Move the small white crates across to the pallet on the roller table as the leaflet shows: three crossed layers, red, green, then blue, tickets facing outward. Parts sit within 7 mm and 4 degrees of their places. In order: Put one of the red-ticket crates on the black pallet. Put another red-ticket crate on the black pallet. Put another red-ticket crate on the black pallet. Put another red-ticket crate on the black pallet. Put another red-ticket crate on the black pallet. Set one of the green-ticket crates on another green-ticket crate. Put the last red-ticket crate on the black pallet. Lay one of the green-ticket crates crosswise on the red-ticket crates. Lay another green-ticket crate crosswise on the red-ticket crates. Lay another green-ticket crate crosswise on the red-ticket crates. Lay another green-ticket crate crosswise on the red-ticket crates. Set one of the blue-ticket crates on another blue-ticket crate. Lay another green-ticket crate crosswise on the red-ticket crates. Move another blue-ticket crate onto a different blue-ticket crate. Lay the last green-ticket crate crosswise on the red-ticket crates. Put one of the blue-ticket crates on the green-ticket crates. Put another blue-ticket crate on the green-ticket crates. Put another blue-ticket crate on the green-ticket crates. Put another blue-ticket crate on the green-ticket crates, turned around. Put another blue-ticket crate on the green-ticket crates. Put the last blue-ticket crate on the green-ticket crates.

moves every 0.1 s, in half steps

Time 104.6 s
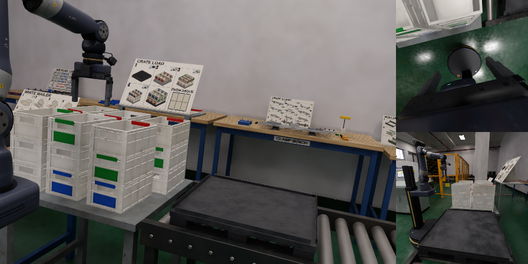C510 R411534533500600500597500474110e372451462

hold
R500494500
R501480498e500482500
R501464498e500464500
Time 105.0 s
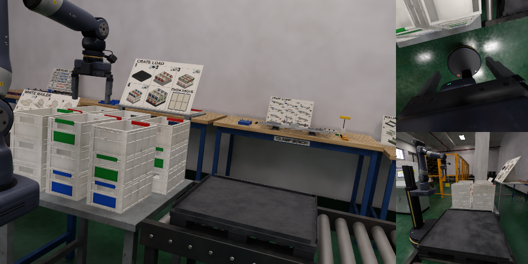C510 R411531533500600500597500474110e372449462

R501454498e500456500
R500454500e500458500
R500460500e500458500
R500476500e501468503
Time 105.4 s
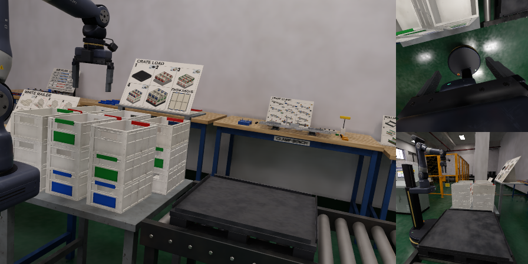C510 R411522533500600500597500474110e372440462

hold
hold
R501500498
hold
hold
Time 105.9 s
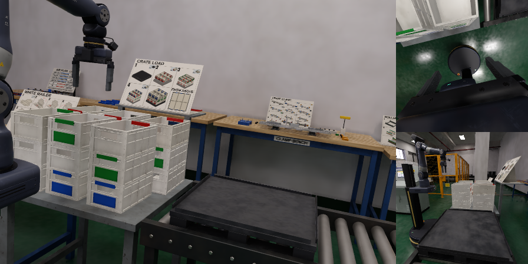C510 R411522533500600500597500474110e372438462

R500502512500500500460
R498508527500500500460
R497518554500500500460
R496526576500500500460
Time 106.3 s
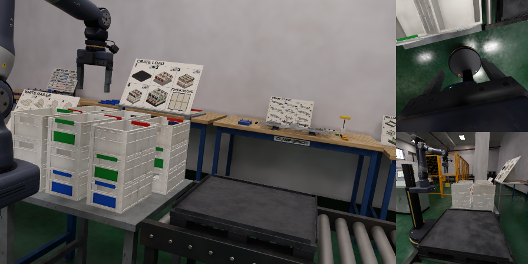C510 R410525542500600500597500474085e375439467

R495532589500498500460
R495532594502498501460
R495532596502500501460
R496532595500500500465
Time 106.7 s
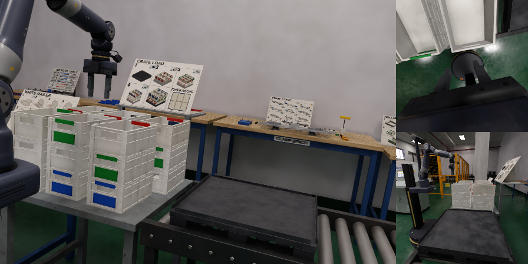C510 R409532563500600500597500475049e380444486

R496534595
R495534596503498499500
R495532596
R495532596
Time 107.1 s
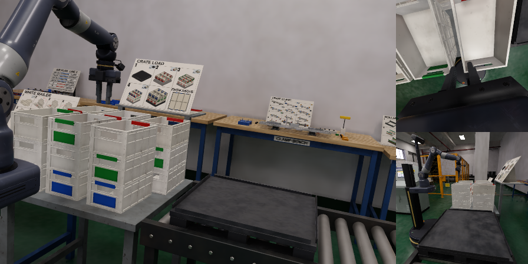C510 R408539584500600500597500476028e384454505

R496532595
R495532594
R497528586
R497524574502498501500
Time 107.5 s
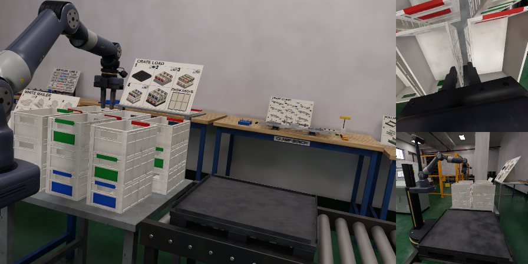C510 R407546604500600500597500476028e386470522

R498516552
R499510530
R500502512
hold
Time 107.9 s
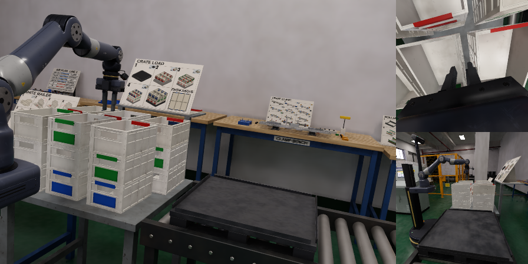C510 R407548610500600500597500477028e387479529

hold
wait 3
R500498496
hold
hold
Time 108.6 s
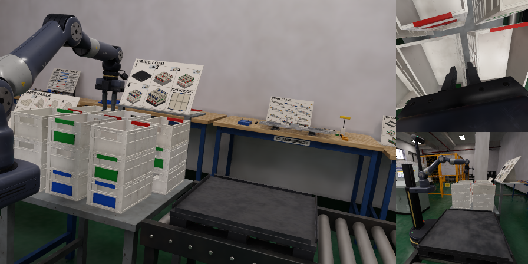C510 R407548610500600500597500477028e386479528

hold
B503500499
B513501498
R503498499 B526502495
B539503492
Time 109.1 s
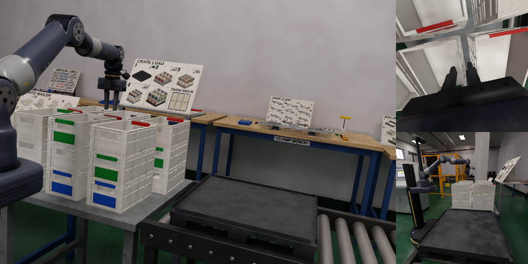C510 R409548614500600501597500476028e388479534

B549503490
B556503490
B560504489
B562504488
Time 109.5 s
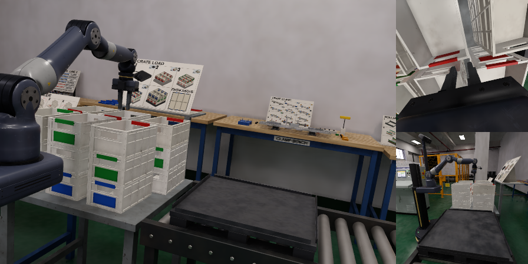C510 R418548633500600500596500473028e396479556

B559503488
B552503490
B545503491
B534502493
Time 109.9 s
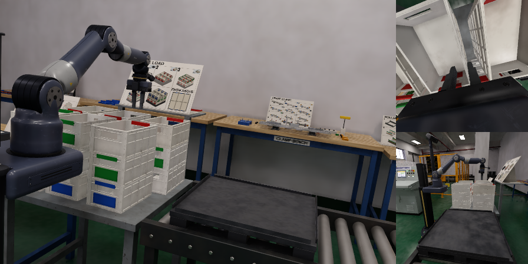C510 R430548658500600500595500470028e404478577

B522502496
hold
hold
hold
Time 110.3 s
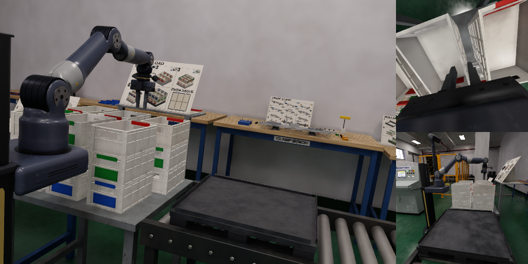C510 R433548662500600500595500469028e406478582

hold
hold
hold
R499498497
hold
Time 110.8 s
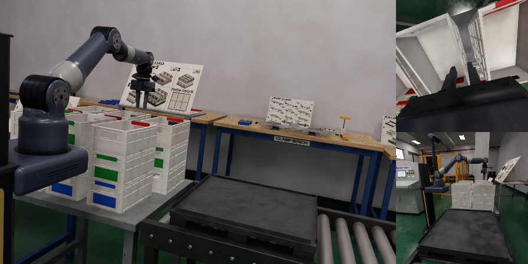C510 R433548663500600500595500469028e406479583

hold
R499500497
R500512496
R499528495
R500552493
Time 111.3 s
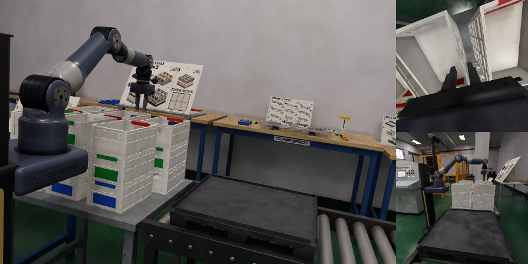C510 R432553662500600500595500469028e406479583

R500570493500500500488
R500574493
R500564496
R499544497
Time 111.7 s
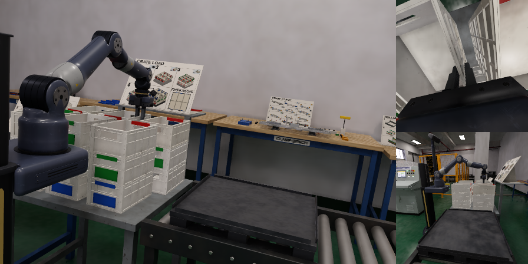C510 R432568661500600500595500469016e407482585

R501526498
R501510498
hold
hold
R499498497500500500484
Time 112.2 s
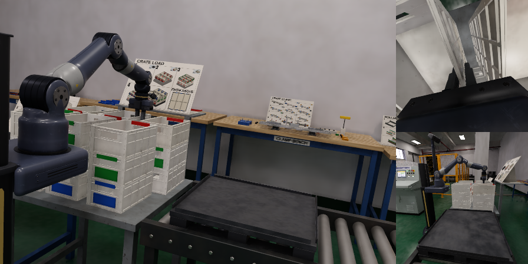C510 R432570662500600500595500469016e407484586

hold
hold
hold
R501496498
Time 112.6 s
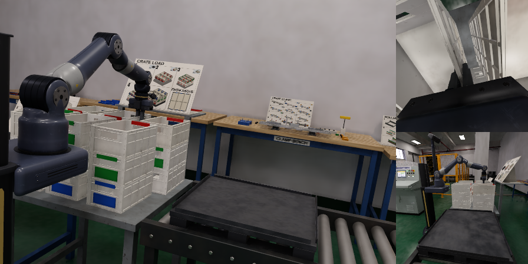C510 R432570661500600500595500469007e407484586

R501486498
R501472498
R498446499
R499424497
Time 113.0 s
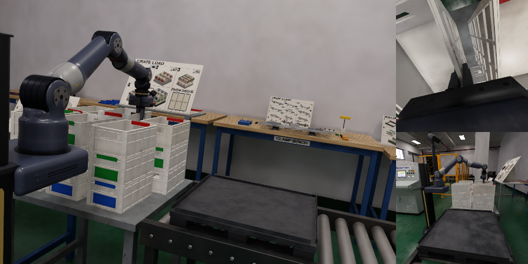C510 R432567661501600500595499469007e407482585

R501420498
R501426498
R500448500
R500466500
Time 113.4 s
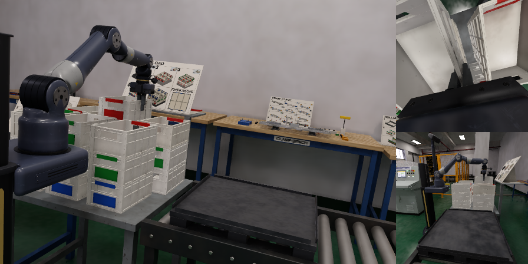C510 R432550662500600500595500469007e406478582

R499484497
hold
hold
hold
R504484493
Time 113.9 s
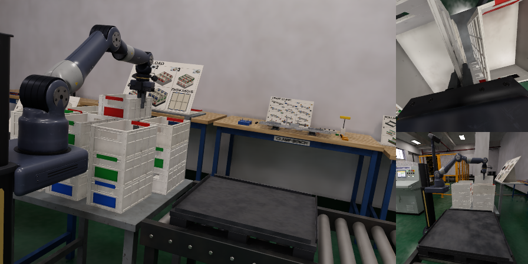C510 R432548661501600500595499469007e406477582

R509468489
R514446483
R519438479
R519448479
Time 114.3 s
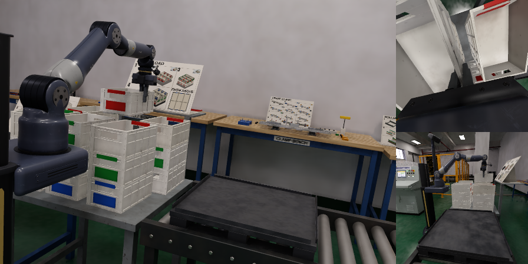C510 R435539658500600500595500469007e407474579

R520468477
R534484462501502503500
R548492444
R552496442
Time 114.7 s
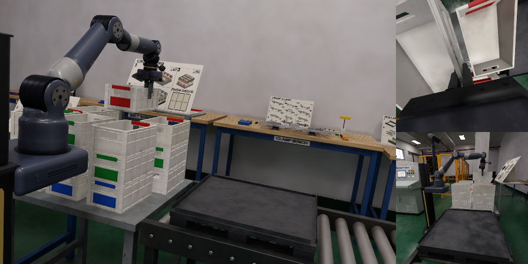C510 R443535651500600500595500469007e409468573

R547496446
R550496445
R554496439
R563496430
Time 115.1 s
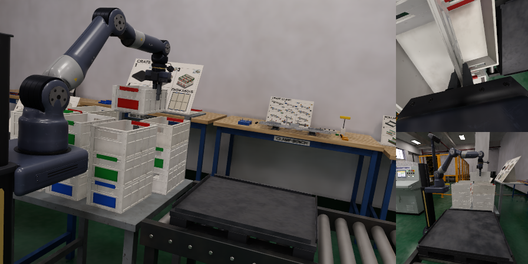C510 R454535639500600500595500469007e413463566

R570496422
R572498419
R574498416500502500500
R573496417
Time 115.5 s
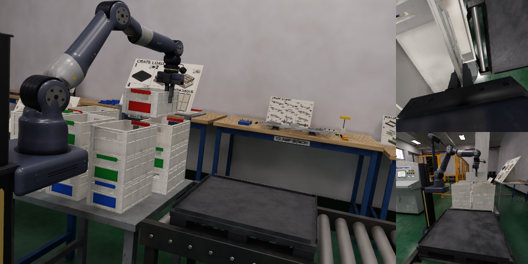C510 R470535621500600500595500468007e418459556

R574496420
R575498418
R573498417
R573496417
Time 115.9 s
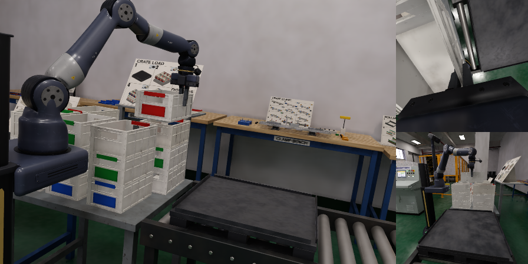C510 R484535606500600500595500468007e425458549

R572496419
R569498424502502501500
R563498430
R551496444
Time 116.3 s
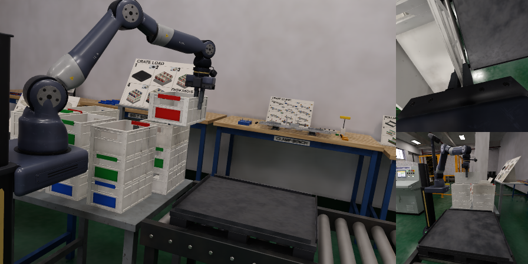C510 R502535587500600501595501468007e432459542

R538496457
R533498459
R532502461
R529512466
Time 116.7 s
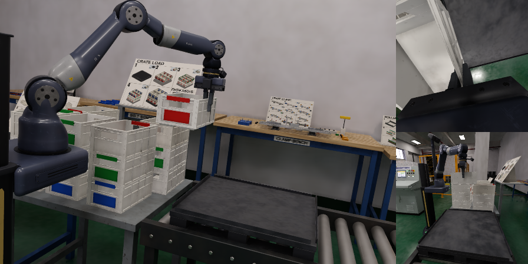C510 R510535578500600501595500467007e436461539

R524528470
R529548466
R539568456
R543578449499502502500
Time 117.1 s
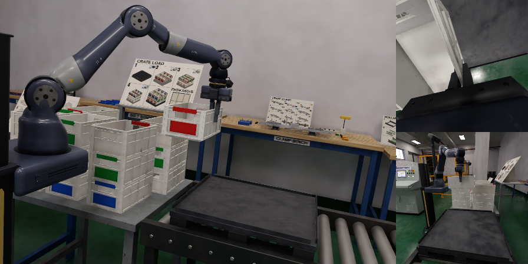C510 R517546571500600501595500467007e443466537

R545580445
R547580446
R546578448
R541572452
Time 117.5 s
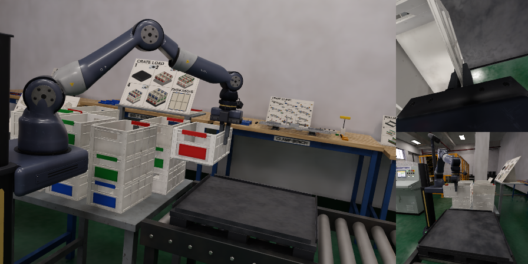C510 R528564559500600500594500467007e453476534

R536562458
R524546470
R513526482
R505508491
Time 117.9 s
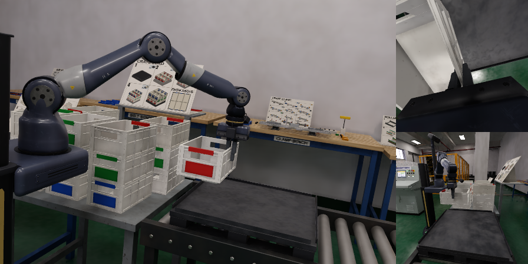C510 R534575552500600500594500467007e459484532

hold
hold
hold
R496498500502500501500
B498497500
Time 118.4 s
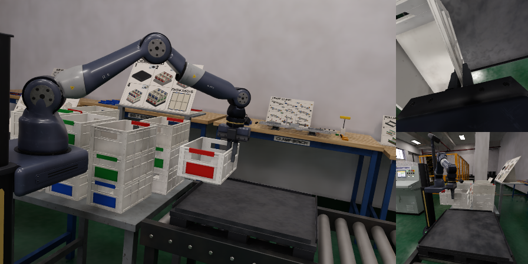C510 R535575552500600500594500467007e459485532

B494488500
R499496497 B487475500
B481463500
B476454500
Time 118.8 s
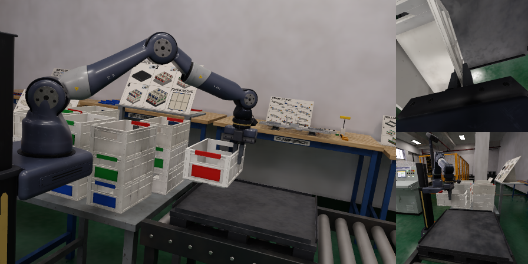C510 R542575544500600500594500467007e467485523

B473449499
B473449499
B475453500
B479459500
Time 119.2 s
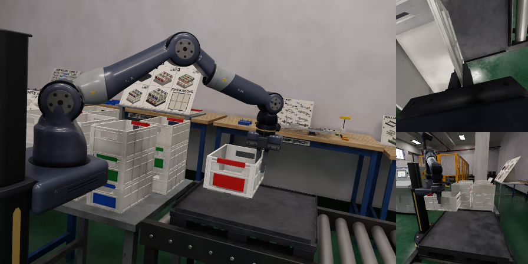C510 R559576525500600500594500466007e484485505

B484469500
B490481500
hold
hold
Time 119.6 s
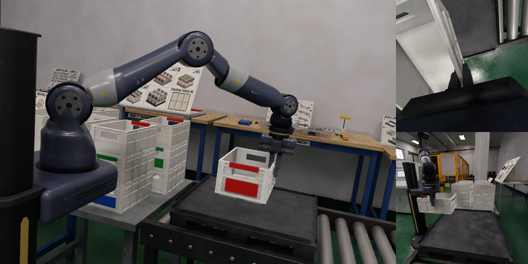C510 R566576518500600501594500466007e490484498

hold
hold
hold
hold
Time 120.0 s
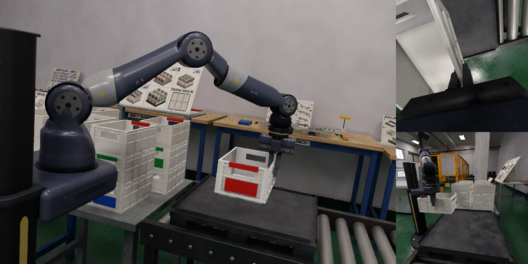C510 R566576518500600500594500466007e490485498

hold
R501496510
R505496524
R512498548
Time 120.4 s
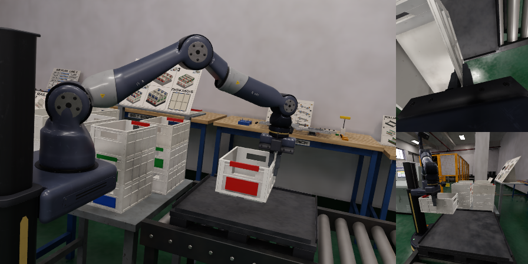C510 R567576522500600500594500466007e491486499

R518496566500500500500
R519496571
R518496561
R511498545
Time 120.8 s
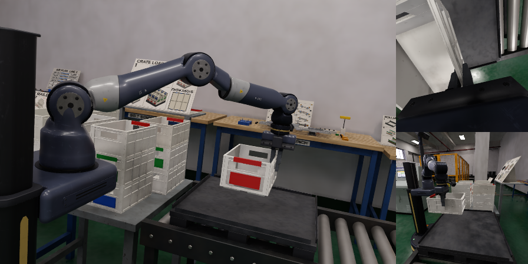C510 R572575536500600500594500466007e494498507

R505498528500498500500
R500496512
hold
hold
hold
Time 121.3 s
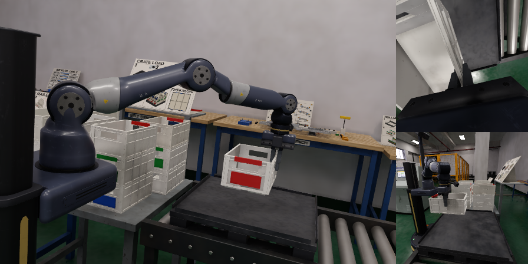C510 R572576539500600500594500467007e494502509

hold
hold
R496494500
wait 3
R497510498
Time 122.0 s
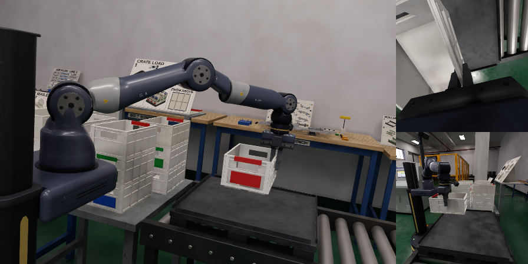C510 R572575539500600500594500467007e494501509

R497526498
R497552498
R497572498
R497584498
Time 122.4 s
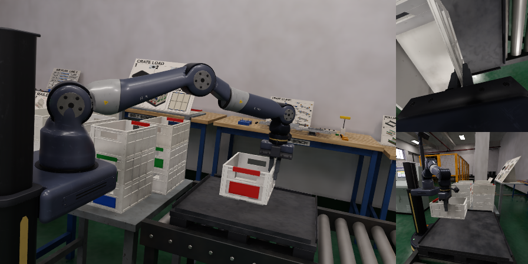C510 R572587539500600500594500467007e496506509

R498580496502502501500
R497566498
R497548498
R497530498
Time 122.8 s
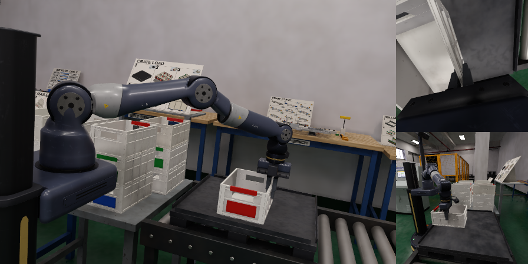C510 R572602539500600500594500466007e497515510

R497520498
R498508499
R497504501500500500521
hold
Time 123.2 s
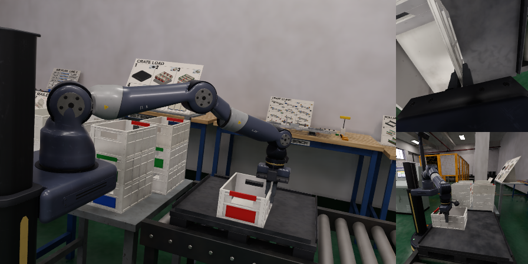C510 R572605539500600500594500466007e498518510

hold
hold
hold
hold
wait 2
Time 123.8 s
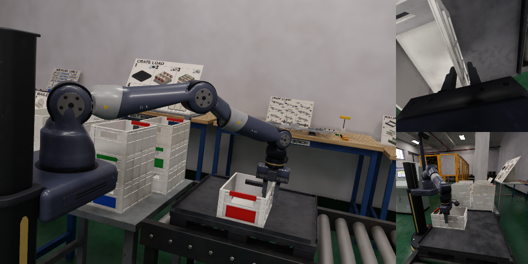C510 R572606539500600500594500466028e498518510

R497484498
R498466499
R498438499
R497418501
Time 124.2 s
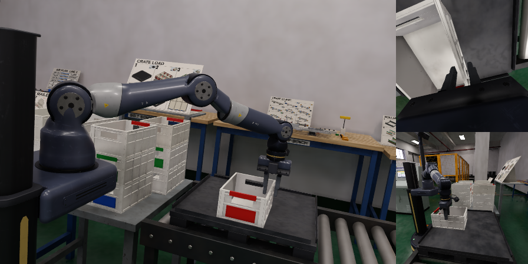C510 R572596539500600500594500466028e497513510

R488414505500504500500
R476422514500508500500
R453432530500516500500
R432442546500524500500
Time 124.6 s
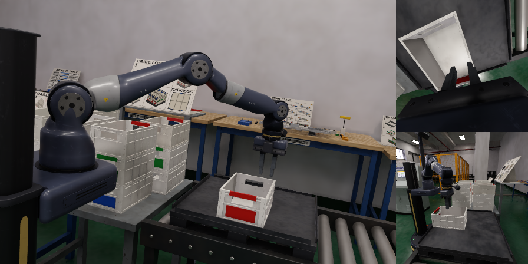C510 R565581544501600500591500458028e492497511

R418452554500530500500
R414460557499532502500
R414466557499532502500
R413468559500532500500
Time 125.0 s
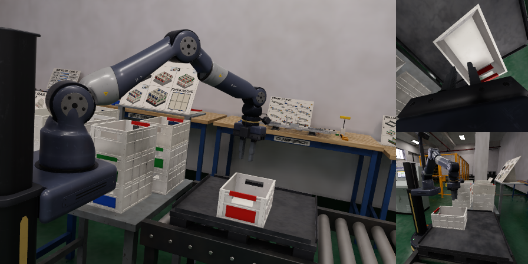C510 R547572556501600500578499437028e481482516

R413468559500534500500
R413468559500534500500
R414470557500532500500
R412470558499532502500
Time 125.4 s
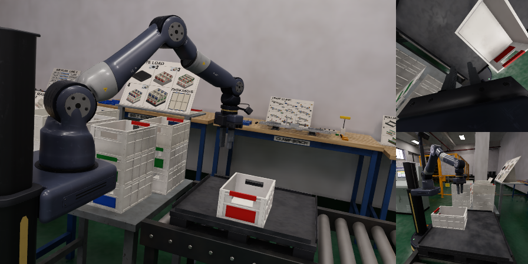C510 R530567568501600499562499422028e469472521

R413470559501532503500
R414468557502532501500
R414468557500532500500
R414470557500532500500
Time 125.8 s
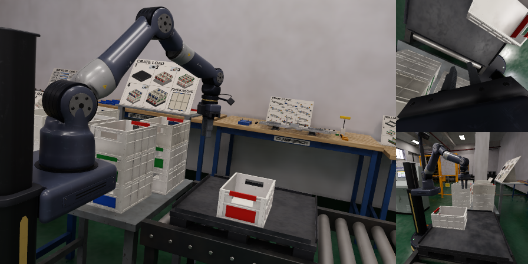C510 R512560581501600499541499409028e459466525

R415470560500534500500
R413468559500534500500
R414472557502532501500
R414474557502532501500
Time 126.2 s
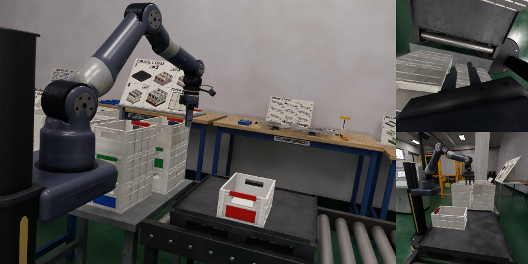C510 R490553596501600499514499401028e449463530

R416478558500532500500
R413480559500534500500
R413484559502534501500
R414486557502532501500
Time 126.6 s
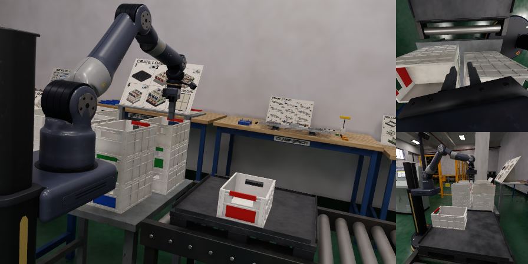C510 R471550609501600500489500401028e440464535

R421490554499530502500
R430494545499528502500
R451494534502520501500
R470496520502510501500
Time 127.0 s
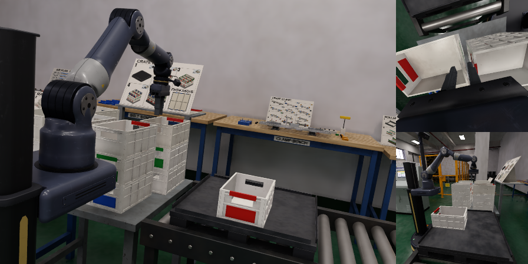C510 R458548618500600499471499404028e434467541

R487498506500506500500
R496498500500502500500
hold
hold
hold
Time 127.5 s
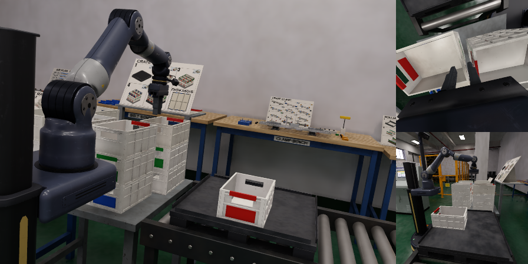C510 R457548619500600499470499405028e433467542

hold
R502500497
R504500498
hold
hold
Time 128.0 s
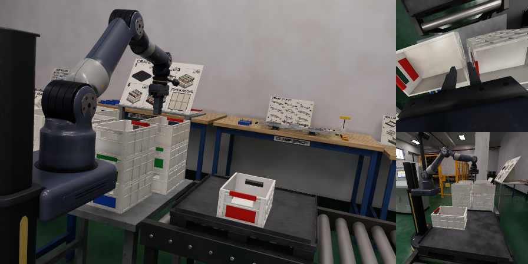C510 R457548619500600499470499405028e433468542

hold
R500510496
R500528496503500499500
R499552497
R499570497501500498488
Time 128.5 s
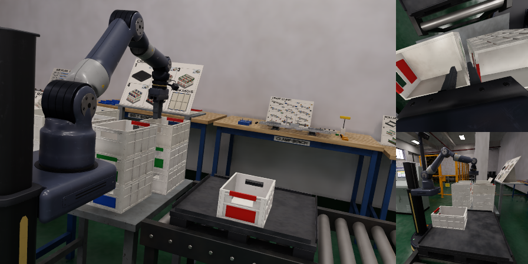C510 R457555619500600500470500405028e434469543

R499574497
R499562497
R499544497
R501526498
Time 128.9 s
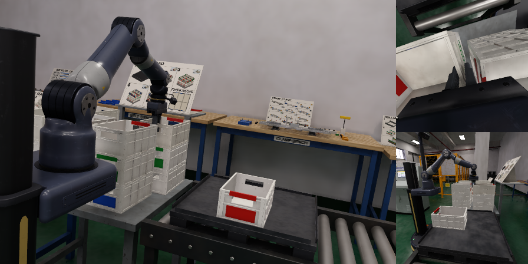C510 R457569619501600500470500405016e434473546

hold
R502502497
R499498497502500501484
R499498497
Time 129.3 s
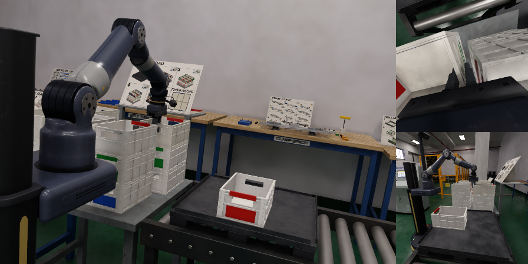C510 R457570619501600500470501405013e435474547

hold
hold
R501496498
R501486498
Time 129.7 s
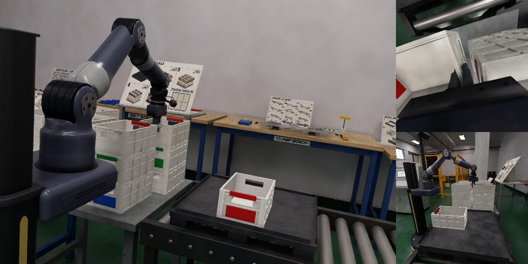C510 R457570619500600500470500405007e435474547

R501472498
R500446500
R500424500
R500418500
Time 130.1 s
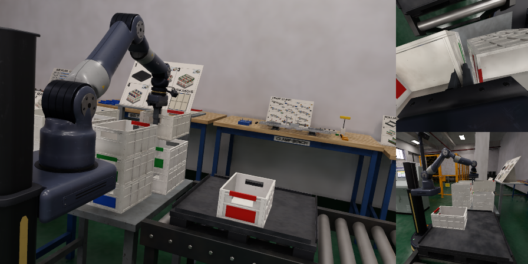C510 R457558619500600500470500405007e434470544

R501428498
R502448501
R501468498
R501482498
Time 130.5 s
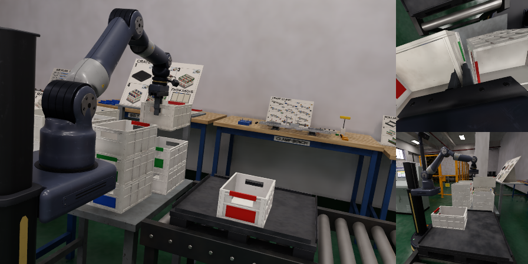C510 R457548619500600500470500405007e433467541

hold
hold
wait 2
R513500494
R529502486
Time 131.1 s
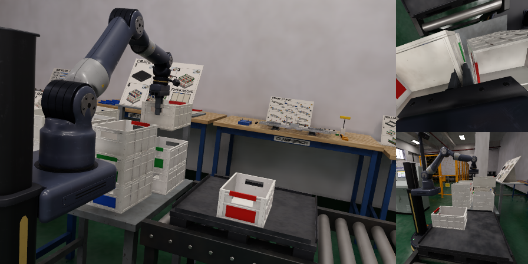C510 R459549618500600500470500405007e434467541

R552506477503502499500
R573510468
R589512461503502499500
R596514458
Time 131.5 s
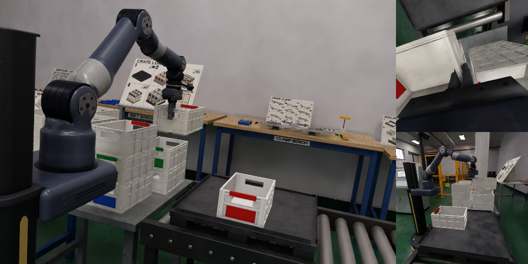C510 R476552611500600500469500405007e440467538

R596516458
R596516458502502497500
R595516460
R595516460503502499500
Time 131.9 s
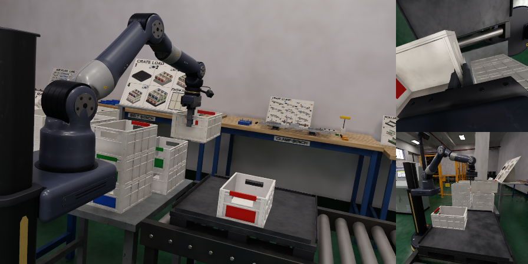C510 R496556602501600500468500405007e451470536

R595516460
R596518458
R592522460
R588530463502502497500
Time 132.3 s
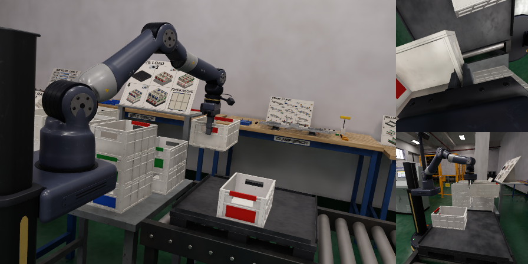C510 R517561594500600501468501405007e462476533

R574542467
R556554475503502499500
R529566486
R509578496
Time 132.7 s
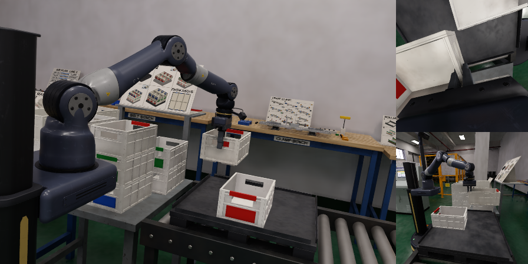C510 R527575589500600501466501406007e470485533

R499584497
R496586495
R495584493
R496578491
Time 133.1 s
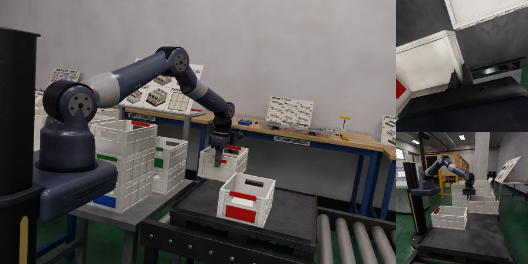C510 R527594589501600501466501406007e473493536

R496564491
R498548496
R498532499
R498522499
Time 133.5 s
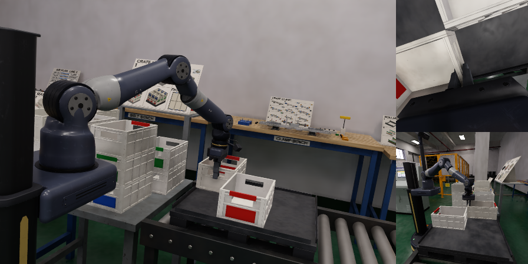C510 R527604588501600501466501406007e475500538

R500508500
R500504500500500500521
hold
hold
hold
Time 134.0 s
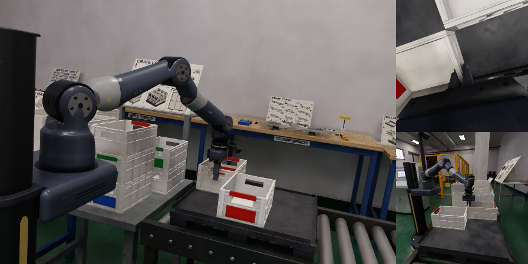C510 R527605588500600500467500406007e476501538

hold
hold
hold
hold
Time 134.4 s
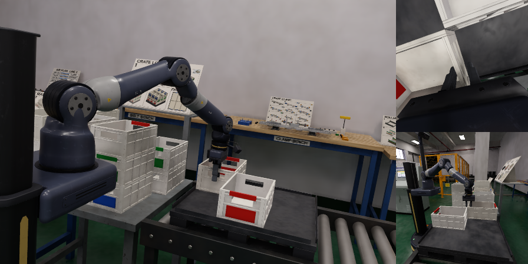C510 R527606588500600500467501406028e476501538

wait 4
R498498499
hold
hold
R498484499
R498464499
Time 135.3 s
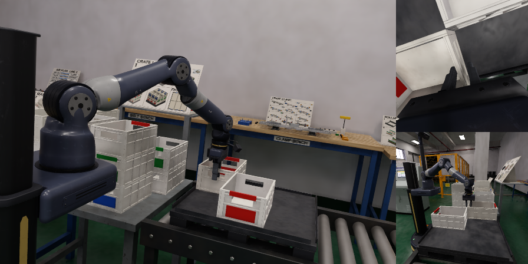C510 R527603588501600501467501406028e475500538

R498436499
R494412499
R478404501
R459408504
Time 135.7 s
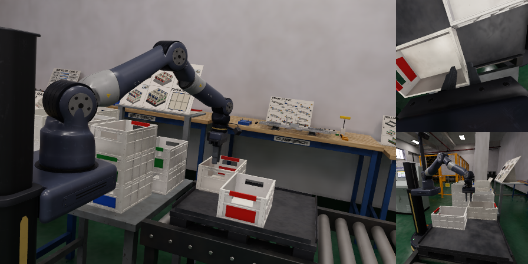C510 R524585588501600501466501406028e471489535

R436420507
R418430511500502500500
R408440512
R403446512
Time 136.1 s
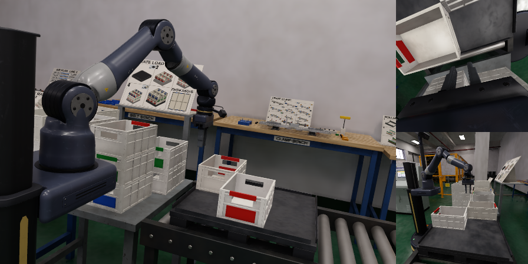C510 R506571591501600501466501406028e460474533

R401448512499502502500
R399450511
R401450512500502500500
R401450512500502500500
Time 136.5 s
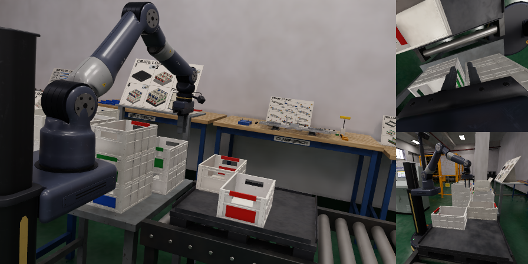C510 R484560594501600501464501407028e446463530

R401454512499504502500
R399460511
R396466512
R394472513500502500500
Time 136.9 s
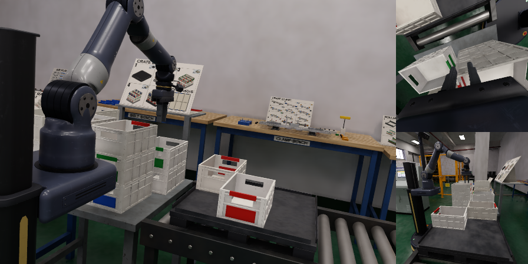C510 R461552597501600500463501407028e435456527

R391478514
R391484514500502500500
R394490513499502502500
R394494513499502502500
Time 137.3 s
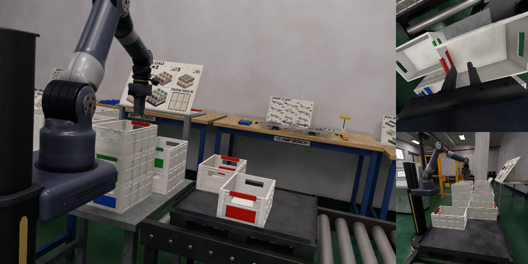C510 R437549601501600500461500408028e424453526

R393494514
R394494513500502500500
R399496511500504500500
R413496510
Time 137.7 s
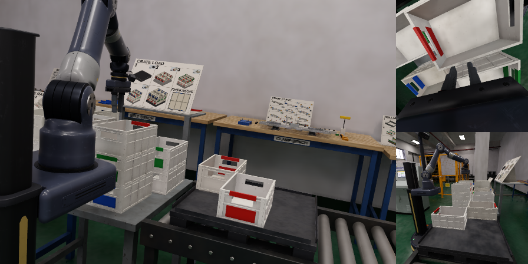C510 R415548604502600500459500409028e414453528

R438496508
R463498504
R484498500
hold
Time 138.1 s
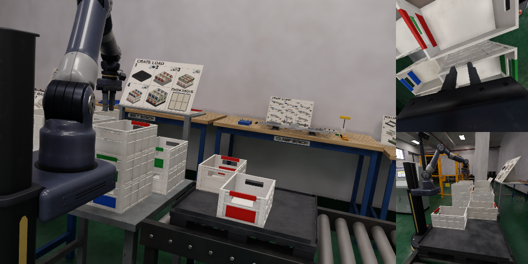C510 R407548605502600499459500409028e411454529

R501498498
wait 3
R504500498
R505500496
hold
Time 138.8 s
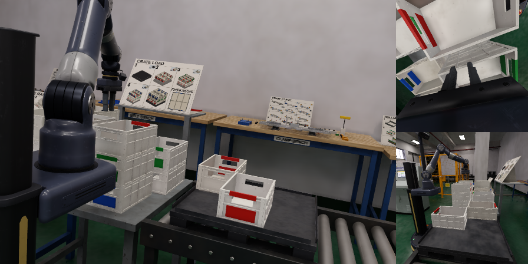C510 R408548605501600500459500409028e411454529

hold
hold
B501502500
B505510500
B510521500
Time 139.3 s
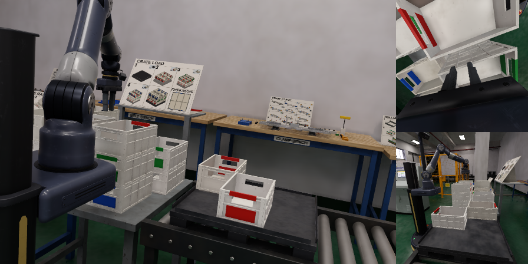C510 R407548605501600500459500409028e410454530

B515532500
B519541500
B523548500
B525553500
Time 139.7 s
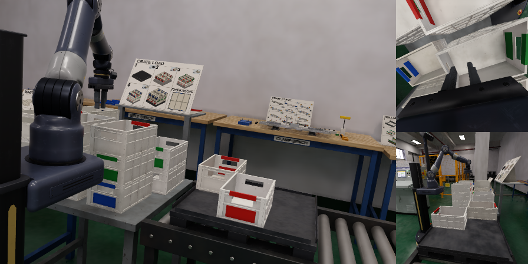C510 R393548619501600500459500409028e396454543

B527556500
R501498498 B527558500
B527557500
B525553500
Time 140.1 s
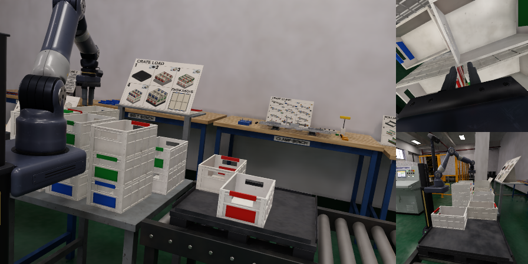C510 R373548639501600500459500409028e377454562

B523548500
B519541500
B515532500
B510521500
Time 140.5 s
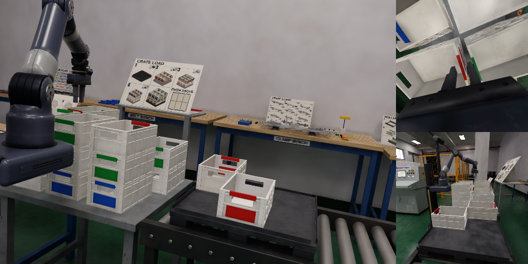C510 R359548653501600499459500409028e362454576

B505510500
hold
hold
hold
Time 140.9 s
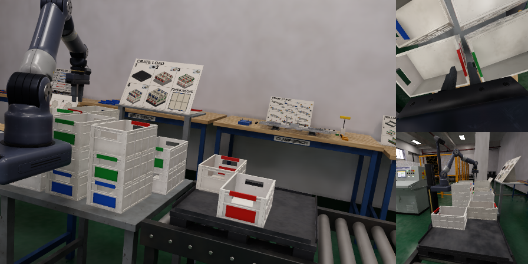C510 R358548654501600500459500409028e360454578

hold
hold
R501498498
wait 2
R498512499
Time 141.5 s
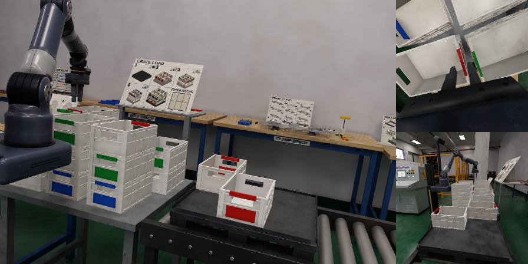C510 R357549655501600500459500409028e360454579

R497528501
R495552501502500501500
R495570501502502501488
R497572501
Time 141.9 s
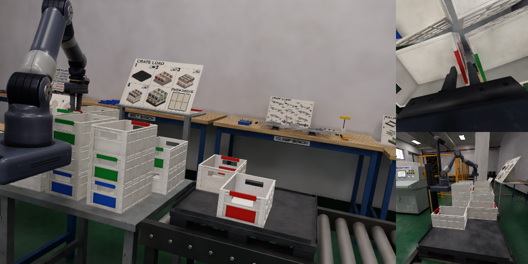C510 R356561656501600500458500409022e359457583

R498564499502500501500
R500546496
R502526497
R501510498
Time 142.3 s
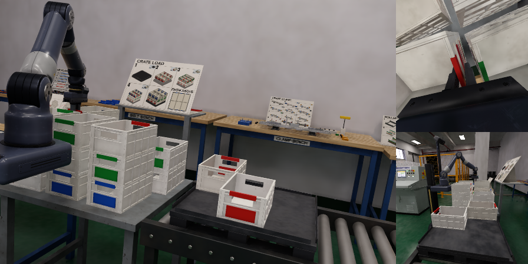C510 R356570656501600500458501409016e359461588

R501502498
hold
R502498497500500500484
hold
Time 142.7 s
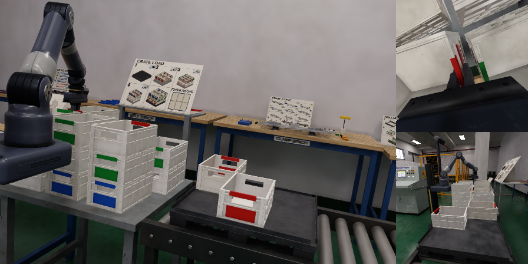C510 R356570656501600500458501409007e359461588

hold
hold
R501496498
R501486498
R501472498
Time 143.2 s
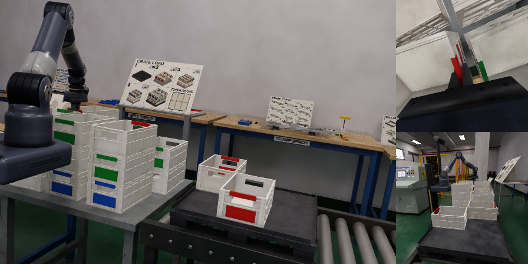C510 R356569655500600499458500409007e359461588

R502448501
R502424501
R501418498
R501428498
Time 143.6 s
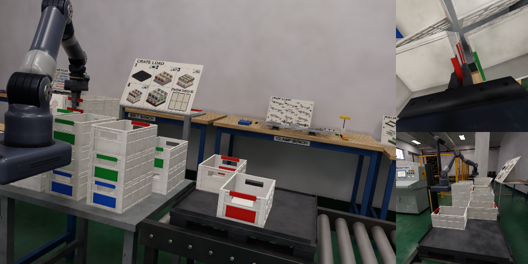C510 R356554656500600500458500409007e360456582

R501448498
R501468498
R501484498
hold
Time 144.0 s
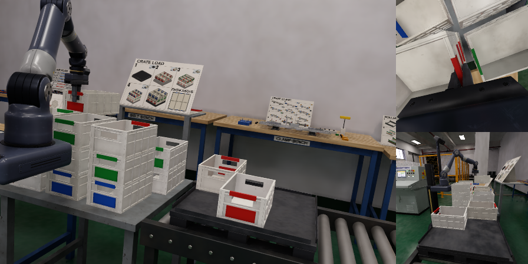C510 R356548656500600500458500409007e360454579

hold
R504482498
R507464495
R522446482
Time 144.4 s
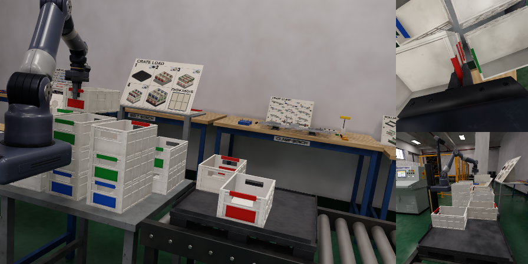C510 R357544655500600500458500409007e360453578

R538440466
R559448449503498499500
R576466435503498499500
R585482429
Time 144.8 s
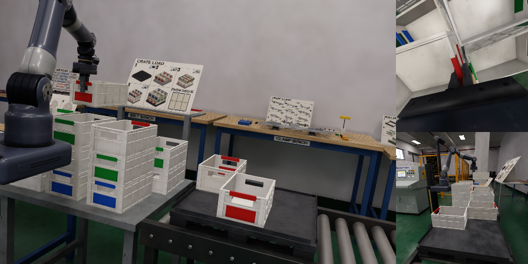C510 R370535643500600501459500409007e364446566

R585492429
R585496429501498498500
R582496429
R583496428
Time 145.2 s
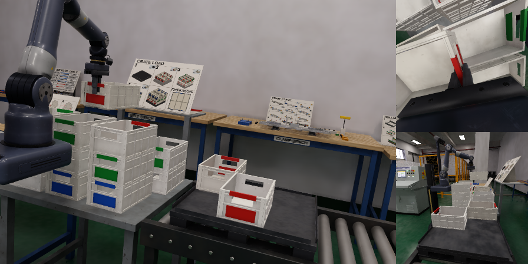C510 R388534628500600500460500408007e369442554

R585498429501498498500
R585498429
R584498430
R585496429
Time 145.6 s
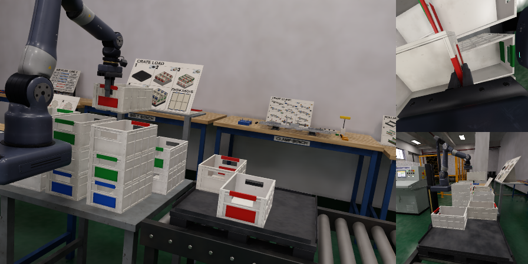C510 R407534612500600500461500408007e371440545

R585496429501498498500
R584498430
R584498430
R584498430502498497500
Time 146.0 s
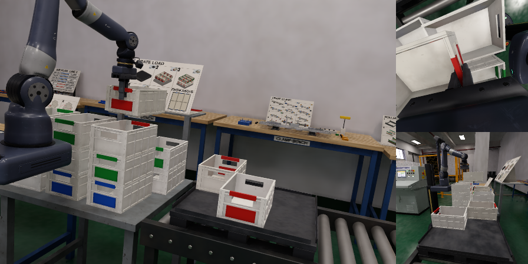C510 R425534597500600500462500407007e374439540

R584498430
R585498431
R586498430501500498500
R584498430501498498500
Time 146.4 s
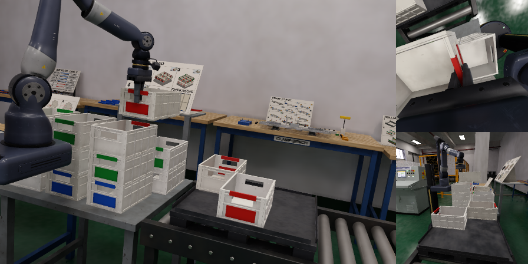C510 R441534583500600501463501407007e379440539

R584498430
R584498433
R583498432501500498500
R573500441501498498500
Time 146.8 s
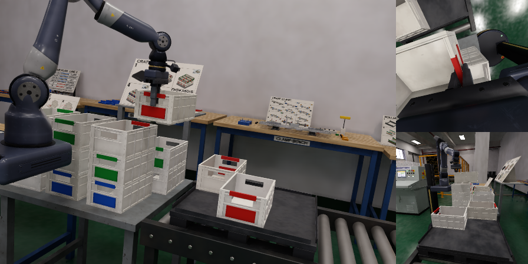C510 R461534566500600501464501407007e388442538

R560500451
R543502465
R533506475
R535518472
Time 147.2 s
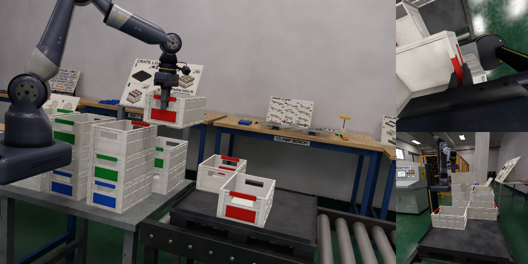C510 R471536559500600500465500406007e395444537

R546530460
R559542449503498499500
R569548445
R571552441
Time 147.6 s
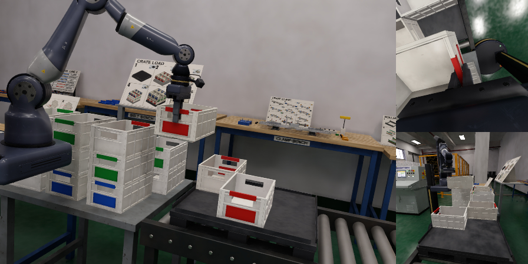C510 R484546547500600501466501406007e407450535

R572552440
R569554440501498498500
R568558442
R561566450
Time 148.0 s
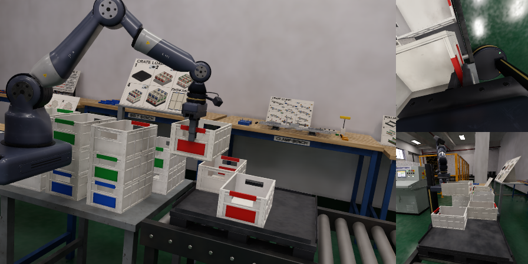C510 R499559534500600500467500406007e423460531

R549574459502500497500
R529582473
R510584490
R500588500
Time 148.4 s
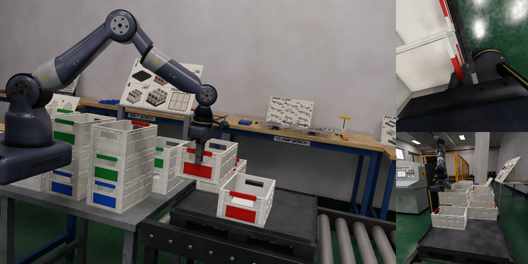C510 R505578529501600500467501406007e433471528

R500590504
R506586506
R509582508
R506570506
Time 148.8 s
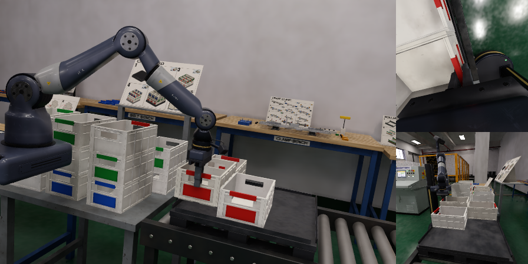C510 R507597530500600500467500406007e441483529

R502554504
R502534501
R499520502
R497510501
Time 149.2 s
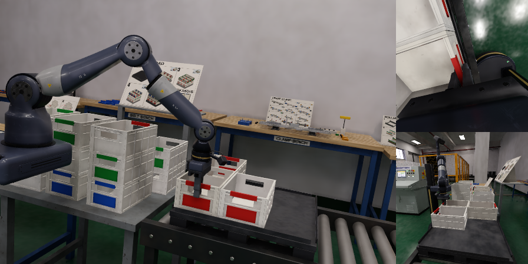C510 R507605530501600500467501406007e445489529

R497506501500500500521
hold
hold
hold
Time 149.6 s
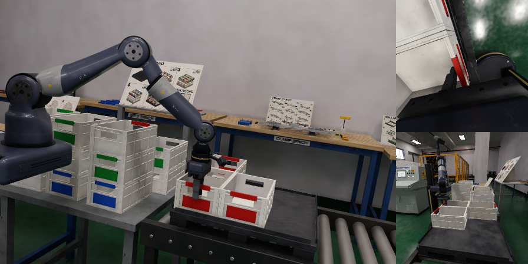C510 R507605530501600500467500406028e445489529

hold
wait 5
R496498502
hold
R496498502
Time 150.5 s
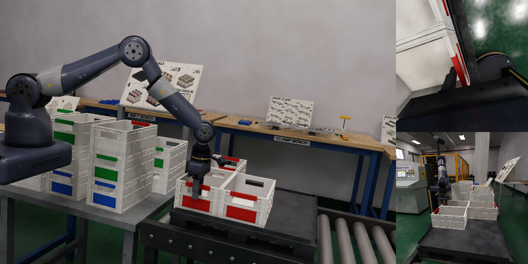C510 R507605531501600500467501406028e445489529

hold
hold
R498484499
R498464499
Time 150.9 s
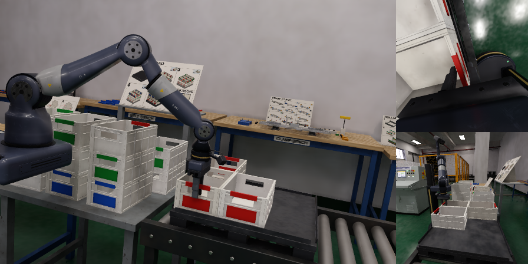C510 R507603531501600500467501406028e444488529

R498436499
R496414502500498500500
R488408514500496500500
R474416529500492500500
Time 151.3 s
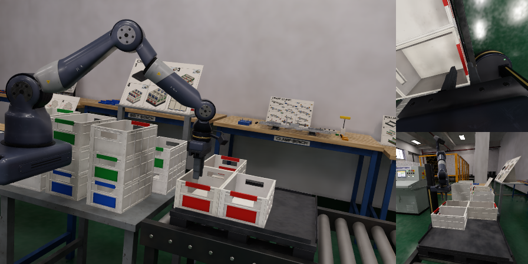C510 R506588532501600500468501405028e438478530

R458426550500486500500
R445434563499480502500
R436442572499478502500
R434450575500478500500
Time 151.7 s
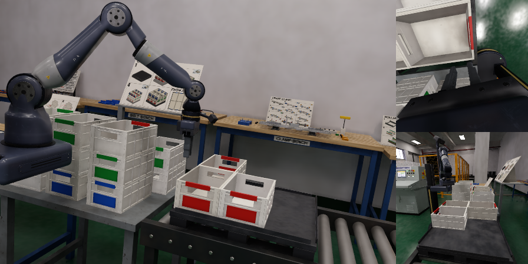C510 R493572547501600500483500401028e427465536

R433452577500478500500
R434454575500478500500
R433454577502476501500
R433454577502476501500
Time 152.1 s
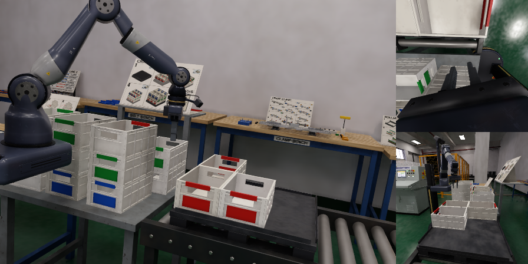C510 R479562564501600500501500400028e414455542

R433456577500478500500
R433458577499478502500
R432464579501476503500
R431470580502476501500
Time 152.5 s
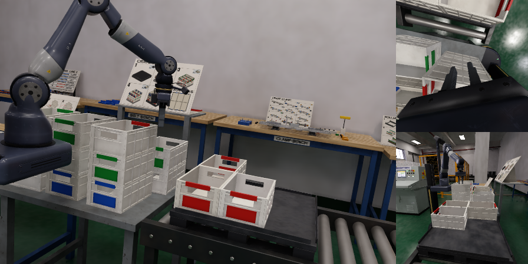C510 R464554581501600500518500402028e402449547

R431476580500476500500
R430482582500476500500
R429488584502476501500
R430494582502476501500
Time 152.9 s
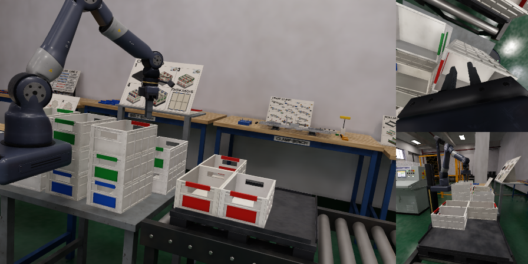C510 R451550597501600500534500406028e394447552

R428496581500474500500
R427498583500474500500
R430500582501476503500
R429502584501476503500
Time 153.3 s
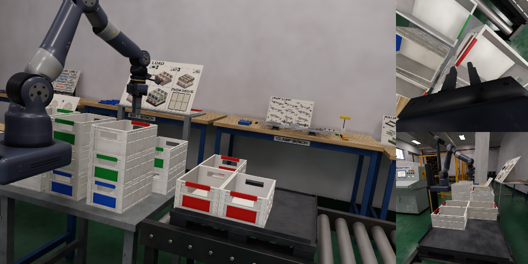C510 R433550618501600500553499415028e389448559

R429508584502474501500
R429512584502474501500
R431518580500476500500
R432524579500476500500
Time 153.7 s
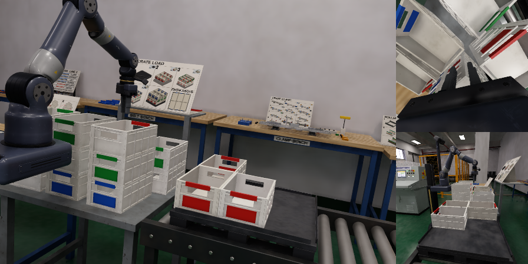C510 R418553636501600500568499427028e385451570

R432530579502476501500
R433536577502476501500
R434542575502478501500
R434544575502478501500
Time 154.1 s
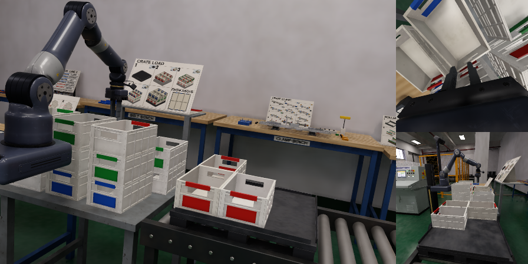C510 R403562653501600500580499440028e381459582

R437544574502478501500
R438544573500478500500
R441542567500478500500
R448536558502482501500
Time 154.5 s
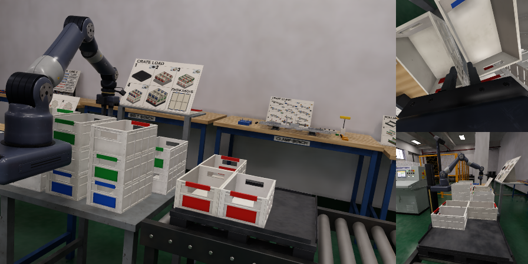C510 R389572669501600499589499454028e376470596

R464524542502488501500
R477514524502492501500
R491506508
hold
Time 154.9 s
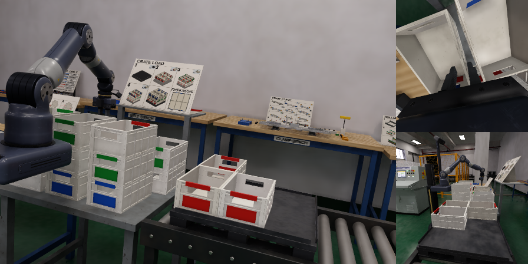C510 R385575674500600500591500458028e374476600

R501498498
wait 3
R502498497
R503498495
hold
hold
R501498498
hold
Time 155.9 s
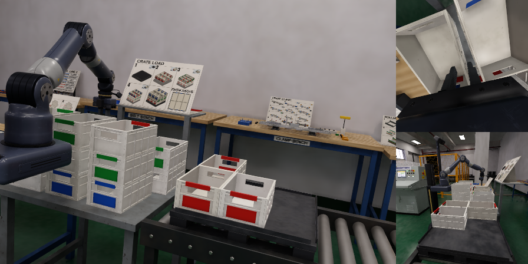C510 R385575674500600500591500458028e374476600

R501504498
R501518498
R500540500
R502562501
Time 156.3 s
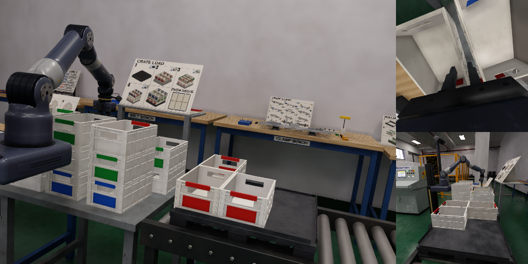C510 R385581674500600500591500458028e374478602

R500574500501500498488
R501570498
R499552497
R501534498
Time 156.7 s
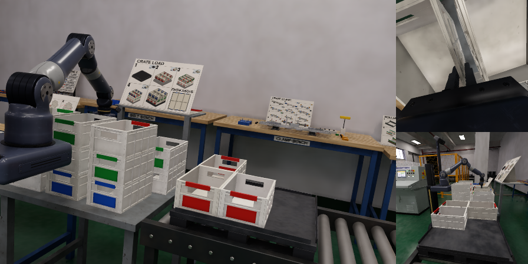C510 R385595674501600500591499458016e375486606

R501518498
hold
hold
R501498498500500500484
hold
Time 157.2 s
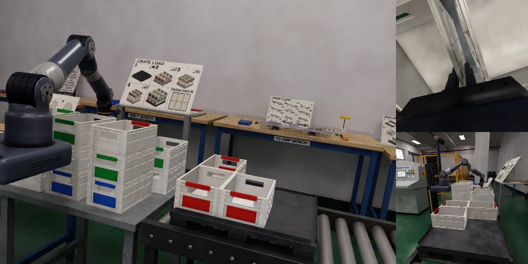C510 R385596675501600501591499458014e375487607

hold
hold
R500498496
R500486496
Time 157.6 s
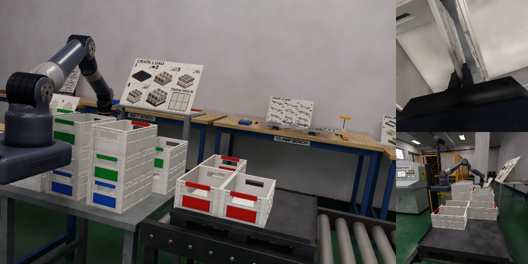C510 R385596675501600501591500458007e375487607

R501468498
R500438500
R500410500
R501396498501500503500
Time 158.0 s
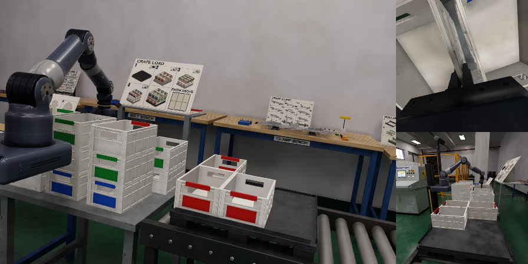C510 R385585674502600500591499458007e374480604

R501394498
R500392500
R500392500
R500392500502500501500
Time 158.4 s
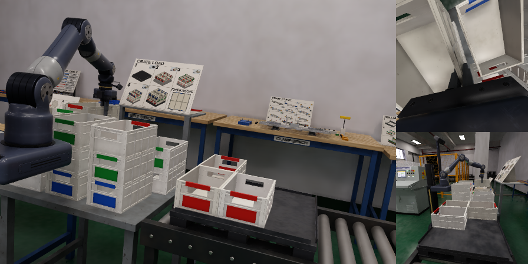C510 R385562675501600500591499459007e373471597

R501394498
R501402498
R501414498
R501440498
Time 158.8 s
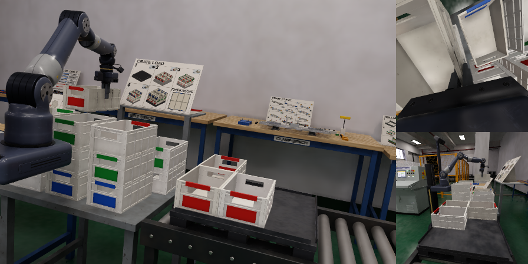C510 R385541674501600500591499459007e372466592

R501462498
R501482498
hold
hold
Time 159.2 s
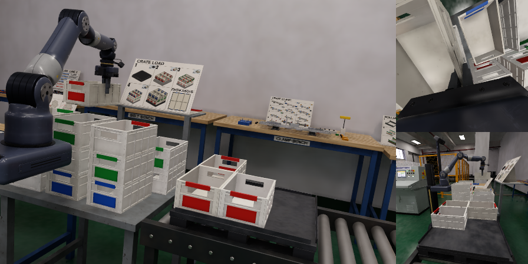C510 R385536675501600500591499458007e372465591

hold
B499498500
B497491500
B493481500
B489470500
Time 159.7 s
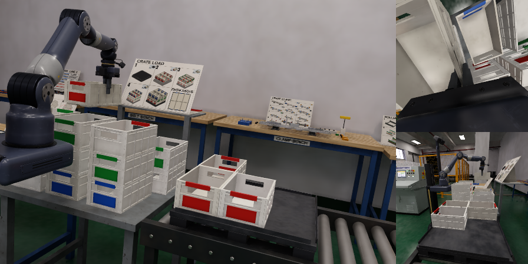C510 R388536672501600500591499459007e376465589

B486461500
B483454501
R501496498501500503500 B480448501
R499496497 B478443500
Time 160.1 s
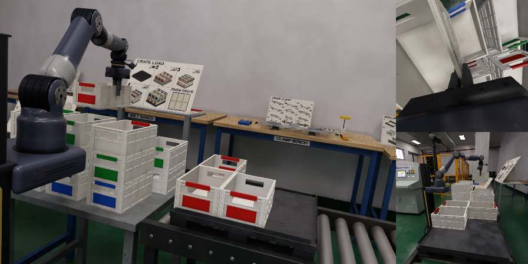C510 R404536659501600500591499459007e392465575

B477439500
B477438500
B478438500
B478439501
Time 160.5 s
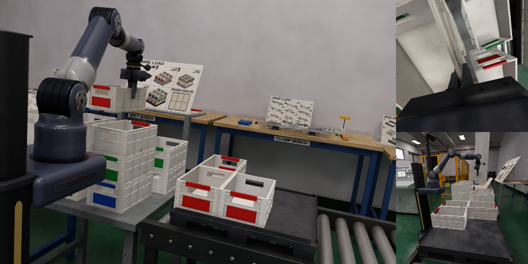C510 R427536640501600500591500459007e414465557

B479444501
B481448500
B483455500
B486464500
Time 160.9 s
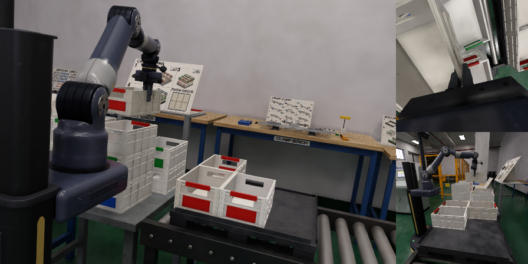C510 R446536625500600500591500459007e433465542

B490473500
B494482500
B497491500
B499491500
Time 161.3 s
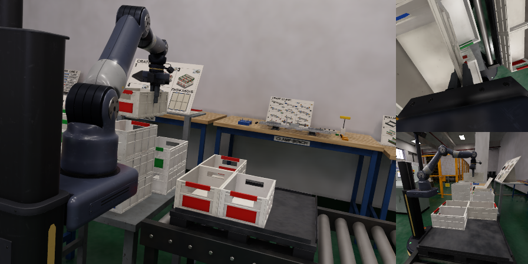C510 R453536619500600501591500459007e440465536

B500479501
B500463501
B500452501
B500449501
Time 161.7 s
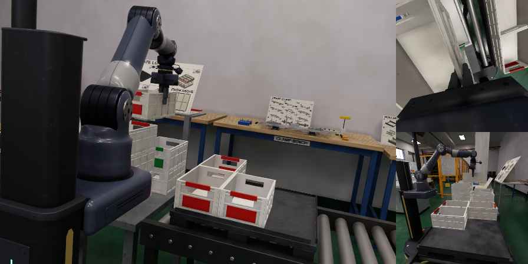C510 R466536615501600500591500459007e453465531

B500453501
B500462501
B500477500
B501490500
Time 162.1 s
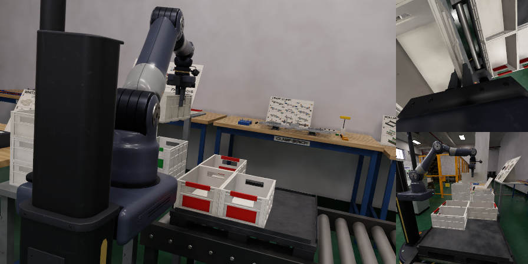C510 R481536609500600501591500459007e468465526

B505489500
B511477500
B516463500
B520454499
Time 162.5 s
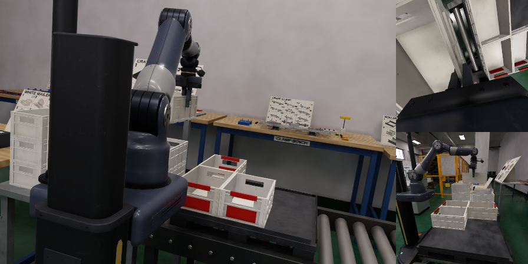C510 R490536610501600500591499459007e479465527

B523449499
B524447500
B522450500
B519457500
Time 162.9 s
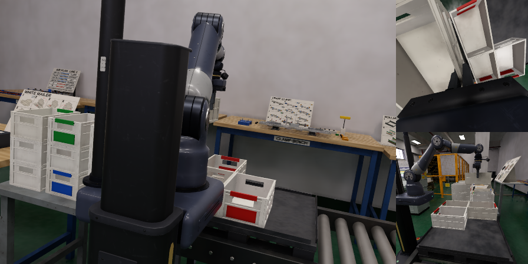C510 R516536613501600500591500459007e503465529

B515467500
B509480499
hold
hold
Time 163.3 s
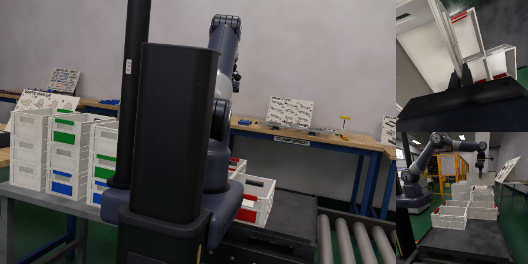C510 R527536613500600500591500459007e514465530

hold
hold
hold
hold
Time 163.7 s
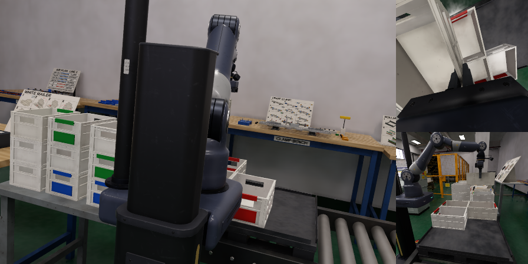C510 R526536613501600500591500459007e514465530

hold
R511500485
R526504471
R547508451
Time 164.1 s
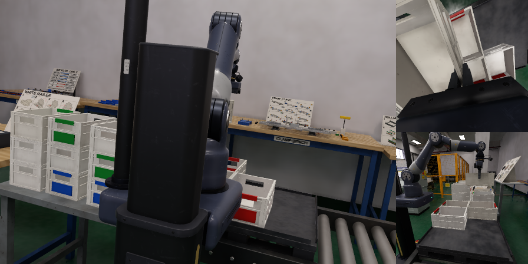C510 R530537609501600501591500459007e515463528

R563514435501498503500
R573518424
R576520419500498500500
R577518417500498500500
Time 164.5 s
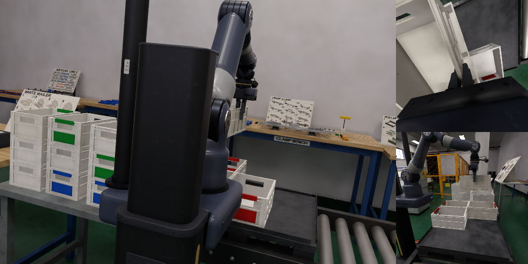C510 R546542593501600501592500461007e520456518

R577518417500498500500
R579520418500498500500
R576520419499498502500
R576520419501498503500
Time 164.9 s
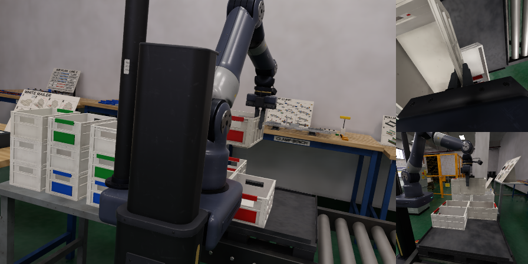C510 R563547576500600500593500462007e526452509

R576518419502498501500
R577518417500498500500
R576518419500498500500
R576520419500498500500
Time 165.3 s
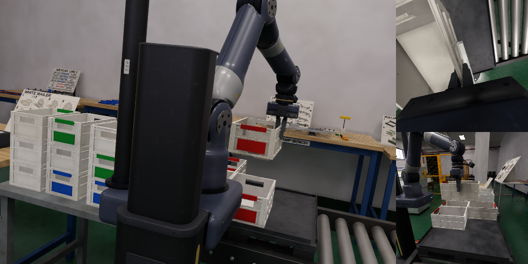C510 R580552558500600501593500464007e533450502

R575520421
R576522419500498500500
R575522421
R575522421499498502500
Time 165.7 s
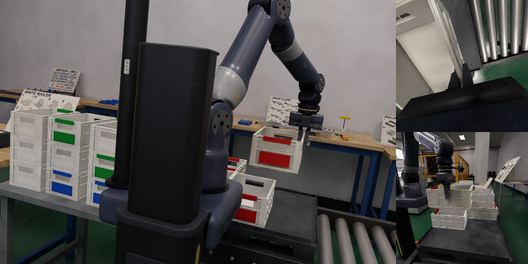C510 R597557541501600501594500466007e541451497

R574526423
R569536429502498501500
R560548435
R538564457
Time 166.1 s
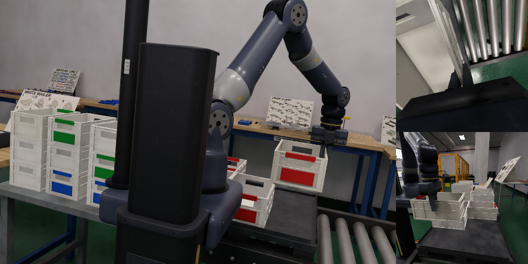C510 R611567526500600501594500467007e551456493

R515576481
R501586494
R497590498
R493592500
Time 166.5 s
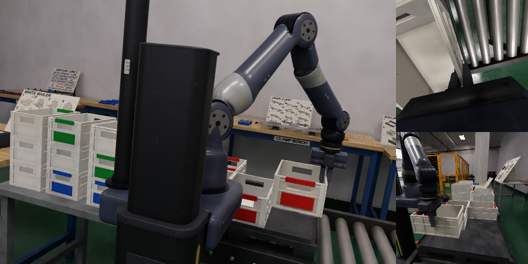C510 R612587525501600501594500467007e561464497

R489586503
R489574503
R493558500
R496538500
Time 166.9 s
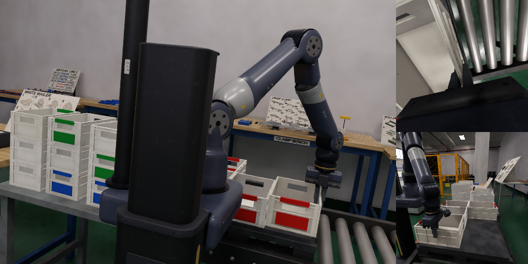C510 R611602525501600501594500467007e568474501

R496524500
R498512499
R498506499500500500521
hold
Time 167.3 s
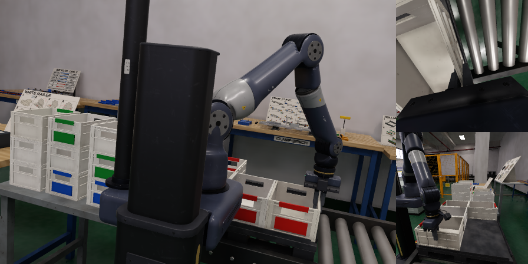C510 R611605525501600501594500467011e569476502

hold
hold
hold
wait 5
R497500501
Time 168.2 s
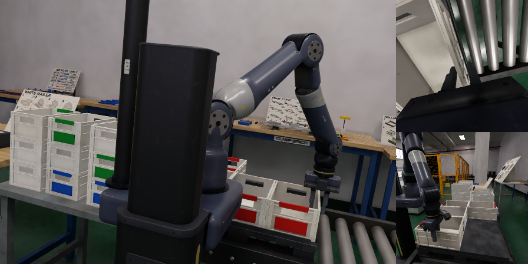C510 R611605525500600501594500467028e569476502

hold
hold
hold
R500484500
R500464500
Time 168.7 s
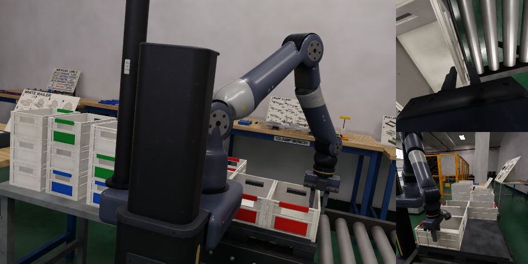C510 R611604526500600501594500467028e569476502

R498436499
R496416500
R481414505
R459426511
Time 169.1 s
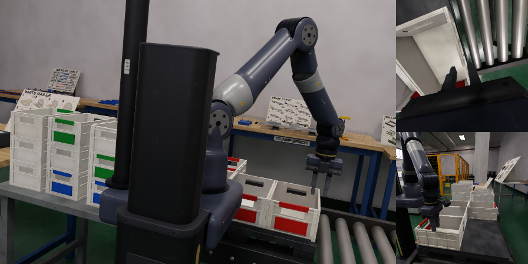C510 R609588526501600501594500467028e561466498

R433438520
R415454527
R402464534
R398472534
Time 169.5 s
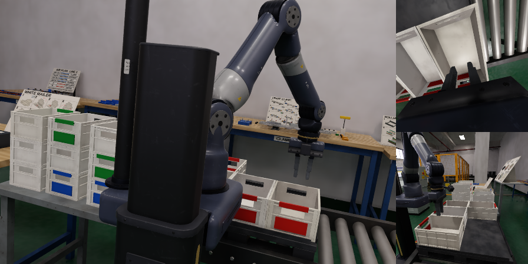C510 R592577532501600501594499467028e547455498

R396476533
R396478533
R399480532
R400480533500500500500
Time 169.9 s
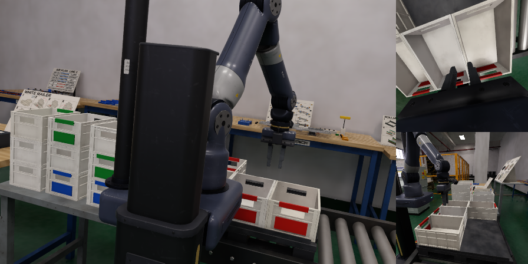C510 R569573539501600501594499467028e533449499

R397478535
R397478535499500502500
R399478532
R398478534
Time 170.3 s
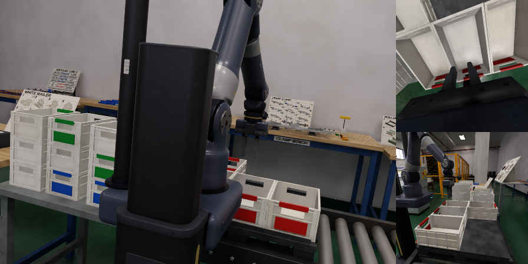C510 R547568547501600500594499467028e521445498

R398478534
R398480534
R399480535
R399478535500502500500
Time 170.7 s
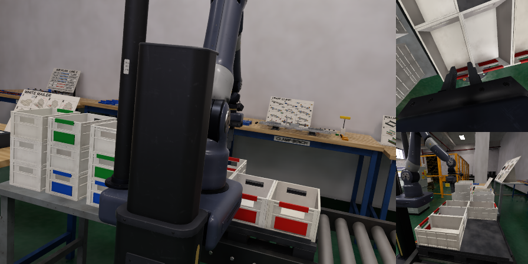C510 R524563554501600500594499467028e511444498

R399478535
R398478536
R397480535
R398480534
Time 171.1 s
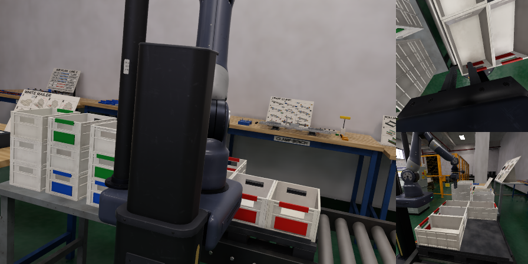C510 R502559562502600500594498466028e503444499

R399478535
R398478536
R398478536
R399480535
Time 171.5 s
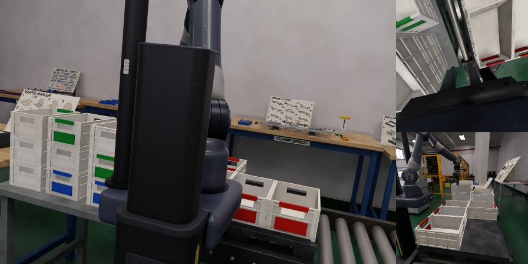C510 R480554570502600500594498466028e495446503

R400480533
R400480533
R409482531
R421484526499502502500
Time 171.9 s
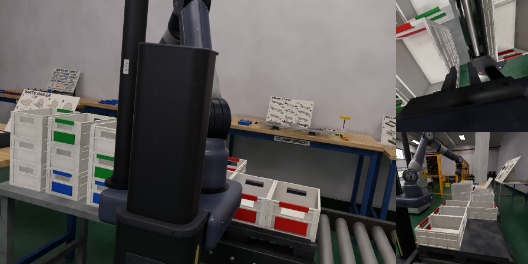C510 R458550577502600500594498466028e486451509

R443488518
R466492511
R486496504
hold
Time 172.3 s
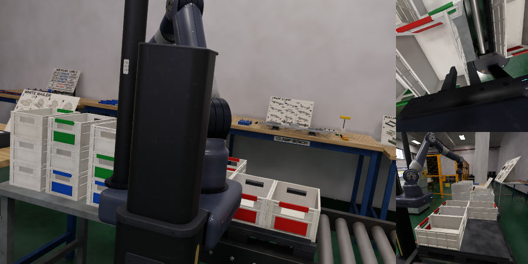C510 R449548580501600499594499465028e482453512

hold
R501498498
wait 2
R504498498
hold
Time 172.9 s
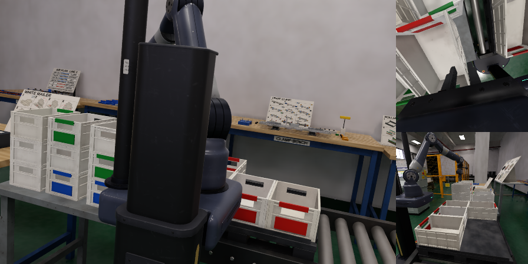C510 R449548580501600499594499465028e482453512

hold
hold
R501512498502500501500
R503530499
R503554499502500501500
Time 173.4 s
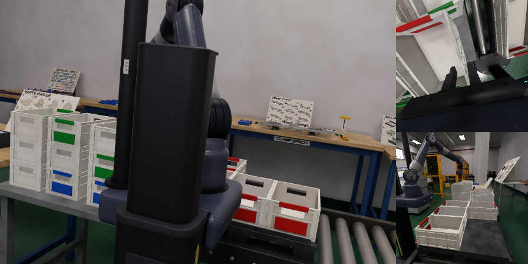C510 R449551580501600500594499465028e481454513

R500572500502500501488
R500574500
R501564498
R504546498
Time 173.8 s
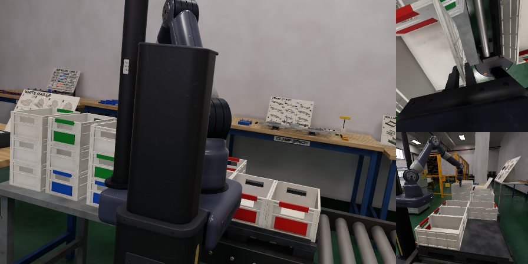C510 R449567581500600501594500465016e479459518

R501526498
R501510498
hold
hold
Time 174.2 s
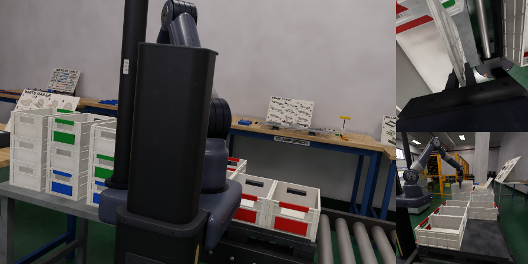C510 R449571580500600501594500465016e478460520

R501498498500500500484
hold
hold
hold
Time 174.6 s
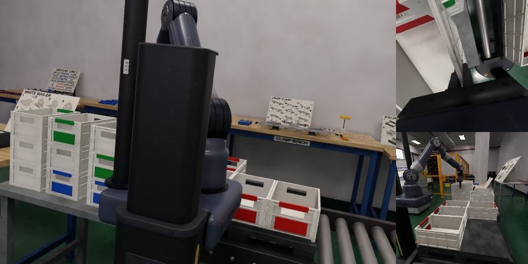C510 R449571581500600501594500465007e478460520

R503496499
R503486499
R501472498
R499446497
R500424500
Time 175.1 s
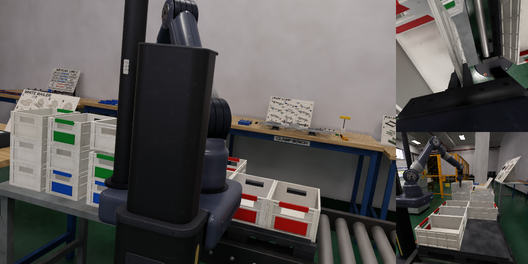C510 R449565580501600500594499465007e479458518

R500420500
R501428498
R501448498501500503500
R501466498
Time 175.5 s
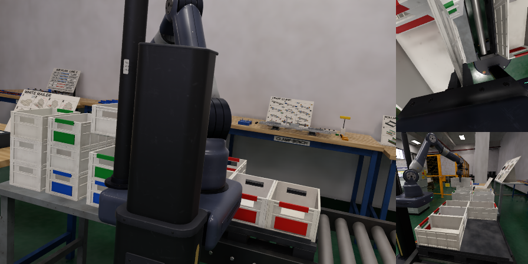C510 R449550580500600501594500465007e482454512

R501484498
R501494498
hold
hold
R516498500
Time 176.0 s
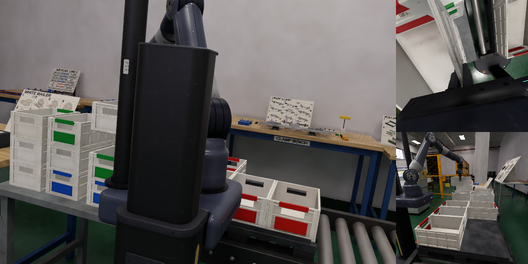C510 R449549581500600500594500465007e482453512

R536500502
R565504507
R589506510
R605506510
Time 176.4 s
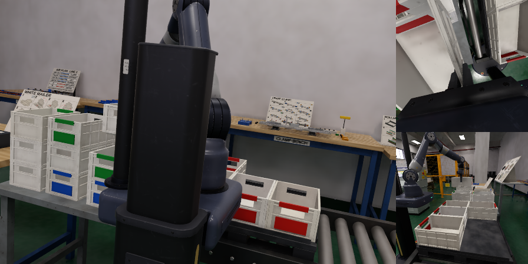C510 R462550582500600500594500465007e487452512

R610506510502500501500
R610506510
R611506511
R611508511
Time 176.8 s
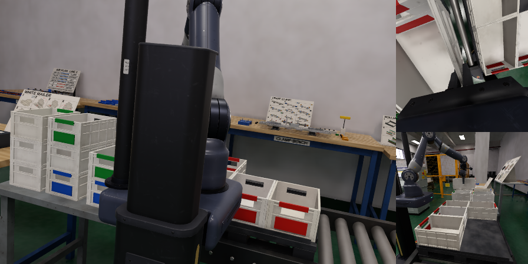C510 R486552585500600501594500465007e497451512

R611508511
R610506510
R611506511
R609508512
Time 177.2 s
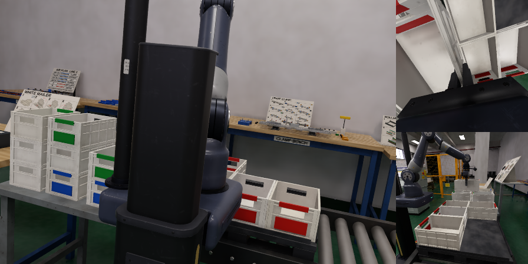C510 R510554588500600501594500465007e507452515

R610508513
R609506512502498501500
R610508510
R611508511
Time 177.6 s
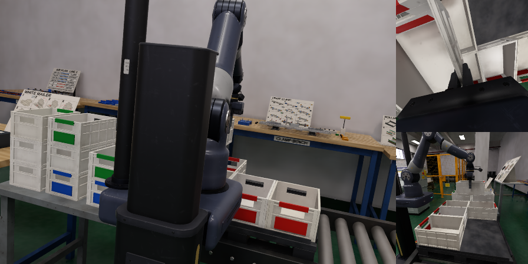C510 R534557590500600501594501466007e517456519

R610508510
R607508511
R609506512
R610506510
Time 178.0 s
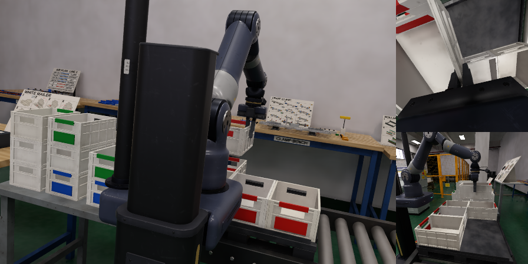C510 R559559593500600501594501466007e529463523

R610508510
R609512512
R607516511
R598528510
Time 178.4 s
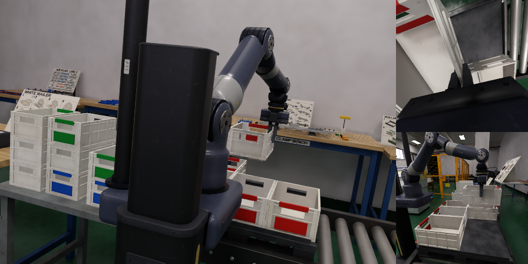C510 R583562596500600501594501466007e542474528

R581542507
R549560503
R521574500
R501584498
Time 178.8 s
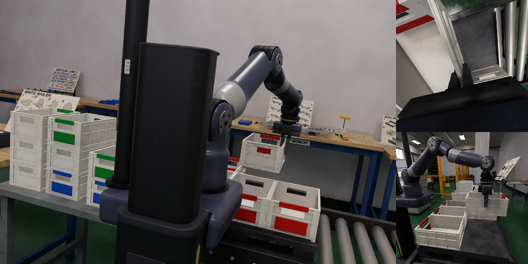C510 R595575597500600501594500466007e550486532

R495588497
R490590494
R486584492
R488572493
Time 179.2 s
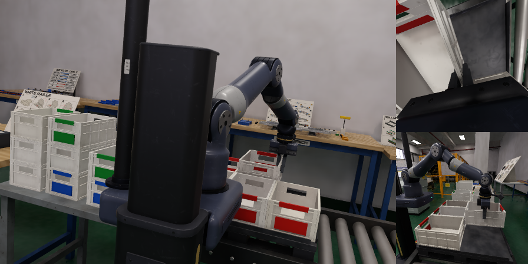C510 R593595596500600501594500466007e552494535

R493554496
R496536495
R497522498
R498510499
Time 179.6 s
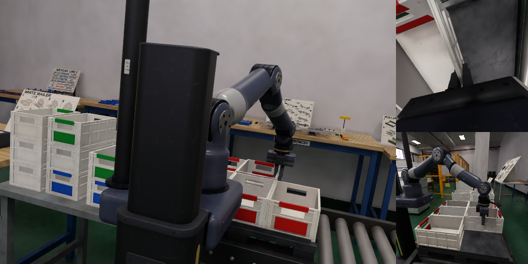C510 R593605596500600501594500466007e553499537

R498506499500498500521
hold
R499500497
hold
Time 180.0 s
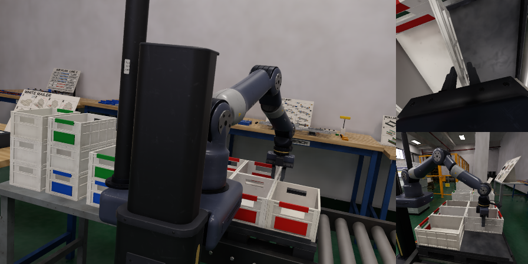C510 R593606596500600501594500467028e553500537

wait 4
R498498499
hold
hold
hold
R499484497
R499466497
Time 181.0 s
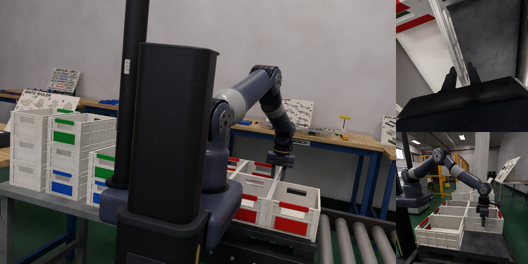C510 R592605596500600501594500467028e553499537

R498438499
R497416498
R483410493
R466418487
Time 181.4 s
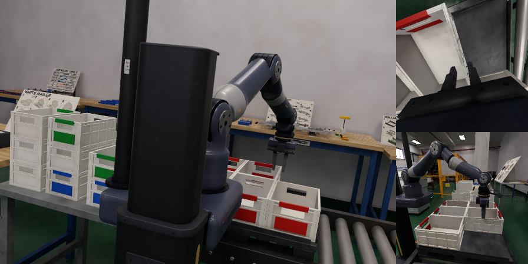C510 R591589596500600501594500467028e550489534

R440430480
R421440473
R409452466
R404460466500502500500
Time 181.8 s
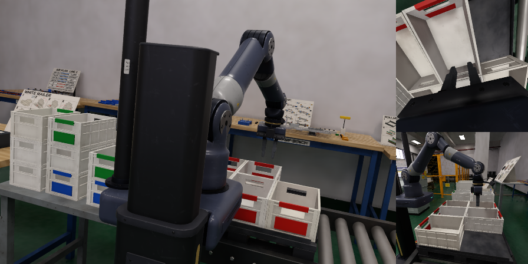C510 R575576590501600501594500467028e539472528

R402464467
R402466467
R403466465
R403466465
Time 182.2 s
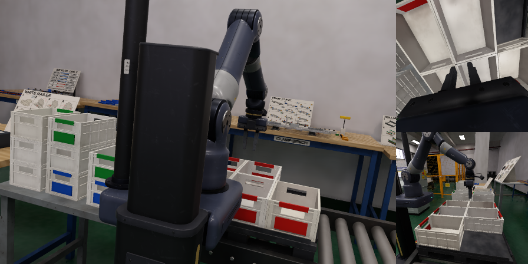C510 R554568583501600501594500466028e527459520

R403466465
R403466465
R404468466
R404468466497502501500
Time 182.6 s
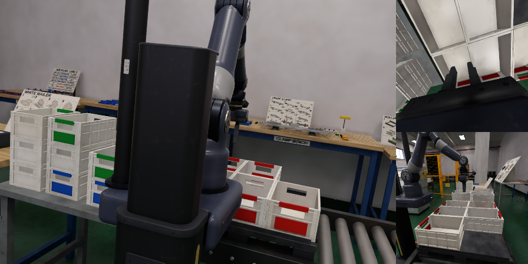C510 R532561576501600501594500466028e515450511

R404466466
R403466468
R403466468
R406466467
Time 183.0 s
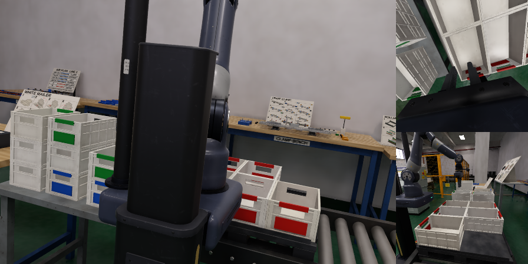C510 R511554569501600501594499465028e506445501

R414470469
R424474472
R446480481
R468488488
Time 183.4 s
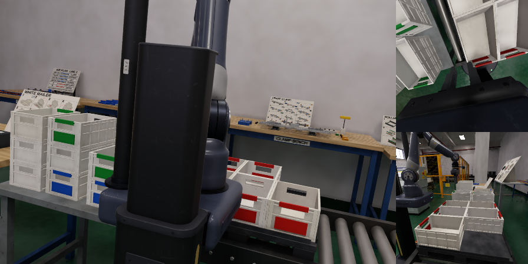C510 R494549563501600500594499465028e501442494

R487494495
hold
hold
R501500498
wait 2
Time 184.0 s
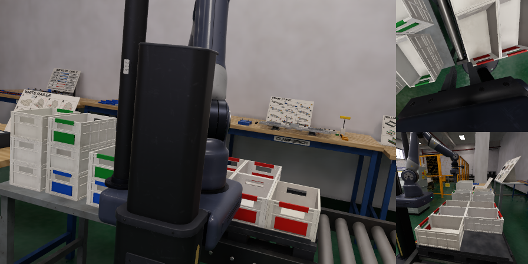C510 R492548563501600500594500465028e501442493

hold
R503500499
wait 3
B499503500
B494513500
B488526500
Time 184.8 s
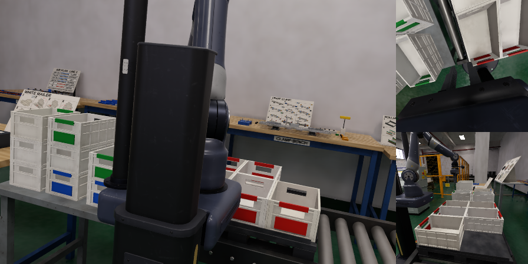C510 R491548563500600500594500465028e498442493

B483539499
B479548499
B478551500
B477552500
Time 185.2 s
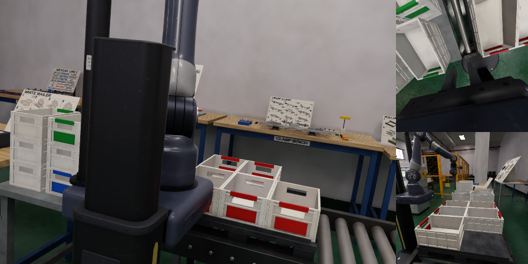C510 R469548561500600500594500465028e477442491

B478549499
B482542499
B487530500
B492518500
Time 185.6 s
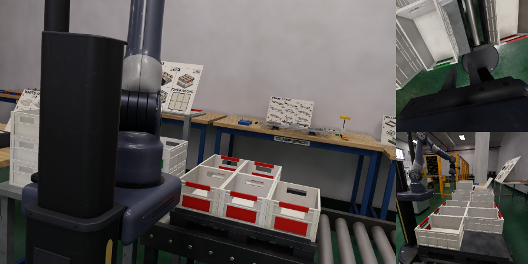C510 R449548559501600500594499465028e458442490

B497510500
B499515500
B498528500
B497537500
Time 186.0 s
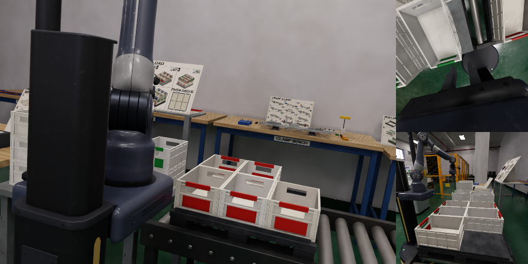C510 R443548561500600500594500465028e450442491

B497532500
B498518500
B501510500
B504516500
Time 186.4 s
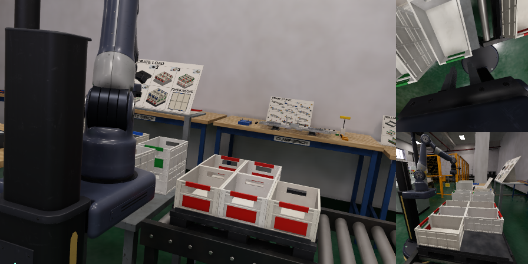C510 R432548563501600500594499465028e440442494

B508530500
B511544500
B513552500
B514555499
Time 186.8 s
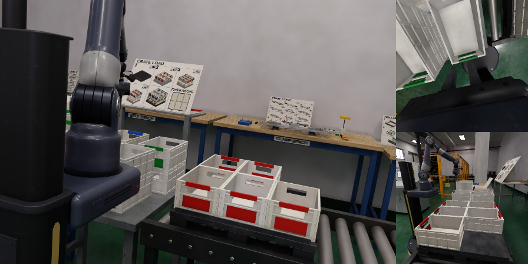C510 R418548573500600500594500465028e425442504

B514554499
B512548500
B510538500
B506524500
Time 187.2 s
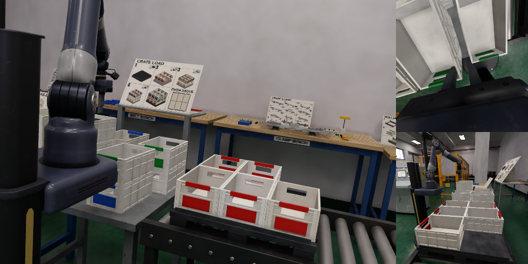C510 R399548585501600500594499465028e408442516

B502510500
hold
hold
hold
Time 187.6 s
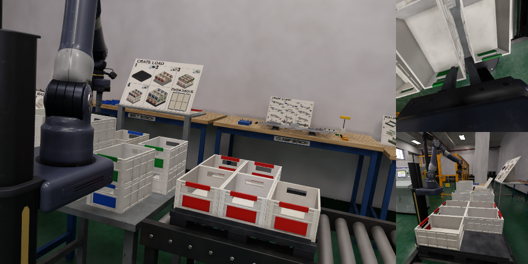C510 R398548586500600500594500465028e405442517

hold
hold
hold
R498512499
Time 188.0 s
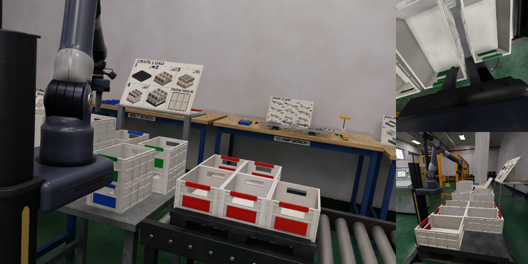C510 R397549586501600500594500465028e405442517

R497530501
R496554500
R496570500502500501488
R497572501
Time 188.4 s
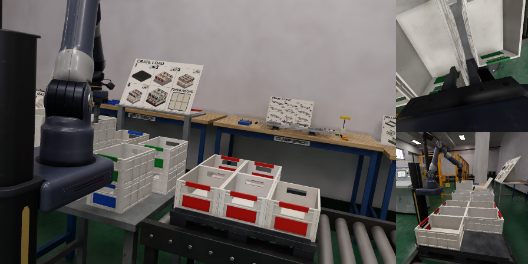C510 R396559587500600501594500465027e404445524

R499564497
R501546498
R501526498
R501512498
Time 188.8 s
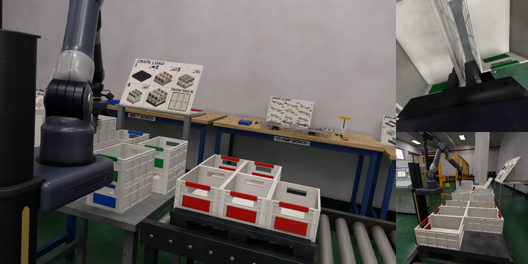C510 R396570587500600501594500465016e403448531

hold
hold
R501498498500500500484
hold
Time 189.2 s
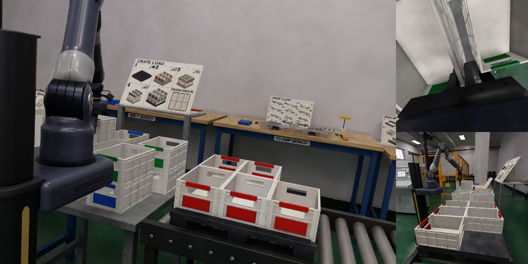C510 R396571587500600501594500465008e403448531

hold
hold
R501496498
R501488498
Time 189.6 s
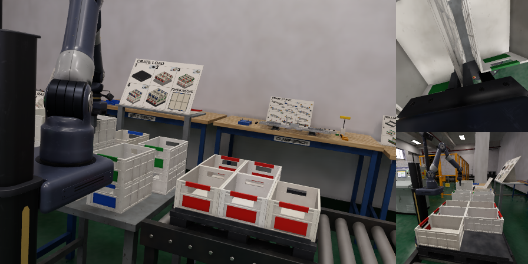C510 R396570587500600500594500465007e403448531

R501472498
R503448499
R503426499
R500420500
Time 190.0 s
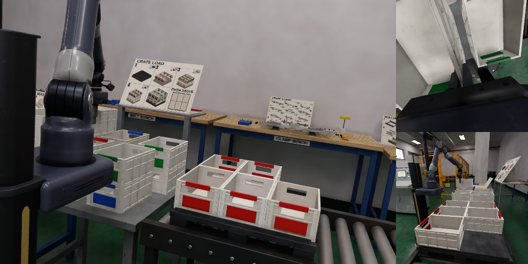C510 R396558587501600500594499465007e404445525

R500428500
R501450498
R501468498
R500484500
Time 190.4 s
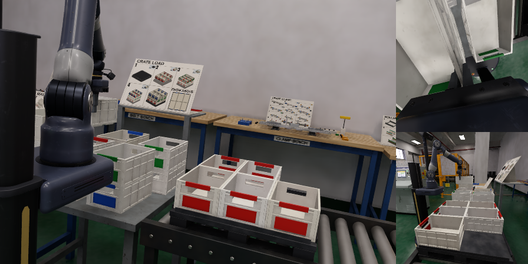C510 R396549587501600500594499465007e405442518

hold
hold
hold
R516498504
R531496513503498502500
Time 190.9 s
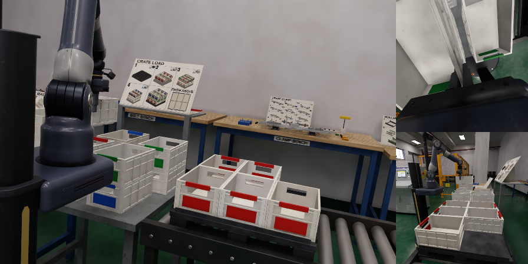C510 R397549587501600500594499465007e405442518

R556496527
R578496538
R592496544
R596496546502498501500
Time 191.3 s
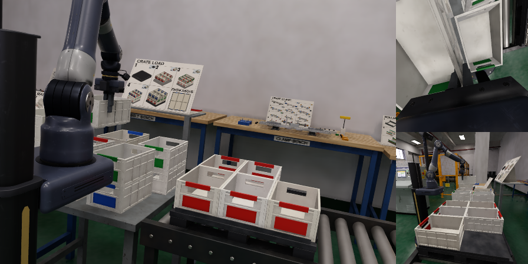C510 R413548595500600501594500466007e410444523

R599496548
R598496547503498499500
R598494547
R598494547503498499500
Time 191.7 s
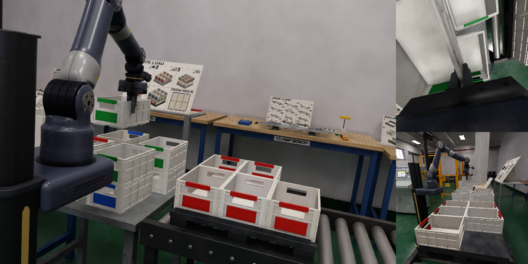C510 R434548606500600501595500467007e418449532

R599496548
R599496548
R598496547502498501500
R596496546
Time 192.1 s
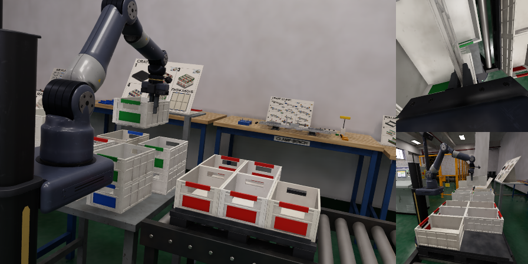C510 R456547616500600500595501469007e428458542

R596500546503498499500
R594508545
R581522540
R561536530
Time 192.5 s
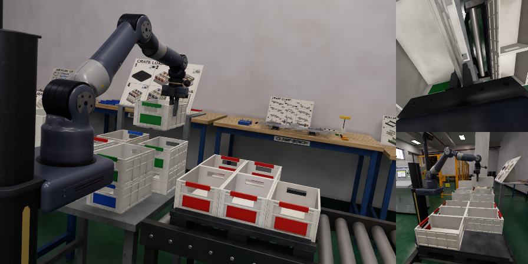C510 R474549625500600500595500470007e439471552

R535556515
R510570503
R499564497
R497552498502498501500
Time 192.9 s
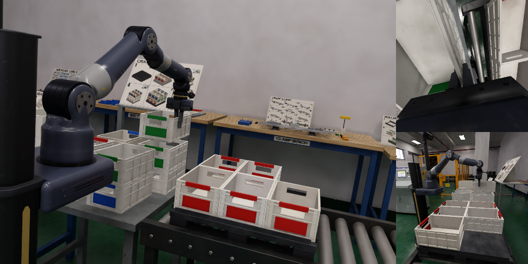C510 R481564628500600501595500470007e443478557

R498536499
R498522499
R499510497
R499506497500500500521
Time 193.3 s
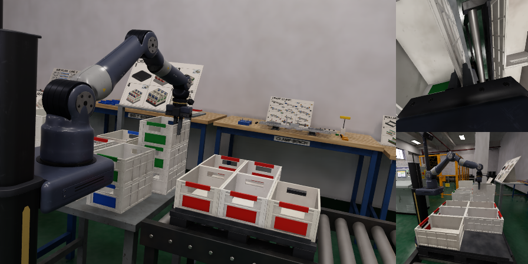C510 R480570628500600501596500470007e444480558

hold
hold
hold
hold
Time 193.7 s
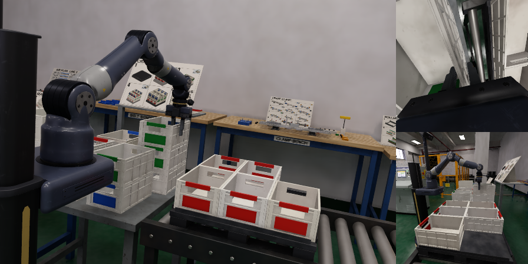C510 R480570628500600500596500470028e444481558

hold
hold
hold
R498498496
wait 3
R501484498
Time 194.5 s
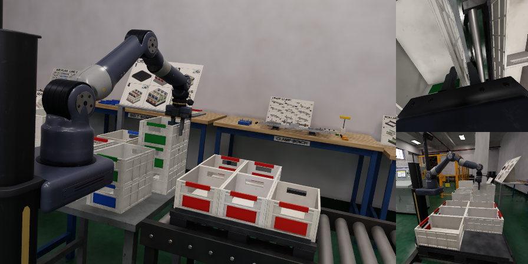C510 R480570628500600500596500470028e444480558

R501464498
R499436497
R497418498
R485418494
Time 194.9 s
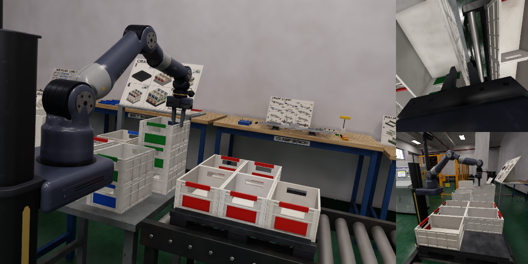C510 R480558628500600501596500470028e442476555

R470434488
R442458476500502500500
R423476470
R426490472
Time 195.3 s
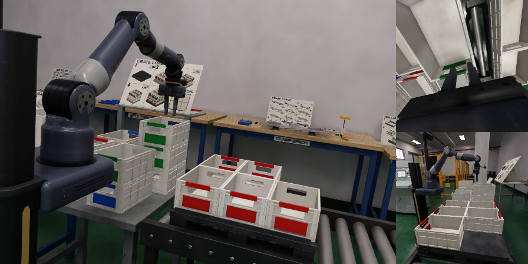C510 R469548624501600501595500470028e435466549

R438500476
R436506475499502502500
R427510470
R415518467500502500500
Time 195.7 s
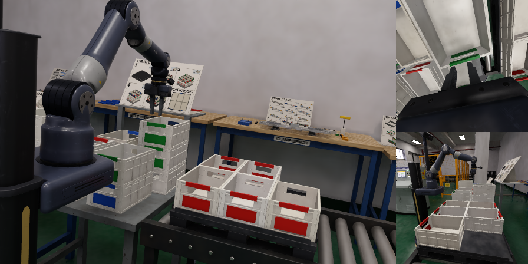C510 R454549619500600501595500469028e428459544

R405524464
R404532463500502500500
R405538461
R408542463
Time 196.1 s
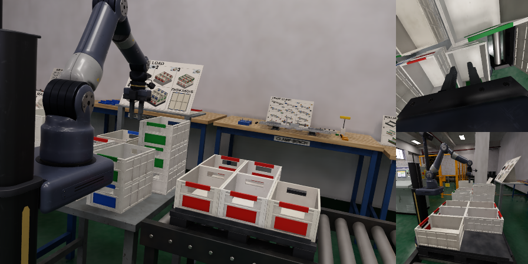C510 R433557611501600501594499467028e419454540

R410544464502502501500
R410548464
R414548465499502502500
R419546468499502502500
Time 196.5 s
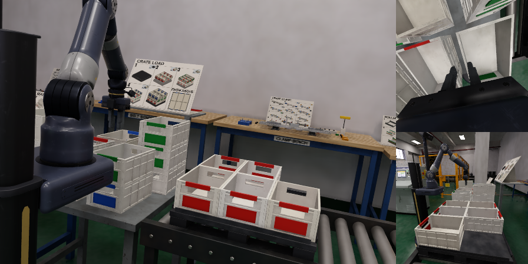C510 R413567604501600501594500466028e410453540

R429540471
R452528479
R471516486
R488506493
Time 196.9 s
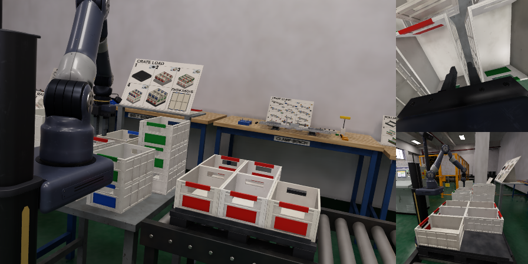C510 R401574600501600501594500465028e405454541

R497500498
hold
hold
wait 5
R503512499
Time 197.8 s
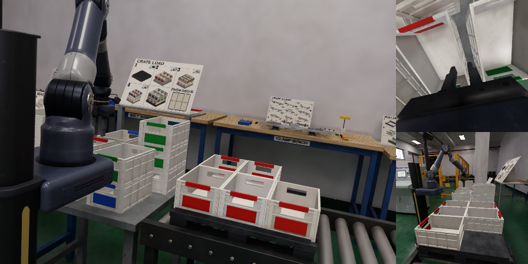C510 R401574600500600501594500466028e405454541

R503530499
R501554498500502500500
R501572498500502500488
R501574498
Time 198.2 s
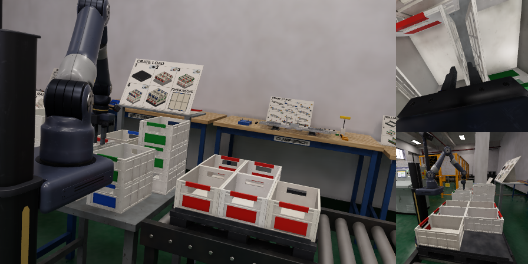C510 R401585600500600500594500465026e404460548

R501564498
R501544498
R501526498
R501512498
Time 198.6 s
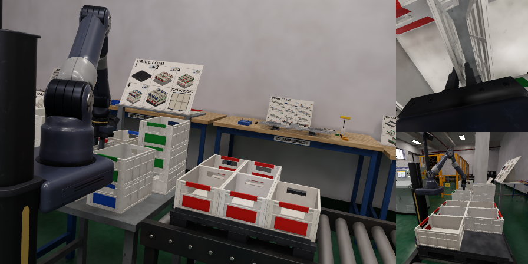C510 R401596600500600500594500465016e404466555

hold
hold
R502498497500500500484
hold
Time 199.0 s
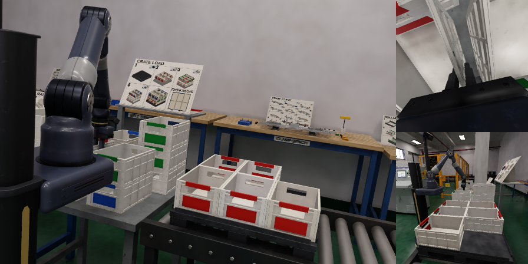C510 R401597600500600501594500465012e404466555

hold
hold
R501496498
R501484498
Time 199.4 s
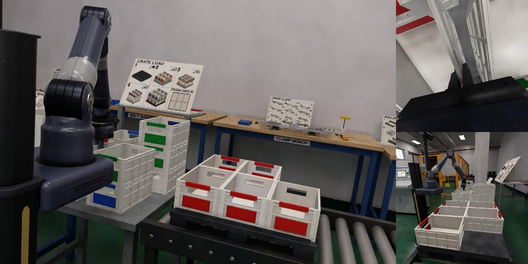C510 R401597600500600500594500465007e404466555

R501466498
R500438500
R501414498
R501398498
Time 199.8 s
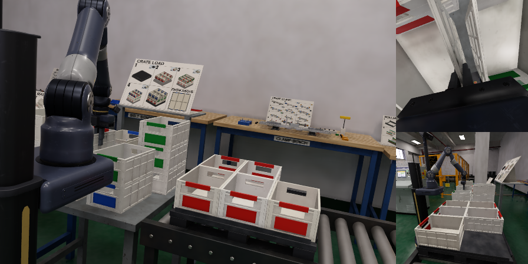C510 R401582600501600500594499465007e404459548

R501394498
R500392500
R500392500
R500392500
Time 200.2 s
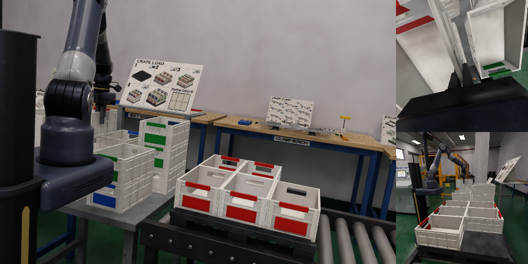C510 R401559600501600500594499465007e405450534

R501394498
R501402498
R500416500
R500440500
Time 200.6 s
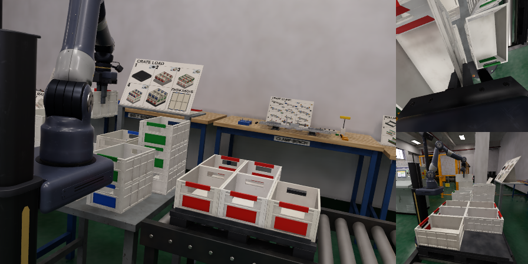C510 R401539600501600500594499465007e406445524

R501464498
R501482498
hold
hold
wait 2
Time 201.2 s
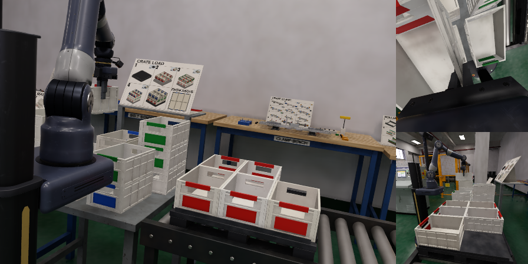C510 R401536600501600500594499465007e406444522

B500499500
B498492500
B495479500
B491465500
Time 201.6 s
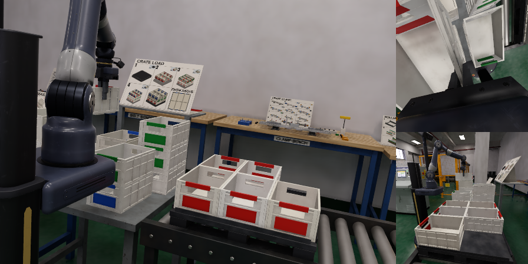C510 R404536598501600500594499465007e410444520

B488454500
B486447500
B486445500
B487448500
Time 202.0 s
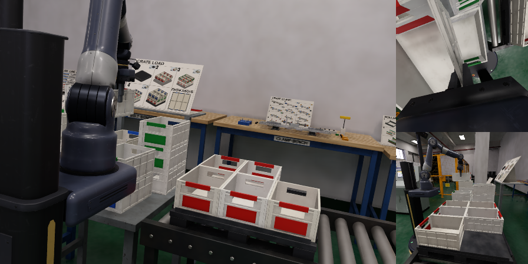C510 R421536586501600500594499465007e429444507

B489455500
B492467500
B495480500
B498490500
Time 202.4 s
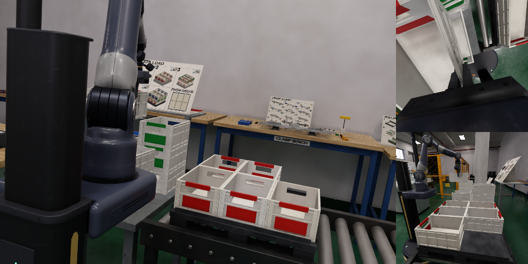C510 R437536576501600501594500465007e442444499

B502486500
B506473501
B508459501
B509451501
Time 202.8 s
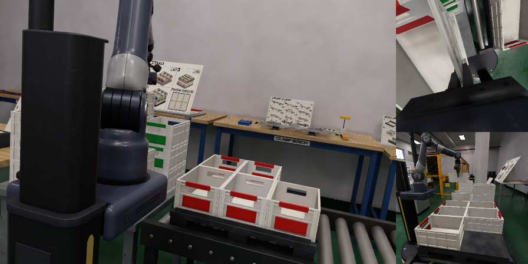C510 R444536575501600500594499465007e453444497

R504496498501500503500 B509451501
R498498499 B508458501
B506472501
B503488500
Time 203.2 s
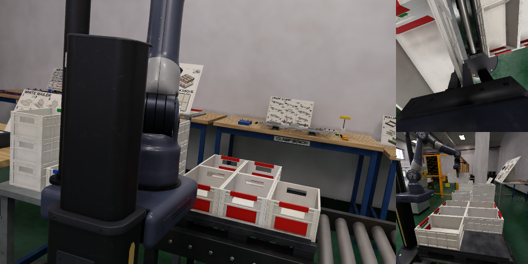C510 R466536572500600500594500465007e471444494

B505492500
B512484500
B521472500
B528462500
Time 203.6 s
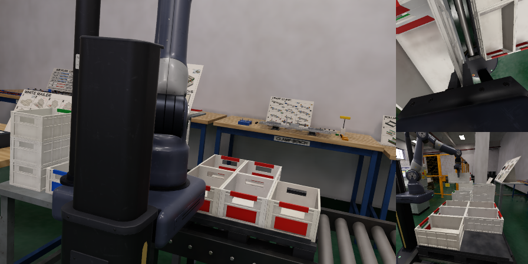C510 R473536574501600500594499465007e479444497

B532456500
B533453499
B533454499
B530459500
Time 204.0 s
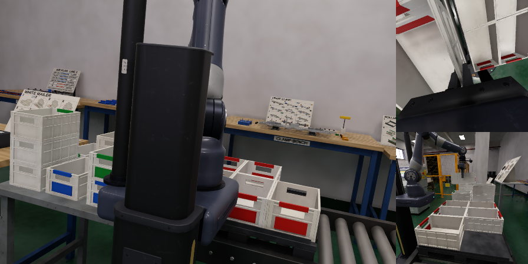C510 R497536581500600500594500465007e502444504

B525466500
B518476500
B510487500
hold
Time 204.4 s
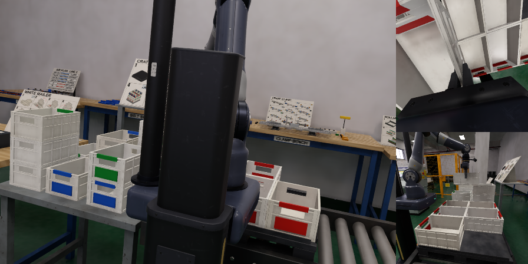C510 R511536586500600500594500465007e516444508

hold
hold
hold
hold
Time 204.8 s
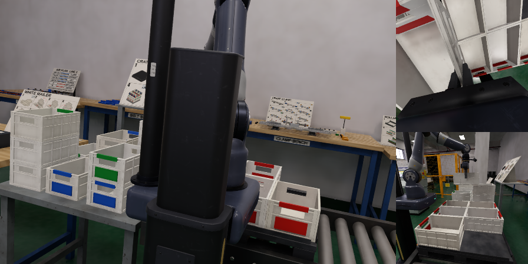C510 R510536586501600500594500465007e516444508

hold
R504498498
R517498498
R536498498
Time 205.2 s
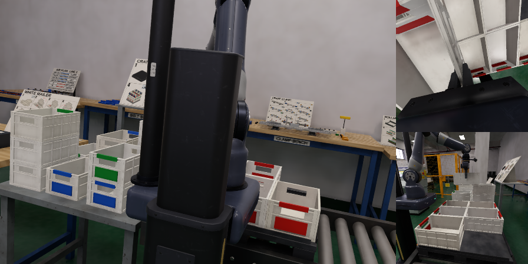C510 R513536586500600500594500465007e516444508

R564504497
R590512496
R606518496
R610520496
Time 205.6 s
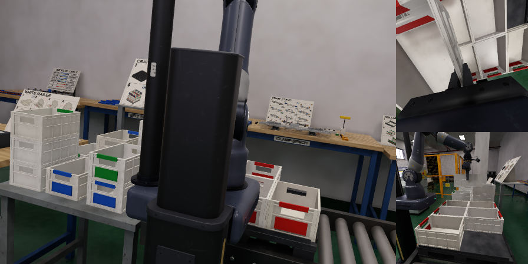C510 R532540585500600500594500465007e522444509

R608520497
R609520498
R612522497
R610522496500498500500
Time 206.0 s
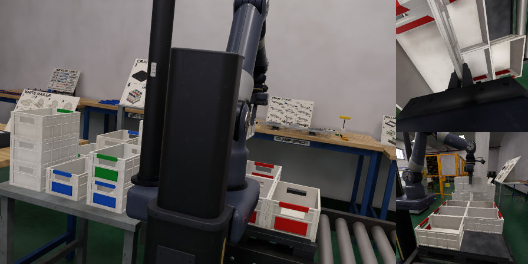C510 R556545585500600500594500465007e530447513

R609522498
R610522496
R610522496
R608520497
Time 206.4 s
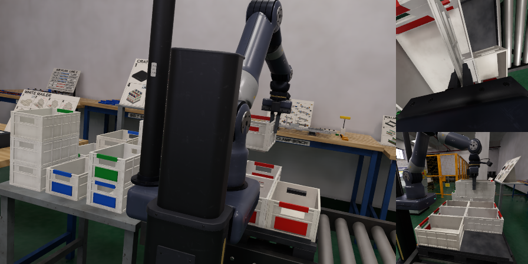C510 R581550584500600500594500466007e542452519

R609522498
R609522498
R610522496503500499500
R610522496
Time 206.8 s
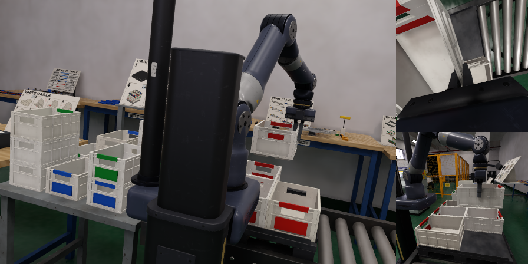C510 R605556584501600500594500466007e555461523

R608524497502498501500
R605528498
R598538498
R583550497
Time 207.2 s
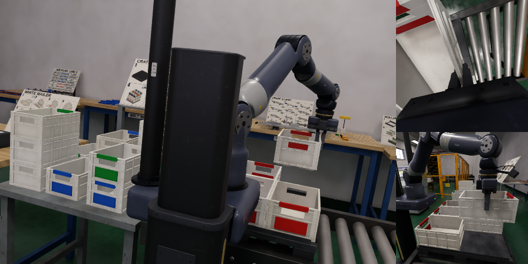C510 R628564584500600500594500467007e569475527

R552564498
R523578497
R503586499
R497590498
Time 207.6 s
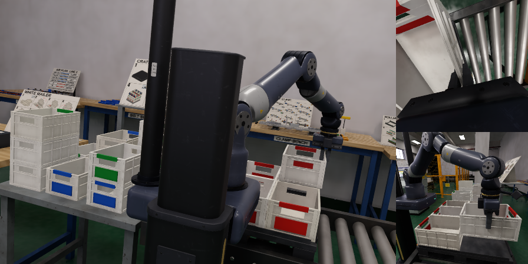C510 R633582584501600501594500467007e577486530

R489590496
R483586493
R485572494
R491556495
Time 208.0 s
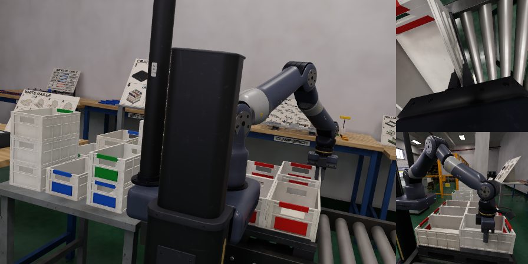C510 R631600583501600500594500467007e579494533

R497536498
R497524498
R498512499
R498506499500500500521
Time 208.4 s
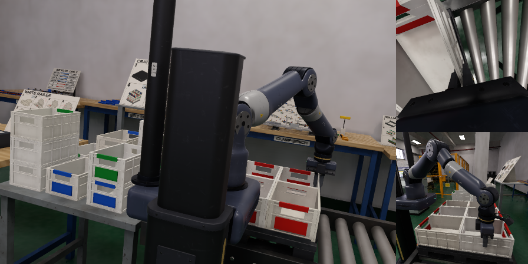C510 R631605583501600501594500467007e580498534

R498500499
hold
hold
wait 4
R497498498
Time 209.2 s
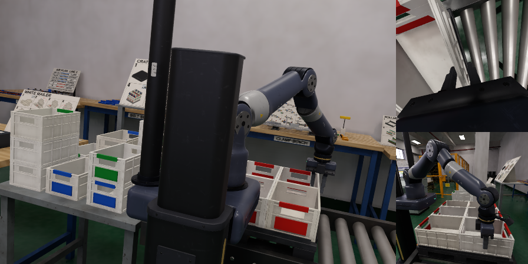C510 R631606583501600500594500467028e580498535

hold
hold
hold
R498484499
R498464499
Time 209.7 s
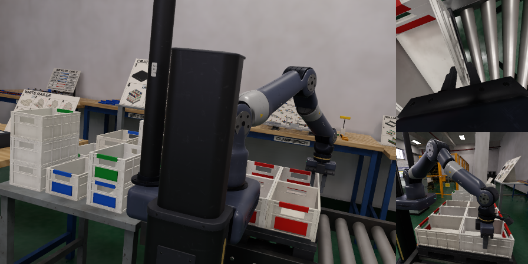C510 R630604583500600500594500467028e580497534

R499436497
R498416499
R482412503
R462422510
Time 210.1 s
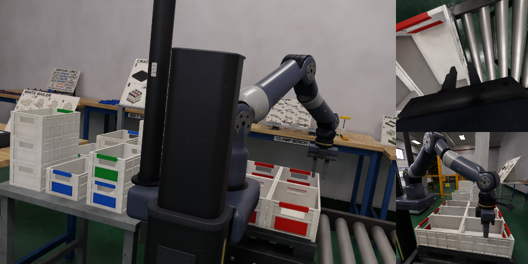C510 R629589583501600501594500467028e576487532

R436434519
R413448524
R402462527
R399470527500498500500
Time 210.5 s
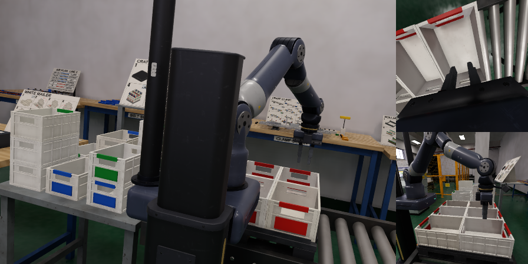C510 R612577588501600501594499467028e565475532

R398474529
R397474531
R398476529
R398476529
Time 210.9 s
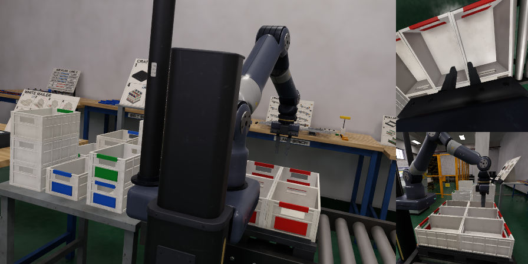C510 R589572595501600501595499468028e552468533

R399476527
R398474529
R398474529499498502500
R398476529
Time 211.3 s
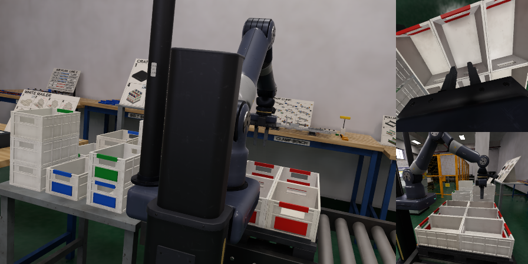C510 R567567602501600500595499468028e541464535

R401476528
R398474529
R399476527
R399476527
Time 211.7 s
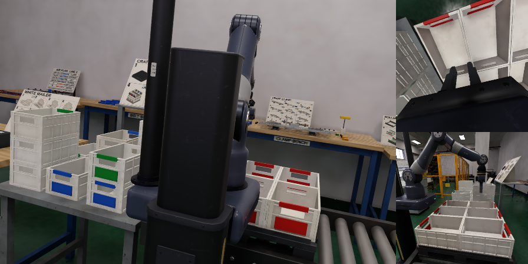C510 R544562609501600500595499469028e530462536

R400476530500498500500
R400476530
R398476529
R401476528
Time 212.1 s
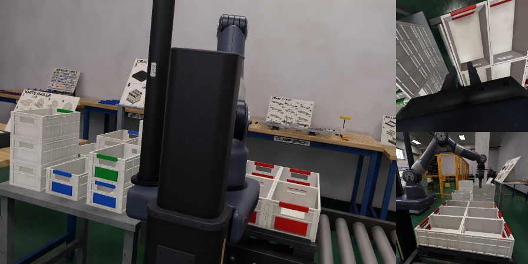C510 R522557616501600500595499469028e519463539

R401476528
R399476527
R399476527
R401478528502498501500
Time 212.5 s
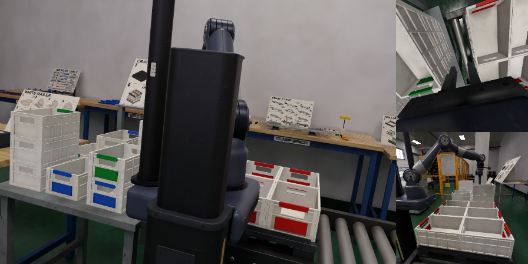C510 R500552622501600500595499469028e509468542

R408480528
R421484521
R444490514
R466494508
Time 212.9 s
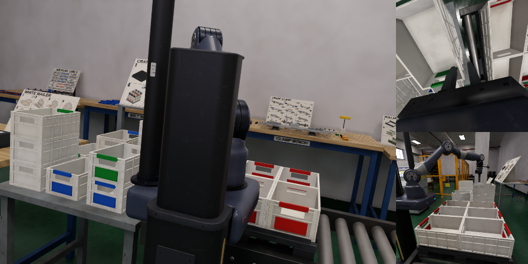C510 R482549628501600501595499470028e501474546

R485496503
hold
hold
hold
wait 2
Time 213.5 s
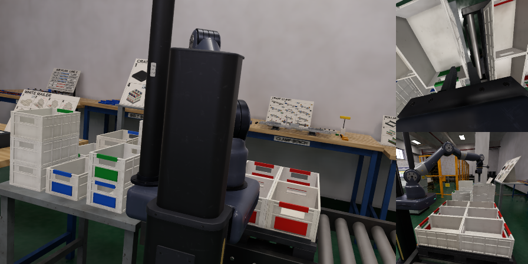C510 R480548628501600501595499470028e500476547

R505496499
hold
hold
hold
R500512496
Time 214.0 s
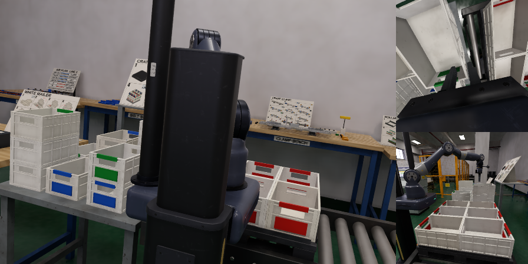C510 R481548629501600501595500470028e500476547

R500528496
R500554496
R502570497499500502488
R502574497
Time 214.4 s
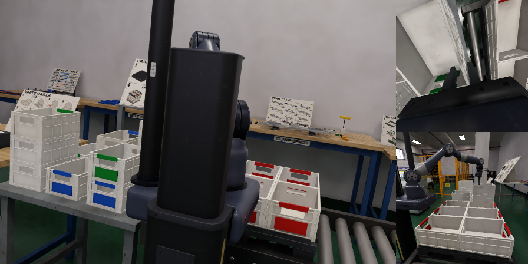C510 R480557628501600500595500470028e500478549

R502564497502500501500
R500544496
R499526497
R501510498
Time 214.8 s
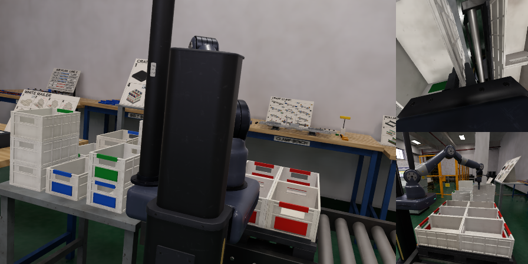C510 R480569628500600500595500470016e499481551

hold
hold
R501498498500500500484
hold
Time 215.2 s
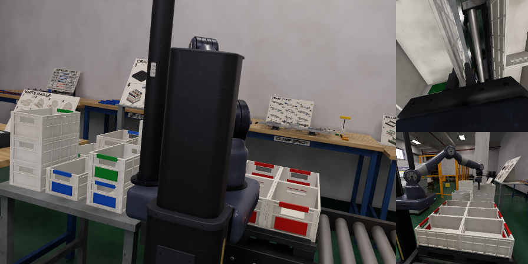C510 R480570628500600501595500470012e499482551

hold
hold
R502496497
R502486497
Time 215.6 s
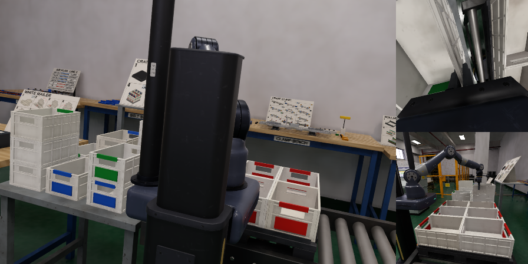C510 R480570628500600500595500470007e499482551

R501470498
R500444500
R501424498
R501418498
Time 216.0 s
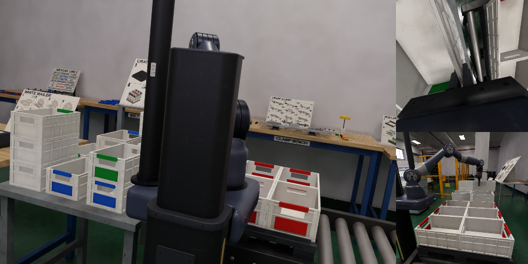C510 R480558628501600500595499470007e500478549

R501426498
R501448498
R501468498
R501482498
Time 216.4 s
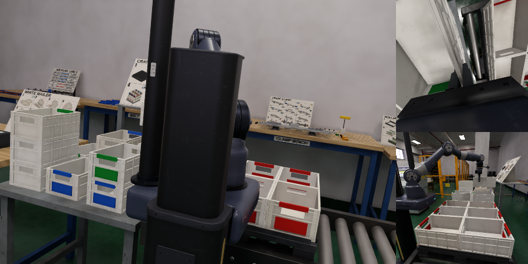C510 R481549628501600500595499470007e500476547

hold
hold
hold
R505498491503504502500
R510498483503512502500
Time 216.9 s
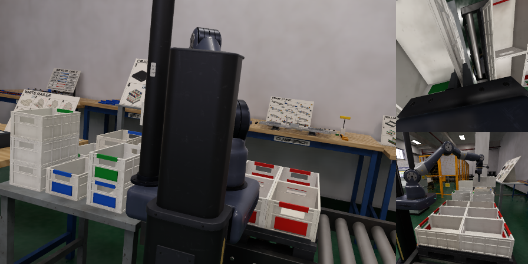C510 R481549627500600501595500468007e500475546

R520498470502522501500
R526500459502530501500
R530502452502536501500
R529502450502538501500
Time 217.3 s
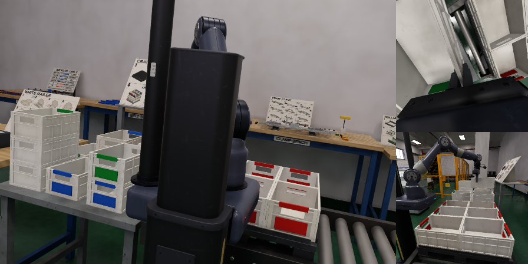C510 R486550620500600501586500449007e503467540

R532502449502538501500
R532502449502538501500
R532502449502538501500
R531502451500538500500
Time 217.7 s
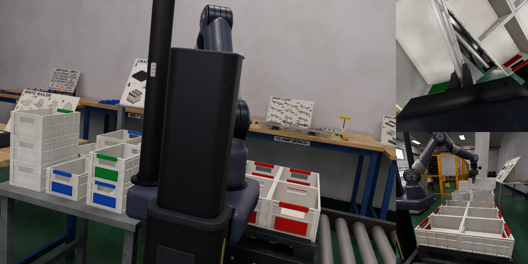C510 R493551608501600501565500424007e507459532

R531500451500538500500
R532502449502538501500
R532502449502536501500
R532502449502536501500
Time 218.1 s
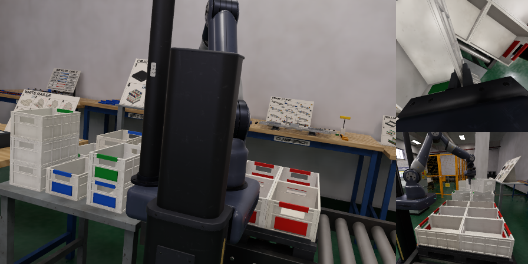C510 R500552597500600501540500408007e510453525

R532502449502538501500
R532502449501538498500
R531502451501538498500
R531502451500538500500
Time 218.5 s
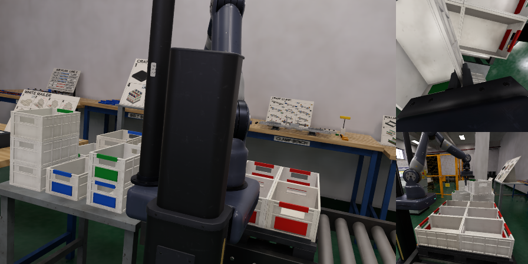C510 R506554587501600500511500401007e513448517

R533502450502538501500
R533504450503536499500
R531508451501536498500
R530516452501536498500
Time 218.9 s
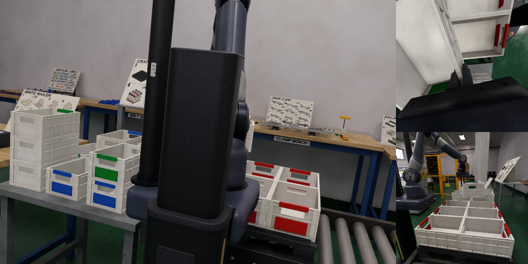C510 R513556576500600500482500402007e516445510

R526528459501530498500
R521538468501524498500
R511556481500514500500
R505570491
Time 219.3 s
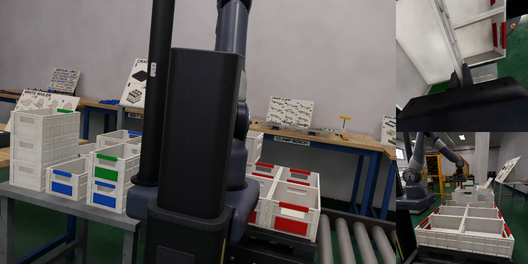C510 R516567571500600500467500405007e517445512

R502568497501500498500
R502556497
R502538497
R501524498
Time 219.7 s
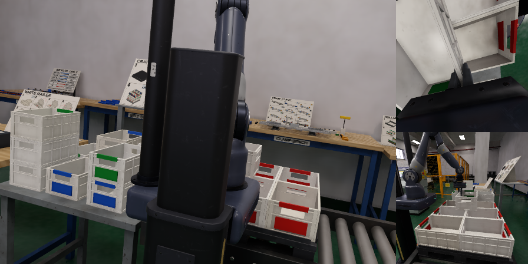C510 R516578570500600500468500405007e517450521

R501512498
R503506499499500497521
hold
hold
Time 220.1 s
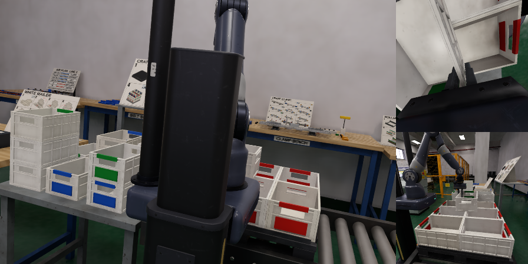C510 R517580571501600500468500405022e517451523

hold
hold
hold
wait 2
R501484498500500500496
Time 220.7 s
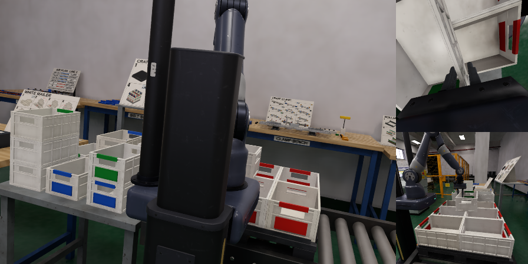C510 R517579570501600500468500405028e517451523

R501466498
R501438498
R498416499
R488416505
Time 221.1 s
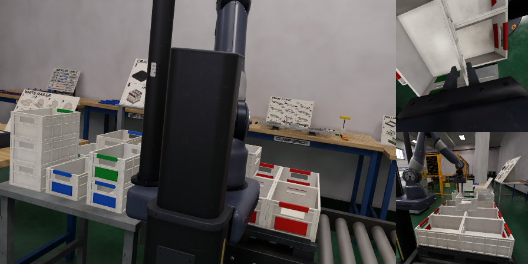C510 R516567570501600500468500405024e517446513

R476432514
R461460524500502500500
R448482530
R446500529
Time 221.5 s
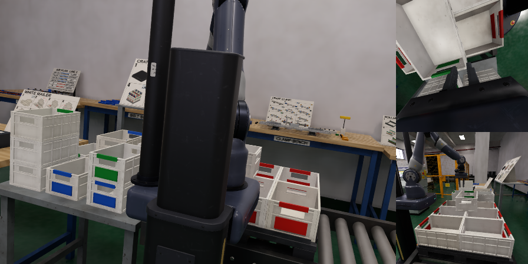C510 R506557576502600500467501406024e514445510

R449508528
R437514538
R420518547
R411522550501502503500
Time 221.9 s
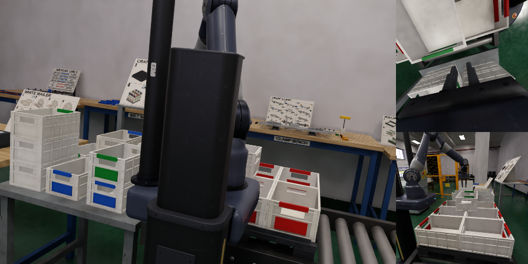C510 R491561585502600500467500406024e508450519

R410522552
R410524552
R410526552
R410526552
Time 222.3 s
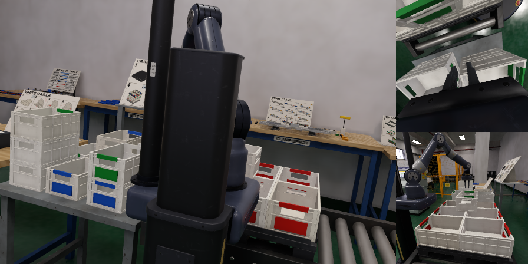C510 R471566597501600500466500406024e497459530

R411524550
R408524551502502501500
R411524550
R419524548
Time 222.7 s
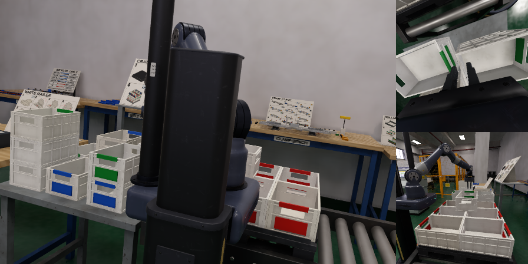C510 R451572609501600500465500406024e486473540

R429520543
R449514528
R468508516
R487502506
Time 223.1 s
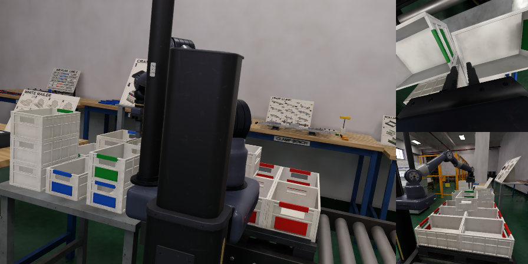C510 R441575614501600500465500406024e479485545

R497500501501500503500
hold
hold
R504510498
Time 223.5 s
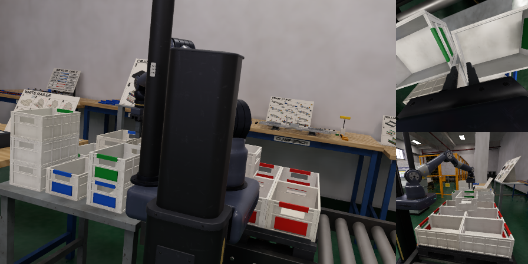C510 R441575615500600500465500406024e479486545

R504526498
R505550496
R505568496502500501492
R504572498
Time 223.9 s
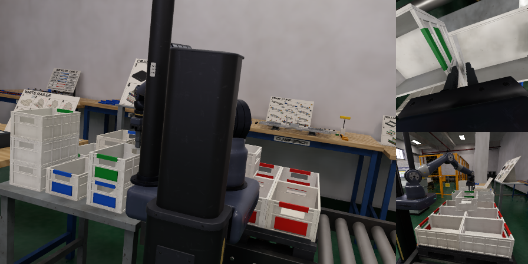C510 R441588614500600501465500406016e478490547

R501562498
R501544498
R501524498
R501510498
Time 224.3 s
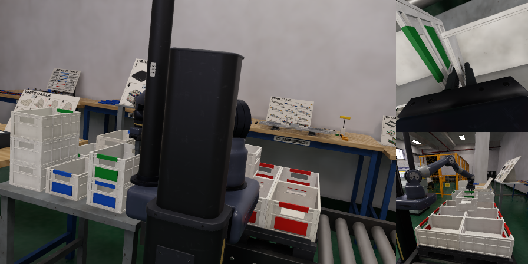C510 R441596615499600501465501406016e477495550

hold
hold
R502496497500500500484
hold
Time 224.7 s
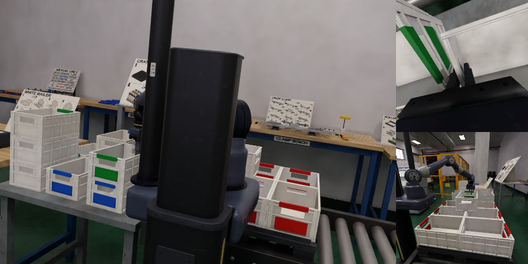C510 R441596614500600501465501406008e477496550

R501498498
hold
R501496498
R501486498
R501472498
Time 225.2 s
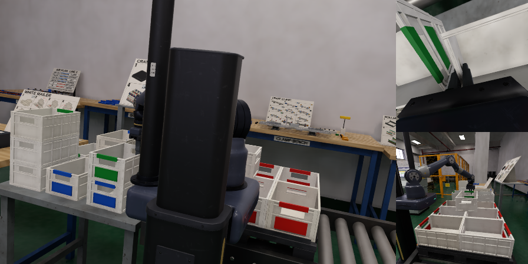C510 R442596615500600501465501406007e477495549

R499446497
R501424498
R501418498497502501500
R501428498
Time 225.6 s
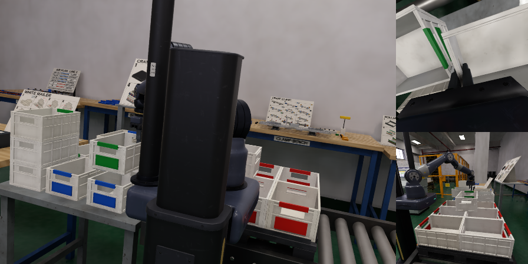C510 R441582615500600501465501407007e479488547

R501448498
R502468497
R502482497
hold
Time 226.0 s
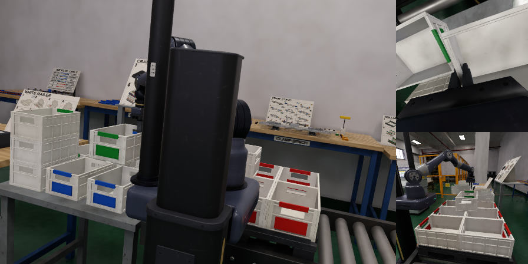C510 R442575615500600501464501407007e479485545

hold
R511486493497496501500
R524474486497492501500
R547452478499486502500
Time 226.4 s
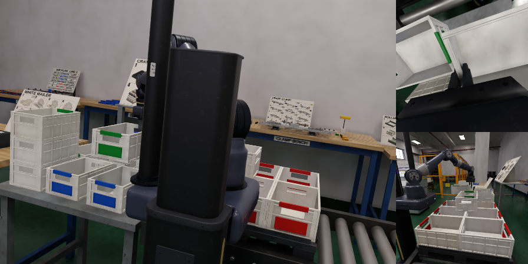C510 R444572614500600501467501406007e481482544

R565436471499480502500
R576426468497476501500
R578426469496476500500
R580424470497474501500
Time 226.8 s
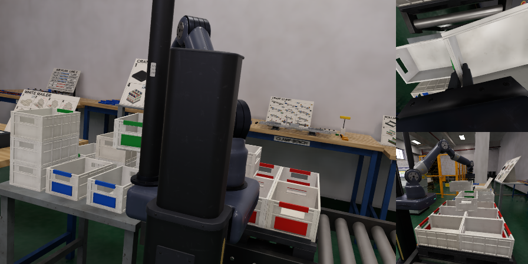C510 R459558608500600501484501401007e491466536

R578428473497476501500
R566440478497480501500
R553454484497484501500
R542468487498488499500
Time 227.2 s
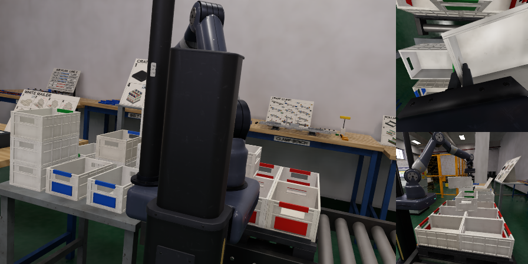C510 R473545603499600500501500400007e500457528

R536482489498490499500
R555488485497482501500
R582488482497474501500
R600488482497470501500
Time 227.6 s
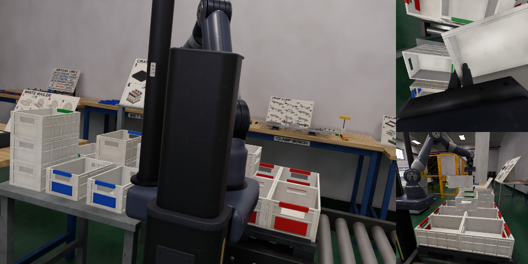C510 R486542601499600500515501401007e506453524

R607488483498468499500
R612488486498466499500
R614488489496464500500
R612490493496464500500
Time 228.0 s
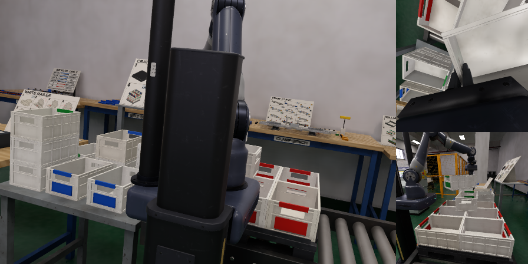C510 R510541598499600500541500409007e515450520

R614490498498464499500
R614490503498464499500
R613488507498464499500
R611490511498464499500
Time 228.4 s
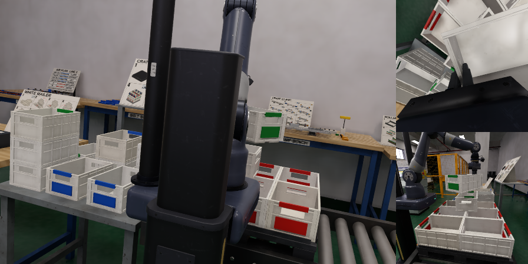C510 R534539599499600499565500424007e524450521

R611490515498464499500
R611490520498466499500
R611490524498466499500
R608494529499466497500
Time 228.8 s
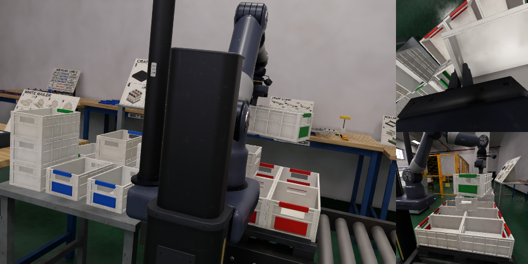C510 R558537604499600499583500444007e534456527

R607500531499466497500
R591514529499470497500
R569530524499478497500
R540550514499486497500
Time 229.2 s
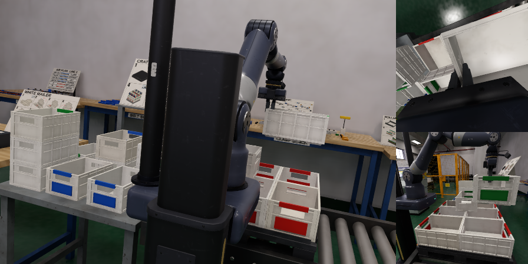C510 R578541610499600498594500465007e545466535

R517564503
R501578498
R497590498
R493592500
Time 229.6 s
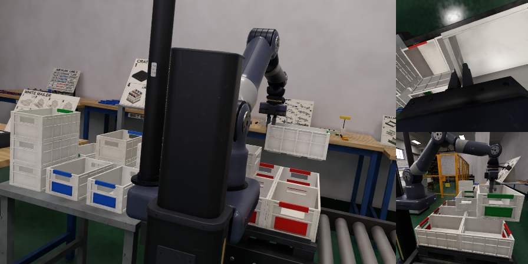C510 R580558611499600498594500467007e547471540

R491586499
R491574499
R495556497
R499538497
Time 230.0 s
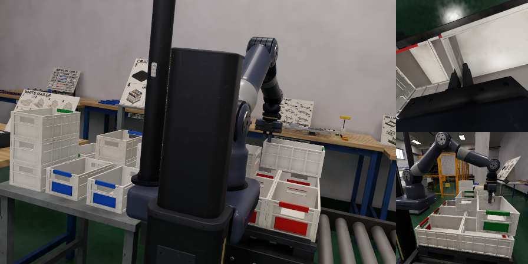C510 R579575612499600498594500467007e549477544

R501524498
R501510498
R499504497501500498521
hold
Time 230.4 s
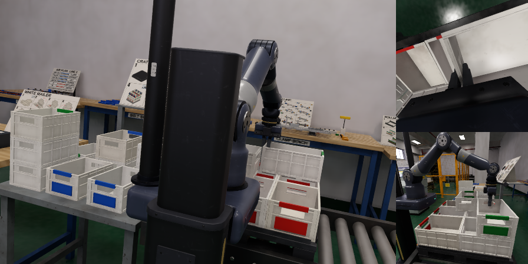C510 R579579612500600499594500467008e549479545

hold
hold
hold
hold
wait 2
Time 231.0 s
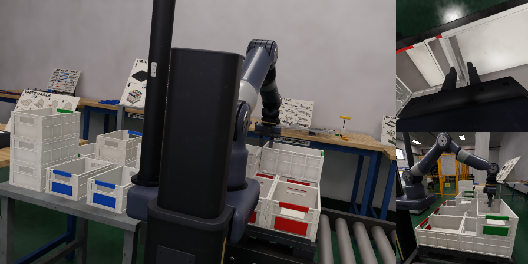C510 R579579612500600499594499467028e549479545

hold
hold
hold
R499500497
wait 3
R500484500
R500464500
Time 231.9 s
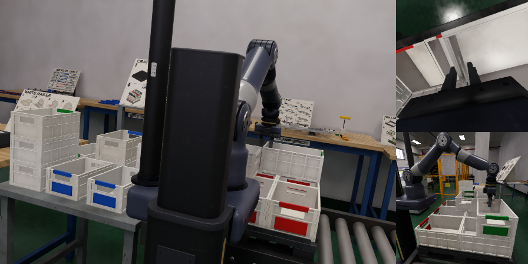C510 R579578612500600498594499467028e549479545

R499438497
R498420496500498500500
R489420498500496500500
R477436500500490500500
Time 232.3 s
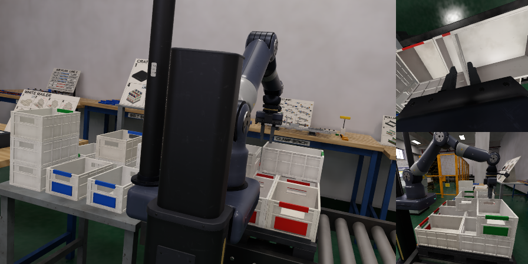C510 R578563611500600499595499468028e546472541

R450454503500480500500
R422468504500470500500
R406484504502466501500
R403494504502464501500
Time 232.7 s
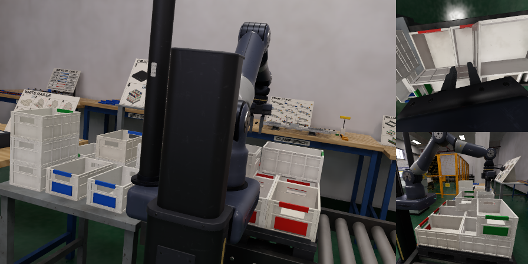C510 R563556613501600499599499488028e538466538

R401500503499462502500
R400504505499462502500
R401504503502462501500
R401504503502462501500
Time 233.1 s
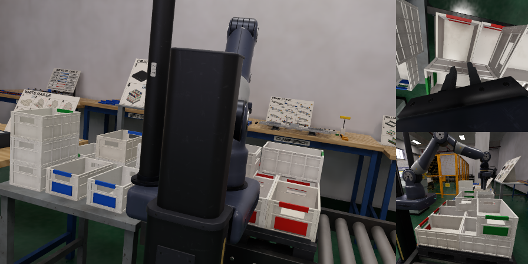C510 R544557614500600499599500513028e528464538

R401504503501464503500
R403504504501464503500
R403506504500462500500
R401508503500462500500
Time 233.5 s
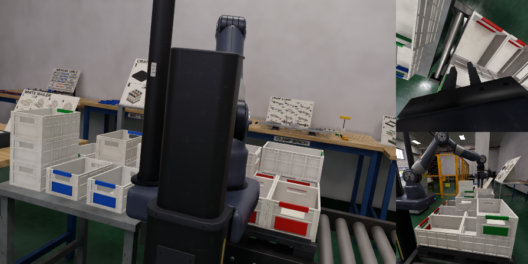C510 R519558616500600500590500544028e518464539

R403512504502464501500
R406514504502464501500
R403518504501462503500
R403522504501462503500
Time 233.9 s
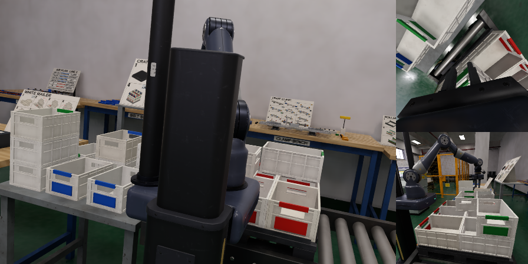C510 R498562617500600500574500567028e508467541

R403528504500462500500
R403528504500464500500
R403528504502464501500
R404530503502462501500
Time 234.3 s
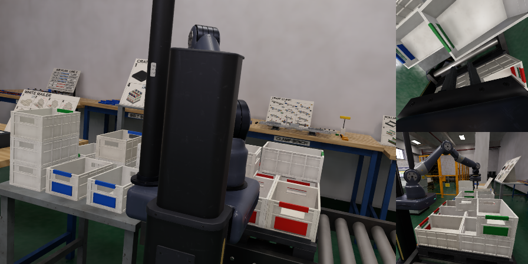C510 R476568619500600500552500585028e497474545

R413528503502466501500
R423524502501470503500
R446516501501478503500
R468508500502488501500
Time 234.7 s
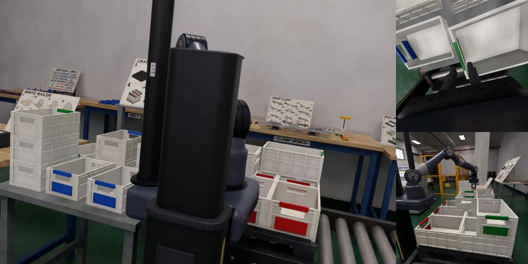C510 R460574619499600500533500594028e489481547

R487502499
R497500498500498500500
hold
hold
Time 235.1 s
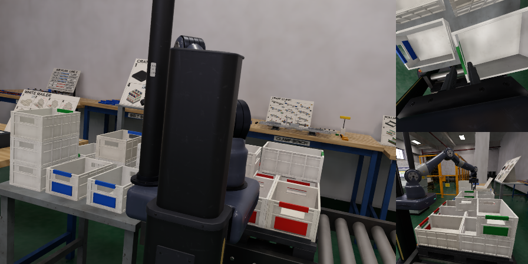C510 R457575620499600500529500596028e487483548

hold
hold
R504496498
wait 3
R501512498
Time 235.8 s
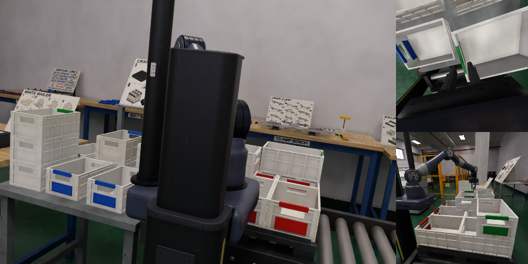C510 R457574620499600500529500596028e488482548

R501528498
R501552498
R502570497500502500488
R502576497
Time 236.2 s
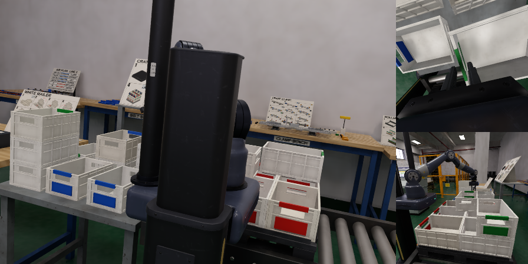C510 R457585620500600500530500595025e486488550

R501564498
R501544498
R501526498
R502512497
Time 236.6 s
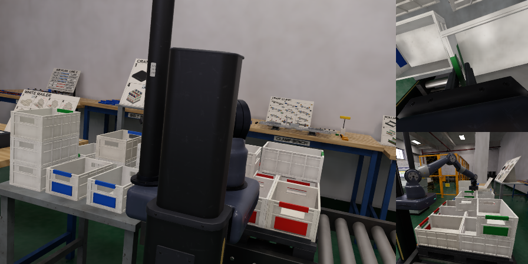C510 R457596620500600500530500595016e485494553

hold
hold
R501496498502500501484
hold
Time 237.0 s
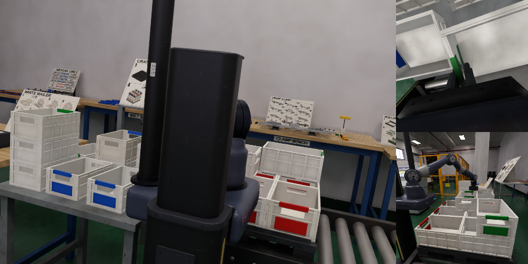C510 R457597620499600501530500595010e485494553

hold
hold
R501496498
R501486498
R501472498
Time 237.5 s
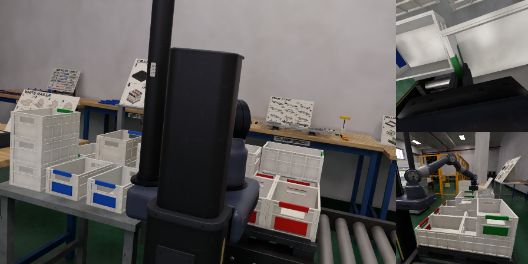C510 R457596620499600500530500595007e486493553

R502446501
R501424498
R501418498
R501428498
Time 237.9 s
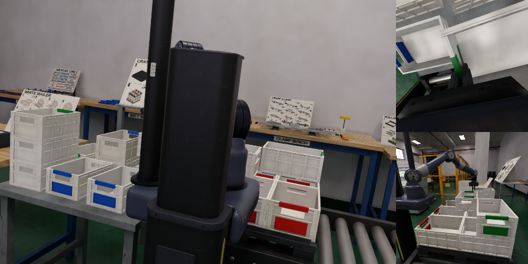C510 R457582620499600500530500595007e487486549

R500446500
R501466498
R501482498
hold
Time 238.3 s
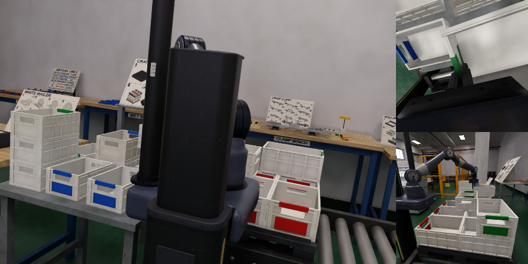C510 R457575620499600500530500595007e488482548

hold
R503498499504500498500
hold
hold
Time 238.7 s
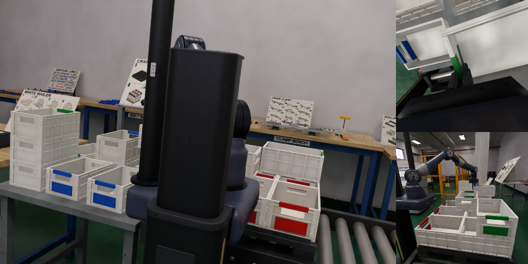C510 R457575620500600501530499595007e488482548

R507488500503504499500
R517478503503512499500
R532464505502522501500
R544452507502530501500
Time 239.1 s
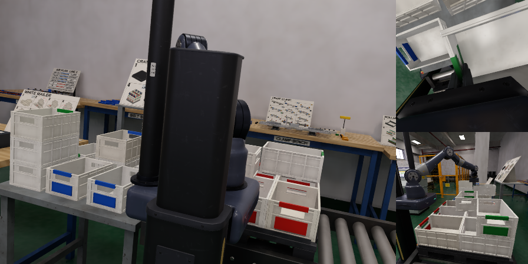C510 R460572620500600501536499593007e490480547

R551442511503536499500
R551442511503538499500
R551442511503536499500
R554442510503536499500
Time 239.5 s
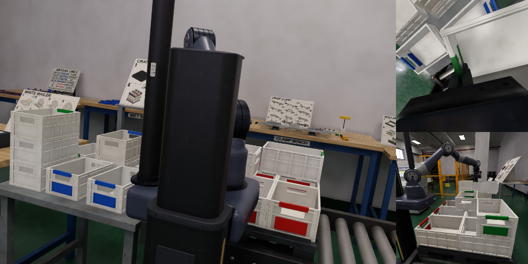C510 R472559623499600501563500578007e496475545

R554442510501538498500
R554444510501538498500
R554452510503538499500
R554456510503536499500
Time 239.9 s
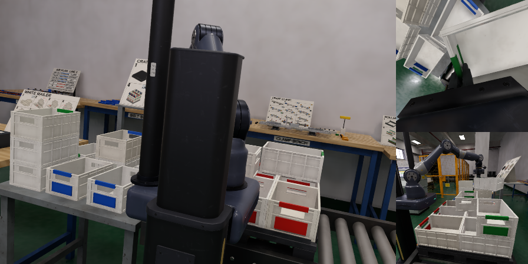C510 R484548626500600501583500555007e502471544

R552464509501536498500
R554470510501538498500
R554476510501538498500
R556480511502538497500
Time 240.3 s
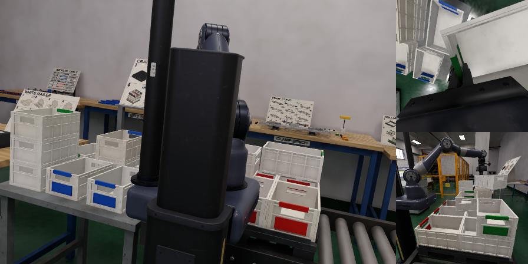C510 R494542628500600501595500533007e508471545

R554484510502536497500
R552484509501536498500
R555484509501538498500
R555484509501538498500
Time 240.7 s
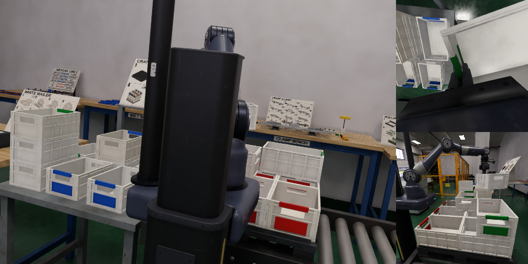C510 R507539631500600501600500500007e513472546

R555488509501536498500
R551496508501534498500
R543512506499530497500
R534526506499524497500
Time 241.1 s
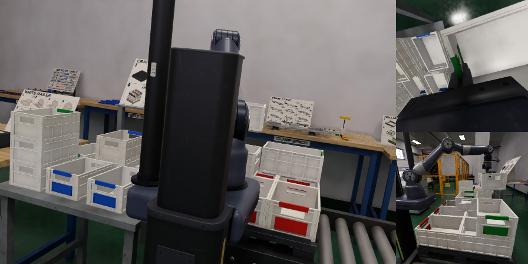C510 R517539633501600501597500474007e517474548

R522546501499514497500
R511564497
R505580496
R503586495
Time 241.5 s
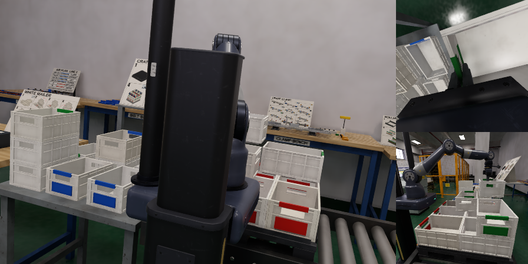C510 R520553634501600501595499468007e519478551

R504590489499502497500
R507586483
R506572485
R506554490
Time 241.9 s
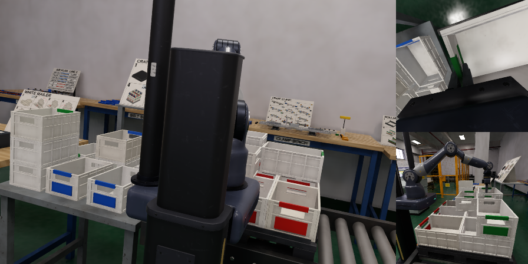C510 R521572632501600501595499467007e519482553

R503536495
R502522497
R500510496
R502504497500500500521
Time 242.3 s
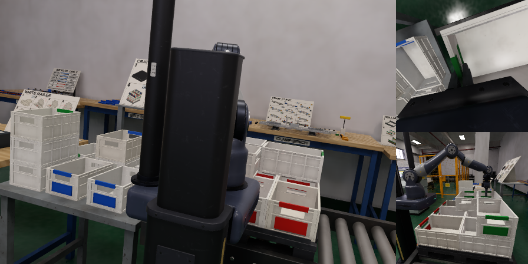C510 R521579632501600501595499467007e519484555

R502502497
hold
hold
hold
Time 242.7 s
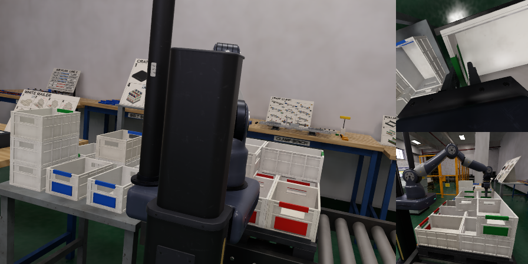C510 R521579631501600501595499467028e519484555

R501498498
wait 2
R501484498
R501464498
R501436498
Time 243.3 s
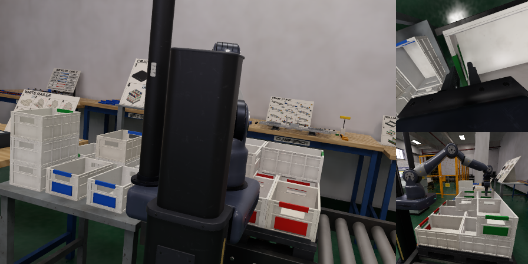C510 R521576632501600500595499467028e519483554

R498416496
R484414491
R464428486
R436446479
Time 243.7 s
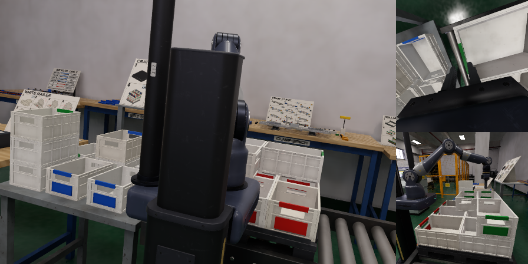C510 R519561631501600501595499467028e517475549

R413464471
R401476468
R399484467
R399488467499498502500
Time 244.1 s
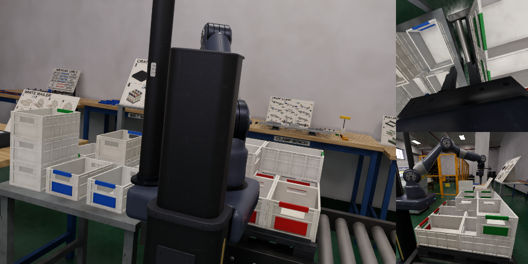C510 R496553624501600501595499467028e508470544

R397490466
R397490466
R397490466
R399490467
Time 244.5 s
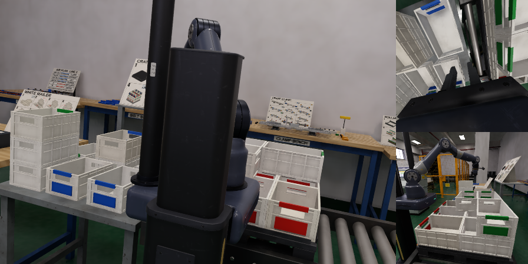C510 R473551618501600500595499468028e497468540

R397490466
R397490466502498501500
R399490467
R407490470
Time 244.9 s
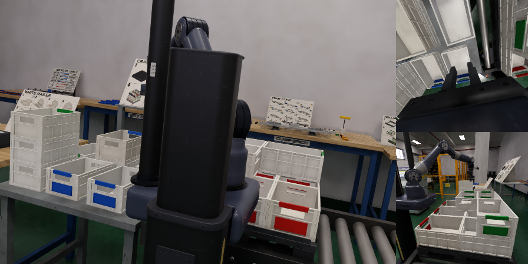C510 R451550611501600501595499469028e487469537

R418490474
R443494479
R466496487
R485496494
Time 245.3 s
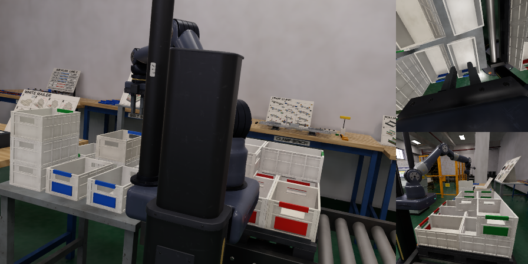C510 R437548607501600501595500469028e480472536

hold
hold
hold
B497503500
B489512500
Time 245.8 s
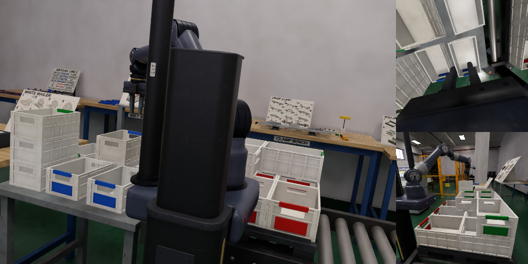C510 R436548606500600501595500469028e479472535

B478523500
B469532501
B465536501
B467534500
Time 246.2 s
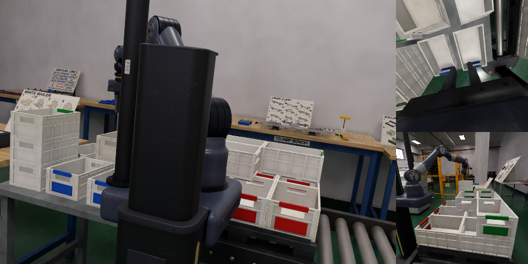C510 R419548599500600501595500469028e463472528

B473528500
B483518501
B492509500
B494512500
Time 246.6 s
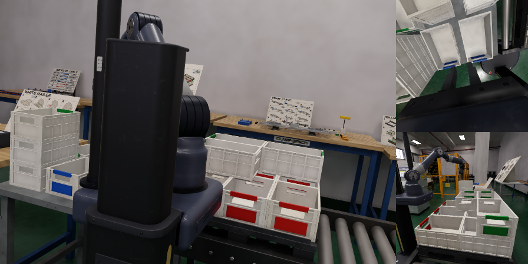C510 R408548593501600501595500469028e453472523

B489523500
B484532499
B485531499
B491520499
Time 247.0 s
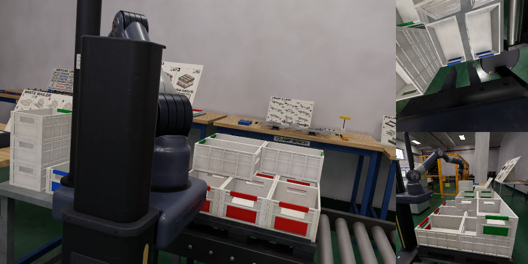C510 R395549592501600501595500469028e440472522

B497510500
R510496499499500502500 B499514500
B497528500
B495542500
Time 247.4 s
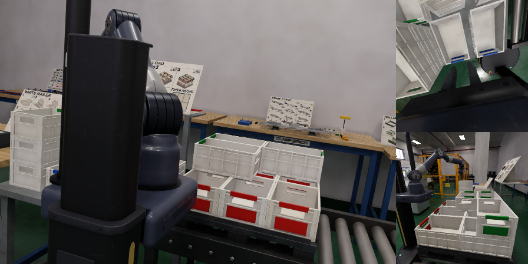C510 R392548593500600501595500469028e432472523

B494551500
B494555500
R503498499 B494554500
B495549500
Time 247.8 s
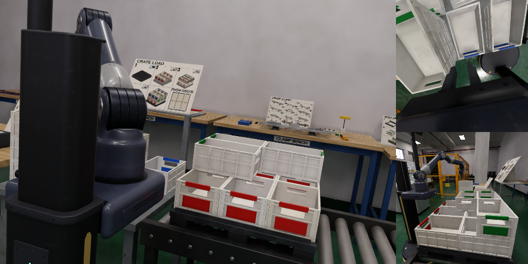C510 R365548599500600500595500469028e409472528

B496538500
B497524500
hold
hold
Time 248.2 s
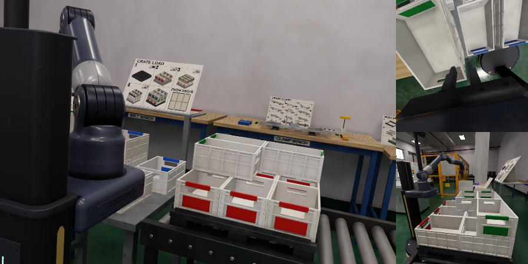C510 R354548601500600500595500469028e398472530

hold
hold
R498502499
R498510499
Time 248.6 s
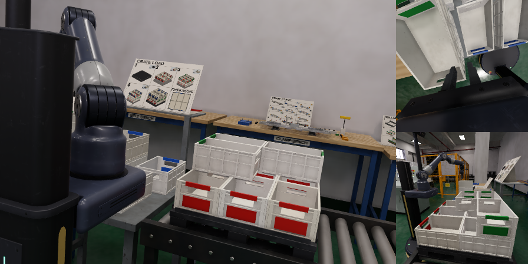C510 R354548601500600500595500469028e398472531

R494526499
R488550498
R488568498
R493574496
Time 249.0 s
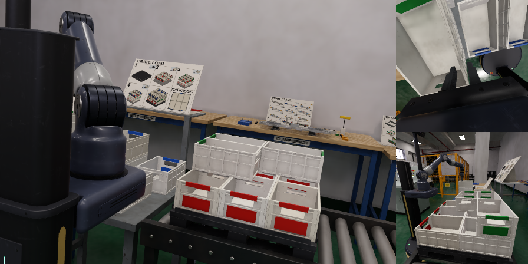C510 R352559601500600500595500469028e396476533

R499568497500498500488
R501548498
R501528498502500501500
R502512497
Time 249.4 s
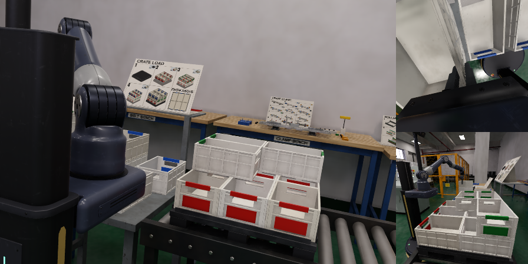C510 R352570602500600501595500470016e394480535

hold
hold
R501498498500500500484
hold
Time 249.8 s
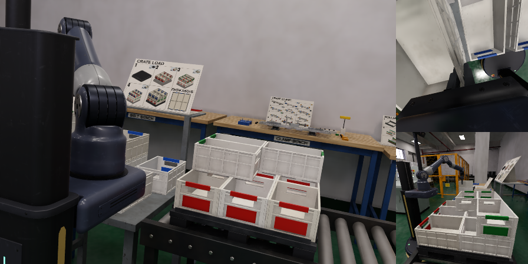C510 R352571601500600501595500470007e394480535

R501498498
hold
R501496498
R501486498
R501470498
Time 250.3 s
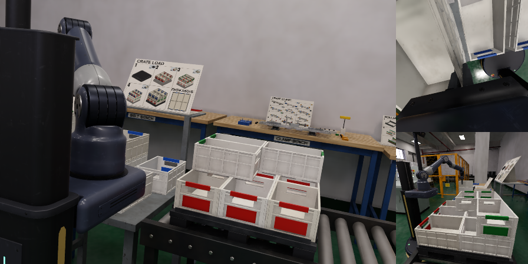C510 R352570601501600500595500470007e394480535

R501446498
R501424498
R500418500
R500426500
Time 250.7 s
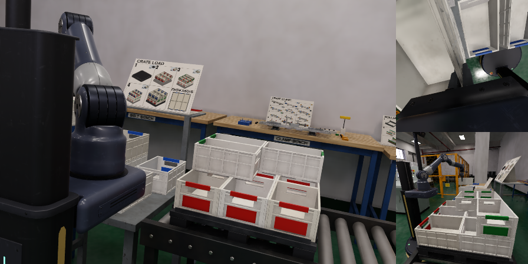C510 R352556601501600500595499470007e396476532

R501448498
R501466498
hold
R501492498
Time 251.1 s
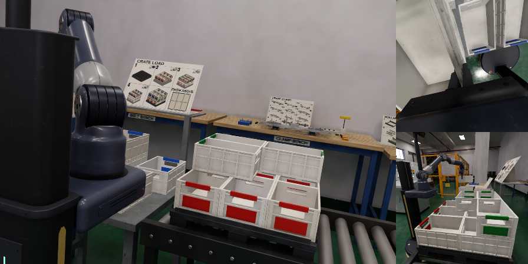C510 R352549601501600500595500470007e397474531

hold
R501496498
R504498498
R516496496503502502500
R533494491503506502500
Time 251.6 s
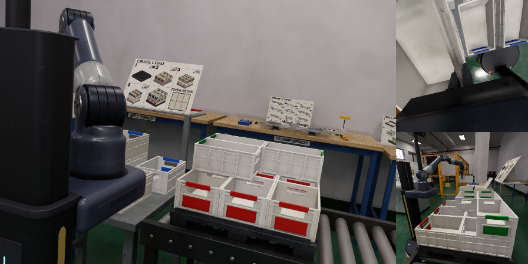C510 R353549601501600501595500469007e398473531

R562490485502514501500
R586490478502518501500
R603490474502520501500
R606490471500522500500
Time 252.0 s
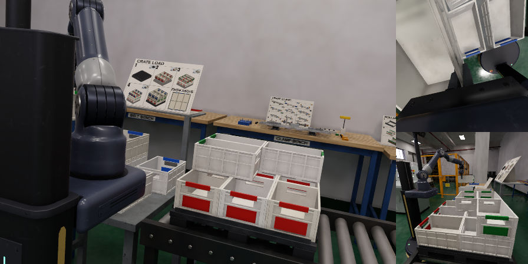C510 R370548597500600501591500458007e407462525

R610490473500522500500
R607490474502522501500
R608490472502522501500
R608490472500522500500
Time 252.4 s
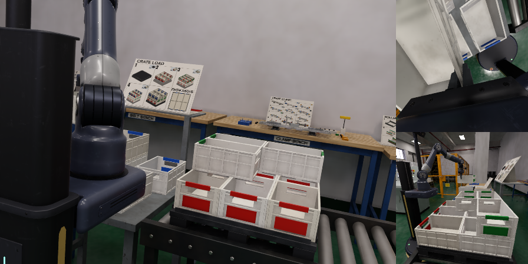C510 R394546591500600501582501443007e419453518

R607490474500522500500
R610490473501522498500
R608490472503520499500
R608490472503520499500
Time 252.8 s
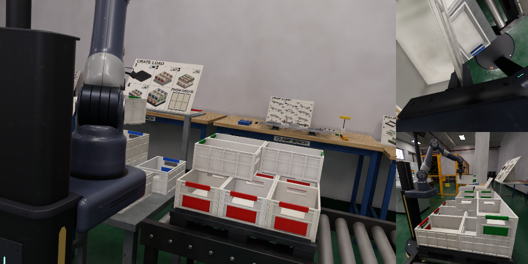C510 R417545586500600501571500430007e429448511

R608490472501522498500
R607490474500522500500
R609492475502522501500
R610490473503522499500
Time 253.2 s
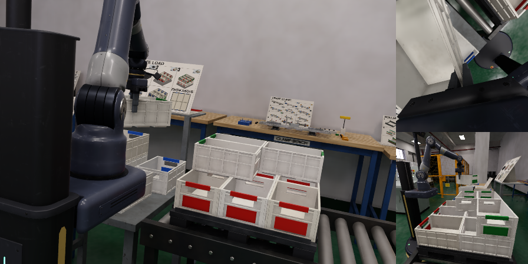C510 R441544580500600500558500419007e438445505

R608490472501522498500
R608490472501522498500
R609492475501522498500
R607492474501522498500
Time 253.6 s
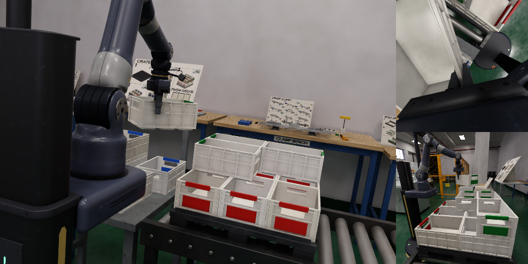C510 R462542575500600500546500411007e445444502

R609492475501522498500
R609490475503522499500
R609490475503520499500
R607492474501520498500
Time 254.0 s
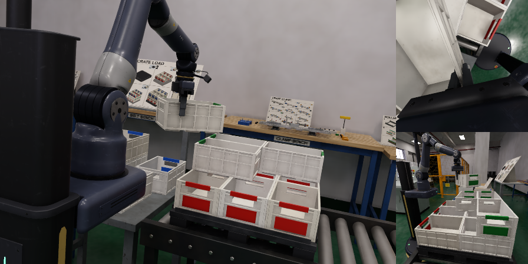C510 R488541568500600500528500404007e453445501

R607492474501522498500
R606492476501522498500
R609490475502522497500
R607492474502522497500
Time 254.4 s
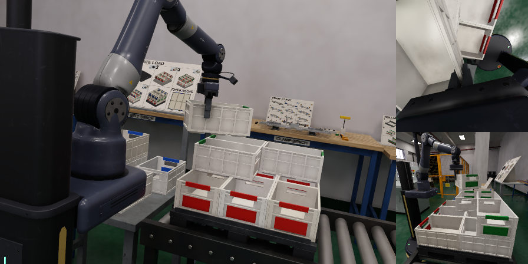C510 R512539563501600500512500401007e462448502

R607492474501522498500
R609492475501522498500
R609492475501522498500
R607492474502522497500
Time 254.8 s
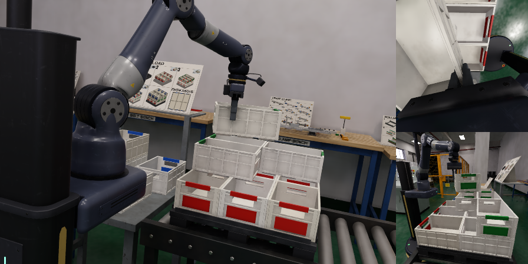C510 R536538557500600499495499400007e475454504

R607490474502522497500
R605492473501520498500
R607496474501520498500
R604504475502522497500
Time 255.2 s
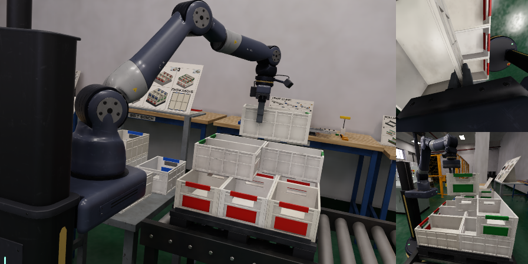C510 R559537552501600499478499402007e490464506

R589516477502520497500
R570532482501514498500
R540552491501508498500
R515570495
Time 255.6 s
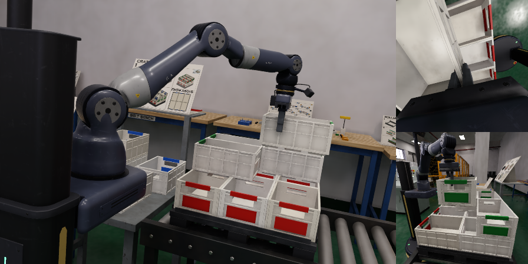C510 R575545548501600499467499406007e501477507

R498582499
R495588501
R493588508
R494582510
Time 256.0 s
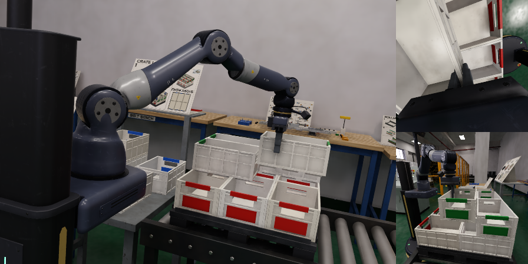C510 R575564548501600499467500406007e504481509

R493572508
R495556504
R497536501
R497520501
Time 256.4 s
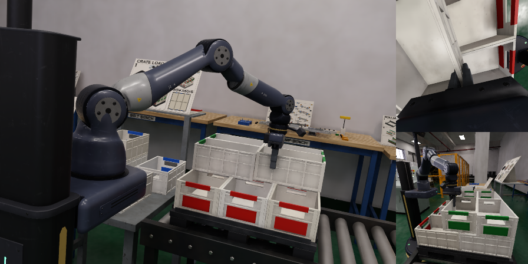C510 R574578550501600499467500406007e506487511

R498508499
R498504499499500497521
R498502499
hold
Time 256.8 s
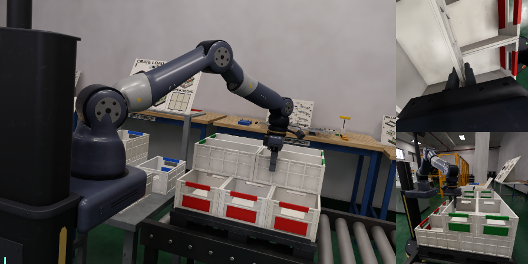C510 R574579550502600499467500406015e506487511

hold
hold
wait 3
R497498498
hold
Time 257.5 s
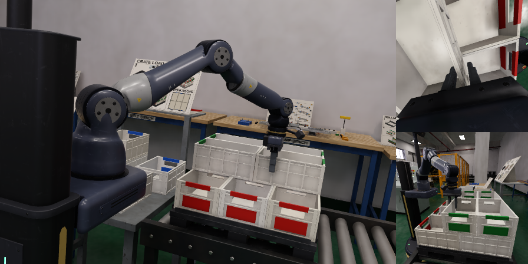C510 R574580550502600499467500406028e506487511

R497498498
hold
hold
R498482499
R498464499
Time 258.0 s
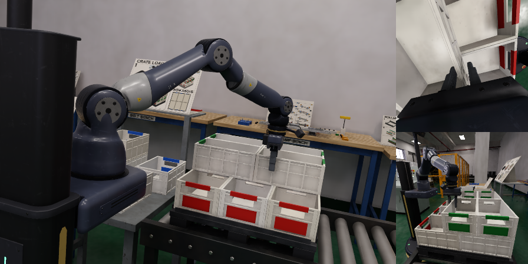C510 R574577550502600499467500406028e505486511

R498436499
R496416500
R483416502
R462432506
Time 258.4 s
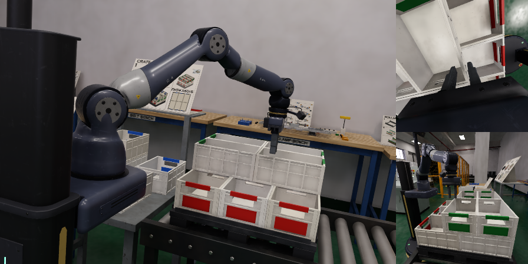C510 R571561550502600499467500406028e502479509

R431454511
R404472514
R393488514
R390498515
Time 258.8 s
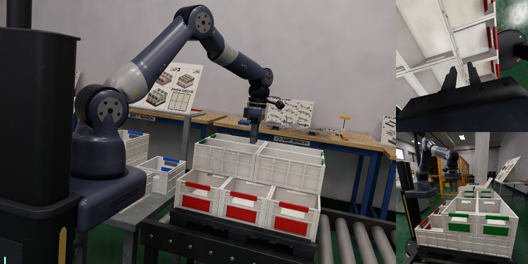C510 R551556554503600499467500406028e489465508

R389502517
R391502518
R391504518
R389504517501498503500
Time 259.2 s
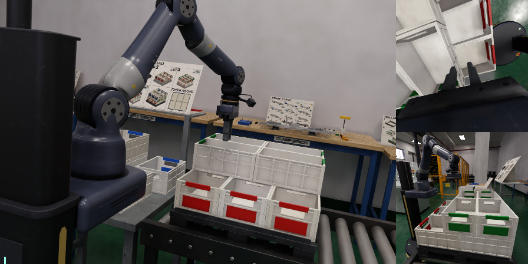C510 R530557558503600499467500406028e476456508

R390504515
R389504517
R391504518
R392506516
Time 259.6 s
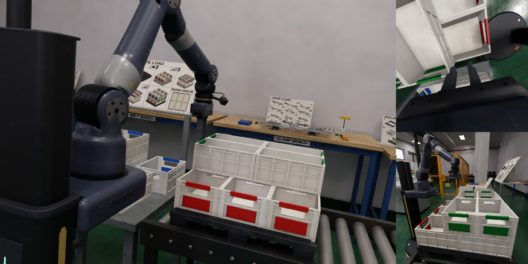C510 R502559562502600499468500405028e464450507

R392508516
R392508516
R392508516
R392506516
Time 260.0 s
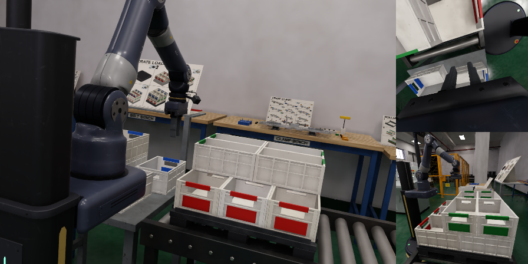C510 R479561566502600499468500405028e453448507

R393508517
R391510518
R391510518
R393508517
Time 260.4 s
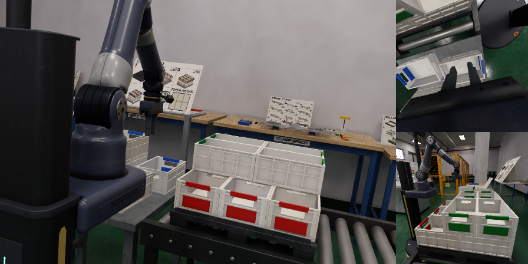C510 R455563570502600499468500405028e444447509

R393508517
R391508518502498501500
R391510518
R391510518
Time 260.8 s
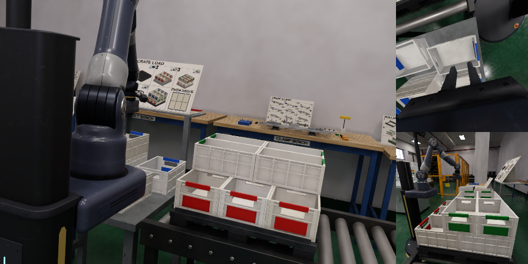C510 R430565574502600500469501405028e435448512

R395508518
R395508518
R393508517
R392510516
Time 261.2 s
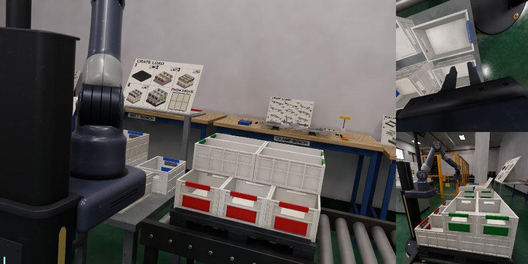C510 R406567578502600500469501405028e424452517

R393510517
R393508517
R393508517
R393510517501498503500
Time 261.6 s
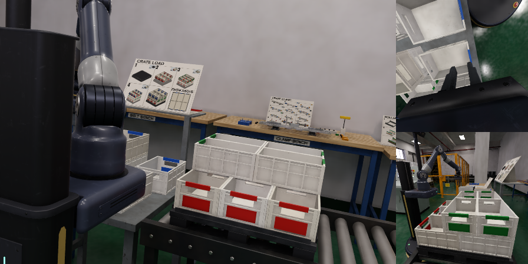C510 R382570583502600500469501405028e412458522

R393510517
R395508518
R393508517
R393508517
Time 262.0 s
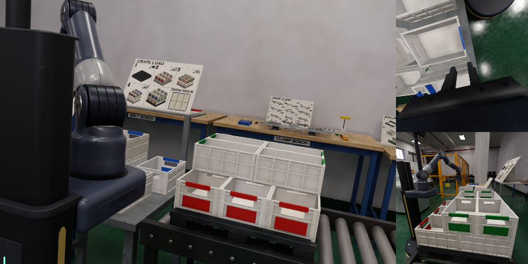C510 R359572587501600500470500405028e400467526

R393508517
R393510517
R403510516
R416506514
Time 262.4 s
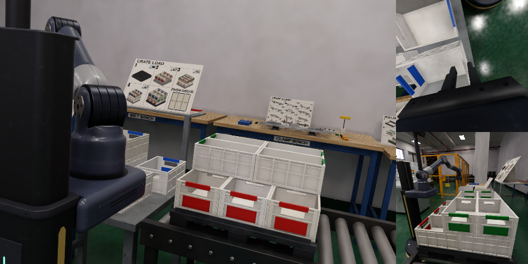C510 R336574591501600500469500405028e387481530

R439504509
R461502503
R483500502
hold
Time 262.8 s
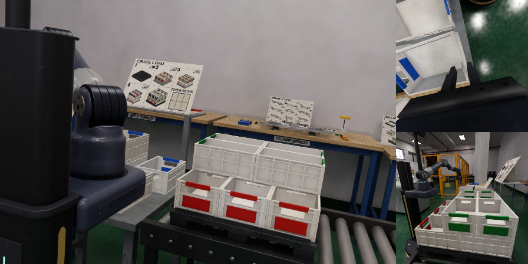C510 R328574592501600500469500405028e382490531

hold
hold
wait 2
R505498499
hold
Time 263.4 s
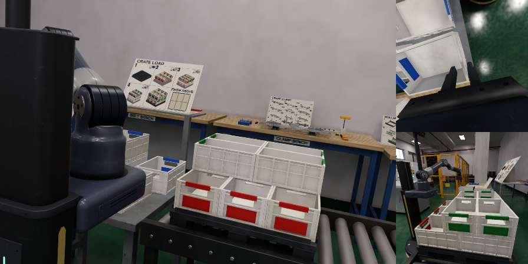C510 R329575592501600500470500405028e382489531

hold
hold
R503512499
R504528500
R504552500499498502500
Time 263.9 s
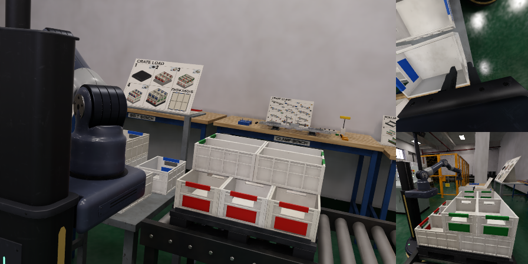C510 R329577592501600500470500405028e382490532

R503570499501498503488
R503574499
R501564498
R501544498
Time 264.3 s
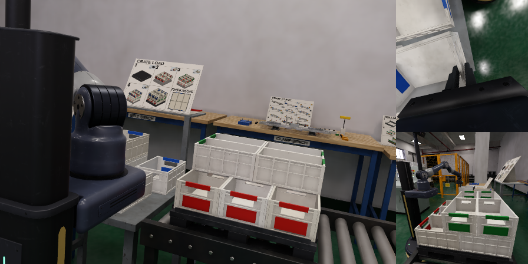C510 R329593592500600500470500404016e380498534

R501526498
R501510498
hold
hold
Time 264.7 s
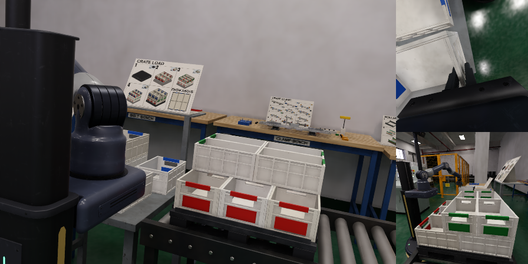C510 R329597592500600500470500404016e379500535

R504498498500500500484
hold
hold
hold
R501492498
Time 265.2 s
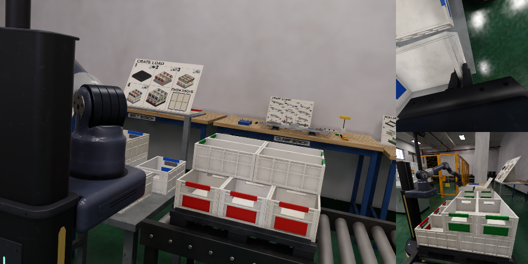C510 R330597592500600500470500405007e379500535

R501480498
R500458500
R502434501
R500420500
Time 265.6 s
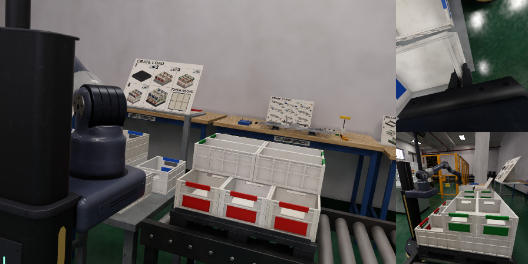C510 R329591592499600499470499405007e381495534

R501420498
R501436498
R503458499
R502476501
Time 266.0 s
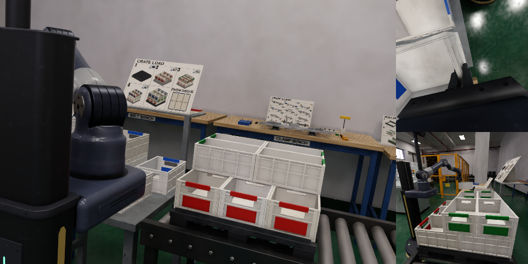C510 R330576592500600499470499405007e382489532

hold
hold
R501498498
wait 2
R515490495503502499500
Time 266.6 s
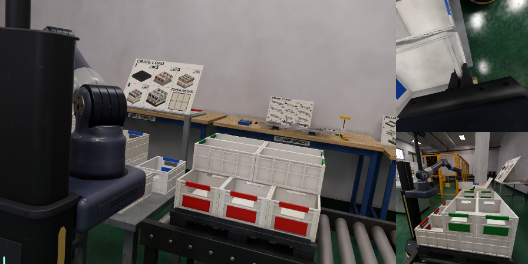C510 R329575592500600499470499404007e382489532

R532480488
R559466481504502500500
R581458475503502499500
R596450470503504499500
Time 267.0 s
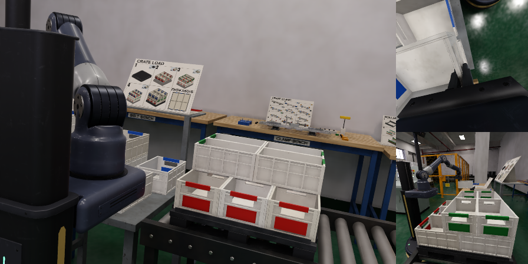C510 R338570589499600501469500405007e390476528

R599450469
R599452469502504497500
R597458468502504497500
R588474472
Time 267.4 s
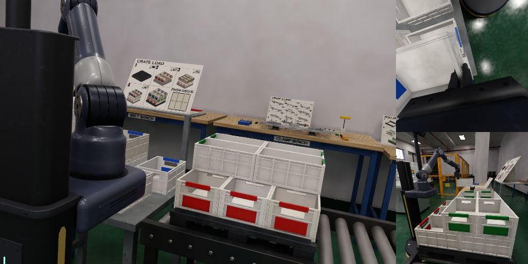C510 R362559582500600501466501406007e403460519

R573496477503502499500
R546530485501502498500
R521558491
R506578497
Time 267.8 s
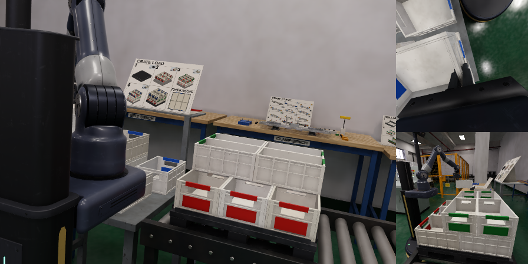C510 R373565579500600501465501406007e407458519

R504588498
R503590499
R503588499
R503576499
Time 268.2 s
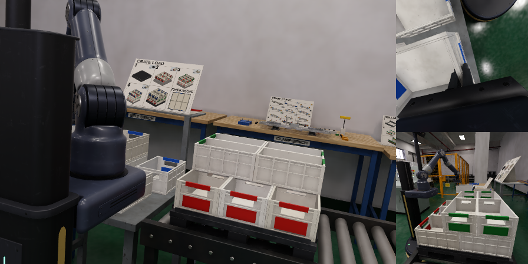C510 R373586579500600501465501406007e403466527

R501558498
R501538498
R501524498
R501512498
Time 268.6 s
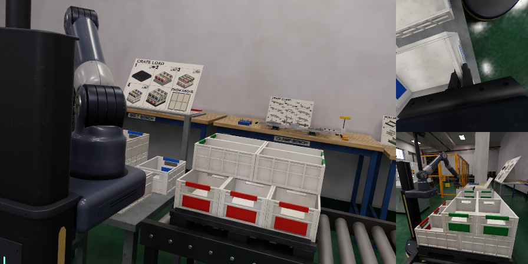C510 R373596579500600501465501406007e400472531

R501504498502500501521
hold
R503498499
hold
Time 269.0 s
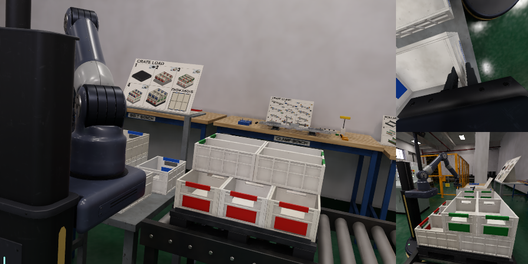C510 R373597579500600501465501406024e400473532

hold
hold
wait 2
R501486498
R501468498
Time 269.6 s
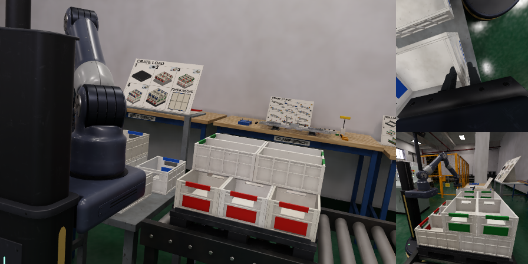C510 R373596579500600501465501406028e400472531

R501442498
R503422499
R509422508
R519434520498502499500
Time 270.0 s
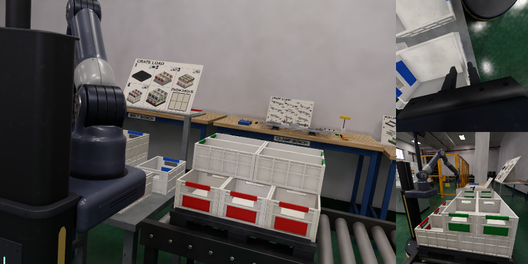C510 R373583579500600502465502406028e404464525

R535454543498504499500
R551470564500504500500
R560488576500504500500
R564498581500504500500
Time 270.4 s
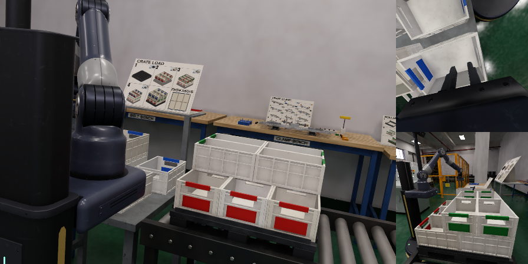C510 R382574590500600501463501407028e410465529

R564506581498504499500
R562508577500504500500
R555508569500504500500
R550506558500504500500
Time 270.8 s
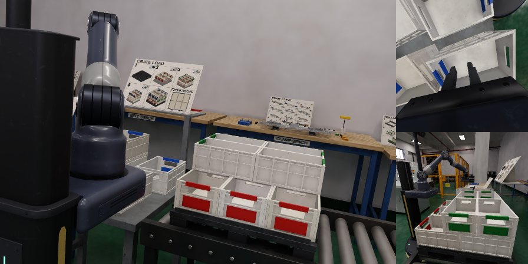C510 R397576609500600500460500409028e416473540

R538504542
R527504529
R519506523
R515506518500502500500
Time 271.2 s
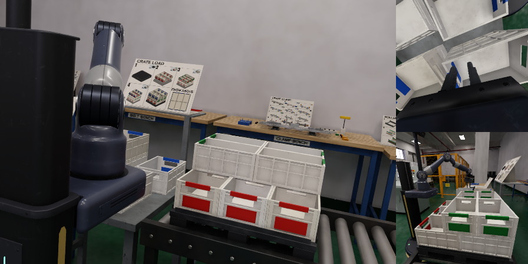C510 R403578617500600500459500409028e419479544

R508502509
R504500500
hold
hold
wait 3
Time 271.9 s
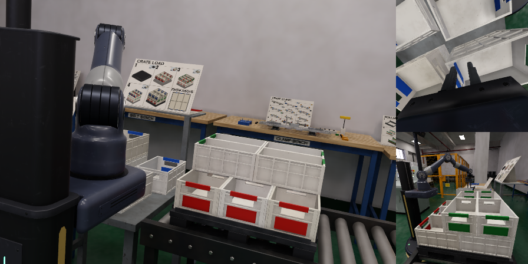C510 R404578619500600499458500409028e420480545

R499496497
hold
hold
hold
B501504500
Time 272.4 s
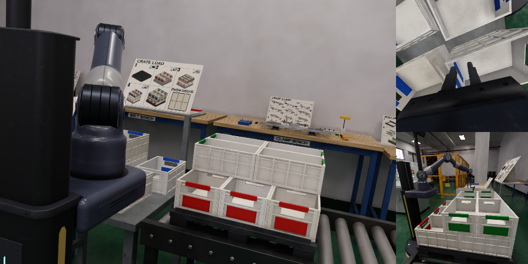C510 R404578619500600500458500409028e420480545

B504516500
B507531499
B510543499
B511547499
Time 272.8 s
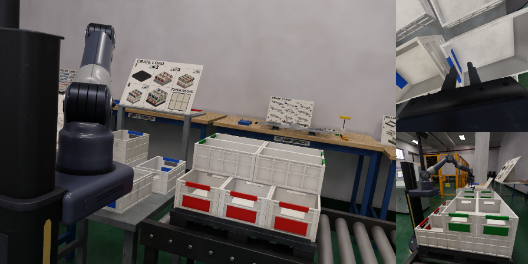C510 R392578626500600500458500409028e410480552

B510545499
B508534499
B504519500
R507496495502500501500 B503510500
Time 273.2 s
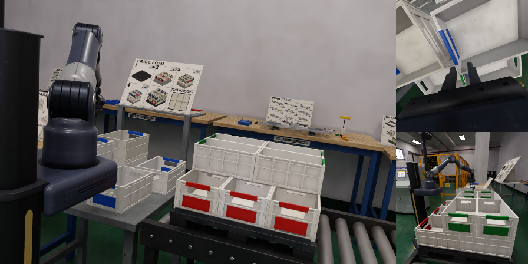C510 R381578634500600499458500409028e397480560

B506514500
B512528500
B517541501
B521548501
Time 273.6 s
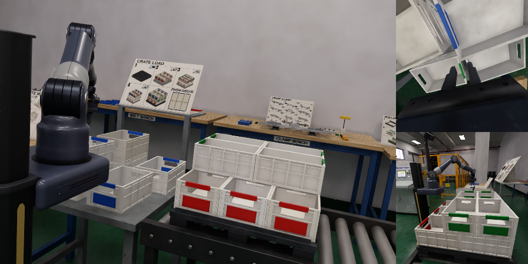C510 R373578641500600500458500409028e388480568

B521548501
B518542501
B514532501
B508518500
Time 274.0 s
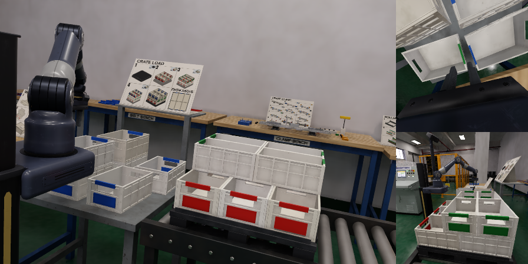C510 R356578656500600500458500409028e373480581

R505496496
hold
hold
hold
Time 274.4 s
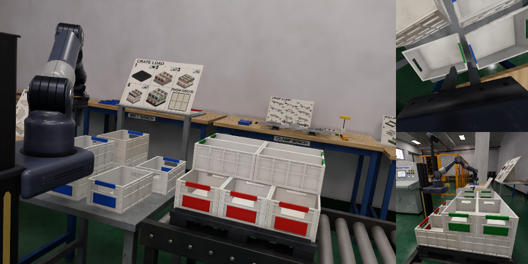C510 R356578656500600500458500409028e372480582

hold
hold
hold
R501512498
R501530498
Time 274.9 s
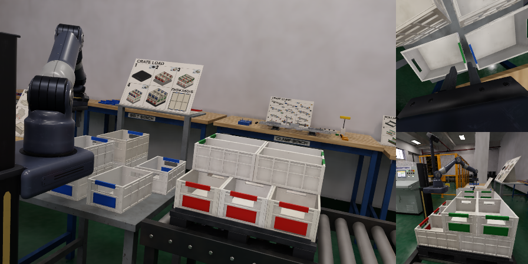C510 R356580656500600500458500409028e372481583

R499556497
R499578497
R499596497
R499600497
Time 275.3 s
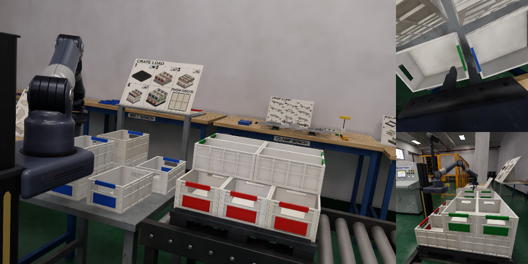C510 R356599656500600500458500409028e371490588

R499594497
R501588498503500499488
R501578498
R501566498
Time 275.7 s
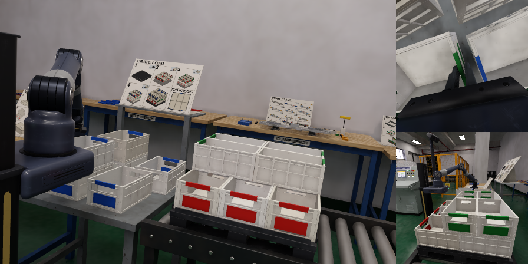C510 R356617656501600500458500409016e369503592

R501544498
R502526497
R501510498
hold
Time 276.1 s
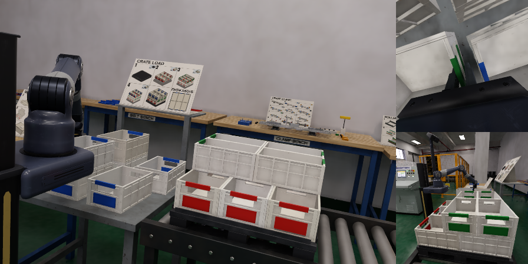C510 R356623656501600500458501409016e369508594

hold
R501498498500500500484
hold
hold
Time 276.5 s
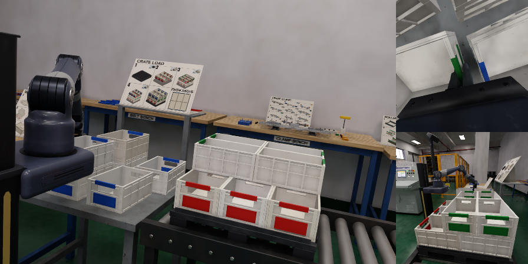C510 R356623656500600500458500409007e369508594

hold
R501496498
R501486498
R501472498
R501446498
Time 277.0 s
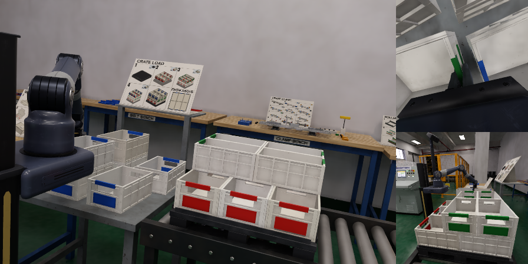C510 R356622656500600499458500409007e369506593

R501424498
R500416500
R500428500
R500448500
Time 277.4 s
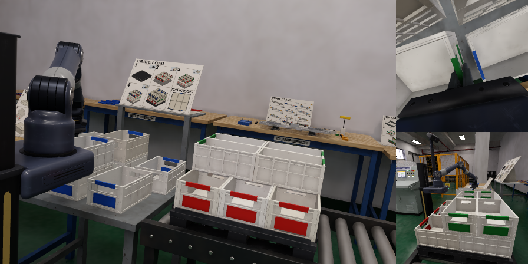C510 R356605656500600500458500409007e370495590

R503466499
R503482499
hold
hold
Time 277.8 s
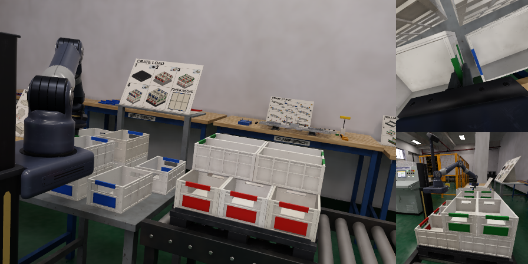C510 R356601656500600500458500409007e370493589

hold
hold
R501482498504500500500
R501462498
R501434498
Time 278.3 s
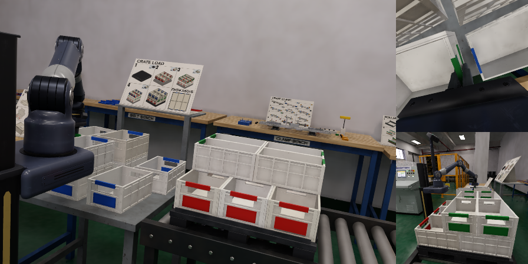C510 R356597656500600501458500409007e371490588

R501412498
R500396500
R503390499
R510394494501502498500
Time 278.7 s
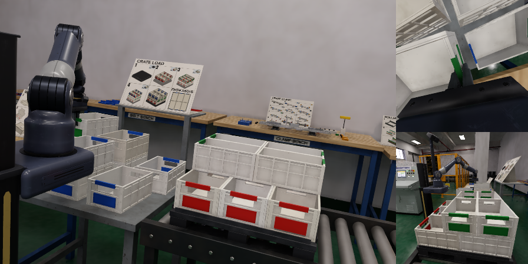C510 R356577656500600501458500409007e372479582

R520402486501504498500
R540422470503512499500
R560442456503518499500
R576460444501522498500
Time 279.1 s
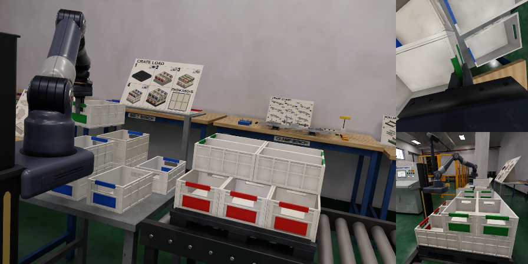C510 R364560650500600501450501413007e377467573

R584472438501524498500
R587478432501526498500
R587478432501526498500
R588480435501526498500
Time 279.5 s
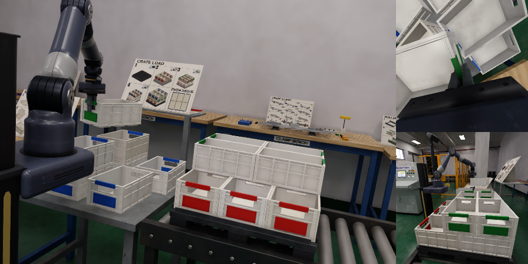C510 R382555636500600500434501425007e386456562

R588480435501526498500
R586478434501526498500
R587478432501526498500
R585478436501526498500
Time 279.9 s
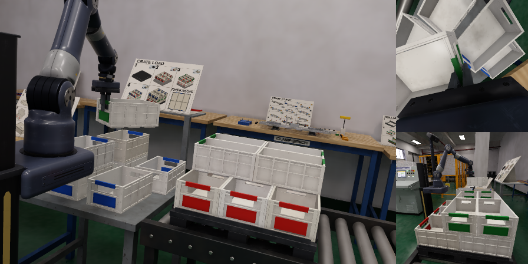C510 R399552624500600500422500437007e393448550

R587480437501526498500
R588480435502526497500
R588480435502526497500
R588478435501526498500
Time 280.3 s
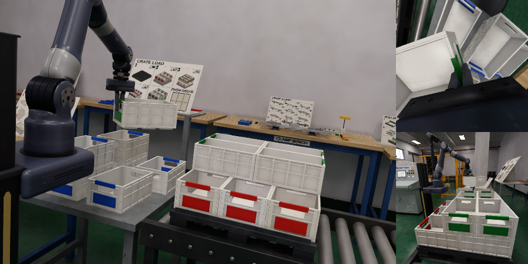C510 R420547608500600501410501457007e398444539

R588478435499526497500
R585480436499526497500
R585482436501524498500
R588482435502524497500
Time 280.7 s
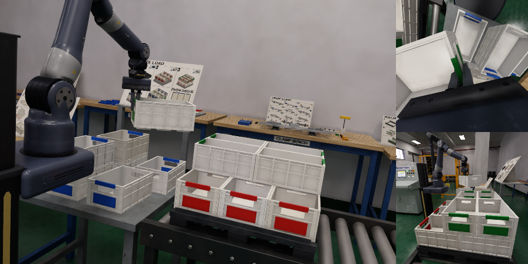C510 R439543594500600501403500476007e402442530

R590484436500526496500
R590486436499526497500
R588486435499526497500
R588486435499526497500
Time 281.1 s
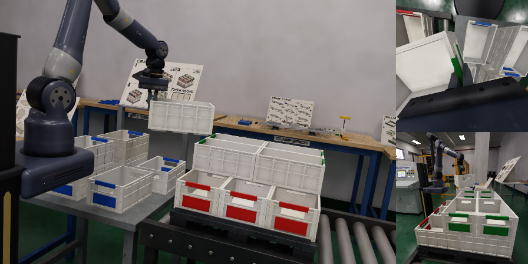C510 R458541579500600501400500496007e406441526

R590486436499526497500
R590486436499526497500
R590486436500526496500
R586490439499526497500
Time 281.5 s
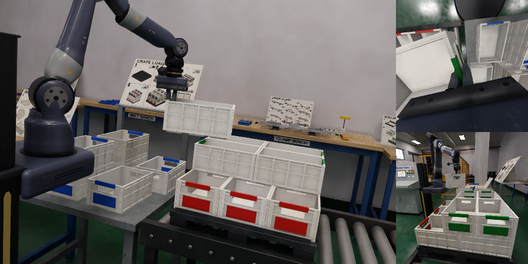C510 R477538565500600501401500517007e413443523

R582494441498524496500
R570512450498520496500
R551532463499514497500
R528558479499508497500
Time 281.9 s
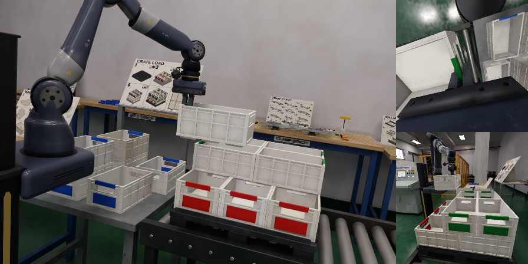C510 R491541554500600500405500531007e422446523

R510576494
R500588500
R502588501
R507586504
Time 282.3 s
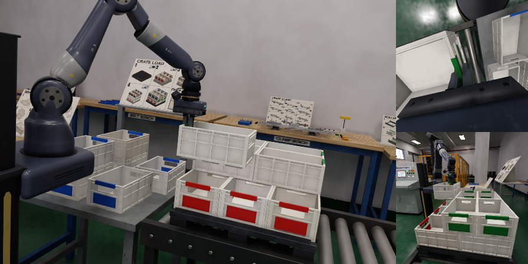C510 R493560554501600500405501533007e431450526

R510582506
R507570504
R504552500
R501534498
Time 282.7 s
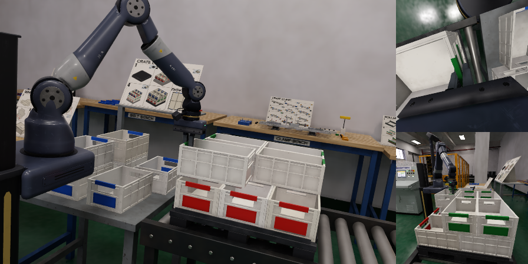C510 R495575555501600500405501533007e440457530

R500522500
R500510500
R498506499498500499521
hold
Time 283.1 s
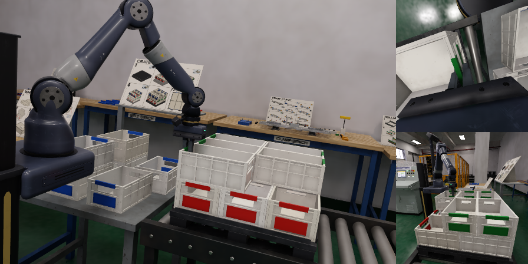C510 R495579555501600500405501533010e442459531

R498500499
hold
hold
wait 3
R497500501
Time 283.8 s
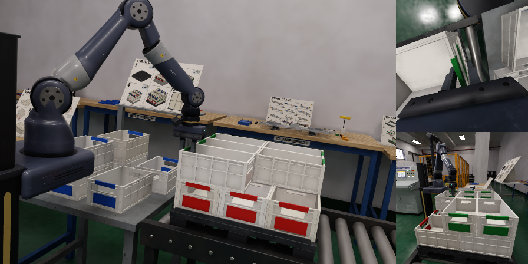C510 R495579555501600499405501533028e442459531

hold
hold
hold
R500484500
R500466500
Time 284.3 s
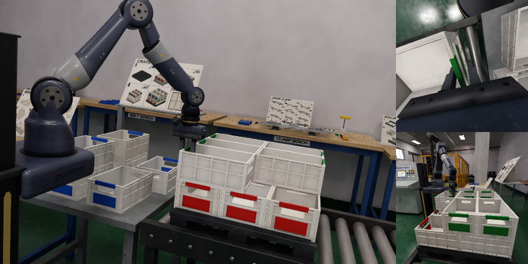C510 R495578555501600499405501533028e441459531

R498442499
R497422501
R493424505500496500500
R482438515500492500500
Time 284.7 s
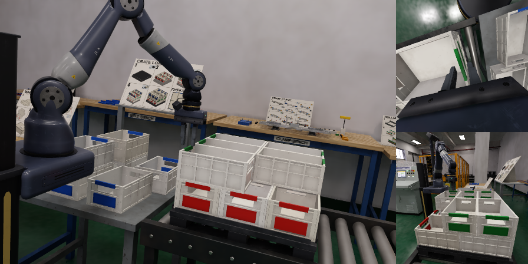C510 R494564555502600500405502532028e433452528

R462460534500482500500
R442478552499472502500
R432494562499466502500
R429504568500464500500
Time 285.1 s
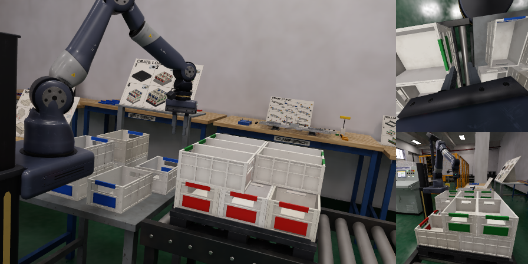C510 R483558566502600499401502513028e425449530

R424512567500462500500
R424516567502462501500
R426516568502464501500
R426514568499464502500
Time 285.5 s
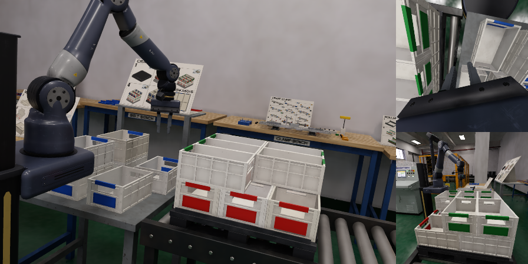C510 R467561581502600500401502485028e419448537

R426514568499462502500
R427516567502462501500
R426516568502462501500
R427514567502464501500
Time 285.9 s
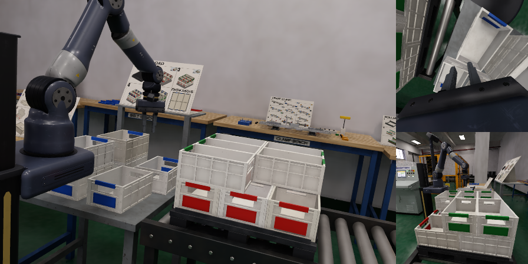C510 R453564594502600499408501460028e414450545

R427514567502464501500
R426516568501462503500
R429514568501464503500
R427516567502464501500
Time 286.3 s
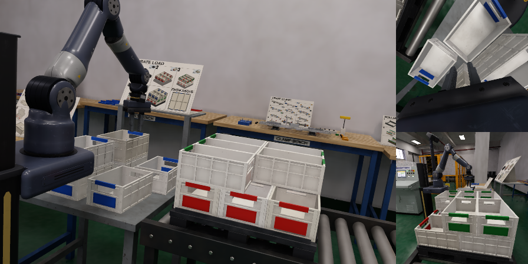C510 R435568611501600500425500434028e409453554

R425516566502462501500
R427514567500462500500
R427514567500464500500
R428514565502464501500
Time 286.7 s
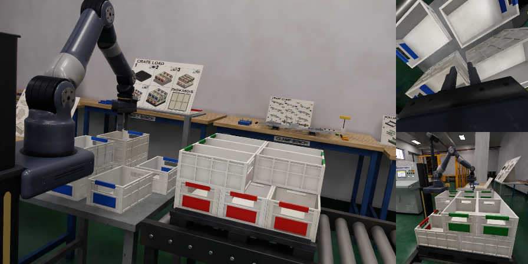C510 R418572627501600500447500415028e402459564

R435514562501466503500
R441512554501470503500
R460508537502480501500
R475504520502488501500
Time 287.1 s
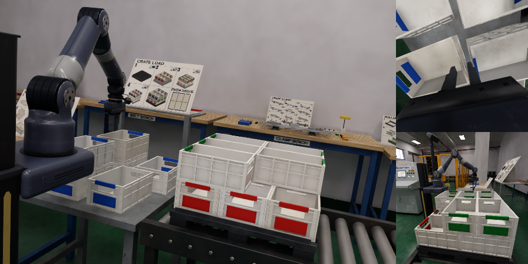C510 R406575638501600500466500406028e397465572

R489500507
hold
hold
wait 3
R502498497
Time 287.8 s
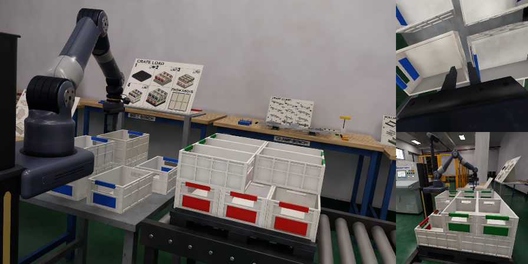C510 R405575640500600501468500405028e396466572

R504498498
hold
hold
hold
R501512498500498500500
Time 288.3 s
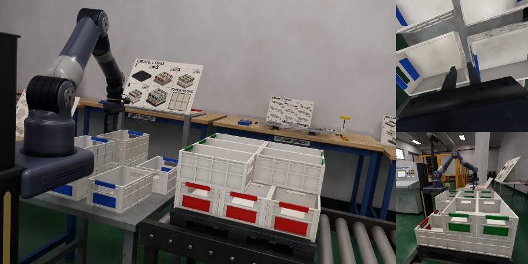C510 R405575640500600501469501405028e396466572

R501528498
R502552497
R502568497501500498488
R502572497
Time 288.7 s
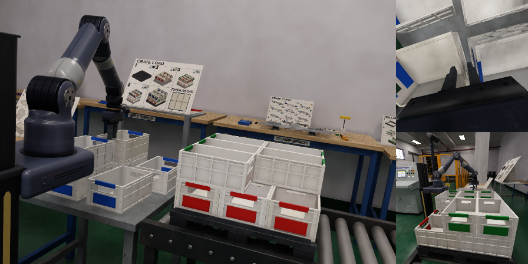C510 R405588640501600500469501405023e397471577

R499564497500500500500
R499546497
R501526498
R501510498
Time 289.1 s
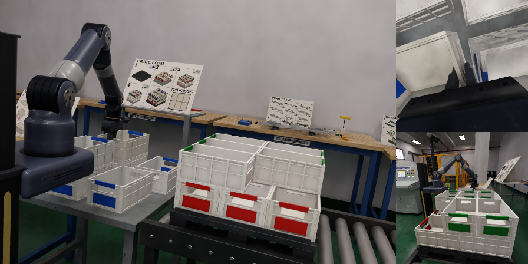C510 R405597640501600500469500405016e397477581

hold
hold
R499498497500500500484
hold
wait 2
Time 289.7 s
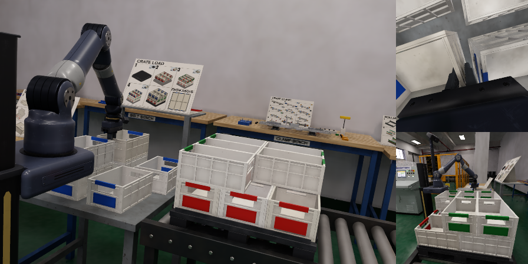C510 R405597640501600500469500405016e397477582

hold
hold
hold
hold
R501496498
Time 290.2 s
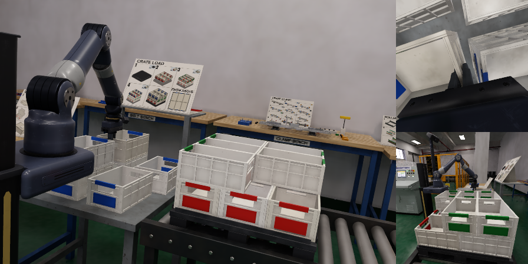C510 R405597640501600500469500405007e397477582

R501486498
R501470498
R502446501
R501424498
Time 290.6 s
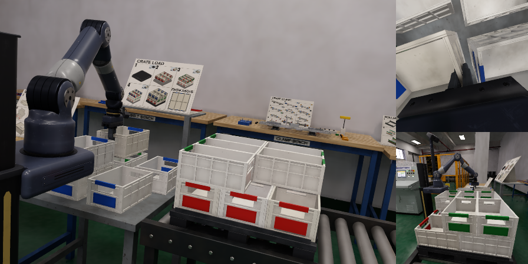C510 R405589640500600499469499405007e397474579

R501420498
R501428498
R502448501
R502466501
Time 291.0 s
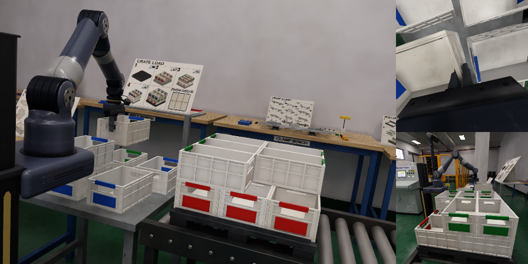C510 R405576640500600499469499405007e396467573

R501484498
hold
R501496498503500499500
R501496498
R502496497
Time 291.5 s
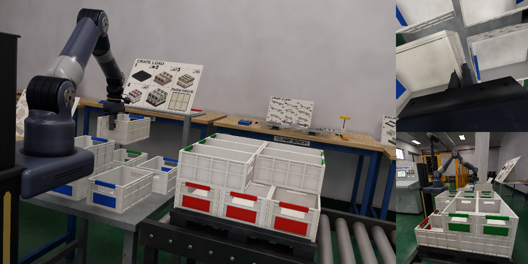C510 R405575639500600499469500405007e396466572

R513496494
R530496487
R557494477
R580494470504500498500
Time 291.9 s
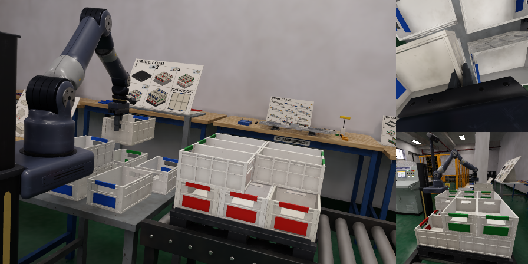C510 R414574636500600500469500405007e400465571

R593494463
R599494460503500499500
R599494460
R599494460
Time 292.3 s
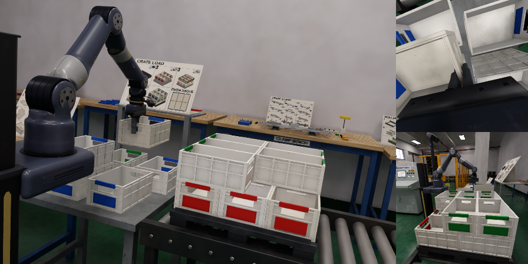C510 R435574628500600500470501405007e410463566

R599498460
R597506463
R582522469
R561538475504500498500
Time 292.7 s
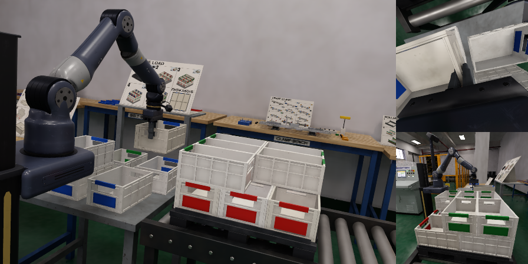C510 R455577621500600501469501405007e420465564

R532558484
R511570493
R499564497
R498550499
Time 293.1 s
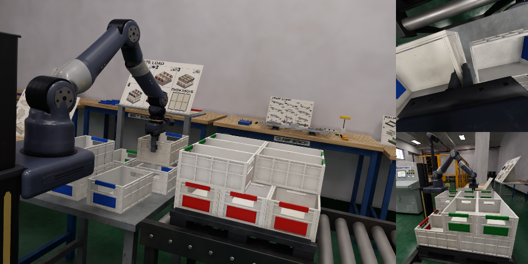C510 R457592619501600501470501405007e426472568

R498534499
R498520499
R500510500
R498506499500500500521
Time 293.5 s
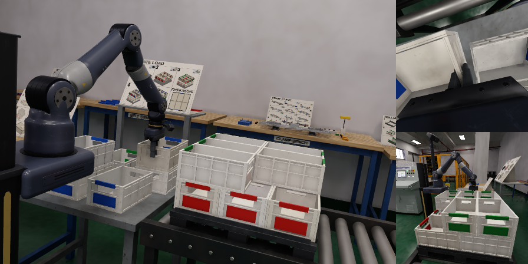C510 R457597619501600501470501405007e427475570

hold
hold
R501498498
hold
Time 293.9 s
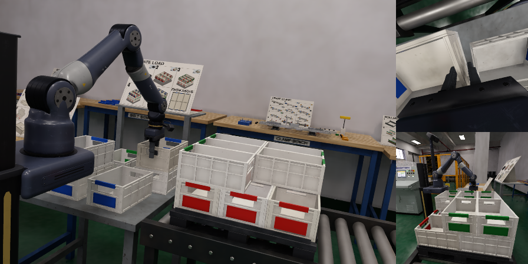C510 R457597620501600501470501405028e427476570

hold
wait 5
R497500498
hold
R499498497
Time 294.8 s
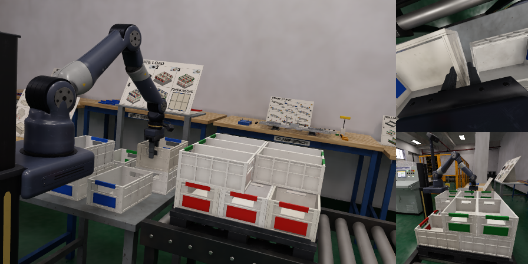C510 R457597619501600501470501405028e427476570

hold
R501496498
R499484497
R499468497
R498442499
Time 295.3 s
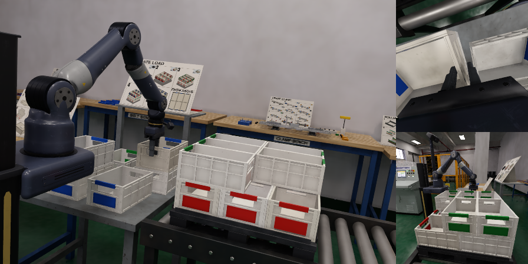C510 R457595619501600501470501405028e426474569

R500420500500498500500
R498420503500496500500
R496434507500490500500
R488454516500480500500
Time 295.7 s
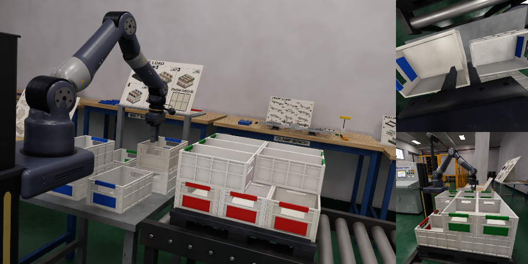C510 R457578620501600501473501404028e422466564

R483468525500472500500
R482482531500468500500
R479494532499464502500
R479500532499462502500
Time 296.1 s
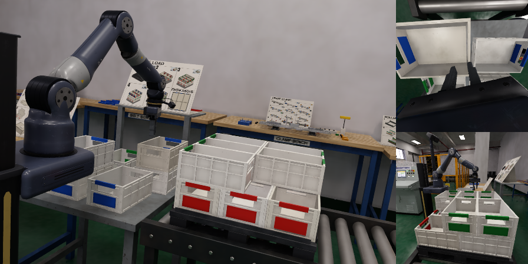C510 R453573626501600501493501400028e420466565

R479502532500462500500
R481502533501464498500
R478502534500464500500
R479504532500464500500
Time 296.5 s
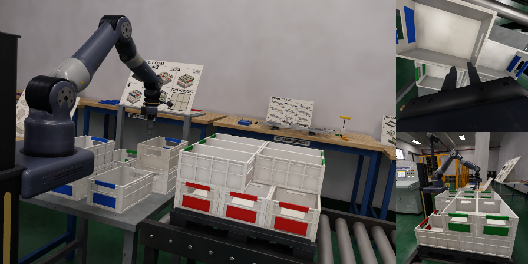C510 R448574635501600501525500403028e418470570

R479504532500462500500
R479502532500462500500
R479502532500464500500
R479502532502464501500
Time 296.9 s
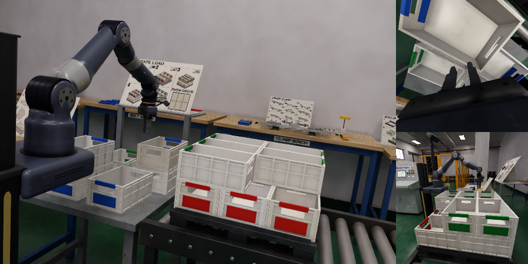C510 R444575642501600500551500414028e416474574

R481502533502464501500
R481502533500464500500
R478502534500464500500
R479502532500464500500
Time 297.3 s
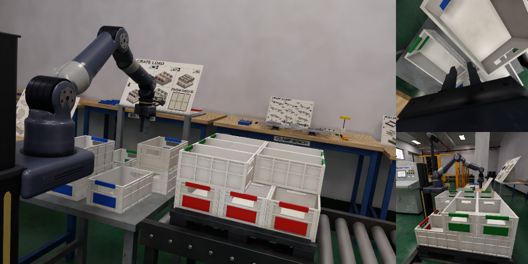C510 R439576650500600500573500432028e414478579

R480502530500464500500
R483504525500470500500
R489504519502478501500
R493512512500484500500
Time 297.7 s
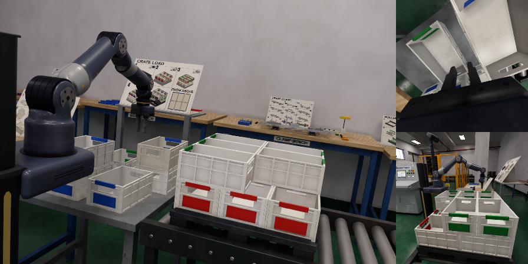C510 R436577656500600501587500450028e412483582

R493522508500488500500
R492548509500488500500
R490572513500484500500
R491582516502482501500
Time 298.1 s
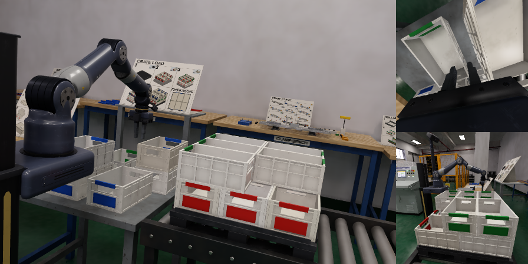C510 R434587659500600500592500460028e412491586

R492578514502484501500
R494558510500488500500
R495534504500492500500
R497514501
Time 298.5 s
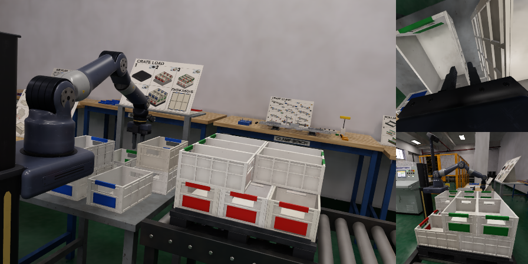C510 R432600661500600500595500469028e412500590

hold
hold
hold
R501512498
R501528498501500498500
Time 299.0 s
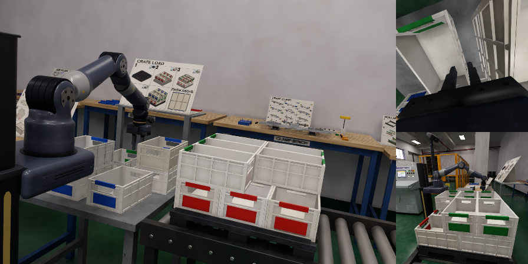C510 R432602662500600500595500469028e412502591

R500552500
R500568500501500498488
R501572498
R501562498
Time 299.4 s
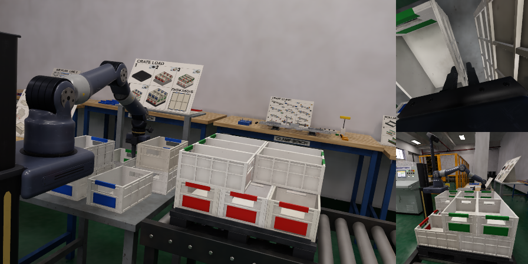C510 R432615662501600500595499469018e412511593

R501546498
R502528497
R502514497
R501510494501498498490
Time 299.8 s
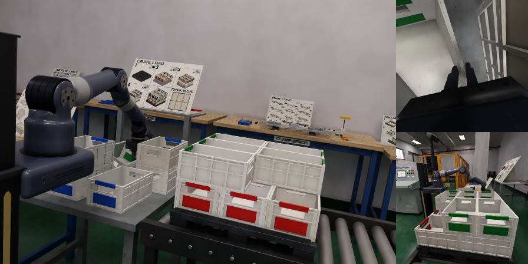C510 R432621662500600501595500469019e413516594

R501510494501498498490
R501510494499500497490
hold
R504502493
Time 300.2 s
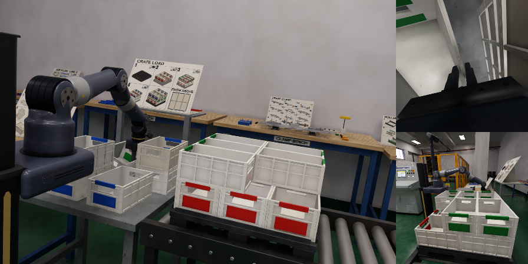C510 R432621663499600502595502469018e413516594

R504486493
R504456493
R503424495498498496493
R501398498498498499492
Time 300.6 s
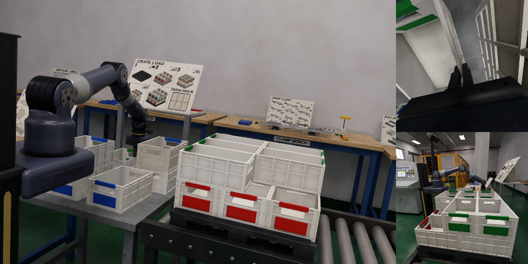C510 R433613662501600501595500469007e413509593

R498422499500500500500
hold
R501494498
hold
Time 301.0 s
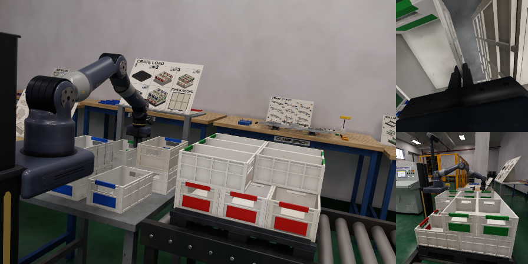C510 R432604662501600500595499469007e412502591

hold
hold
R499506497
R499516495
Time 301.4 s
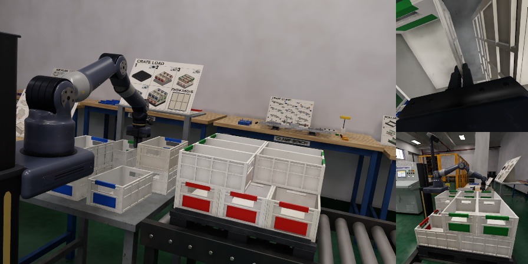C510 R432605662501600501595499469007e412502591

R495532488
R494542487503500502500
R494540490
R499530495
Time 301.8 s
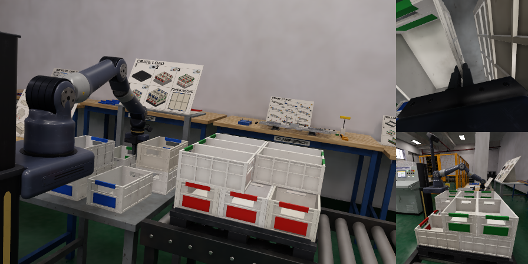C510 R431613660501600502595500469007e412505592

R499522497
R501516498
R500506500
R501502498500500500521
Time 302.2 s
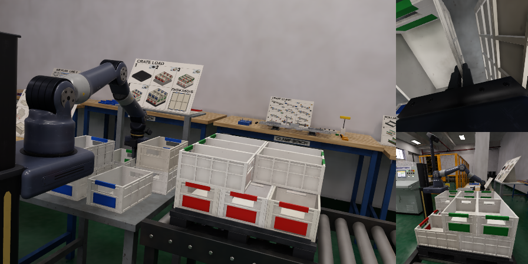C510 R432617660501600502595500469007e412508593

R499502497
hold
hold
R501498498
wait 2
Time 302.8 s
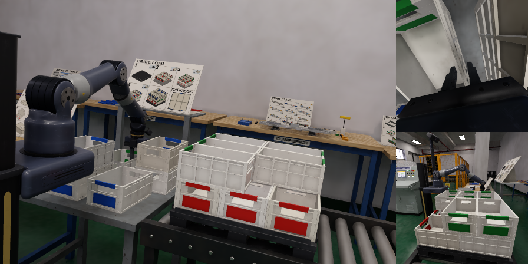C510 R431617660501600502595500469028e412509593

hold
R501510503499500502488
R503522506
R505526507
R503522506497500501500
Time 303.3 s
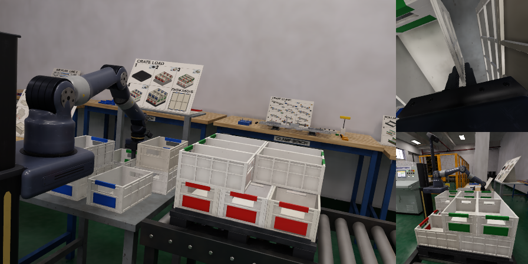C510 R432621661500600501595500469016e413514594

R501514503
R500504500
hold
R501498498502500501484
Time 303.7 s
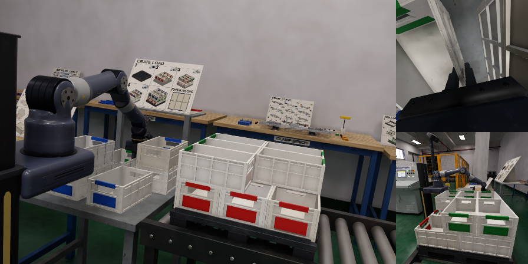C510 R432623662500600500595500469016e413518594

hold
hold
hold
R498496499
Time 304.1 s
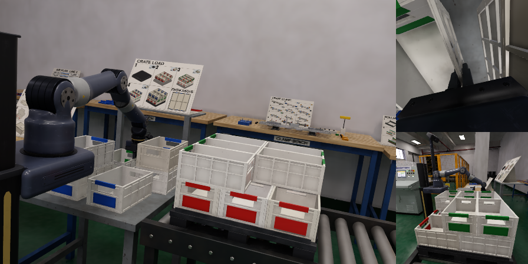C510 R432623662500600500595500469007e413517594

R498482499500500500500
R500462500
R500430500
R501404498
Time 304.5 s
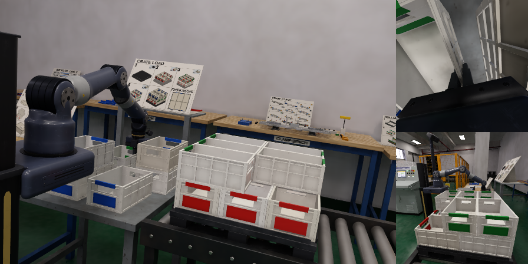C510 R432618662500600500595500469007e412511593

R501388498
R501384498
R499384497
R498384499
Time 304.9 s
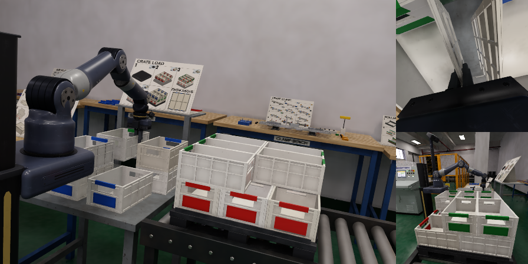C510 R432591662500600500595500469007e411495589

R500386500
R500386500
R501386498
R501386498
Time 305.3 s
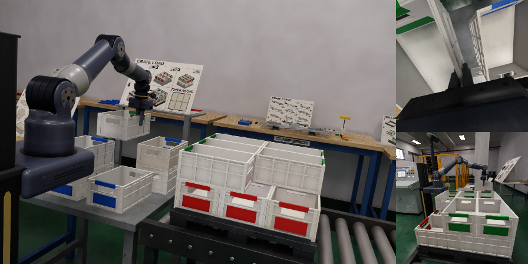C510 R432570662500600500595500469007e410484584

R501394498
R500404500
R501432498
R501458498
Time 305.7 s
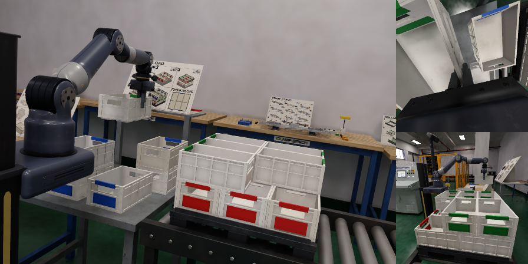C510 R432547662500600500595500469007e409480581

R499480497
hold
hold
R501498498
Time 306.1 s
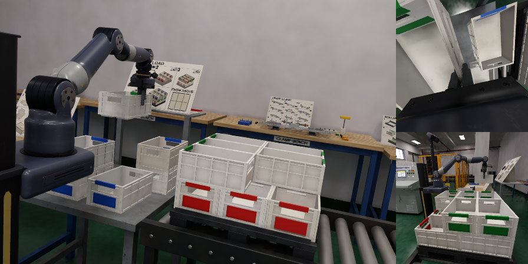C510 R432545662500600500595500469007e409479581

B500499500
B496492500
R501496498501500503500 B490478500
R504494493 B484464500
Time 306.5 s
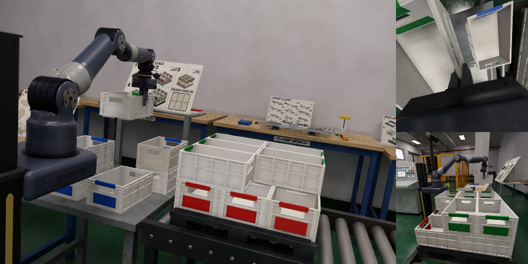C510 R437545658500600500595500469007e412480578

B481455500
B480452500
B481457500
B485466500
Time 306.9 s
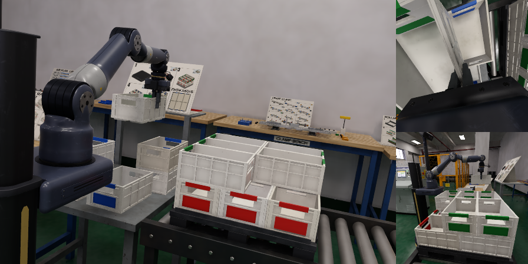C510 R453544643500600500595500469007e428480563

B491479500
B496489500
B497487500
B495475500
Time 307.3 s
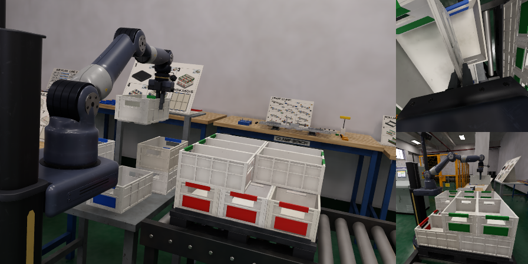C510 R458545639500600500595500469007e435480558

B492460501
B489450501
B488446501
B489449501
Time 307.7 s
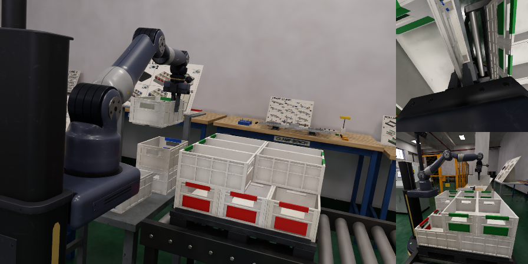C510 R478544627500600500595500469007e452479548

B491457501
B494468500
B497483500
B500491500
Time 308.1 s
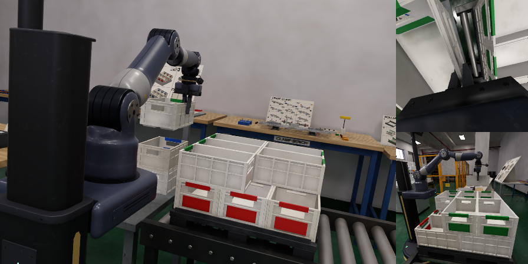C510 R488545621499600500595500469007e465480540

B504486500
B507472500
B510458501
B512448501
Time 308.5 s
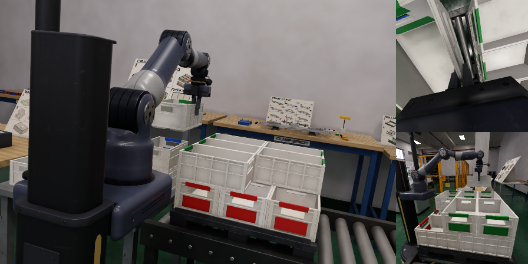C510 R501545620500600500595500469007e476480539

B513444500
B513445500
B512449501
B510457501
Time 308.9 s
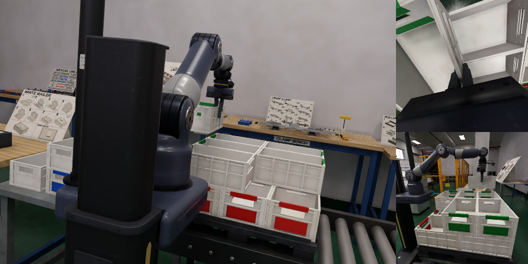C510 R525545618500600500595500470007e500480537

B507469500
B504483500
hold
hold
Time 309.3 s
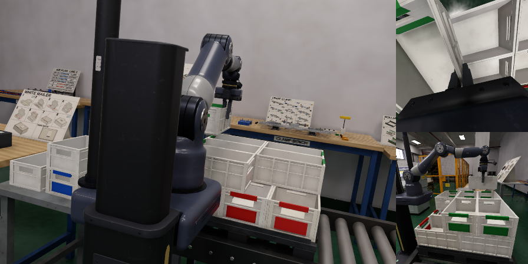C510 R531545617500600500595500470007e509479536

hold
hold
hold
hold
hold
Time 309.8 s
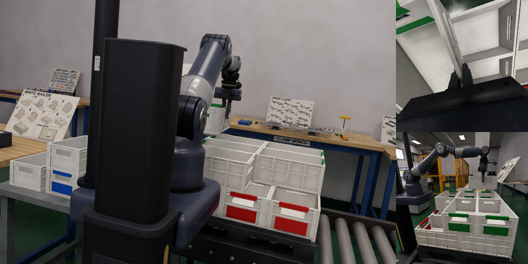C510 R531545617500600500595500470007e509480536

R505492487502504501500
R509490475502508501500
R512488468499512502500
R514490460499516502500
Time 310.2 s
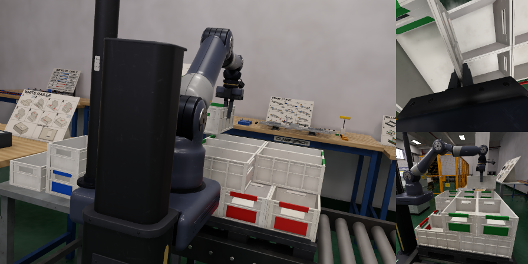C510 R533543613500600500593500463007e509475533

R523490440500524500500
R531490418502532501500
R534490409501536503500
R535490407499536502500
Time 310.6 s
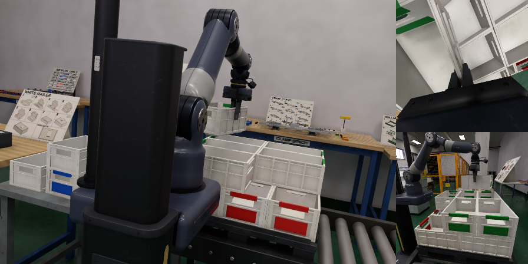C510 R540542595500600500581500441007e510463521

R535490407499536502500
R536488405499538502500
R536488405499538502500
R535490407500536500500
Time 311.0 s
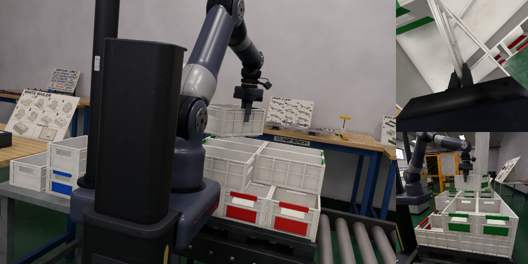C510 R548541575500600500561500421007e511453507

R533490406500536500500
R533490406500536500500
R535490407500536500500
R535490407500536500500
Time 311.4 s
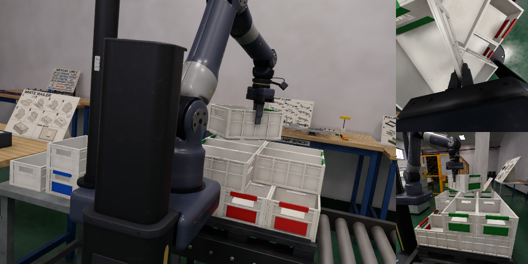C510 R555539555500600500536499407007e511446494

R534490409500538500500
R535490407500538500500
R535490407500536500500
R535492407502536501500
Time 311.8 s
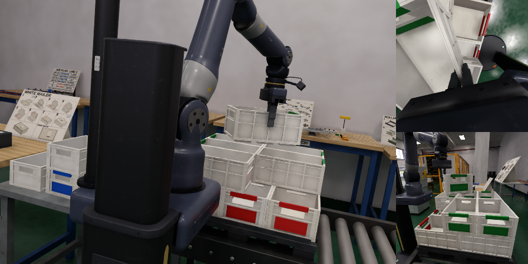C510 R563538535500600499509499400007e509443483

R536492410502536501500
R537492408500536500500
R536498410500536500500
R534506413500536500500
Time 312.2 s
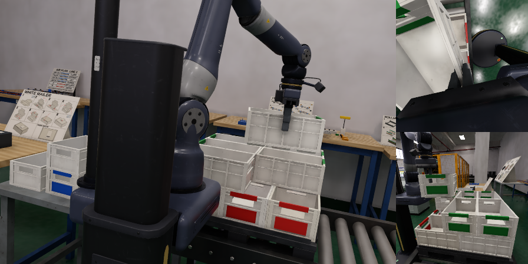C510 R570537517500600500484500401007e508441475

R527518428500530500500
R519534446500522500500
R510554471
R503570490501502498500
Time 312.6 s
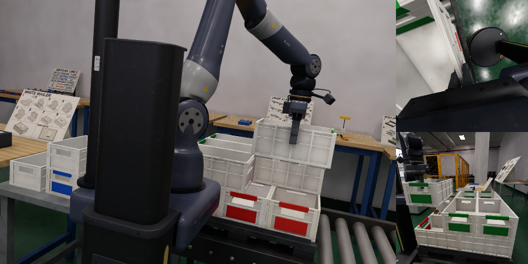C510 R575547505499600499467499406007e511441474

R500582500
R499588502500500500500
R496588507
R493582512
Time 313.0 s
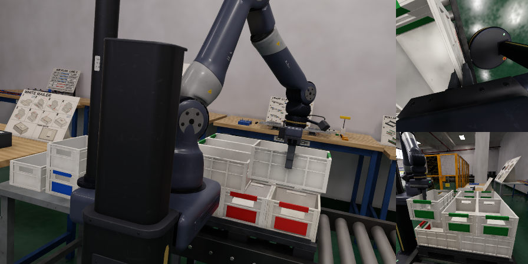C510 R574567506499600498467498406007e522446479

R492568509
R495552504
R497536501
R497522501
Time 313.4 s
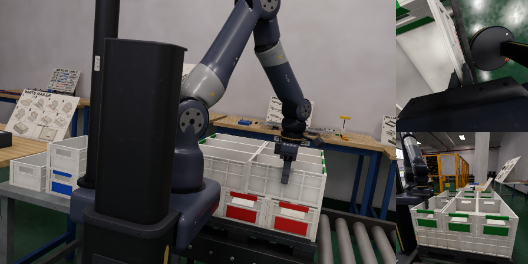C510 R574578507499600499467498406007e530451484

R498510499
R500506500501500498521
hold
hold
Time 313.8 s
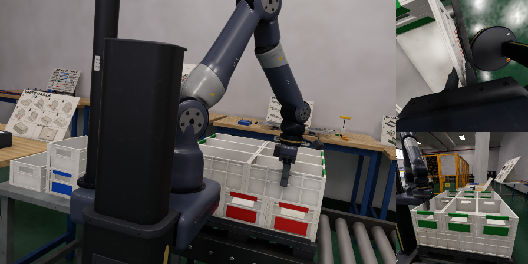C510 R574579507500600499467499406022e531451485

hold
hold
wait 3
R498484499
R498464499
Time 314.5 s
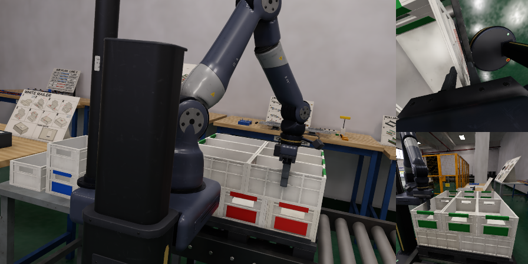C510 R574578507500600499467499406028e530451485

R500436500
R497416501
R482420508
R463436520
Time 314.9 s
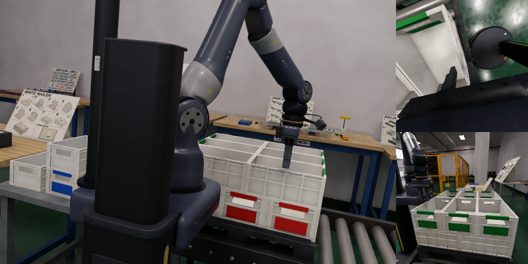C510 R572563508500600499467499406028e519445479

R437456538
R414476550
R402490554
R402500554
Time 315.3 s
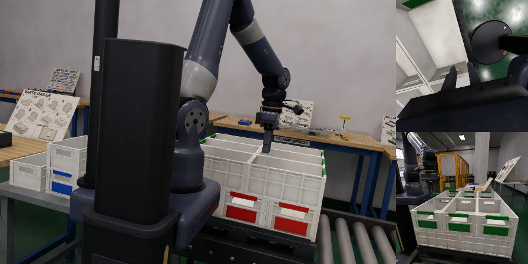C510 R558556516501600499467499406028e507441478

R400504553
R401504552
R401504552502502501500
R399506551
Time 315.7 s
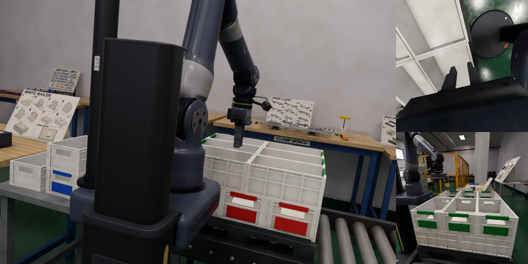C510 R534557530501600499467499406028e500440479

R398506550
R398506550
R399504548
R397504547
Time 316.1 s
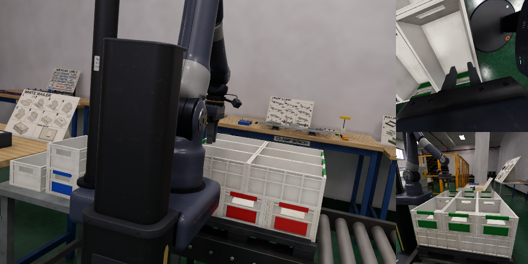C510 R511558540501600499466499406028e494440483

R395506546502500501500
R398508545
R396510544
R396510542
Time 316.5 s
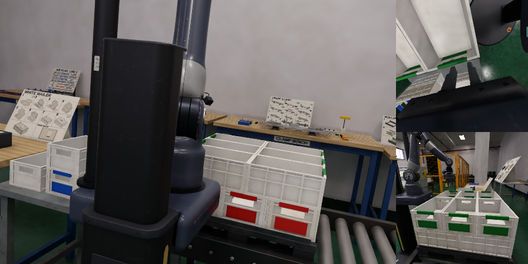C510 R489559550501600499466500406028e488442490

R394512541
R394514541
R395514539
R394514536
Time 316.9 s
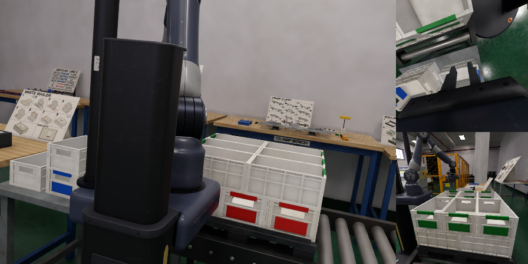C510 R466562559501600499466500406028e480446499

R393516533
R394516532
R394516532
R393516531502502501500
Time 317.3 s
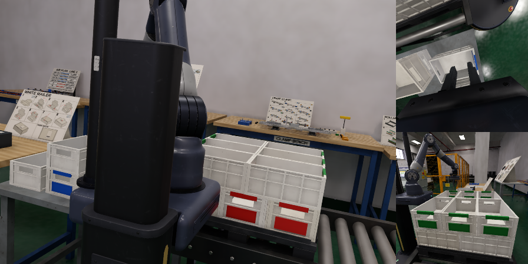C510 R442565566501600500466500406028e468452507

R392516528
R394514524
R393514522
R391514521
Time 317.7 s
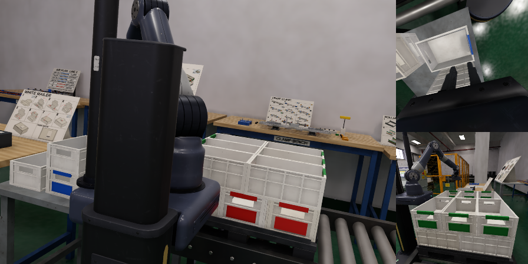C510 R418569572501600500465500406028e455462514

R392514519
R391514518
R392514516
R393514514
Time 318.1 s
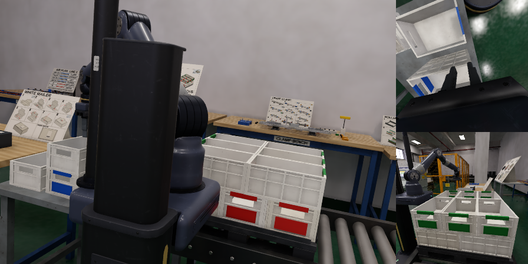C510 R394572576501600500465500406028e442474518

R400514510
R413512508
R437508505
R462504501
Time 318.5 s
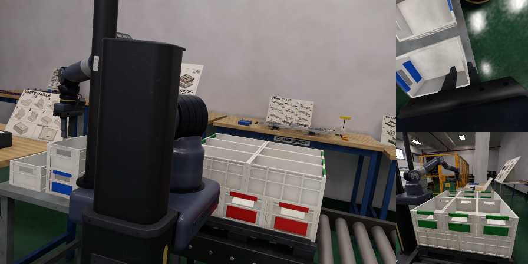C510 R375575578501600500465500406028e431489521

R482500499
hold
hold
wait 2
R503498499
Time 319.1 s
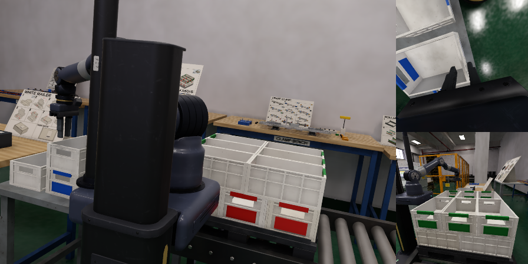C510 R372575578501600500465500406028e429492521

R504498500
hold
hold
hold
R501510498
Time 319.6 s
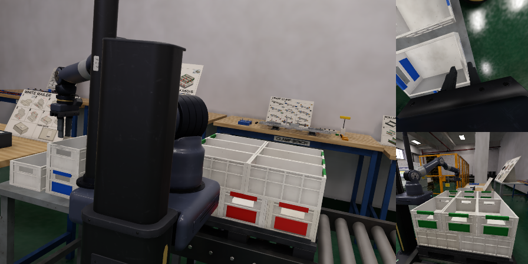C510 R373575578500600500465500406028e430491521

R501528498
R503552499
R503570499500502500488
R503572499
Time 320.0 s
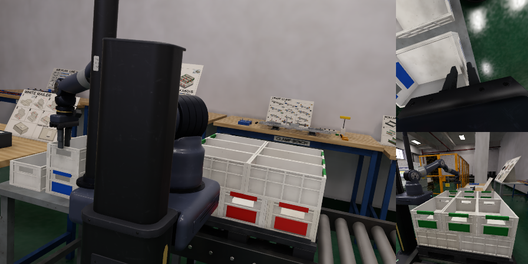C510 R373588579501600500465500406020e428497522

R502562497
R502544497
R501524498
R501510498
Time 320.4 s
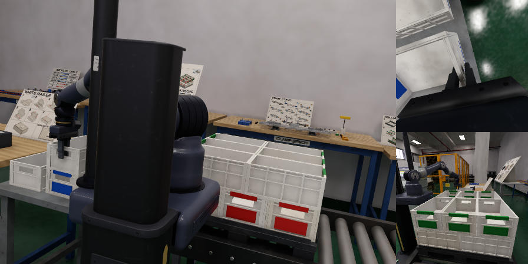C510 R373596578501600500465500406016e427502524

hold
hold
R503498499502500501484
hold
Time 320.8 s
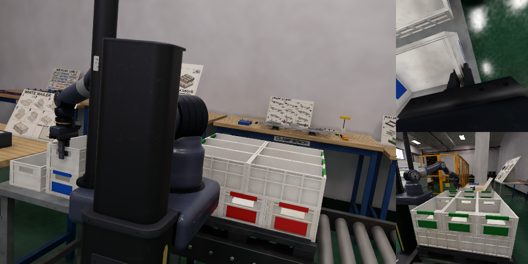C510 R373597578500600501465501406007e427502524

hold
hold
R501496498500500500500
R501486498
R501470498
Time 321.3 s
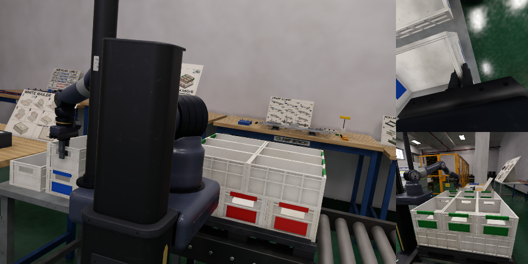C510 R373596578500600500465500406007e427502524

R502446501
R502426501
R501418498
R501426498
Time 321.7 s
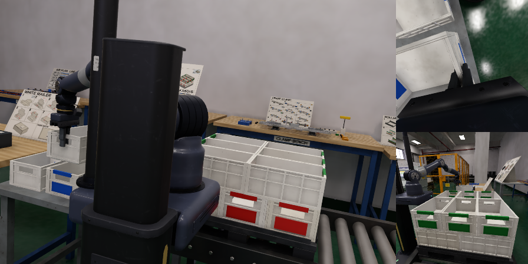C510 R373582578500600499464499407007e429494522

R501448498
R502466501
R503484499
R500492500
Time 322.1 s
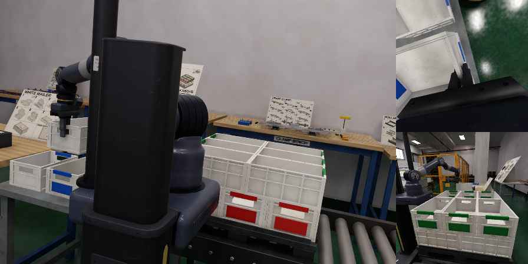C510 R373575578500600499465499406007e430491521

hold
hold
R514488499
R531478499
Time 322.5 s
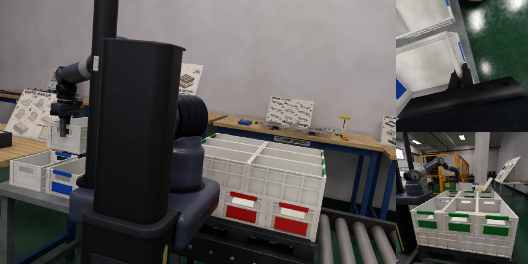C510 R374574578500600499465499406007e431490521

R554462499504500500500
R572452495504500498500
R574448496
R564456497
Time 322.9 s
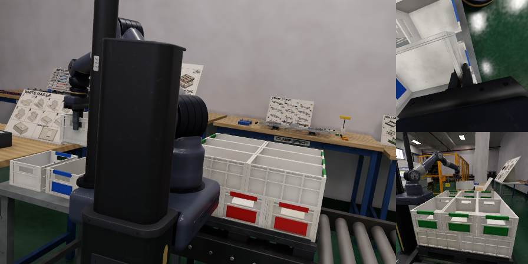C510 R385566578500600501465501406007e439477518

R549468498
R540478498
R552482498
R574478499
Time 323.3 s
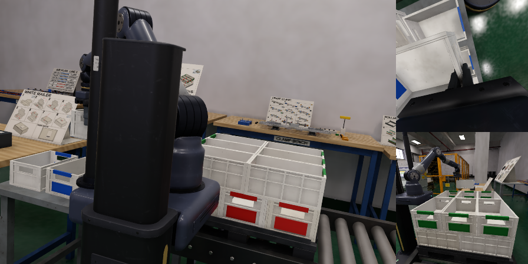C510 R397560578500600500465500406007e446469516

R593476498
R603474497
R608474497503498499500
R609474495
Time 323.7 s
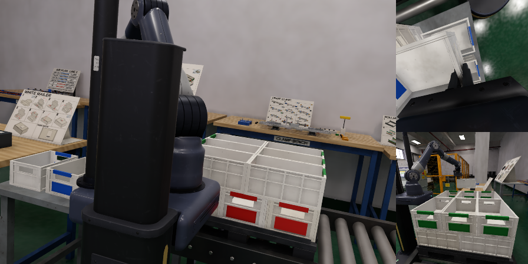C510 R419555578500600501466501406007e458459512

R609474495
R608474497
R608474497
R608474497
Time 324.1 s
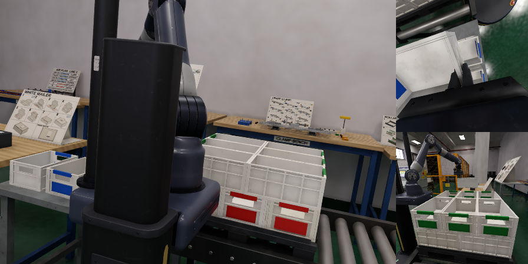C510 R440551577500600501466501406007e470452507

R609472495
R609474495
R608476497
R608476497
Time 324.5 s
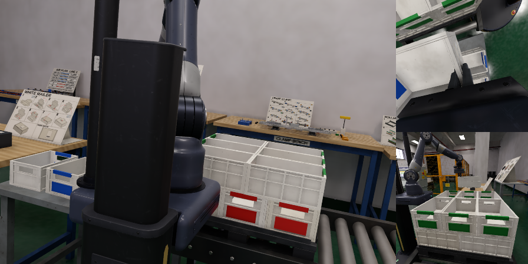C510 R466546577500600501466501406007e481448503

R609476498
R609478498
R609478495
R609478495502498497500
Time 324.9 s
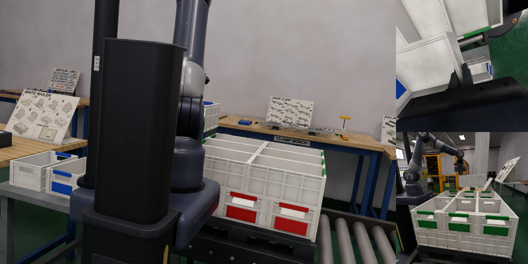C510 R490541576500600501466500406007e489446500

R609478498
R609480498
R609480498
R609480498503500499500
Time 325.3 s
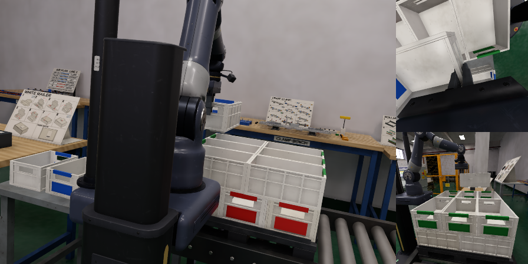C510 R514537576501600501467501406007e497446499

R609480495
R609482495
R608480497
R609482498
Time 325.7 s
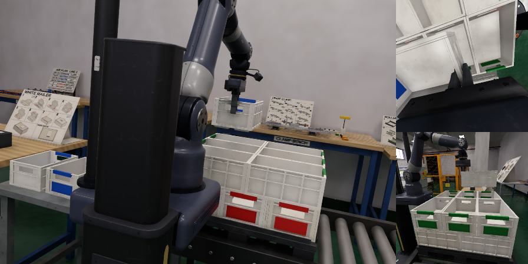C510 R538533575500600501467501406007e506448501

R608486497
R606494496
R592510497
R568528498
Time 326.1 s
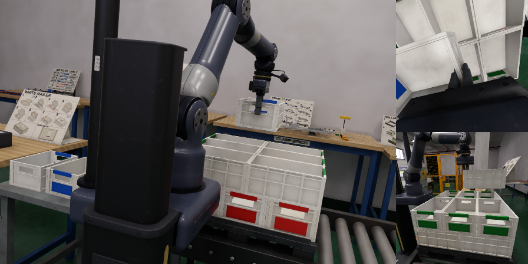C510 R560533575500600501467501406007e516453505

R538550499
R513566498
R500566496
R498554496
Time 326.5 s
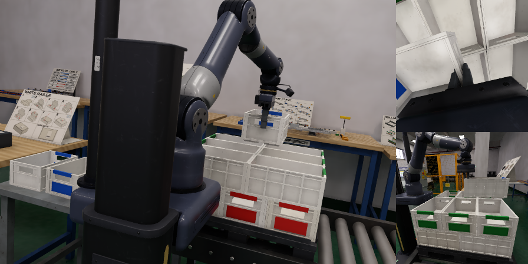C510 R565546575501600500467501406007e520458509

R498536499
R498522499
R498510499
R499504497500500500521
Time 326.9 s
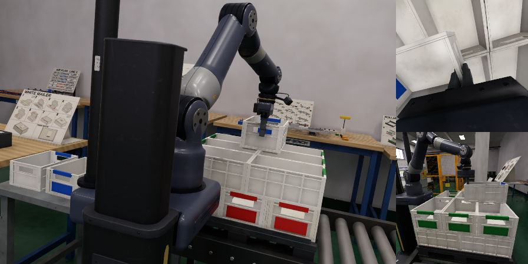C510 R565553575501600501467501406007e521459511

hold
hold
hold
R499500497
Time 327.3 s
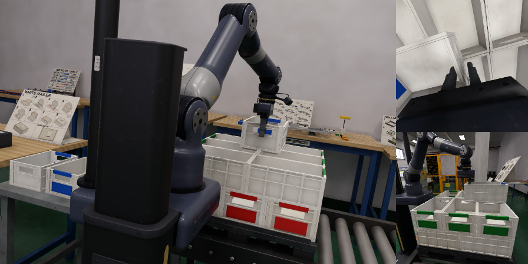C510 R565553575501600500467501406028e522459511

hold
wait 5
R497498498
hold
hold
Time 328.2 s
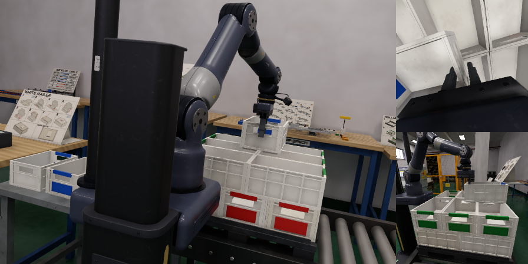C510 R565553574501600500467501406028e521459511

hold
R501484498
R501466498
R499438497
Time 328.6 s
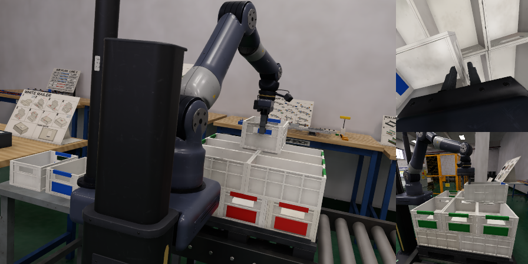C510 R565548574501600500467501406028e521458510

R497416498
R486416504
R472432509
R452458519500498500500
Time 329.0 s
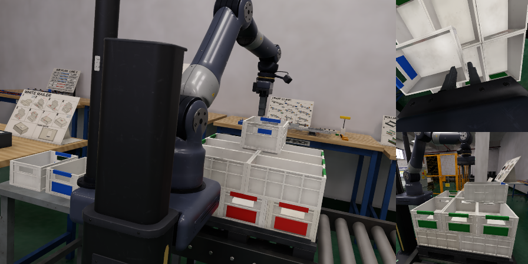C510 R561532576501600501467501406028e517454506

R438480524
R440496523
R445506519
R435516525
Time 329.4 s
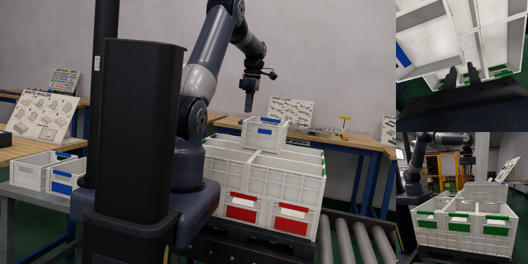C510 R548532581501600501467501405028e511453507

R417522533
R407530537
R406536536
R406540536502498501500
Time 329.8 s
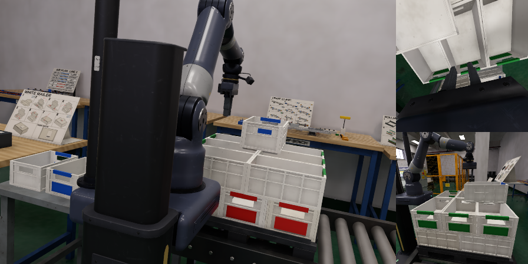C510 R528539590501600500468501405028e505454512

R407542537
R408544535
R408544535
R411544534
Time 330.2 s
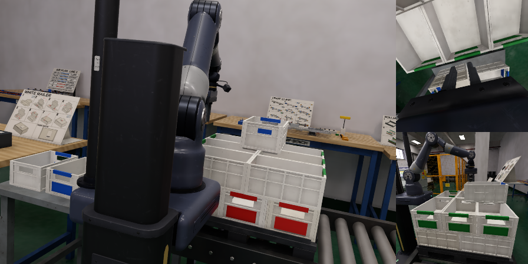C510 R507549598501600501468501405028e497458519

R408546535500498500500
R408546535
R410544536
R410544536
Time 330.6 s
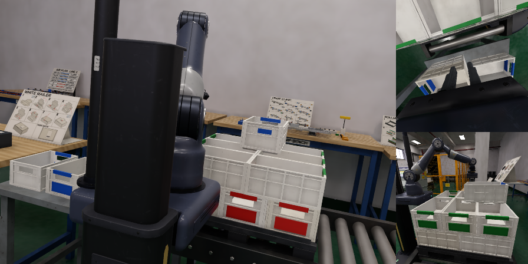C510 R487559607501600500469501405028e489466528

R408546535
R408546535
R411544534
R419540532502498501500
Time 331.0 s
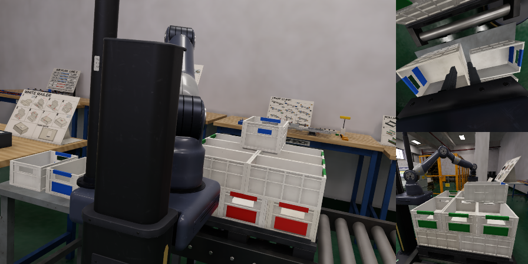C510 R467570615501600500469501405028e479477536

R429536528
R450524520
R469514510
R487504502
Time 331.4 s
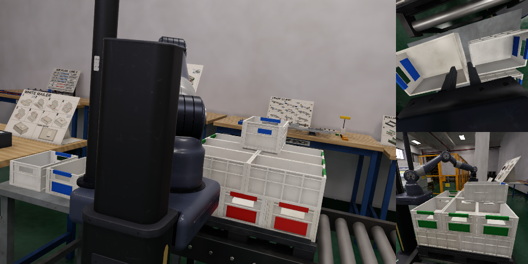C510 R457575619501600501470501405028e473486541

hold
hold
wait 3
R504496498
hold
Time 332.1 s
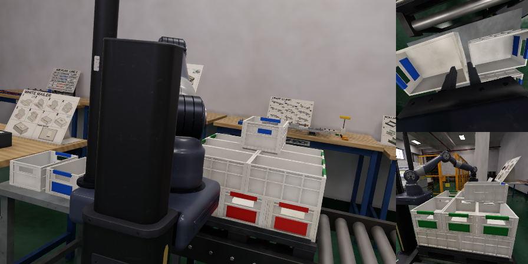C510 R457575619501600501470501405028e472486541

hold
hold
R501512498
R501528498499500502500
R500552500
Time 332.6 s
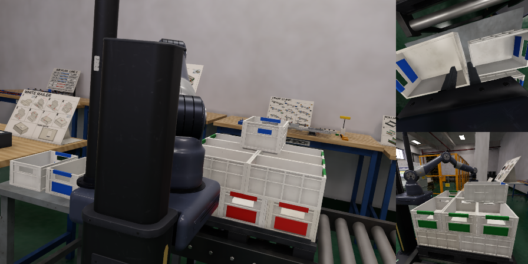C510 R457578619500600500470501405028e472487542

R502570501499500502488
R501574498
R501562498
R501544498
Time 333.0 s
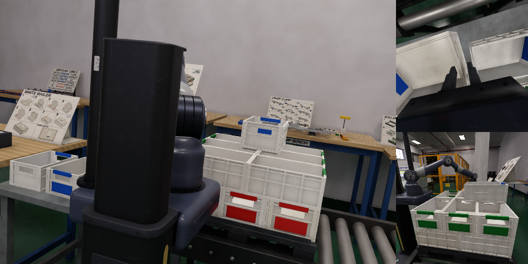C510 R457594619500600500470500405027e472496546

R501526498
R501510498
hold
hold
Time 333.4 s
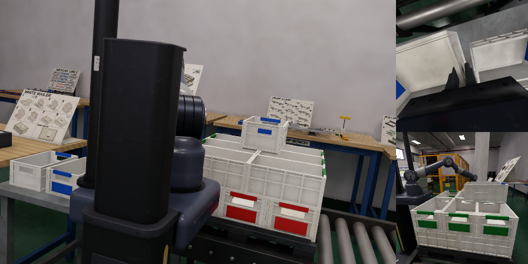C510 R457597620500600500470500405016e472498546

R502498497500500500484
hold
hold
hold
R499494497
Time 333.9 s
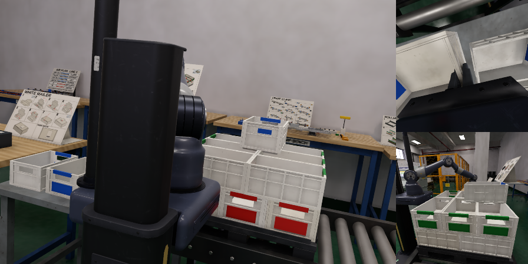C510 R457597619500600500470500405007e472498546

R499486497
R501472498
R503446499
R503422499
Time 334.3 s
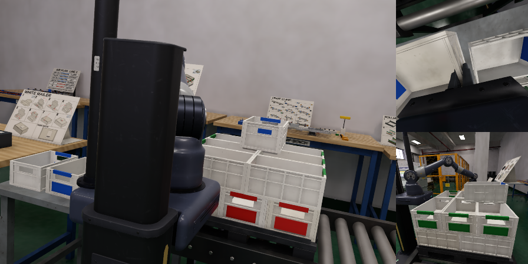C510 R457591619499600499470498405007e472495545

R500418500504500498500
R500428500
R500446500503500499500
R503466499
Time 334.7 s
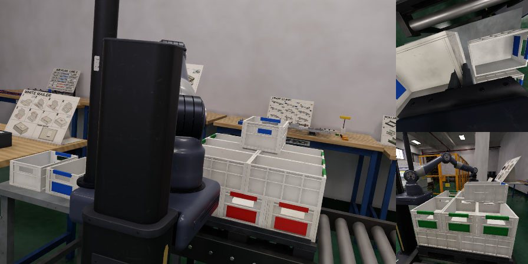C510 R457576619500600499470500405007e472488542

R501484498
R501492498
hold
hold
R513486494
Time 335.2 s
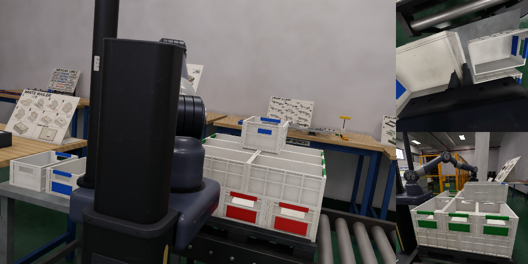C510 R457575619500600499470499405007e473487542

R526472487
R544448479
R560432472503502499500
R569420468
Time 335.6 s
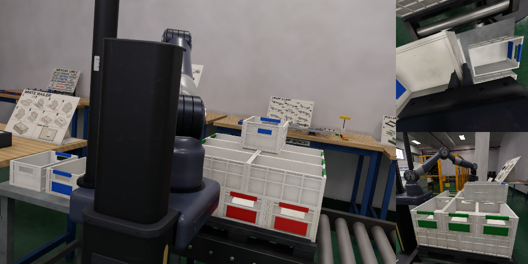C510 R464567616500600500470500405007e478477537

R573420466
R575418465503500499500
R578418464
R578420464503502499500
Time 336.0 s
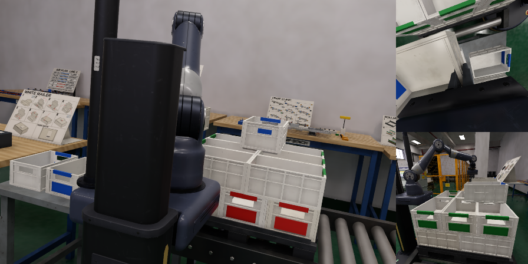C510 R480550609500600500469500405007e486465527

R578422464
R580424465
R581426463
R582426462
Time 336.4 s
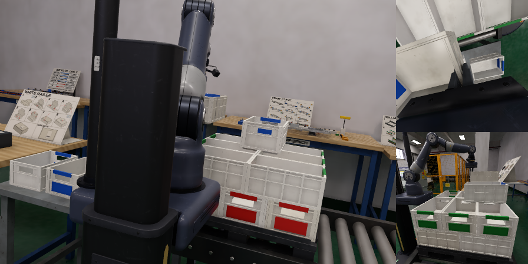C510 R499532600500600501468500405007e493457517

R582426462501502498500
R581430463
R579438462503502499500
R569460468
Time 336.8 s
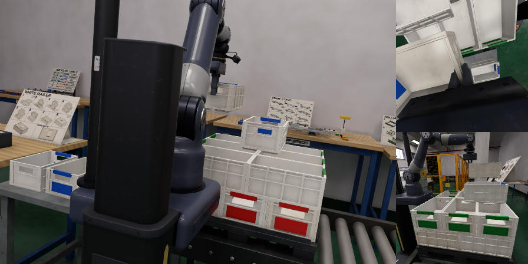C510 R515519593500600500467500405007e499452510

R556484475
R535522483
R515554490
R503578495
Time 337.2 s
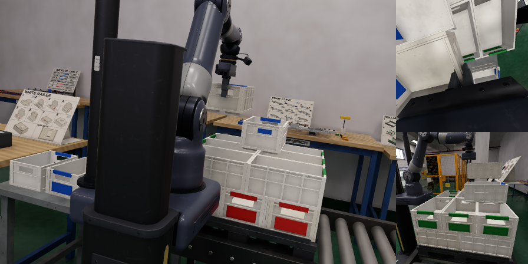C510 R525522589500600501467500406007e502451508

R502588497
R506592497
R510588494
R507572495
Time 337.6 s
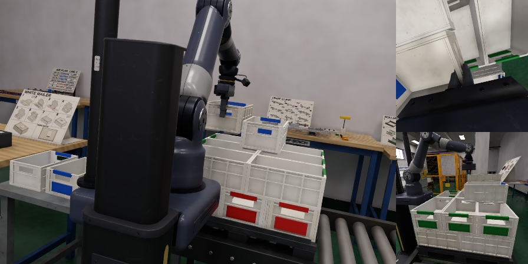C510 R526542588500600500467500406007e504454512

R503556495
R502540497
R501522498
R501510498
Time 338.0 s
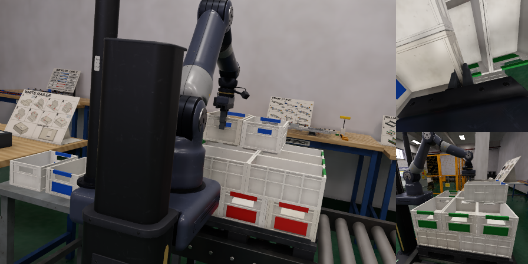C510 R527552588500600500467500406007e505456515

R498504499501500498521
R499502497
R499500497
hold
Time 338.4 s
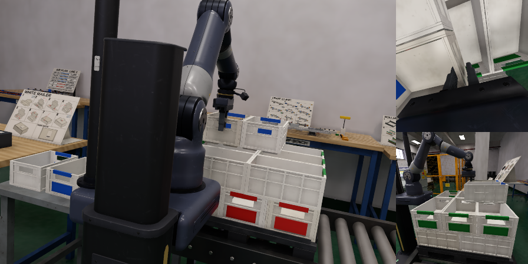C510 R527553588501600501467501406027e505457515

R501498498
hold
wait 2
R501484498
R501466498
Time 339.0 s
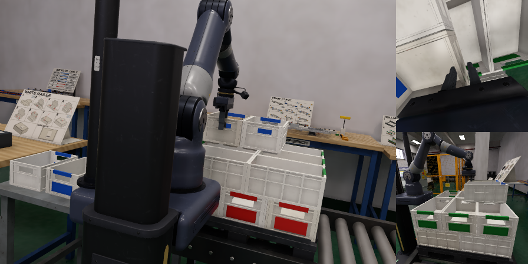C510 R527552588501600501467501406028e504456515

R499438497
R498416499
R488414505
R474430508
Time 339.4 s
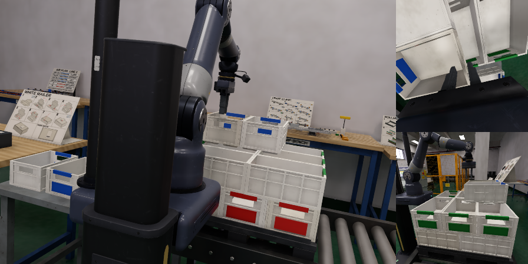C510 R525535589501600501467501406028e503453511

R453456517
R439480525
R439498525
R445504524499498502500
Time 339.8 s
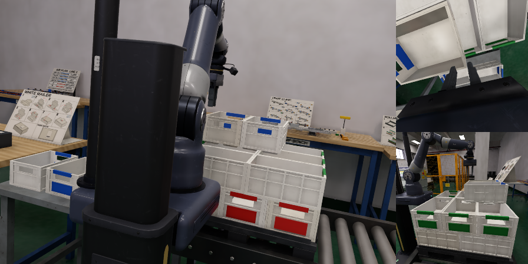C510 R514531594501600501467501406028e498453512

R443508523
R439510525
R452514519
R467520513
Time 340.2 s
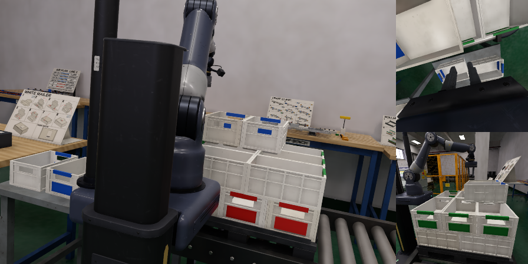C510 R501534600500600500468500405028e494456517

R468538512
R461558517
R451574521
R446582522
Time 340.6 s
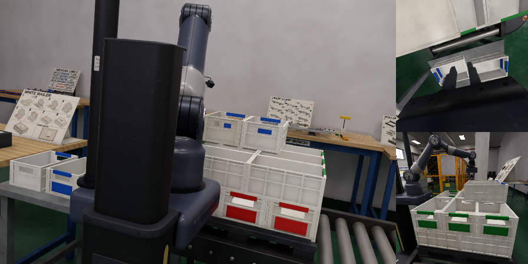C510 R492548604500600500468500405028e491461523

R444586521500498500500
R443586523
R445584524
R443586523
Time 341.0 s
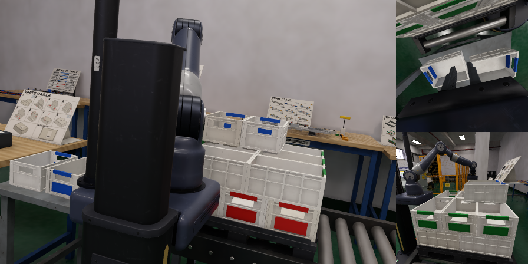C510 R479567610500600500468500405028e485471532

R443586523
R444586521502498501500
R446586522
R445584524
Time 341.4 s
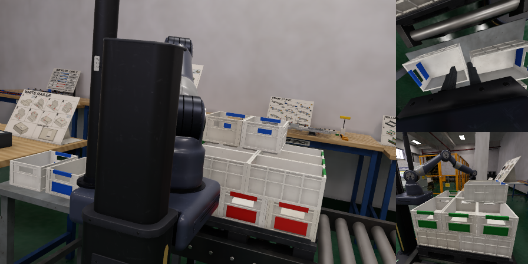C510 R467587615500600500469500405028e478485541

R449578521
R455568518
R468548512
R481526505
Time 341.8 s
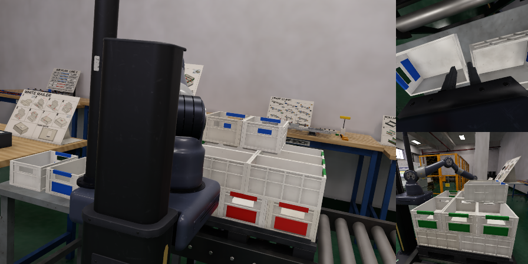C510 R458600619500600500469500405028e472499547

R493510500
R500502500
hold
R501498498
R501500498
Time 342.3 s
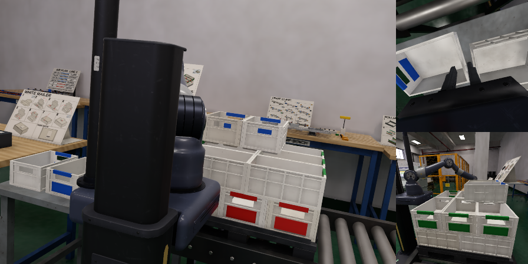C510 R457601619500600500469500405028e472500547

R501510498
R501526498
R501550498
R501568498501498498488
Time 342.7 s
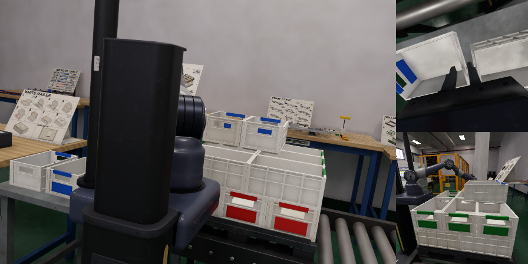C510 R457607620500600500469500405028e471505548

R501572498
R501564498
R501544498
R502524497
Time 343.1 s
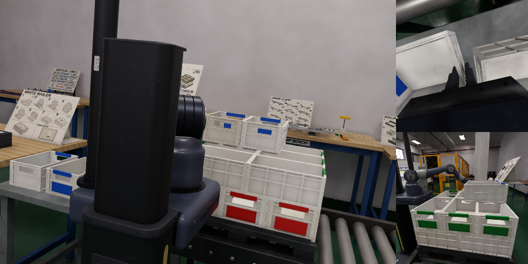C510 R457621620501600500470500405016e471515551

R501510498
hold
hold
R502498497500500500484
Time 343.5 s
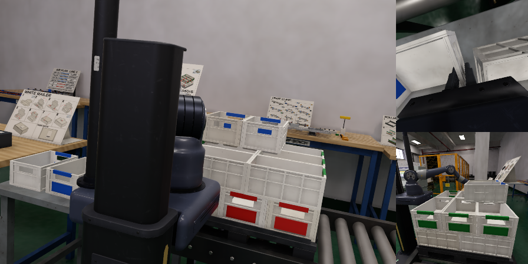C510 R457623620501600500470501405016e471517551

hold
hold
hold
R501496498
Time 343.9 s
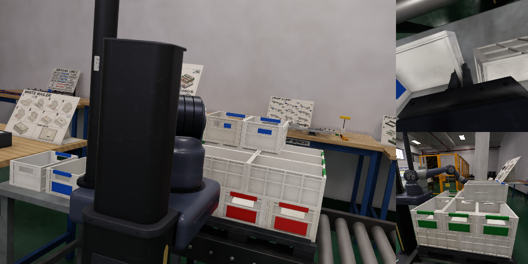C510 R457623620501600500470500405007e471517551

R501486498
R501470498
R500444500502500501500
R500424500
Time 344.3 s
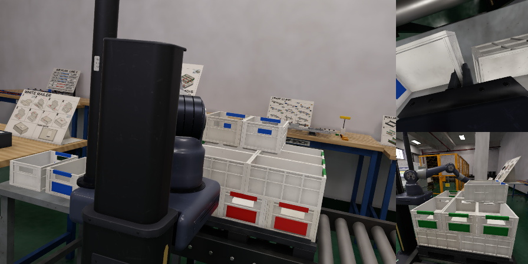C510 R457615619500600499470499405007e471512550

R502420501
R502426501503500499500
R501446498
R501466498
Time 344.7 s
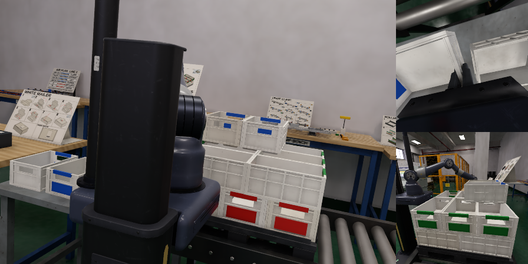C510 R457602619500600500470500405007e471502547

R501484498
hold
hold
hold
R506482497
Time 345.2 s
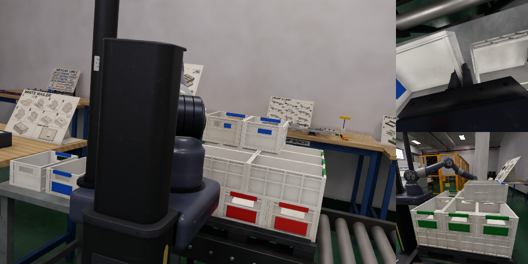C510 R457601619500600499470499405007e472501547

R512462495
R521434491504500500500
R530412487
R536396486
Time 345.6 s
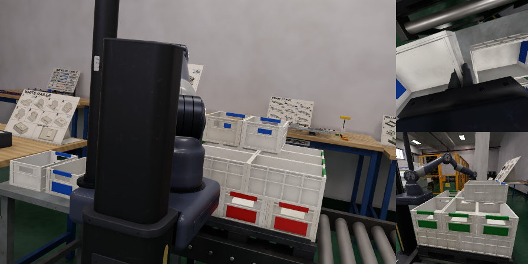C510 R463586617500600501470501405007e474490543

R536394486501500498500
R536392486
R537392484
R537390484
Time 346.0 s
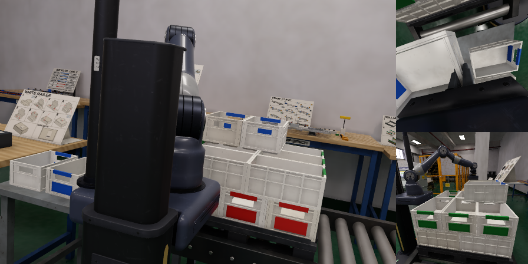C510 R470563614500600500470500405007e479476536

R537392484
R538392485503502499500
R536392486
R537392487
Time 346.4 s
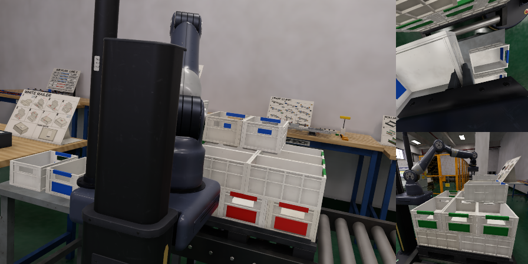C510 R477543612500600501469501405007e483467529

R536394486
R534404485
R531416486
R525438489
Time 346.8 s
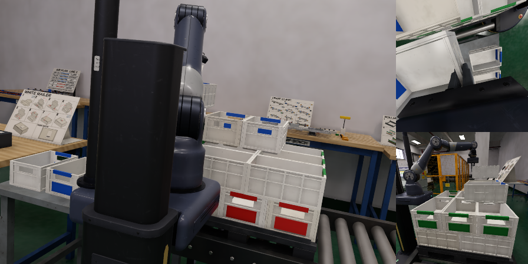C510 R485521608500600501469501405007e487462524

R524460491
R537478484
R555486476
R579490467
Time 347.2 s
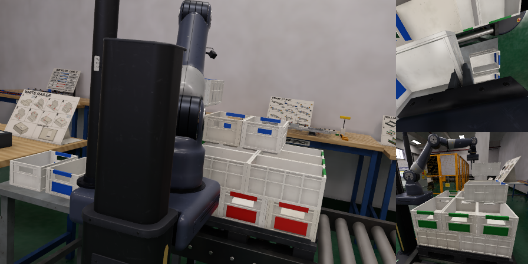C510 R494517605500600501469501405007e490459521

R596490461
R603490457
R604488456502502497500
R606488455
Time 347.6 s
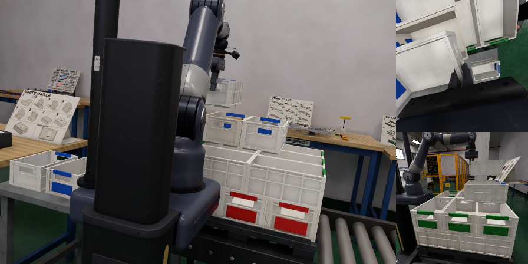C510 R517515596501600501469501405007e498454513

R604490456
R604490458
R604490458
R603490457503502499500
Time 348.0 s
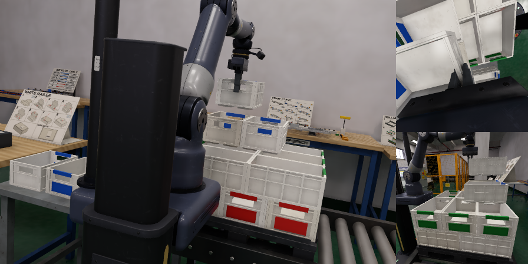C510 R537514588501600501469501405007e506453509

R604490456
R604490456
R604490456
R604490458
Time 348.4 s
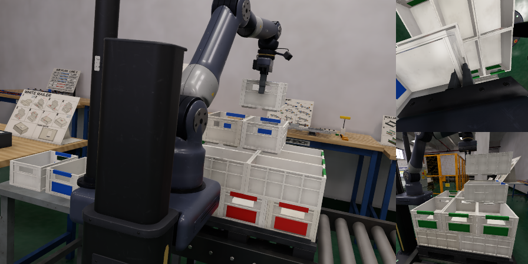C510 R562512577500600501468501405007e515454506

R604490458501502498500
R603490457
R603492457
R603496457
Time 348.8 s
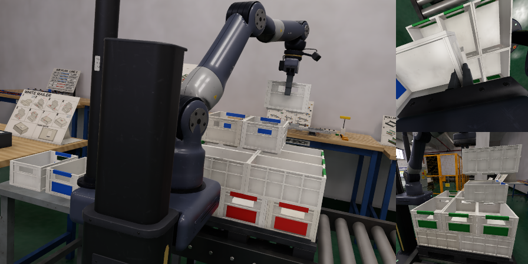C510 R585511568501600500467501405007e527459506

R600500458
R591512462
R575528469
R544550479
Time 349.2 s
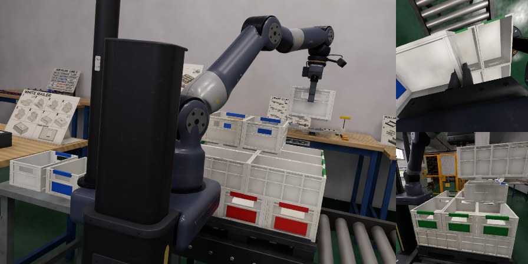C510 R602514562501600500467501406007e539467506

R518570489
R502582497
R497588498
R491588499
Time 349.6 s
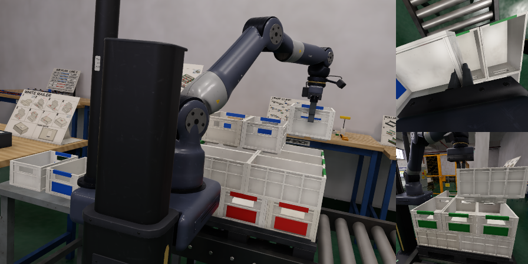C510 R605535560501600500467500406007e540468506

R487584502
R489572503
R493558500503502499500
R497538498
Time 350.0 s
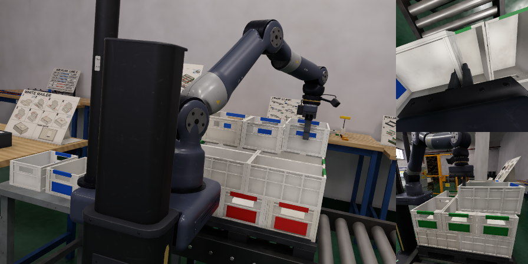C510 R603550561501600500466501406007e541469507

R499522497
R499510497
R498504499500498500521
R498500499
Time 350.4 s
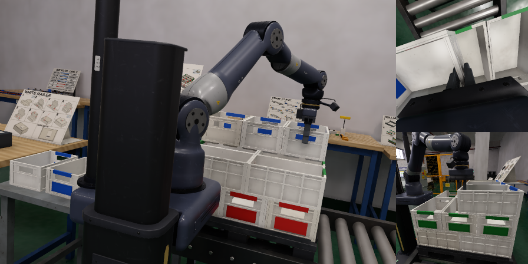C510 R603553561501600500467500406017e541470508

hold
hold
hold
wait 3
R497500498
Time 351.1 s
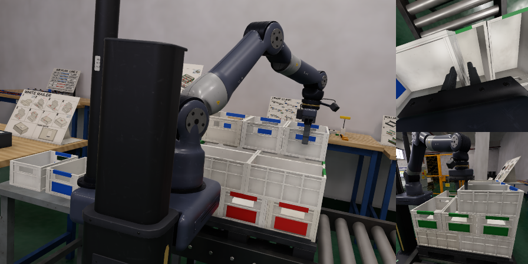C510 R603553561501600500467501406028e541470508

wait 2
R498498499
hold
R498496499501500498492
R498482499
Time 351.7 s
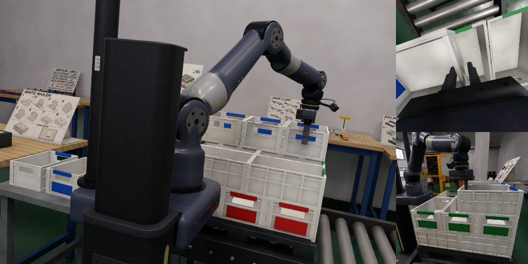C510 R603553561501600501467501406024e541470508

R498464499
R499438497
R497418498
R486418501500498500500
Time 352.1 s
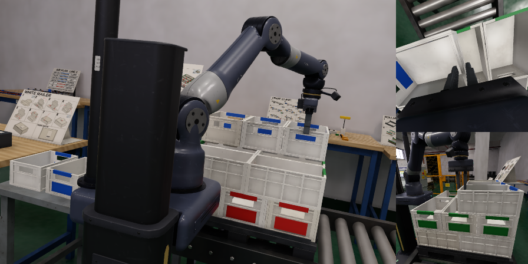C510 R603543561502600501467501406020e539467506

R469432505499494502500
R439452514499486502500
R413470519500478500500
R396484521500476500500
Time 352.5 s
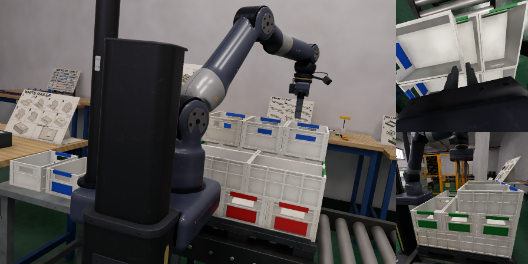C510 R590530564501600501477501403020e531460504

R390494522500476500500
R390500522500474500500
R390502522500474500500
R392504523499474502500
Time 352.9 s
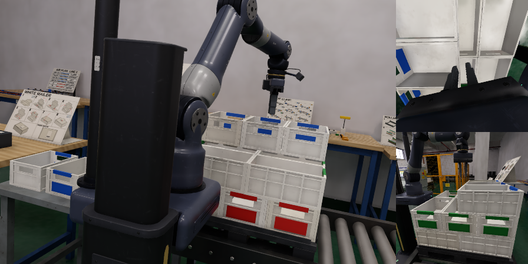C510 R570530569502600501493501400020e518452502

R392504523501474503500
R392502523502474501500
R392500523500474500500
R393502522499474502500
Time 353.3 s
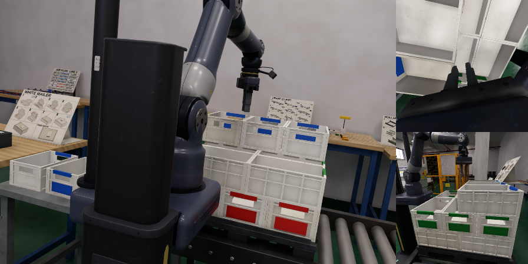C510 R543531575502600501516501401020e507449501

R392504523499474502500
R395504523502476501500
R392502523502474501500
R399502520499476502500
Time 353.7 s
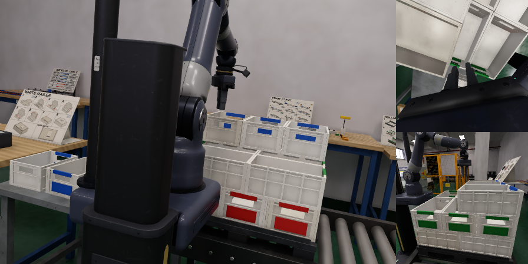C510 R519532581501600501535501406020e499448502

R407504521499478502500
R429504515500482500500
R448506510502488501500
R457516507502490501500
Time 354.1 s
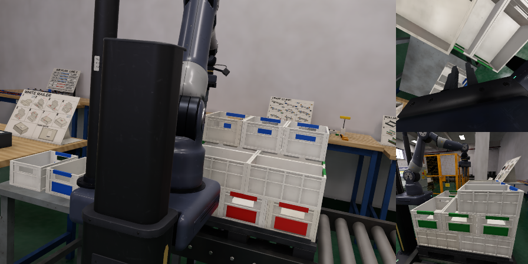C510 R503533584501600501547500412020e493448504

R456528509500488500500
R440542512499486502500
R424556516501482503500
R416562518502480501500
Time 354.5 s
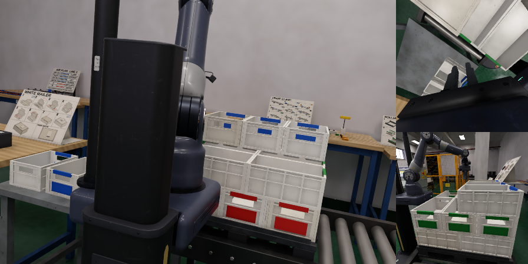C510 R490542588500600501557501418020e489451509

R414562518500480500500
R412564517500478500500
R414564518502478501500
R416562518502480501500
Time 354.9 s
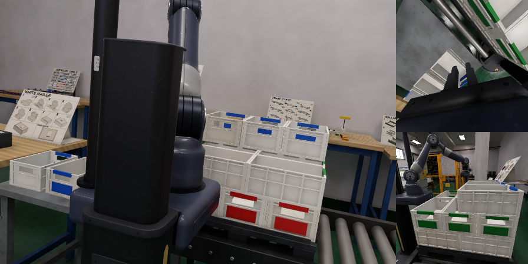C510 R470556592501600501569500428020e480457518

R416562518500480500500
R414562518499478502500
R414562518501478503500
R417562517502480501500
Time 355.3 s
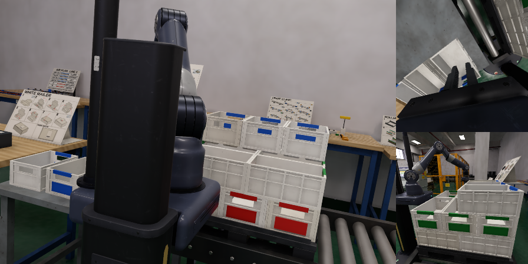C510 R451571597500600501580500440020e470467527

R417564517502480501500
R414564518502480501500
R416562518502480501500
R416562518500478500500
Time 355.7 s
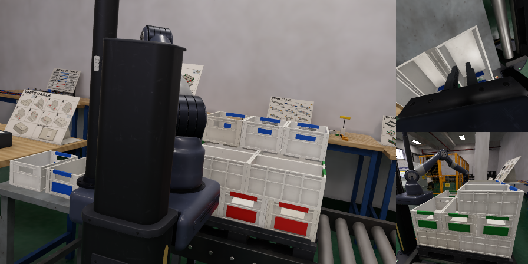C510 R432585601500600501588500453020e459481534

R416560518499478502500
R421556517501482503500
R432550514502484501500
R451536509502488501500
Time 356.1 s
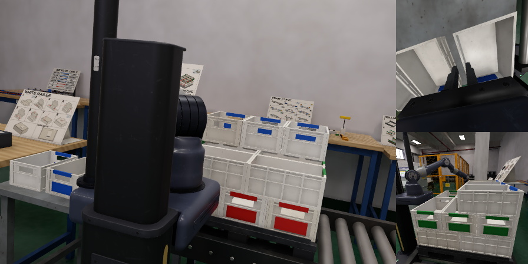C510 R415598605500600500594500466020e449499539

R472520505502492501500
R487508502
hold
hold
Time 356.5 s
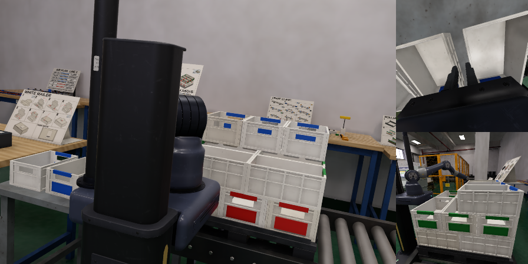C510 R411601606500600501595500469020e447503539

hold
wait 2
R505496499
hold
hold
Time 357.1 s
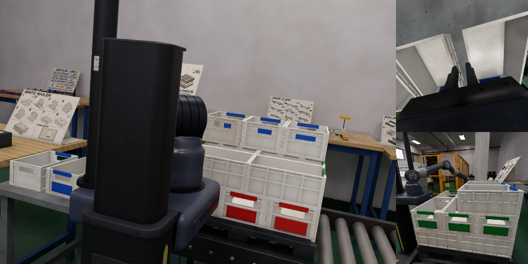C510 R411601606500600501595500469020e447503539

hold
B500501500
B498508500
B495521500
B491535500
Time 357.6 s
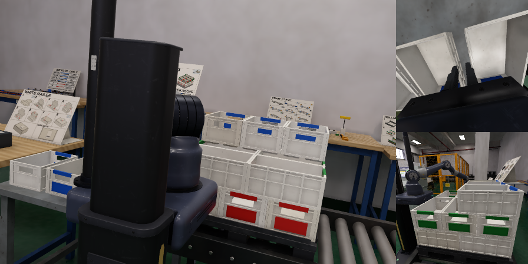C510 R408600606500600501595501469020e443503540

B488546500
B486553500
B486555500
B487553500
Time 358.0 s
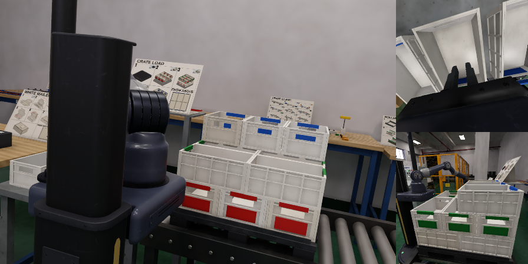C510 R387601608500600501595500469020e420503541

B488547500
B491537500
B494524500
B497512500
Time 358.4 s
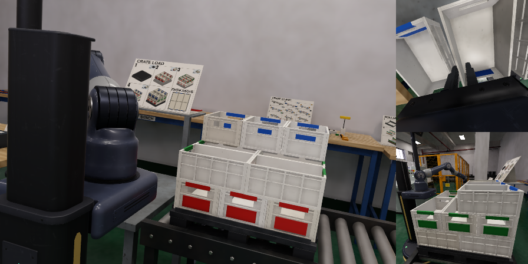C510 R367601610500600501595500469020e403503543

B500511500
B502521500
B502529500
B502525500
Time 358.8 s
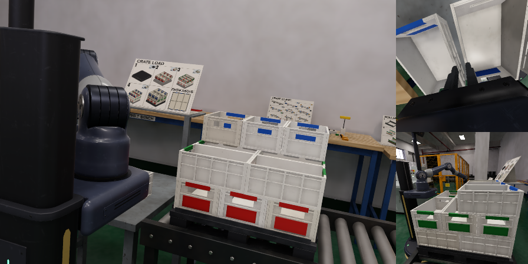C510 R360601613500600501595501469020e395503546

B501511500
hold
hold
hold
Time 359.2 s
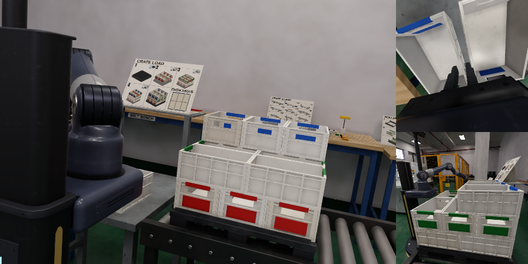C510 R358600614500600501595501469020e393503547

hold
hold
hold
R500512500
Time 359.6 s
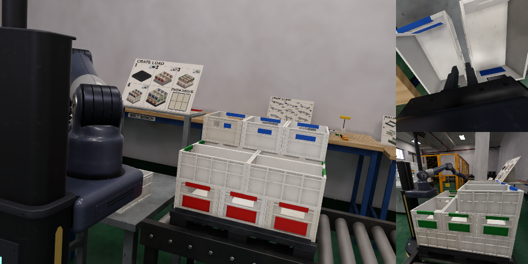C510 R357601614500600501595501469020e393503547

R499528502
R497552501
R497568501500500500496
R500574500
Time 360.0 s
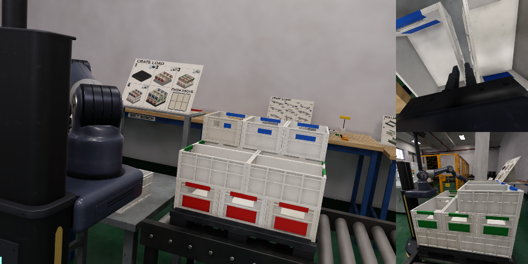C510 R356614614500600500595500469016e392512549

R500564500
R501546498
R501526498
R501510498
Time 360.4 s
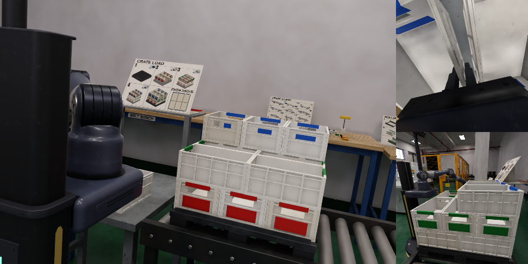C510 R356623615500600501595500469016e391521550

hold
hold
R501498498500500500484
hold
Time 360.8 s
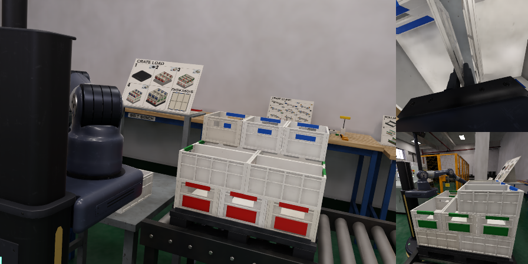C510 R356623615500600501595500469007e391522550

hold
hold
R502496497
R502486497
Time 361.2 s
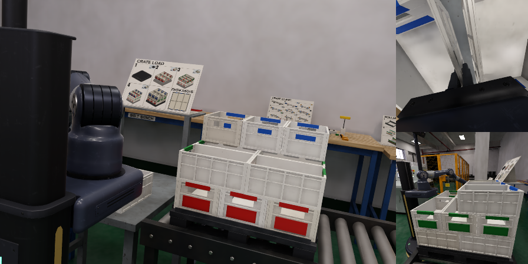C510 R356623614500600500595500469007e391521550

R501470498
R500444500
R500424500
R500418500
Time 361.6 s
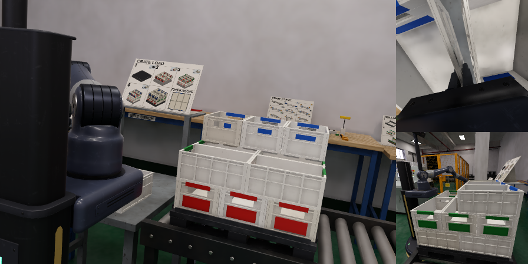C510 R356610615501600501595500469007e391513549

R501428498
R501446498
R501464498
hold
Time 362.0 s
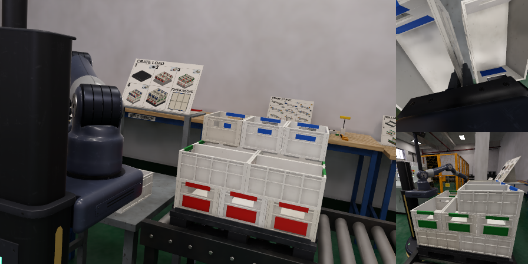C510 R357601614501600500595499469007e392505547

hold
hold
hold
R501480498501500503500
R505460496501502503500
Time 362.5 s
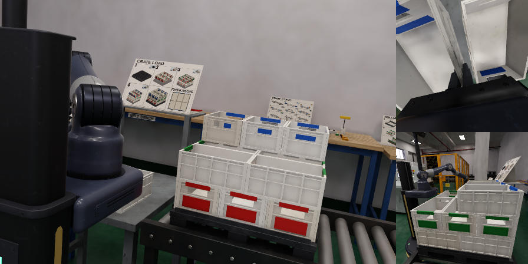C510 R357600614501600500595500469007e392504547

R518434492501508503500
R534420485502516501500
R553416480502526501500
R568422474499534502500
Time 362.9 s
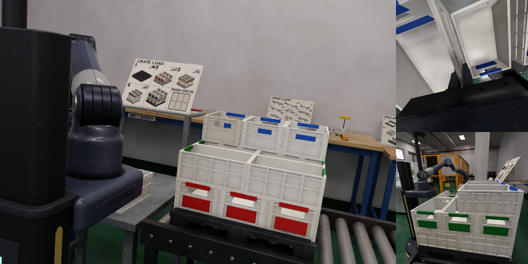C510 R363585612500600501591500458007e397489543

R576432472499538502500
R575440469500538500500
R575444469500538500500
R576444472500538500500
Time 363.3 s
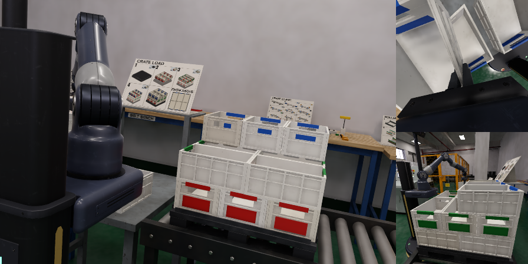C510 R380572606500600501575500434007e407473536

R576444472500538500500
R576444472502538501500
R577444470502538501500
R577444470500536500500
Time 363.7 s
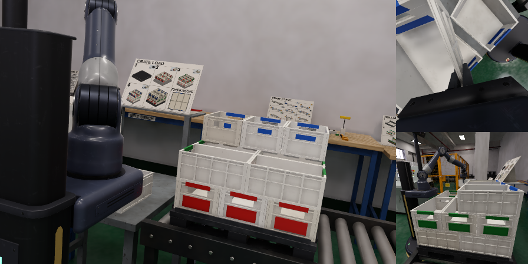C510 R396560600500600501552501415007e417461528

R576444472500536500500
R576444472500538500500
R574444471502538501500
R577444470502538501500
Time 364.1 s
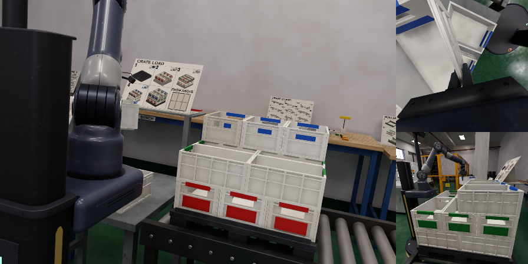C510 R413549594500600501526500403007e426453519

R577444470501536498500
R576446472501536498500
R574446471500538500500
R576444472500538500500
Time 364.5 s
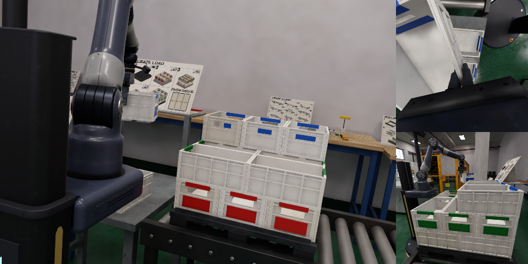C510 R429537588501600500497500400007e432447510

R576444472503536499500
R576444472503536499500
R576446472501538498500
R572448475501536498500
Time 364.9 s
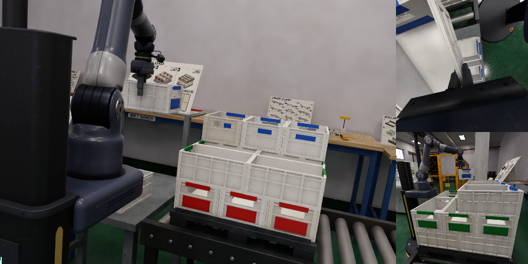C510 R446526582501600500468500405007e437443501

R564454477501530498500
R553462480500526500500
R537474487503518499500
R529484489503514499500
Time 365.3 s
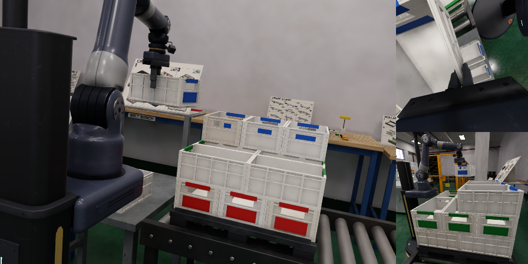C510 R457518578501600500450500413007e440442497

R536488486501516498500
R548490481501524498500
R561490478501530498500
R571490472501536498500
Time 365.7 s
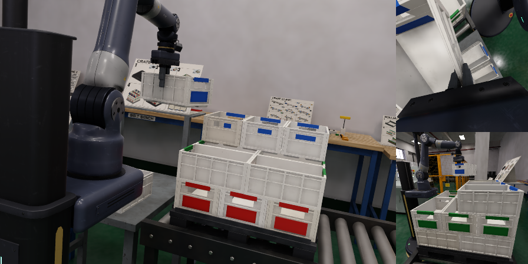C510 R467516574501600500436501424007e442442495

R576490472501538498500
R577490470501538498500
R576490472501536498500
R576490472501536498500
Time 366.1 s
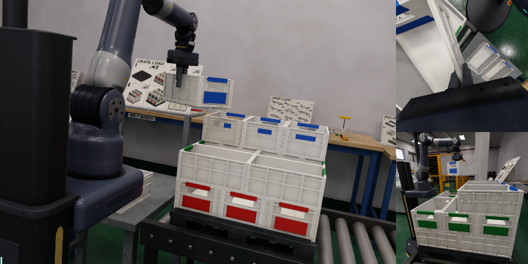C510 R484514568501600499416500445007e446442494

R576490472501538498500
R574490471501538498500
R574490471501538498500
R576490472501538498500
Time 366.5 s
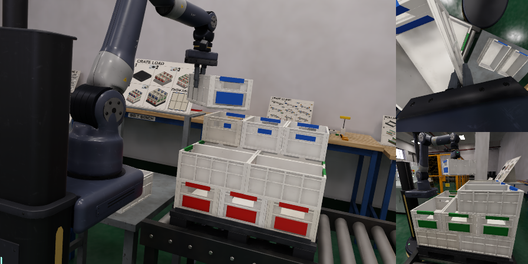C510 R500513562501600499404500472007e452443494

R576490472501536498500
R574492471499536497500
R574492471499538497500
R574492471501538498500
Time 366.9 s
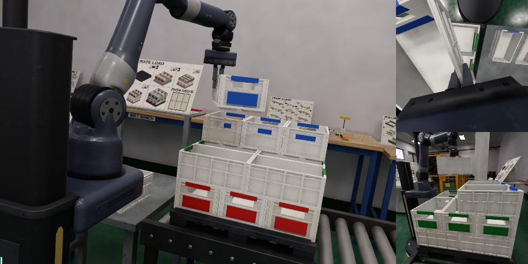C510 R517511556500600499400500500007e459445496

R576496472501536498500
R570502474499536497500
R560516477499530497500
R545530482499522497500
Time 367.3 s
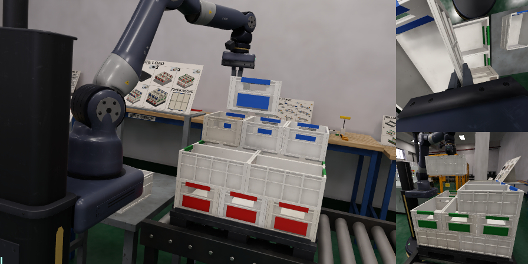C510 R532513551500600499404501527007e467449497

R525550489499514497500
R508568493
R499582497
R498588499
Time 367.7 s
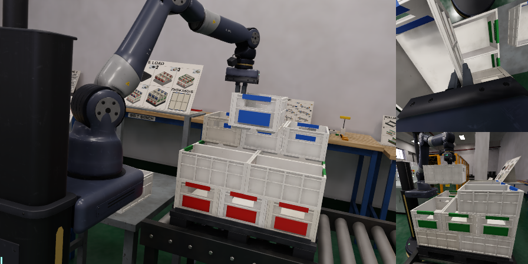C510 R536527549501600499405501533007e471451499

R501590503
R502584508
R501570505
R499554502
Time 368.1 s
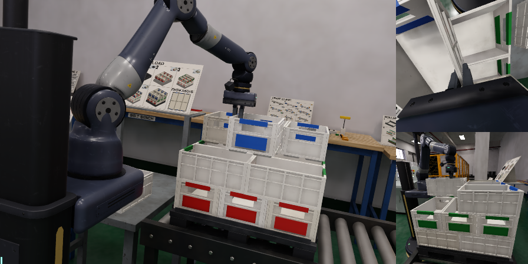C510 R536546551500600499405501532007e475455503

R500536500
R498524499
R499510497
R499504497501500498521
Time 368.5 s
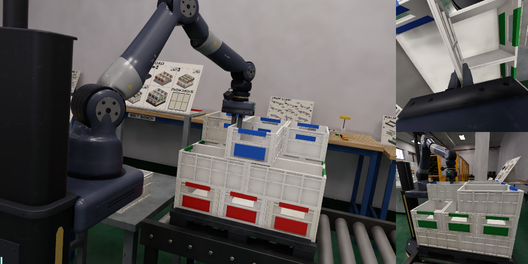C510 R536553551501600499405501532007e477456504

hold
R498500499
hold
hold
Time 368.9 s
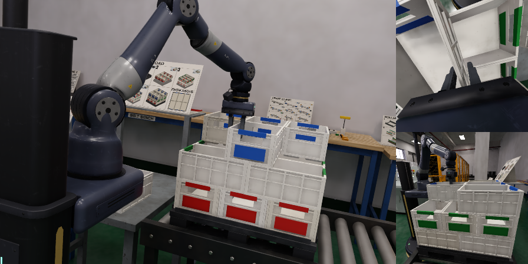C510 R536553551501600499405502532028e477456504

hold
hold
hold
R497500498
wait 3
R498484499
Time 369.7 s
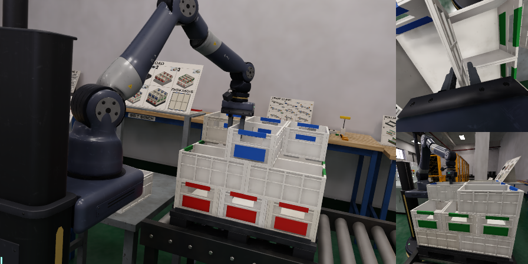C510 R536553551501600499405502532028e477456504

R498466499
R499442497
R498428499
R493434500500498500500
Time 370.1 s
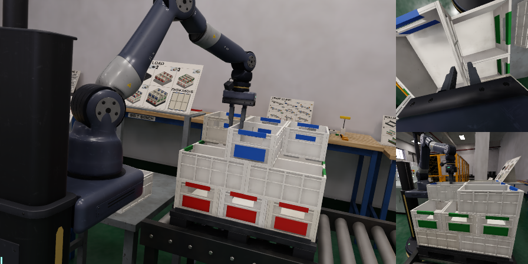C510 R536542551502600499405502533028e474453502

R478456501499494502500
R450484506499488502500
R424506512500480500500
R409522515500476500500
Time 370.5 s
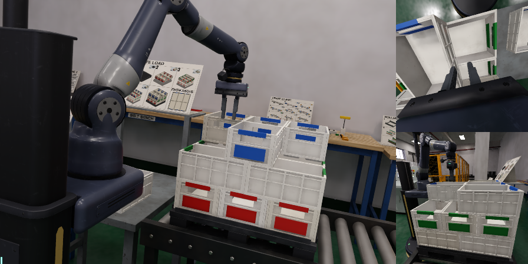C510 R526537553501600499403501524028e467449500

R402534513500474500500
R400538514500472500500
R401538515500474500500
R401540515499474502500
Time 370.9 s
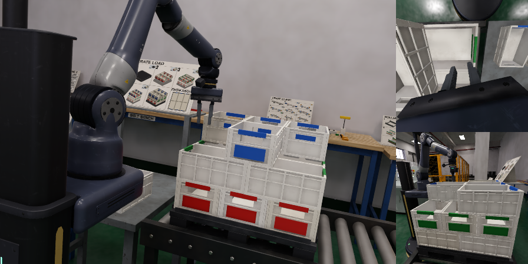C510 R504545556502600499400502504028e458446499

R400542514501472503500
R401540515502474501500
R401538515502474501500
R404538514499474502500
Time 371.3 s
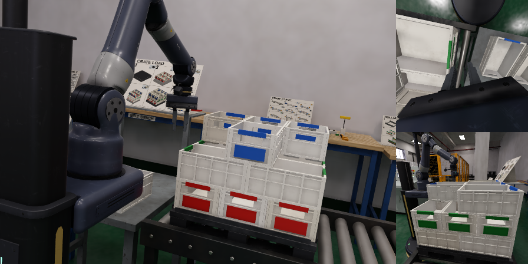C510 R483555560502600499401502483028e451445501

R402540513499474502500
R403540516501474503500
R401540515502474501500
R401540515502474501500
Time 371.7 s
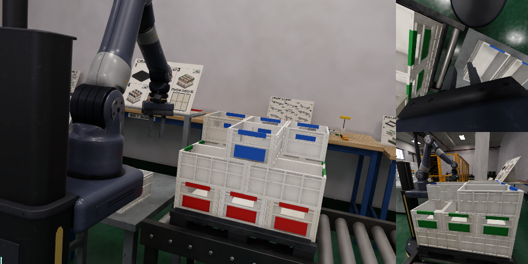C510 R461564564502600499407501464028e444446506

R401540515501472503500
R404540514501472503500
R404540514502474501500
R403540516500474500500
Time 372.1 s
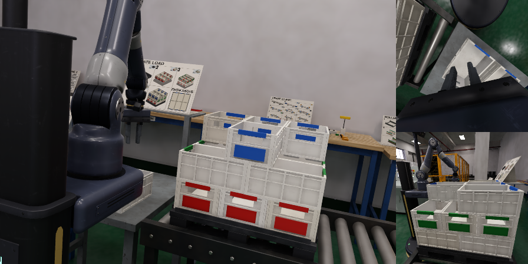C510 R439573567502600500416501445028e436449514

R403540516499474502500
R403540516501474503500
R401540515501474503500
R403538516501474503500
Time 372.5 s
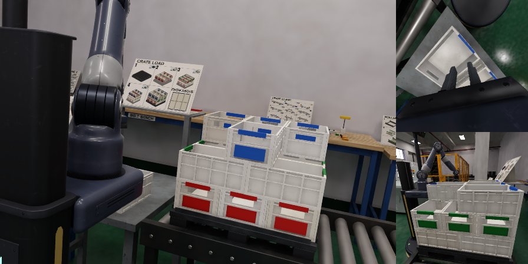C510 R417582571501600499429501430028e425455522

R405538517502474501500
R403540516502472501500
R403540516501472503500
R403540516501474503500
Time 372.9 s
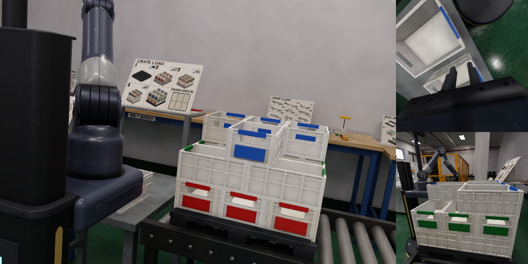C510 R396591574501600500445501417028e412463529

R406540515502474501500
R412536512500476500500
R424530512499480502500
R447520509501486503500
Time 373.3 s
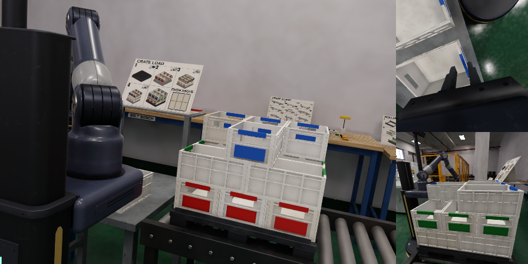C510 R377599577501600500460500408028e400473533

R467512504502490501500
R486504501
hold
hold
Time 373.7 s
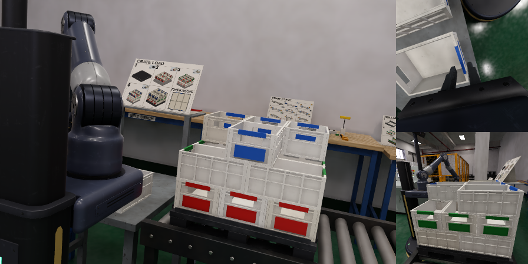C510 R372601578501600500465501406028e397475533

hold
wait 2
R504498500
hold
hold
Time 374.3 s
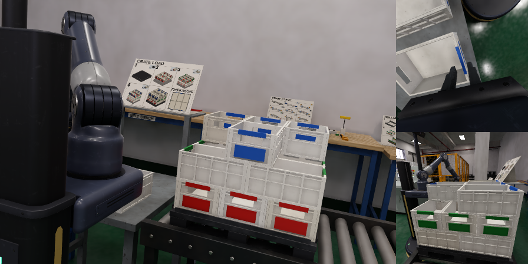C510 R372601578501600500464501407028e398475534

hold
R501512498
R503530499499500502500
R502554501501498503500
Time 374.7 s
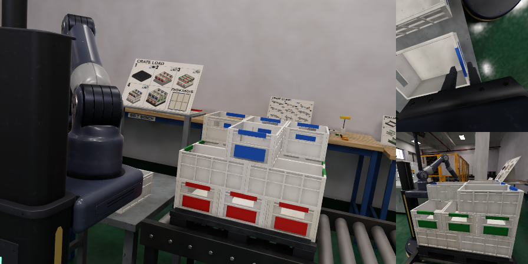C510 R373606579500600500465500406028e397477535

R502570501501498503488
R501572498
R501562498
R501544498
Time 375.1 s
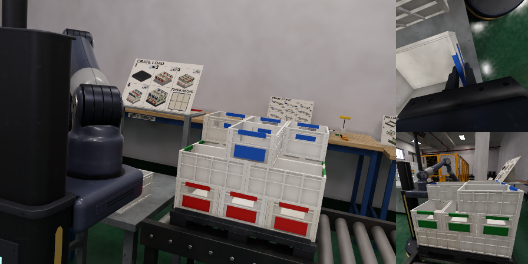C510 R373621579500600500465500406016e394488541

R501526498
R501512498
hold
hold
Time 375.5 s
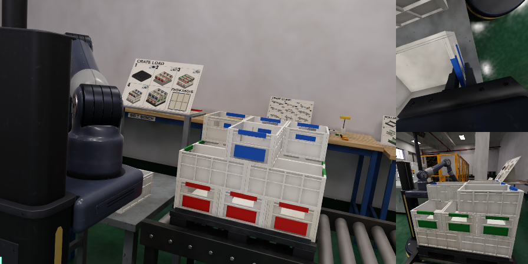C510 R373623579499600500465500406016e393491542

R501498498500500500484
hold
hold
hold
R501496498
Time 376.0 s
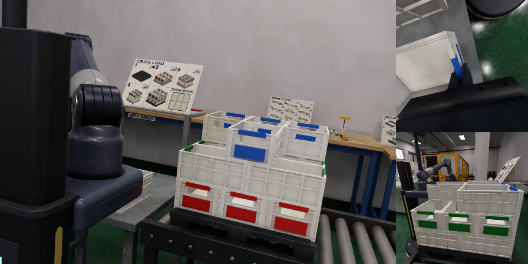C510 R373623579500600500465500406007e393491542

R501486498
R501472498
R502446501
R503426499503500499500
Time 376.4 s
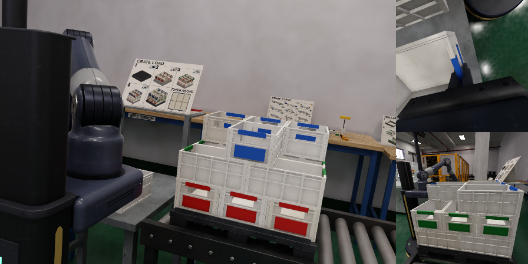C510 R373617579499600499465499406007e395487540

R502420501
R501430498
R500448500
R500466500
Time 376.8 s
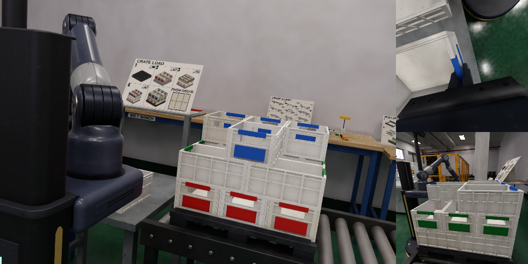C510 R373604579499600500465499406007e398476535

R501484498
hold
R503496499503500499500
hold
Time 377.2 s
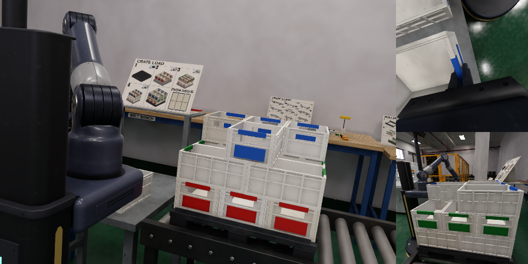C510 R373601579499600500465499406007e398475534

R503494499
R506484497503500499500
R517468494
R536444486
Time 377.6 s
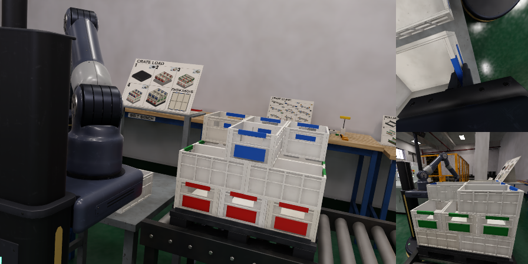C510 R374598578499600500465500406007e400473533

R552424481
R565418475
R573420473
R577422470
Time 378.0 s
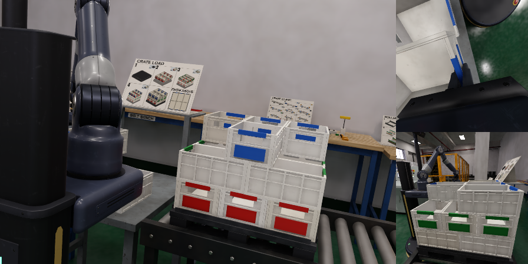C510 R389579573499600500465500406007e411459523

R581426468
R585428468
R585428468
R584428470
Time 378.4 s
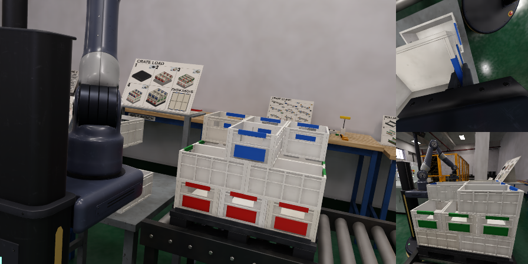C510 R407564566499600500465500406007e423448509

R584428470502498497500
R585430468
R585430468
R586428471
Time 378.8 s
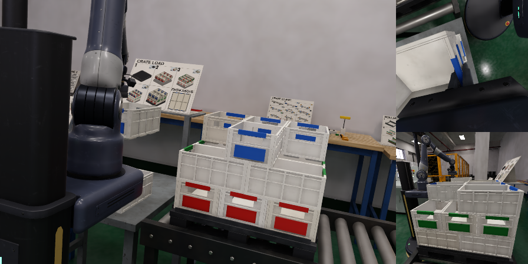C510 R426549559500600500466500406007e432441493

R584428470
R584428470
R584430470
R586430471
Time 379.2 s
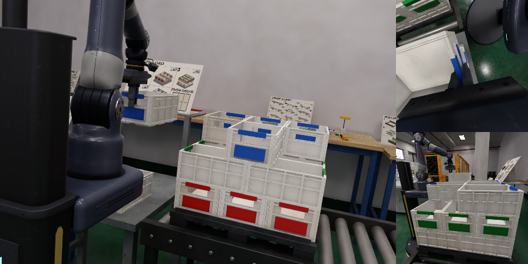C510 R444534552500600500466500406007e435438478

R586428471
R579432474
R571440476
R557452482
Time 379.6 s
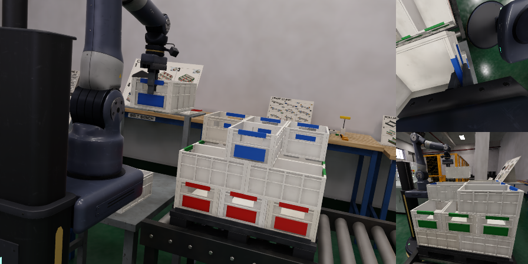C510 R460521546500600500466500406007e434438470

R543466485503498499500
R542478487
R550482485
R569482475
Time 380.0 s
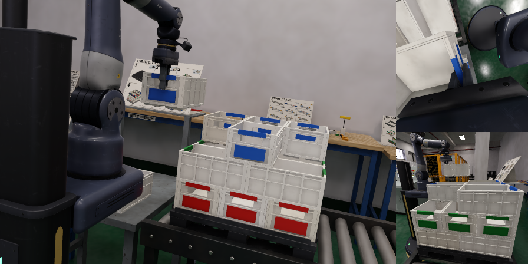C510 R470516542500600501467500406007e434438469

R584482470
R581484471
R570486474
R572488475
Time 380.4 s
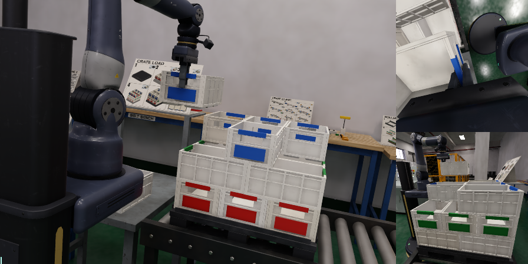C510 R487513536500600501467501406007e435438471

R580492472
R581506471
R573522473
R548546481
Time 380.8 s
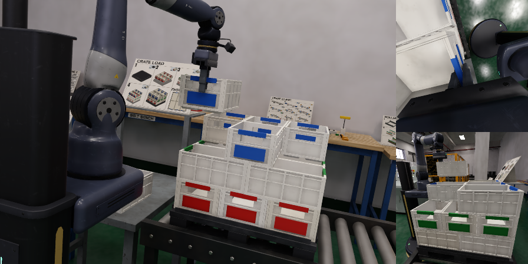C510 R503516530500600501467501406007e441438475

R521568491
R504582498
R500590500
R505592503
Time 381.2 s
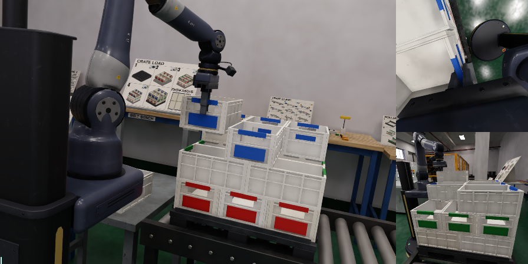C510 R505535530500600500467500406007e446439480

R510586506
R509574505
R505558503
R502538501
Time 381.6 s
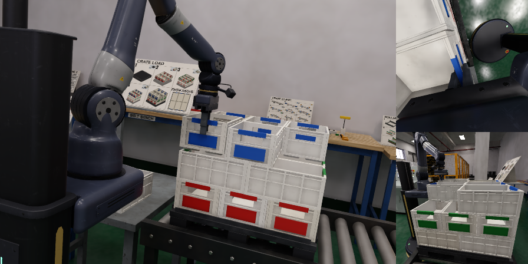C510 R507551531500600500467500406007e454442487

R500522500
R500510500
R498506499501500498521
hold
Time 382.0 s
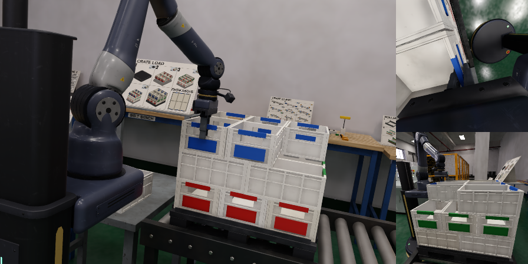C510 R507553531501600500467501406014e456442488

hold
hold
hold
R501500498
hold
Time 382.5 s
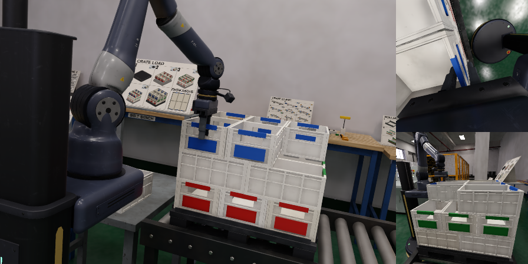C510 R507553531501600501467501406028e456442488

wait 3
R498500499
R497500501
R497500501
hold
hold
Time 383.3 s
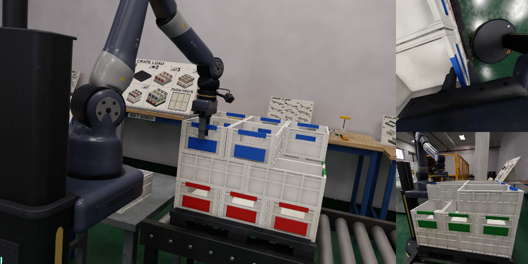C510 R507553531501600501467501406028e456442488

R501486498
R501468498
R500440500
R497418501
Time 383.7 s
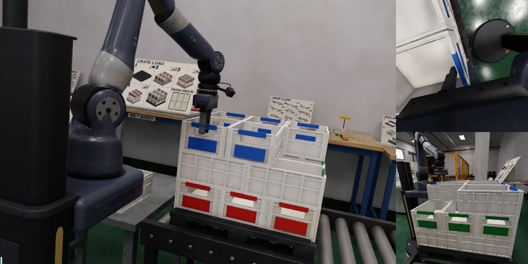C510 R507546531501600501467501406028e453441485

R487416502
R475430507
R454456515499500502500
R438478520
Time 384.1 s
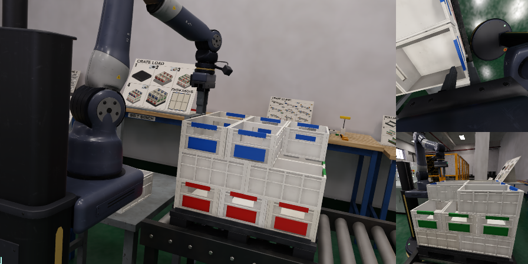C510 R503532532501600501467501406028e444439479

R438494520
R443504518
R442510520
R437510522
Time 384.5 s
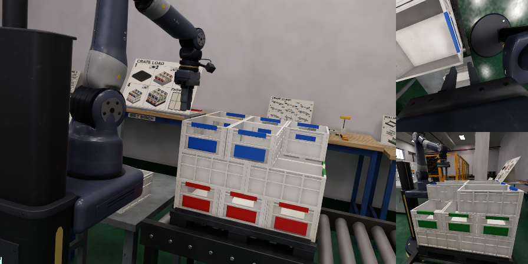C510 R488532537501600500467501406028e440438477

R447512516
R461516512
R464532511
R455548514500502500500
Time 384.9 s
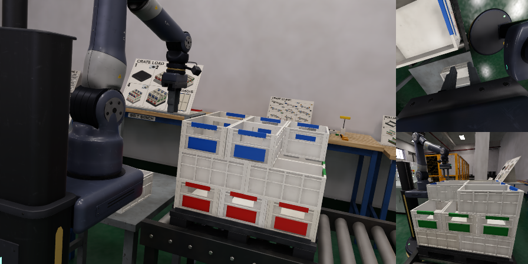C510 R477536540501600500467501406028e439438477

R443564518
R435572521
R432578521
R432578521
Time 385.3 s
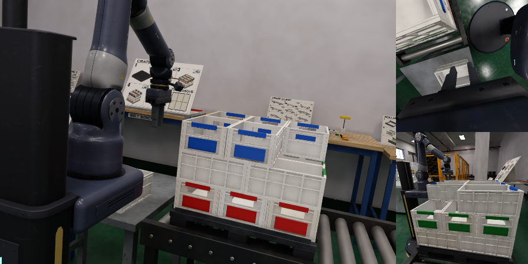C510 R464552545501600500466500406028e440439485

R432576521
R432576521
R432578523
R432578523
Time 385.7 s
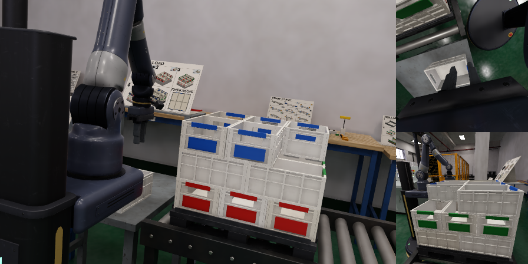C510 R449569550501600500466500406028e440443500

R432578521499502502500
R432578521
R433578524
R434576522
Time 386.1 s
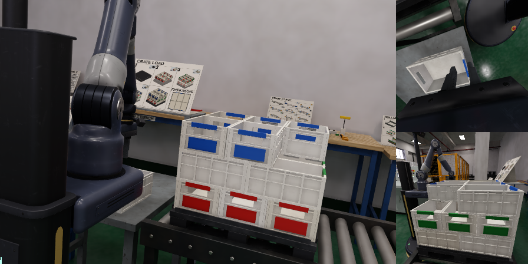C510 R436584554501600499465499406028e434452519

R440568521
R446560518
R464544511
R478526506
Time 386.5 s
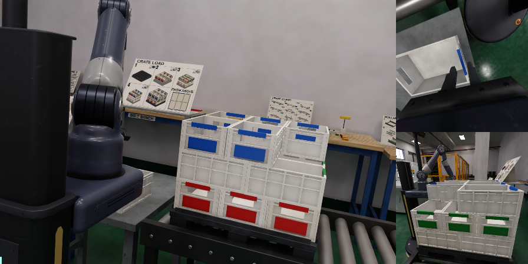C510 R422600559501600499465499406028e426462531

R490510501
hold
hold
hold
hold
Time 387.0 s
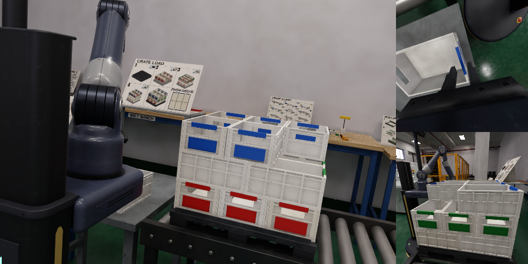C510 R421601559500600500465500406028e425463532

hold
R503498499
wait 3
R500512500
R500528500
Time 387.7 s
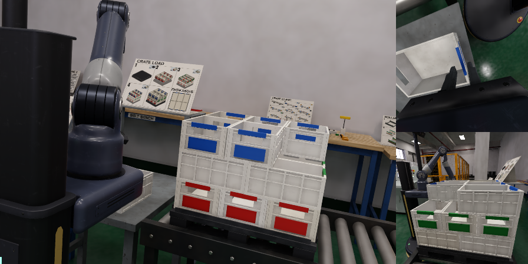C510 R421603560500600499465500406028e425464533

R500552500502500501500
R500570500502502501488
R500574500
R500564500
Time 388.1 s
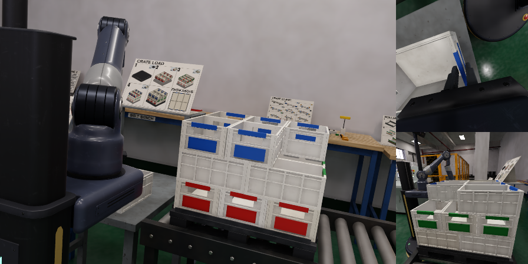C510 R421618560500600500464500407016e423475542

R501544498
R501526498
R501512498
hold
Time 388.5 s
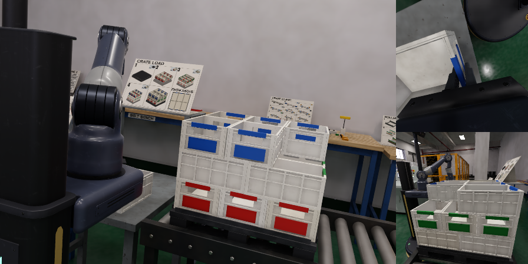C510 R421623560500600500464500407016e423481547

hold
R502498497500500500484
hold
R503498499
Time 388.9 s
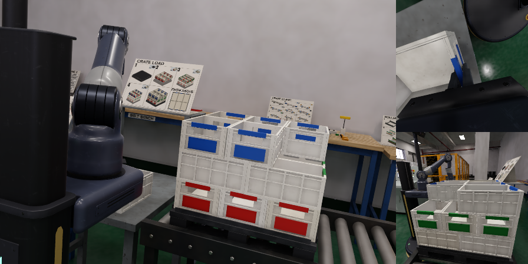C510 R421623560500600500464500407007e423481547

hold
R501496498
R501486498
R501472498
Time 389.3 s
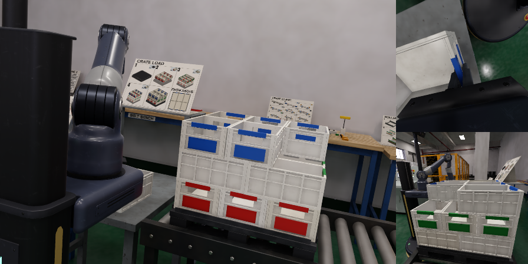C510 R421621560500600499464499407007e423480546

R502448501503500499500
R500426500
R500420500
R501430498
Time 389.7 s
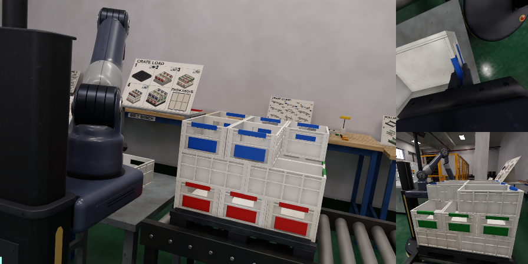C510 R421607560500600500464500407007e424469538

R503448499
R503468499
R500484500
hold
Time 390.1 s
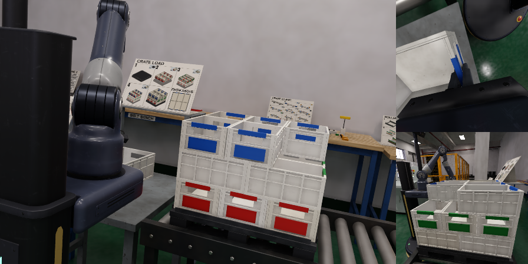C510 R420601560500600499464499407007e425463532

hold
R503498499
hold
R503498499505500499500
R505490499
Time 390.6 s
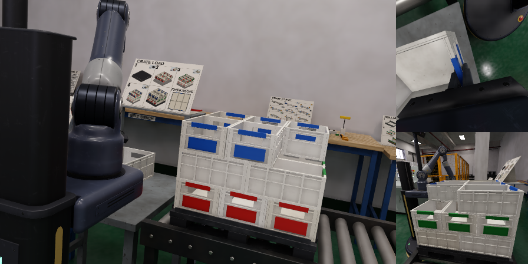C510 R421601560500600501464501407007e425463532

R509476496
R521456491
R535432488
R544412484
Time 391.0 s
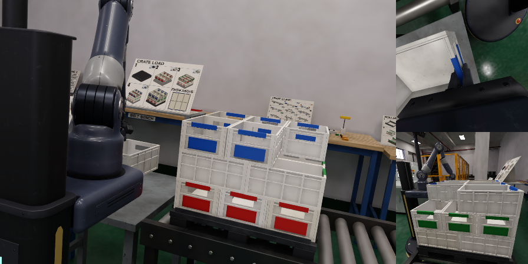C510 R426590558500600501464501407007e429456524

R548404481
R549400482501498498500
R548400484
R549400482
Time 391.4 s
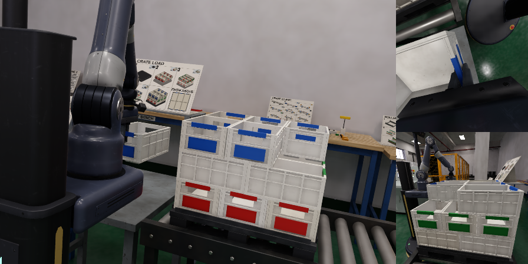C510 R435571555500600501465501406007e435444504

R549400482
R548400484
R548402484
R548402484
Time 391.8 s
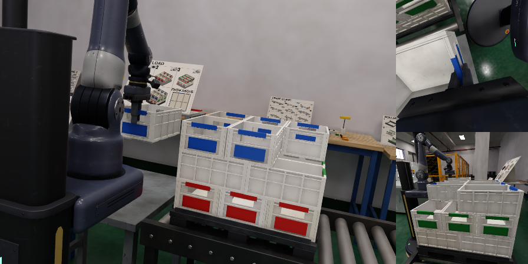C510 R447547550500600501465501406007e436439485

R550400485
R550400485
R547404486
R542416487
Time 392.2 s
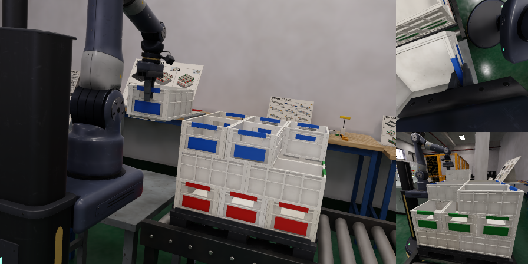C510 R456528547500600501465501406007e435438472

R536432489
R533450491
R530472492
R542484487
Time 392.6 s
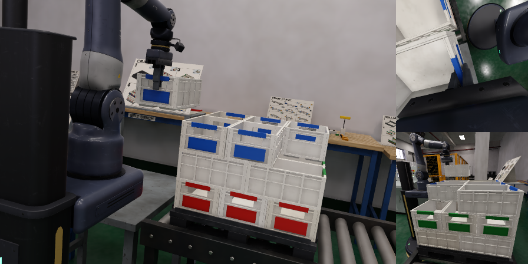C510 R464517544500600501465501406007e434438468

R566490478
R584492470
R598492466
R604490463501498498500
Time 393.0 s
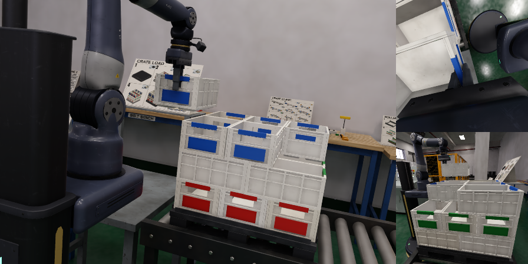C510 R483516538500600501465501406007e435438470

R604492463
R606492464
R606492464
R607492462
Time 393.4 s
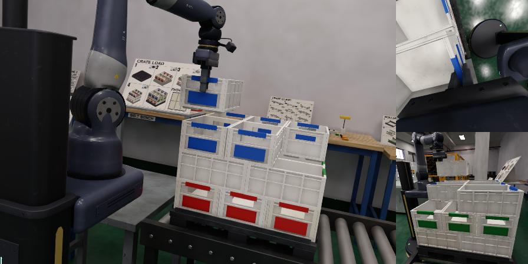C510 R506514530500600501466501406007e441438476

R607492462
R606492464
R603492465
R604492463
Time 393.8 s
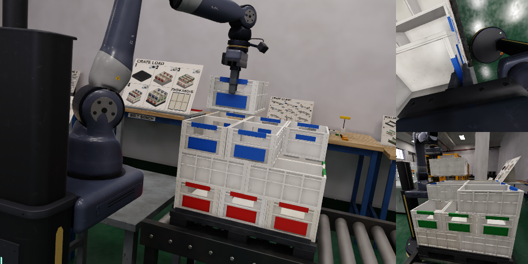C510 R528513521500600500466500406007e453440481

R604492463
R604494463
R603494465
R604492463504498498500
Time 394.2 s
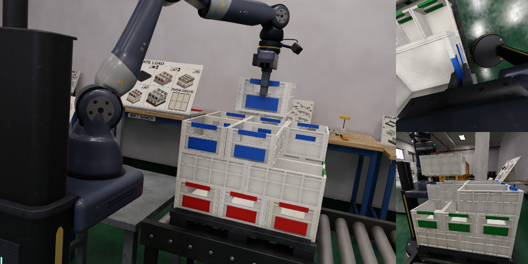C510 R551511513500600500466500406007e470446484

R602492464
R604494463501500498500
R603498465
R595510467
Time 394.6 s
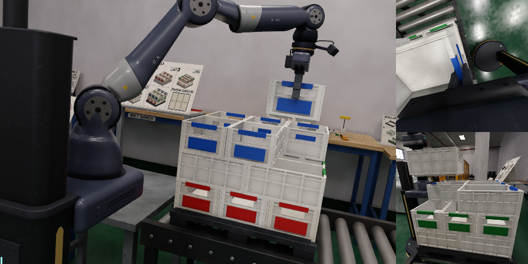C510 R574511505500600501467501406007e490458484

R581524471
R556542479
R524562491
R504576498
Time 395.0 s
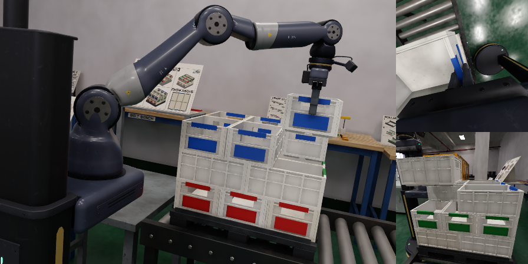C510 R584523501500600500467500406007e502469484

R497584501
R494588506
R491586511
R490576513
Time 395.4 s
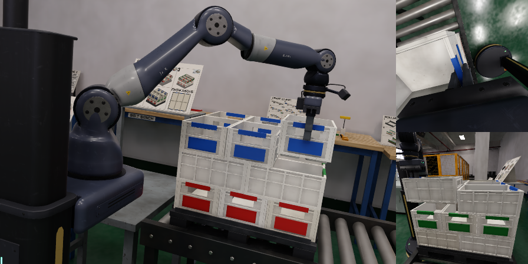C510 R584543503500600500467500406007e502469485

R493562508
R496544502
R497528501
R497516501
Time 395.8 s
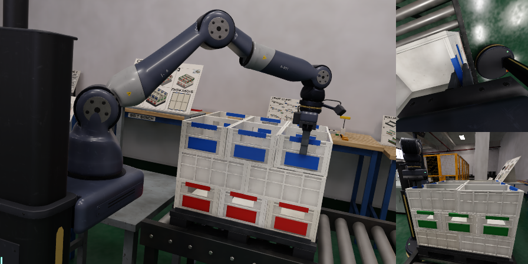C510 R583552504500600500467500406007e503471485

R497506501
R497502501500500500521
hold
hold
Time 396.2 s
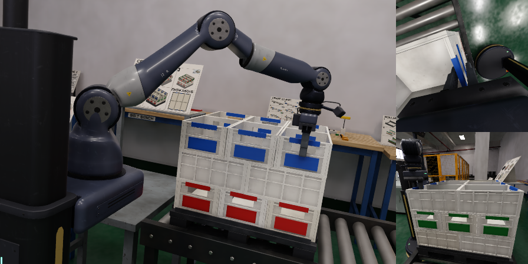C510 R583553504500600500467500406021e504472486

hold
hold
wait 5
R496498500
R494498499
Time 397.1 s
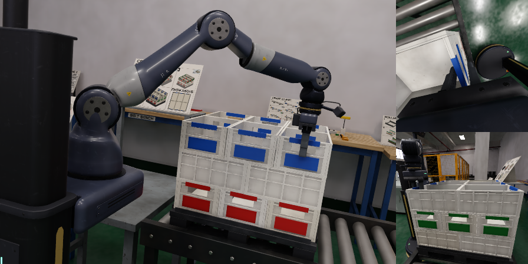C510 R583553504500600500467500406028e503472486

hold
hold
hold
R498488499
R498472499
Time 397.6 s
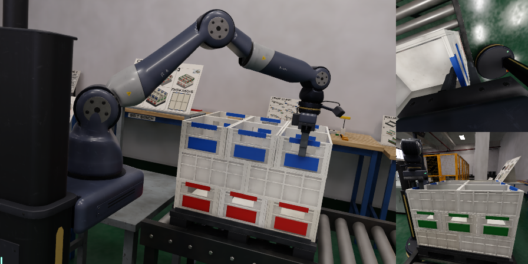C510 R583552504500600500467500406028e503471486

R497446501
R497428501501500498540
R492418498501500498540
R480420495500500500540
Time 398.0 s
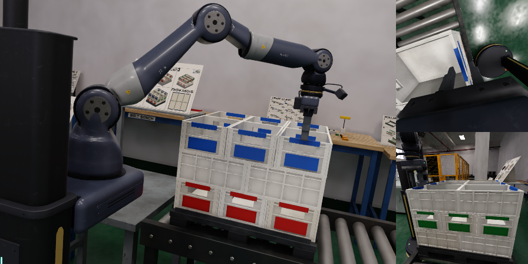C510 R582538504501600501467501406040e500467485

R455428490499500502540
R433436485500500500540
R419446481500500500540
R415456479500500500540
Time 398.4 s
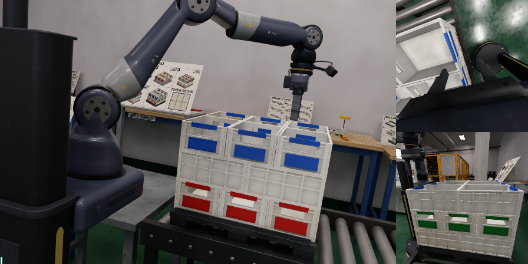C510 R569524501501600501467501406076e487455482

R421466480498500499534
R433474485
R453482489499500502500
R472488493
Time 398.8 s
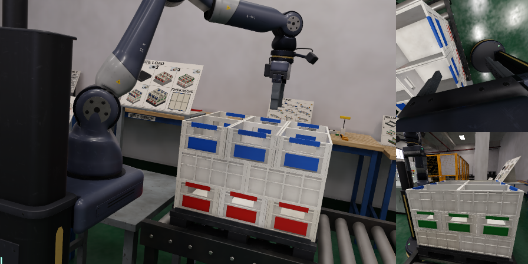C510 R555518497502600500467501406110e473447479

R486496497
hold
hold
hold
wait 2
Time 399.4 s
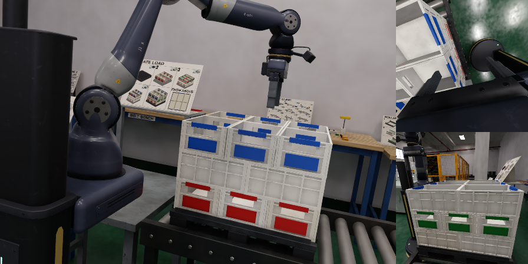C510 R553518497501600500467500406110e472446478

R500500500
hold
R500498500
hold
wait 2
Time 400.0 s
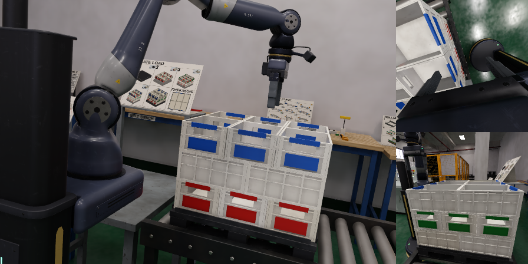C510 R554518497501600500467500406110e472446478

hold
hold
hold
hold
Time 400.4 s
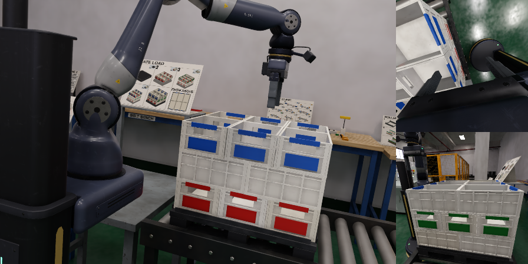C510 R554518497501600500467500406110e472446478

hold
hold
hold
hold
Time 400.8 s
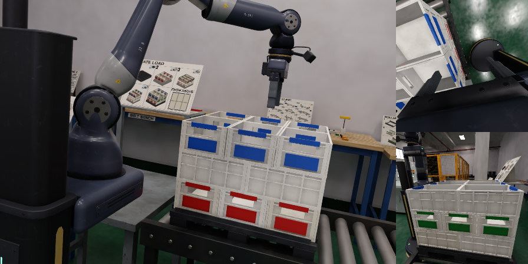C510 R554518497501600500467500406110e472446478

done
